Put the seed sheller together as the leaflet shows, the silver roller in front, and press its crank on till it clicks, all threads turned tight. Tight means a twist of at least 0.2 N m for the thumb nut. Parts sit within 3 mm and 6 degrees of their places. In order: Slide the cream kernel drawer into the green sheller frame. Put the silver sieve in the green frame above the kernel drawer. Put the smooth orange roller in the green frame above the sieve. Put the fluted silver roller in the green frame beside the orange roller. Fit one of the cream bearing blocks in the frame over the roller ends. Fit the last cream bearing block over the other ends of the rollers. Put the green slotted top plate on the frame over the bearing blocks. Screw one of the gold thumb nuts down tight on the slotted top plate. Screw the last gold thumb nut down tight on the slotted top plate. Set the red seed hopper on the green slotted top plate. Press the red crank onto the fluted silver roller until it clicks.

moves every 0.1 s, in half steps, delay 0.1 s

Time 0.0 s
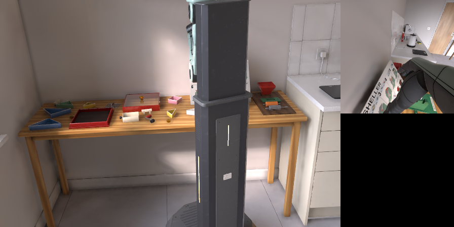C524 R562638809505587550599500490115t519487648i527625649m505626650r484626645e531642712

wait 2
Ri501500500m501500500r500488501
Ri502500500m502500500r500451492
Ri503500500m502500500r502430465
Rm502500500r503441438
Rr504473445
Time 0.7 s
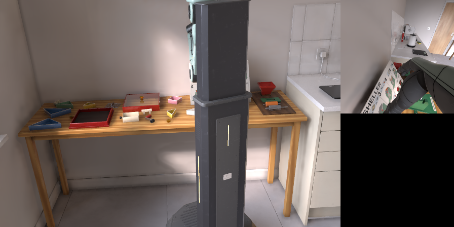C524 R562638809505587549599500490115t519487648i530625649m507626650r484562624e531642712

hold
Rr500500491
Ri500499500
R496502499t500504501i500494501m500496500
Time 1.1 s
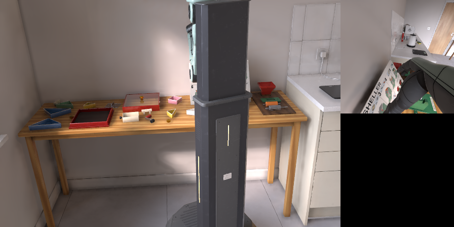C524 R562638809505587549599500490115t519487647i530625649m508626650r487548580e531642712

R489504495499496497500t500507501i500491501m500493500
R473508487495490494500t500510501i500489500m500490500
R451514476492484493500t500510500i500496500m500489500
R429520467490476491500t500505500i500497500m500495500
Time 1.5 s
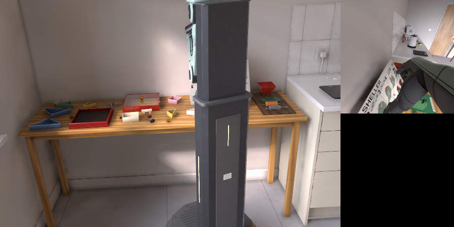C524 R559639807505588548600498493103t520494649i530615650m508619650r487548580e530643710

R412528460488472486500t500504500i500497500m500495500
R403530455486468485500t500504500m500498500
R399532454484466484500t500512501i500494501m500494500r500500497
R399532456484466484500t500501500i501500500m500499500r499500500
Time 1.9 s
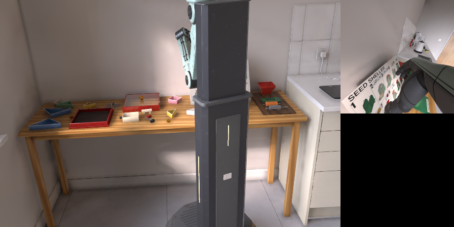C524 R540645799504591541598489515090t520501649i530610650m508611650r487548580e525647699

R399532456483466486500r500500501
R399532456483466486500i500502499
R399532454483466486500
R399532454483466486500
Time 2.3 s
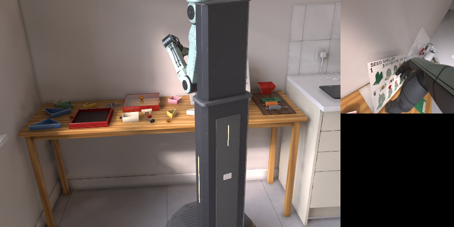C524 R517652788507595531589480541088t520503649i531610650m508610650r487548580e521650689

R397534455483466486500
R397534455483466486500
R397534453483466486500
R397534453483466486500
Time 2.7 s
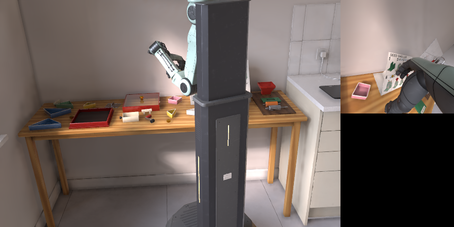C524 R492660776513597520570477568088t520503649i530610650m508610650r487548580e517650683

R397532455483466486500
R397532455483466486500
R397532455483466486500
R395532454483466486500
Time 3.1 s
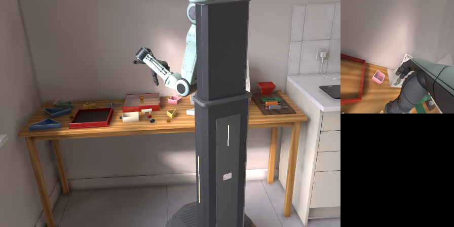C524 R472667767519597513550478584088t520502649i530610650m508610650r487548580e512650682

R395534453483468486500
R395534453483466486500
R395532454483466486500
R395532454483466486500
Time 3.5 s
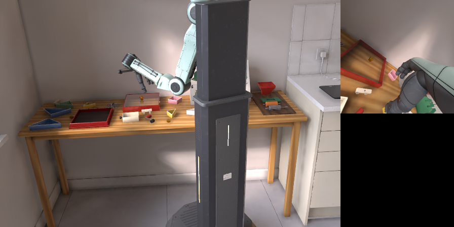C524 R450674756529595508524485596088t520502649i530610650m508610650r487548580e502647682

R397532453483468488500
R408530459485472489500
R423524465488474492500
R445516474491482495500
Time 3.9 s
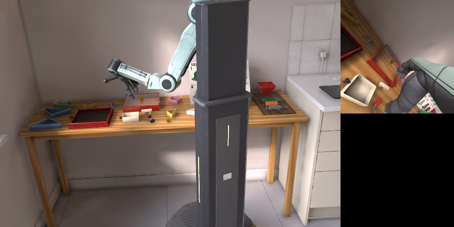C524 R428681746538592505500495600088t520502649i530610650m508610650r487548580e489642682

R468508488494490498500
R487502496
R496502499
R500500500
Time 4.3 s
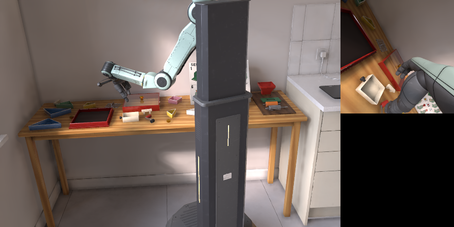C524 R420683743541591504490500599088t520502649i530610650m508610650r487548580e484639682

R500498500500500500500
hold
hold
R501502503
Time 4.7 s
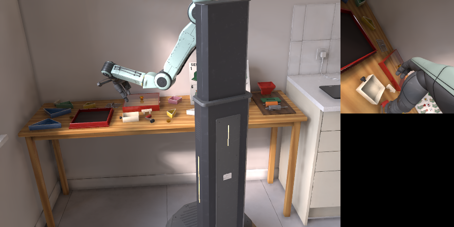C524 R420683743541591504490500599088t520502649i530610650m508610650r487548580e484639682

R501508503
R501516503
R503536505
R504558508
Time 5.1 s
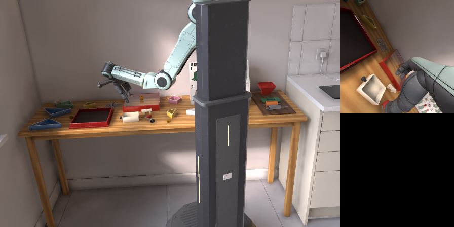C524 R420686743540591504490500599088t520502649i530610650m508610650r487548580e484639682

R508574509
R508580509
R508568507499498502500
R507548504
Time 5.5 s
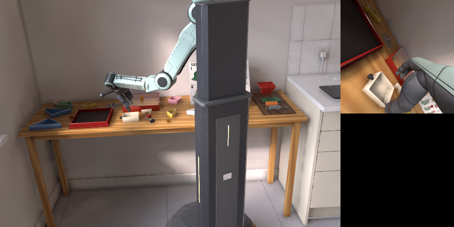C524 R421703745541591504490500599088t520502649i530610650m508610650r487548580e485639683

R504528501
R502512501
hold
hold
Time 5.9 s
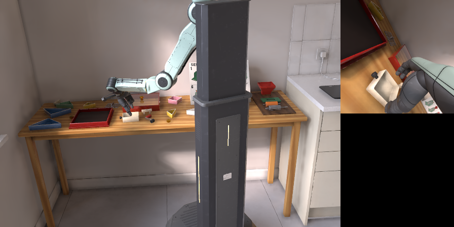C524 R422708745540591504489500599088t520502649i530610650m508610650r487548580e486640683

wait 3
R500502500501500498500
R500508500502500494500
R500518500501500490500
R500524500502502488500
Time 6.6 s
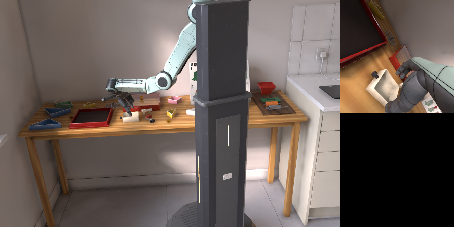C524 R422709745542591505489500599088t520502649i530610650m508610650r487548580e485639683

R502526501503502490500
R506526502
R508524500
R506520500500500500500t500502500i500497500m500498500
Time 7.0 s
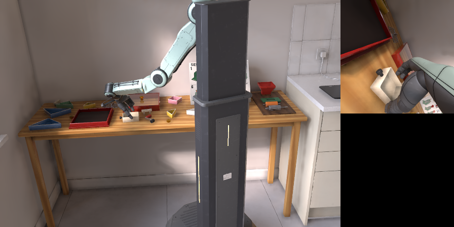C524 R423714746548587505490499600088t520502649i530610650m508610650r487548580e479635685

R504514501t500505500i500494500m500495500
Ri500494500
R500502500t500505500i500494500m500495500
Rt500504500i500494500m500495500
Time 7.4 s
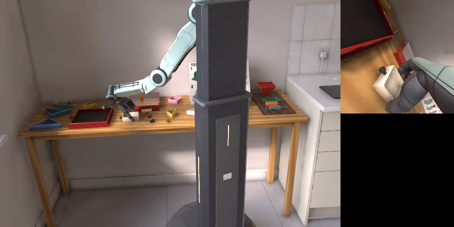C524 R424718746549587505490499600079t520507649i530604650m508605650r487548580e479635685

Rt500504500i500494500m500495500
Rt500499500i500499500m500495500
Rt500504500i500498500m500498500
Rt500515500i500493500m500495499r500500497
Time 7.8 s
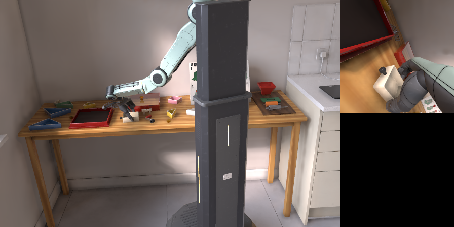C524 R424718746548587505490499600075t520507649i531601650m508601650r487548580e479635685

R500496500t501526498i499489499m500491498r500500496
R500488500t501528498i499487500m500489498
R497472501t502528497i499486499m500487498r500500496
R494460500i499485499
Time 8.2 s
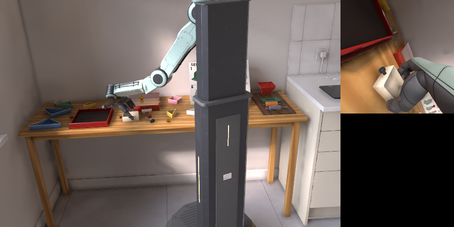C524 R424716746548587505490499600071t520510649i531600650m508601650r487548576e479635685

R494466498r500500497
R496476499r500501497
hold
R500496500r500501497
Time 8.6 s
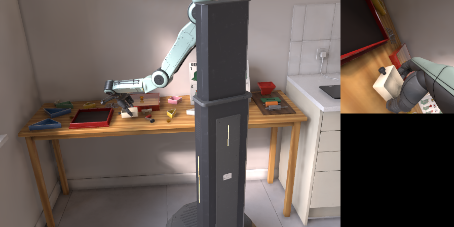C524 R423709746548587505490499600071t520510649i531600650m508601650r487549572e481636684

hold
Rr500501497
hold
R504494501
R509484505r499501499
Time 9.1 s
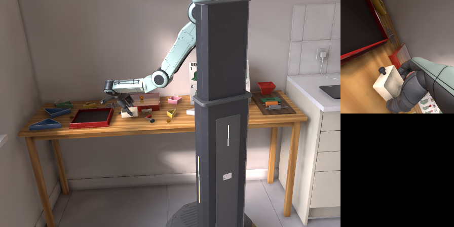C524 R423709745548587505490499600071t520510649i531600650m508601650r487550568e481636684

R522464511502500501500
R535446515
R551438518502502501500
R560434521
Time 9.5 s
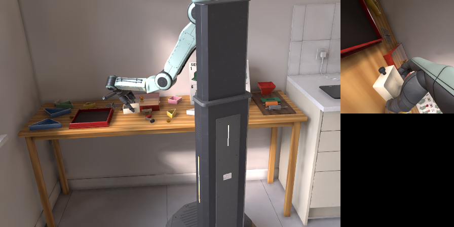C524 R427702748548588506490498599071t520510649i531600650m508601650r486551567e487640683

R573438529497502501500
R583446535492502504500
R597456539488500505500
R604466543486496506500
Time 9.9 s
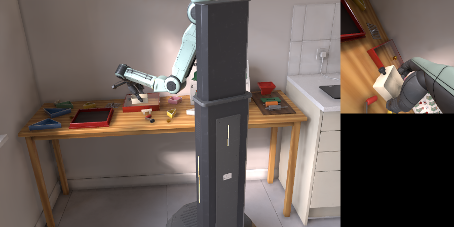C524 R443688753545589504491500600071t520510649i531600650m508601650r486551567e500646683

R608478544483492507500
R608488544482488509500
R604494541484484510500
R598496535486480510500
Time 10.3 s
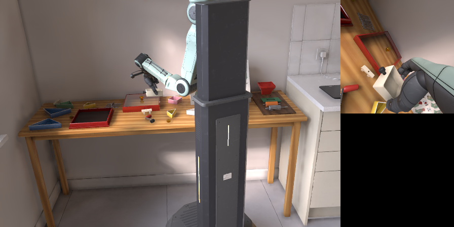C524 R469683764538592494483514598071t520510649i531600650m508601650r486551567e518651682

R591498531488478511500
R589498524491474510500
R587498517495472509500
R584496514497470510500
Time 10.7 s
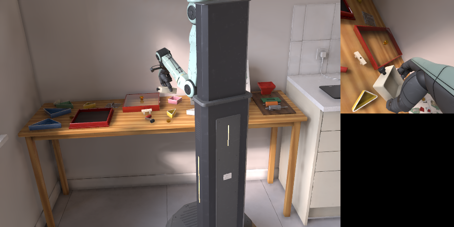C524 R490682769531595492463520591071t520510649i531600650m508601650r486551567e527652678

R584494505498464508500
R584492499500460506500
R583490490503460505500
R583488482503460503500
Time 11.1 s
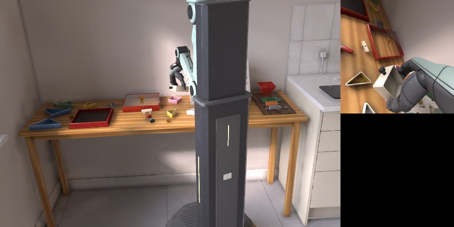C524 R506681771526596498441518579071t520510649i531600650m508601650r486551567e531653674

R583486476503462503500
R585486470505466504500
R584484466505470504500
R582484461505478504500
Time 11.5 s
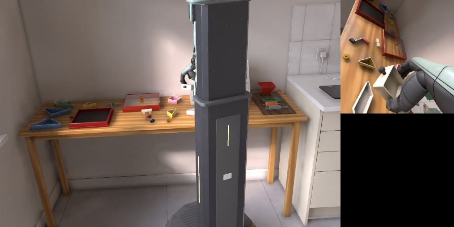C524 R525678766521597510420511559071t520510649i531600650m508601650r486551567e534653669

R581486456505486504500
R581486456505492504500
R581488456505500506500
R578490457504506508500
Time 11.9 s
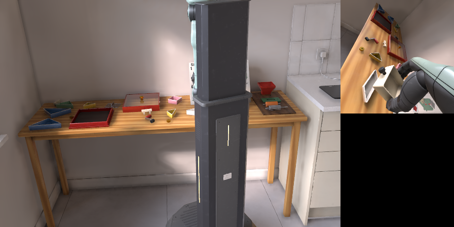C524 R542674757515597518413504548071t520510649i531600650m508601650r486551567e533653665

R578494457504510508500
R578496457506514508500
R578498457506518508500
R581504456506518506500
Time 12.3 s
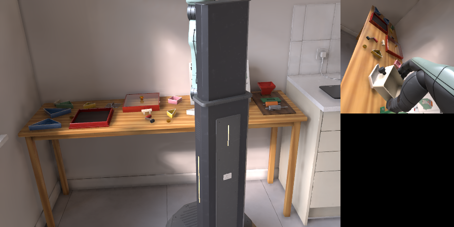C524 R560672747509597524416494554071t520510649i531600650m508601650r486551567e532653663

R585512457506518506500
R586522460507516504500
R591536464508508500500
R591550472508498494500
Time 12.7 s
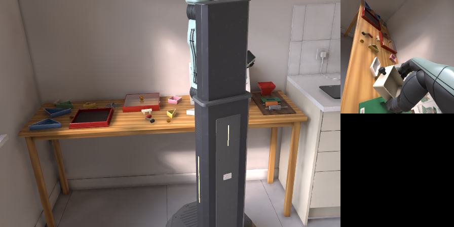C524 R580675737507595531424484564071t520510649i531600650m508601650r486551567e533653665

R578566487508484488500
R558576501507470485500
R537576516503460482500
R518572524502454482500
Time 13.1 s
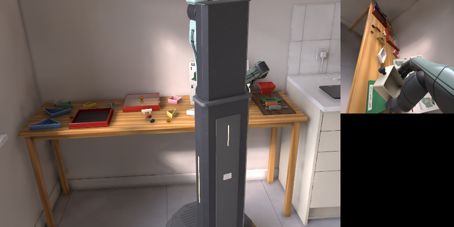C524 R595688734508592539416485553071t520510649i531600650m508601650r486551567e541653668

R504564528502450482500
R494556532503450484500
R489548530504456489500
R488544526503464490500
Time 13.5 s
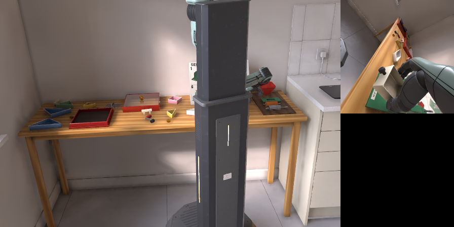C524 R597703741504590544402496518071t520510649i531600650m508601650r486551567e550652674

R492540520502476494500
R495534515501486496500
R498526508
R499518504
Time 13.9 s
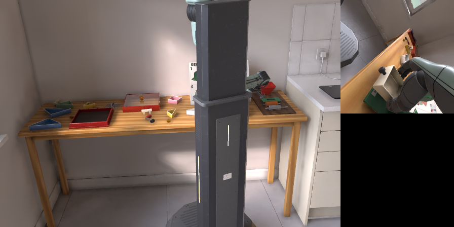C524 R595712746499589546400501497071t520510649i531600650m508601650r486551567e554650678

R499512502
hold
hold
R500500500
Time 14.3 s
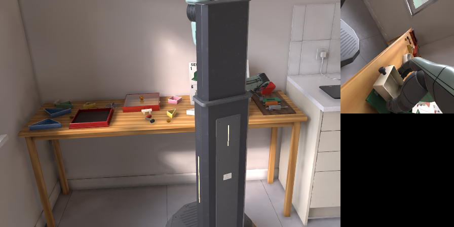C524 R594715747500589546400501497071t520510649i531600650m508601650r486551567e554650679

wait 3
R498500499499498502500
R499498497497500503500
R499498497
R500500500t503527497
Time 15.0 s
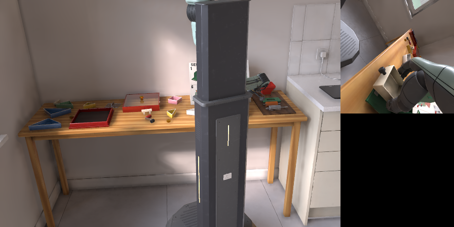C524 R594715746498589545400500497071t520510649i531600650m508601650r486551567e555650679

R499502504
R499502510
R500502513
R501500511
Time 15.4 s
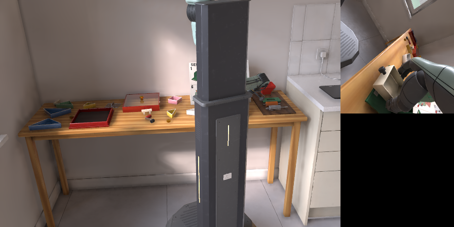C524 R594715747498589545400500497071t521510649i531600650m508600650r486551567e555650680

R499500510
R499500510
R499500510
R499500510
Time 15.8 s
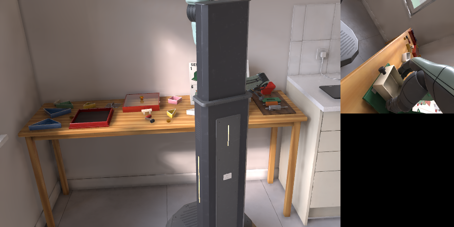C524 R594715750498589545400500497071t521510649i531600650m508600650r486551567e556649681

hold
hold
hold
Rt500517499i499491499m500493499
R500500500t500503500i500498500m500499500
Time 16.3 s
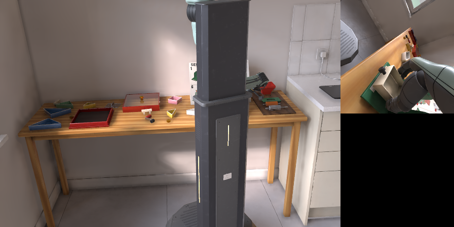C524 R594715751498589545400500497071t521510649i531600650m508600650r486551567e557649682

Rt500499500i500501500m500501500
hold
Rt501500500i500501500m500501500
Rt500499500i500501500m500501500
Rt500497500i500504500m500504500
Rt499492500i500509500m500508500r500498505
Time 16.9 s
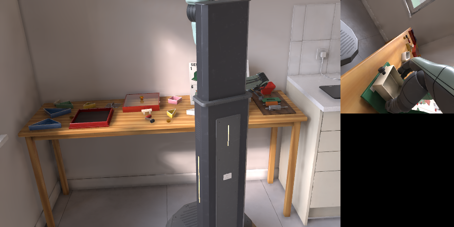C524 R594715751498589545400500497077t521507649i531603650m508603650r486551567e557649682

Rt499494500i500507500r501497507
Rt499498500r501497508
R499500496r501499507
R501500490502500501500t499501500r500500505
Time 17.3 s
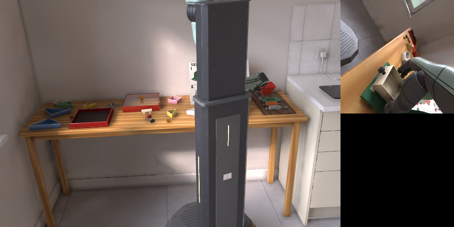C524 R594715751498589545400500497090t520501649i531610650m508610650r487548574e557649682

R500500479506500502500
R502500461510498501500
R503500449513498500500r500500501
R501500442513500500500
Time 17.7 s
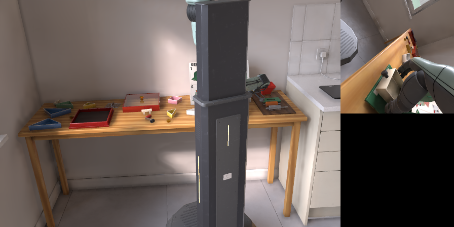C524 R594715746497587549400499496089t520502649i531610650m508610650r487548579e555650678

R503500442513500500500
R503500444515500500500
R502502453513500500500
R502502467506500500500
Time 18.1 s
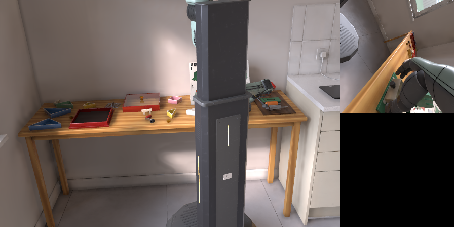C524 R595715732497580559400499496089t520502649i531610650m508610650r487548580e548652671

R501500484502500501500
R500500494
hold
hold
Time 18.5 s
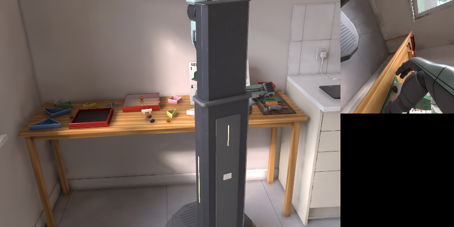C524 R595715729497579561400499496089t520502649i531610650m508610650r487548580e548652670

R502500501i500499500m500499500
R504500499t500503500i500496500m500495500
R511502499t500507500i500495500
R515502500t500509500i500495500m500495500
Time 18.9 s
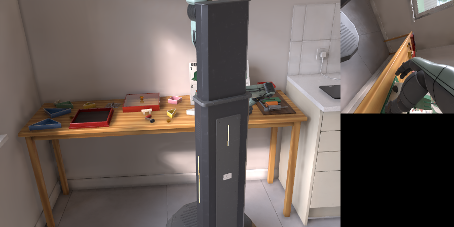C524 R596715729497579561400499496085t520503649i531608650m508607650r487548580e548652670

R516502501t500503500i500495500m500495500
R517504499t500503500i500495500m500495500
R516504503i500499500m500499500
R512502508t500511499i500495500m500496499r500500498
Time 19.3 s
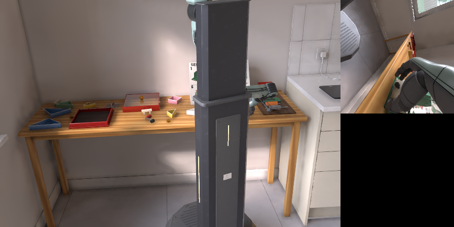C524 R599716729497579561400499496073t520510649i531601650m508601650r487548580e552651671

R506500521t500501500i500499500m500499500r500501500
R502500532t500504500i500497500m500497500r500501500
R500502540t500496500i500501500m500501501r500500501
R498500541m500501500
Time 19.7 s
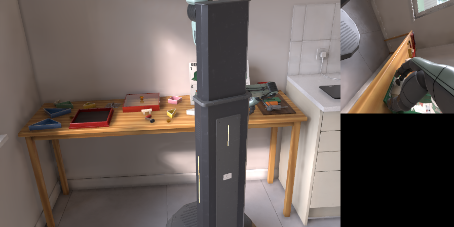C524 R601716734497579561400499496065t520515649i531599650m508599650r487549579e555651673

R497498543
R497498543i500501500
R498500541
R498500541
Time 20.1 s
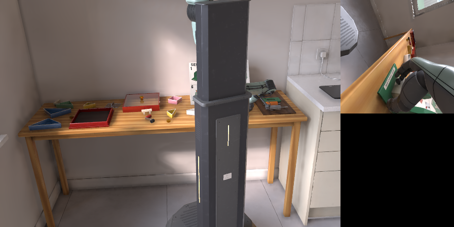C524 R600716744497580561400499496069t520512649i531600650m508601650r487549580e557650677

R500500540
R497500537
R497500529
R500498521
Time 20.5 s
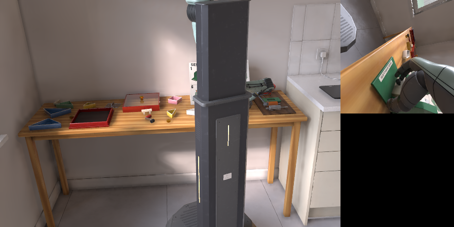C524 R600716753497580561400499496069t520512649i531600650m508601650r487549580e560649680

R500500513
R500500508
hold
Rm499502501
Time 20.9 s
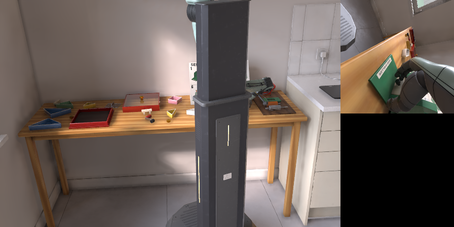C524 R600716755497579561400499496069t520512649i531600650m509599649r487549580e561648682

hold
hold
R500498500m498503501
R500496494
R500488485m498503501
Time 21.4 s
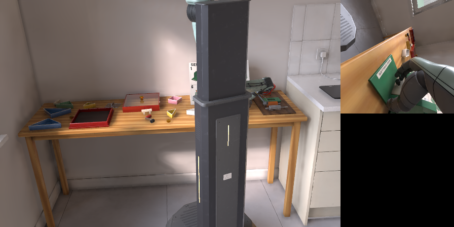C524 R600716754497579561400499496069t520512649i531600650m508601650r487549580e561648682

R501480475m499501501
R501474471m501499500
R501472475
R500480485
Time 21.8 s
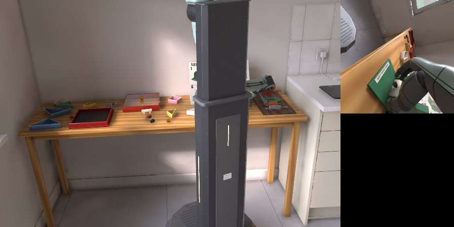C524 R600711749497579561400500496070t520512649i531600650m508602650r487549580e559649679

R500488494
hold
hold
R501500498
hold
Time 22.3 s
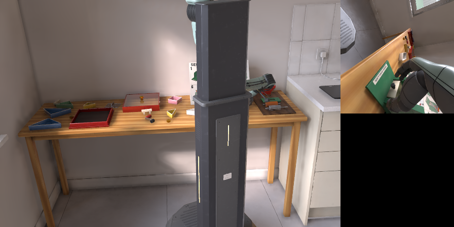C524 R600709748497579561400499496070t520512649i531600650m508601650r487549580e558650678

hold
B500500498
B500500495
B500500490
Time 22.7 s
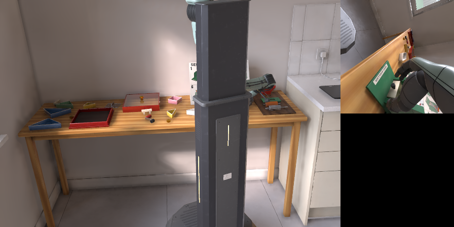C524 R600709748497579561400499496070t520512649i531600650m508601650r487549580e558650678

B500500486
B500500482
B500500479
B500500476
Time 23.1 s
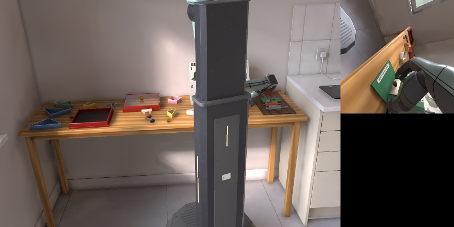C524 R605709745500579561400499501070t520512649i531600650m508601650r487549580e559650677

B500500472
B500500468
B500500465
B500500462
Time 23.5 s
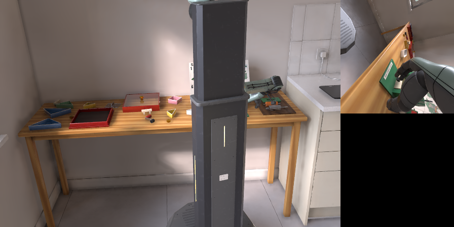C524 R613709739505579561400499509070t520512649i531600650m508601650r487549580e561650676

B500500458
B500500455
R501500498 B500500452
B500500450
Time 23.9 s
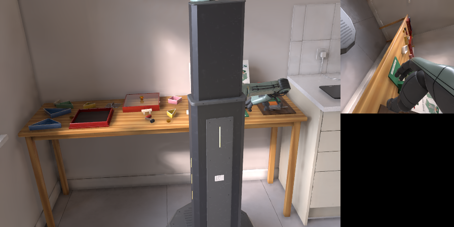C524 R624709729513579560402499522070t520512649i531600650m508601650r487549580e565650673

B500500447
B500500445
B500500442
B500500440
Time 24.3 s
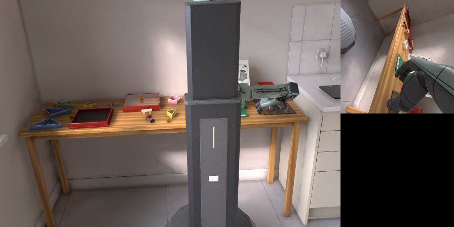C524 R638709712524579556408499539070t520512649i531600650m508601650r487549580e570650667

B500500438
B500500437
B500500435
B500500433
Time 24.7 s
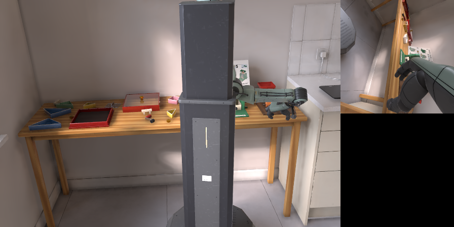C524 R648709695533579551416499554070t520512649i531600650m508601650r487549580e573650663

B500500432
B500500432
B500500431
B500500430
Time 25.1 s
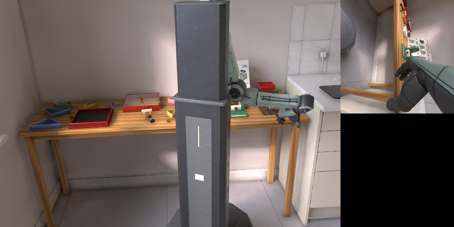C524 R656709672543579543429499571070t520512649i531600650m508601650r487549580e575650656

B500500429
B500500430
B500500430
B500500430
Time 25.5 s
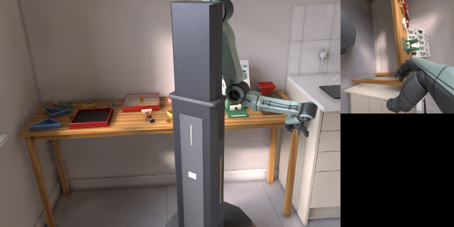C524 R658709646551579533447499585070t520512649i531600650m508601650r487549580e577650648

B500500431
B500500432
B500500432
B500500433
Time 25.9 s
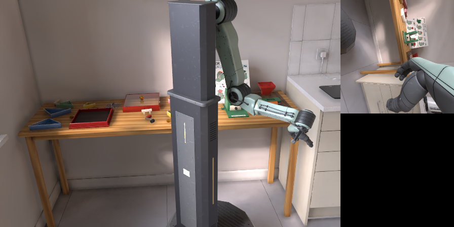C524 R655709621557579521466499594070t520512649i531600650m508601650r487549580e576650640

B500500435
B500500437
B500500438
B500500440
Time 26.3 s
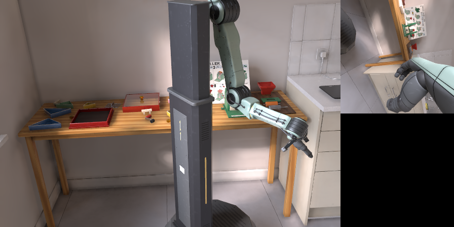C524 R648709598560579509486499599070t520512649i531600650m508601650r487549580e574650633

B500500442
B500500445
B500500448
B500500450
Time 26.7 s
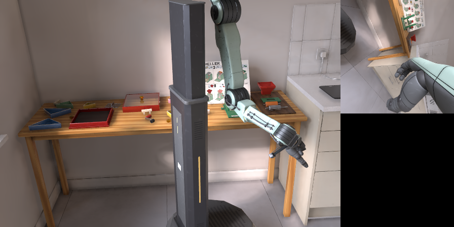C524 R637709580561579498504499600070t520512649i531600650m508601650r487549580e571650628

B500500453
B500500455
B500500458
B500500462
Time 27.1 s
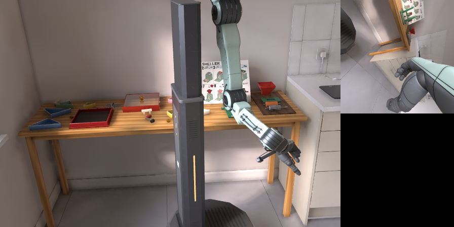C524 R625709565560579488521499598070t520512649i531600650m508601650r487549580e567650623

B500500466
B500500469
R502500501 B500500472
B500500476
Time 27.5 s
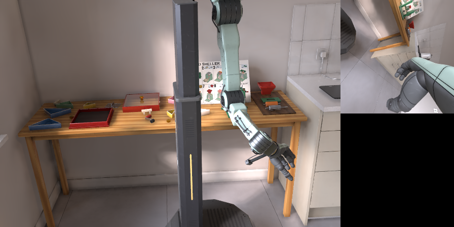C524 R617709557558579482530499596070t520512649i531600650m508601650r487549580e565650621

B500500480
B500500483
B500500487
B500500491
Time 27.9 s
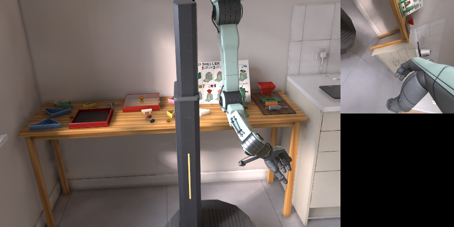C524 R611709552557579479536499593070t520512649i531600650m508601650r487549580e564650619

B500500495
B498500498
B491500500
B479500500
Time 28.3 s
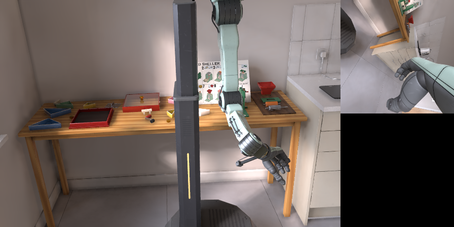C524 R609709551557579478538499593070t520512649i531600650m508601650r487549580e563650619

B466500500
B457500501
B451500501
B448500500
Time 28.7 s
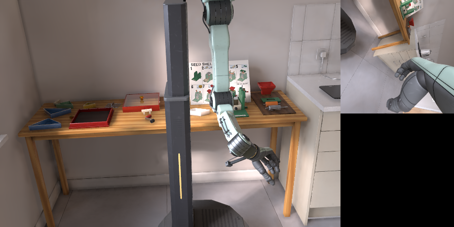C524 R596709552556579478538500593070t520512649i531600650m508601650r487549580e549650619

R502500501 B450500500
B456500500
B464500500
B475500500
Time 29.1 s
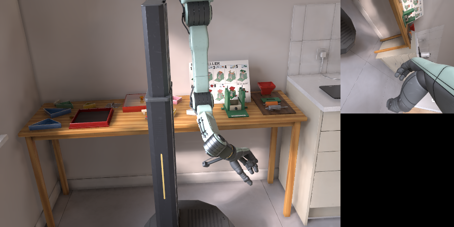C524 R573709552557579478538499593070t520512649i531600650m508601650r487549580e527650620

B487500501
B497500502
B501500506
B501500511
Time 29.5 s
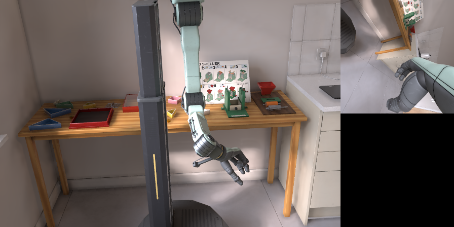C524 R566709553557579478537499593070t520512649i531600650m508601650r487549580e520650620

B500500516
B500500521
R499498502 B500500526
B500500530
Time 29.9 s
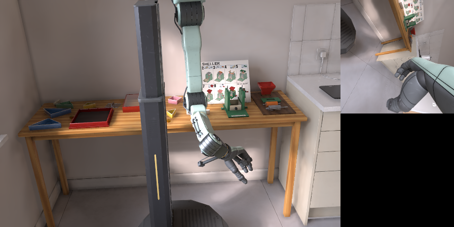C524 R572709557558579481532499595070t520512649i531600650m508601650r487549580e522650622

B500500534
B500500539
R500500500 B500500543
B500500547
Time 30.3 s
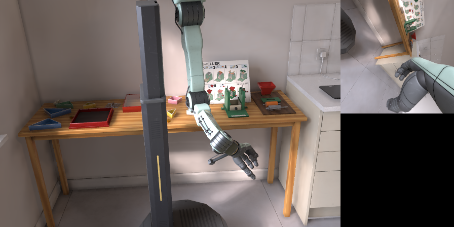C524 R581709564559579487523499597070t520512649i531600650m508601650r487549580e524650624

B500500550
B500500554
B500500557
B500500560
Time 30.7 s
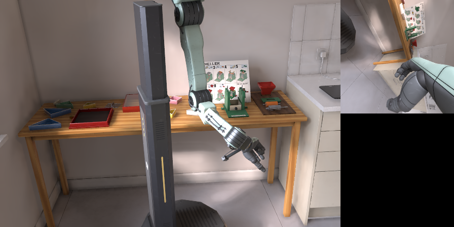C524 R594709580561579497505499600070t520512649i531600650m508601650r487549580e529650630

B500500562
B500500564
B500500565
R499500502 B500500567
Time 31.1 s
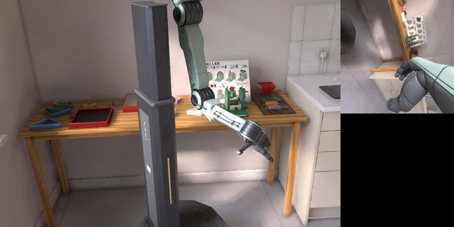C524 R606709600560579509486499599070t520512649i531600650m508601650r487549580e532650636

B500500568
B500500569
B500500569
B500500569
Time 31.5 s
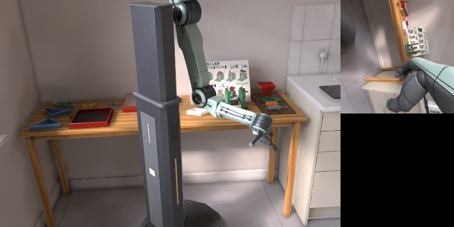C524 R613709621557579520467499595070t520512649i531600650m508601650r487549580e533650642

B500500568
B500500567
B500500566
B500500565
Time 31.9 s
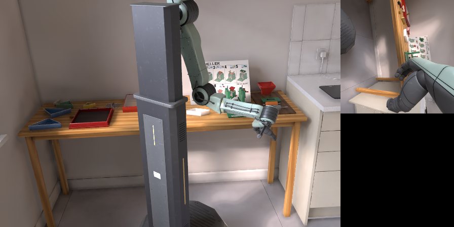C524 R616709649551579533446499584070t520512649i531600650m508601650r487549580e534650651

B500500563
B500500561
B500500558
B500500555
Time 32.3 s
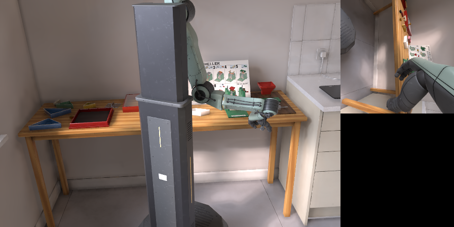C524 R614709669545579541432499574070t520512649i531600650m508601650r487549580e533650656

B500500551
B500500548
B500500545
R501500498 B500500541
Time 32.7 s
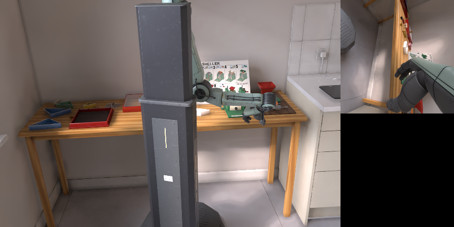C524 R609709688537579548421499562070t520512649i531600650m508601650r487549580e531650662

B500500536
B500500532
B500500527
B500500522
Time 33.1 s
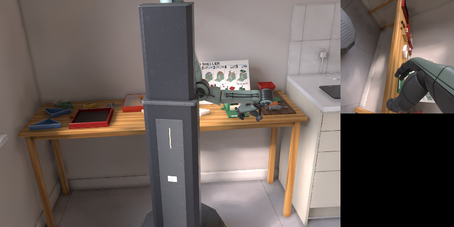C524 R603709701531579553414499551070t520512649i531600650m508601650r487549580e529650666

B500500518
R501500498 B500500513
B500500508
hold
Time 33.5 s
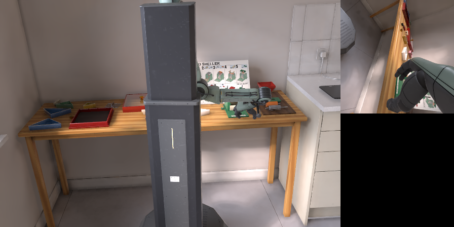C524 R600709706528579554412499547070t520512649i531600650m508601650r487549580e528650667

hold
hold
R500498500
Re498510499
Re498522499
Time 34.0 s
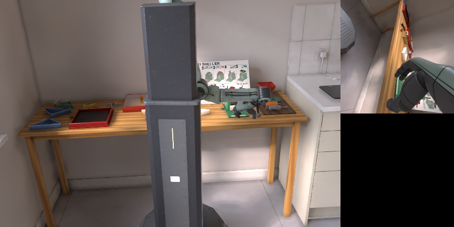C524 R600709706528579554412499547070t520512649i531600650m508601650r487549580e528650667

Re496530501
Re498532499
Re498534499
Re500532500
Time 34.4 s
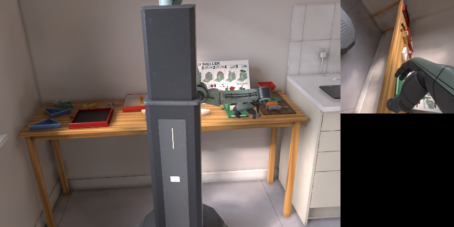C524 R600709706528579554412500547070t520512649i531600650m508601650r487549580e528656667

R500500500e500528500
R499502502e500520500
hold
hold
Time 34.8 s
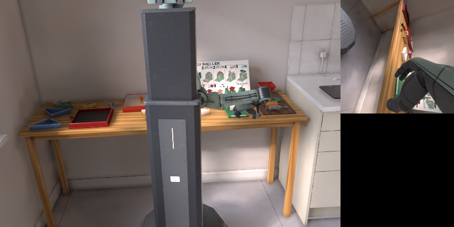C524 R600709706528579554412500547070t520512649i531600650m508601650r487549580e528662667

hold
hold
hold
R500498500e500508500
Re500514500
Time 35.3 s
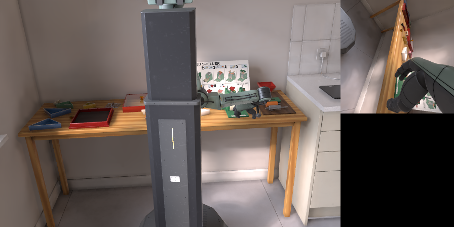C524 R600709706528579554412499547070t520512649i531600650m508601650r487549580e528662667

R500500500e500516500
R500502500
hold
hold
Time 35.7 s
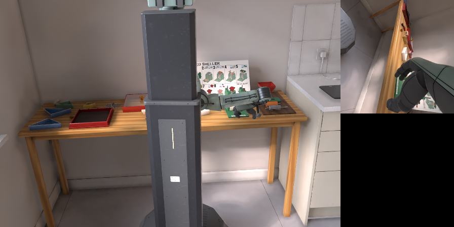C524 R600709706528579554412499547070t520512649i531600650m508601650r487549580e528665667

hold
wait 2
R499502502e498508499
hold
hold
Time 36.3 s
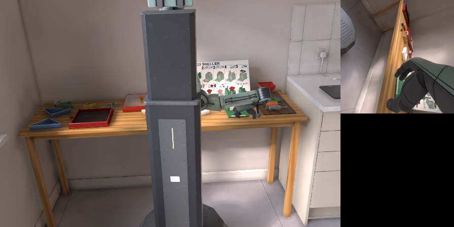C524 R600709707528579554412499547070t520512649i531600650m508601650r487549580e528665667

hold
Rt500501500
R494498505t500504500i500496500m500496500
R486498510498500499500t500508500i500493500m500492500
R466494523t500510500i500490500m500490500
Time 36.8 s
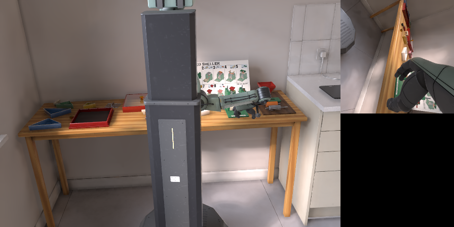C524 R599709707528579554412500547066t520514649i531598650m508599650r487549580e527666667

R442490536496498501500t500511500i500489500m500489500
R424488549493496502500t500510500i500489500m500489500
R413486559492494504500t500509500i500489500m500489500
R407484563494494505500t500508500i500495500m500494500
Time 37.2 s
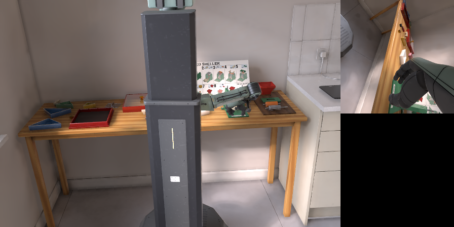C524 R583706718526583550410501544036t520528649i531583650m508583650r487549580e513668669

R404484564495496503500t500503500i500496500m500495500
R404486564495496503500t500503500
R402486564494494505500t500502499i500497499m500497499
R402486564494494505500t500508498i499495499m500496498r500500497
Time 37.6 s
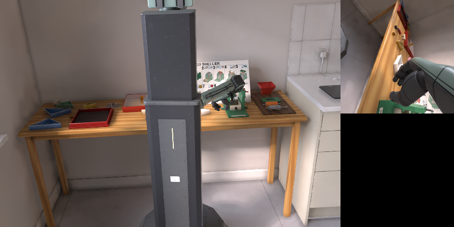C524 R562703732523586545409502542027t520533649i531579650m508578650r487549580e500669667

R403486562495496503500t499501500i499500500m500501500r500500501
R406488559497496503500i500501501r500500501
R407488555496496505500m500502501
R409488551496496505500
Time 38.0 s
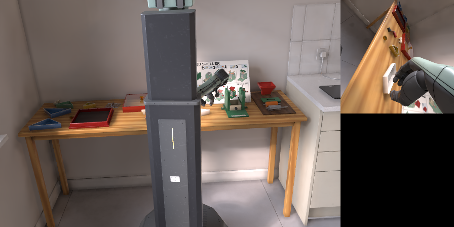C524 R543701744521588542408503540025t519534648i530578650m508579650r487548580e495669663

R411490550499494504500
R412490548497494503500
R410490545497496503500
R409488543497496503500
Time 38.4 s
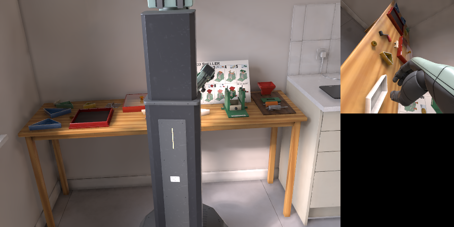C524 R521698756518591538407504536025t519534649i531578650m508579650r487549580e495668659

R408488540496496505500
R408488540496496505500
R406490540497496503500
R403490541496496505500
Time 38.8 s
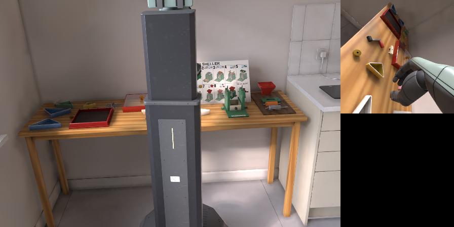C524 R503696763516592535406504534025t519534649i531578650m508579650r487549580e498669660

R398488539494496505500
R394488538494496505500
R391486539494494505500
R389486539494494505500
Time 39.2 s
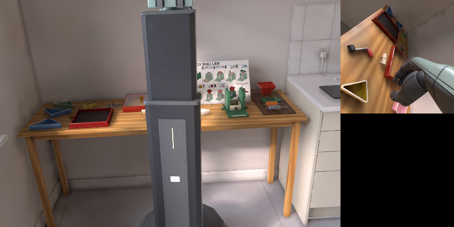C524 R480693772514594531405503532025t519534649i531578650m508579650r487549580e501669668

R388486536494496505500
R388486536494496505500
R388484536494494506500
R389484534492494506500
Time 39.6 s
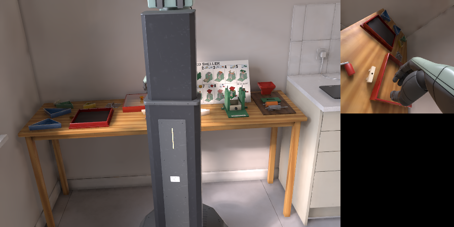C524 R452690781511596526404503528025t519534649i531578650m508579650r487549580e496667686

R389484534492496504500
R387484534492496504500
R387484534492494506500
R389484534492494506500
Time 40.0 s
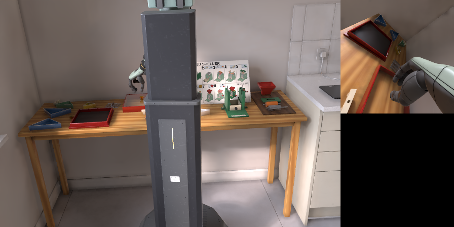C524 R430687787508597521403503525025t519534649i531578650m508579650r487549580e489664698

R391482535492496504500
R389482534492496504500
R389482534492494506500
R393482534492494506500
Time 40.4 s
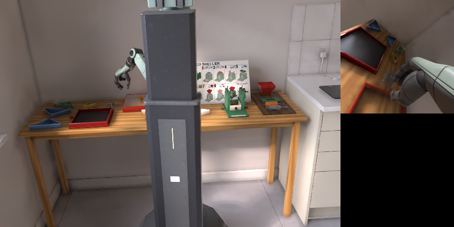C524 R402683795505599513402502521025t519534649i531578650m508579650r487549580e472652716

R404482531494496505500
R420484527494496505500
R446488519
R469492511
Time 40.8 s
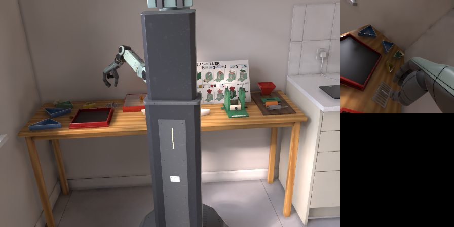C524 R385680800503600509402501518025t519534649i531578650m508579650r487549580e461641726

R487498507
R497498503499500502500
hold
hold
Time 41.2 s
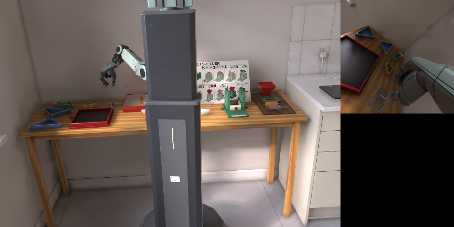C524 R383680801502600508402501518025t519534649i531578650m508579650r487549580e460640726

R502500501
R502506501e503508499
R502520501e500522500
R500536500e500536500
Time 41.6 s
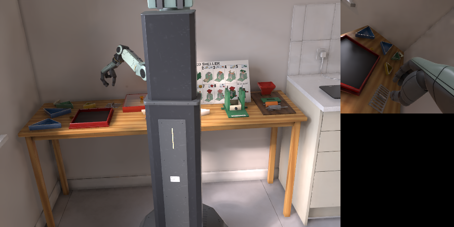C524 R383681801502600509402500518025t519534649i531578650m508579650r487549580e461640726

R500546500e501542498
R500550500e501542498
R500546500e501542498
R500532500e500540500
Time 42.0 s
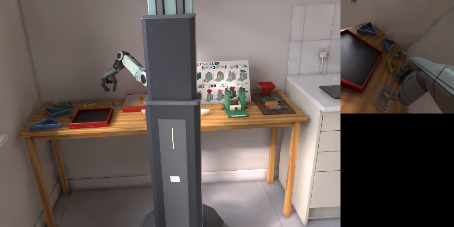C524 R383692801502600508402501518025t519534649i531578650m508579650r487549580e461649726

R500514500e499528502
hold
hold
hold
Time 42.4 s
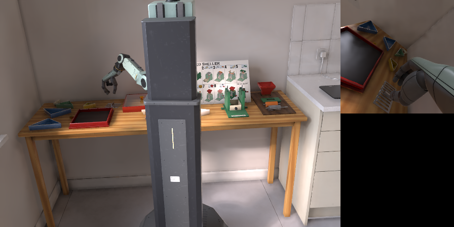C524 R383695801502600509402500518025t519534649i531578650m508579650r487549580e461655727

hold
R499510504
R498520508
R495538515
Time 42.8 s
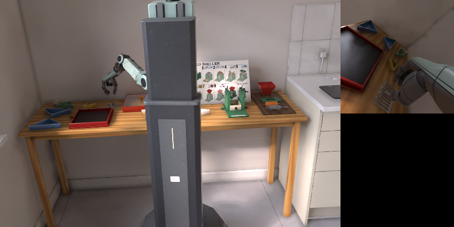C524 R383696801502600508402501518025t519534649i531578650m508579650r487549580e461655727

R493556521
R493560521
R495554517501500503500
R497534510
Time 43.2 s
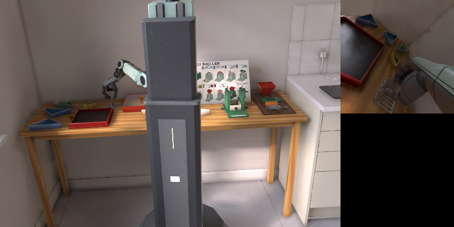C524 R381708806502600508402501518025t519534649i531578650m508579650r487549580e459652729

R501516503
R500504500
hold
R500502500
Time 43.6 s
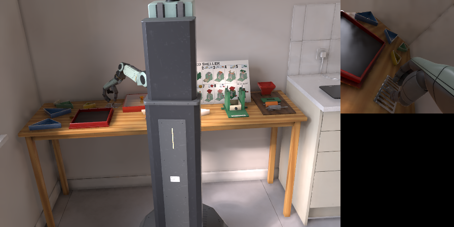C524 R381711806501600509402500518025t519534649i531578650m508579650r487549580e459651730

hold
hold
hold
R500502500
R500508500
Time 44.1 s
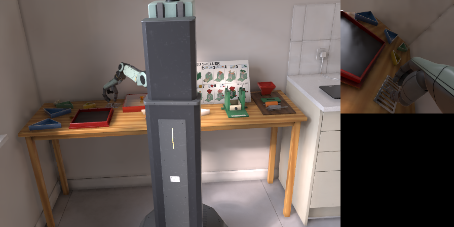C524 R381712807501600509402500518025t519534649i531578650m508579650r487549580e459651730

R500518500
R499526502
R501526503
R502520501t500502500i500497500m500498500
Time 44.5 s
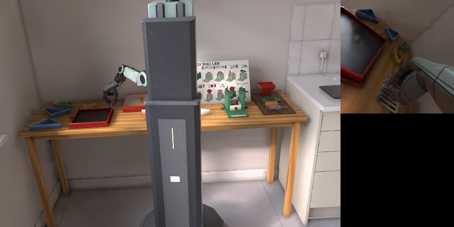C524 R381716807501600508402500518025t519534649i531578650m508579650r487549580e459651730

R500514500t500505500i500494500m500495500
R500508500i500494500m500495500
Rt500504500i500493500m500494500
Rt500504500i500493500m500494500
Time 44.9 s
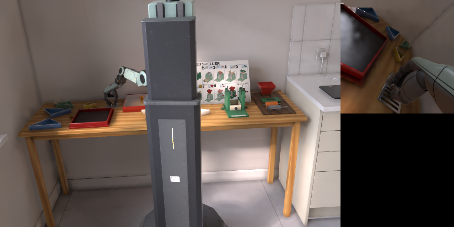C524 R381719807501600509402500518016t519538649i531573650m508574650r487549580e459650731

Rt500504500i500493499m500494499
Rt500504500i500493499m500494499
Rt500504500i500494500m500495500
R500500500t500499500i500499500m500496500
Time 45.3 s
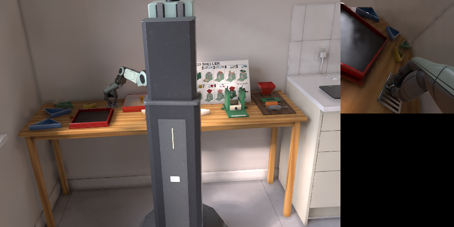C524 R381719807501600509402500518004t519542649i531565651m508566650r487549580e459650731

Rt500501500i499498499m500501500
Rt501509497i499495498m500498498r500500498
Rt502518494i498492497m499495497r500500496
Rt502522492i498490496m499491496
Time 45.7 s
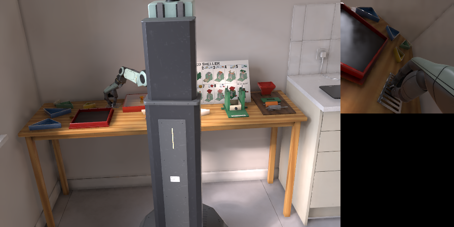C524 R381719807501600509402500518002t519544648i531563650m508565649r487549578e459650731

R500494500t502520493r500500496
R500488500r500500497
R501472498r500500497
R501460498r500501497
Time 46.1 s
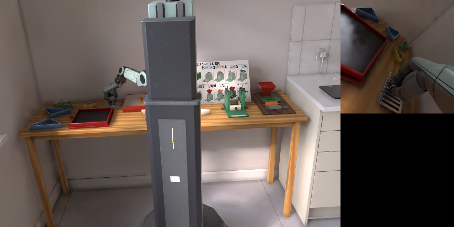C524 R381717807501600509402500518001t519544648i531563650m508565649r487549574e459650731

R501464498
R501476498r500501497
R498488499
Rr500501497
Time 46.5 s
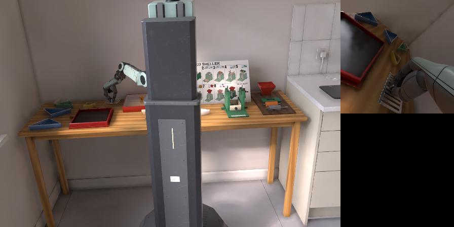C524 R381710806501600509402500518001t519544648i531563650m508565649r487550570e459651730

hold
hold
R502496501r500501499
R502490501
R500480500
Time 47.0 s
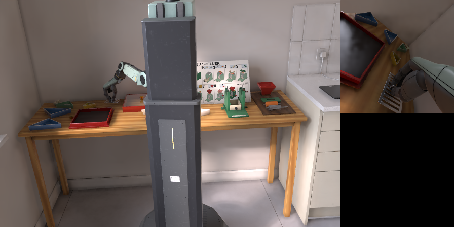C524 R381710807501600509402500518001t519544648i531563650m508565649r487551568e459651730

R500470500
R507460498
R516452497501502498500
R538452493501508498500
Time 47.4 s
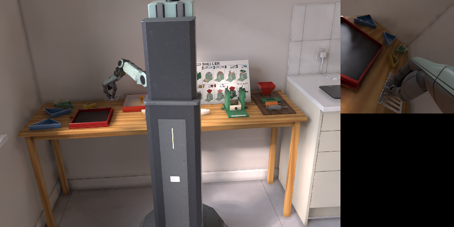C524 R382702806501600509402500518001t519544648i531563650m508565649r487551568e460652729

R560456489501512498500
R581466488501516496500
R597472486503518497500
R606476483503520497500
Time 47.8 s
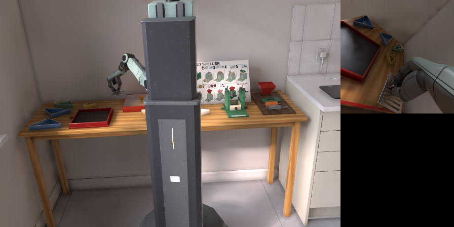C524 R394694804503599510404501526001t519544648i531563650m508565649r487551568e466659725

R614476483501522496500
R619478483501524496500
R617480482501524496500
R619482483502524494500
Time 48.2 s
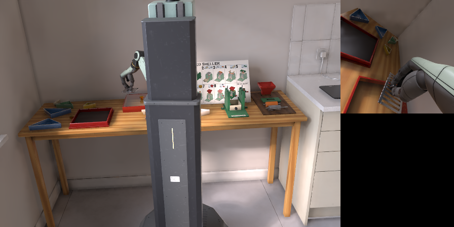C524 R419688800506599512409501542001t519544648i531563650m508565649r487551568e478669716

R619482483502522494500
R619482483502522494500
R619482483502524494500
R619484483502524494500
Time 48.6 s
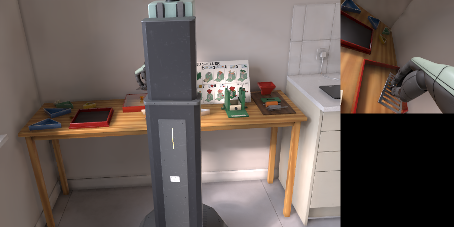C524 R449684796512598513419502559001t519544648i531563650m508565649r487551568e491676706

R619484483502524494500
R619484483502524494500
R619486483502524494500
R621486483501522496500
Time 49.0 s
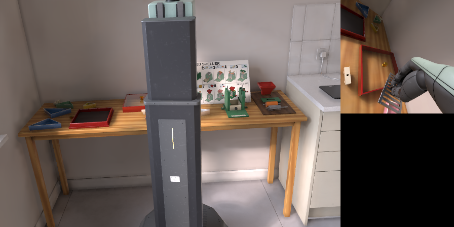C524 R475680791516598513431502573001t519544648i531563650m508565649r487551568e498679700

R621486483501522496500
R618486485502524494500
R619488483502524494500
R621488483502524494500
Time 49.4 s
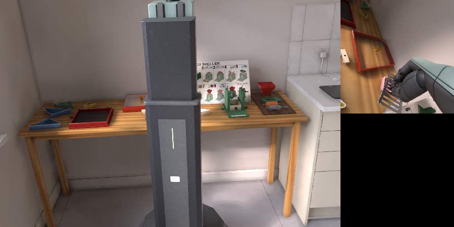C524 R498677787520597511443502582001t519544648i531563650m508565649r487551568e503679698

R621488483502524494500
R621488483502524494500
R620490485504524495500
R620490485504524495500
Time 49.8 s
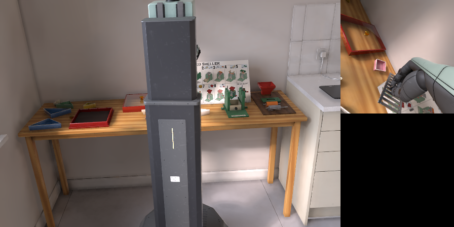C524 R528674782525596509461501592001t519544648i531563650m508565649r487551568e512680696

R621490483502524494500
R622492484502524494500
R622492484502524494500t503519493i497490496m499491495
R621494483504524495500
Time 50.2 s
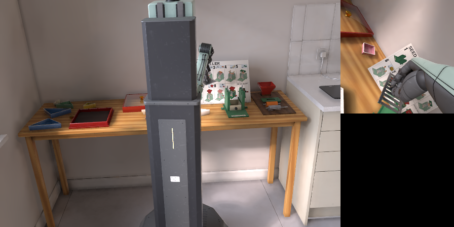C524 R551672779528596507476500597001t519544648i531563650m508565649r487551568e518679696

R621494483504524495500
R614500483502522494500
R607504485502520494500
R583514488501516496500
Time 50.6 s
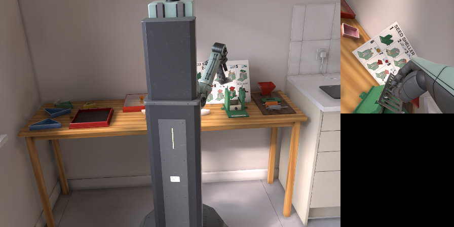C524 R577671775531595504494498600001t519544648i531563650m508565649r487551568e526677697

R559522493503512497500
R532528498
R513532500501504498500
R504530501
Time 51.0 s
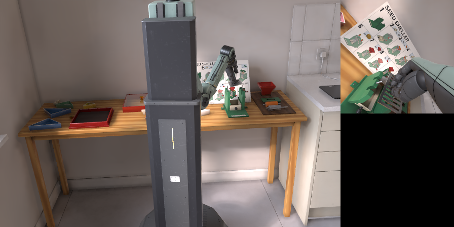C524 R591677772533594502503497600001t519544648i531563650m508565649r487551568e528677694

R500526500
R500516500
R500508500
hold
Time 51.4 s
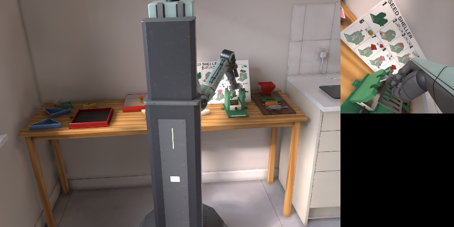C524 R591681772533594502504497600001t519544648i531563650m508565649r487551568e527677693

hold
R500500500
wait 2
R497504501500498500500
R497508501
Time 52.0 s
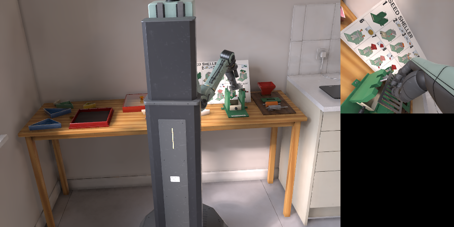C524 R592682773533594502504497600001t519544648i531563650m508565649r487551568e527678693

R495516503
R492522504497498501500
R493526502
R497528501499500502500
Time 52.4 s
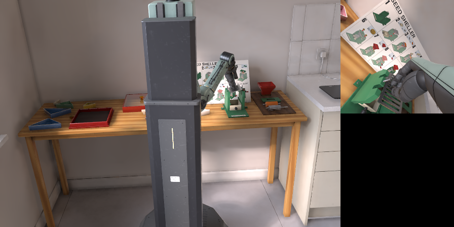C524 R590685773533595501502498600001t519544648i531563650m508565649r487551568e525678692

R500526500501500509500
R504520499501500517500
R508518500499500523500
R510518501498500527500
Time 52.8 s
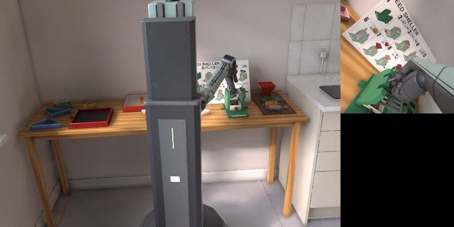C524 R590692773524597501502498600001t519544648i531563650m508565649r487551568e527678692

R508518500499500525500
R507520498500500519500
R504526499501500511500
R502530501
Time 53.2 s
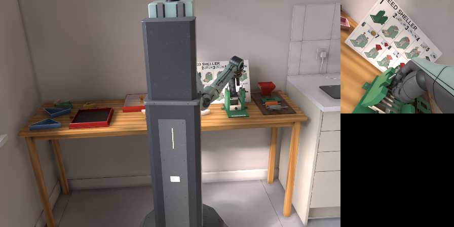C524 R591696773508600501502499600001t519544648i531563650m508565649r487551568e532676693

R500532500
R498530499
R500522500
R500514500
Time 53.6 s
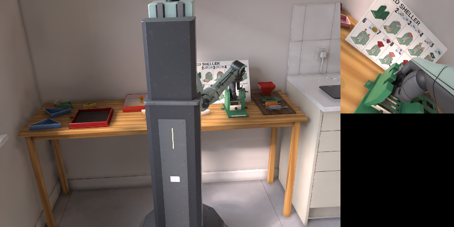C524 R592703773507600501502499600001t519544648i531563650m508565649r487551568e530677691

R500508500
R500504500
hold
hold
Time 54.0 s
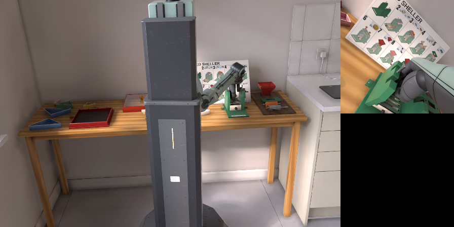C524 R592705773507600501502499600001t519544648i531563650m508565649r487551568e530677691

Rt501510497i499495498m500496498
Rt500499500i500499500m500499500
Ri500501500m500501500
hold
Rt500500499i500501500m500501500
Ri500501500m500501500
Rt500496500i500506500m500506500r500500501
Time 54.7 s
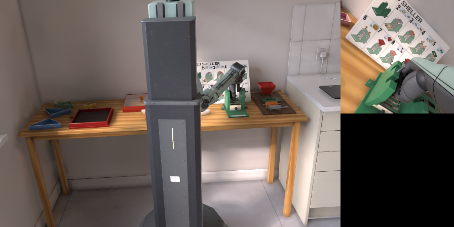C524 R592705773507600501502499600005t519541648i531565650m508566649r487551568e530677691

R498498499t500493500i500512499m500508500r500498505
R498494499i500512499r500499506
R500490500t501498501i500506500r500499506
R500478500t501502501i500500501r500499506
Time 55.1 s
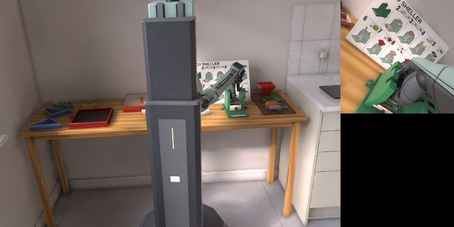C524 R592704773507600501502499600021t519535648i531577649m508574649r487550573e530677691

R500466500r500499505
R500456500r500500503
R500448500r500499503
R500446500m500500501r500499502
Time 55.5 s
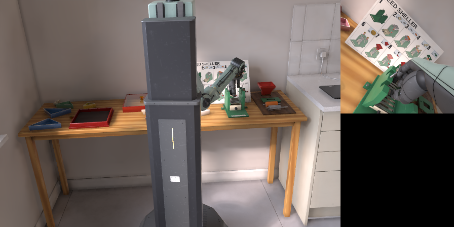C524 R591696773507600501502499600018t520538649i531575650m508574649r487549578e531676693

R504446499
R513448500498500499500
R528454498499498497500
R556462496500498494500
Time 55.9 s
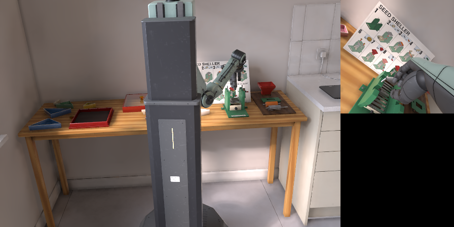C524 R595683773508600501502499600018t520538649i531575650m508574650r487548580e538672697

R581472494499498489500t500498500i500501500m500502500
R600488494500496485500t500495500i500505500m500505500
R611504493501496484500t500492500i500508500m500508500
R611524493499496483500t500490500i500510500m500510500
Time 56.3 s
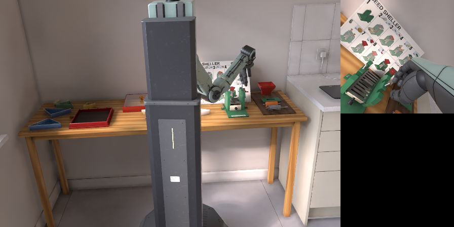C524 R616680771518598501499499600027t520533649i531579650m508579650r487548580e550666700

R607542492499496483500t500489500i500510500m500511500
R601560492501496484500
R594570494500498485500
R584576493500498485500
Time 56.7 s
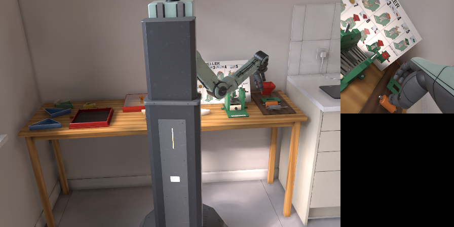C524 R637690770527596501496500600047t520523649i531589650m508590650r487548580e556662699

R571574495502498488500
R549562497501498490500
R530544497
R513526500
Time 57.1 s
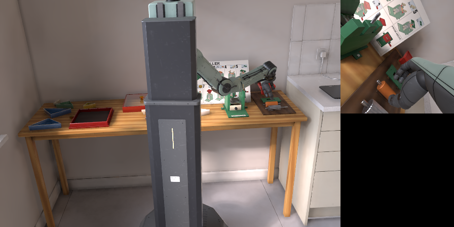C524 R651704769533594501495501600048t520522649i531589650m508590650r487548580e562658699

R504512501
hold
R498502499501500498500
hold
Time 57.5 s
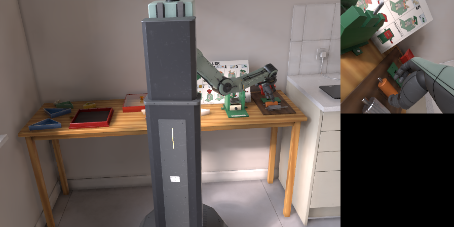C524 R653707769534594502495500600048t520522649i531589650m508590650r487548580e563657699

hold
hold
R500506500
R500512500500502500500
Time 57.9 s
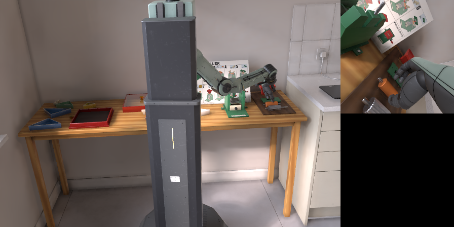C524 R652707769535594502495500600048t520522649i531589650m508590650r487548580e563657699

R502522501500504500500
R501532503499504502500
R504534501
R506530500t500504500i500497500m500497500
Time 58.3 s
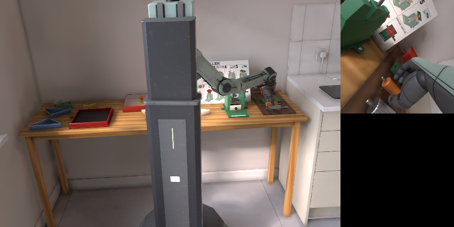C524 R653713769534594501497500600048t520522649i531589650m508590650r487548580e563657699

R503520499t500507500i500494500m500494500
R500510500i500494500
Rt500506500i500494500m500494500
Rt500505500i500494500m500494500
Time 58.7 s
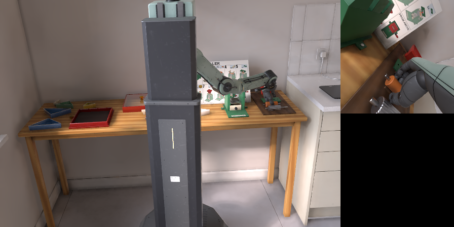C524 R654717769534594501497500600036t520529649i531583650m508585650r487548580e563656699

Rt500505500i500494500m500494500
Rt500505499i499496499m500497499
Rt501516496i499492498m500494497r500500497
Rt502527492i498488496m500489495r500500496
R500496500t503529491i498486496m500487495
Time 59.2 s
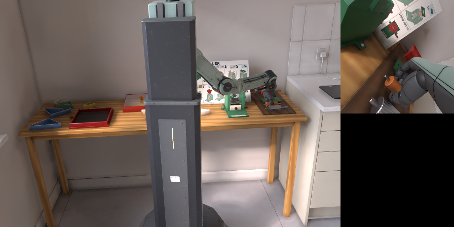C524 R653717769534594501497500600030t520531649i531580650m508581650r487548578e563656699

R500488500t503529490i498484495m499485494r500500496
R498472499m499485495
R496460499r500500497
R496462499r500501497
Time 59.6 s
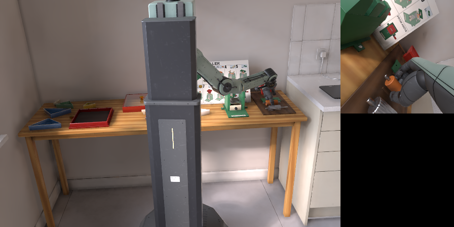C524 R653713769534594501497500600029t520532649i531580650m508581650r487548574e563657699

R497474501
R499486502r500501497
hold
Rr500501497
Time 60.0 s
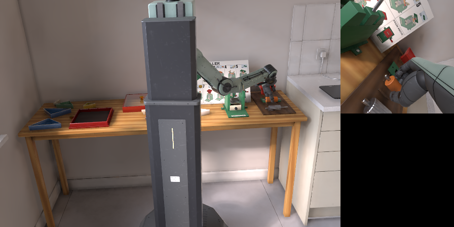C524 R653708769534594501497500600029t520532649i531580650m508581650r487549570e563657699

hold
R498498499
R496492499r500502499
R489484501503502499500
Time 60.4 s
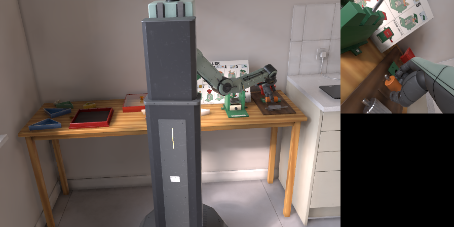C524 R653708769534594501497500600029t520532649i531580650m508581650r487550568e563657699

R476464503504500499500
R461444503506500500500
R448422505508500500500
R437412506510500501500
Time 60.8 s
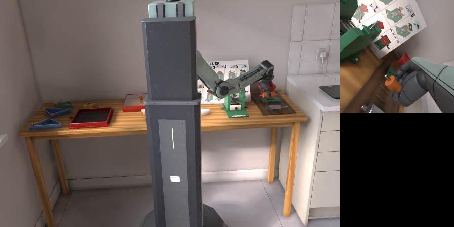C524 R646698770534594504498496600029t520532649i531580650m508581650r487552567e559661698

R431408508512500502500
R422414507512500502500
R416422507513500500500
R407434509515498500500
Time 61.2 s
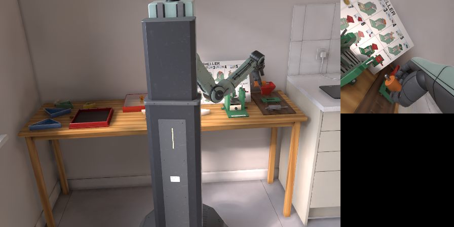C524 R628677772535593514498485599029t520532649i531580650m508581650r487552567e549668696

R398454512516498501500
R394476511516500501500
R394502511516500503500
R400520511516498503500
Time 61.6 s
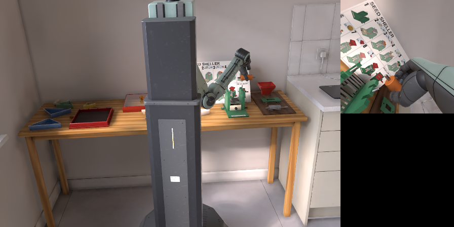C524 R605671775535590526498473596029t520532648i531580650m508581650r487552567e534676691

R422532509515498500500
R446538506510500501500
R472538504506500502500
R489534501
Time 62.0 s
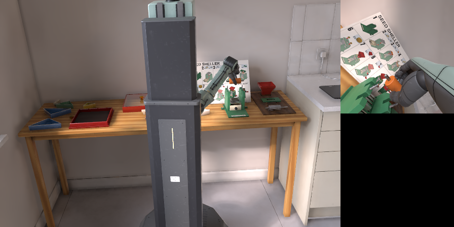C524 R593678777534588533497466594029t520532649i531580650m508580650r487552567e522680684

R498530499
R500522500
R500512500
R498506499
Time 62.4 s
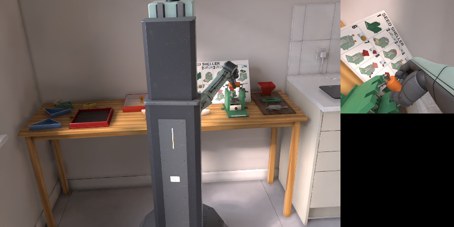C524 R592683777534588533497465594029t520532649i531580650m508580650r487552567e519681682

hold
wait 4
R501500498
R501502498500498500500
R500504500
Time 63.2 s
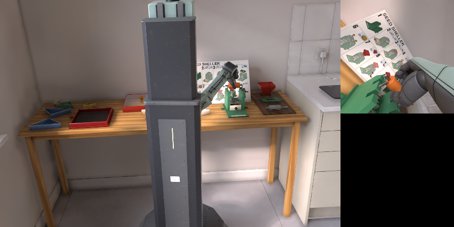C524 R592684777534588533497465594029t520532649i531580650m508580650r487552567e518682681

R500508500
R500510500
R500510500
R500508500
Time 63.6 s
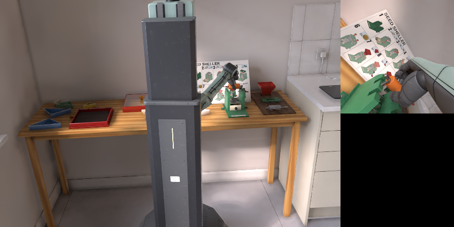C524 R592686777534588534497466594029t520532649i531580650m508580650r487552567e518682681

R500508500
R500508500
R501510498
R499510497
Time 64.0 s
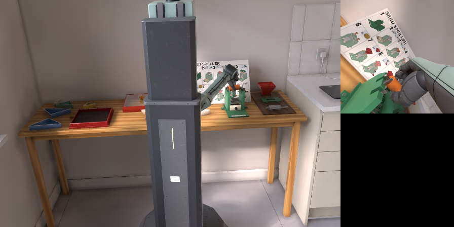C524 R592688777534588534496466594029t520532649i531580650m508580650r487552567e517682680

R498510499
R500510500
R500510500
R500508500
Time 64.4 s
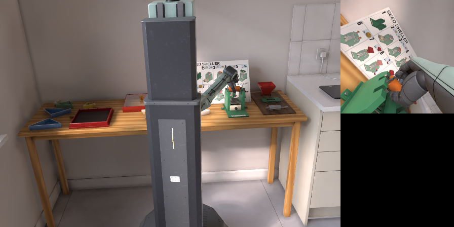C524 R592691777534588534497465594029t520532648i531580650m508580650r487552567e516682680

R498508499
R498510499
R500510500
R500510500
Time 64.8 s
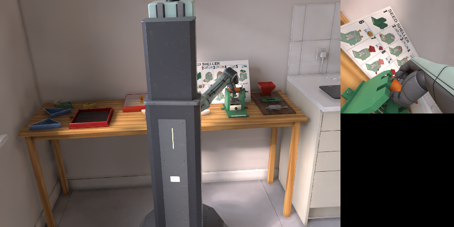C524 R592693777534588534497465594029t520532648i531580650m508580650r487552567e516682679

R500510500
R500508500
R500508500
R501506498
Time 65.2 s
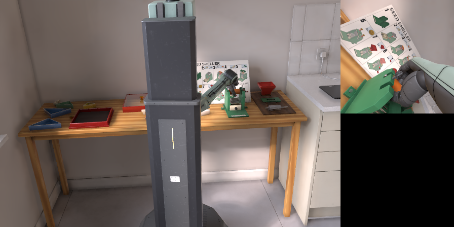C524 R592696777534588534497465594029t520532648i531580650m508580650r487552567e515682679

hold
R500502500
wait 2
Rt501515496i499492498m500492497
R500500500t500499500i500499500m500499500
Ri500501500m500501500
hold
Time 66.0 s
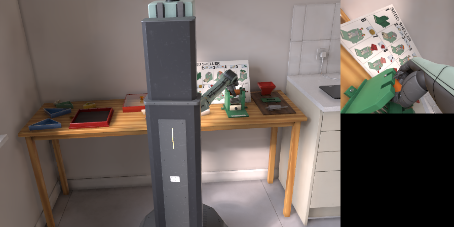C524 R592696777534588534497465594032t520530649i531581650m508581650r487552567e515682679

Rt500500499i500501500m500501500
Rt500499500i500501500m500501500
Rt500496500i500505500m500505500r500500501
Rt500493500i500508499m500508499r500498505
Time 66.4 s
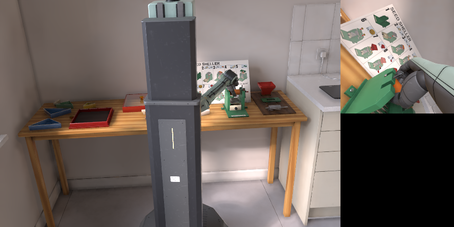C524 R592696777534588534497466594035t520529648i531583650m508583651r487552567e515682679

R498496499t500495500i500506499m500506499r500499506
R499490497i500502500m500502500r500499506
R497480497r500499506
R497470497m500499500r500498505
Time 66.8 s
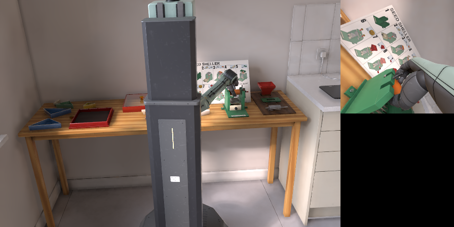C524 R592695777534588534497466594047t519524648i531589650m508590650r487551574e515682679

R497460497r500498504
R501454498r500499503
R508450496
R519450491498500499500
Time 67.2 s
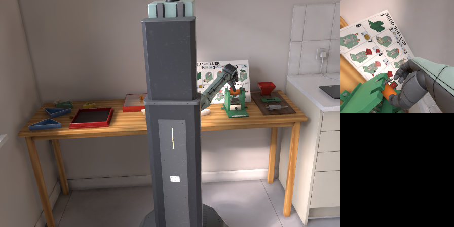C524 R592685776534588534496465594046t519523648i531589650m508589650r487548579e517682680

R543456484496500501500
R565468474t500499500i500501500m500501500
R586484466496500501500
R596500461494500500500
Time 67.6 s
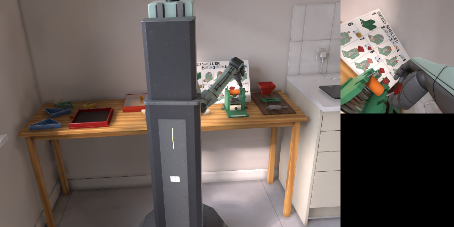C524 R606677770534589531496468595047t519523648i531589650m508590650r487548580e529678685

R600516460
R600528462496500501500
R596538461494502500500
R594546462494502498500
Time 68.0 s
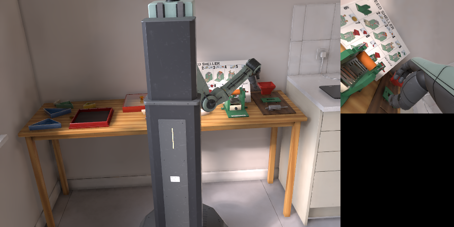C524 R625681762533590529496471596048t519523648i531590650m508590650r487548580e540675685

R589556465494500498500
R584562467
R572568472496502499500
R557570478496502499500
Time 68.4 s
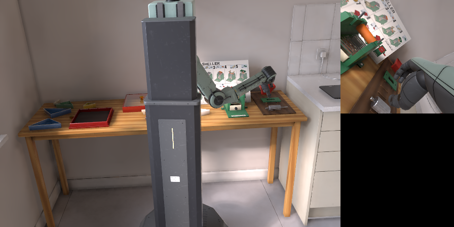C524 R645694754533591526496474597048t519523648i531590650m508590650r487548580e551669684

R538560487
R521544494
R509526499
R502512501
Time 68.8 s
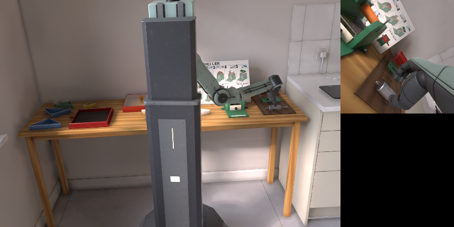C524 R652706751533591524497475597048t519523648i531590650m508590650r487548580e557666684

hold
hold
R500500500
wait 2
R500500500
R500506500
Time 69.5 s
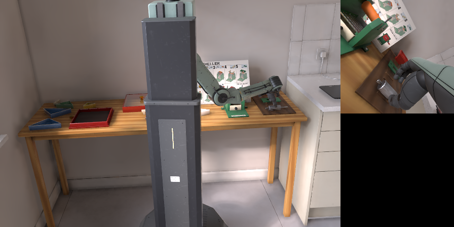C524 R653707751533591524497475597048t519523648i531590650m508590650r487548580e557666684

R501512503498500499500
R505522504
R507532504
R507534504
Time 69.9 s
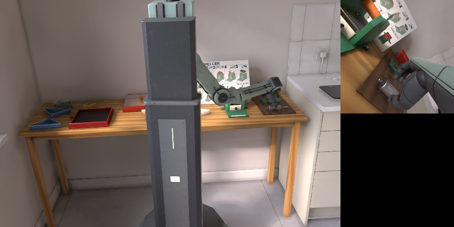C524 R653710752533591523497476597048t519523648i531590650m508590650r487548580e557665684

R505528504500502500500t500502500i500497500m500498500
R502518501t500505500i500494500m500495500
R500510500
R500504500t500504500i500494500m500495500
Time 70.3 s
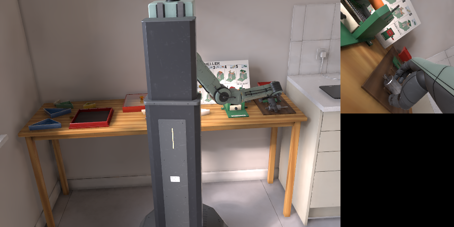C524 R654716752533591523498476597044t519524648i531587650m508588650r487548580e559665685

Rt500503500i500494500m500495500
Rt501503500i500494500m500495500
Rt501503500i500500499m500495500
Rt501499500m500495500
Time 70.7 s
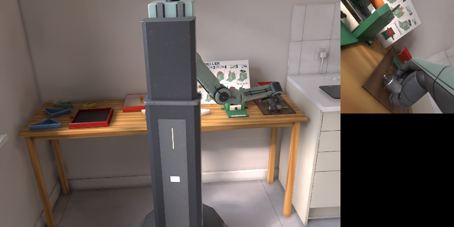C524 R655716752534591523498476597034t519528648i531580651m508581650r487548580e559665685

R500502500t501510498i499492498m500496498r500500498
R500498500t502522495i498486498m499491496r500500496
R500490500t504531491i498483496m499486494
R498474499r500500496
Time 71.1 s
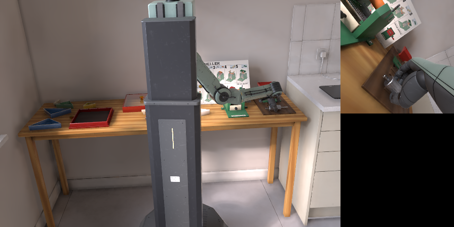C524 R654716752534591523498476597030t519530648i531579650m508579649r487548578e559665685

R499458497t504532490i498482495m499485495r500500497
R497460497m499486495r500500497
R496470499t503529491i497484495m499488495r500501497
R498484499t503532489i497483494m500487494r500501497
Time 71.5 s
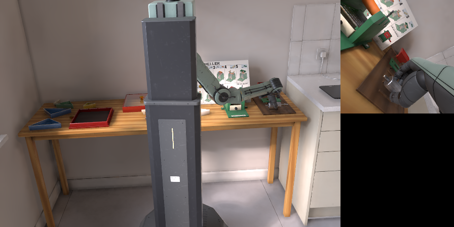C524 R654709752534591523498476597029t519530649i532578650m508578650r487549573e558665684

Rr500501497
Rr500501497
R500498500r500501497
hold
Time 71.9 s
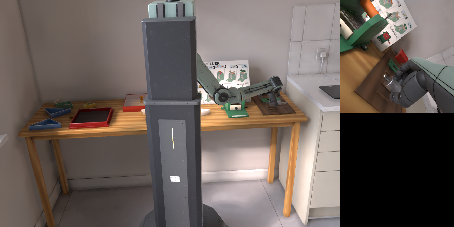C524 R654708752534591523498476597029t519530648i531578650m509578649r487550569e558665684

R492494500502500501500t504532490r500501499
R482488498504500499500
R462478494511500499500
R440466492516498501500
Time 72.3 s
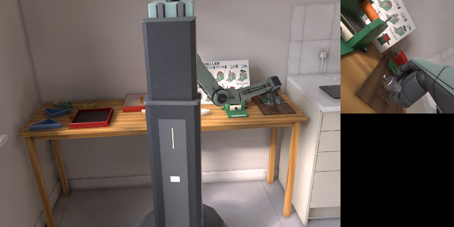C524 R651706752534591525498474596029t519530648i531578650m509578649r487551568e556666684

R417454491523498501500
R402446492529500501500
R393444494533500502500
R392444496535498503500
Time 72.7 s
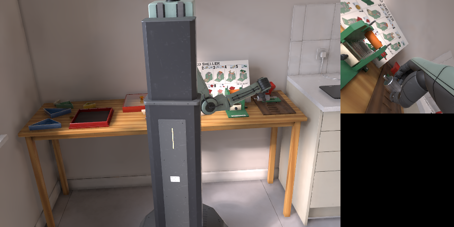C524 R632696751534584542498456590029t519530648i531578650m509578649r487551568e540676678

R394446504539498502500
R397450514545498504500
R401456528549498503500
R410462541549498503500
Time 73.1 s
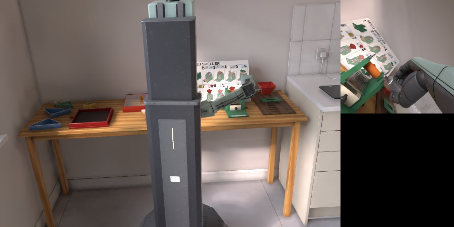C524 R606682755532564569498427568029t519530649i531578650m509578649r487551568e512683671

R426476548546498502500
R446492544537498501500
R468510530525500501500
R484522518514500502500t504532490m499487496
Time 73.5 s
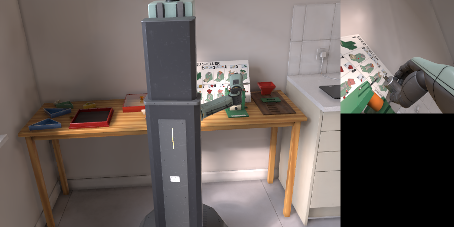C524 R594678765532545584498412548029t519530649i531578650m509578649r487551568e503684668

R493524508
R497520501
R499514497500498500500
R499508497
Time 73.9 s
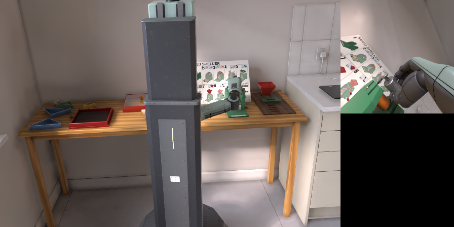C524 R593683766531541586499410544029t519530649i531577650m509578650r487551568e501684668

R500502500
hold
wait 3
R500500500
R500500500501500498500
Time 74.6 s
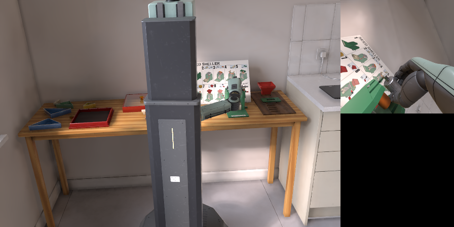C524 R593684766531541586498410544029t519530649i531577650m509578650r487551568e502684668

R500504500
R500506500
R500508500
R500510500
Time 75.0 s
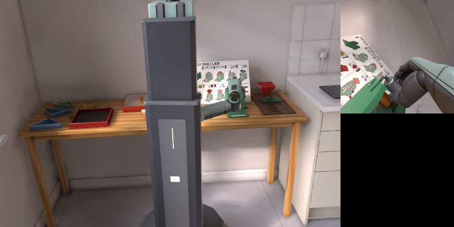C524 R593685766531541586498410544029t519530649i531577650m509578650r487551568e502684668

R500510500
R500508500
R498508499
R498510499
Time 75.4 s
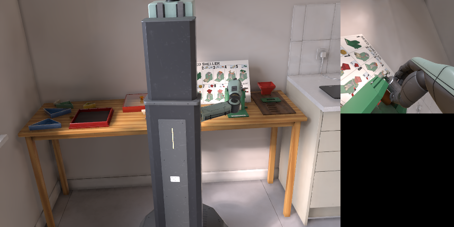C524 R593688766531541586498410544029t519530649i531577650m509578650r487551568e502684668

R500510500
R500508500
R500510500
R500512500
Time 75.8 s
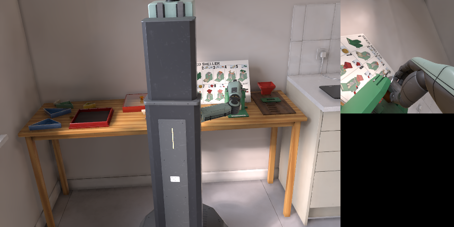C524 R593690766531541586498410544029t519530649i531577650m509578650r487551568e502684668

R500510500
R500508500
R500508500i497482494m499488495
R499510502
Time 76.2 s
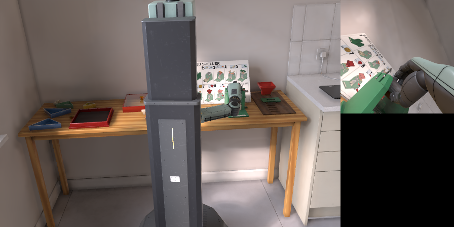C524 R593692766531541586498410544029t519530649i531577650m509578650r487551568e503684668

R499510502
R500510500
R500510500
R500510500
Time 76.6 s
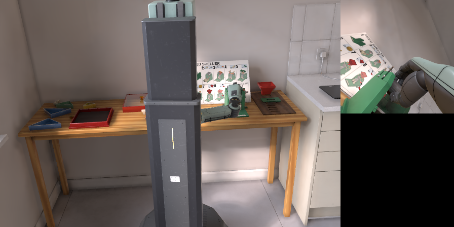C524 R593695766531541586498410544029t519530649i531577650m508578649r487551568e503684669

R500506500
hold
hold
R498502499t503525493i498486496m499491497
Rt501509498i499495499m500497499
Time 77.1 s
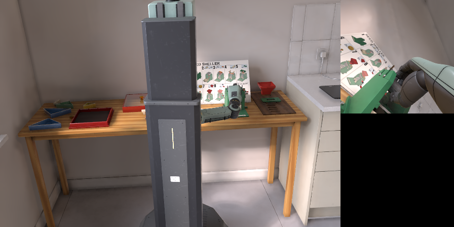C524 R593696766531541586498410544029t519530649i531578650m508578650r487551568e503684669

Rt500499500i500500499m501500500
Ri500500499m501500500
Rt500499500i500500499m500500499
Rt500499500i499500500m499500500
Rt500497500i500502501m499502500
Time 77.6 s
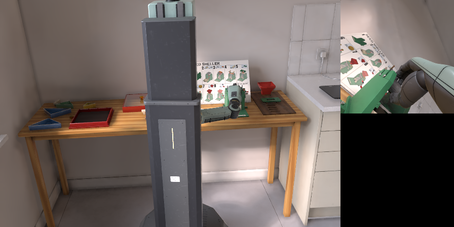C524 R593696766531541586498410544033t519528649i531580650m509580650r487551568e503684669

Rt500494500i500507500m500507500r500499503
R501498498i500509500m500510500r500498507
R499496496t501498500i500506500m500507500r500497508
R495492488i500502500m500502500r500499507
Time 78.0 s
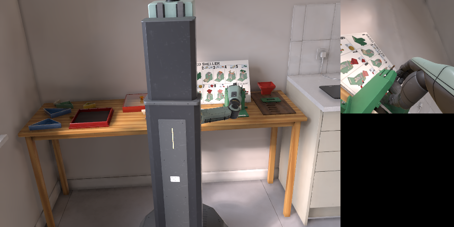C524 R593696766531541586498410544044t519523649i531586650m508586650r487550571e503684669

R493486481t500501500r500500505
R491476481t500501500r500500503
R491466482r500500502
R485456487497496501500
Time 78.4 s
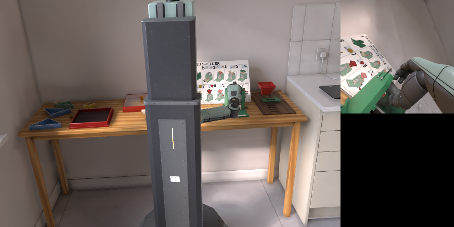C524 R591693763531541586498410544046t519523649i531589650m508589650r487549579e500684667

R476446495492488504500
R460444500486478506500
R445446502481470509500i500498500m500499500
R430456501474464511500t500504500i500495500m500496500
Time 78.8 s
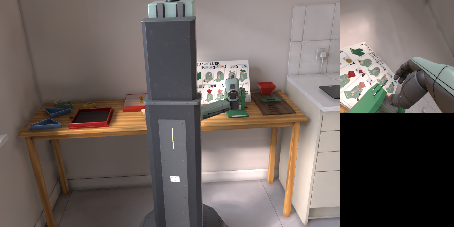C524 R585682761522547585496413549046t519524649i531588650m508589650r487549579e498684667

R419466504469460511500t500505500i500494500m500495500
R412474506465462510500i500494500m500495500
R408480507462462509500t500504500i500495500m500495500
R401486507460464506500t500504500m500496500
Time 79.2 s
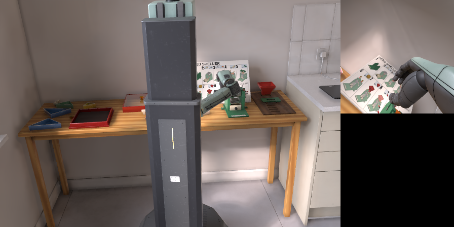C524 R567675761496567574487426566036t520528649i531582650m508584650r487549579e502684668

R395490507459468504500t500504500
R393494508458472499500t500504499i500498499m500498499
R392498510459476496500t500501500i500501500m501500500
R396500509464482493500i500501500m501500500
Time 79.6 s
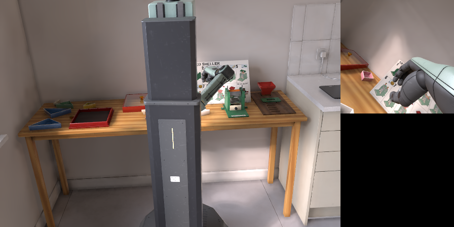C524 R540674762479588543469453582027t520533648i531578650m508579649r487549579e508684673

R403504507471488493500m500500501
R408506507473490492500m499500500
R412508506478494491500
R417510505482496490500
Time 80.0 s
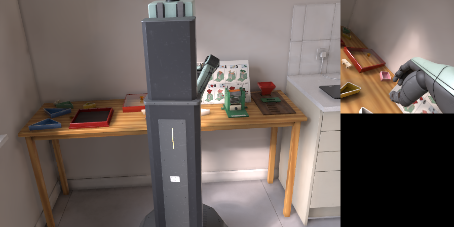C524 R522675763482596521461473588028t520532649i531580650m508580650r487549579e507683675

R419512504485498489500
R422514503487500488500
R426516502491502489500
R430514501493502489500
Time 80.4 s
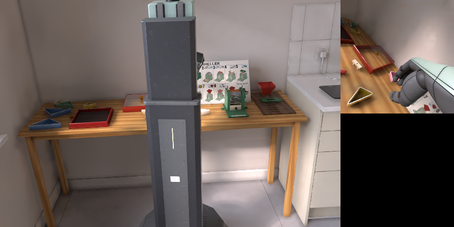C524 R503678763492599507459490590028t520532649i531580650m508580650r487549579e503684675

R430516501493504489500
R430518501497506489500
R430520501501506490500
R431520499501506490500
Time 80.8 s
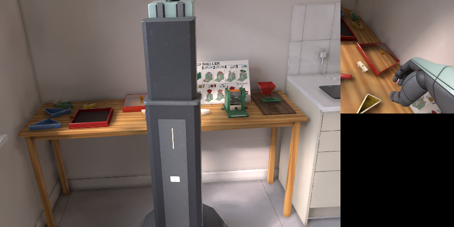C524 R489682764501600503461497592028t520532649i531580650m508580650r487549579e502684673

R431522499503508490500
R430526501504508493500
R431528499506508494500
R429532499510510495500
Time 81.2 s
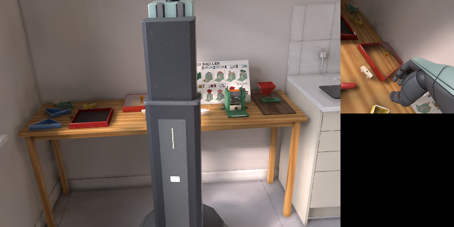C524 R474687764509600504467499594028t520532649i531580650m508580650r487549579e501684670

R425538498512512495500
R423544497514512496500
R425556499515510498500
R431564499516510501500
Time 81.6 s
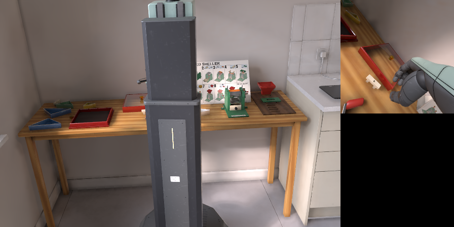C524 R458695764515598511475492597028t520532649i531580650m508580650r487549579e502684667

R450558499514508502500
R471546499508504502500
R487528500504502501500
R497514501
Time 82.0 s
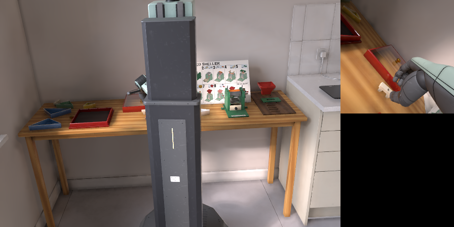C524 R446707764516597520481483597028t520532649i531580650m508580650r487549579e503684666

hold
hold
hold
hold
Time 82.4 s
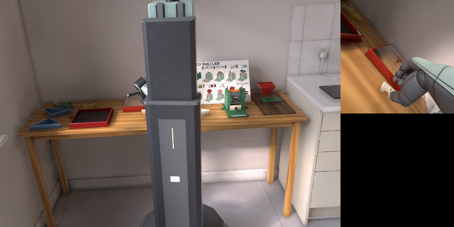C524 R446709765516597521482482597028t520532649i531580650m508580650r487549579e504684665

hold
R499504502
R499510502
R501520503499498502500
R501526503
R502526501
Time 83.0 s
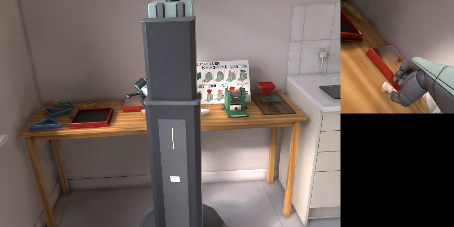C524 R446713765515597520481483597028t520532649i531580650m508580650r487549579e505684664

R502522501t500502500i500498500m500499500
R501516503t500505500i500495500m500495500
R499510502i500495500
Rt500505500i500494500m500496500
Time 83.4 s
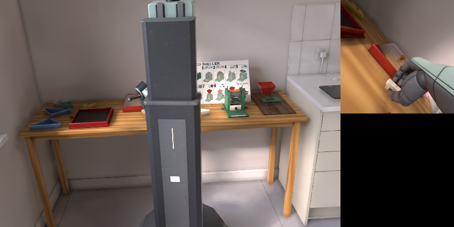C524 R446717765515597521481482597022t520535649i531577650m508576649r487549579e505684664

Rt500504500i500494500m500496500
Rt500504500i500494500m500496500
Rt500501500i500494500m500496500
Rt500503499i499498499m500499500
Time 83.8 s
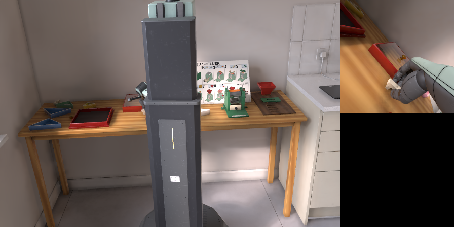C524 R446717765515597520481483597014t520538649i531571650m508572650r487549579e505684664

Rt501511497i499496498m500497498r500500498
R500496500t502518494i498494497m500495497r500500496
R501488498t502519494i498492497m500493497
R501472498i498491497r500500497
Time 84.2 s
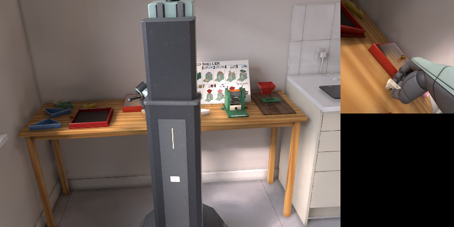C524 R446717765515597520481483597012t520540648i531570650m508571649r487549578e505684664

R499460497i499490497r500500497
R498464499r500500497
R498476499m499493497r500500497
Rr500501497
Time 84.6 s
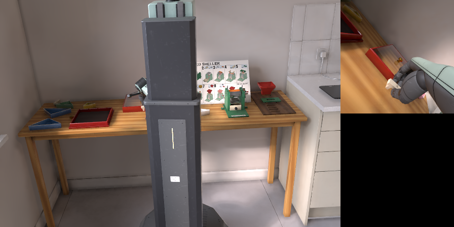C524 R446709765515597521481482597011t520540648i531570650m508571649r487549573e504684665

hold
Rr500501497
hold
R502498501
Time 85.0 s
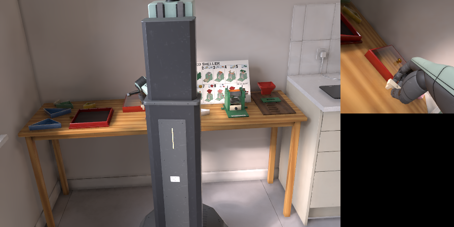C524 R446708765515597520481483597011t520540648i531570650m508571649r487550569e504684665

R508498500500502500500r500501498
R516496501500506500500
R539490502500514500500
R561482505500524500500
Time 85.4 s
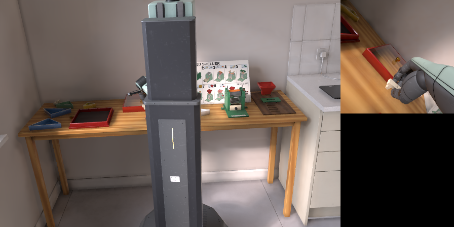C524 R449708765516597520484483597011t520540648i531570650m508571649r487551567e504684665

R584478507500532500500
R600474508500538500500
R606472508500540500500
R610470509501540498500
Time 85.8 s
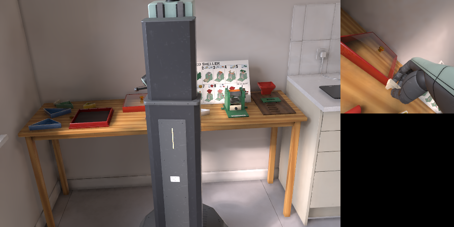C524 R469702766519597515509483598011t520540648i531570650m508571649r487551567e505684662

R610472509501542498500
R610472509498542499500
R610470509498542499500
R610470509501542498500
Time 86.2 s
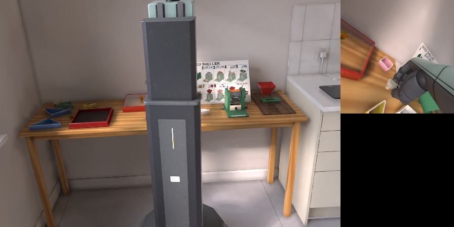C524 R496695768522597507543484589011t520540648i531570650m508571649r487551567e503684664

R610470511501542498500
R610470509499542497500
R612470510499542497500
R612472512501542498500
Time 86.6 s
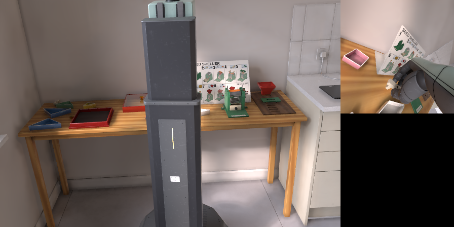C524 R518690769523597501566484574011t520540648i531570650m508571649r487551567e501684670

R610472511501540498500
R610470509499540497500
R612470510499542497500
R612470510501542498500
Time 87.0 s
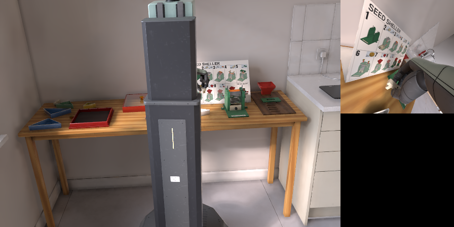C524 R542683770521597493585485550011t520540648i531570650m508571649r487551567e502683684

R612470510501542498500
R612470510499540497500
R606472510499538497500
R594480508501534498500
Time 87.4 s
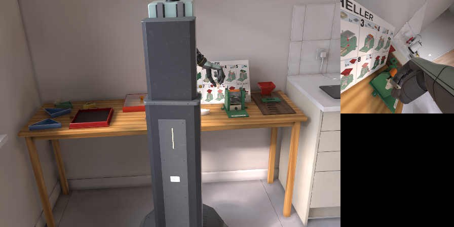C524 R570677772518597486597485518011t520540648i531570650m508571649r487551567e512676705

R571492508501526498500
R549504505501518498500
R524512503
R508516502501502498500
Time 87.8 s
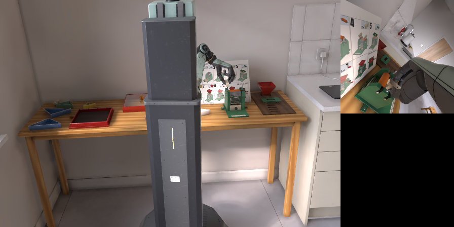C524 R581677773515597484599485503011t520540648i531570650m508571649r487551567e517673710

R500512500
R500506500
R500502500500500500500
hold
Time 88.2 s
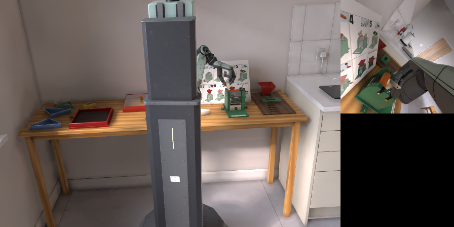C524 R581679773516597484599484503011t520540648i531570650m508571649r487551567e517674709

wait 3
R499502502
R501504503499502502500
R502506501
R500508500
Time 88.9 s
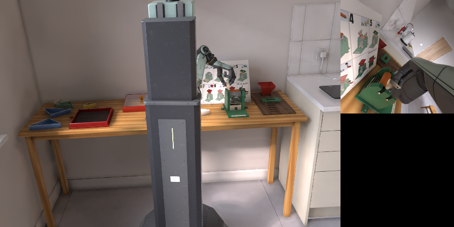C524 R581680773515597483599485502011t520540648i531570650m508571649r487551567e517674710

R500510500
R500510500
R500510500
R500508500
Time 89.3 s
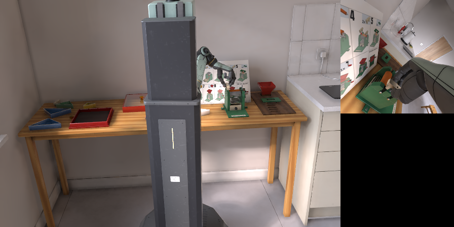C524 R581682773515597483599485502011t520540648i531570650m508571649r487551567e517674709

R500510500
R498510499
R498510499
R500510500
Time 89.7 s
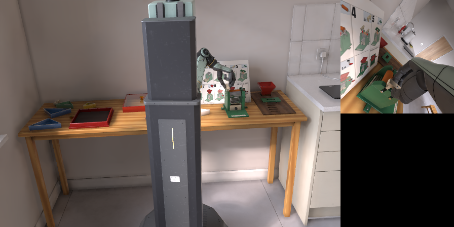C524 R581684773515597483599485502011t520540648i531570650m508571649r487551567e516675708

R500510500
R500508500
R500508500
R500510500
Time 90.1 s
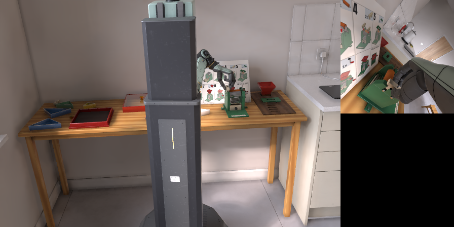C524 R581686773515597483599485502011t520540648i531570650m508571649r487551567e516675707

R500510500
R500508500
R500506500
R500504500
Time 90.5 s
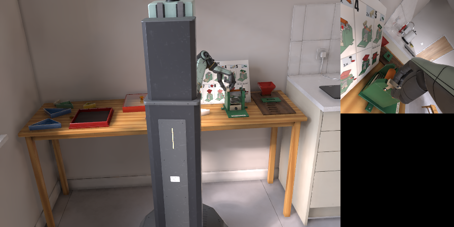C524 R581688773515597483599485502011t520540648i531570650m508571649r487551567e516675706

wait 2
Rt501509498i499495499m500496499
R500500500t500499500i500499500m500499500
Ri500501500m500501500
hold
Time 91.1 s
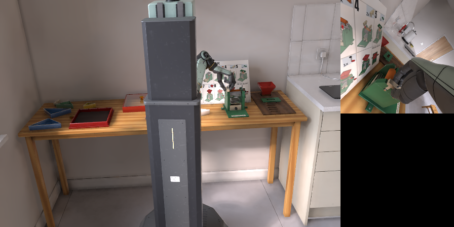C524 R581688773515597483599485502013t519539649i531570651m508572650r487551567e516675706

Rt500500499i500501500m500501500
Rt500499500i500501500m500501500
Rt500495500i500506500m500505500r500500501
R500496500t500492500i500512499m500508500r500498506
R497490501t500494500i499510499
R497476501t500498500i499504500r500499507
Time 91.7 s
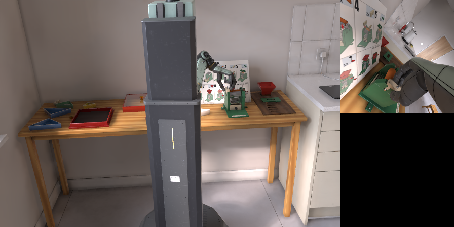C524 R581688773515597483599485502028t519532648i531579650m508579650r487550571e516675706

R499464502r500499507
R499456502
R499456502
R499468502r500500502
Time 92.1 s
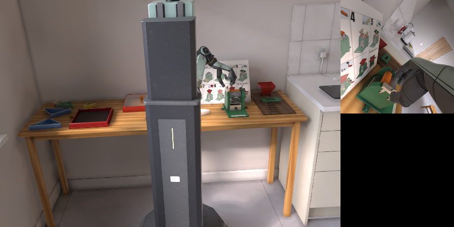C524 R581680773515597484599485502030t519532648i530581650m508581650r487548578e517674709

R500482500r500500501
R500492500
hold
hold
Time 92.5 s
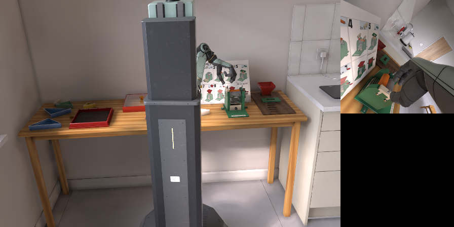C524 R581676774515597483599485502030t519532648i530581650m508581650r487548580e518673712

hold
R501500498 B500500502
B500500505
B500500509
B500500513
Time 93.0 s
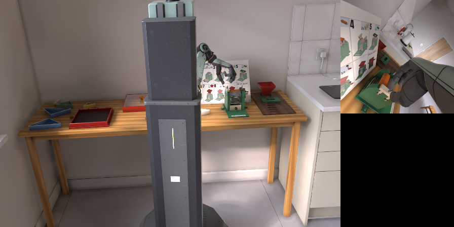C524 R579676774515597484599485504030t519532648i530581650m508581650r487548580e517673712

B500500516
B500500520
R499500502 B500500524
B500500527
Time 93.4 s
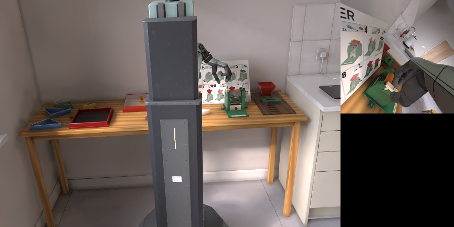C524 R573676778516597484599485509030t519532648i530581650m508581650r487548580e514673713

R498500499 B500500530
R498500499 B500500533
B500500537
B500500540
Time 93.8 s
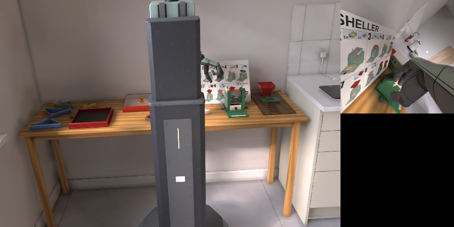C524 R557676786518597486597485520030t519532648i530581650m508581650r487548580e506673714

B500500543
B500500546
B500500549
B500500551
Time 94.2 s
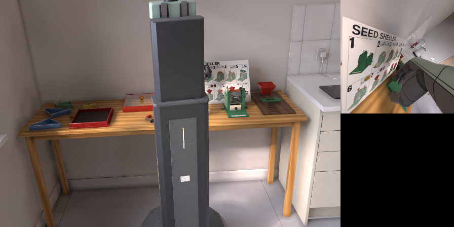C524 R537676793519597489593485533030t519532648i530581650m508581650r487548580e496673715

B500500553
B500500556
R498500499 B500500559
B500500561
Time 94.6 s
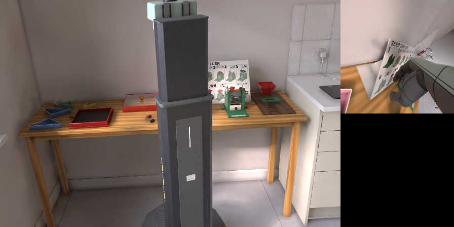C524 R515676797521597492587485547030t519532648i530581650m508581650r487548580e488673714

B500500562
R500500500 B500500563
B500500565
B500500567
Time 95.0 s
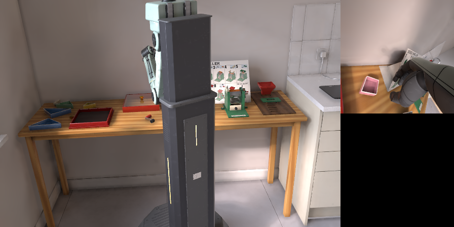C524 R481676797522597497575485565030t519532648i530581650m508581650r487548580e472673709

B500500568
B500500569
B500500570
B500500571
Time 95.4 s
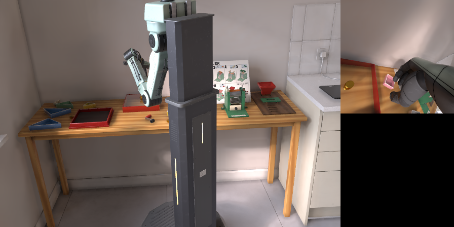C524 R450676790522597502559485579030t519532648i530581650m508581650r487548580e460673702

B500500570
B500500570
B500500571
B500500570
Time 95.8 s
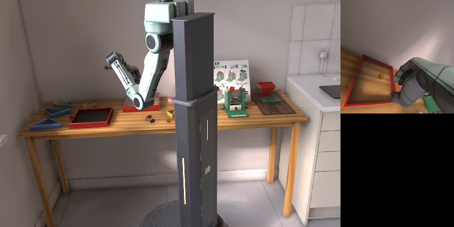C524 R423676778522597506542485589030t519532648i530581650m508581650r487548580e451673695

B500500569
B500500568
B500500568
B500500567
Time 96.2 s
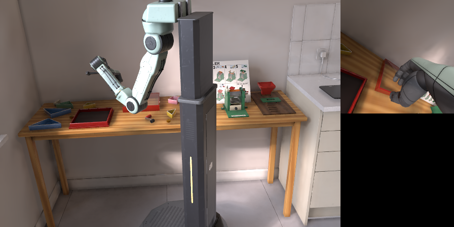C524 R397676759520597510522485596030t519532648i530581650m508581650r487548580e442673684

B500500566
B500500564
B500500562
B500500560
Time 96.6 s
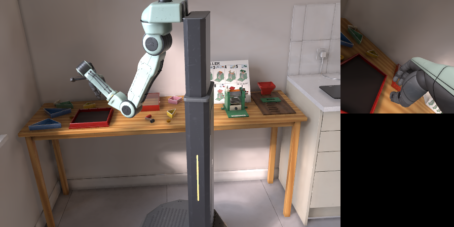C524 R377676736517597514502485599030t519532648i530581650m508581650r487548580e436673671

B500500559
B500500556
B500500554
B500500552
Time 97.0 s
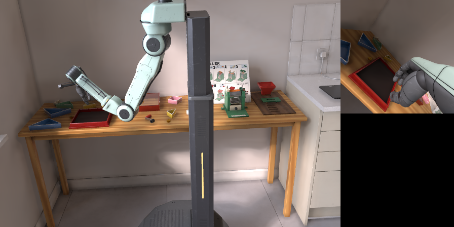C524 R363676712515597517484485598030t519532648i530581650m508581650r487548580e433673660

B500500549
B500500546
B500500543
B500500539
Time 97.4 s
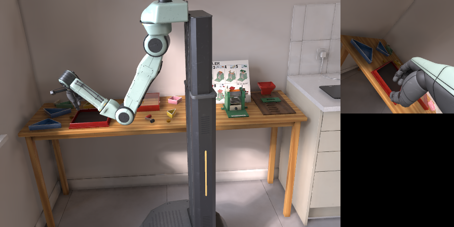C524 R355676691512597519470485594030t519532648i530581650m508581650r487548580e432673649

B500500537
B500500534
R499500502 B500500530
B500500526
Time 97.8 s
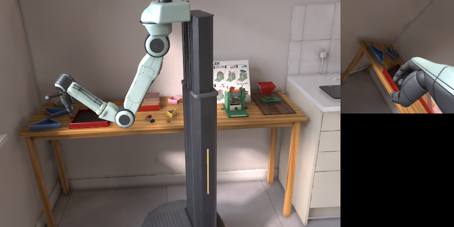C524 R351676674509597520459485590030t519532648i530581650m508581650r487548580e433673640

B500500523
B500500520
R502500501 B500500516
R501500503 B500500512
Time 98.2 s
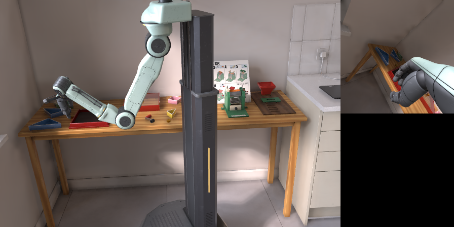C524 R349676665508597521454485587030t519532648i530581650m508581650r487548580e433673637

B500500509
hold
B501500500
B506500494
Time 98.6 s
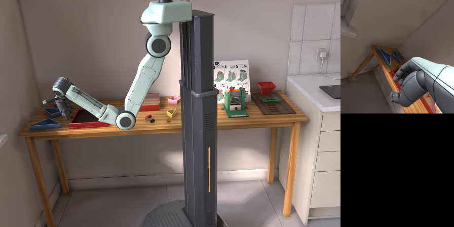C524 R349676662508597521452485586030t519532648i530581650m508581650r487548580e433673635

B513500486
B521500478
B529499471
B536499463
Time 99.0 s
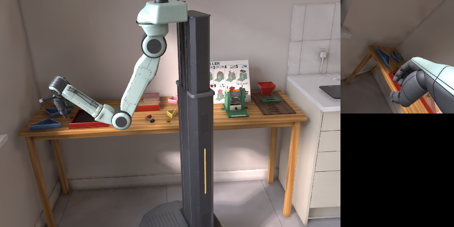C524 R344676667508598521456485588030t519532648i530581650m508581650r487548580e428673636

R497500501 B542498458
R499500502 B547498453
B551498449
R497502501501502498500 B555497445
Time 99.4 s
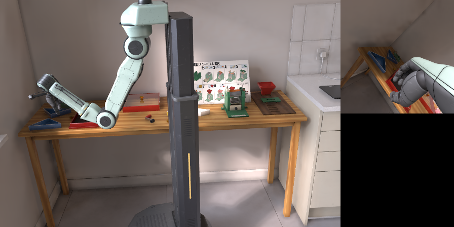C524 R327676685512597519470485594030t519532648i530581650m508581650r487548580e404673641

B558497440
R499502502500500500500 B560496440
B561496439
B562496440
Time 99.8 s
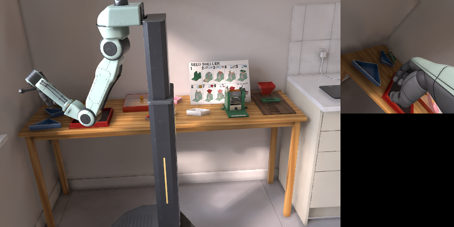C524 R313676707515597517487485598030t519532648i530581650m508581650r487548580e384672649

B560497441
B558497443
B555497445
R502498501 B551497448
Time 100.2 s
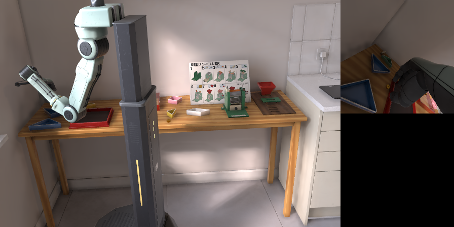C524 R301676733518597514505485599030t519532648i530581650m508581650r487548580e361673664

B545497454
B540498461
B534498468
R501498498 B527499474
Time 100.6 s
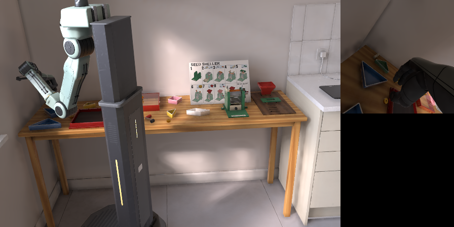C524 R296676755520597511519485597030t519532648i530581650m508581650r487548580e344672678

R501498498 B520499481
B512499488
R501498496 B505499494
hold
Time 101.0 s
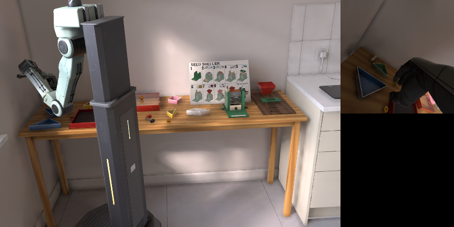C524 R294676763521597510524485596030t519532648i530581650m508581650r487548580e337672685

hold
hold
hold
hold
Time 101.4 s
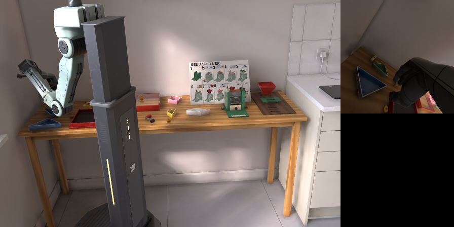C524 R295676762520597510524485596030t519532648i530581650m508581650r487548580e337672685

hold
hold
R499502504500496500500t500501500i500499500 B500500500
R496506511501492498500t501505499i500497499m500498499r500500499
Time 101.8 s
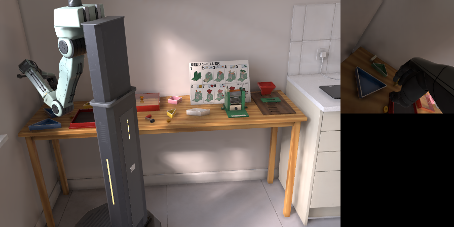C524 R295676763520597510524485596030t519532648i530581650m508581650r487548580e337672685

R492512525503482499500t500501500i500499500m500499500r500501500
R488520538503470497500t500504499i500498499m500498499r500500499
R486526550504460495500t500507498i500496499m500497499r500500496
R483530562506454495500t500498501i500501501m500500501r500500501
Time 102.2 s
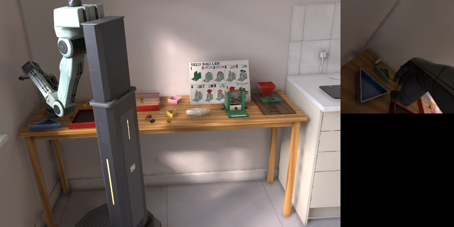C524 R292680771521597516502483599022t520537647i530578649m508578649r487548578e341674686

R481534567506450495500i500502501r500500502
R481536567506448495500
R481534567507448498500
R483532568507448498500
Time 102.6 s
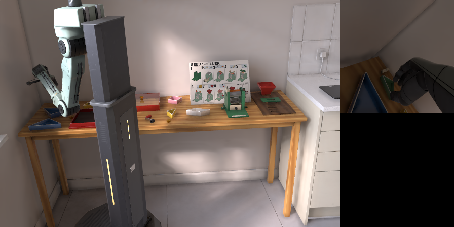C524 R288688787517595526464481591027t520533649i530579650m508579650r487548580e347675689

R483534568506446495500
R480534569506446495500
R480534569507448498500
R482534570507448498500
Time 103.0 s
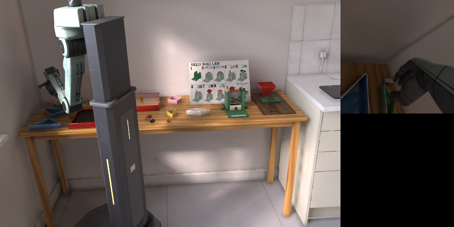C524 R283696802508593535430481569028t520533649i530579650m508579650r487548580e349672697

R485532567506450495500
R484528564505452497500
R483530560505456497500
R485530554505460497500
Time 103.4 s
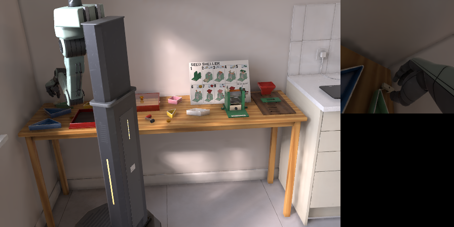C524 R280702815500592539411482542028t520533649i530579650m508579650r487548580e349667707

R489528541504468499500
R492526525502478501500
R495520511502486501500
R497510503
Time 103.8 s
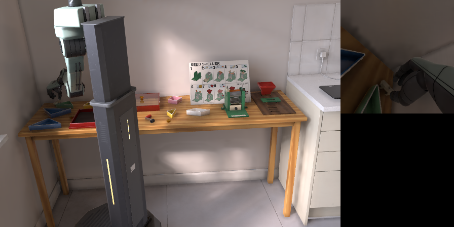C524 R277709823492591540404482521028t520533649i530579650m508579650r487548580e348658720

hold
R498502499
hold
hold
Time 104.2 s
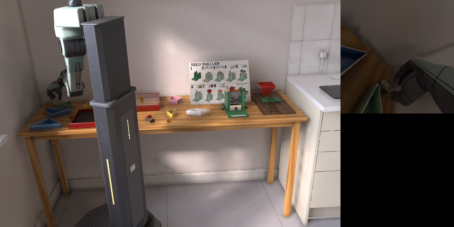C524 R277710823492591540404482521028t520533649i530579650m508579650r487548580e347658720

hold
R501502498
R499508496
R497518495499500497500
R495526496
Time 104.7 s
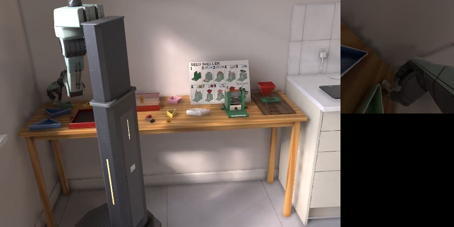C524 R276711822492591540404482521028t520533649i530579650m508579650r487548580e348658720

R496526499
R497522501t500503500i500498500m500498500
R499514502t500506500i500495500m500494500
R499508502t500506500i500495500
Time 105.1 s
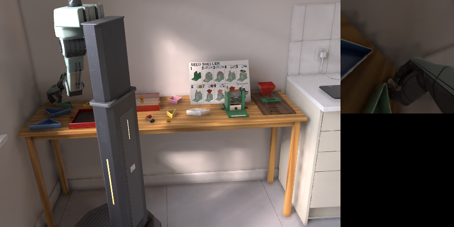C524 R276717822493592540404483521023t520535649i530577650m508577650r487548580e347657720

Rt500506500i500494500m500494500
Rt500505500i500494500m500494500
Rt500505500i500494500m500494500
Rt500502499i500499499m500498499
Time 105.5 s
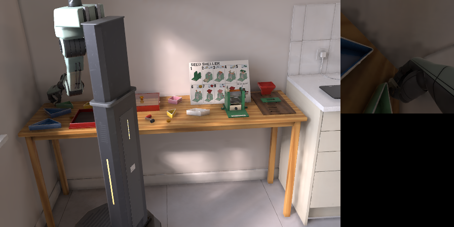C524 R276717822493591540404483521013t520539649i531572651m508572651r487548580e346657721

Rt500509497i500497499m500497498r500500498
Rt501517494i499494497m500494496r500500496
R500496500t502520493i499492497m500492496
R502488501i498491497m499491496r500500496
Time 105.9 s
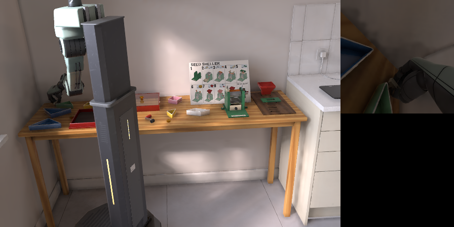C524 R276717822493592540404483521011t520541649i531571650m508571650r487549577e346657721

R503472505r500500497
R504460508t501518494r500500497
R504464508r500501497
R503478505
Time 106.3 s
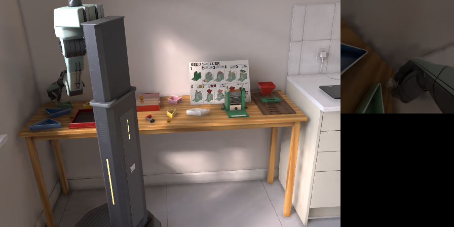C524 R276711823493591540404483521011t520541648i530571650m508571650r487549573e347657721

R501488503m500491496r500501497
hold
Rr500501497
hold
hold
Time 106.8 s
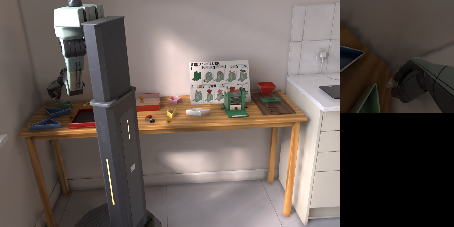C524 R277709824493592540404483521011t520541648i530571650m508571650r487550569e347657721

R501494498r500501499
R502482494
R505460491
R509438486
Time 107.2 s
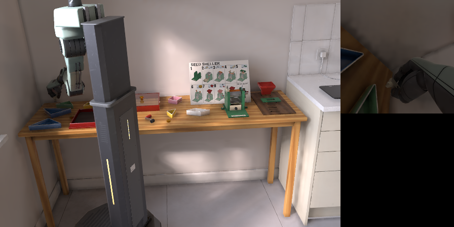C524 R277706823493592540404483521011t520541648i530571650m508571650r487551568e347657721

R512414481
R516400476
R516392476
R516390476
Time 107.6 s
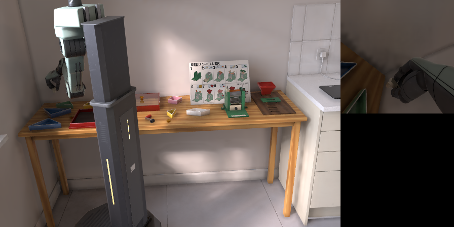C524 R280683818492591540404483521011t520541648i530571650m508571650r487551568e349660718

R514390475
R514394475
R513410479
R511428485
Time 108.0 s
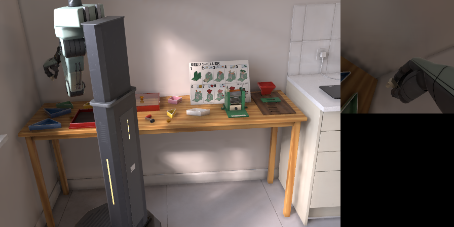C524 R283663813492591540404483521011t520541648i530571650m508571650r487551567e348658720

R505452491
R502476494
R501490498
hold
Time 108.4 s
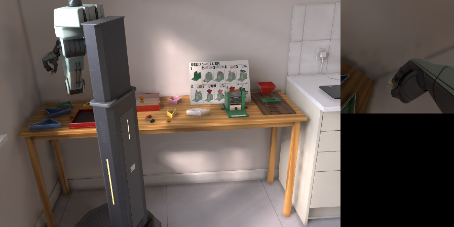C524 R284654811493591540404483521011t520541648i530571650m508571650r487551567e347655723

hold
hold
B499500500
B496500501
B492500503
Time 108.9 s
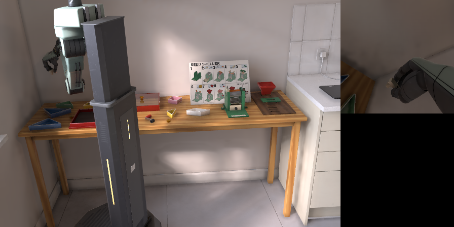C524 R285654811493592540404483521011t520541648i530571650m508571650r487551567e347655723

B488500504
B484500504
B480500505
B476500507
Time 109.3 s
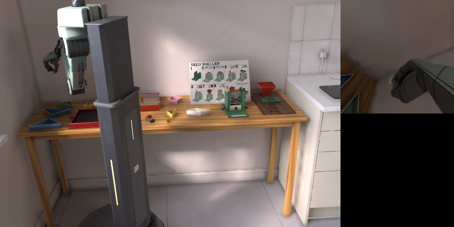C524 R288654807492592540403483519011t520541648i530571650m508571650r487551567e351655721

B473500508
B469500509
B465500510
B461500511
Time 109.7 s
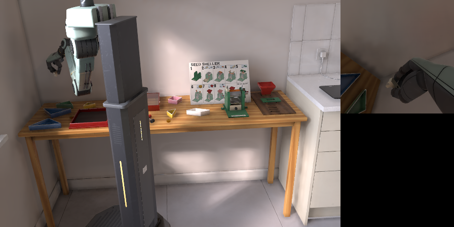C524 R297654798491592539403484516011t520541648i530571650m508571650r487551567e364655713

B458500512
B456499514
B453499515
B450499514
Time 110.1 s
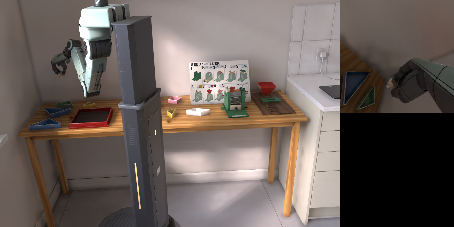C524 R307654788489592539402483513011t520541648i530571650m508571650r487551567e375655707

B447499514
R503498499 B445499516
B443499516
B441499517
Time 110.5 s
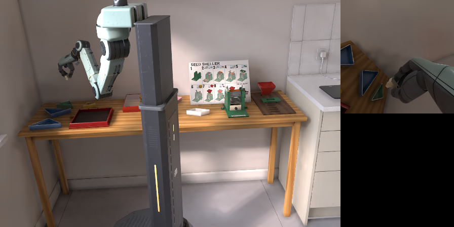C524 R323654775488591538402483508011t520541648i530571650m508571650r487551567e394655697

B439499518
B437499518
B437499518
B436499519
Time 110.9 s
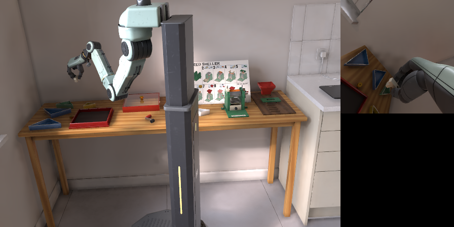C524 R342654761486591538401483502011t520541648i530571650m508571650r487551567e417655687

B434499520
R498500499 B434499520
B434499520
B434499519
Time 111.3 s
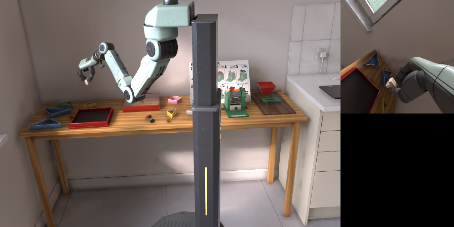C524 R366654745483591537401483496011t520541648i530571650m508571650r487551567e448655676

R500500500 B434499519
B435499519
B436499519
B437499519
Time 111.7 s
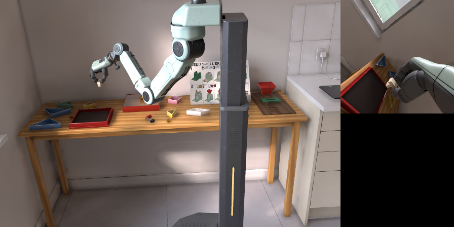C524 R385654734481591536402483491011t520541648i530571650m508571650r487551567e468655670

B439498519
R499500502 B440498518
B441499515
B443499514
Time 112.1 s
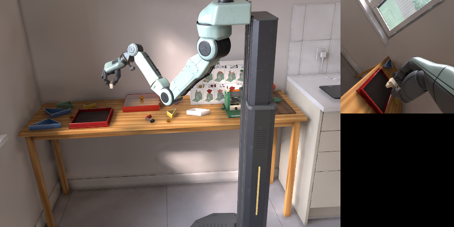C524 R405654723479591535403483485011t520541648i530571650m508571650r487551567e492655664

B446499516
B448499516
B451499514
B454499513
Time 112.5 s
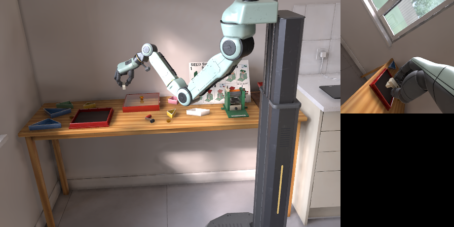C524 R426653714477591533404483479011t520541648i530571650m508571650r487551567e519655660

B457499512
B459499511
B463499510
Rt502517495i499490497 B467499508
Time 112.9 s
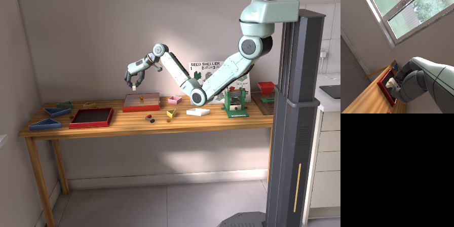C524 R439653709476591532404483476011t520541648i530571650m508571650r487551567e532655658

B470500507
R498502499 B474500506
B478500507
B482500507
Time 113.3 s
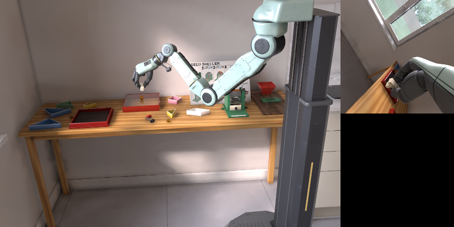C524 R450653706475591532405483474011t520541649i531570650m508571650r487551567e545655657

B485500505
B489500504
B494500503
hold
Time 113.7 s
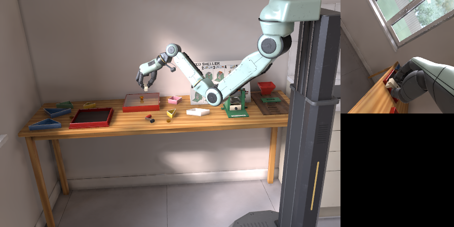C524 R455653705475591532405483473011t520541649i531570650m508571650r487551567e551655657

B500500498
B500500491
Rt503519494m499492497 B500500483
B500500475
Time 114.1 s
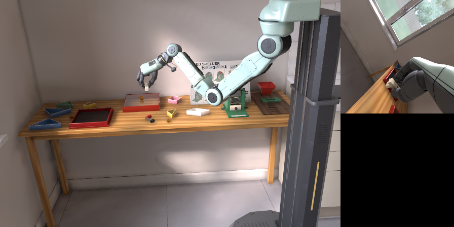C524 R456654708476591532405484475011t520541649i531570650m508571650r487551567e552655657

R503498503 B500500468
R501500503 B500500461
B500500455
B500500451
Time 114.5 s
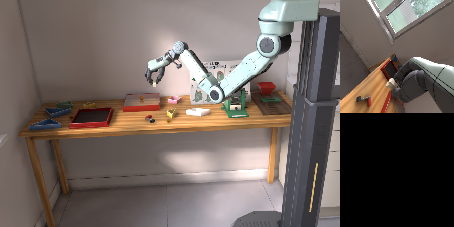C524 R470654729480592535402483487011t520541649i531570650m508571650r487551567e558655667

B500500446
R502500501 B500500442
B500500439
B500500437
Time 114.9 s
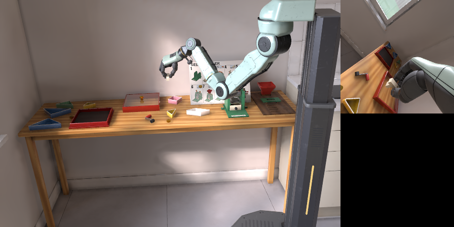C524 R489654752485592538401483502011t520541649i531570650m508571650r487551567e566655676

R502498501 B500500434
B499500433
B499499434
B500499435
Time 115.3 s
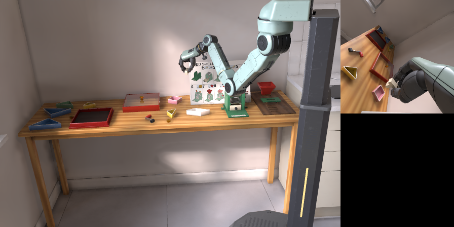C524 R520654777493592540404483522011t520541649i531570650m508571650r487551567e580655687

B500499437
B500499440
R498500499 B500499443
B500499446
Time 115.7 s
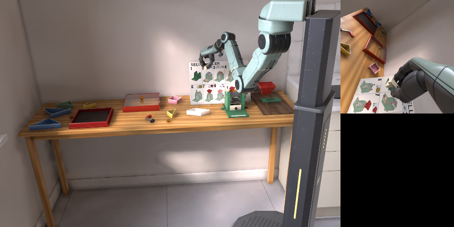C524 R554654795501592540410483540011t520541649i531570650m508571650r487551567e595655695

B500499452
B500499457
B499499463
R498500499 B499499469
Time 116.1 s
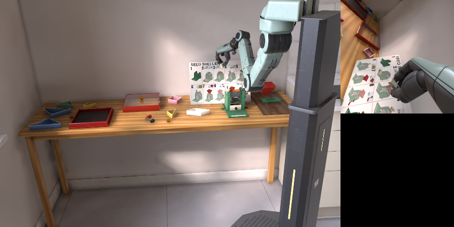C524 R581654804507592540417483553011t520541649i531570650m508571650r487551567e608655699

B500499476
R498500499 B500499483
R494500498 B500499491
hold
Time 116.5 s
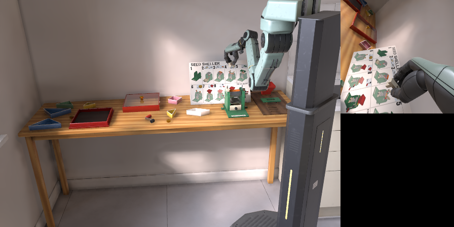C524 R593654806509592539420483558011t520541649i531570650m508571650r487551567e614655700

hold
hold
hold
R502502494500498500500 B500500500
R504506487500492500500
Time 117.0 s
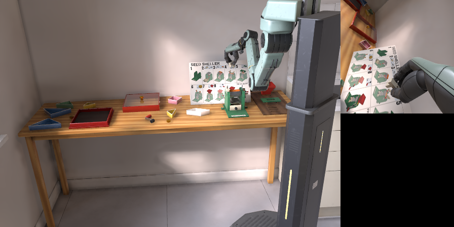C524 R593654806510591539420483558011t520541649i531570650m508571650r487551567e615655700

R511516472500482500500
R518526455501472498500
R527536439501464498500
R531542428500456500500
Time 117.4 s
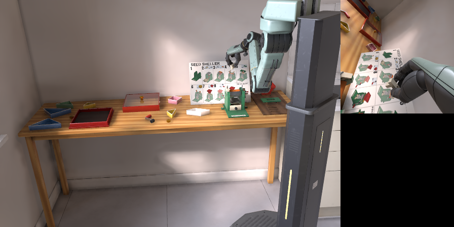C524 R595657800505591541413484547011t520541649i531570650m508571650r487551567e617658697

R533546422498452499500
R532548424499452497500
R528546429499456497500
R524544436498460499500t502519494m500493498
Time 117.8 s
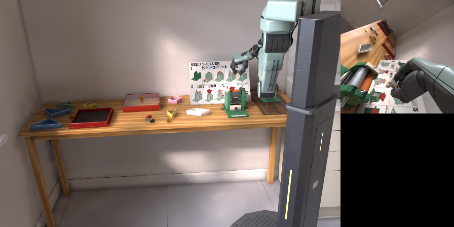C524 R601667783492591541402485515011t520541649i531570650m508571650r487551567e624664689

R519542453498470499500
R513536471498482499500
R505530485496490499500
R502524494
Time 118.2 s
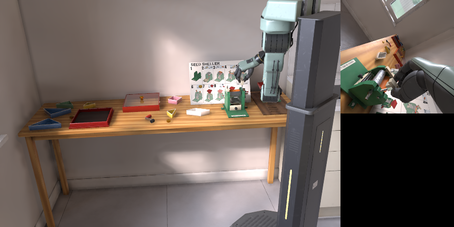C524 R605675773483591539401485493011t520541649i531571650m508571651r487551567e627667684

R501514498
R500506500
hold
hold
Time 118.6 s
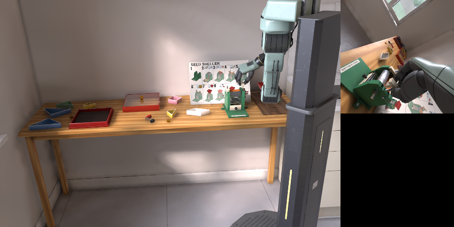C524 R605679772483591537401485491011t520541649i531571650m508571651r487551567e627667683

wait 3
R502500501
R502504501503502499500
R502506501503502497500
R500508500
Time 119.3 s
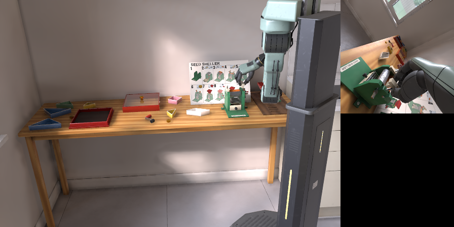C524 R606680772484591538401486492011t520541649i531571650m508571651r487551567e627667683

R498508499
R498510499
R500510500
R500510500
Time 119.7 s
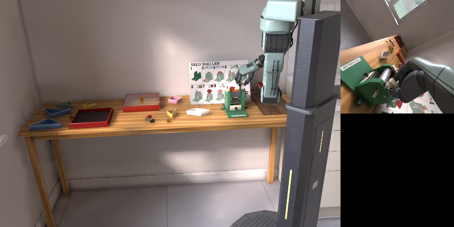C524 R606682772485591538401487492011t520541649i531571650m508571651r487551567e626668682

R500510500
R500510500
R500510500t502518494m500492496
R500510500
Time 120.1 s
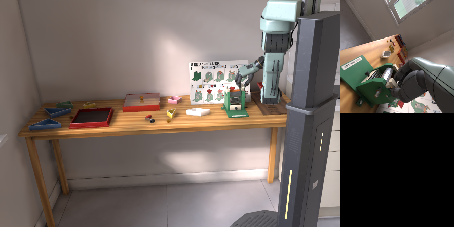C524 R606684772485591538401487492011t520541649i531571650m508571651r487551567e626669681

R500508500
R500508500
R500510500
R500510500
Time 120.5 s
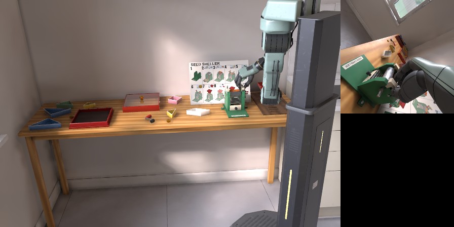C524 R606686772485591538401487492011t520541649i531570650m509571650r487551567e626669681

R500510500
R500510500
R500508500
hold
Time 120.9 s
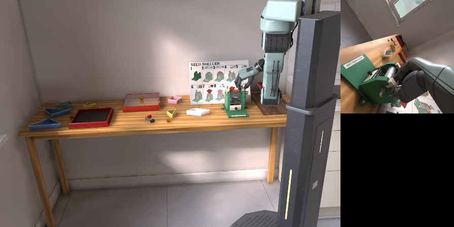C524 R606688772485591538401487492011t520541649i531570650m509571650r487551567e626669680

hold
Rt501509497i499495498m499496498
R500502500t501500500i500499500m500499500
Rt500499500i500501500m500501500
hold
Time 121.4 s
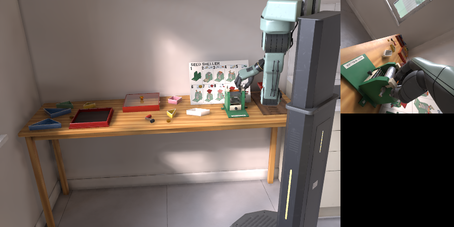C524 R606688772485591538401487492012t520540649i531571650m508571650r487551567e626669680

Rt500500499i500502500m500501500
Ri500502500m500502500
Rt500496500i500506500m500505500r500500501
Rt499492500i500510500m500508499r500498506
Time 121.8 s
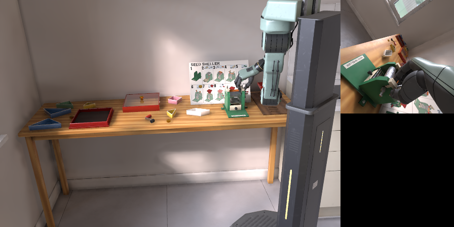C524 R606688772485591538401487492015t520538649i531572650m509573650r487551567e626669680

Rt499493500i500511500r500499506
Rt499496500i500509500r500499506
Ri500501500r500499506
R501496498i500497500r500499505
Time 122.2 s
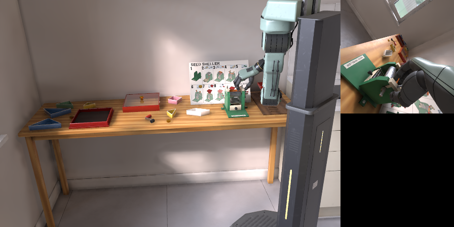C524 R606688772485591538401487492032t519531649i531584650m509580650r487550574e626669680

R501490498498500499500t500501500r500499504
R501476496
R501464496
R501458498
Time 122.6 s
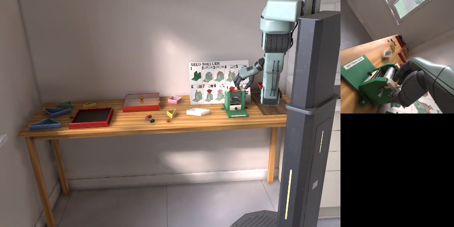C524 R606686772485591538401487492030t519531649i531581650m509581650r487549579e626669681

R501458498
R500470500
R500484500
hold
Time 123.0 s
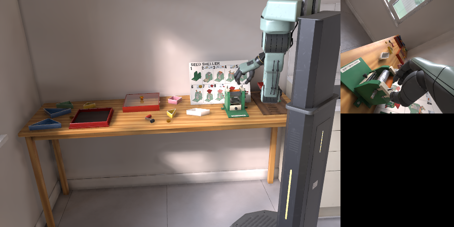C524 R606677771485591538401487492030t519532649i530581650m509581650r487548579e627667684

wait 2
Rt500499500i500502501
Rt500491502i499512503m499491494
Rt500475503i496527503m498476475
Rt500463500i492535499m499473455
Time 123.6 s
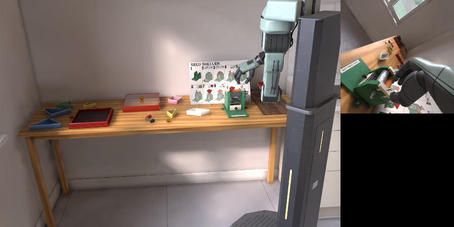C524 R606677771485591538401487492033t519529649i530585651m508578648r487548579e627667684

Rt500466497i493530496m499484453
Ri495518496m500496469
Ri496507497m501498489
Rt500497499m501500494
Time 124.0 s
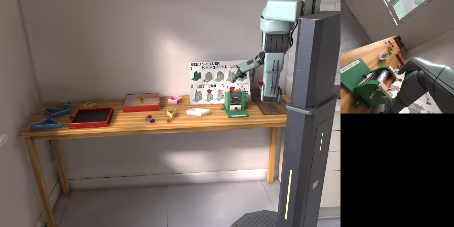C524 R606677771485591538401487492079t519490648i523623649m507552595r487548579e627667684

hold
Rt500502501i499500500
R502498501498502499500t500508501i499498500
R506498502497506501500t500512501i499495500
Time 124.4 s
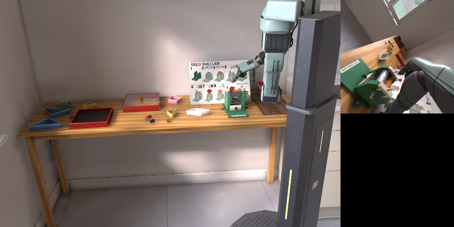C524 R606677771485592537401487492079t519488648i520620650m508553589r487548579e627667684

R515498505497514503500t500511501i500491500
R527496508493526502500i500490500
R540496513491536503500t500504499i500497500
R551496518488544505500t500503498i500497500
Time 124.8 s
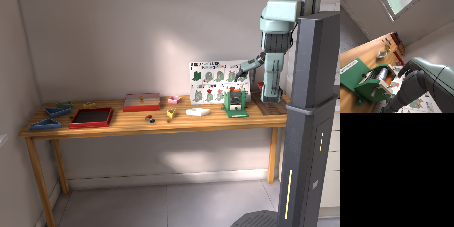C524 R610676773488593536401486504061t519501651i519610650m508553589r487548579e628667683

R555500519487550507500t500497500
R557504520487550507500t500503500i500491500m500500498r500500498
R559512519486550504500t500502500i500499500m500500501r500500501
R559520520486552504500t500501499m500500501r500500501
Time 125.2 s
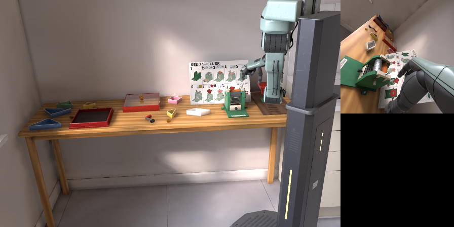C524 R622676776495596529410483540059t519501649i519606650m508553589r487548579e631668681

R557528520488552505500t500502500
R559536519488552505500t500503500i500495500m500500499r500500499
R559546520486552504500t501511501i501487500m500500496r500500496
R559554520486552504500t500500499i500501500m499500500r499500500
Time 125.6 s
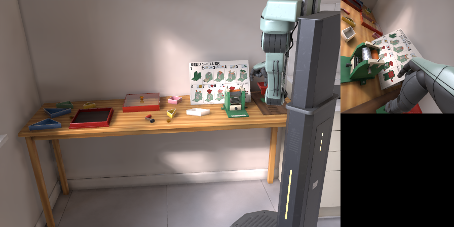C524 R637684781501598517438487577053t519506649i519603650m508553589r487548579e632669679

R559560520488552505500m500500501r500500501
R559566520489550503500
R557570520489548503500t500498500
R552570521489544503500
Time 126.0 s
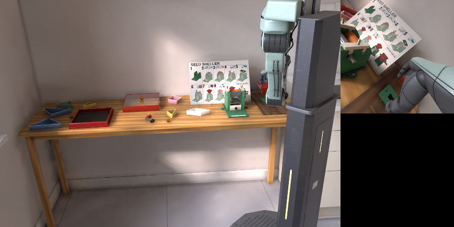C524 R650697785501600506473494596055t519506648i519606650m508553589r487548579e633669678

R540562519491536501500
R526550517496524501500
R513534512498512499500
R505516506
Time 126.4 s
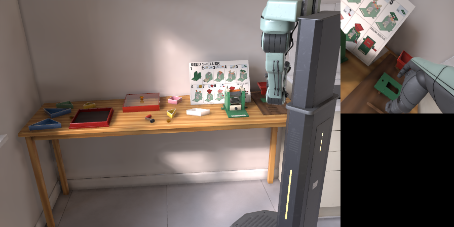C524 R658709788499600500495500600055t520505649i519606650m508553589r487548579e634668680

R499506502501502498500
hold
hold
hold
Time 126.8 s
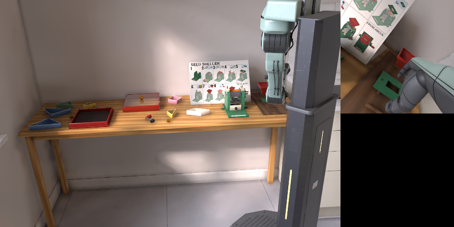C524 R659711789500600500498500600055t520505649i519606650m508553589r487548579e634668680

hold
R499504502
R501508504
R500514508
R499520510
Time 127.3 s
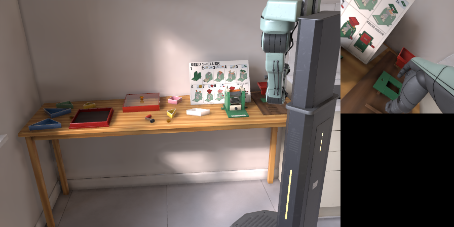C524 R659713790500600499498501600055t520505649i519606650m508553589r487548579e634667681

R500522508
R499520504t500503500
R500512500t500506500i500497500
R500506500t500506500
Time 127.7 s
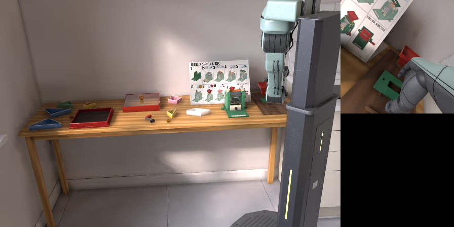C524 R659717791500600499498501600054t519507649i519606650m508553589r487548579e634667681

Rt500505500i500497500
Rt500505500i500497500
Rt500504500i500497500
Rt500504500i500497500
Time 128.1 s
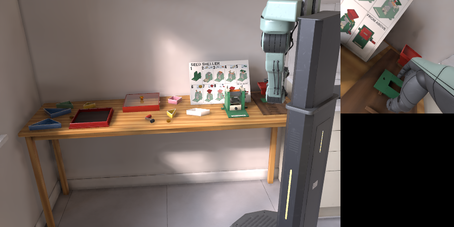C524 R659718791500600500498500600046t520513649i519603650m508553589r487548579e634667681

Rt500504500i500496500
Rt500504500
Rt500503500
Rt500512499i501489499m500500498r500500498
R499496497t501520497i502480498m500500496r500500496
R499488497t501523497i502478498
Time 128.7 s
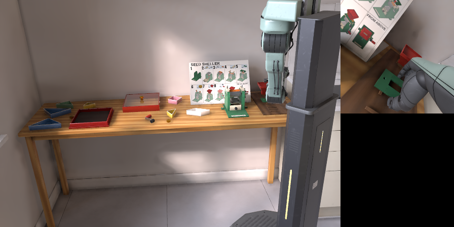C524 R659718791500600500498500600040t519517649i519599650m508553588r487549578e634667681

R500472494t502525496i503476497m500500496r500500496
R501462490t502524496m500500496r500500497
R502466488m500500496r500500497
R501476490m500500496r500501497
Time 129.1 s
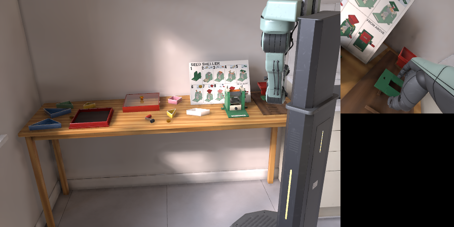C524 R659713790500600500498500600039t519518649i520599650m508553583r487549574e634668681

hold
R500496500m500500496r500501497
hold
Rm500501497r500501497
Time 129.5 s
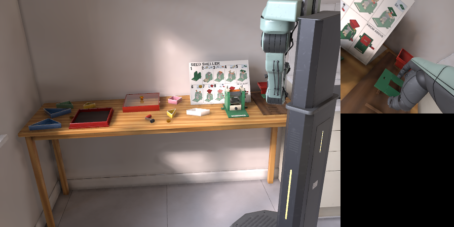C524 R659710789500600500498500600039t519518648i520599650m508553579r487550570e634668680

hold
R496494499
R489484496
R475464492r499501500
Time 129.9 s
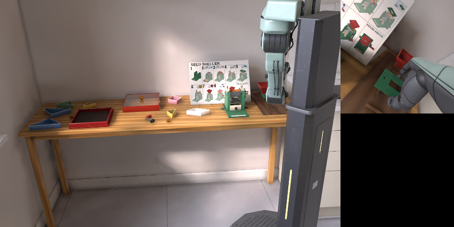C524 R659709789500600500498500600039t519518648i520599650m508554576r487551568e634668680

R461444490
R446424485
R435412482
R426408481499498502500
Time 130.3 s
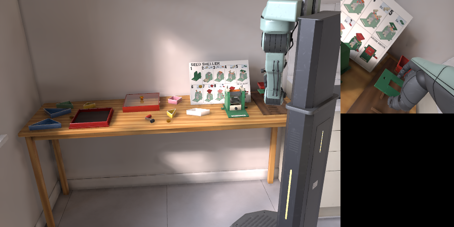C524 R649695786501600500498500600039t519518648i520599650m508554576r486552568e629669680

R422412480
R417420478
R407430475
R400448473
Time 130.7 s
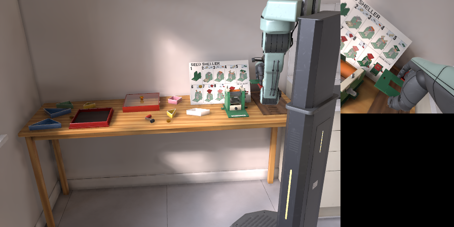C524 R633679782500600501497499600039t519518648i520599650m508554576r486552568e624669681

R393468473
R389490472t503524496
R394508471
R412524474500498500500
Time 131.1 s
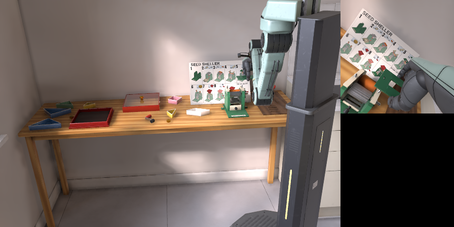C524 R607672775500600500497500600039t520518649i520599650m508554576r486552568e612671679

R433530481
R457530489
R480524496
R492516498
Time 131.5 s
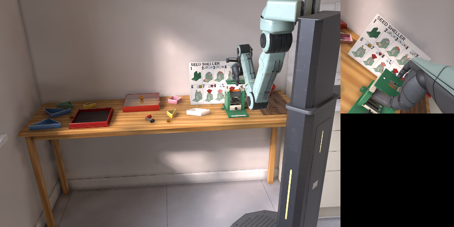C524 R594678772501600500497500600039t520518649i520599650m508554576r486552568e608673674

R498506499
hold
hold
hold
R500500500
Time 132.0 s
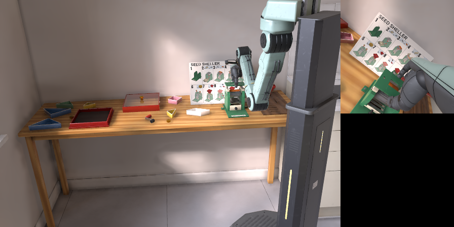C524 R593680772500600500497500600039t520518649i520599650m508554576r486552568e608674673

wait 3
R500500500
R499502502
R499504502499498502500
R499506502
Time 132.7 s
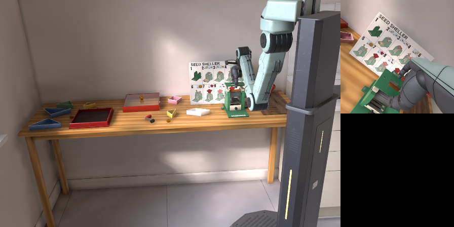C524 R593680772500600500496500600039t520518649i520599650m508554576r486552568e608674673

R500510500500500500500
R501510498
R501510498
R500510500
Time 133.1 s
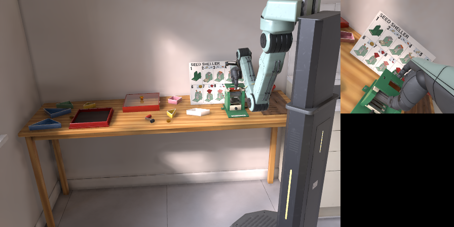C524 R593682772499600500496500600039t520518649i520599650m508554576r486552568e608674672

R500510500
R500508500
R500508500
R500510500
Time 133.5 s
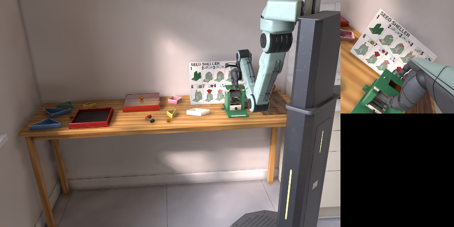C524 R593685772500600500496500600039t520518649i520599650m508554576r486552568e608675671

R500508500
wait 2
Rt501512499i500488499
R500500500t500500501i500499500
Rt500499500i500501500
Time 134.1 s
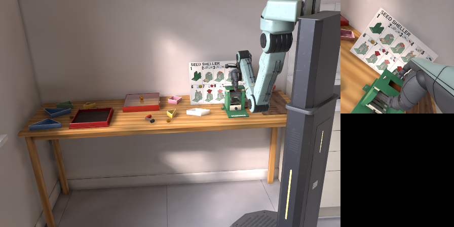C524 R593686772500600500496500600039t520518649i520599650m508554576r486552568e609675671

hold
Rt500500499i500501500
hold
Rt500495500i500505500m500500501r500500501
R500498500t499489500i500508500m500499506r500498505
R500494500t499491500i500506500m500500507r501497508
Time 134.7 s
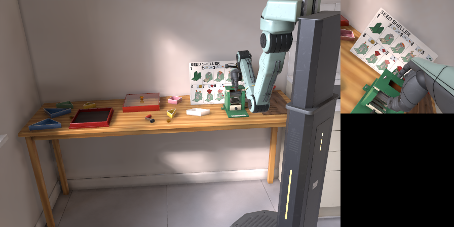C524 R593686772500600500496500600047t520513648i520604650m508554577r486551568e609675671

R500488500t500495500i500501500m500500507r501497508
R500478500i500498500m500500507r501499506
R497468497t500501500m500499506r500500504
R491462495500496500500
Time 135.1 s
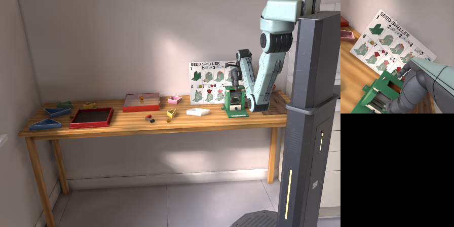C524 R593683772499600500496500600055t520506648i520607650m508553585r487548577e608674672

R480468492503488499500m500500502
R461484484505476497500r500500501
R441500473508466496500t500504500i500498500
R427514467509458497500t500507500i500494500
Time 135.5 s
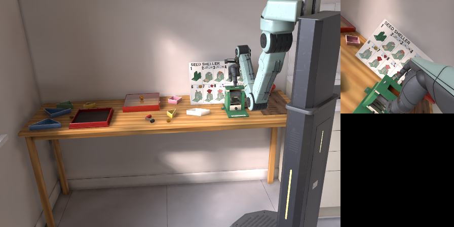C524 R589677770500600502486498599054t520507648i520606650m508553589r487548579e607674673

R416524461511450497500t500510500i500491500
R412530460512448495500t500511500i500490500
R412530460512448495500t500511500i500490500
R413530458511448497500t500510500i500489500
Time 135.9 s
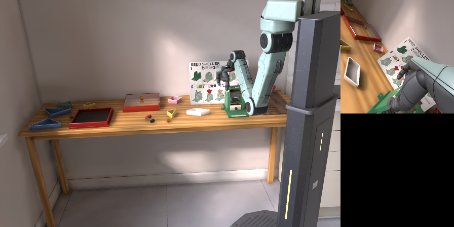C524 R568682762502599512447491584037t520518648i520596650m508553589r487548580e604678663

R414530460511448497500t500499500i500498500
R414530460509446497500t501507499i501491499m500500498r500500498
R412530460509446497500t500499500i500497500m500500501r499500500
R412530460511448497500t500503500m500500501r500500501
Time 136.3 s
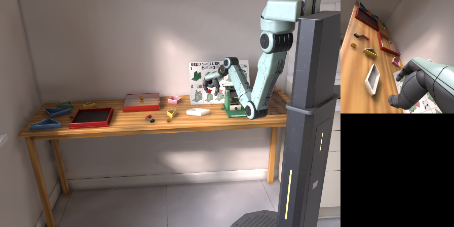C524 R551688754500598520421487560028t520523648i520589650m508553589r487548579e603679659

R414530460511448497500t500503500i500496499m500500501r500500501
R414530460511446497500t500499501i499500500
R414530460511448497500t499500500i500499500
R414530460511448497500i499502500
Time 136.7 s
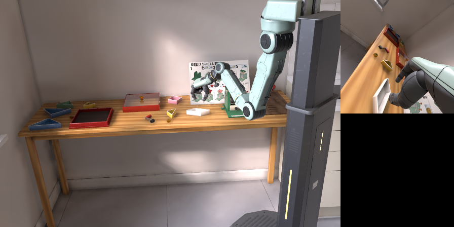C524 R529695745493596529402487517023t520526649i520584650m508553589r486548580e598678659

R413528462511446497500t500501500
R413528462511446497500
R413530462511448497500
R413530462510448495500
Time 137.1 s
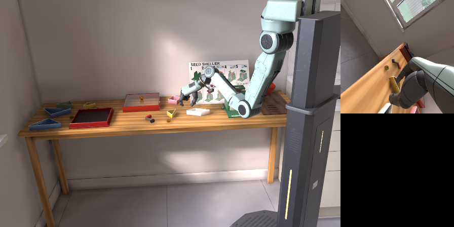C524 R509701736483593533403491476024t519526649i520585650m508553589r486548580e591675663

R417528464510450495500
R422530467509452497500
R435532473509460499500
R453528483504472499500
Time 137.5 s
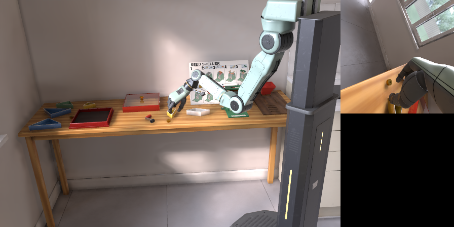C524 R492707730476591532417497445023t519526649i520585650m508553589r486548580e582671667

R473522492503484499500
R487514496502492501500
R496506501
hold
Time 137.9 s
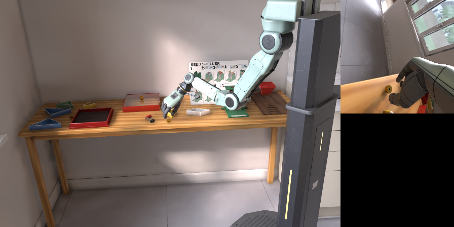C524 R485712727472591531426500433023t520527649i520585650m508553589r486548580e577668670

hold
hold
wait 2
R500506500
R499512502
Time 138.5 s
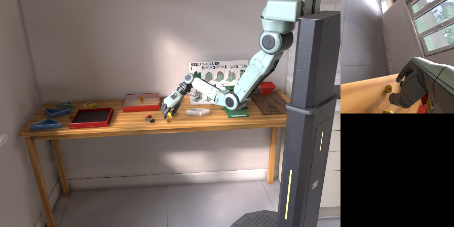C524 R485712727471591531426500433023t519527649i520585650m508553589r486548580e577668670

R497520501
R497526503
R496528505
R499524504t500502500
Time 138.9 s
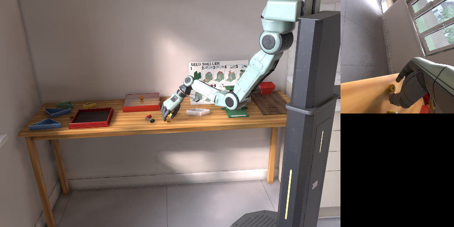C524 R484718728471591531426500433023t520527649i520585650m508553589r486548580e577668670

R499514504t500505500i500497501
R499506502t500505500
Rt500505500i501496500
Rt500505500i501493500
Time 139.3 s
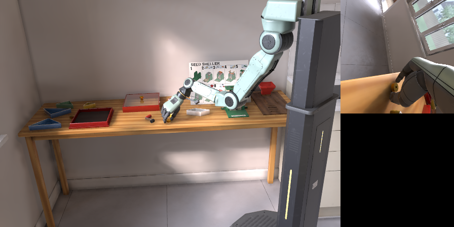C524 R484720729471591531426500433017t519531649i520583650m508552589r486548580e577667671

R500502500t500504500i501493500
Rt500504500i500494500
Rt500504500i501492500
Rt500504500i501492500
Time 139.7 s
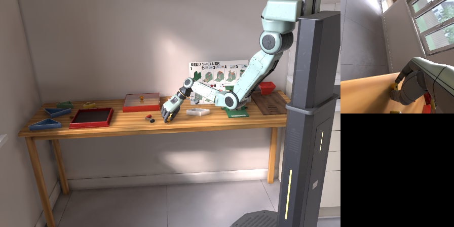C524 R484720729471591531426499433011t520536649i520578651m508552589r486548580e577667671

R500504500501500498500t500499500i501494499
R500504500t501508497i502489496m500500499r500500499
R502500501t502518494i503482493m500500496r500500496
R502492501t503526492i504477492
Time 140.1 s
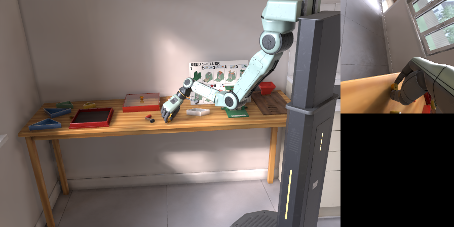C524 R484720728471591531426500433009t520536649i521574650m508553589r486548579e577667671

R503472499t502521494i503481494m500500496r500500496
R503458497t501514496i502488496m500500496r500500497
R503464497t501510498i502489497m500500496r500500497
R501478496t501512497i502487496m500500496r500501497
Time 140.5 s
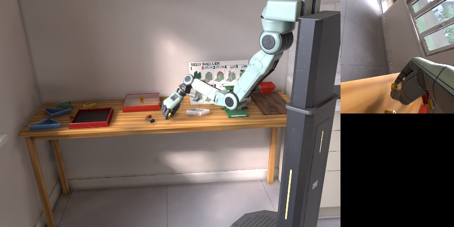C524 R485714728472591531426500433007t520537648i521575650m508553583r486548574e577668670

R501490498t501515496i502484495m500500496r500501497
Rt502518494i503482494m500500496r500501497
Rt502520493i503480493m500500497r500501497
Rt503522493i504478493m500501497r500501497
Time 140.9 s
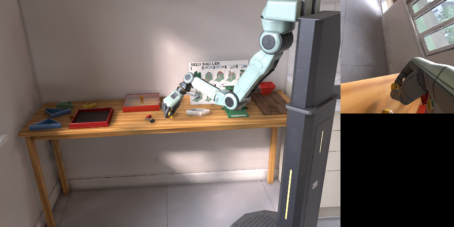C524 R485712728472591531426500433007t520538648i521575650m508553578r486550570e577668670

R500498500t503522493i504477492r500501498
R505496504500502500500r500502498
R517492507500506500500
R537486516500514500500
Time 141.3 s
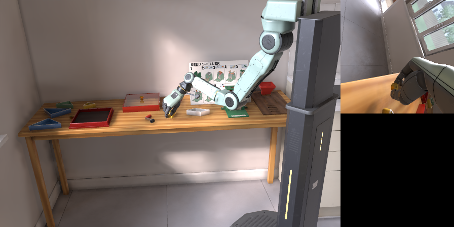C524 R486711729473591532424500435007t520538648i522575651m508554576r486552567e578668670

R557478526500522500500
R577468537500528500500
R592462541500534500500
R597460545500536500500
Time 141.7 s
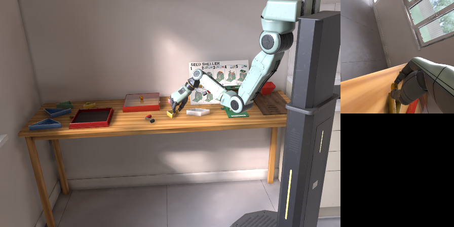C524 R503704736479591537412500452007t520538648i522575651m508554576r486552567e587673666

R598460548500538500500
R598460548500538500500
R600460548500538500500
R600460548501538498500
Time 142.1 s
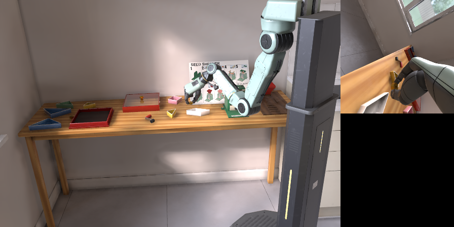C524 R526695746490591541402499479007t520538648i522575651m508554576r486552567e596676664

R598458548501538498500
R598458548501538498500
R600460550501538498500
R600460550501538498500
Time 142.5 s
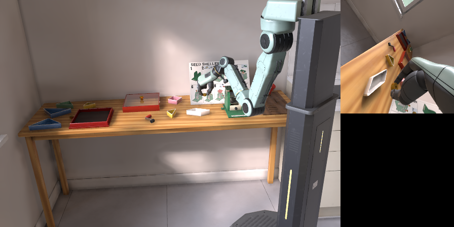C524 R545687755500591542400499504007t520538648i522575651m508554576r486552567e600677664

R600458550500538500500
R598458549500538500500
R594462546501536498500
R580474540501530498500
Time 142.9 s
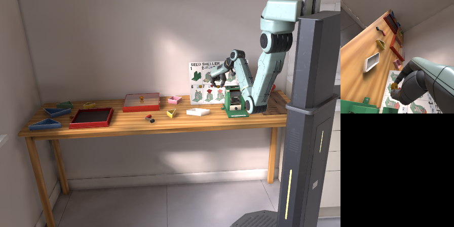C524 R568678766512591540405498532007t520538648i522575651m508554576r486552567e605675669

R561486532501524498500
R538498520501516498500
R518508510501508498500t504522493
R505510504t504519494i502480493
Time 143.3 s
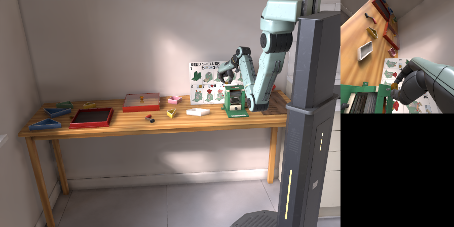C524 R581677772519591538412499547007t520538648i522575651m508554576r486552567e608674672

R502506501t503513497i501487496m500500499
Rt502510498i501490497
hold
hold
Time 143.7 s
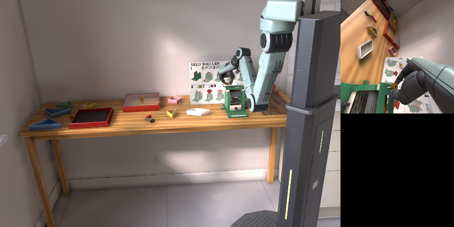C524 R581677772519591538412499547008t522537649i521575651m508554575r486552567e608675671

Rt500511497
hold
hold
hold
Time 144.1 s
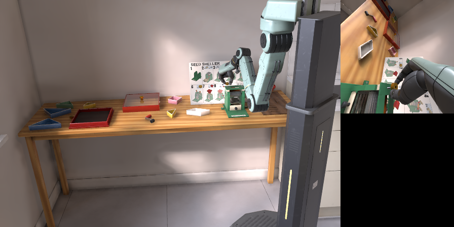C524 R581677772519591538412499547008t521537649i521575651m508554575r486552567e608675671

R501500498503502499500
R501502498
R501506498
R500508500
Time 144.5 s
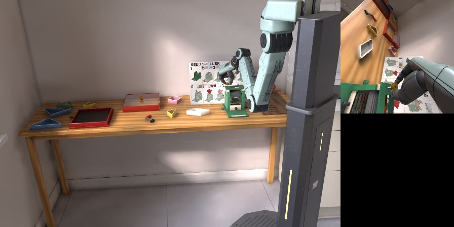C524 R581678772520590539412499548008t521537649i521575651m508554575r486552567e608675670

R500508500
R500508500
R500508500
R498508499
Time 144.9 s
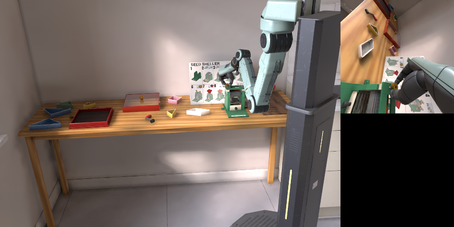C524 R581680772520590539412499548008t521537649i521575651m508554575r486552567e608675670

R498508499
R500506500
R500498500t501513496i502488496m500500501
R498498499t501515496i502486496
hold
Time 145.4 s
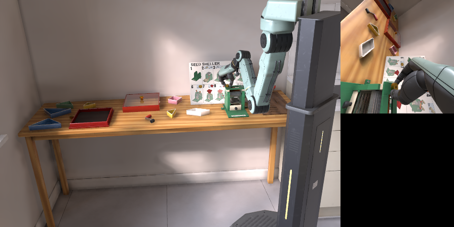C524 R581681772520590539412499548008t521537649i521575650m508554575r486552567e608676669

hold
hold
hold
R496500501500526500500t501516495i503485495
R495500503500554500500t501518494i503483494
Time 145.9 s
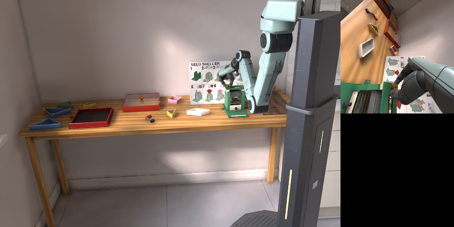C524 R581681772523590537416499555008t520537649i521574650m508554576r486552567e607676668

R495500503502564501500t502520493i503481493
R495500503502566501500t503523493i503479493
R494498505501566498500t503524492i503478492
R496498505501566498500t504523492
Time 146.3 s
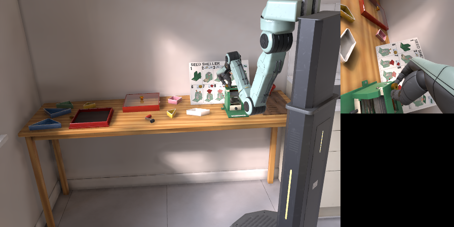C524 R581681772537590522453499588008t519537648i521574650m508554576r486552567e601675668

R496498505501566498500i504478492
R496498505501560498500
R497498503500538500500
hold
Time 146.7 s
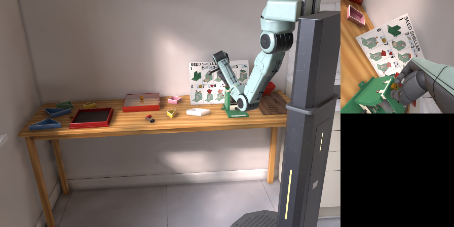C524 R581681772543590506490499599008t519537648i521574650m508554576r486552567e594672672

R498498499
hold
Rt502517495i502483495
Rt501506499i501494499
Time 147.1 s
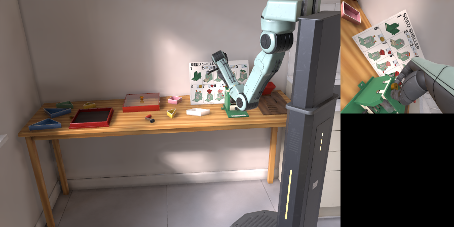C524 R581681772543590504492499600008t520537648i521574650m508554576r486552567e593672673

R498496499t500499500i500501500
hold
R500498500499500504500
R504498499497500524500t500500499i500500499
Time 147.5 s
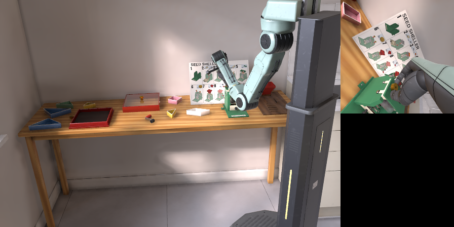C524 R581681772542591504492499600011t519535649i521576650m508554576r486552567e593672673

R510496501496500547500t500498500i500502500
R515496500495500557500t500493500i499507500m500499503r500498504
R512498502493500555500t500492500i498508500m500500507r500498506
R506500506496500534500t500495500i499505500m500500507r500499506
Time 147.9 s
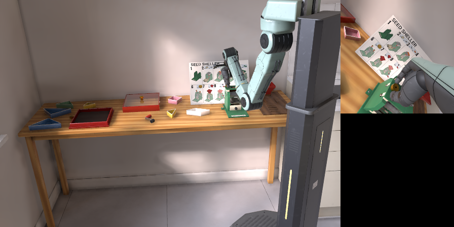C524 R581680772505600501492500600019t519529648i520582650m508553579r486550570e602673674

R498500512t500499500m499500507r500499507
R486500517499498502500m499500503r500499506
R477500520500494500500m500500503r500498505
R478500523500494500500t501502500m500500503
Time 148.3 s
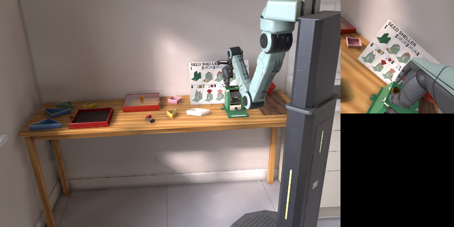C524 R579680775500600500491500600024t519525649i520584650m508553585r486549578e603672676

R485500527500494500500
R495500528503494499500t500506500m500500502r500500501
R506500527503494499500m500500502
R516500522500492500500t497507499
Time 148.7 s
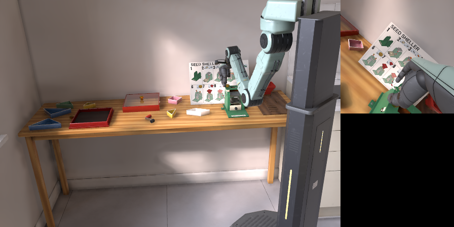C524 R576680780500600500486500599023t523526649i520584650m508553588r486548580e602669680

R526500517500492500500t495505499
R532500506500494500500t492502499
R530502493500494500500
R522502482500492500500t494495500
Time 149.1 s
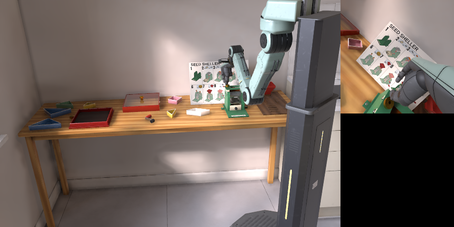C524 R582680783500600500481500598013t520537647i520584650m508553589r486548580e605669682

R515502473501492498500t496492501
R505502470501494498500t498490502
R493504470500494500500t501489502
R481504475498494499500t503490502
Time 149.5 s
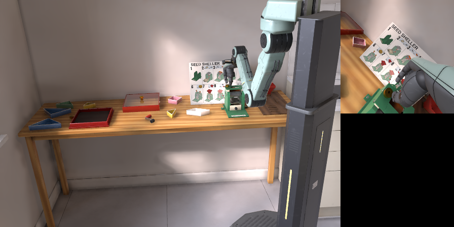C524 R584680778500600501476499597017t513533648i520584650m508553589r486548580e606670679

R472502481498494499500t506493501
R471502493500494500500t508497501
R471502506500494500500t508501500
R476502516500492500500t505504500
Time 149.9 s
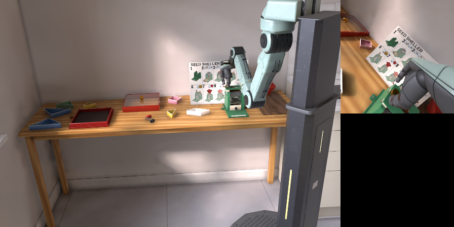C524 R577681776500600500471500596028t520521649i520584650m508553589r486548580e604671678

R485500522500492500500t503506500
R497500524500494500500t500506500
R507500525500494500500t498507499
R516500522500494500500t496506499
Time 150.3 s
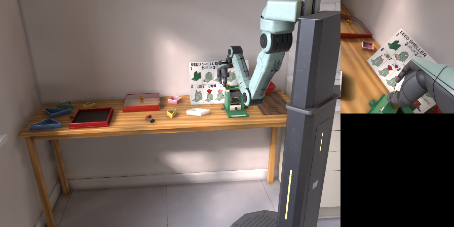C524 R575681780500600500466500594023t526526650i520584650m508553589r486548580e603669681

R525500514502494501500t494504499
R530500503502494501500t492501499
R530502493500494500500t492497500
R523504480498492499500t493494501
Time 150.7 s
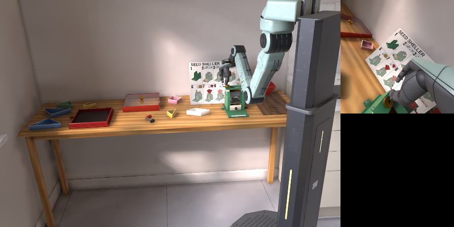C524 R579680783500600501462499593013t522536647i520584650m508553589r486548580e605668683

R517504474498492499500t495490502
R506502468500494500500t498488502
R494502467500494500500t501487502
R481504473498492499500t504490502
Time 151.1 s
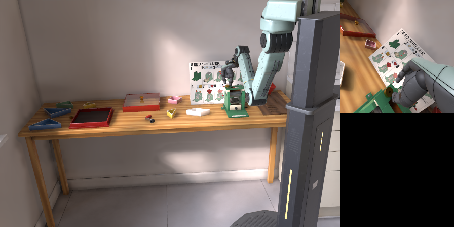C524 R582680778500600501458499591019t513530648i520584650m508553589r486548580e608670681

R472502483498492499500t506494501
R470500495500494500500t506499500
R474502504500494500500t505503500
R479500514500494500500t503505500
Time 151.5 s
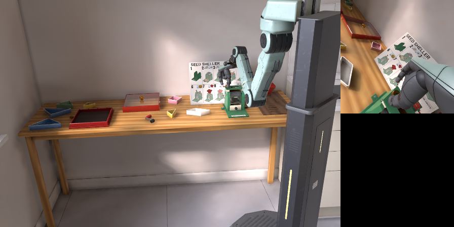C524 R576681775500600500453500588029t519521649i520584650m508553589r486548580e606670679

R485500521500494500500t501507500
R496500526500494500500t500508499
R506500527500494500500t498507499
R518500522500494500500t496507499
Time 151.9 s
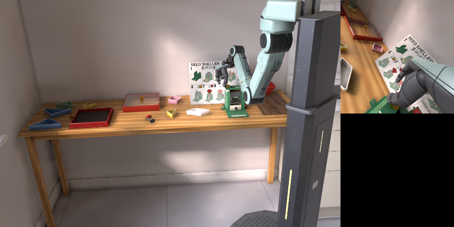C524 R573681779501600500449500586023t525526649i520584650m508553589r486548580e605668683

R527500515502492501500t493504499
R530500503502492501500t491500499
R530502493500494500500t492496500
R522504482500494500500t494493501
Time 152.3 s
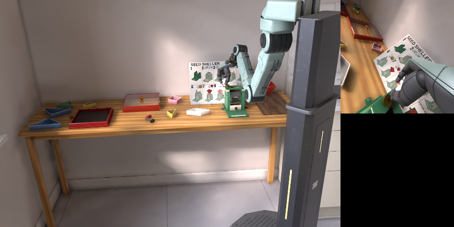C524 R579681782500600501444500583012t519537647i520584650m508553589r486548580e608667685

R515502473500492500500t497490502
R506502468498492499500t500488502
R495502469498494499500t503488502
R481504473498494499500t506492502
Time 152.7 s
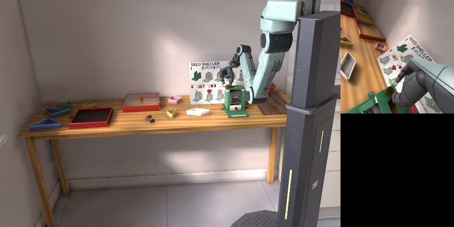C524 R581681776500600501440500580023t512527648i520584650m508553589r486548580e609669682

R472502481499494502500t508496501
R471500493499494502500t507501500
R474502504500494500500t505505500
R479502514500494500500t502506500
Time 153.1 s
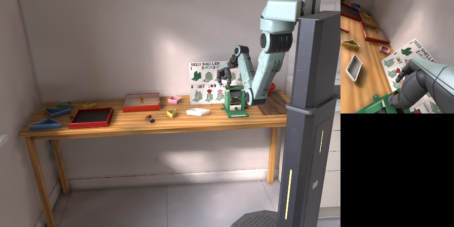C524 R575681774500600500436500577028t521521649i520584650m508553589r486548580e608669681

R485500521500494500500t500507499
R496500526500494500500t498507499
R507500525500492500500t497506499
R518498522500492500500t494505499
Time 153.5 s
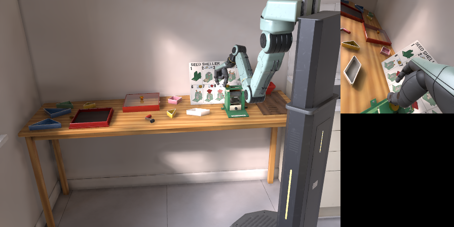C524 R572681778500600500433500574022t526528649i520584650m508553589r486548580e606667685

R527500515500494500500t492502500
R530502503500494500500t492498500
R530502493500492500500t494494501
R523502480500492500500t496491501
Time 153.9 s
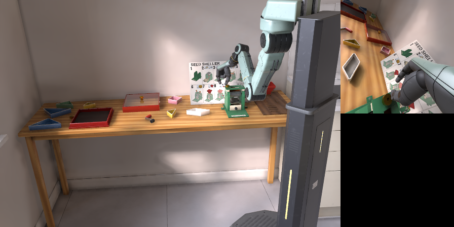C524 R577681781500600500429500571012t519537647i520584650m508553589r486548580e608665688

R515502471500494500500t498489502
R506502468500494500500t501489502
R494504467498494499500t505490502
R481504473498494499500t507495501
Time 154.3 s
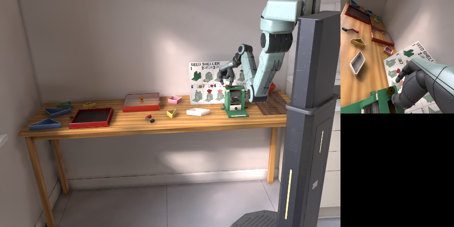C524 R580681776500600501426500567023t512527649i520584650m508553589r486548580e610667686

R476500482500494500500t508499501
R484500491t506503500
Rt505506499
Rt502506499
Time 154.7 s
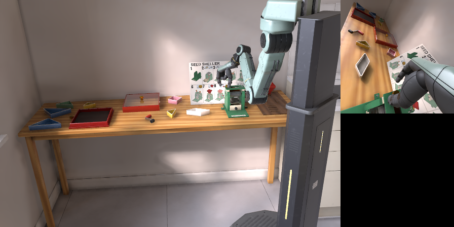C524 R576681773500600501423500564027t521522650i520584650m508553589r486548580e609668684

Rt500506499
Rt499505499
R496500501t498505499
R489500501t498505499
R487500502t498506499
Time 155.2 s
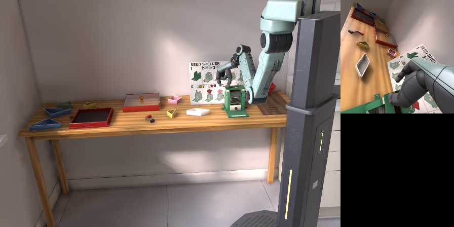C524 R576681773500600500424500564023t522526649i520584650m508553589r486548580e609668684

R488500505t497506499
R491500508
R491500510t497505500
R493500510t496505500
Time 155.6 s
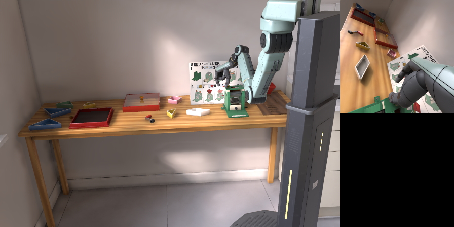C524 R573681773500600500424500564021t522529648i520584650m508553589r486548580e608668684

R494500513
R496500513
R498500514t496501499
R502500513500498500500t495499499
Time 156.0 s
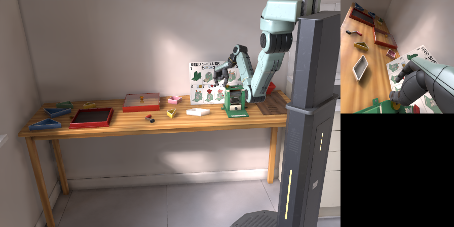C524 R572681775500600500424500564017t521533649i520584650m508553589r486548580e607667685

R504500514
R504500514t495497500
R507498513t495495501
R509500511t496494501
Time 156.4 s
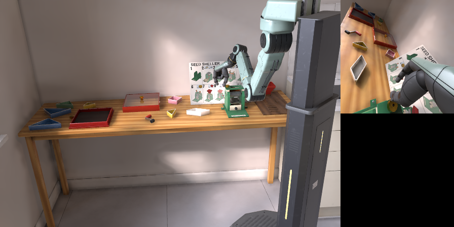C524 R572681778500600500423500564016t519533648i520584650m508553589r486548580e607665688

R510500509
R512502508t497493501
R513502506t497492501
R515502505t498491501
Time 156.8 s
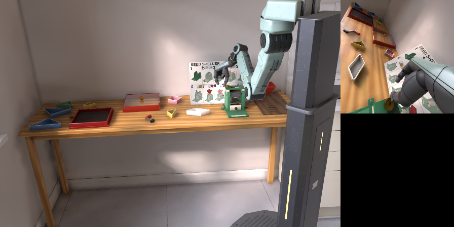C524 R573681780500600500423500564017t518533648i520584650m508553589r486548580e607664689

R516502503
R516502501t499490501
R515502498t500489501
R514502496t501488501
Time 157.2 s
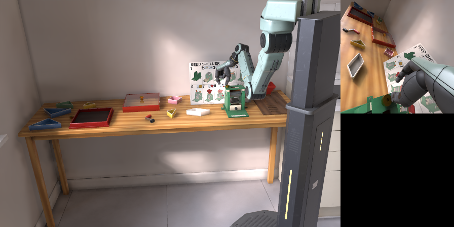C524 R576681781500600500423500564018t516531648i520584650m508553589r486548580e609664690

R514502494t502489501
R513502492t504490501
R512502489
R510500488t505496501
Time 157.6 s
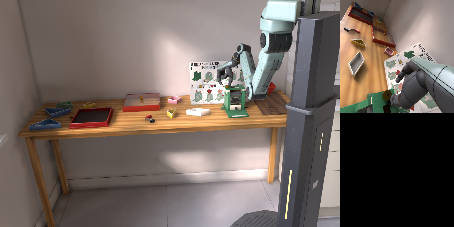C524 R578681780500600500423500564026t516523649i520584650m508553589r486548580e610664689

R506500487t506499501
R504500489t506502501
R503500490t504505500
R501500490t503507500
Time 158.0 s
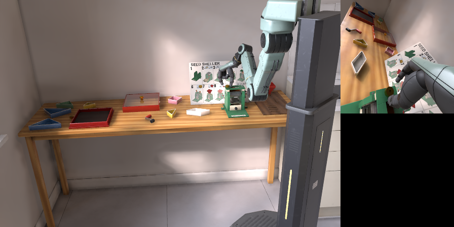C524 R580681778500600500423500564028t520521650i520584650m508553589r486548580e611666687

R500500487t503507500
R498500487t503507499
R495500488t503507499
R491500489t503507499
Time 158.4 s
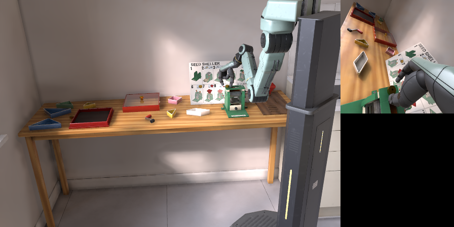C524 R580681776500600500423500564025t520525649i520584650m508553589r486548580e611667686

R488500490t503507499
R488500490t503508499
R488500492
R487500496t502509498
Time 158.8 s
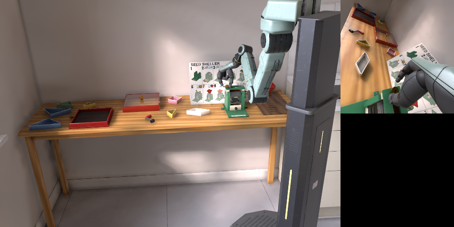C524 R579681773500600500423500564024t520526649i520584650m508553589r486548580e610668684

R488500498
R487500500t500509498
R487500502
R486500504t498508499
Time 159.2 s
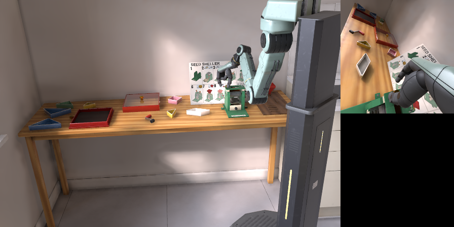C524 R576682772500600500423500564021t523529648i520584650m508553589r486548580e609668684

R486498504t497507499
R489498507
R491500510t496503499
R493500510t495501500
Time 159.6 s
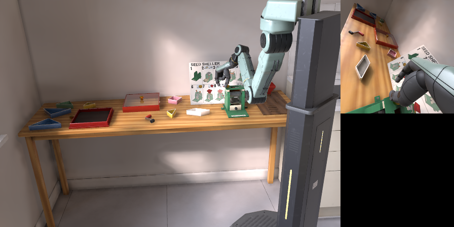C524 R573681773500600500423500564016t523534648i520584650m508553589r486548580e608668684

R495500511t495499500
R496500511t496497500
R496500511t496496500
R498500512t495496500
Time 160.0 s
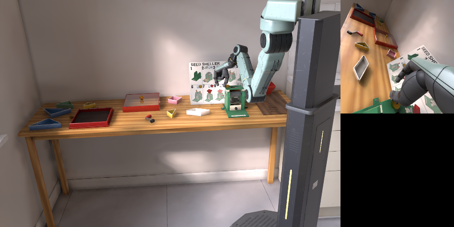C524 R572681775500600500423500564016t521533648i520584650m508553589r486548580e607667685

R502500513t495496501
R504500514
R506500514t494496501
R508500513t494495500
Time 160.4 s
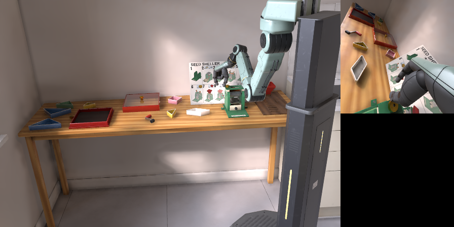C524 R571681778500600500423500564017t521532649i520584650m508553589r486548580e607665688

R509500511t494494500
R512500510t495493500
R512502508
R515502507t497492501
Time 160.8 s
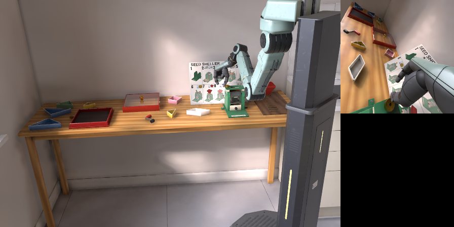C524 R573681780500600500423500564017t518532648i520584650m508553589r486548580e607664689

R516502503t498491501
R516502503t498490501
R515502500t500489501
R514500496
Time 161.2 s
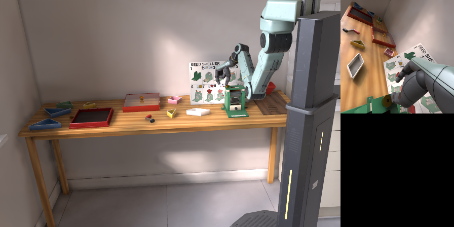C524 R575681781500600500423500564019t516531648i520584650m508553589r486548580e608664690

R514502494t502490501
R513502493t504491502
R511502491
R509502490t505495501
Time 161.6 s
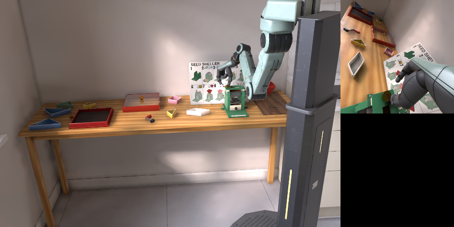C524 R578681781500600500423500564025t515525649i520584650m508553589r486548580e609664689

R509502490t506498501
R508500488t507500500
R505500485t507501500
R502500488t505504500
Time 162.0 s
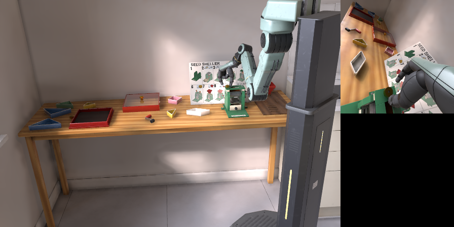C524 R580681778500600500423500564028t519522649i520584650m508553589r486548580e610666687

R499500489t504505500
R497500489t504506500
R496500486t504506499
R494500486t504506499
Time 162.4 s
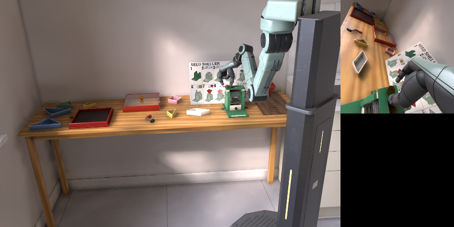C524 R580681776500600500423500564025t519524649i520584650m508553589r486548580e611667686

R492500487t504507499
R488500490t504507499
R488500492t504508499
R487500494t502508499
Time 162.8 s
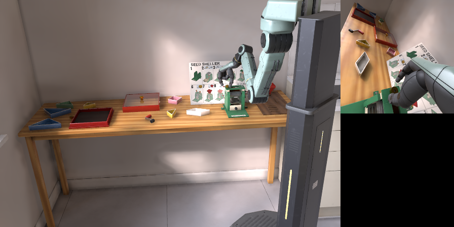C524 R579681773500600500423500564024t522525649i520584650m508553589r486548580e610668684

R489500496t501509499
R488500498t500509498
R486500498t500510498
R485500502t500510498
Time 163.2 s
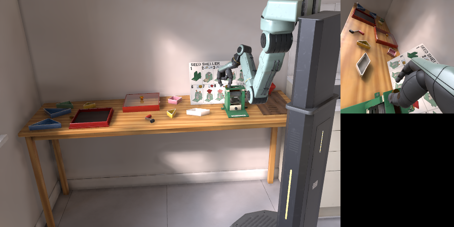C524 R577681773500600500423500564023t522526649i520584650m508553589r486548580e609668684

R484500503t499510498
R486500504t497507499
R489500507t496504499
R493500510t496502500
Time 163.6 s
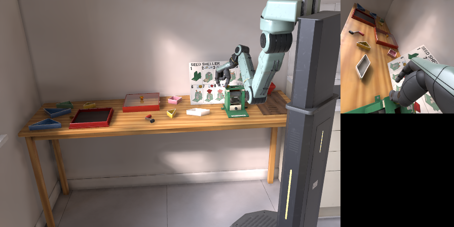C524 R574681773500600500423500564015t523535648i520584650m508553589r486548580e608668684

R493500508t495499500
R493500508t495497501
R495500511t496496501
R498500512t496495501
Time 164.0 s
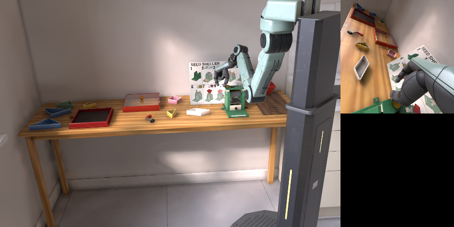C524 R572681775500600500423500564016t521534648i520584650m508553589r486548580e607667685

R500500513t496496500
R502500513t495496500
R503500516t493497500
R505500516
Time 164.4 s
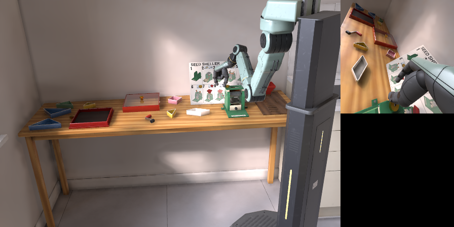C524 R571681777500600500423500564021t524529649i520584650m508553589r486548580e607666687

R510500516t490499499
R512500514t489499499
R501500498500500500500t487498499
Rt489495500
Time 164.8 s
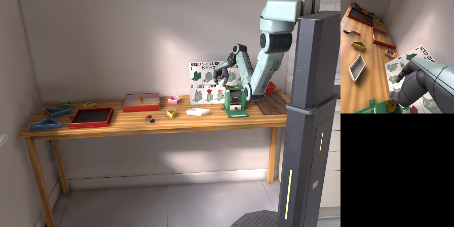C524 R572681779500600500424500564018t518532648i520584650m508553589r486548580e607665688

hold
Rt498493501
R503502499t500493501
Rt502492501
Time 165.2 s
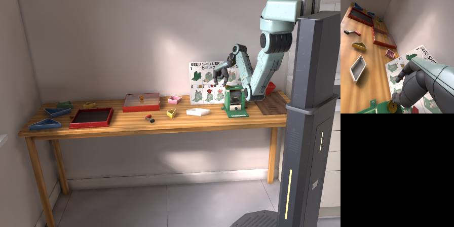C524 R571681778500600500424500564018t513532648i520584650m508553589r486548580e607665688

R501502504t503492501
R496502513502498501500t504491502
R493496517
R497482510t503495501
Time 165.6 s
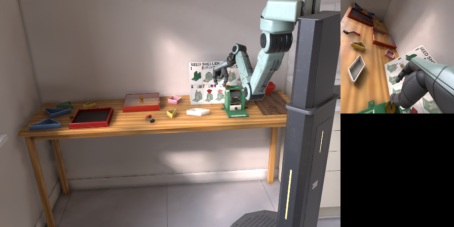C524 R571681780500600500423500564024t517526649i520584650m508553589r486548580e606664689

R514474494t502501500
R543482469t501504500
R557496457t501505499
R547504464t500504499
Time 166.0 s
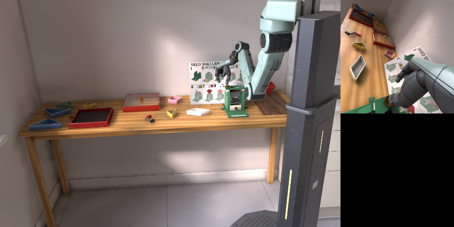C524 R578677775500600501423499564023t519527649i520584650m508553589r486548580e610666687

R527512479
R511524491
R503524499
hold
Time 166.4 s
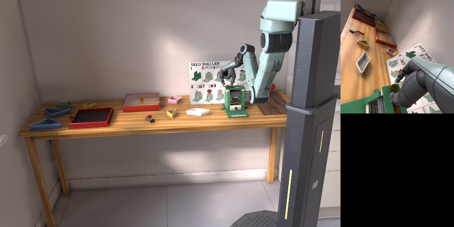C524 R581681772500600501423499564021t519529648i520584650m508553589r486548580e611668684

hold
hold
hold
R498502499499500497500t500502500i500496500
R496502499t500504500i500494500
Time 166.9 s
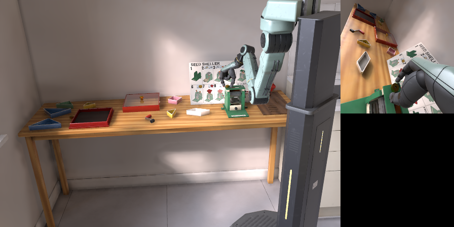C524 R582681772500600500423500564021t519529648i520584650m508553589r486548580e611668683

Ri500494500
Rt500504500i501493500
Rt500503500i501494500
Rt500503500i501494500
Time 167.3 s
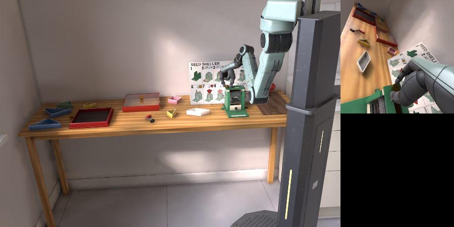C524 R581682772501600500423501564013t520533648i521578650m508553589r486548580e611668683

Rt500504500i500498499
Rt500503499i501494498
R500502500500504500500t501511497i502486496m500500497r500500497
R500500500500510500500t502519494i504478493m500500496r500500496
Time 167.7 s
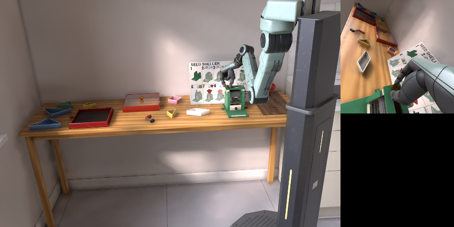C524 R581682772501600500423501564010t520535648i521574650m508553589r486548580e611668683

R501500498500514500500t502521493i504477491
R501500498500518500500t502522493i503477491m500500496r500500496
R501500498500522500500m500500496
R500500500500526500500t504522494m500500496r500500497
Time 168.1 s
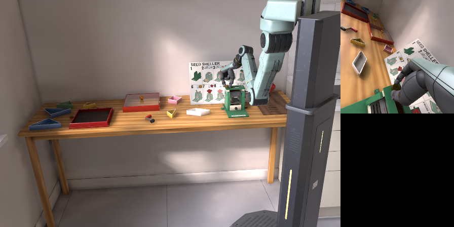C524 R581682772500600500433500574008t517536648i521573650m508553583r486548574e610670681

R502500501500530500500m500500496r500501497
R502498501500530500500
R502500501500528500500t507522493m500500497r500501497
R503500499501528498500i504478492m500500497r500501497
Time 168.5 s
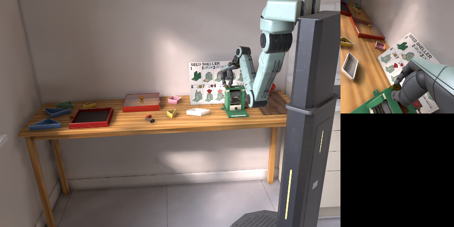C524 R581682772500600499449501586008t516536648i521572650m508553580r486549571e609671678

R503500499501530498500
R503500499500530500500t507522493m500501497r500501498
R501500498502528501500
R501500498501528498500
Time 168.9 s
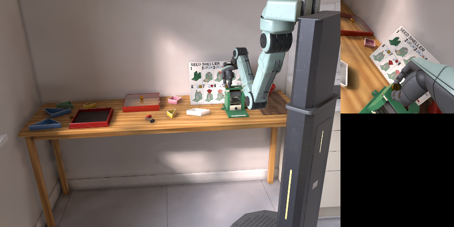C524 R581682772500600500469500595008t517536648i522573650m508554576r486551568e607672675

R501500498501530498500
R500500500500530500500t509521493r500501500
R503498499500530500500
R503500499500528500500t511522493
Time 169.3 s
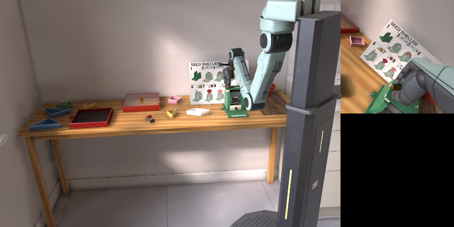C524 R581682772500600500491500600008t516536648i523573650m508554575r486551568e604673674

R501500498500528500500
R501498498499528497500
R501500498499518497500
hold
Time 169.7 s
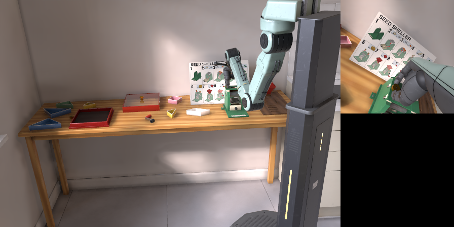C524 R581682773500600500511500599008t516536648i523573650m508554575r486552568e601673673

Rt511522493
hold
R501500498500502500500
R501500498500512500500t512522493
R501500498500522500500
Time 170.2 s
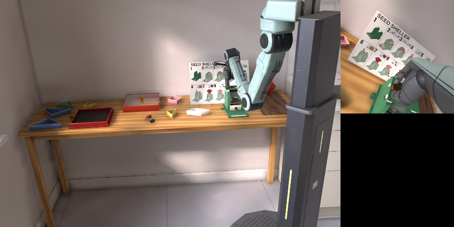C524 R581682773500600500513500599008t517536648i523573650m508554575r486552568e601673673

R501500498500526500500
R505500497498528499500t503519494
R505498497498528499500
R505498497498526499500
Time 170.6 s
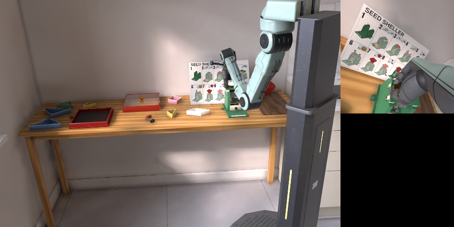C524 R580682773500600500532500595004t527540647i523572650m508554575r486552568e599672674

R506500494499526497500t497512496i503478492
R507498492501528498500
R507498492500528500500t495511496i502479491
R506500494498524499500
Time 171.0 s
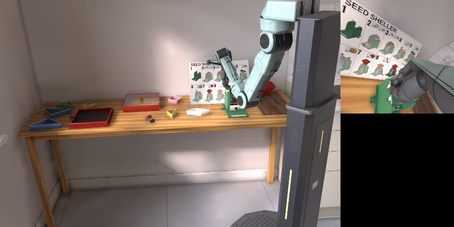C524 R580682773500600501551499586000t529544647i525570650m508554575r486552568e596671676

R509500492498514499500
R509498490498506499500t495514495i502480492
R510498488
hold
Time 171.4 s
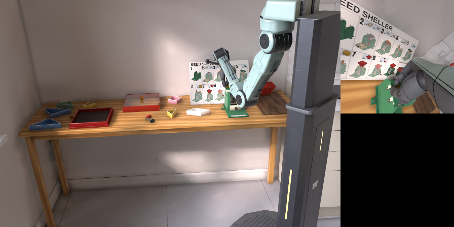C524 R580682774500600501558499582000t525543647i522569649m508554575r486552568e594670677

R503496497500500500500
hold
hold
hold
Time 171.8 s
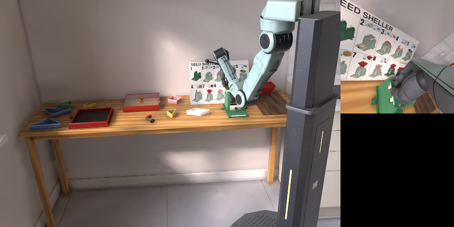C524 R579682774500600501558499582000t523543647i522567649m508554575r486552568e594669678

R501498498500500500500t499514495i503483493
hold
Rt500517494i503483493
R506498495
Rt498513496i503483494
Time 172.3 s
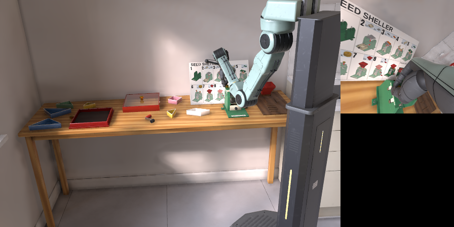C524 R579682774499600502558499582000t524547646i523564648m508554575r486552568e593669678

Rt497511496i503483493
R501498498500500500500
Rt496512495i500483493
Ri500484493
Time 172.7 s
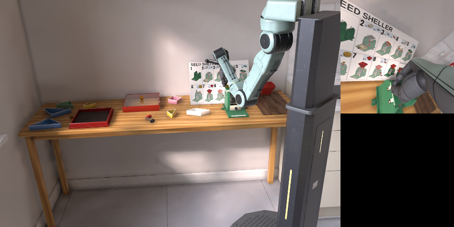C524 R579682774499600502558499581000t526549646i526562648m508554575r486552568e593669678

Rt497511495
hold
Ri503485493
Rt498508495i503488494m500500501
Rt497497499i500502499m500500502r500498504
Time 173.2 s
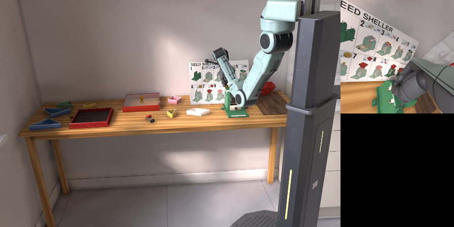C524 R579682775499600502558499581000t524548646i523562648m508554575r486552568e593669678

Rt495483502i497519503m500498510r500499507
Rt495477503i495526503m500498513r500497510
Rt496479503i497523502m500499509r500498508
Rt499491501i499511500m500500505r500499505
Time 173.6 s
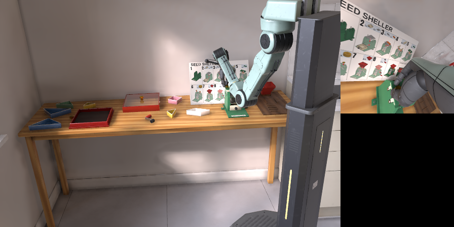C524 R579681774499600502558499581018t520530647i520582651m508552587r486549576e593669678

R500500500t500499500i500503500
Rt500502500i499499500
Ri500498500
Rt500502501i500498500
Ri500498500
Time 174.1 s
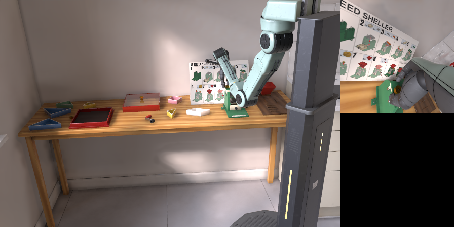C524 R579682774499600502558499581023t519527648i520587651m508552589r486549580e593669678

hold
hold
R509498492498500499500i500501500
R517494485497500497500
R517484485497500497500
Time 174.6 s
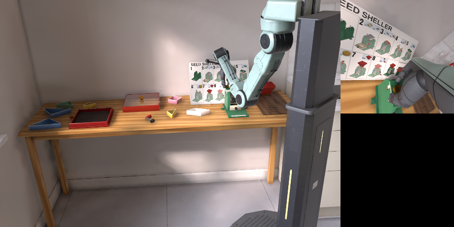C524 R580681773500600501558499582023t520528649i520587651m508552589r486549580e594669678

R512476487496500499500
R506470494
R503470497498500499500
R503478499
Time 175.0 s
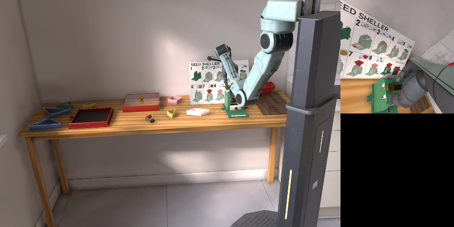C524 R583676771501600499558500582023t520527649i520587651m508552589r486549580e594669679

R500488500
R500494500
hold
hold
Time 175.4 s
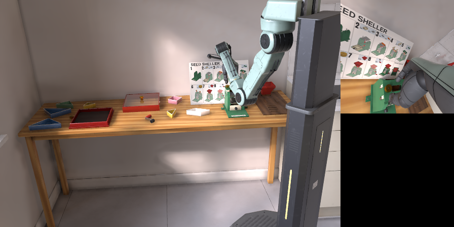C524 R583673771501600499558501582023t520527649i520587651m508552589r486549580e593668680

hold
B501500501
B505500505
B511500511
B516500517
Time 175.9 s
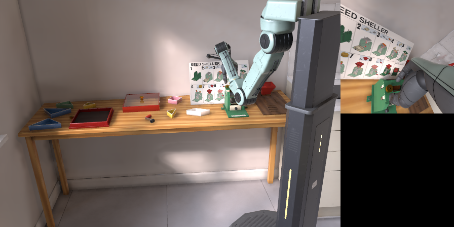C524 R581673771501600499557501582023t520527649i520587651m508552589r486549580e592668681

B521500523
R496502501 B527501528
B532501533
B537501537
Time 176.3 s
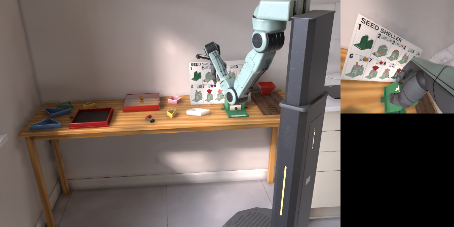C524 R561673774501600499550501586023t520527649i520587651m508552589r486549580e581668685

B541502542
B545502547
R496500499 B549502549
B552503553
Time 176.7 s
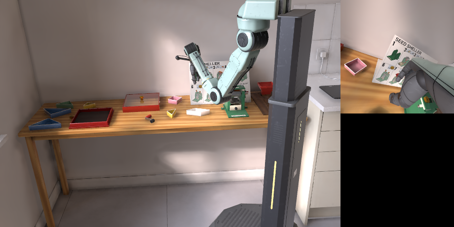C524 R526673777501600499538501592023t520527649i520587651m508552589r486549580e560668691

B555503557
B558503558
B560503560
B562504564
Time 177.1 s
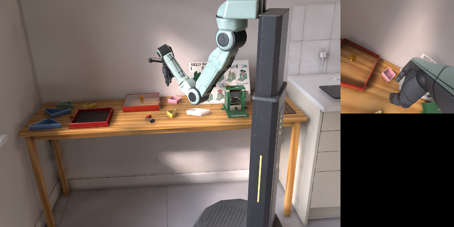C524 R474673772502600499519501598023t520527649i520587651m508552589r486549580e520668694

R499500497 B563504565
B564504564
B564504565
B564504565
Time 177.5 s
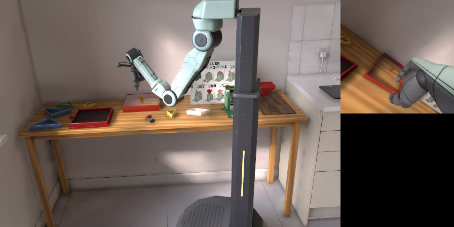C524 R429673758502600499501501600023t520527649i520587651m508552589r486549580e494668691

B563504564
B562504563
B560504561
B558504559
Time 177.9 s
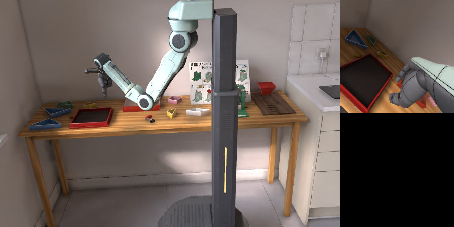C524 R378673731502600500478501598023t520527649i520587651m508552589r486549580e452668678

B556504556
B553503552
R502498501 B550503548
B546503546
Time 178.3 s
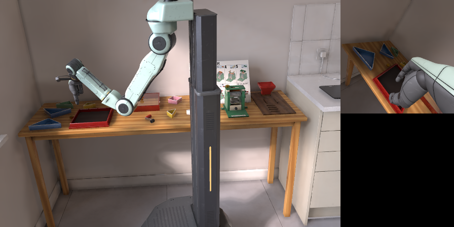C524 R347673706502600500464501593023t520527649i520587651m508552589r486549580e431668667

B541503542
B537502537
B533502530
B528502526
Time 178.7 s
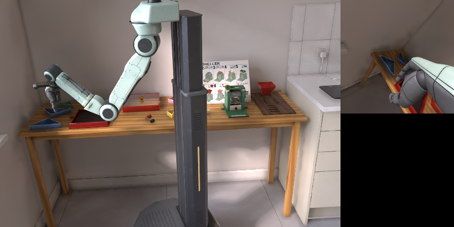C524 R324673681502600501452501588023t520527649i520587651m508552589r486549580e412668653

R501500503 B522501520
B517501513
R505498504 B512501510
B506501506
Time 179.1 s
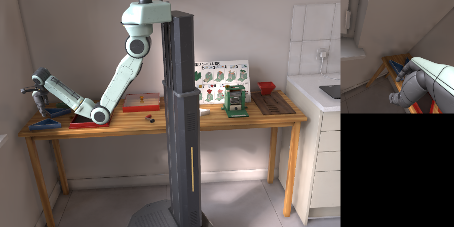C524 R314673668502600501446501584023t520527649i520587651m508552589r486549580e402668644

B501501502
B500501498
B500501493
B500501487
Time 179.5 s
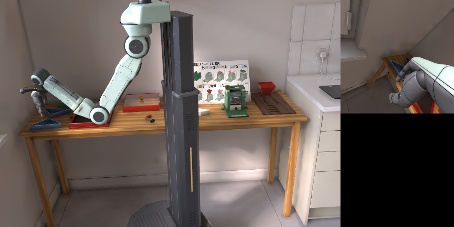C524 R314673668502600500447501585023t520527649i520587651m508552589r486549580e401668643

B500501481
B500501475
R501500503 B500501470
R501500503500502500500 B500501466
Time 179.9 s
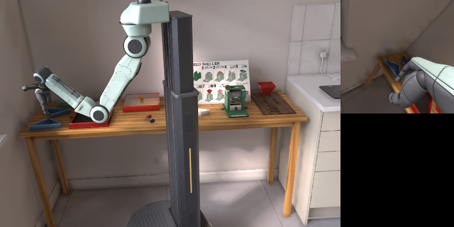C524 R315673679502600500452501588023t520527649i520587651m508552589r486549580e401668648

R499500502 B500501461
B500501456
B500501452
B501501449
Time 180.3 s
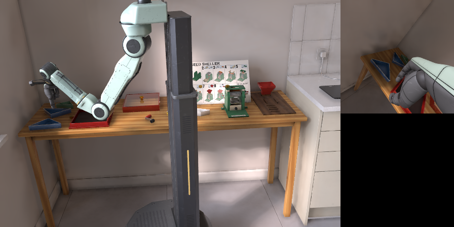C524 R320673699502600500465501594023t520527649i520587651m508552589r486549580e401668657

R502498501 B501501446
B500501442
B500501439
B501501438
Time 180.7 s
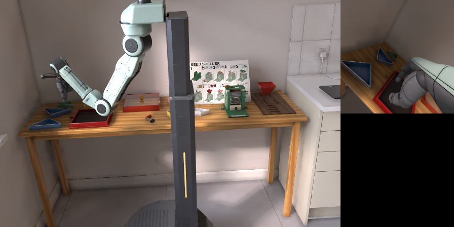C524 R334673729502600500484501599023t520527649i520587651m508552589r486549580e404668673

B501501436
B501501433
R500500500 B501501433
B501501432
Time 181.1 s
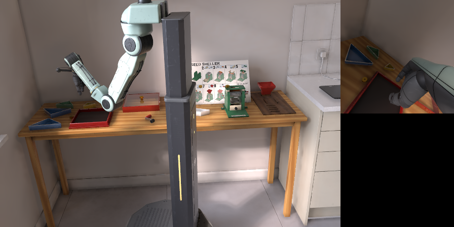C524 R350673753502600499502501600023t520527649i520587651m508552589r486549580e409668683

B501501431
B501501431
R500500500 B501501432
B501501433
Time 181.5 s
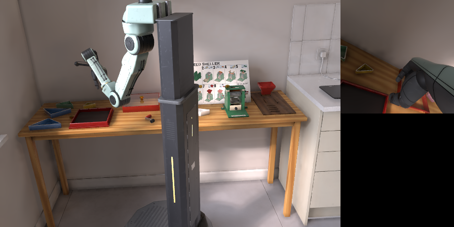C524 R378673780502600499526501597023t520527649i520587651m508552589r486549580e420668699

B501501434
B500502436
B500502438
B501502441
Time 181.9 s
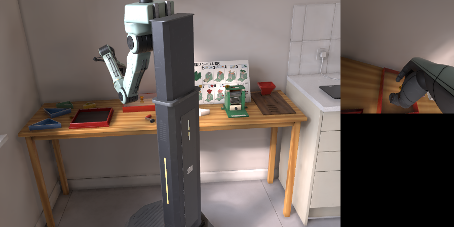C524 R404673795501600499543501590023t520527649i520587651m508552589r486549580e428668707

B502502444
B501502446
B501502449
B501502454
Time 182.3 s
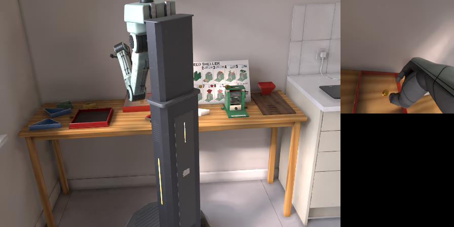C524 R432673806501600498559501581023t520527649i520587651m508552589r486549580e442668716

B501502458
R498500499 B500502462
B500502468
B501502474
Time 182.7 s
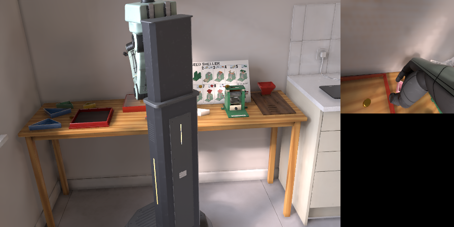C524 R450673810501600498568501574023t520527649i520587651m508552589r486549580e449668719

R498500499 B502502478
B502502481
R498500499 B501502485
R498498499 B501502491
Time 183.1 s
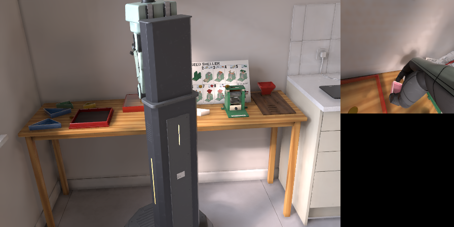C524 R460673811501600498572501569023t520527649i520587651m508552589r486549580e454668720

hold
hold
hold
hold
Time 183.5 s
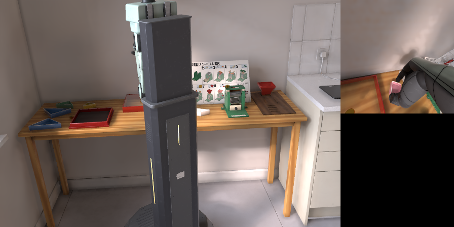C524 R461673811501600498573501569023t520527649i520587651m508552589r486549580e455668721

hold
B500500500
R492500498t500499500i500501500
R482502492500496500500
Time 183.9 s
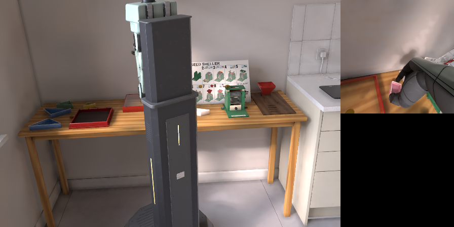C524 R461673811501600498573501569023t520527649i520587651m508552589r486549580e454668721

R461504484500492500500
R439506475500490500500i499500500
R418508466500486500500i500499500
R401510461500482500500
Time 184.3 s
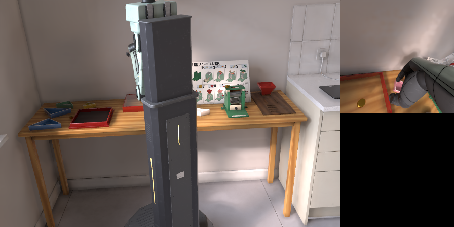C524 R450674807501600499568500573024t519527649i520588651m508552589r486549580e451669718

R394512456500482500500
R394510456499482502500
R394510456499480502500
R394512456499480502500
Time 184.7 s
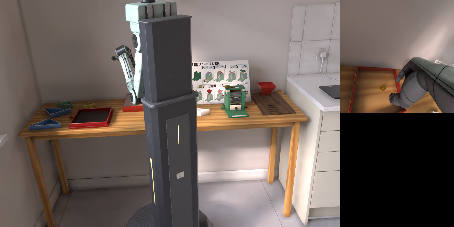C524 R427676798501600499557500582024t519527649i520587651m508552589r486549580e444671711

R394512456499482502500
R392510456499482502500
R394510458499480502500
R394512458499480502500
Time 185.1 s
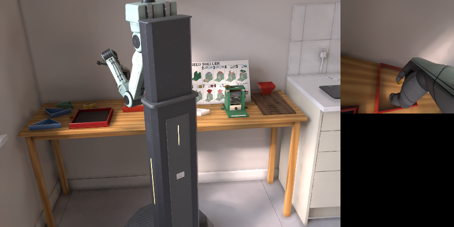C524 R403679788501600500544500590024t519527649i520587651m508552589r486549580e436672705

R394510458499480502500
R394510456499480502500
R394512456499482502500
R394512456499482502500
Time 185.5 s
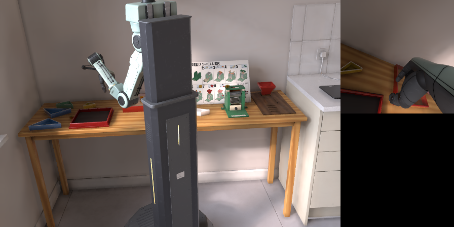C524 R379682779501600500530500595024t519527649i520587651m508552589r486549580e428671701

R394510458499480502500
R394510458499480502500
R394508456499480502500
R394510456499480502500
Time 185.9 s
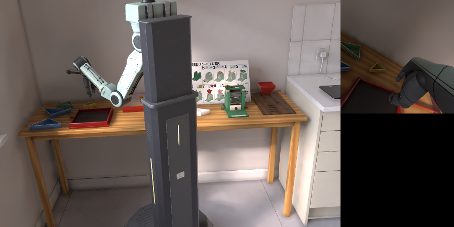C524 R355684769501600500516500599024t519527649i520587651m508552589r486549580e419667698

R396510459501482504500
R399510460501482504500
R415508465499484502500
R431506472499488502500
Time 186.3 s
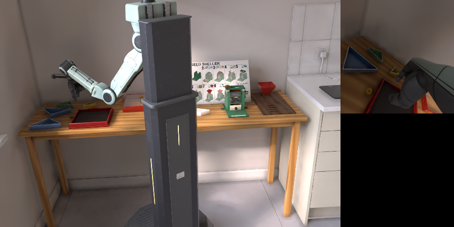C524 R332687760501600500502500600024t519527649i520587651m508552589r486549580e408662695

R455504484501492503500
R479502493
R492500498499498502500
hold
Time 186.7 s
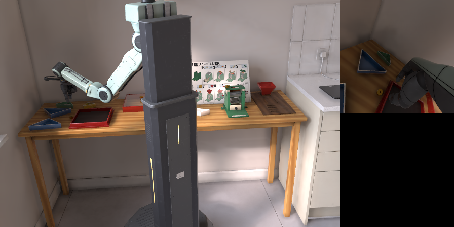C524 R323687757500600500497500600024t519527649i520587651m508552589r486549580e403658693

hold
hold
hold
R500506500
R499516502
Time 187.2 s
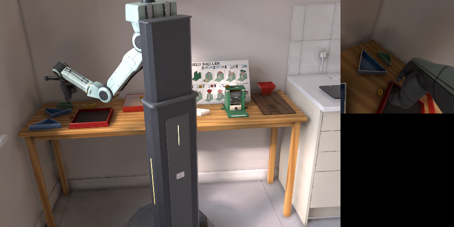C524 R323688757500600500497500600024t519527649i520587651m508552589r486549580e403658694

R496538507
R493560510
R490576512
R490582512
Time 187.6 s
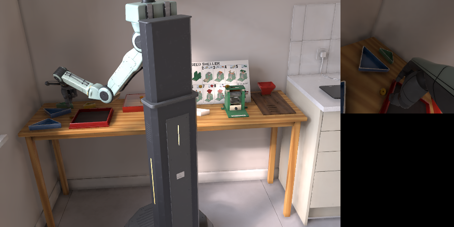C524 R322698758500600500497500600024t519527649i520587651m508552589r486549580e404659694

R493570508
R496552505
R497528503
R499512502
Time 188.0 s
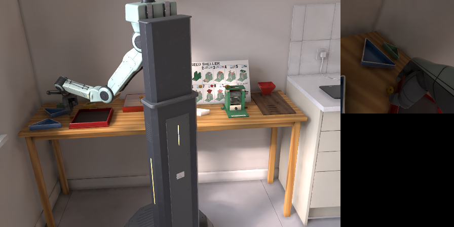C524 R321712760500600500497500600024t519527649i520587651m508552589r486549580e404659694

hold
hold
hold
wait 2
R500504500
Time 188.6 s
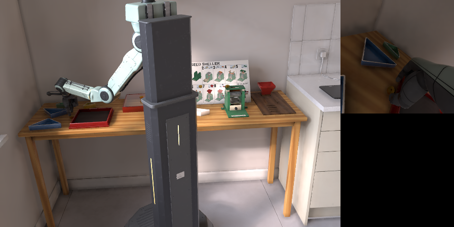C524 R321713760500600500497500600024t519527649i520587651m508552589r486549580e404659694

R500510500
R500518500
R500524500
R500526500
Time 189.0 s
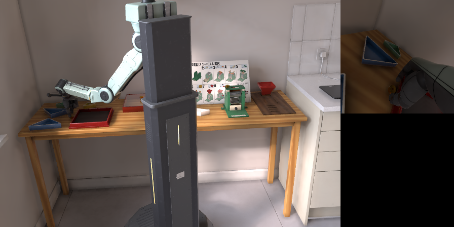C524 R320716760500600500497500600024t519527649i520587651m508552589r486549580e404659694

R500522500t500502500i500496500
R500514500t500505500i500493500
R501506498i500493500
Rt500505500i501493500
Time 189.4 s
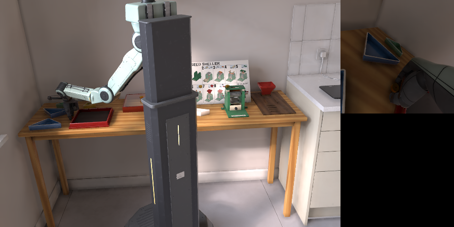C524 R320720760500600500497500600017t520531649i520581651m508552589r486549580e404659694

R500500500t500504500i501493500
Rt500504500i501493500
Rt500504500i501493500
Rt500504499i501494498
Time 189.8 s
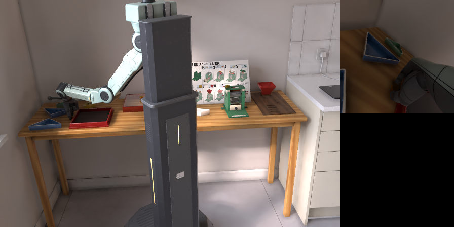C524 R320720760500600500497500600011t520534649i521575651m508552589r486549580e404659694

Rt501513496i502486495m500500497r500500497
Rt502522493i503479492m500499496r500500496
Rt503524493i503478492
R500494500t504523493i504477492m500500496r500500497
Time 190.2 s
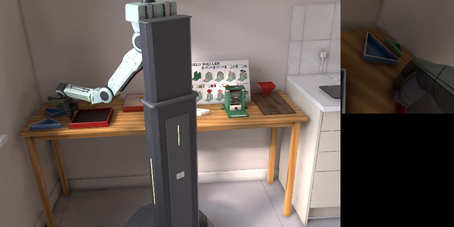C524 R320720760500600500497500600008t518535648i521573650m508551586r486549576e404659694

R500486500m500500496r500500497
R500472500m500500496r500500497
R500460500t505523493m500500496r500501497
R500464500m500500496r500501497
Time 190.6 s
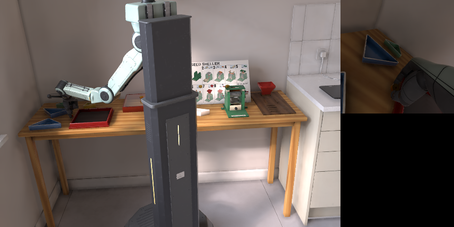C524 R320714760500600500497500600008t518535648i523572651m508552581r486549572e404659694

R500476500
R500488500t506523493m500501497r500501497
hold
hold
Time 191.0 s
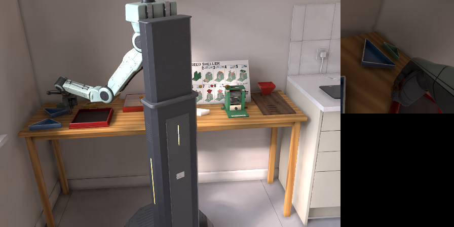C524 R320711760500600500497500600008t518535648i523572651m508552577r486550569e404659694

R506496502500502500500t507523493m500502499r500501498
R515488507
R532474512500504500500
R552460516500508500500
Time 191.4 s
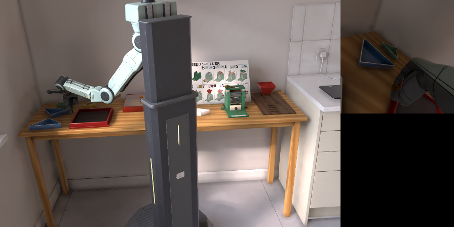C524 R323709761500600500498500600009t520535649i523572651m508554576r486551567e405660694

R573452521501510498500
R589448524499512497500
R601452525498514499500
R608458523501514498500
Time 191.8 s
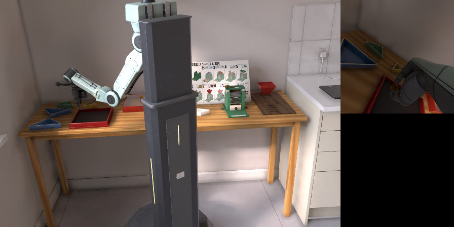C524 R340698765500600500506500600009t520535649i523572651m508554576r486551567e413665694

R611462520501512498500
R612466518499512497500
R614468519499512497500
R613470521499512497500
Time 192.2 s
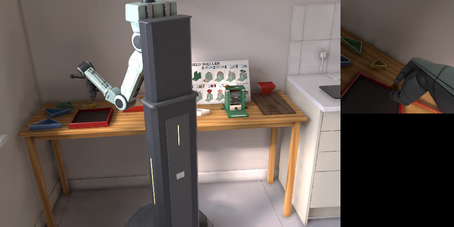C524 R365690769499600500516500599009t520535649i523572651m508555576r486551567e425672694

R615472521499514497500
R615474519501514496500
R616476517501512496500
R616476517499512497500
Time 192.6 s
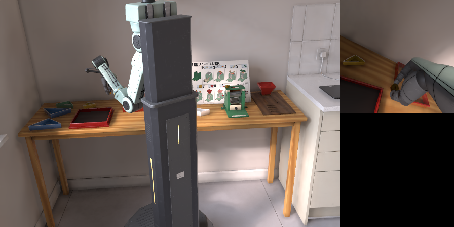C524 R393683774500600500526500597009t520535649i523572651m508555576r486551567e438677694

R616476517499512497500t506524493i502479492
R616478517499512497500
R616480517501512498500
R617482514501512498500
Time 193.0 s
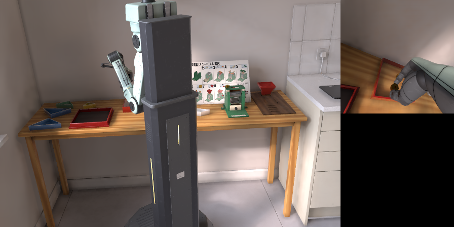C524 R419678777500600500535500594009t522535649i522573650m508555576r486551567e447679694

R615482513499512497500
R618482512499512497500
R618484512501510496500
R617484509501510496500
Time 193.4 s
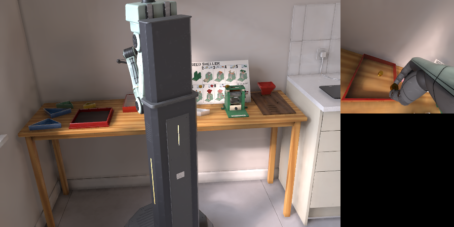C524 R445674780500600500542500591009t522535649i522573650m508555576r486551567e455679695

R617484507501512498500
R617484507501512498500
R617486507501512498500
R618488505501512498500
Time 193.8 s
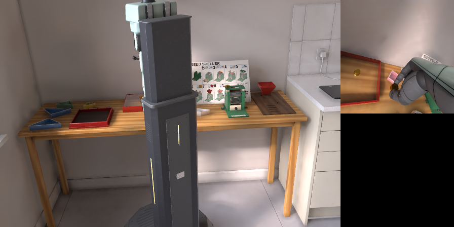C524 R468671781500600500549500587009t522535649i522573650m508555576r486551567e461679696

R617488501499512497500
R617488501499512497500t503523492
R617488501501512498500
R616488499501510498500
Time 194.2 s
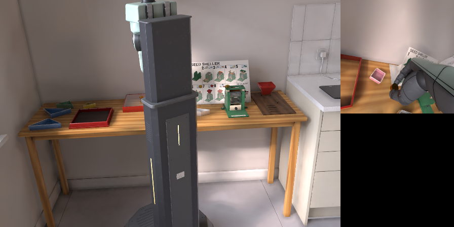C524 R495669781501600499556500583009t522535649i522573651m508555576r486551567e470678700

R616490497501510498500
R618492497501512498500
R616492497501514498500
R617492495501512498500
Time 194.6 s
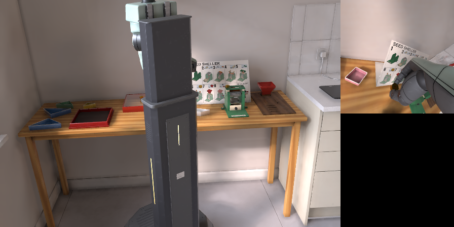C524 R521667780500600499563500578009t522535648i522573651m508555576r486551567e481676704

R617494495501512496500
R617494495501514496500
R617496495501512498500t502523493i503478492
R617496495501512498500
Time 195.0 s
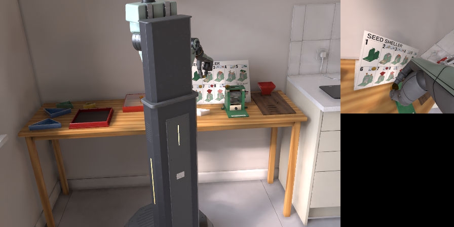C524 R547665778501600499570500571009t522535648i522573651m508555576r486551567e493672706

R617498495501514498500
R618500493501514498500
R616504492501514498500
R614508492501514496500
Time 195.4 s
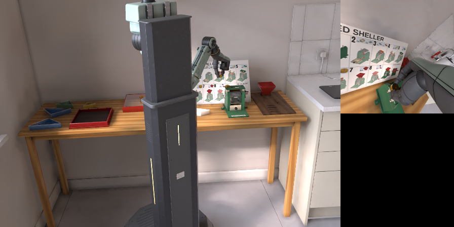C524 R574665776501600499577500564009t521535648i522573651m508555576r486551567e506665708

R612514489501514496500
R604522489501514498500
R585530489501512498500
R564534489501508496500
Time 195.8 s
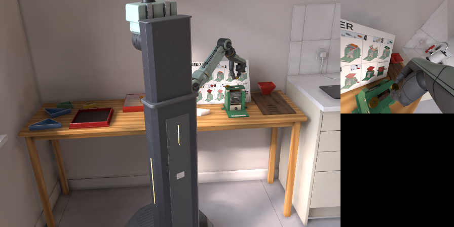C524 R598669773500600498583501555009t521535648i522573651m508555576r486551567e517659709

R538532493501506496500
R515524498
R504516501
R499508502
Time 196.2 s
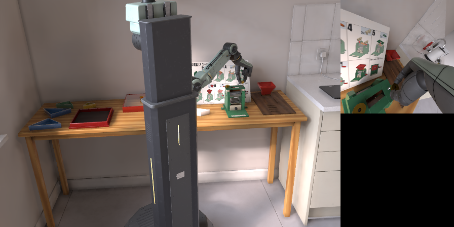C524 R606676771501600499585500553009t521535648i522573651m508555576r486551567e520658707

R499502502
hold
R498500499
hold
hold
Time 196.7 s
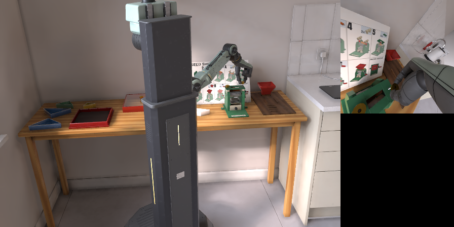C524 R606677771502600499585499553009t521535648i522573651m508555576r486551567e520658707

hold
R499502504
R500502508
R499502510
R498502508498500499500
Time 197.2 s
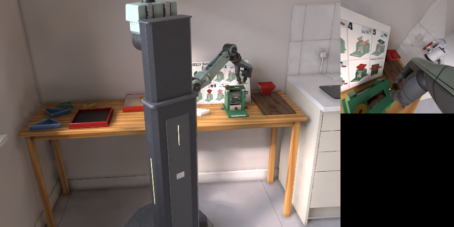C524 R606677772502600499585499553009t521535648i522573651m508555576r486551567e520658707

R499500504
hold
hold
hold
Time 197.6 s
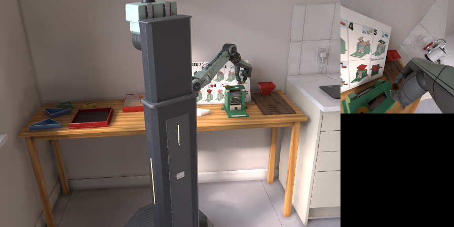C524 R606677773502600498585499553009t521535648i522573651m508555576r486551567e520657708

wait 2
R500500500501498498500
R502502501t505523493
R502506501
R500508500
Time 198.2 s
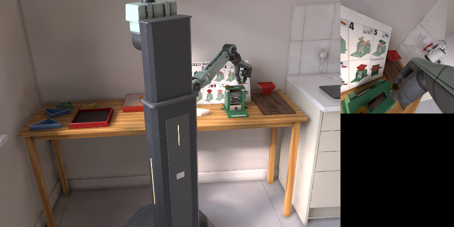C524 R606678773503600498585499553009t521535648i522573651m508555576r486551567e519658708

R498508499
R498508499
R500508500
R500510500
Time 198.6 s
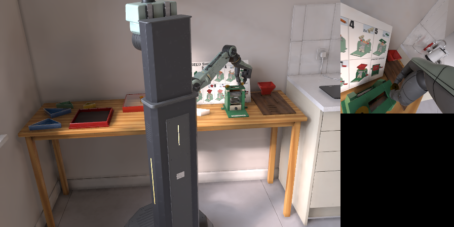C524 R606679774503600498585498553009t522535648i522573651m508555576r486551567e519658707

R500514500
R502500501
R501498498
hold
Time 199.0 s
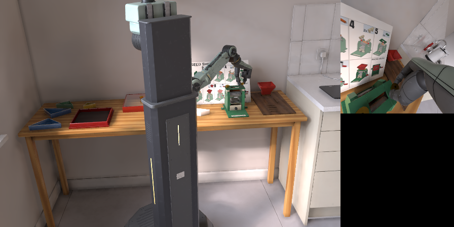C524 R606679774503600498585499553009t523536648i522573651m508555576r486551567e519658708

hold
Rt501523493
hold
hold
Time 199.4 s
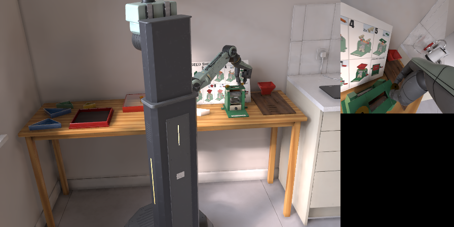C524 R606679774503600498585499553009t522536648i522573651m508555576r486551567e519658707

R500492500
R498484499
R498486499
R500494500
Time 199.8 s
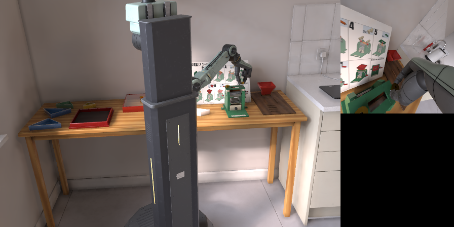C524 R606678774503600498585499553009t521536648i522573651m508555576r486551567e519658708

hold
hold
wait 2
R501500498502500501500
hold
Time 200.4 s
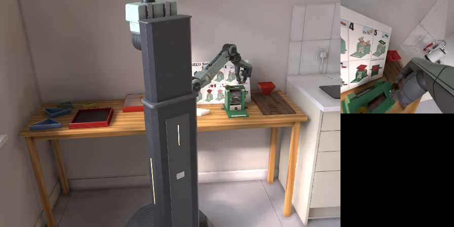C524 R606677774503600498585499553009t521536648i522573651m508555576r486551567e519658708

R501504498
R501508498
R500508500
R498508499
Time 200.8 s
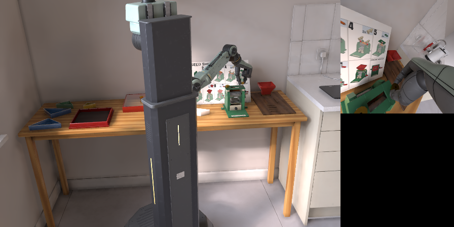C524 R606678773503600499585498553009t521536648i522573651m508555576r486551567e519658707

R498508499
R500508500
R500508500
R500506500
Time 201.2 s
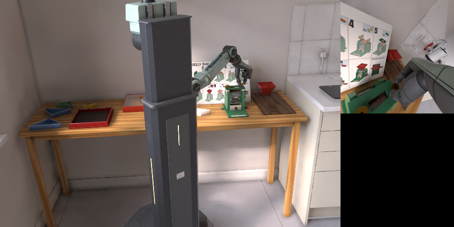C524 R606680773503600499585498553009t521536648i522573651m508555576r486551567e519658707

hold
hold
R500500500500528500500
R500500500500556500500
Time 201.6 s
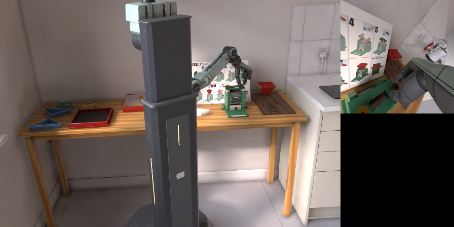C524 R606681773503600499585498553009t521536648i522573651m508555576r486551567e519659707

R500500500500564500500
R498500499500566500500
R500498500500566500500
R500500500498566499500
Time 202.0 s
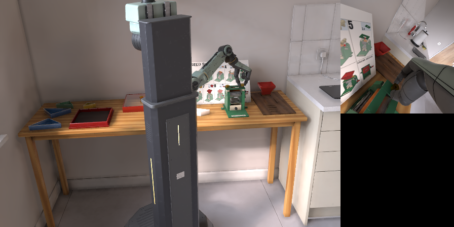C524 R606681773501600499600499504009t520536649i522572651m508555576r486551567e517655715

R498500499498566499500
R498498499498560499500
R500498500498538499500
hold
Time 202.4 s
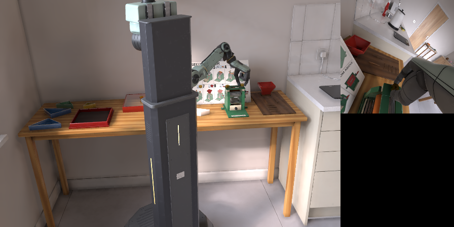C524 R606681773501600498593498463009t520535649i522572650m508555576r486551567e518649722

Rt506523492i502479492
hold
Rt504518495i502484495
Rt500506499i501494499
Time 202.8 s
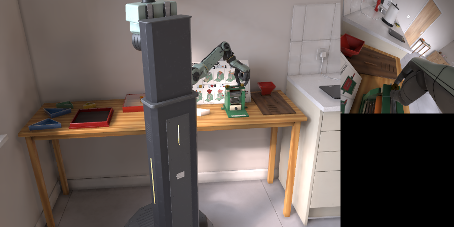C524 R606681773501600497590498457009t521535648i521572650m508555576r486551567e519647723

Rt498500500i501500500
R500498500t499500500i501500500
R500498500t499500500i501501500
R504496499504500501500t500500499
R509496499506500502500t500498499i500502499
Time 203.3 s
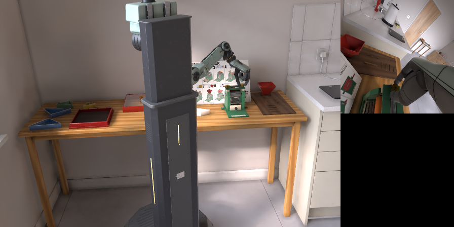C524 R606681773501600499590499457013t519532649i522575651m508555576r486551567e519647723

R520498504504496501500t500494499i499508499m500499504r500499504
R531500510500492500500t500493500i498509500m500498508r500498506
R531500508500492500500i498507500m500498509r500499506
R531498501500492500500m499499508r500499507
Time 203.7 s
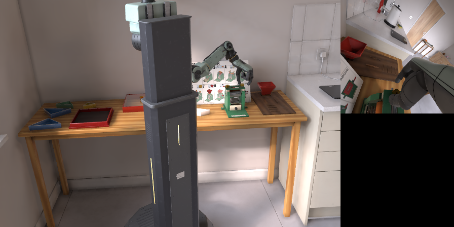C524 R611680774500600500592500461027t518522649i521582650m508553582r486550572e521645723

R526500491500490500500t501504499m500500503r500499506
R521500481500492500500t500507499m500500503r500499505
R512500474501492498500t498508499m500500503
R503500470501490498500t495509499
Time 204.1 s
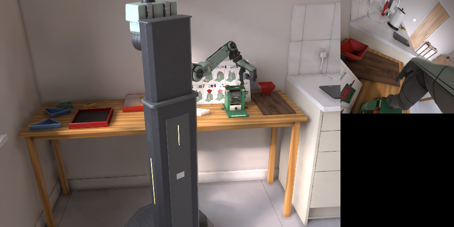C524 R616680773500600500594500467028t526521649i520584650m508552588r486549579e524643722

R491502468500490500500t491508499r500500501
R480502471499490502500
R471502480497490501500t485498501
R466502496497488501500t487492501
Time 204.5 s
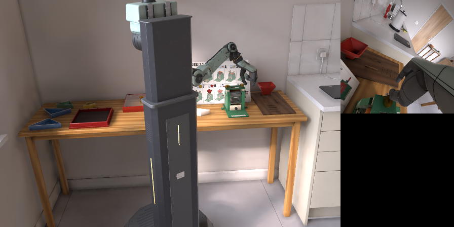C524 R614680768501600500596500473011t521538646i520584650m508552590r486549580e522650717

R469502513499488502500t491489502
R476502524500490500500t496489502
R487504527500490500500t500492501
R500502527500492500500t504495501
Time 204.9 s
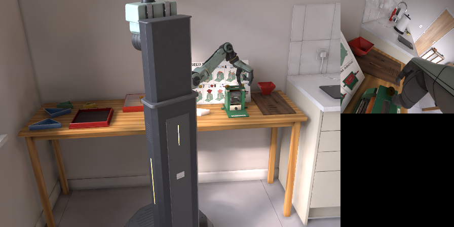C524 R609680771500600500598500481023t511526648i520584650m508552590r486549580e519652717

R511500524500492500500t505498500
R517500520500492500500t506501500
R524498512500492500500t506503500
R527500502502490501500t505506500
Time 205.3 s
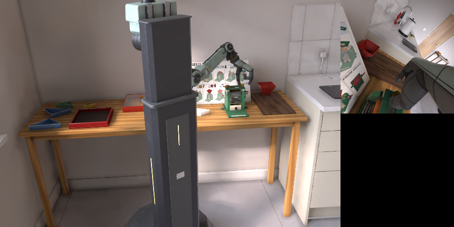C524 R612681776500600499599500488030t517519649i520584650m508552590r486549580e521648720

R528498492502490501500t504508500
R522498482500492500500t501510499
R515500473501492498500t497510499
R504502468501490498500t493508498
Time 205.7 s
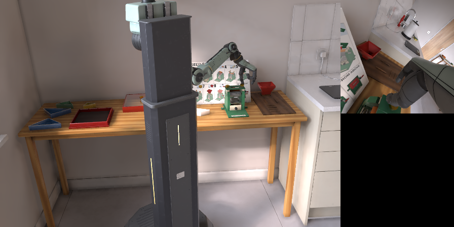C524 R616680775500600500600500494025t528524649i520584650m508552590r486549580e523647718

R491502468498490499500t489506499
R480502471497490501500t487499500
R471502485499490502500t490494501
R468502501500490500500t492489501
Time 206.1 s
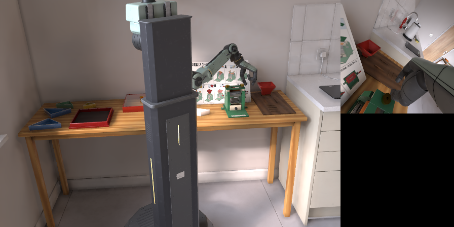C524 R614680769500600500600500501012t517537647i520584650m508552590r486549580e521653713

R471502512500490500500t496488501
R474504521499490502500t500488502
R485504529499490502500t504491502
R496502532500492500500t506495502
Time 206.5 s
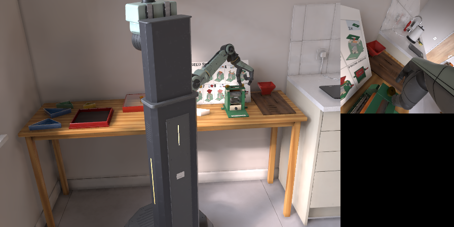C524 R609681774500600500600500509026t513523648i520584650m508552590r486549580e519654714

R509500526500492500500t506499501
R517500520500492500500t506502500
R524500510500492500500t504503500
R527498500503490499500t502506499
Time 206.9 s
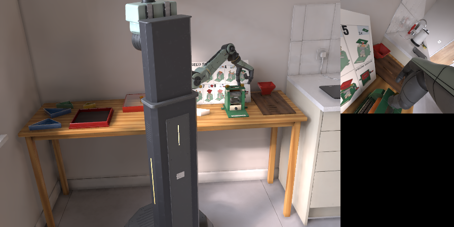C524 R611681778500600499599500515029t520520649i520584650m508552590r486549580e521652716

R524500491503490499500t500506499
R521500481500492500500t497508499
R513500473500492500500t494507499
R504500468500490500500t490506499
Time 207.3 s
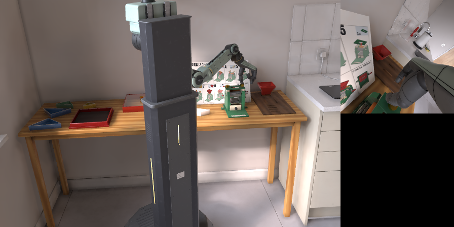C524 R615681777500600500598500522022t531527649i520584650m508552590r486549580e524650714

R494500465498490499500
R485500466498490499500t485495501
R470502482499488502500t486490501
R465502499499488502500t490487502
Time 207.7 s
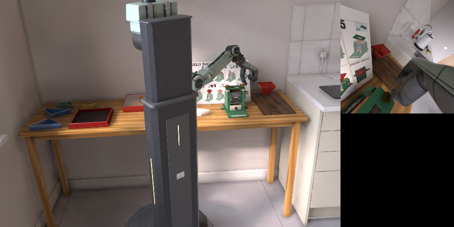C524 R615681771500600500596500527013t519536647i520584650m508552590r486549580e523653711

R469504513500490500500t496488501
R478502523500492500500t500493501
R488500526499492502500t503496501
R499498525500490500500t505499501
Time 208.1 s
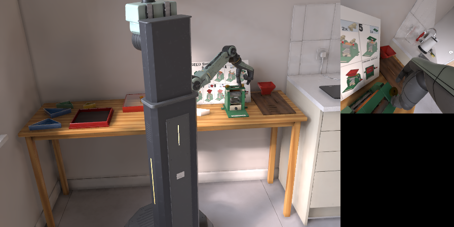C524 R608681775500600500594500534027t511522648i520584650m508552590r486549580e520656710

R509500524500490500500t506502500
R518500522500492500500t506505500
R525500514500492500500t504507499
R529500503501492498500t502510499
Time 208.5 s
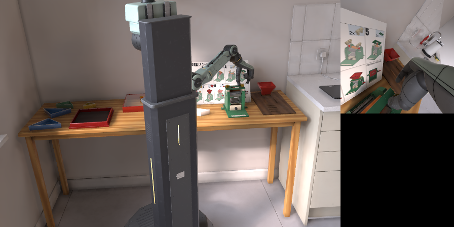C524 R610681780500600499591501541032t519517649i520584650m508552590r486549580e522653713

R526498489501492498500t500512499
R524498478500490500500t496511499
R516500469500490500500t492508499
R507500464500490500500t488504499
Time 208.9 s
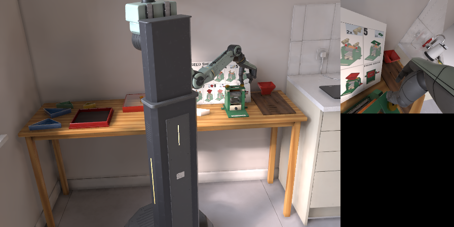C524 R615681779500600500588500547017t529532648i520584650m508552590r486549580e525651712

R491500468500490500500t489497500
R479502474500490500500t492493501
R470502489500490500500t496490501
R468502501499492502500t499489502
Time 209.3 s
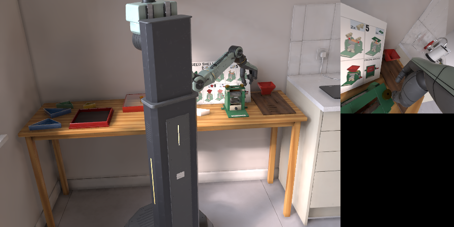C524 R613681773501600500585499553015t515534647i520584650m508552590r486549580e524654708

R473502513499492502500t502491501
R478502523500490500500t505494501
R487502527500490500500t507498501
R498500527500492500500
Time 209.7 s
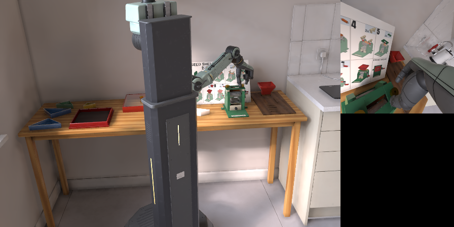C524 R607681776500600500581500559028t515521649i520584650m508552590r486549580e522656707

R502498515t504503500
Rt503505500
Rt502506499
Rt501506499
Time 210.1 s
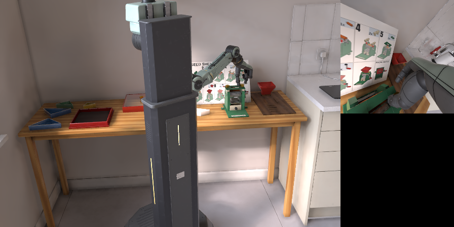C524 R607681779500600500579500561027t521522649i520584650m508552590r486549580e522655709

R502500501t499506499
R505500506t498505499
R508500509
R508500507t497504500
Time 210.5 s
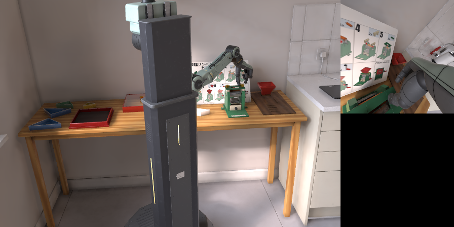C524 R608681780500600500579500561023t522526649i520584650m508552590r486549580e522654709

R509500505
R511500504t496504500
R511500504
R514498502t495503499
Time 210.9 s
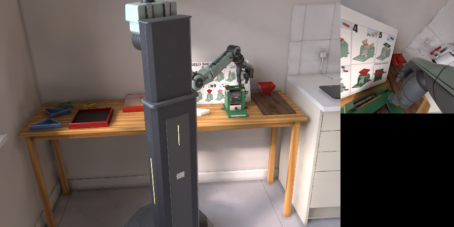C524 R609681782500600500579500561022t522527649i520584650m508552590r486549580e524653711

R513500498t494502499
R513500493
R513500492t493500499
R514500490t492498500
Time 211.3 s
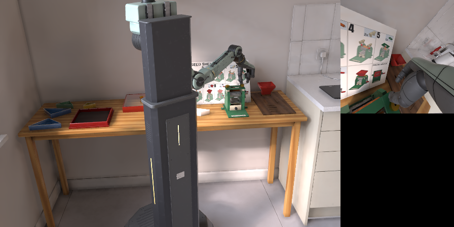C524 R612681782500600500579500561018t522531648i520584650m508552590r486549580e525651711

R514500488t492497500
R511500487t493494500
R506502487t494493501
R504502487t496491501
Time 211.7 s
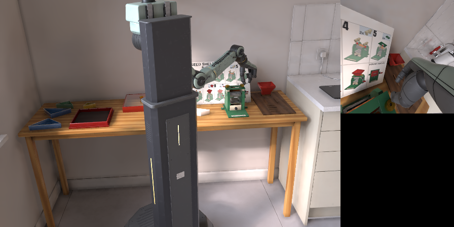C524 R615681780500600500579500561016t517532647i520584650m508552590r486549580e527650710

R502502486t497490501
R500502485t498489501
R498502485t500489501
R496500486t502489501
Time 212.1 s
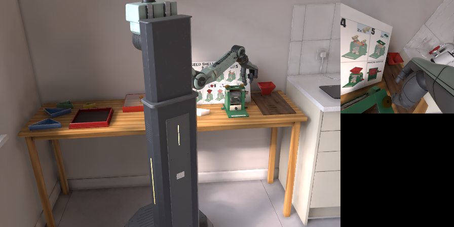C524 R616681778500600500579500561020t514529648i520584650m508552590r486549580e527650709

R493502487t503490501
R491502489t504492502
R490502491t505494502
R488502492t505496501
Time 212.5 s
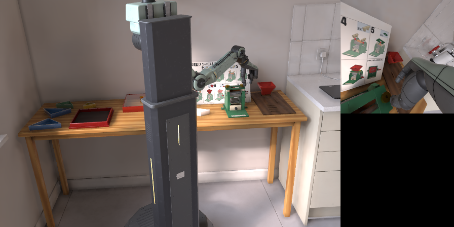C524 R615681775501600500579500561026t515523649i520584650m508552590r486549580e527652708

R488502492t506498500
R487502496t506499500
R486502498t505501500
R486500498t505502500
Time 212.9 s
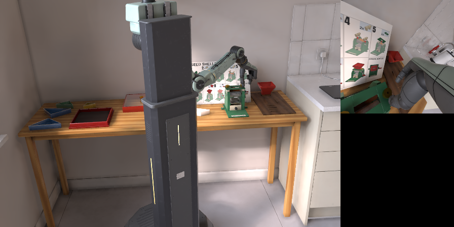C524 R613681774500600500579500561028t518521649i520584650m508552590r486549580e525654707

R485500500t505503500
R484502503t504503500
R486500504t504504500
R487500507
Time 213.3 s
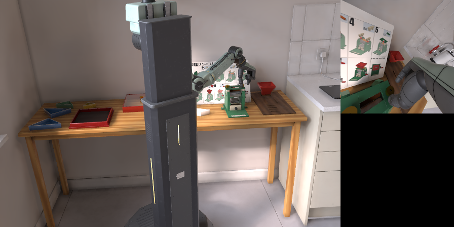C524 R610681774500600500579500561026t520523649i520584650m508552590r486549580e523655706

R489500509t503504500
R489500509t503505500
R489500509t503505499
R492500512t503506499
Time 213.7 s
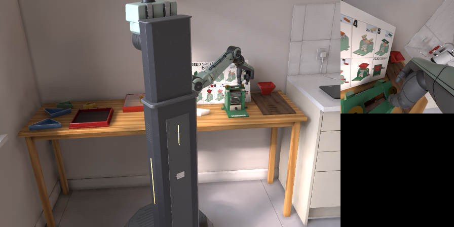C524 R608681775500600500579500561025t520524649i520584650m508552590r486549580e522656707

R493500515
R496500513t502506499
R498500512
R500500513t500506499
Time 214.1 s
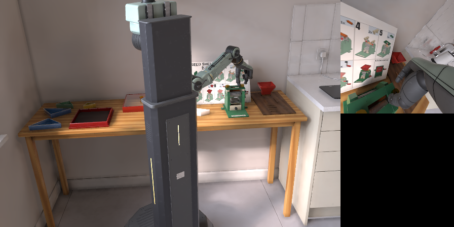C524 R607681777500600500579500561024t522525649i520584650m508552590r486549580e522656708

R502500513t500506499
R505500512t499506499
R507498511
R510498509t498506500
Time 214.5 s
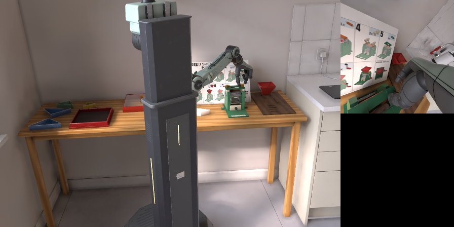C524 R607681780500600500579500561023t522526649i520584650m508552590r486549580e522655709

R510500509
R511500505t497505500
R511500504t496504499
R512500502t495502499
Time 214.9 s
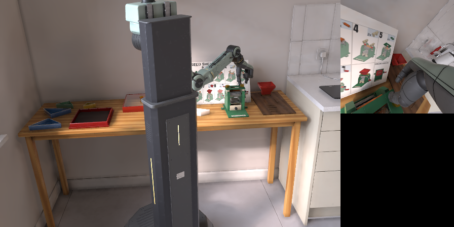C524 R609681782500600500579500561018t523531649i520584650m508552590r486549580e524652711

R513500498t494500499
R514500496t494500499
R516500495t493500499
R517500493t492500499
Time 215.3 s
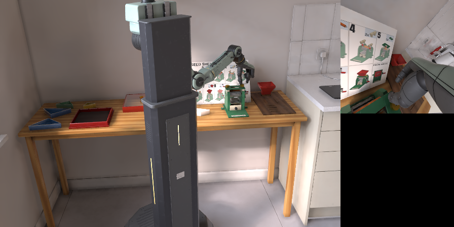C524 R611681782500600500579500561021t524528648i520584650m508552590r486549580e525651711

R516500488t491501500
R516500484t490500500
R501500498500500500500t488499500
Rt486498499
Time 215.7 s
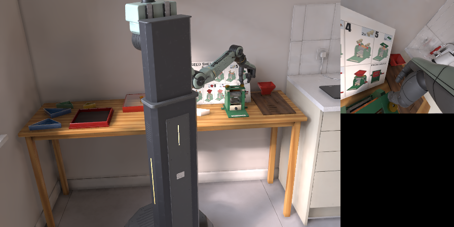C524 R612681783499600500580500560019t522530649i520584650m508552590r486549580e526650711

Rt488497499
Rt490496499
hold
Rt490495500
R502498492t490495500
R499498496t490494500
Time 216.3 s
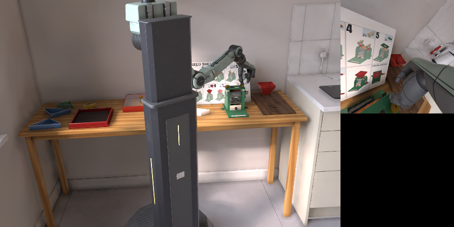C524 R612681783499600501580500560020t520529648i520584650m508552590r486549580e526650712

R498498499498496499500
R498486499t491493500
R498472493t492493500
R489472463t493492500
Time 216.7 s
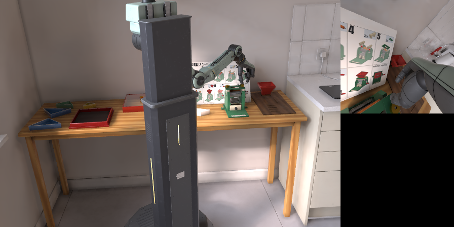C524 R612679783500600500579500561023t512526648i520584650m508552590r486549580e526650712

R472488437500498500500t501497501
R467500446t507503501
R470508468t508506500
R481518486t506506500
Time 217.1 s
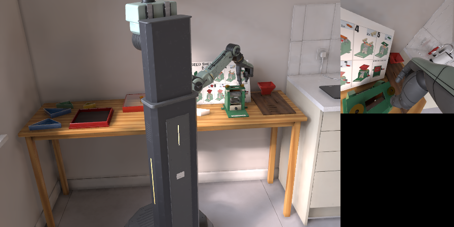C524 R605678773501600500579499562024t516525649i520584650m508552590r486549580e521658706

R493526496
R500520500
hold
R501500498
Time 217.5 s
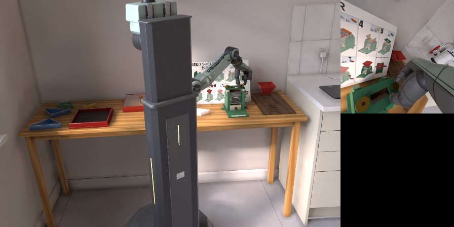C524 R605681772500600500579500562020t519529649i520584650m508552590r486549580e520659705

hold
hold
R503498505
R504498508t501501500i500498500
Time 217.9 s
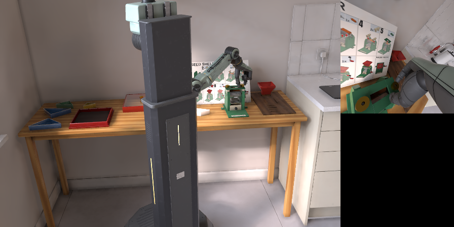C524 R605681772500600500578500562020t519529649i520584650m508552590r486549580e520659705

R502500507t500505500i500494500
R501502503t500505500
R500502500t500505500i500494500
Rt500505500i500494500
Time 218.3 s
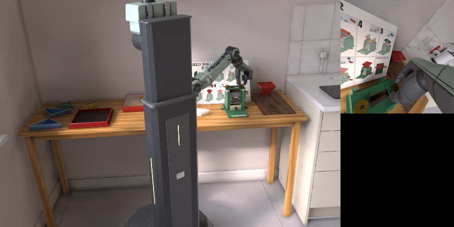C524 R606681773500600500578500562013t519533649i520579650m508552590r486549580e520658705

Rt500505500i501494500
Rt500502499i500496499
Rt501511497i502488496m500500497r500500498
Rt502519494i503480493m500499496r500500496
R500500500500504500500t503523493i504477492
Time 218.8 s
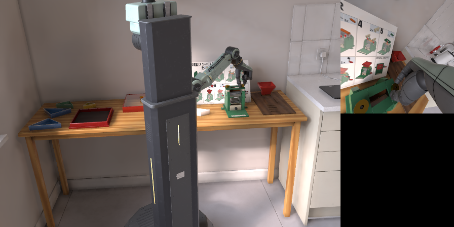C524 R606682773500600500578500562009t519536649i521575650m508552588r486549579e520658705

R500498500500510500500m500500496r500500496
R500498500500514500500t503523492m500500496r500500497
R498500499500518500500m500500496r500500497
R498498499500522500500m500500496r500501497
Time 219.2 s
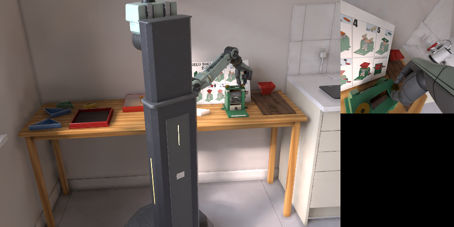C524 R605682773500600500583500555008t518536648i521574650m508552583r486549574e520658706

R501498498500526500500
R501498498500528500500t506522493m500500496r500501497
R501498498498530499500
R501498498498530499500t507523493m500501497r500501497
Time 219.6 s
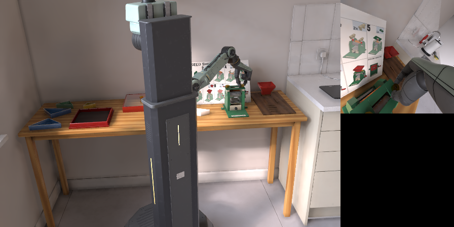C524 R606682773500600500593500538008t516536648i522575650m508552579r486550570e518659708

R498498499500528500500
R497498501500528500500
R497498501500528500500t508523493m500502499r500501499
R499498502498528499500
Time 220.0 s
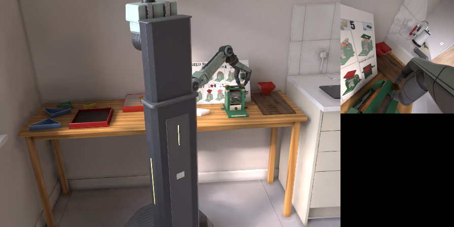C524 R606682773500600500599500516007t516537648i522574650m508553576r486551568e517658711

R500498500498528499500
R498498499500530500500
R498498499500530500500t510522493
R500498500500528500500
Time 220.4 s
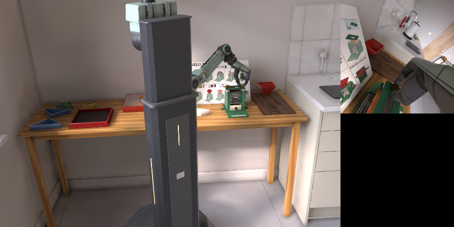C524 R606682773500600500600500491008t516537648i522574650m508554576r486551567e517655716

R500498500500528500500
R498498499498530499500
R500498500498528499500
R500498500500518500500
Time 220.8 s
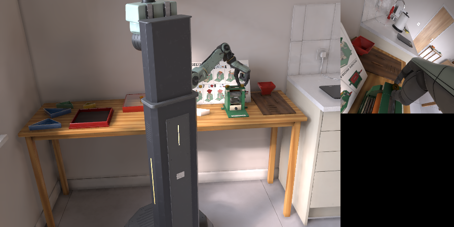C524 R606682773500600500595500470008t517537648i522574650m508554576r486551567e518651720

R498498499
Rt511523493i502480493
hold
hold
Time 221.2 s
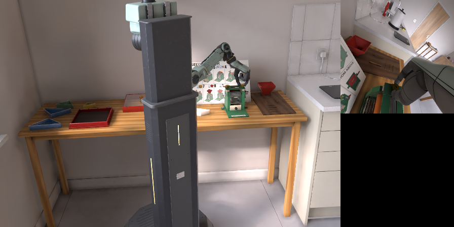C524 R606682773500600500595500468008t517537648i521574650m508554576r486551567e518651720

hold
hold
R497498501
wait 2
R498498499500512500500t511522493
R498498499500524500500
R497498501500528500500
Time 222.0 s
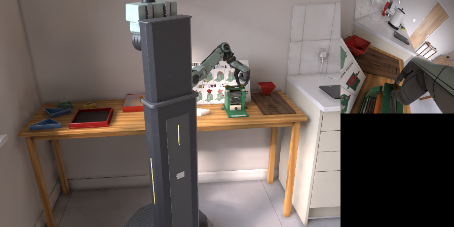C524 R605682773500600500594500465008t518537648i521574650m508554576r486551567e518650721

R498498499500526500500
R498498499499526502500
R498498499499528502500
R497498501500528500500
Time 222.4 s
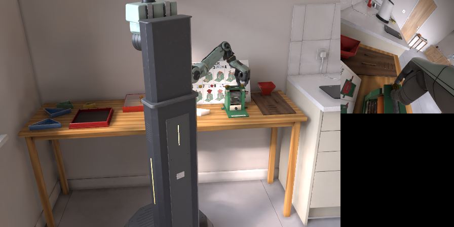C524 R605682773500600500583500445008t519537648i521574650m508554576r486551567e521643726

R497498501500528500500
R498498499500526500500
R498498499500524500500
R498498499500516500500
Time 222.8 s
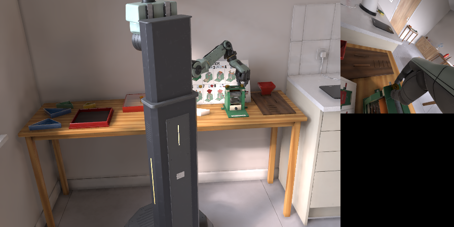C524 R605682773500600500573500431008t519537648i521574650m508554576r486551567e522639729

hold
hold
Rt509517495i502484495
Rt503506499i501495499
Rt500499500i500501500
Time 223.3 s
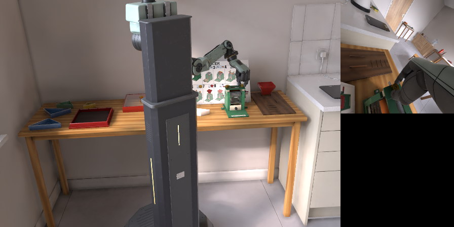C524 R606682773500600500568500427009t518537648i521575650m508554576r486551567e523636730

hold
Rt501499500
R498500499500502500500t501499500i500500499
Rt500497500i499502500
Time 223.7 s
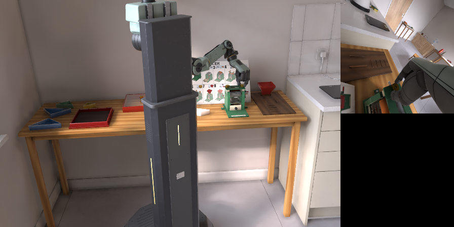C524 R605681773500600500568500426012t518535649i521577651m508554576r486551567e523636730

Rt501493500i499506500m500498503r500499503
Ri498508499m500499504r500499506
Rt501496500i499505499m500499509r500499506
Rt501499500i500501500r500499507
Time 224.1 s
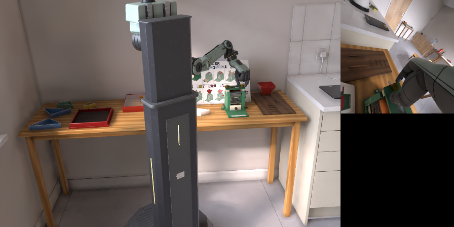C524 R605681773500600500567500426021t519528649i520585650m508553581r486550573e523636730

Rm500500507r500499506
Rm500499504r500498505
Rm500500504r500499503
hold
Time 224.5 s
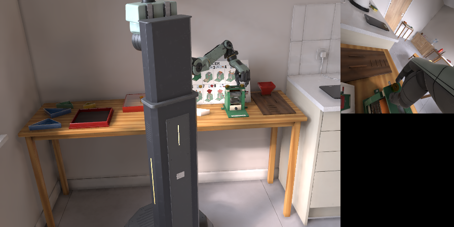C524 R605681773500600500567500426021t519528649i520584650m508552588r486548579e523636730

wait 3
R500500500
hold
R502500501
hold
R500500500
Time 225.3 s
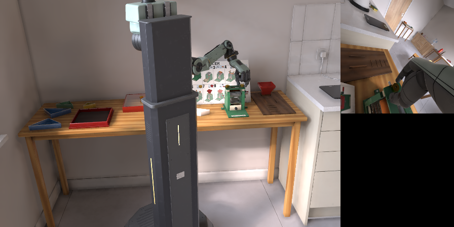C524 R606682773500600500567500426021t519528649i520584650m508553589r486548580e524635730

R498500499500496500500
R498498499500476500500
R498498499500454500500
R501500498500442500500
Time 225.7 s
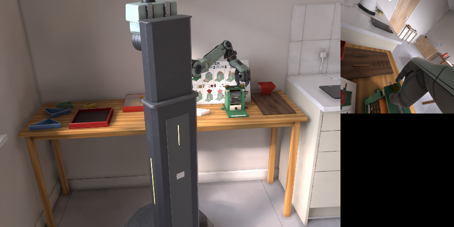C524 R605681774500600500580500440021t519528649i520584650m508553589r486548580e521642727

R501500498500438500500
R500500500500438500500
R500500500500436500500
R498500499500436500500
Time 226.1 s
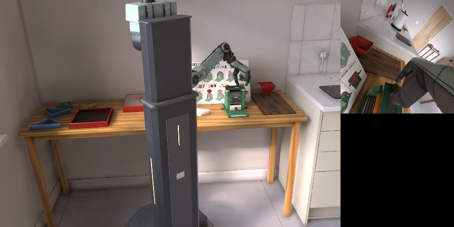C524 R606681773500600499599500484021t519528649i520584650m508553589r486548580e517653717

R498500499500436500500
R501500498502436501500
R501500498502438501500i500499500
R500500500502456501500t500504500i500495500
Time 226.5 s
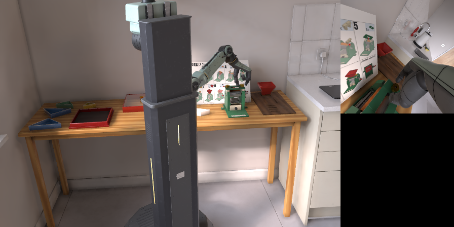C524 R605681773500600499594500533021t519528649i520584650m508553589r486548580e517658709

R500502500502482501500t500505500
Ri501494500
Rt500504500i501494500
Rt500504500i501495500
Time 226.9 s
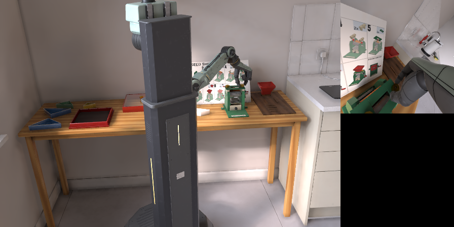C524 R605681774500600500591500541012t520533649i521577650m508553589r486548580e518659708

Rt500504500i500499500
Rt500504500
Rt500505499i501492498r500500499
R500500500500504500500t501513496i502483495m500500496r500500497
R500502500500508500500t502521493i504475492r500500496
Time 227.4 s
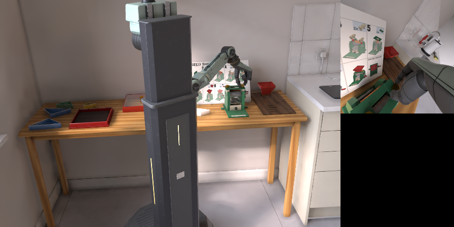C524 R605681773500600500591500540009t520536649i521577651m508553589r486548580e518659708

R500500500500512500500t502521493i504476492m500500496
R498500499500516500500t502522493m500500496r500500497
R498500499500520500500m500500496r500500497
R498500499498526499500m500500496r500500497
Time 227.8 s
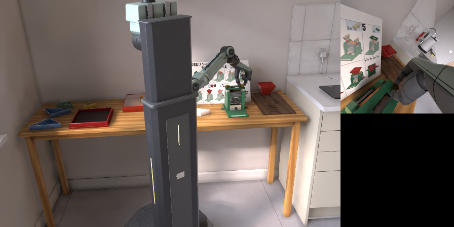C524 R605682774500600501595500530007t519537648i521574650m508553583r487549575e517658710

R499500497498528499500m500500496r500501497
R499500497500528500500t505522493m500500496r500501497
R499500497499528502500
R499500497499530502500t508522493m500501497r500501497
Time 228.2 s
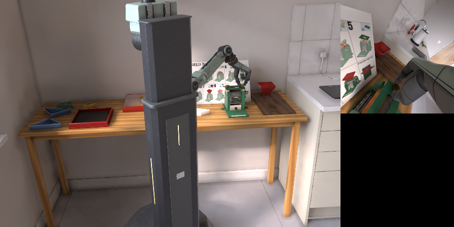C524 R605682774500600501600500509007t515538648i522574650m509553578r486549571e516657713

R499500497500530500500
R499500497498528499500
R499500497498530499500t511522493r500502498
R499500497500530500500
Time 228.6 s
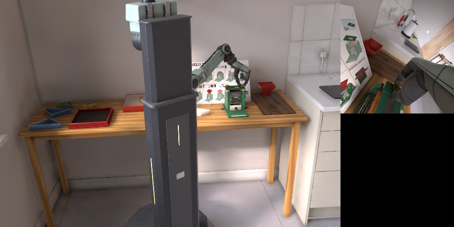C524 R606682774500600500599500488007t513538648i522573650m509554576r486550568e517654717

R499500497499530502500
R499498497499530502500t514522493
R497500497500530500500
R496500499498530499500t516522493
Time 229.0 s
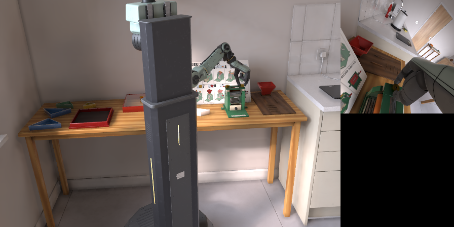C524 R606682774500600500595500469007t512537648i523573650m509554576r486552567e518651720

R496500499497532501500
R496498499499532502500t517523493
R496498499500522500500
Rt518523493
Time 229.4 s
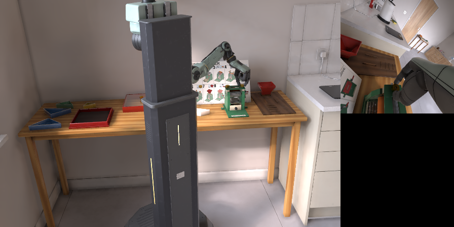C524 R606682773500600500586500449007t512537648i523573650m509554576r486552567e520645725

R496500499499504502500
hold
hold
R496500501500510500500
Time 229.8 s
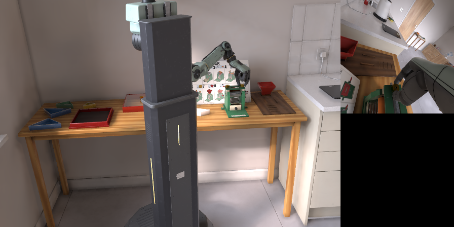C524 R606682773500600500584500446008t512537648i523574650m509554576r486552567e520644725

R497500501500522500500
R500498506502526501500t517523492i503479492
R503500509502526501500
R503500509500526500500
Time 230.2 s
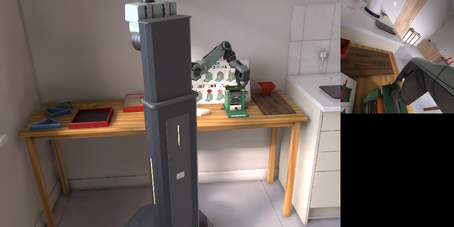C524 R605682772500600500577500436007t516538648i522573650m509554576r486552567e521641727

R504498508500526500500
R503498505500528500500
R501498504502528501500t508522492
R501500504502526501500
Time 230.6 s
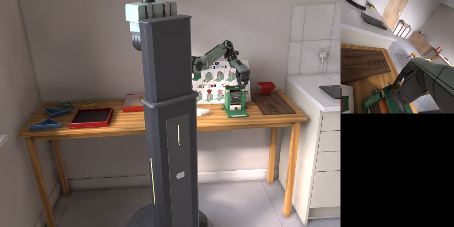C524 R605682773500600499562499422008t523537648i522574650m509554576r486552567e525633732

R501500503502526501500
R501500503500520500500
hold
Rt503520494i502478492
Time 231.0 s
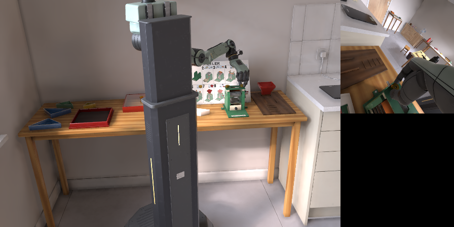C524 R606682773501600500548499412006t526539648i522574650m509554576r486552567e528623735

Rt498517495
Rt498515495i503480493
R496498501t499507498i501491498
Rt501500499i501500500
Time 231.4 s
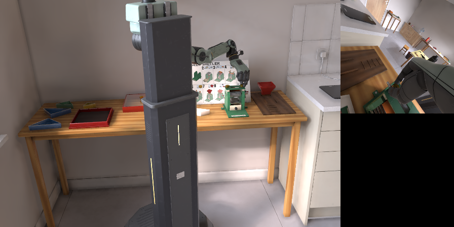C524 R606682773501600499547499412005t529540648i521574650m509554576r486552567e529622736

Ri501500500
R496498499t501500500i500500499
Rt500499500i500500499
Rt500498500i500501499
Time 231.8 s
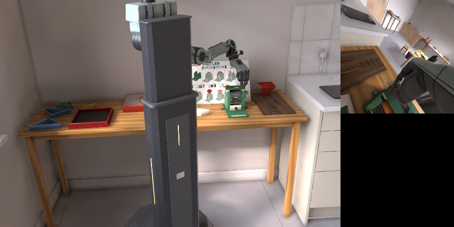C524 R606681773501600500547499412007t530539647i521576650m509554576r486552567e529622736

Rt498494500i499506500m500499502r500499502
R498494499t494490501i498509500m500499507r500497507
R498488499t492492501m500498509r500497508
R500478500t493495501i499503500m499499509r500498508
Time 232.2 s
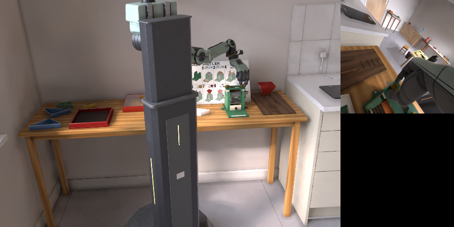C524 R605681773500600500547499412018t526531648i520584650m509553581r487550571e528622735

R500464500m499500506r500499506
R500462500t498499500i500499500
R500474500t498500500m500501502r500500502
R500486500r500500501
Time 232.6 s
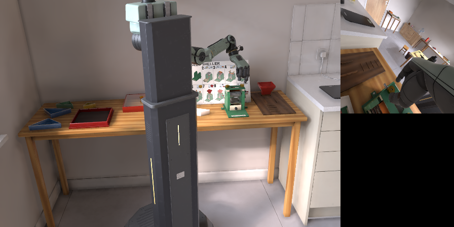C524 R605674773501600500547500412022t521528649i520586650m508552588r487548579e528622736

R500494500m500500502
hold
Rm500500501
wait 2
B500500497
B500500493
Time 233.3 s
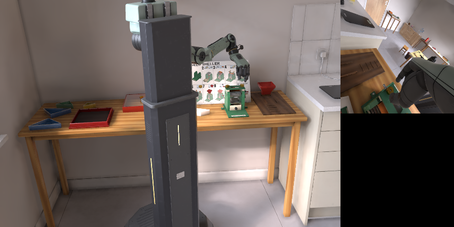C524 R605673773500600500547499412022t519528649i520585650m508552590r487548579e529621736

B500500489
B500500486
B500500482
B500500479
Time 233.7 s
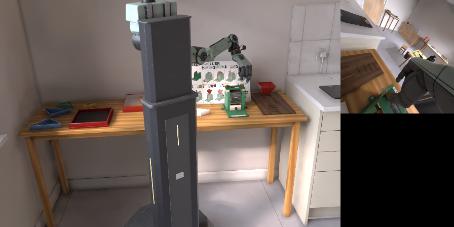C524 R609673769500600500544499410022t519528649i520585650m508552590r487548579e531621734

R501500498 B500500476
B500500472
B500500469
B500500466
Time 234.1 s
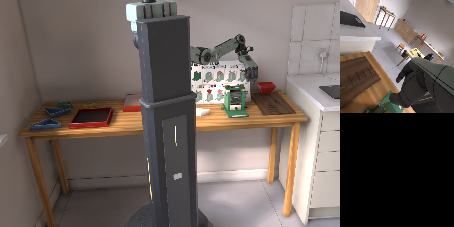C524 R619673757500600500536499407022t519528649i520585650m508552590r487548579e539621728

B500500463
B500500460
R501500498 B500500458
B500500455
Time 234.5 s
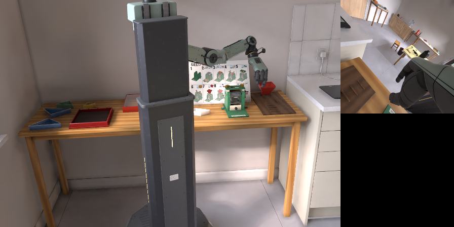C524 R629673742500600500527499404022t519528649i520585650m508552590r487548579e546621722

B500500452
B500500449
B500500446
B500500444
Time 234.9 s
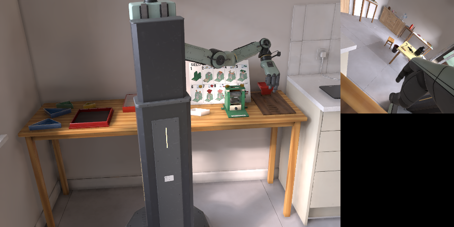C524 R641673718500600499512499401022t519528649i520585650m508552590r487548579e556621711

B500500443
B500500441
B500500439
R501498498 B500500437
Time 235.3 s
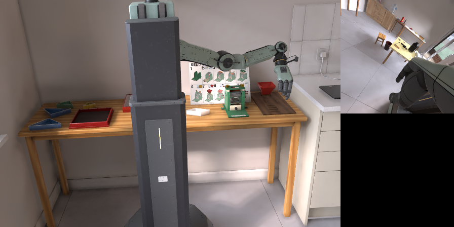C524 R652673683500600499492499400022t519528649i520585650m508552590r487548579e568621691

B500500435
B500500434
B500500433
B500500432
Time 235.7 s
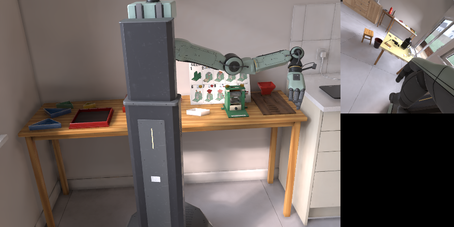C524 R655673651500600500474499403022t519528649i520585650m508552590r487548579e573621676

B500500431
B500500431
B500500430
B500500429
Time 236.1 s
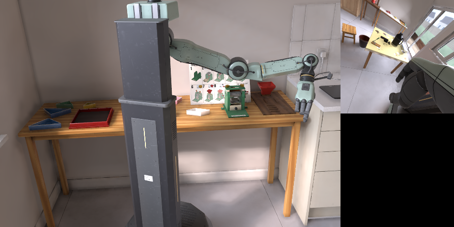C524 R651673613500600500454500411022t519528649i520585650m508552590r487548579e577621654

B500500429
B500500429
B500500430
B500500430
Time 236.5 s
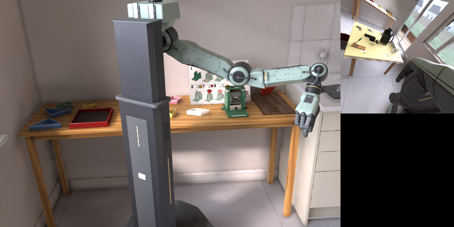C524 R639673575500600500436500423022t519528649i520585650m508552590r487548579e575621632

B500500431
B500500431
B500500432
B500500433
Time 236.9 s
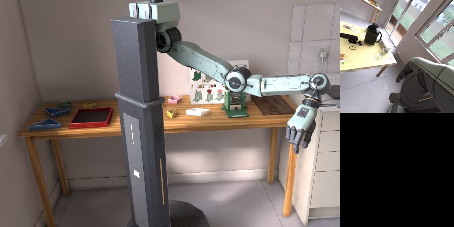C524 R619673541500600500421500439022t519528649i520585650m508552590r487548579e569621611

B500500435
B500500436
B500500438
B500500439
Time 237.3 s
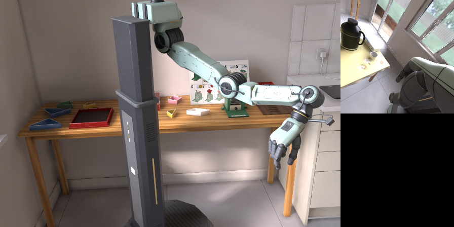C524 R594673514500600500410500457022t519528649i520585650m508552590r487548579e559621592

B500500441
R499500502 B500500443
B500500446
B500500448
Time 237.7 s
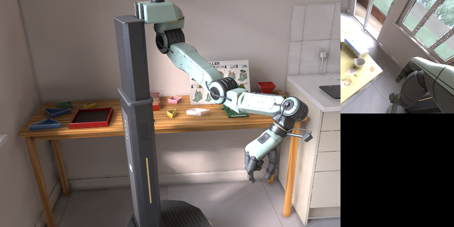C524 R563673493500600500403500476022t519528649i520585650m508552590r487548579e544622575

B500500451
B500500453
B500500455
B500500458
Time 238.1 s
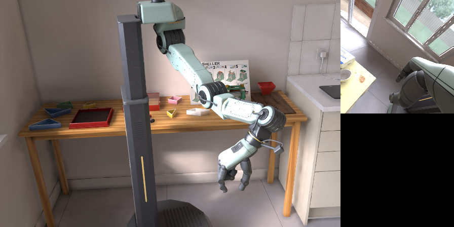C524 R542673482500600500401500489022t519528649i520585650m508552590r487548579e535622568

R502500501 B500500461
B500500464
B500500468
B500500471
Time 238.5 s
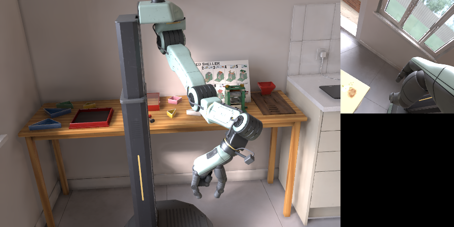C524 R521673476500600500400500502022t519528649i520585650m508552590r487548579e525621561

B500500474
B500500477
B500500480
R502498501 B500500484
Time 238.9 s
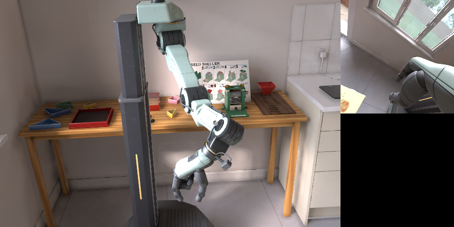C524 R505673472500600500401500511021t519528649i520585650m508552590r487548579e516621557

R504498501 B500500487
B500500491
B500500495
hold
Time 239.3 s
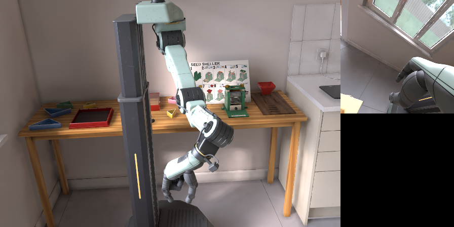C524 R499673471500600500401500514021t519528649i520585650m508552590r487548579e514621555

B504500499
B512500500
R502500501 B522500500
R506502500500500500500 B530500500
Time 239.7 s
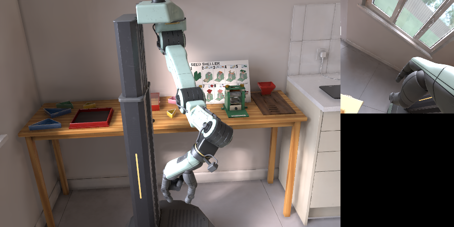C524 R500672471500600500401500515021t519528649i520585650m508552590r487548579e516621555

B537500500
R502500501 B544500500
B549500500
B554500500
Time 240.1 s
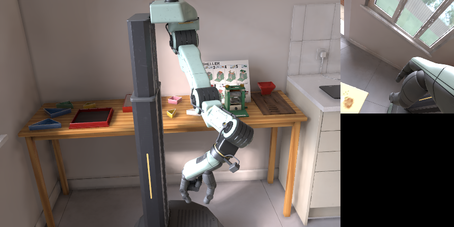C524 R516673470500600500401500515021t519528649i520585650m508552590r487548579e532621554

B557500500
B560500499
B560500499
B559500499
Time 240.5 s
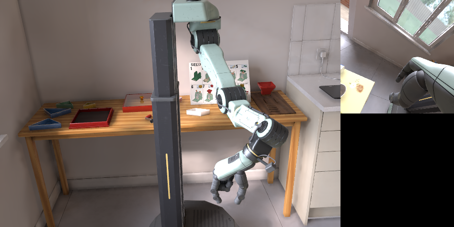C524 R542673468500600500401500515021t519528649i520585650m508552590r487548579e557621552

B558500500
B555500500
B550500500
B545500500
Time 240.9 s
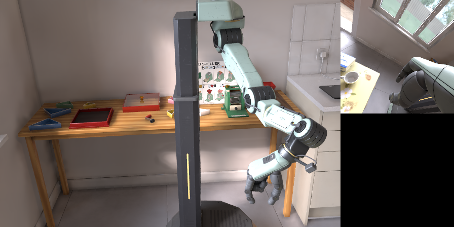C524 R567673466500600500401500515021t519528649i520585650m508552590r487548579e582621550

B539500500
B531500499
B523500499
B514500500
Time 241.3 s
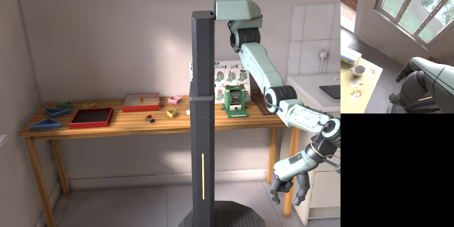C524 R585673464500600500401500515021t519528649i520585650m508552590r487548579e600621549

B506500500
B501500502
B500500504
B500500508
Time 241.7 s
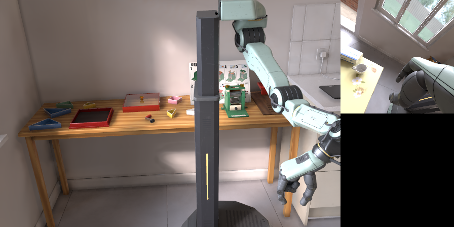C524 R589673464500600500401500515021t519528649i520585650m508552590r487548579e604621548

B500500511
B500500515
B500500517
B500500520
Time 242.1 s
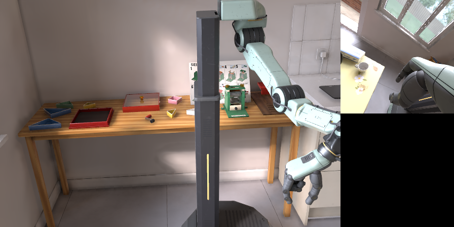C524 R594673465500600500401500512021t519528649i520585650m508552590r487548579e607621550

B500500523
R502500501 B500500527
B500500530
R502498501 B500500532
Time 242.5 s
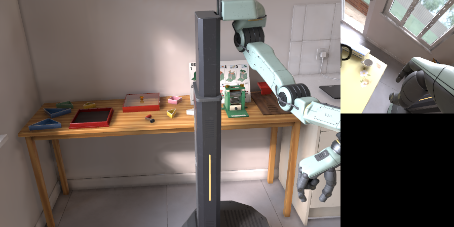C524 R609673468500600500400500503021t519528649i520585650m508552590r487548579e616621554

B500500534
B500500537
B500500541
R501500503 B500500544
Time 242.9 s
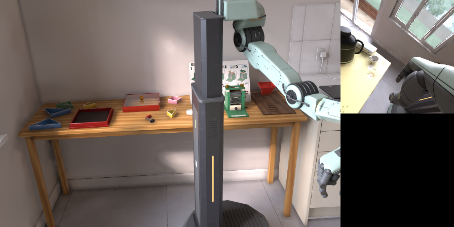C524 R625673473500600500400500494021t519528649i520585650m508552590r487548579e623621558

B500500546
B500500547
B500500550
B500500552
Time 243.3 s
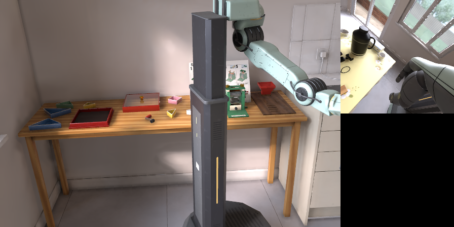C524 R649673483500600500402500480021t519528649i520585650m508552590r487548579e634622567

B500500555
B500500557
B500500559
B500500560
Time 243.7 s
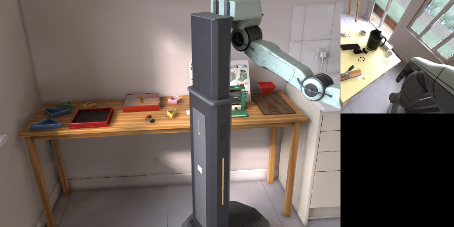C524 R678673502500600500408500461021t519528649i520585650m508552590r487548579e649622584

B500500562
B500500563
B500500564
B500500566
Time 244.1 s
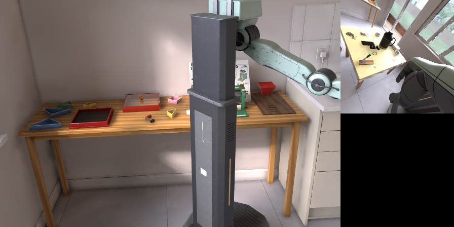C524 R703673526500600500417500444021t519528649i520585650m508552590r487548579e659621601

B500500567
B500500568
B500500569
R501500503 B500500570
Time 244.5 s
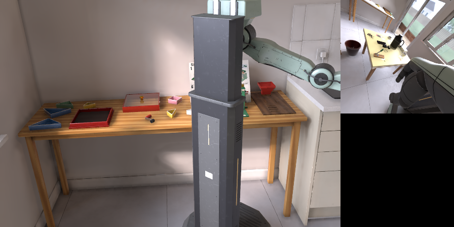C524 R722673553500600500429500430021t519528649i520585650m508552590r487548579e664621616

B500500570
R500498500 B500500570
B500500571
B500500571
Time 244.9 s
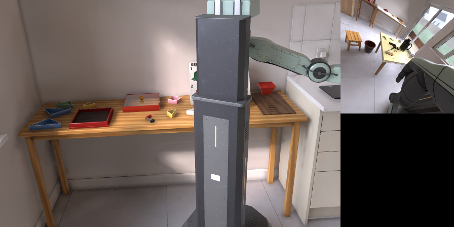C524 R738673590500600500446500416021t519528649i520585650m508552590r487548579e668621638

B500500571
B500500571
B500500571
B500500570
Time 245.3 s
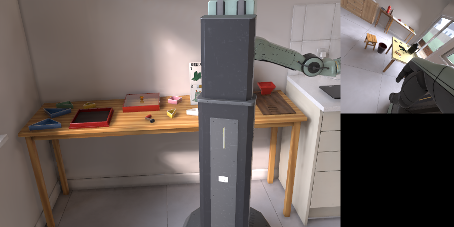C524 R745673629500600500465500406021t519528649i520585650m508552590r487548579e666621661

B500500569
B500500569
B500500568
B500500567
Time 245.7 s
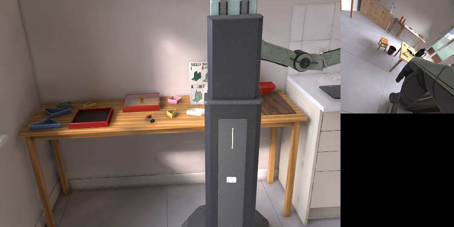C524 R744673668500600500486500401021t519528649i520585650m508552590r487548579e660621682

B500500565
B500500564
B500500563
B500500562
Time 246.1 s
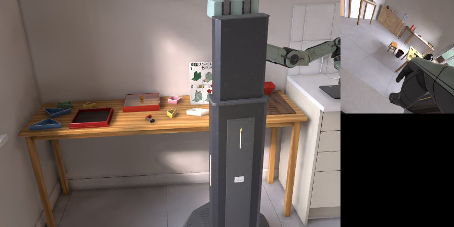C524 R735673704500600500507500400021t519528649i520585650m508552590r487548579e650621700

B500500559
B500500557
B500500556
B500500554
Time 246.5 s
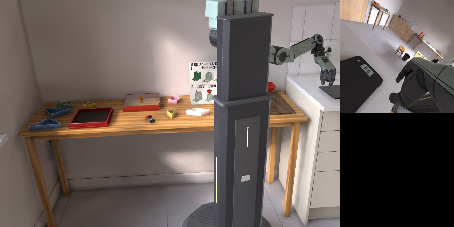C524 R721673734500600500525500403021t519528649i520585650m508552590r487548579e638621715

B500500551
R501500498 B500500549
B500500547
B500500544
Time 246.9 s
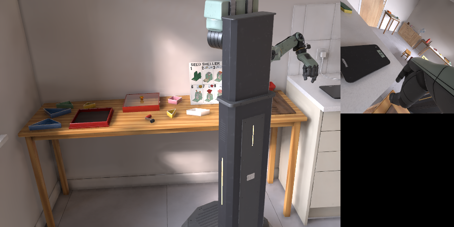C524 R702673760500600500542500409021t519528649i520585650m508552590r487548579e622621727

B500500542
B500500539
B500500536
B500500534
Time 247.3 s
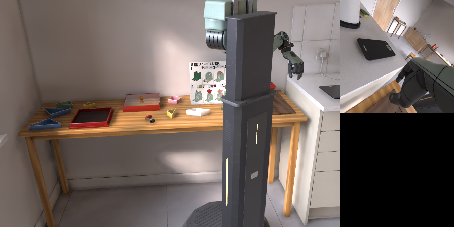C524 R686673777500600500554500416021t519528649i520585650m508552590r487548579e611621733

B500500531
B500500528
R501500498 B500500525
B500500522
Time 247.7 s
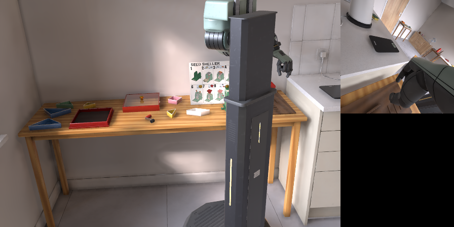C524 R674673786500600500561500420021t519528649i520585650m508552590r487548579e605621736

B500500518
R503498499 B500500515
B500500512
B500500509
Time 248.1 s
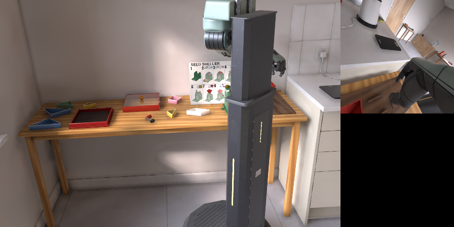C524 R666673792500600500565500424021t519528649i520585650m508552590r487548579e599621738

B500500506
hold
hold
hold
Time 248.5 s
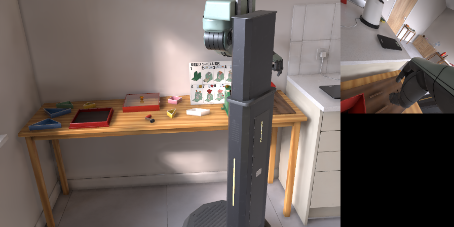C524 R663672794500600500567500425021t519528649i520585650m508552590r487548579e597621739

Rt500499500i500500501
Rt500493502i501508502m499501508
Rt500480502i502520502m499507528
Rt500469500i505528500m498535552
Rt500468497i508527498m496564549
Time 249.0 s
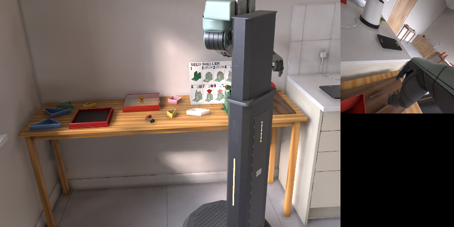C524 R663672794500600500567500425043t519515651i521600652m509555610r487548579e597621739

Rt500478497i507518498m499560529
Ri506511498m503537506
Rm504517500
hold
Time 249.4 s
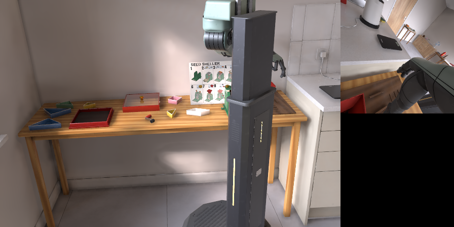C524 R663672794500600500567500425115t519487648i530624650m506620650r487548579e597621739

Rm502504500
R499500502503498499500
R496502505503494499500
R495510511508488496500
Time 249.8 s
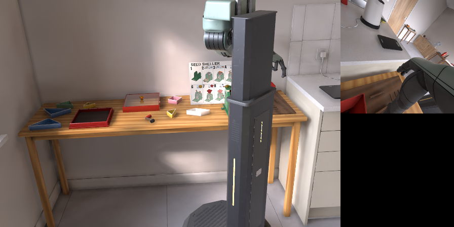C524 R663673794501600501568500426115t519487648i531625649m508626650r487548579e597622739

R494518519516478495500
R492524527521470492500
R490526531524464489500
R490528532527460487500
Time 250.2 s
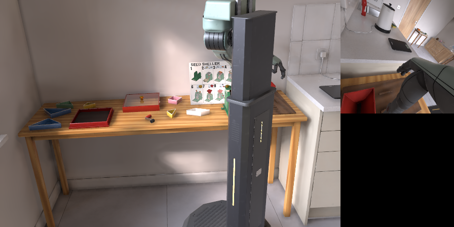C524 R662677800504599514580505441115t519487648i531625649m508626650r487548579e593635734

R489530536531458487500
R490532539533456487500
R490534539531456487500
R492534537531458489500
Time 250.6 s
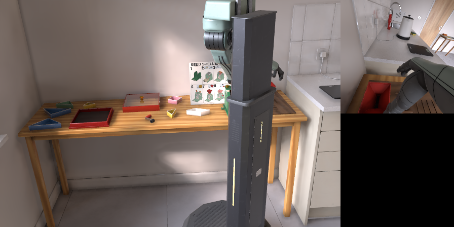C524 R660683809505593537596506472115t519487648i531625649m508626650r487548579e587652722

R493536536529460488500
R495534530524468491500
R497530524519480493500
R499524516511488497500
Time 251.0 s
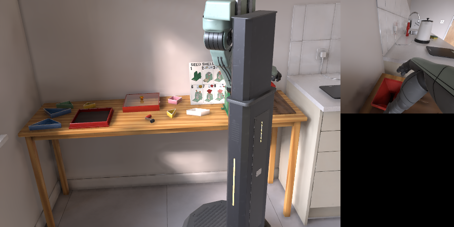C524 R658690817500584554600501499115t519487648i531625649m508626650r487548579e584662711

R500516508
R499508502
R500502500
hold
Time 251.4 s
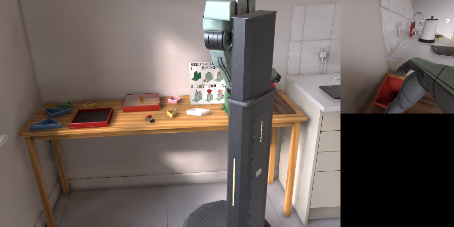C524 R658693819498582557600500503115t519487648i531625649m508626650r487548579e584663710

hold
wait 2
R502504501503500499500
R501510503
R503520505
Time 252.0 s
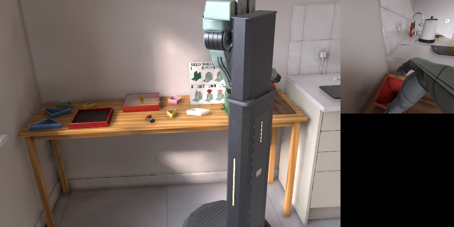C524 R658694819499582558600500503115t519487648i531625649m508626650r487548579e584663709

R502528507
R502528507
R500524506t500501500i500496501m500498500
R498516506t500504501i500493501m500495500
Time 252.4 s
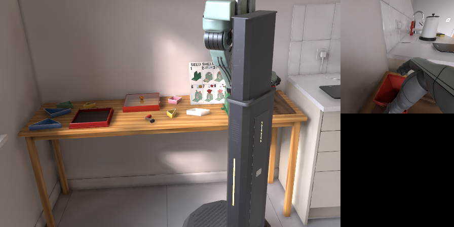C524 R658700821498582558600500503115t519488648i531624649m508625650r487548579e584662710

R499508504t500506501i500493500m500495500
Rt500508501i500496500m500495500
Ri500496500m500495500
Rt500505500i500495500m500495500
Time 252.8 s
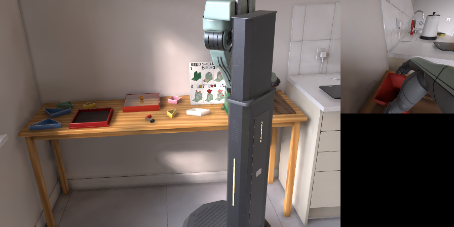C524 R658701822499582558600500503104t519495649i531617650m508620650r487548579e585662711

R501500498t500499500i500499500m500495500
Ri500501500m500495500
Rt500505501i500497501m500499501
Rt500514502i500493501m500497500r500500498
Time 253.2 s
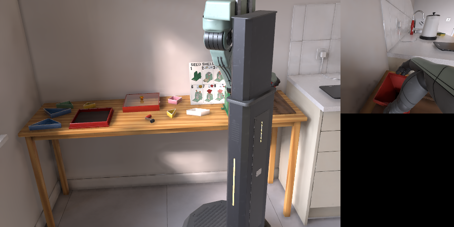C524 R658701822499582558600500503103t519493648i531616650m508615650r487548579e585662710

Rt500522502i499489501m500493500r500500496
R500496500t501522502i499489501m500490500
R500492500i499489501r500500496
R500484500r500500497
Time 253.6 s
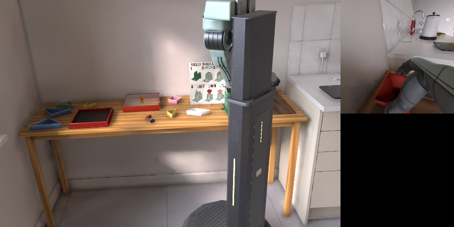C524 R658701822499582558600500503099t519497649i531615650m508615650r487548576e585662710

R500478500r500500497
R499472497r500501497
R499468496
R499474496r500501497
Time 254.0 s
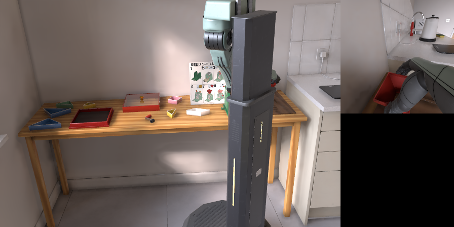C524 R658696821499582558600500503099t519497649i531615650m508615650r487549572e585662711

R501482496
R501492498r500501497
hold
hold
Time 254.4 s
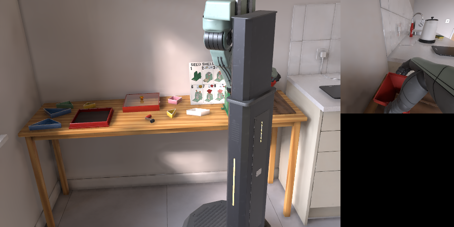C524 R658693821499582558600500503099t519497649i531615650m508615650r486550568e585662710

R495494496r500502499
R491484489
R478468476
R467452465
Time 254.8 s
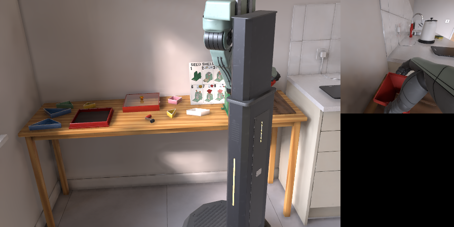C524 R657690819499582558600500503099t519497649i531615650m508615650r486552567e584663710

R454436452
R443428442
R436426438
R430428436
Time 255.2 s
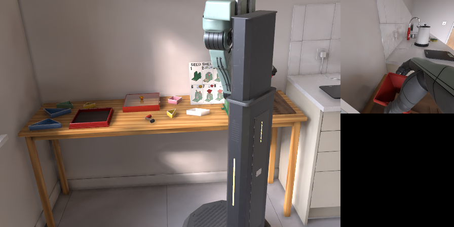C524 R646676808499581558600499502099t519497649i531615650m508615650r486552567e579668703

R427430433
R423434432
R420438433
R418442433
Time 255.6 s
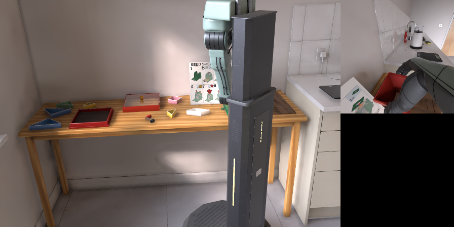C524 R629661793499581558600499502099t519497649i531615650m508615650r486552567e572673697

R414450433
R410458434
R408474440
R409496449
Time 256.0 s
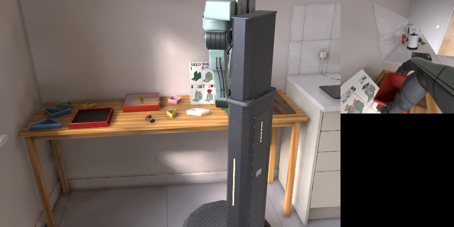C524 R607650777499581558600499502099t519497649i531615650m508615650r486552567e563677692

R423518465
R441536481497498501500
R464546495
R485544502
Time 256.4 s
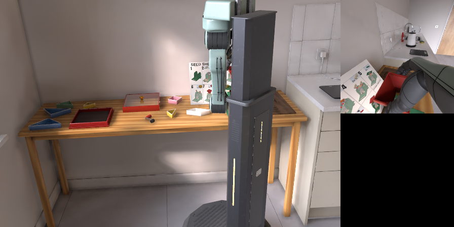C524 R594657772499582558600499503099t519497649i531615650m508615650r486552567e556680682

R495536503
R498526499499500502500
R498516499
R500508500
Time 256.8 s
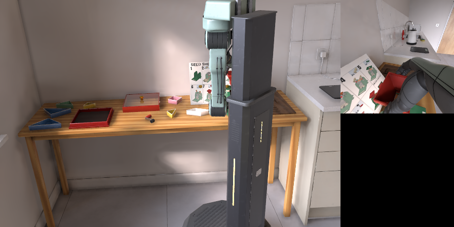C524 R593663772498582557600500503099t519497649i531615650m508615650r486552567e555682677

hold
hold
hold
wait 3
R503500499
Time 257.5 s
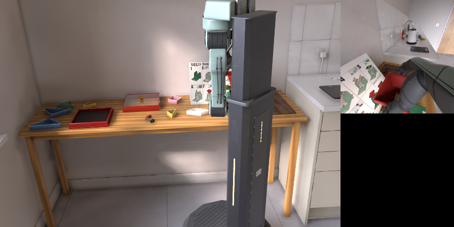C524 R593663772498582557600500503099t519497649i531615650m508615650r486552567e555682677

R503504499
R501508498
R500508500
R500508500
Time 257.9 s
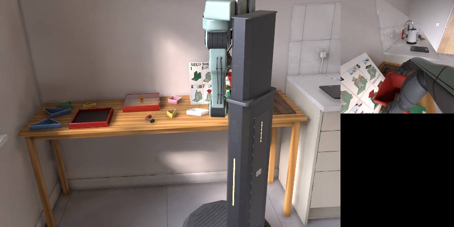C524 R594665772498582557600500503099t519497649i531615650m508615650r486552567e555682676

R500510500
R501510498
R501510498
R500510500
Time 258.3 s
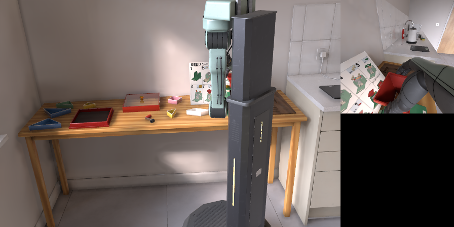C524 R594667772498582557600500503099t519497649i531615650m508615650r486552567e555682674

R500508500
hold
hold
hold
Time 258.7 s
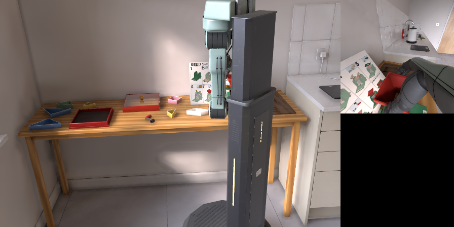C524 R594668772498582557600500503099t519497649i531615650m508615650r486552567e554683673

Rt501511501i500494501m500495500
R498498499t500501500i500499500m500499500
Rt500499500i500501500m500501500
R500498500
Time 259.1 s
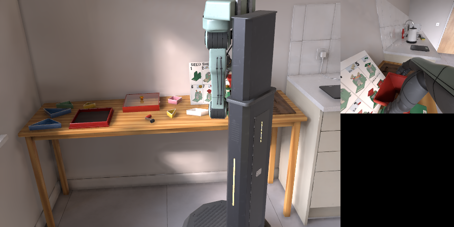C524 R593668772498582557600500503101t519496649i531615650m508616650r486552567e554683673

Rt500500501i500501500m500501500
Ri500501500m500501500
Rt500497500i500504500m500505500
Rt501493498i500508500m500508500r500498505
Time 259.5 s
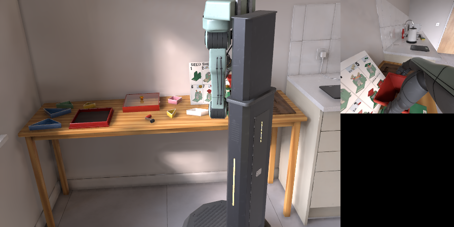C524 R594668772498582557600500503106t519494649i531618650m508618650r486552567e555682673

Rt501493498m500507500r500498506
Ri500504500m500504500r500499506
R500498500r500499507
R501496498r500499506
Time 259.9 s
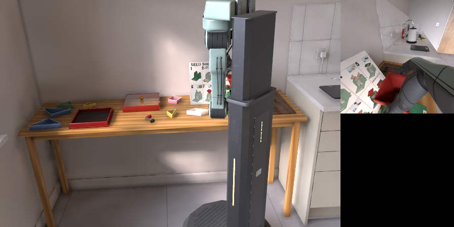C524 R594668772498582557600500503115t519487647i531626649m508625650r487550573e555682673

R499488496r500498505
R500476494
R493468496499496497500
R482466498497490497500
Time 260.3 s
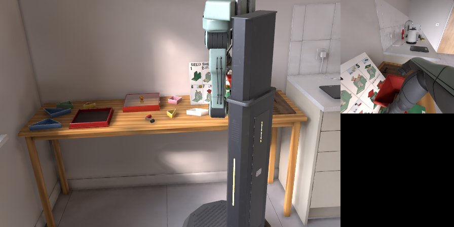C524 R593664771498582557600500503115t519487647i531624650m508625650r487548579e555682675

R463472503498482493500
R441482507497470489500
R420496508495460484500t500509501i500497500m500497499
R404504512493454481500t500512501i500493500m500494499
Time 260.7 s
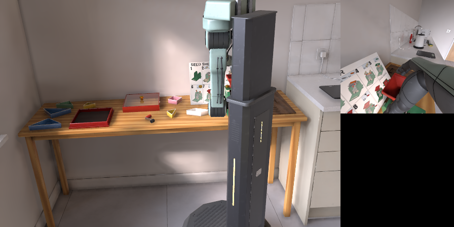C524 R580659772494584553596491526115t520489648i531622650m508624650r487548579e553682676

R395510513493450481500t500514501i500491500m500491500
R390514512495450482500t500511501i500492499m500490501
R386514508495450482500t500511500i500493499m500489500
R384518503493448481500t500511500i500492500m500489500
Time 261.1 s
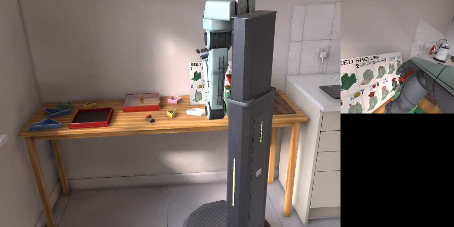C524 R559661774489588546581481556091t520503649i531612650m508614650r487548579e550683671

R382520501495448482500t500511500i500490500m500489500
R384524497495450482500t500511500i500489500m500489500
R383528491493452483500t500510500i500489500m500489500
R383530486493452483500t500509500i500489500m500489500
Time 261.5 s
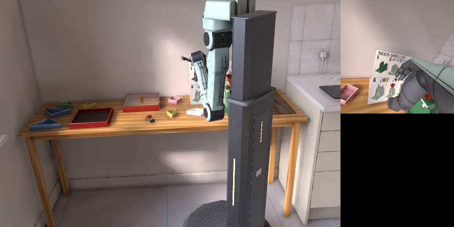C524 R533666774487592537550474582063t520517649i531599650m508600650r487548579e548683668

R382532482495450484500t500508500i500489500m500489500
R383536478495450484500t500508500i500489500m500489500
R388540475493452483500t500501500i500498500m500498500
R390542470493452483500t500508498i500495499m500496499r500501498
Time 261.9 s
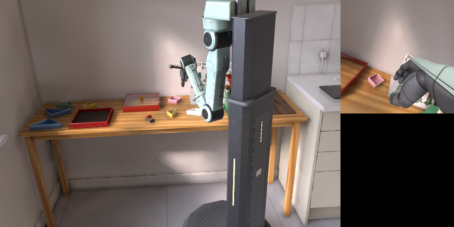C524 R504675769490596527508474596039t520527649i531585650m508586650r487548579e546683667

R391546466495452484500t499500500i500498500m500498500r500501500
R394550463495452484500t500501500i500498500m500499500r500500501
R397554459493450481500t501506499i499496499m500496499r500500499
R398556458493450481500t501500500i500499500m500499500r500500501
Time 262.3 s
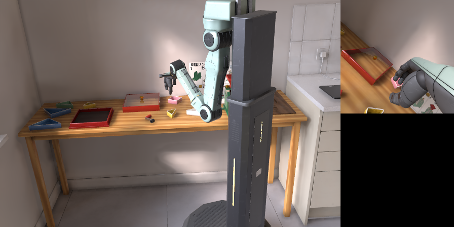C524 R483684762495598521474479594036t519529648i531584650m508585650r487549579e544683667

R402560457491450482500t500506499i500497499m500497499r500500499
R405564456491450482500t499497501i500502501m500501501r500500501
R413564458493452483500
R422562461495454484500t500496501
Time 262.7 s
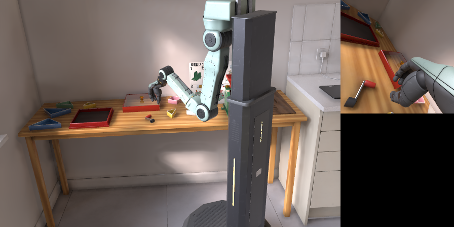C524 R462698752504599514438491578032t519532648i530582650m508583649r487549579e539682669

R439556468495464488500
R458546479496476492500
R478534489497486497500
R492520498498494499500
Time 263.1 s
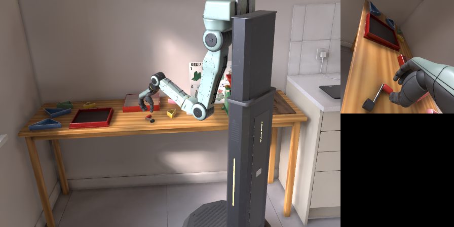C524 R450709746510599513421500561035t520529649i530583650m508583650r487549579e534681672

hold
R500502500
hold
hold
hold
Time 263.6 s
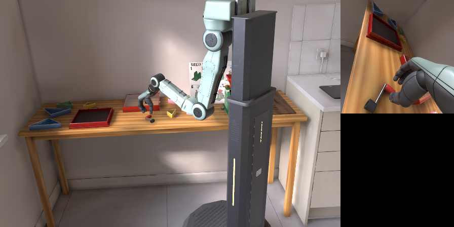C524 R450711745510599513420500560035t520529649i530583650m508583650r487549579e534681672

hold
R499504502
R499512502
R499522502
R499530502
R499532502
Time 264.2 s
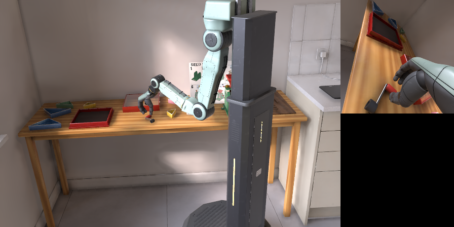C524 R450714746510599513420500560035t520529649i530583650m508583650r487549579e534681671

R502528501t500503500i500497500m500498500
R502518501499500502500t500506500i500494500m500495500
R500510500t500506500i500494500m500495500
R500504500t500505500i500494500m500495500
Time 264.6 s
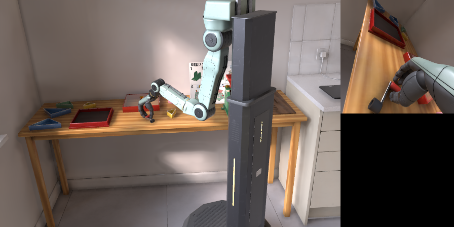C524 R450720746509599512420500560030t520532649i530581650m508581650r487549579e535682671

Rt500504500i500493500m500495500
Rt500505500i500493500m500495500
Rt500505500i500493499m500495500
Rt500501500i500496499m500499500
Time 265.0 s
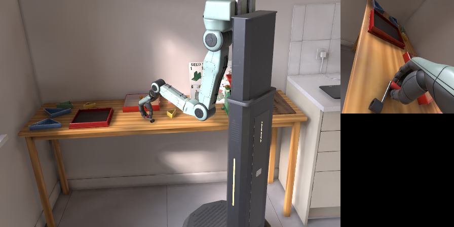C524 R450720746508599512420499560019t520537649i530575651m508575650r487549579e536682670

Rt501512496i499492497m500495497r500500499
Rt502524492i498487496m499490495r500500496
Rt503532488i497483494m499486494
R501498498r500500496
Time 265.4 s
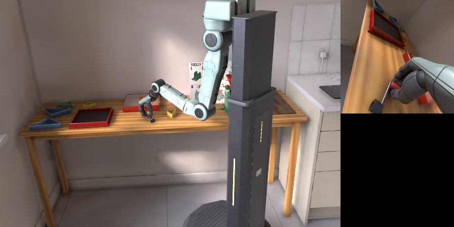C524 R450720746508599512420499560016t519538649i531573651m508573649r487549577e536682670

R501492498t504531488i498483494m499486494r500500497
R500474500i498483494r500500497
R500458500r500501497
R500462500
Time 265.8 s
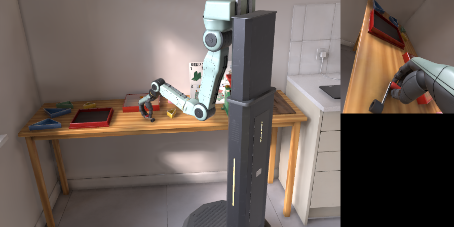C524 R450716746509599512420500560015t519539649i531573650m508573650r487549573e535681671

R498476499r500501497
R498488499
Rr500501497
hold
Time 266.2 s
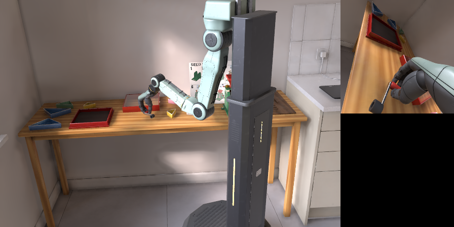C524 R450711746509599512420500560015t519539649i531573650m508573650r487550570e534681672

hold
R505494504500502500500
R510486509
R523470522501504503500
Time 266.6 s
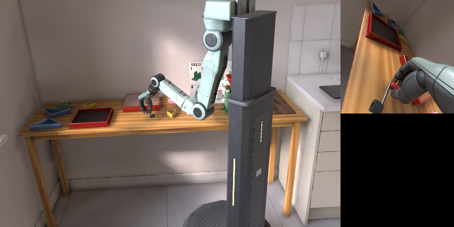C524 R450710747509599512420500561015t519539649i531573650m508573650r487551568e534681672

R535454534503506505500
R552438548503506505500
R564428556505508506500
R572428558505510504500
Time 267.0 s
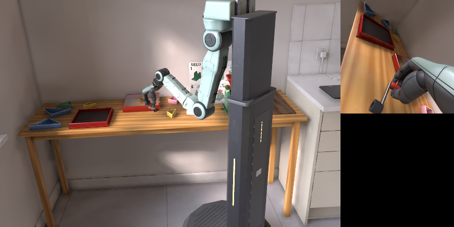C524 R460699755506599514423495564015t519539649i531573650m508573650r487551568e535681675

R577434556506508500500
R583442557508510496500
R588450559508512494500
R592460560506512494500
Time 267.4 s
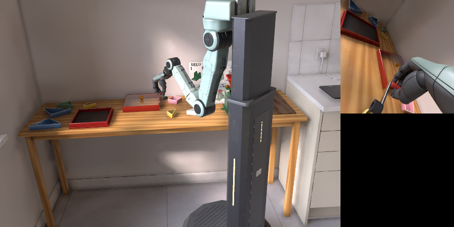C524 R475686766506598518427492568015t519539649i531573650m508573650r487551568e536680680

R597468560505514491500
R599474560502518492500
R601480559499522496500
R604484556496524501500
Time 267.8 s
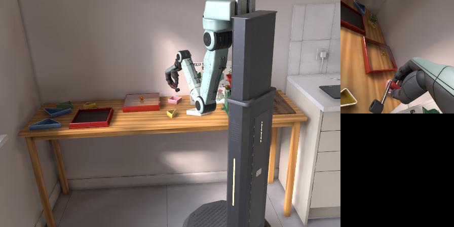C524 R500678781513597520437493577015t519539649i531573650m508573650r487551568e540678689

R607486552496526507500t505531488i497482494r500501499
R610486551496530513500
R610482549494532519500
R609474547497528524500
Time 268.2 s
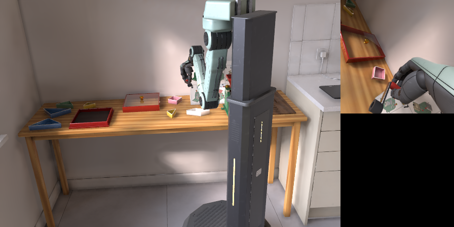C524 R524675792508599514455492589015t519539649i531572651m508573649r486552567e548676697

R608466544500520525500
R604454541504510520500
R601448540509500511500
R596446541515490498500
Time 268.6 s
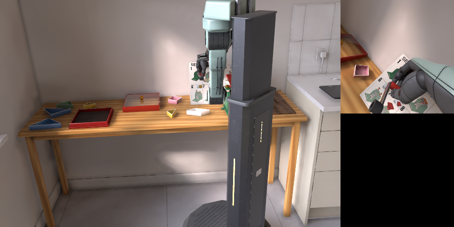C524 R544668801494599513468485594015t519539649i531572651m508573649r486552567e556673703

R592450541519482487500
R591458539522476477500
R594468536522474469500
R598484529519476466500
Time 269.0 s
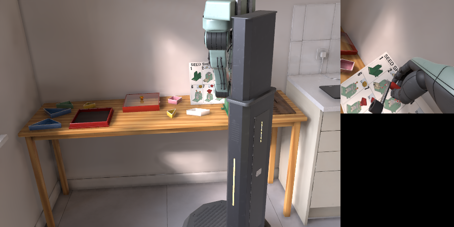C524 R569656811501596528451476584015t519539649i531572651m508573649r486552567e570665713

R602498522515482465500
R603518507511490472500
R602532494508500480500
R601546479505510489500
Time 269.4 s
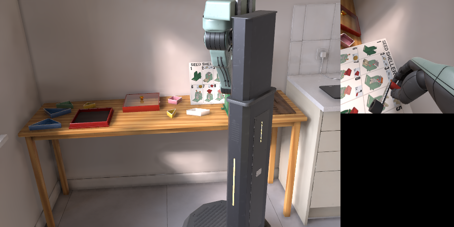C524 R593657815518590539437481575015t519539649i531572651m508573649r486552567e578664711

R594554467501516498500
R585564455498522506500
R579566447498528512500
R572568439499532516500
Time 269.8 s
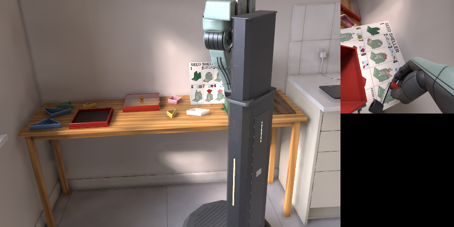C524 R613670807523590536448480583015t519539649i531572651m508573649r486552567e581669700

R565568432498534520500
R554562433497532522500
R542554440498530520500
R518540455500522515500t506531488i496482493m499487495
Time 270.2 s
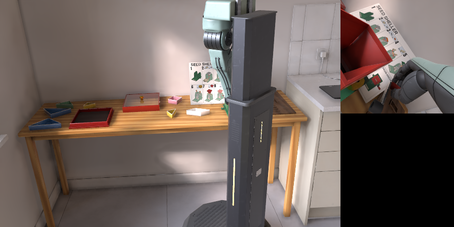C524 R625683794517594531471475592015t519539649i531572651m508573649r486552567e580674690

R499526470500514508500
R486512485499508504500
R481504494
R485500500
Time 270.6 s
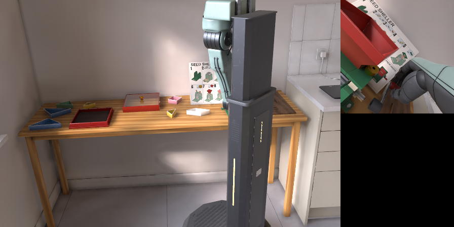C524 R626690786512595529485473595015t520538649i530573651m507572650r486552567e575678683

R492500500
hold
R498500499
hold
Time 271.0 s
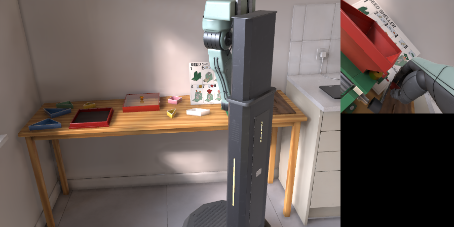C524 R624690786513595529485473595015t520538649i530573651m507572650r486552567e575678682

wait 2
R499500502498496499500
R499500502499492497500t504532488m500489495
R499498504499490497500
R497500501499492497500
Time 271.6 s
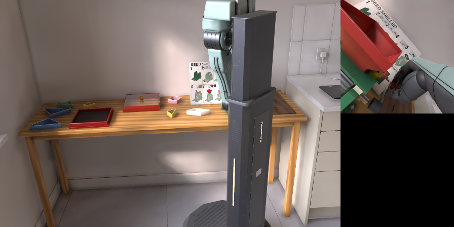C524 R624690786513595529482474595015t520538649i530573651m508572650r486552567e575678683

hold
R500500500500498500500
hold
R500498500
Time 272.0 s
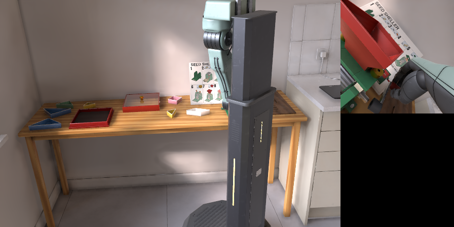C524 R624690787512595528478475594015t520538649i530573651m508572650r486552567e576677684

hold
hold
R496498499
R492498500500502500500
R490498499
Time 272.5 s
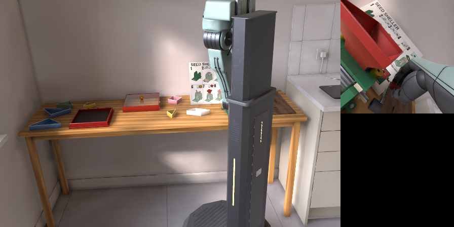C524 R624690787512595529478475594015t520538649i530573651m508572650r486552567e576677684

R488500498
R490500499
R490500499t503532487i498482493
R492500498
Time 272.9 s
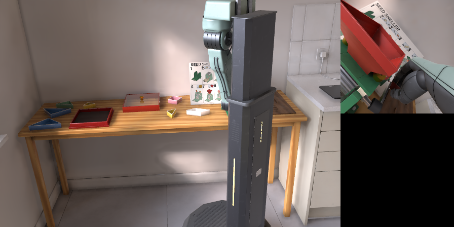C524 R621690786513595528479475594015t520538649i530573651m508572650r486552567e574678683

R493500496
R495500494
R500502494
R504502493499506502500
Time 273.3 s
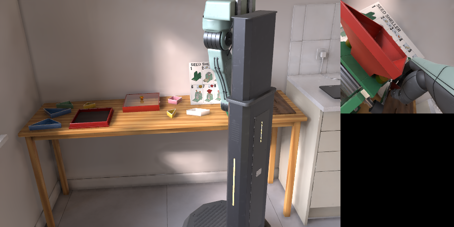C524 R620690786513595529478475594015t519538649i531572651m508573650r486552567e574678682

R506500494499512502500
R508500494499514504500
R508500494499516504500
R508500494501516504500
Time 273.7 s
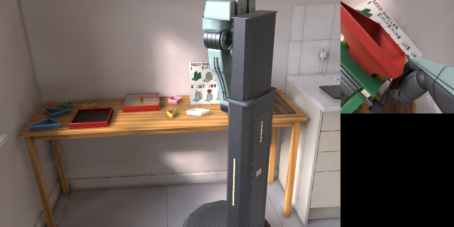C524 R621691785513595527486475596015t519539649i531573651m508573650r486552567e573679681

R506500495501514504500
R503500497
hold
hold
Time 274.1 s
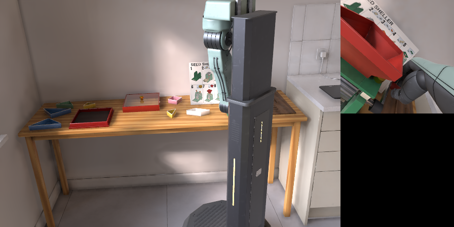C524 R623691784513596526496474596015t519539649i531573651m508573650r486552567e572679680

R498498499498502499500
R497498497
R494500498500502500500
R494500498
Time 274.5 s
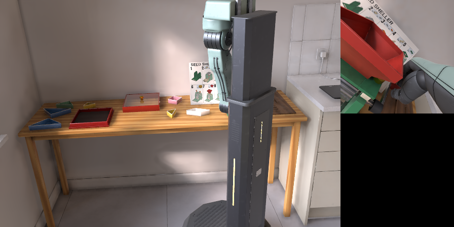C524 R622691784513596526497475597015t519539649i531573651m508573650r486552567e571679680

R494498498
R492498498
hold
R496500499
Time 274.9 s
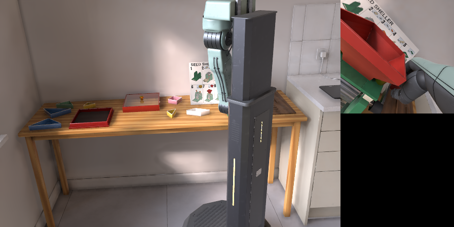C524 R621691784513596526498474597015t519539649i531573651m508573650r486552567e570680679

hold
hold
Rt505531488
R498500499499500502500
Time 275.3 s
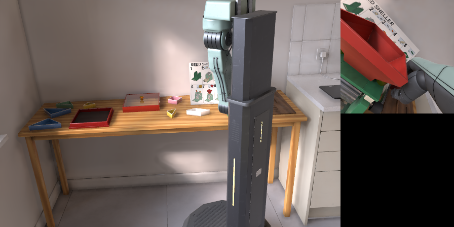C524 R621691784513596526498474597015t519539649i531573651m508573650r486552567e570680679

R497500497499502502500
R495498496500504500500
R495500496499506502500
R493500496
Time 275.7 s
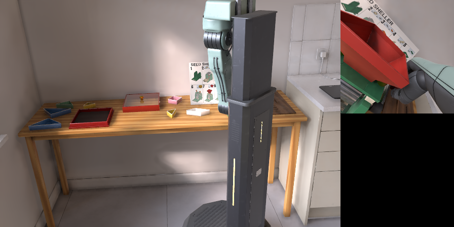C524 R620691783513596526500474597015t519539649i531573651m508573650r486552567e570680678

R491500495499504502500
hold
hold
Rt506530488i497481493m499486494
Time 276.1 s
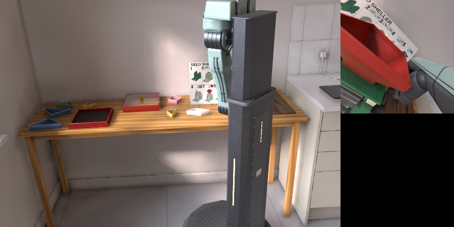C524 R620691783513596525503474597015t519539649i531573651m508574650r486552567e569680678

hold
R494500494
R492500498498494499500
R493498502499486497500
R497496503499484497500
R503498503
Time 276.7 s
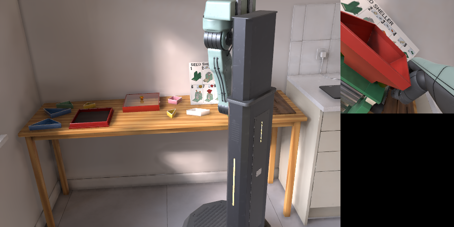C524 R620691784513596526498474597015t519539649i530573651m508573650r486552567e570680679

R508498500500498500500
R513496500
R513498500
hold
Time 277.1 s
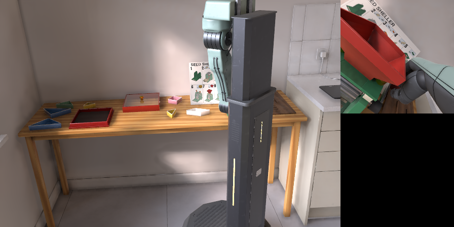C524 R621691784513596526494475597015t521538649i530573651m508572650r486552567e571679680

hold
hold
R497500501
R494500500
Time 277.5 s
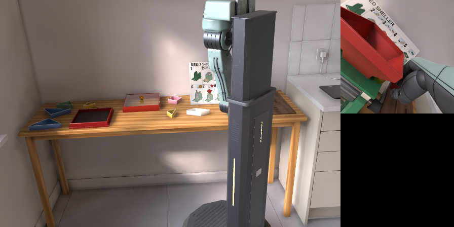C524 R622691784513596526494475597015t521538649i531573651m508572650r486552567e572679680

R492500500
R492500500
R494498500
hold
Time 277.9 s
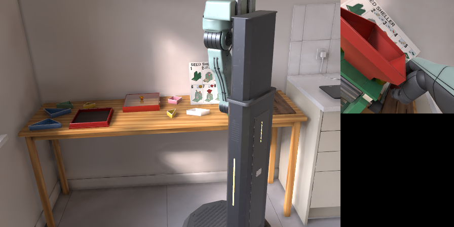C524 R621691784513596526494475597015t521538649i530573651m508572650r486552567e571679680

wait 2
R498498499t501516495i499490497m500494498
Rt500501500i500499500m500499500
Rt500499500i500501500m500501500
hold
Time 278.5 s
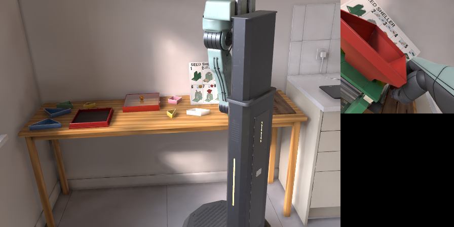C524 R620690784513596526494475597018t520537649i531574651m508573650r486552567e571679680

Rt500500499i500501499m500501499
Ri500501500m500501500
R501498498t500496500i499505500m500505500r500500501
R501494498t500493500i499508500m500508500r500498505
R499488497t499491500i500510499m500510500r500499506
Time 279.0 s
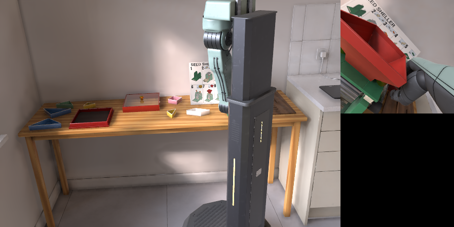C524 R620690784513596526494475597021t520535649i531576651m508575650r486552567e571679680

R500476492t499491500i501510499m500511500r500499506
R502462486t500492500i501508500m500510500r500499506
R510450480i500505500m500506500r500499505
R519448474500500500500t500497500m500502500r500499505
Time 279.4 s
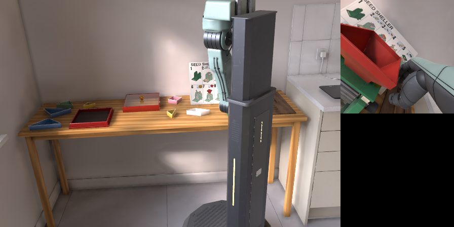C524 R620685782513596526494474596045t519524649i531588650m508589650r487550575e572679680

R519446479r500499503
R515442486
R509438492
R503434497
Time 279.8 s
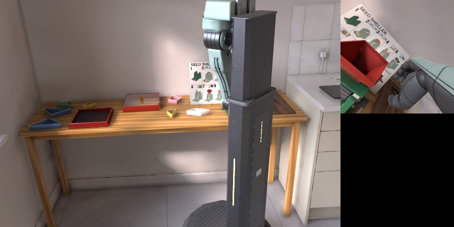C524 R624673778513596527494474596050t520521649i530591650m508591650r487548580e577677683

R501438498
R500446500
R502460501
R502478501
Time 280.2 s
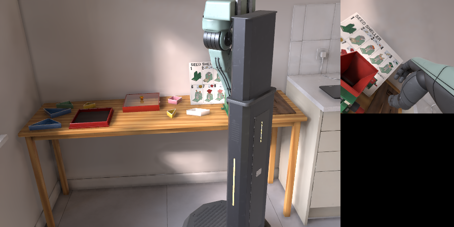C524 R625658777513596526494474596050t520521649i530591650m508591650r487548580e584672691

R500490500
hold
hold
hold
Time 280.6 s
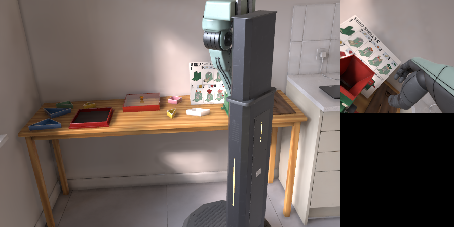C524 R625656777513596526494474596050t520521649i530591650m508591650r487548580e585672691

hold
hold
hold
hold
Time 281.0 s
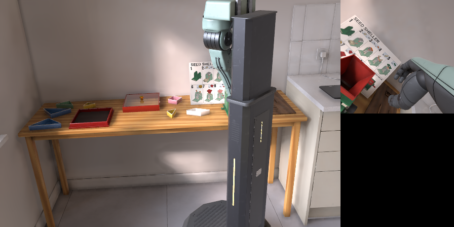C524 R625656777513596526494474597050t520521649i530591650m508591650r487548580e585672691

hold
hold
hold
hold
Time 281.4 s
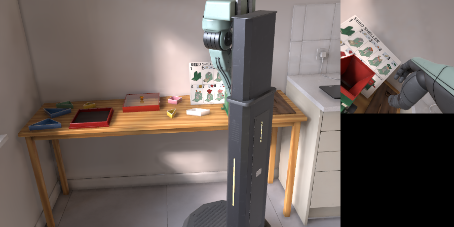C524 R625656777513596526494474597050t520521649i530591650m508591650r487548580e585672691

hold
hold
hold
hold
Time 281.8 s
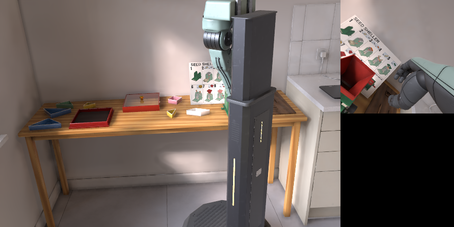C524 R625656777513596526494474597050t520521649i530591650m508591650r487548580e585672691

hold
hold
hold
hold
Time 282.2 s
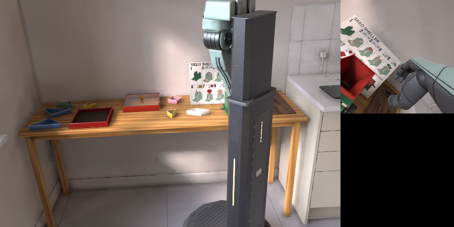C524 R625656777513596526494474597050t520521649i530591650m508591650r487548580e585672691

hold
hold
hold
hold
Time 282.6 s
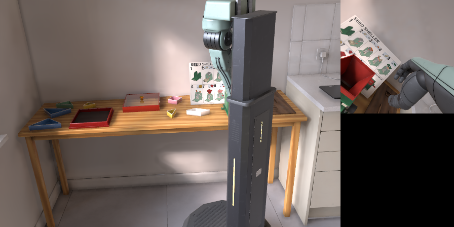C524 R625656777513596526494474597050t520521649i530591650m508591650r487548580e585672691

hold
hold
hold
hold
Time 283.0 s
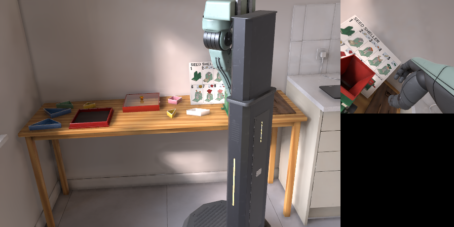C524 R625656777513596526494474596050t520521649i530591650m508591650r487548580e585672691

done
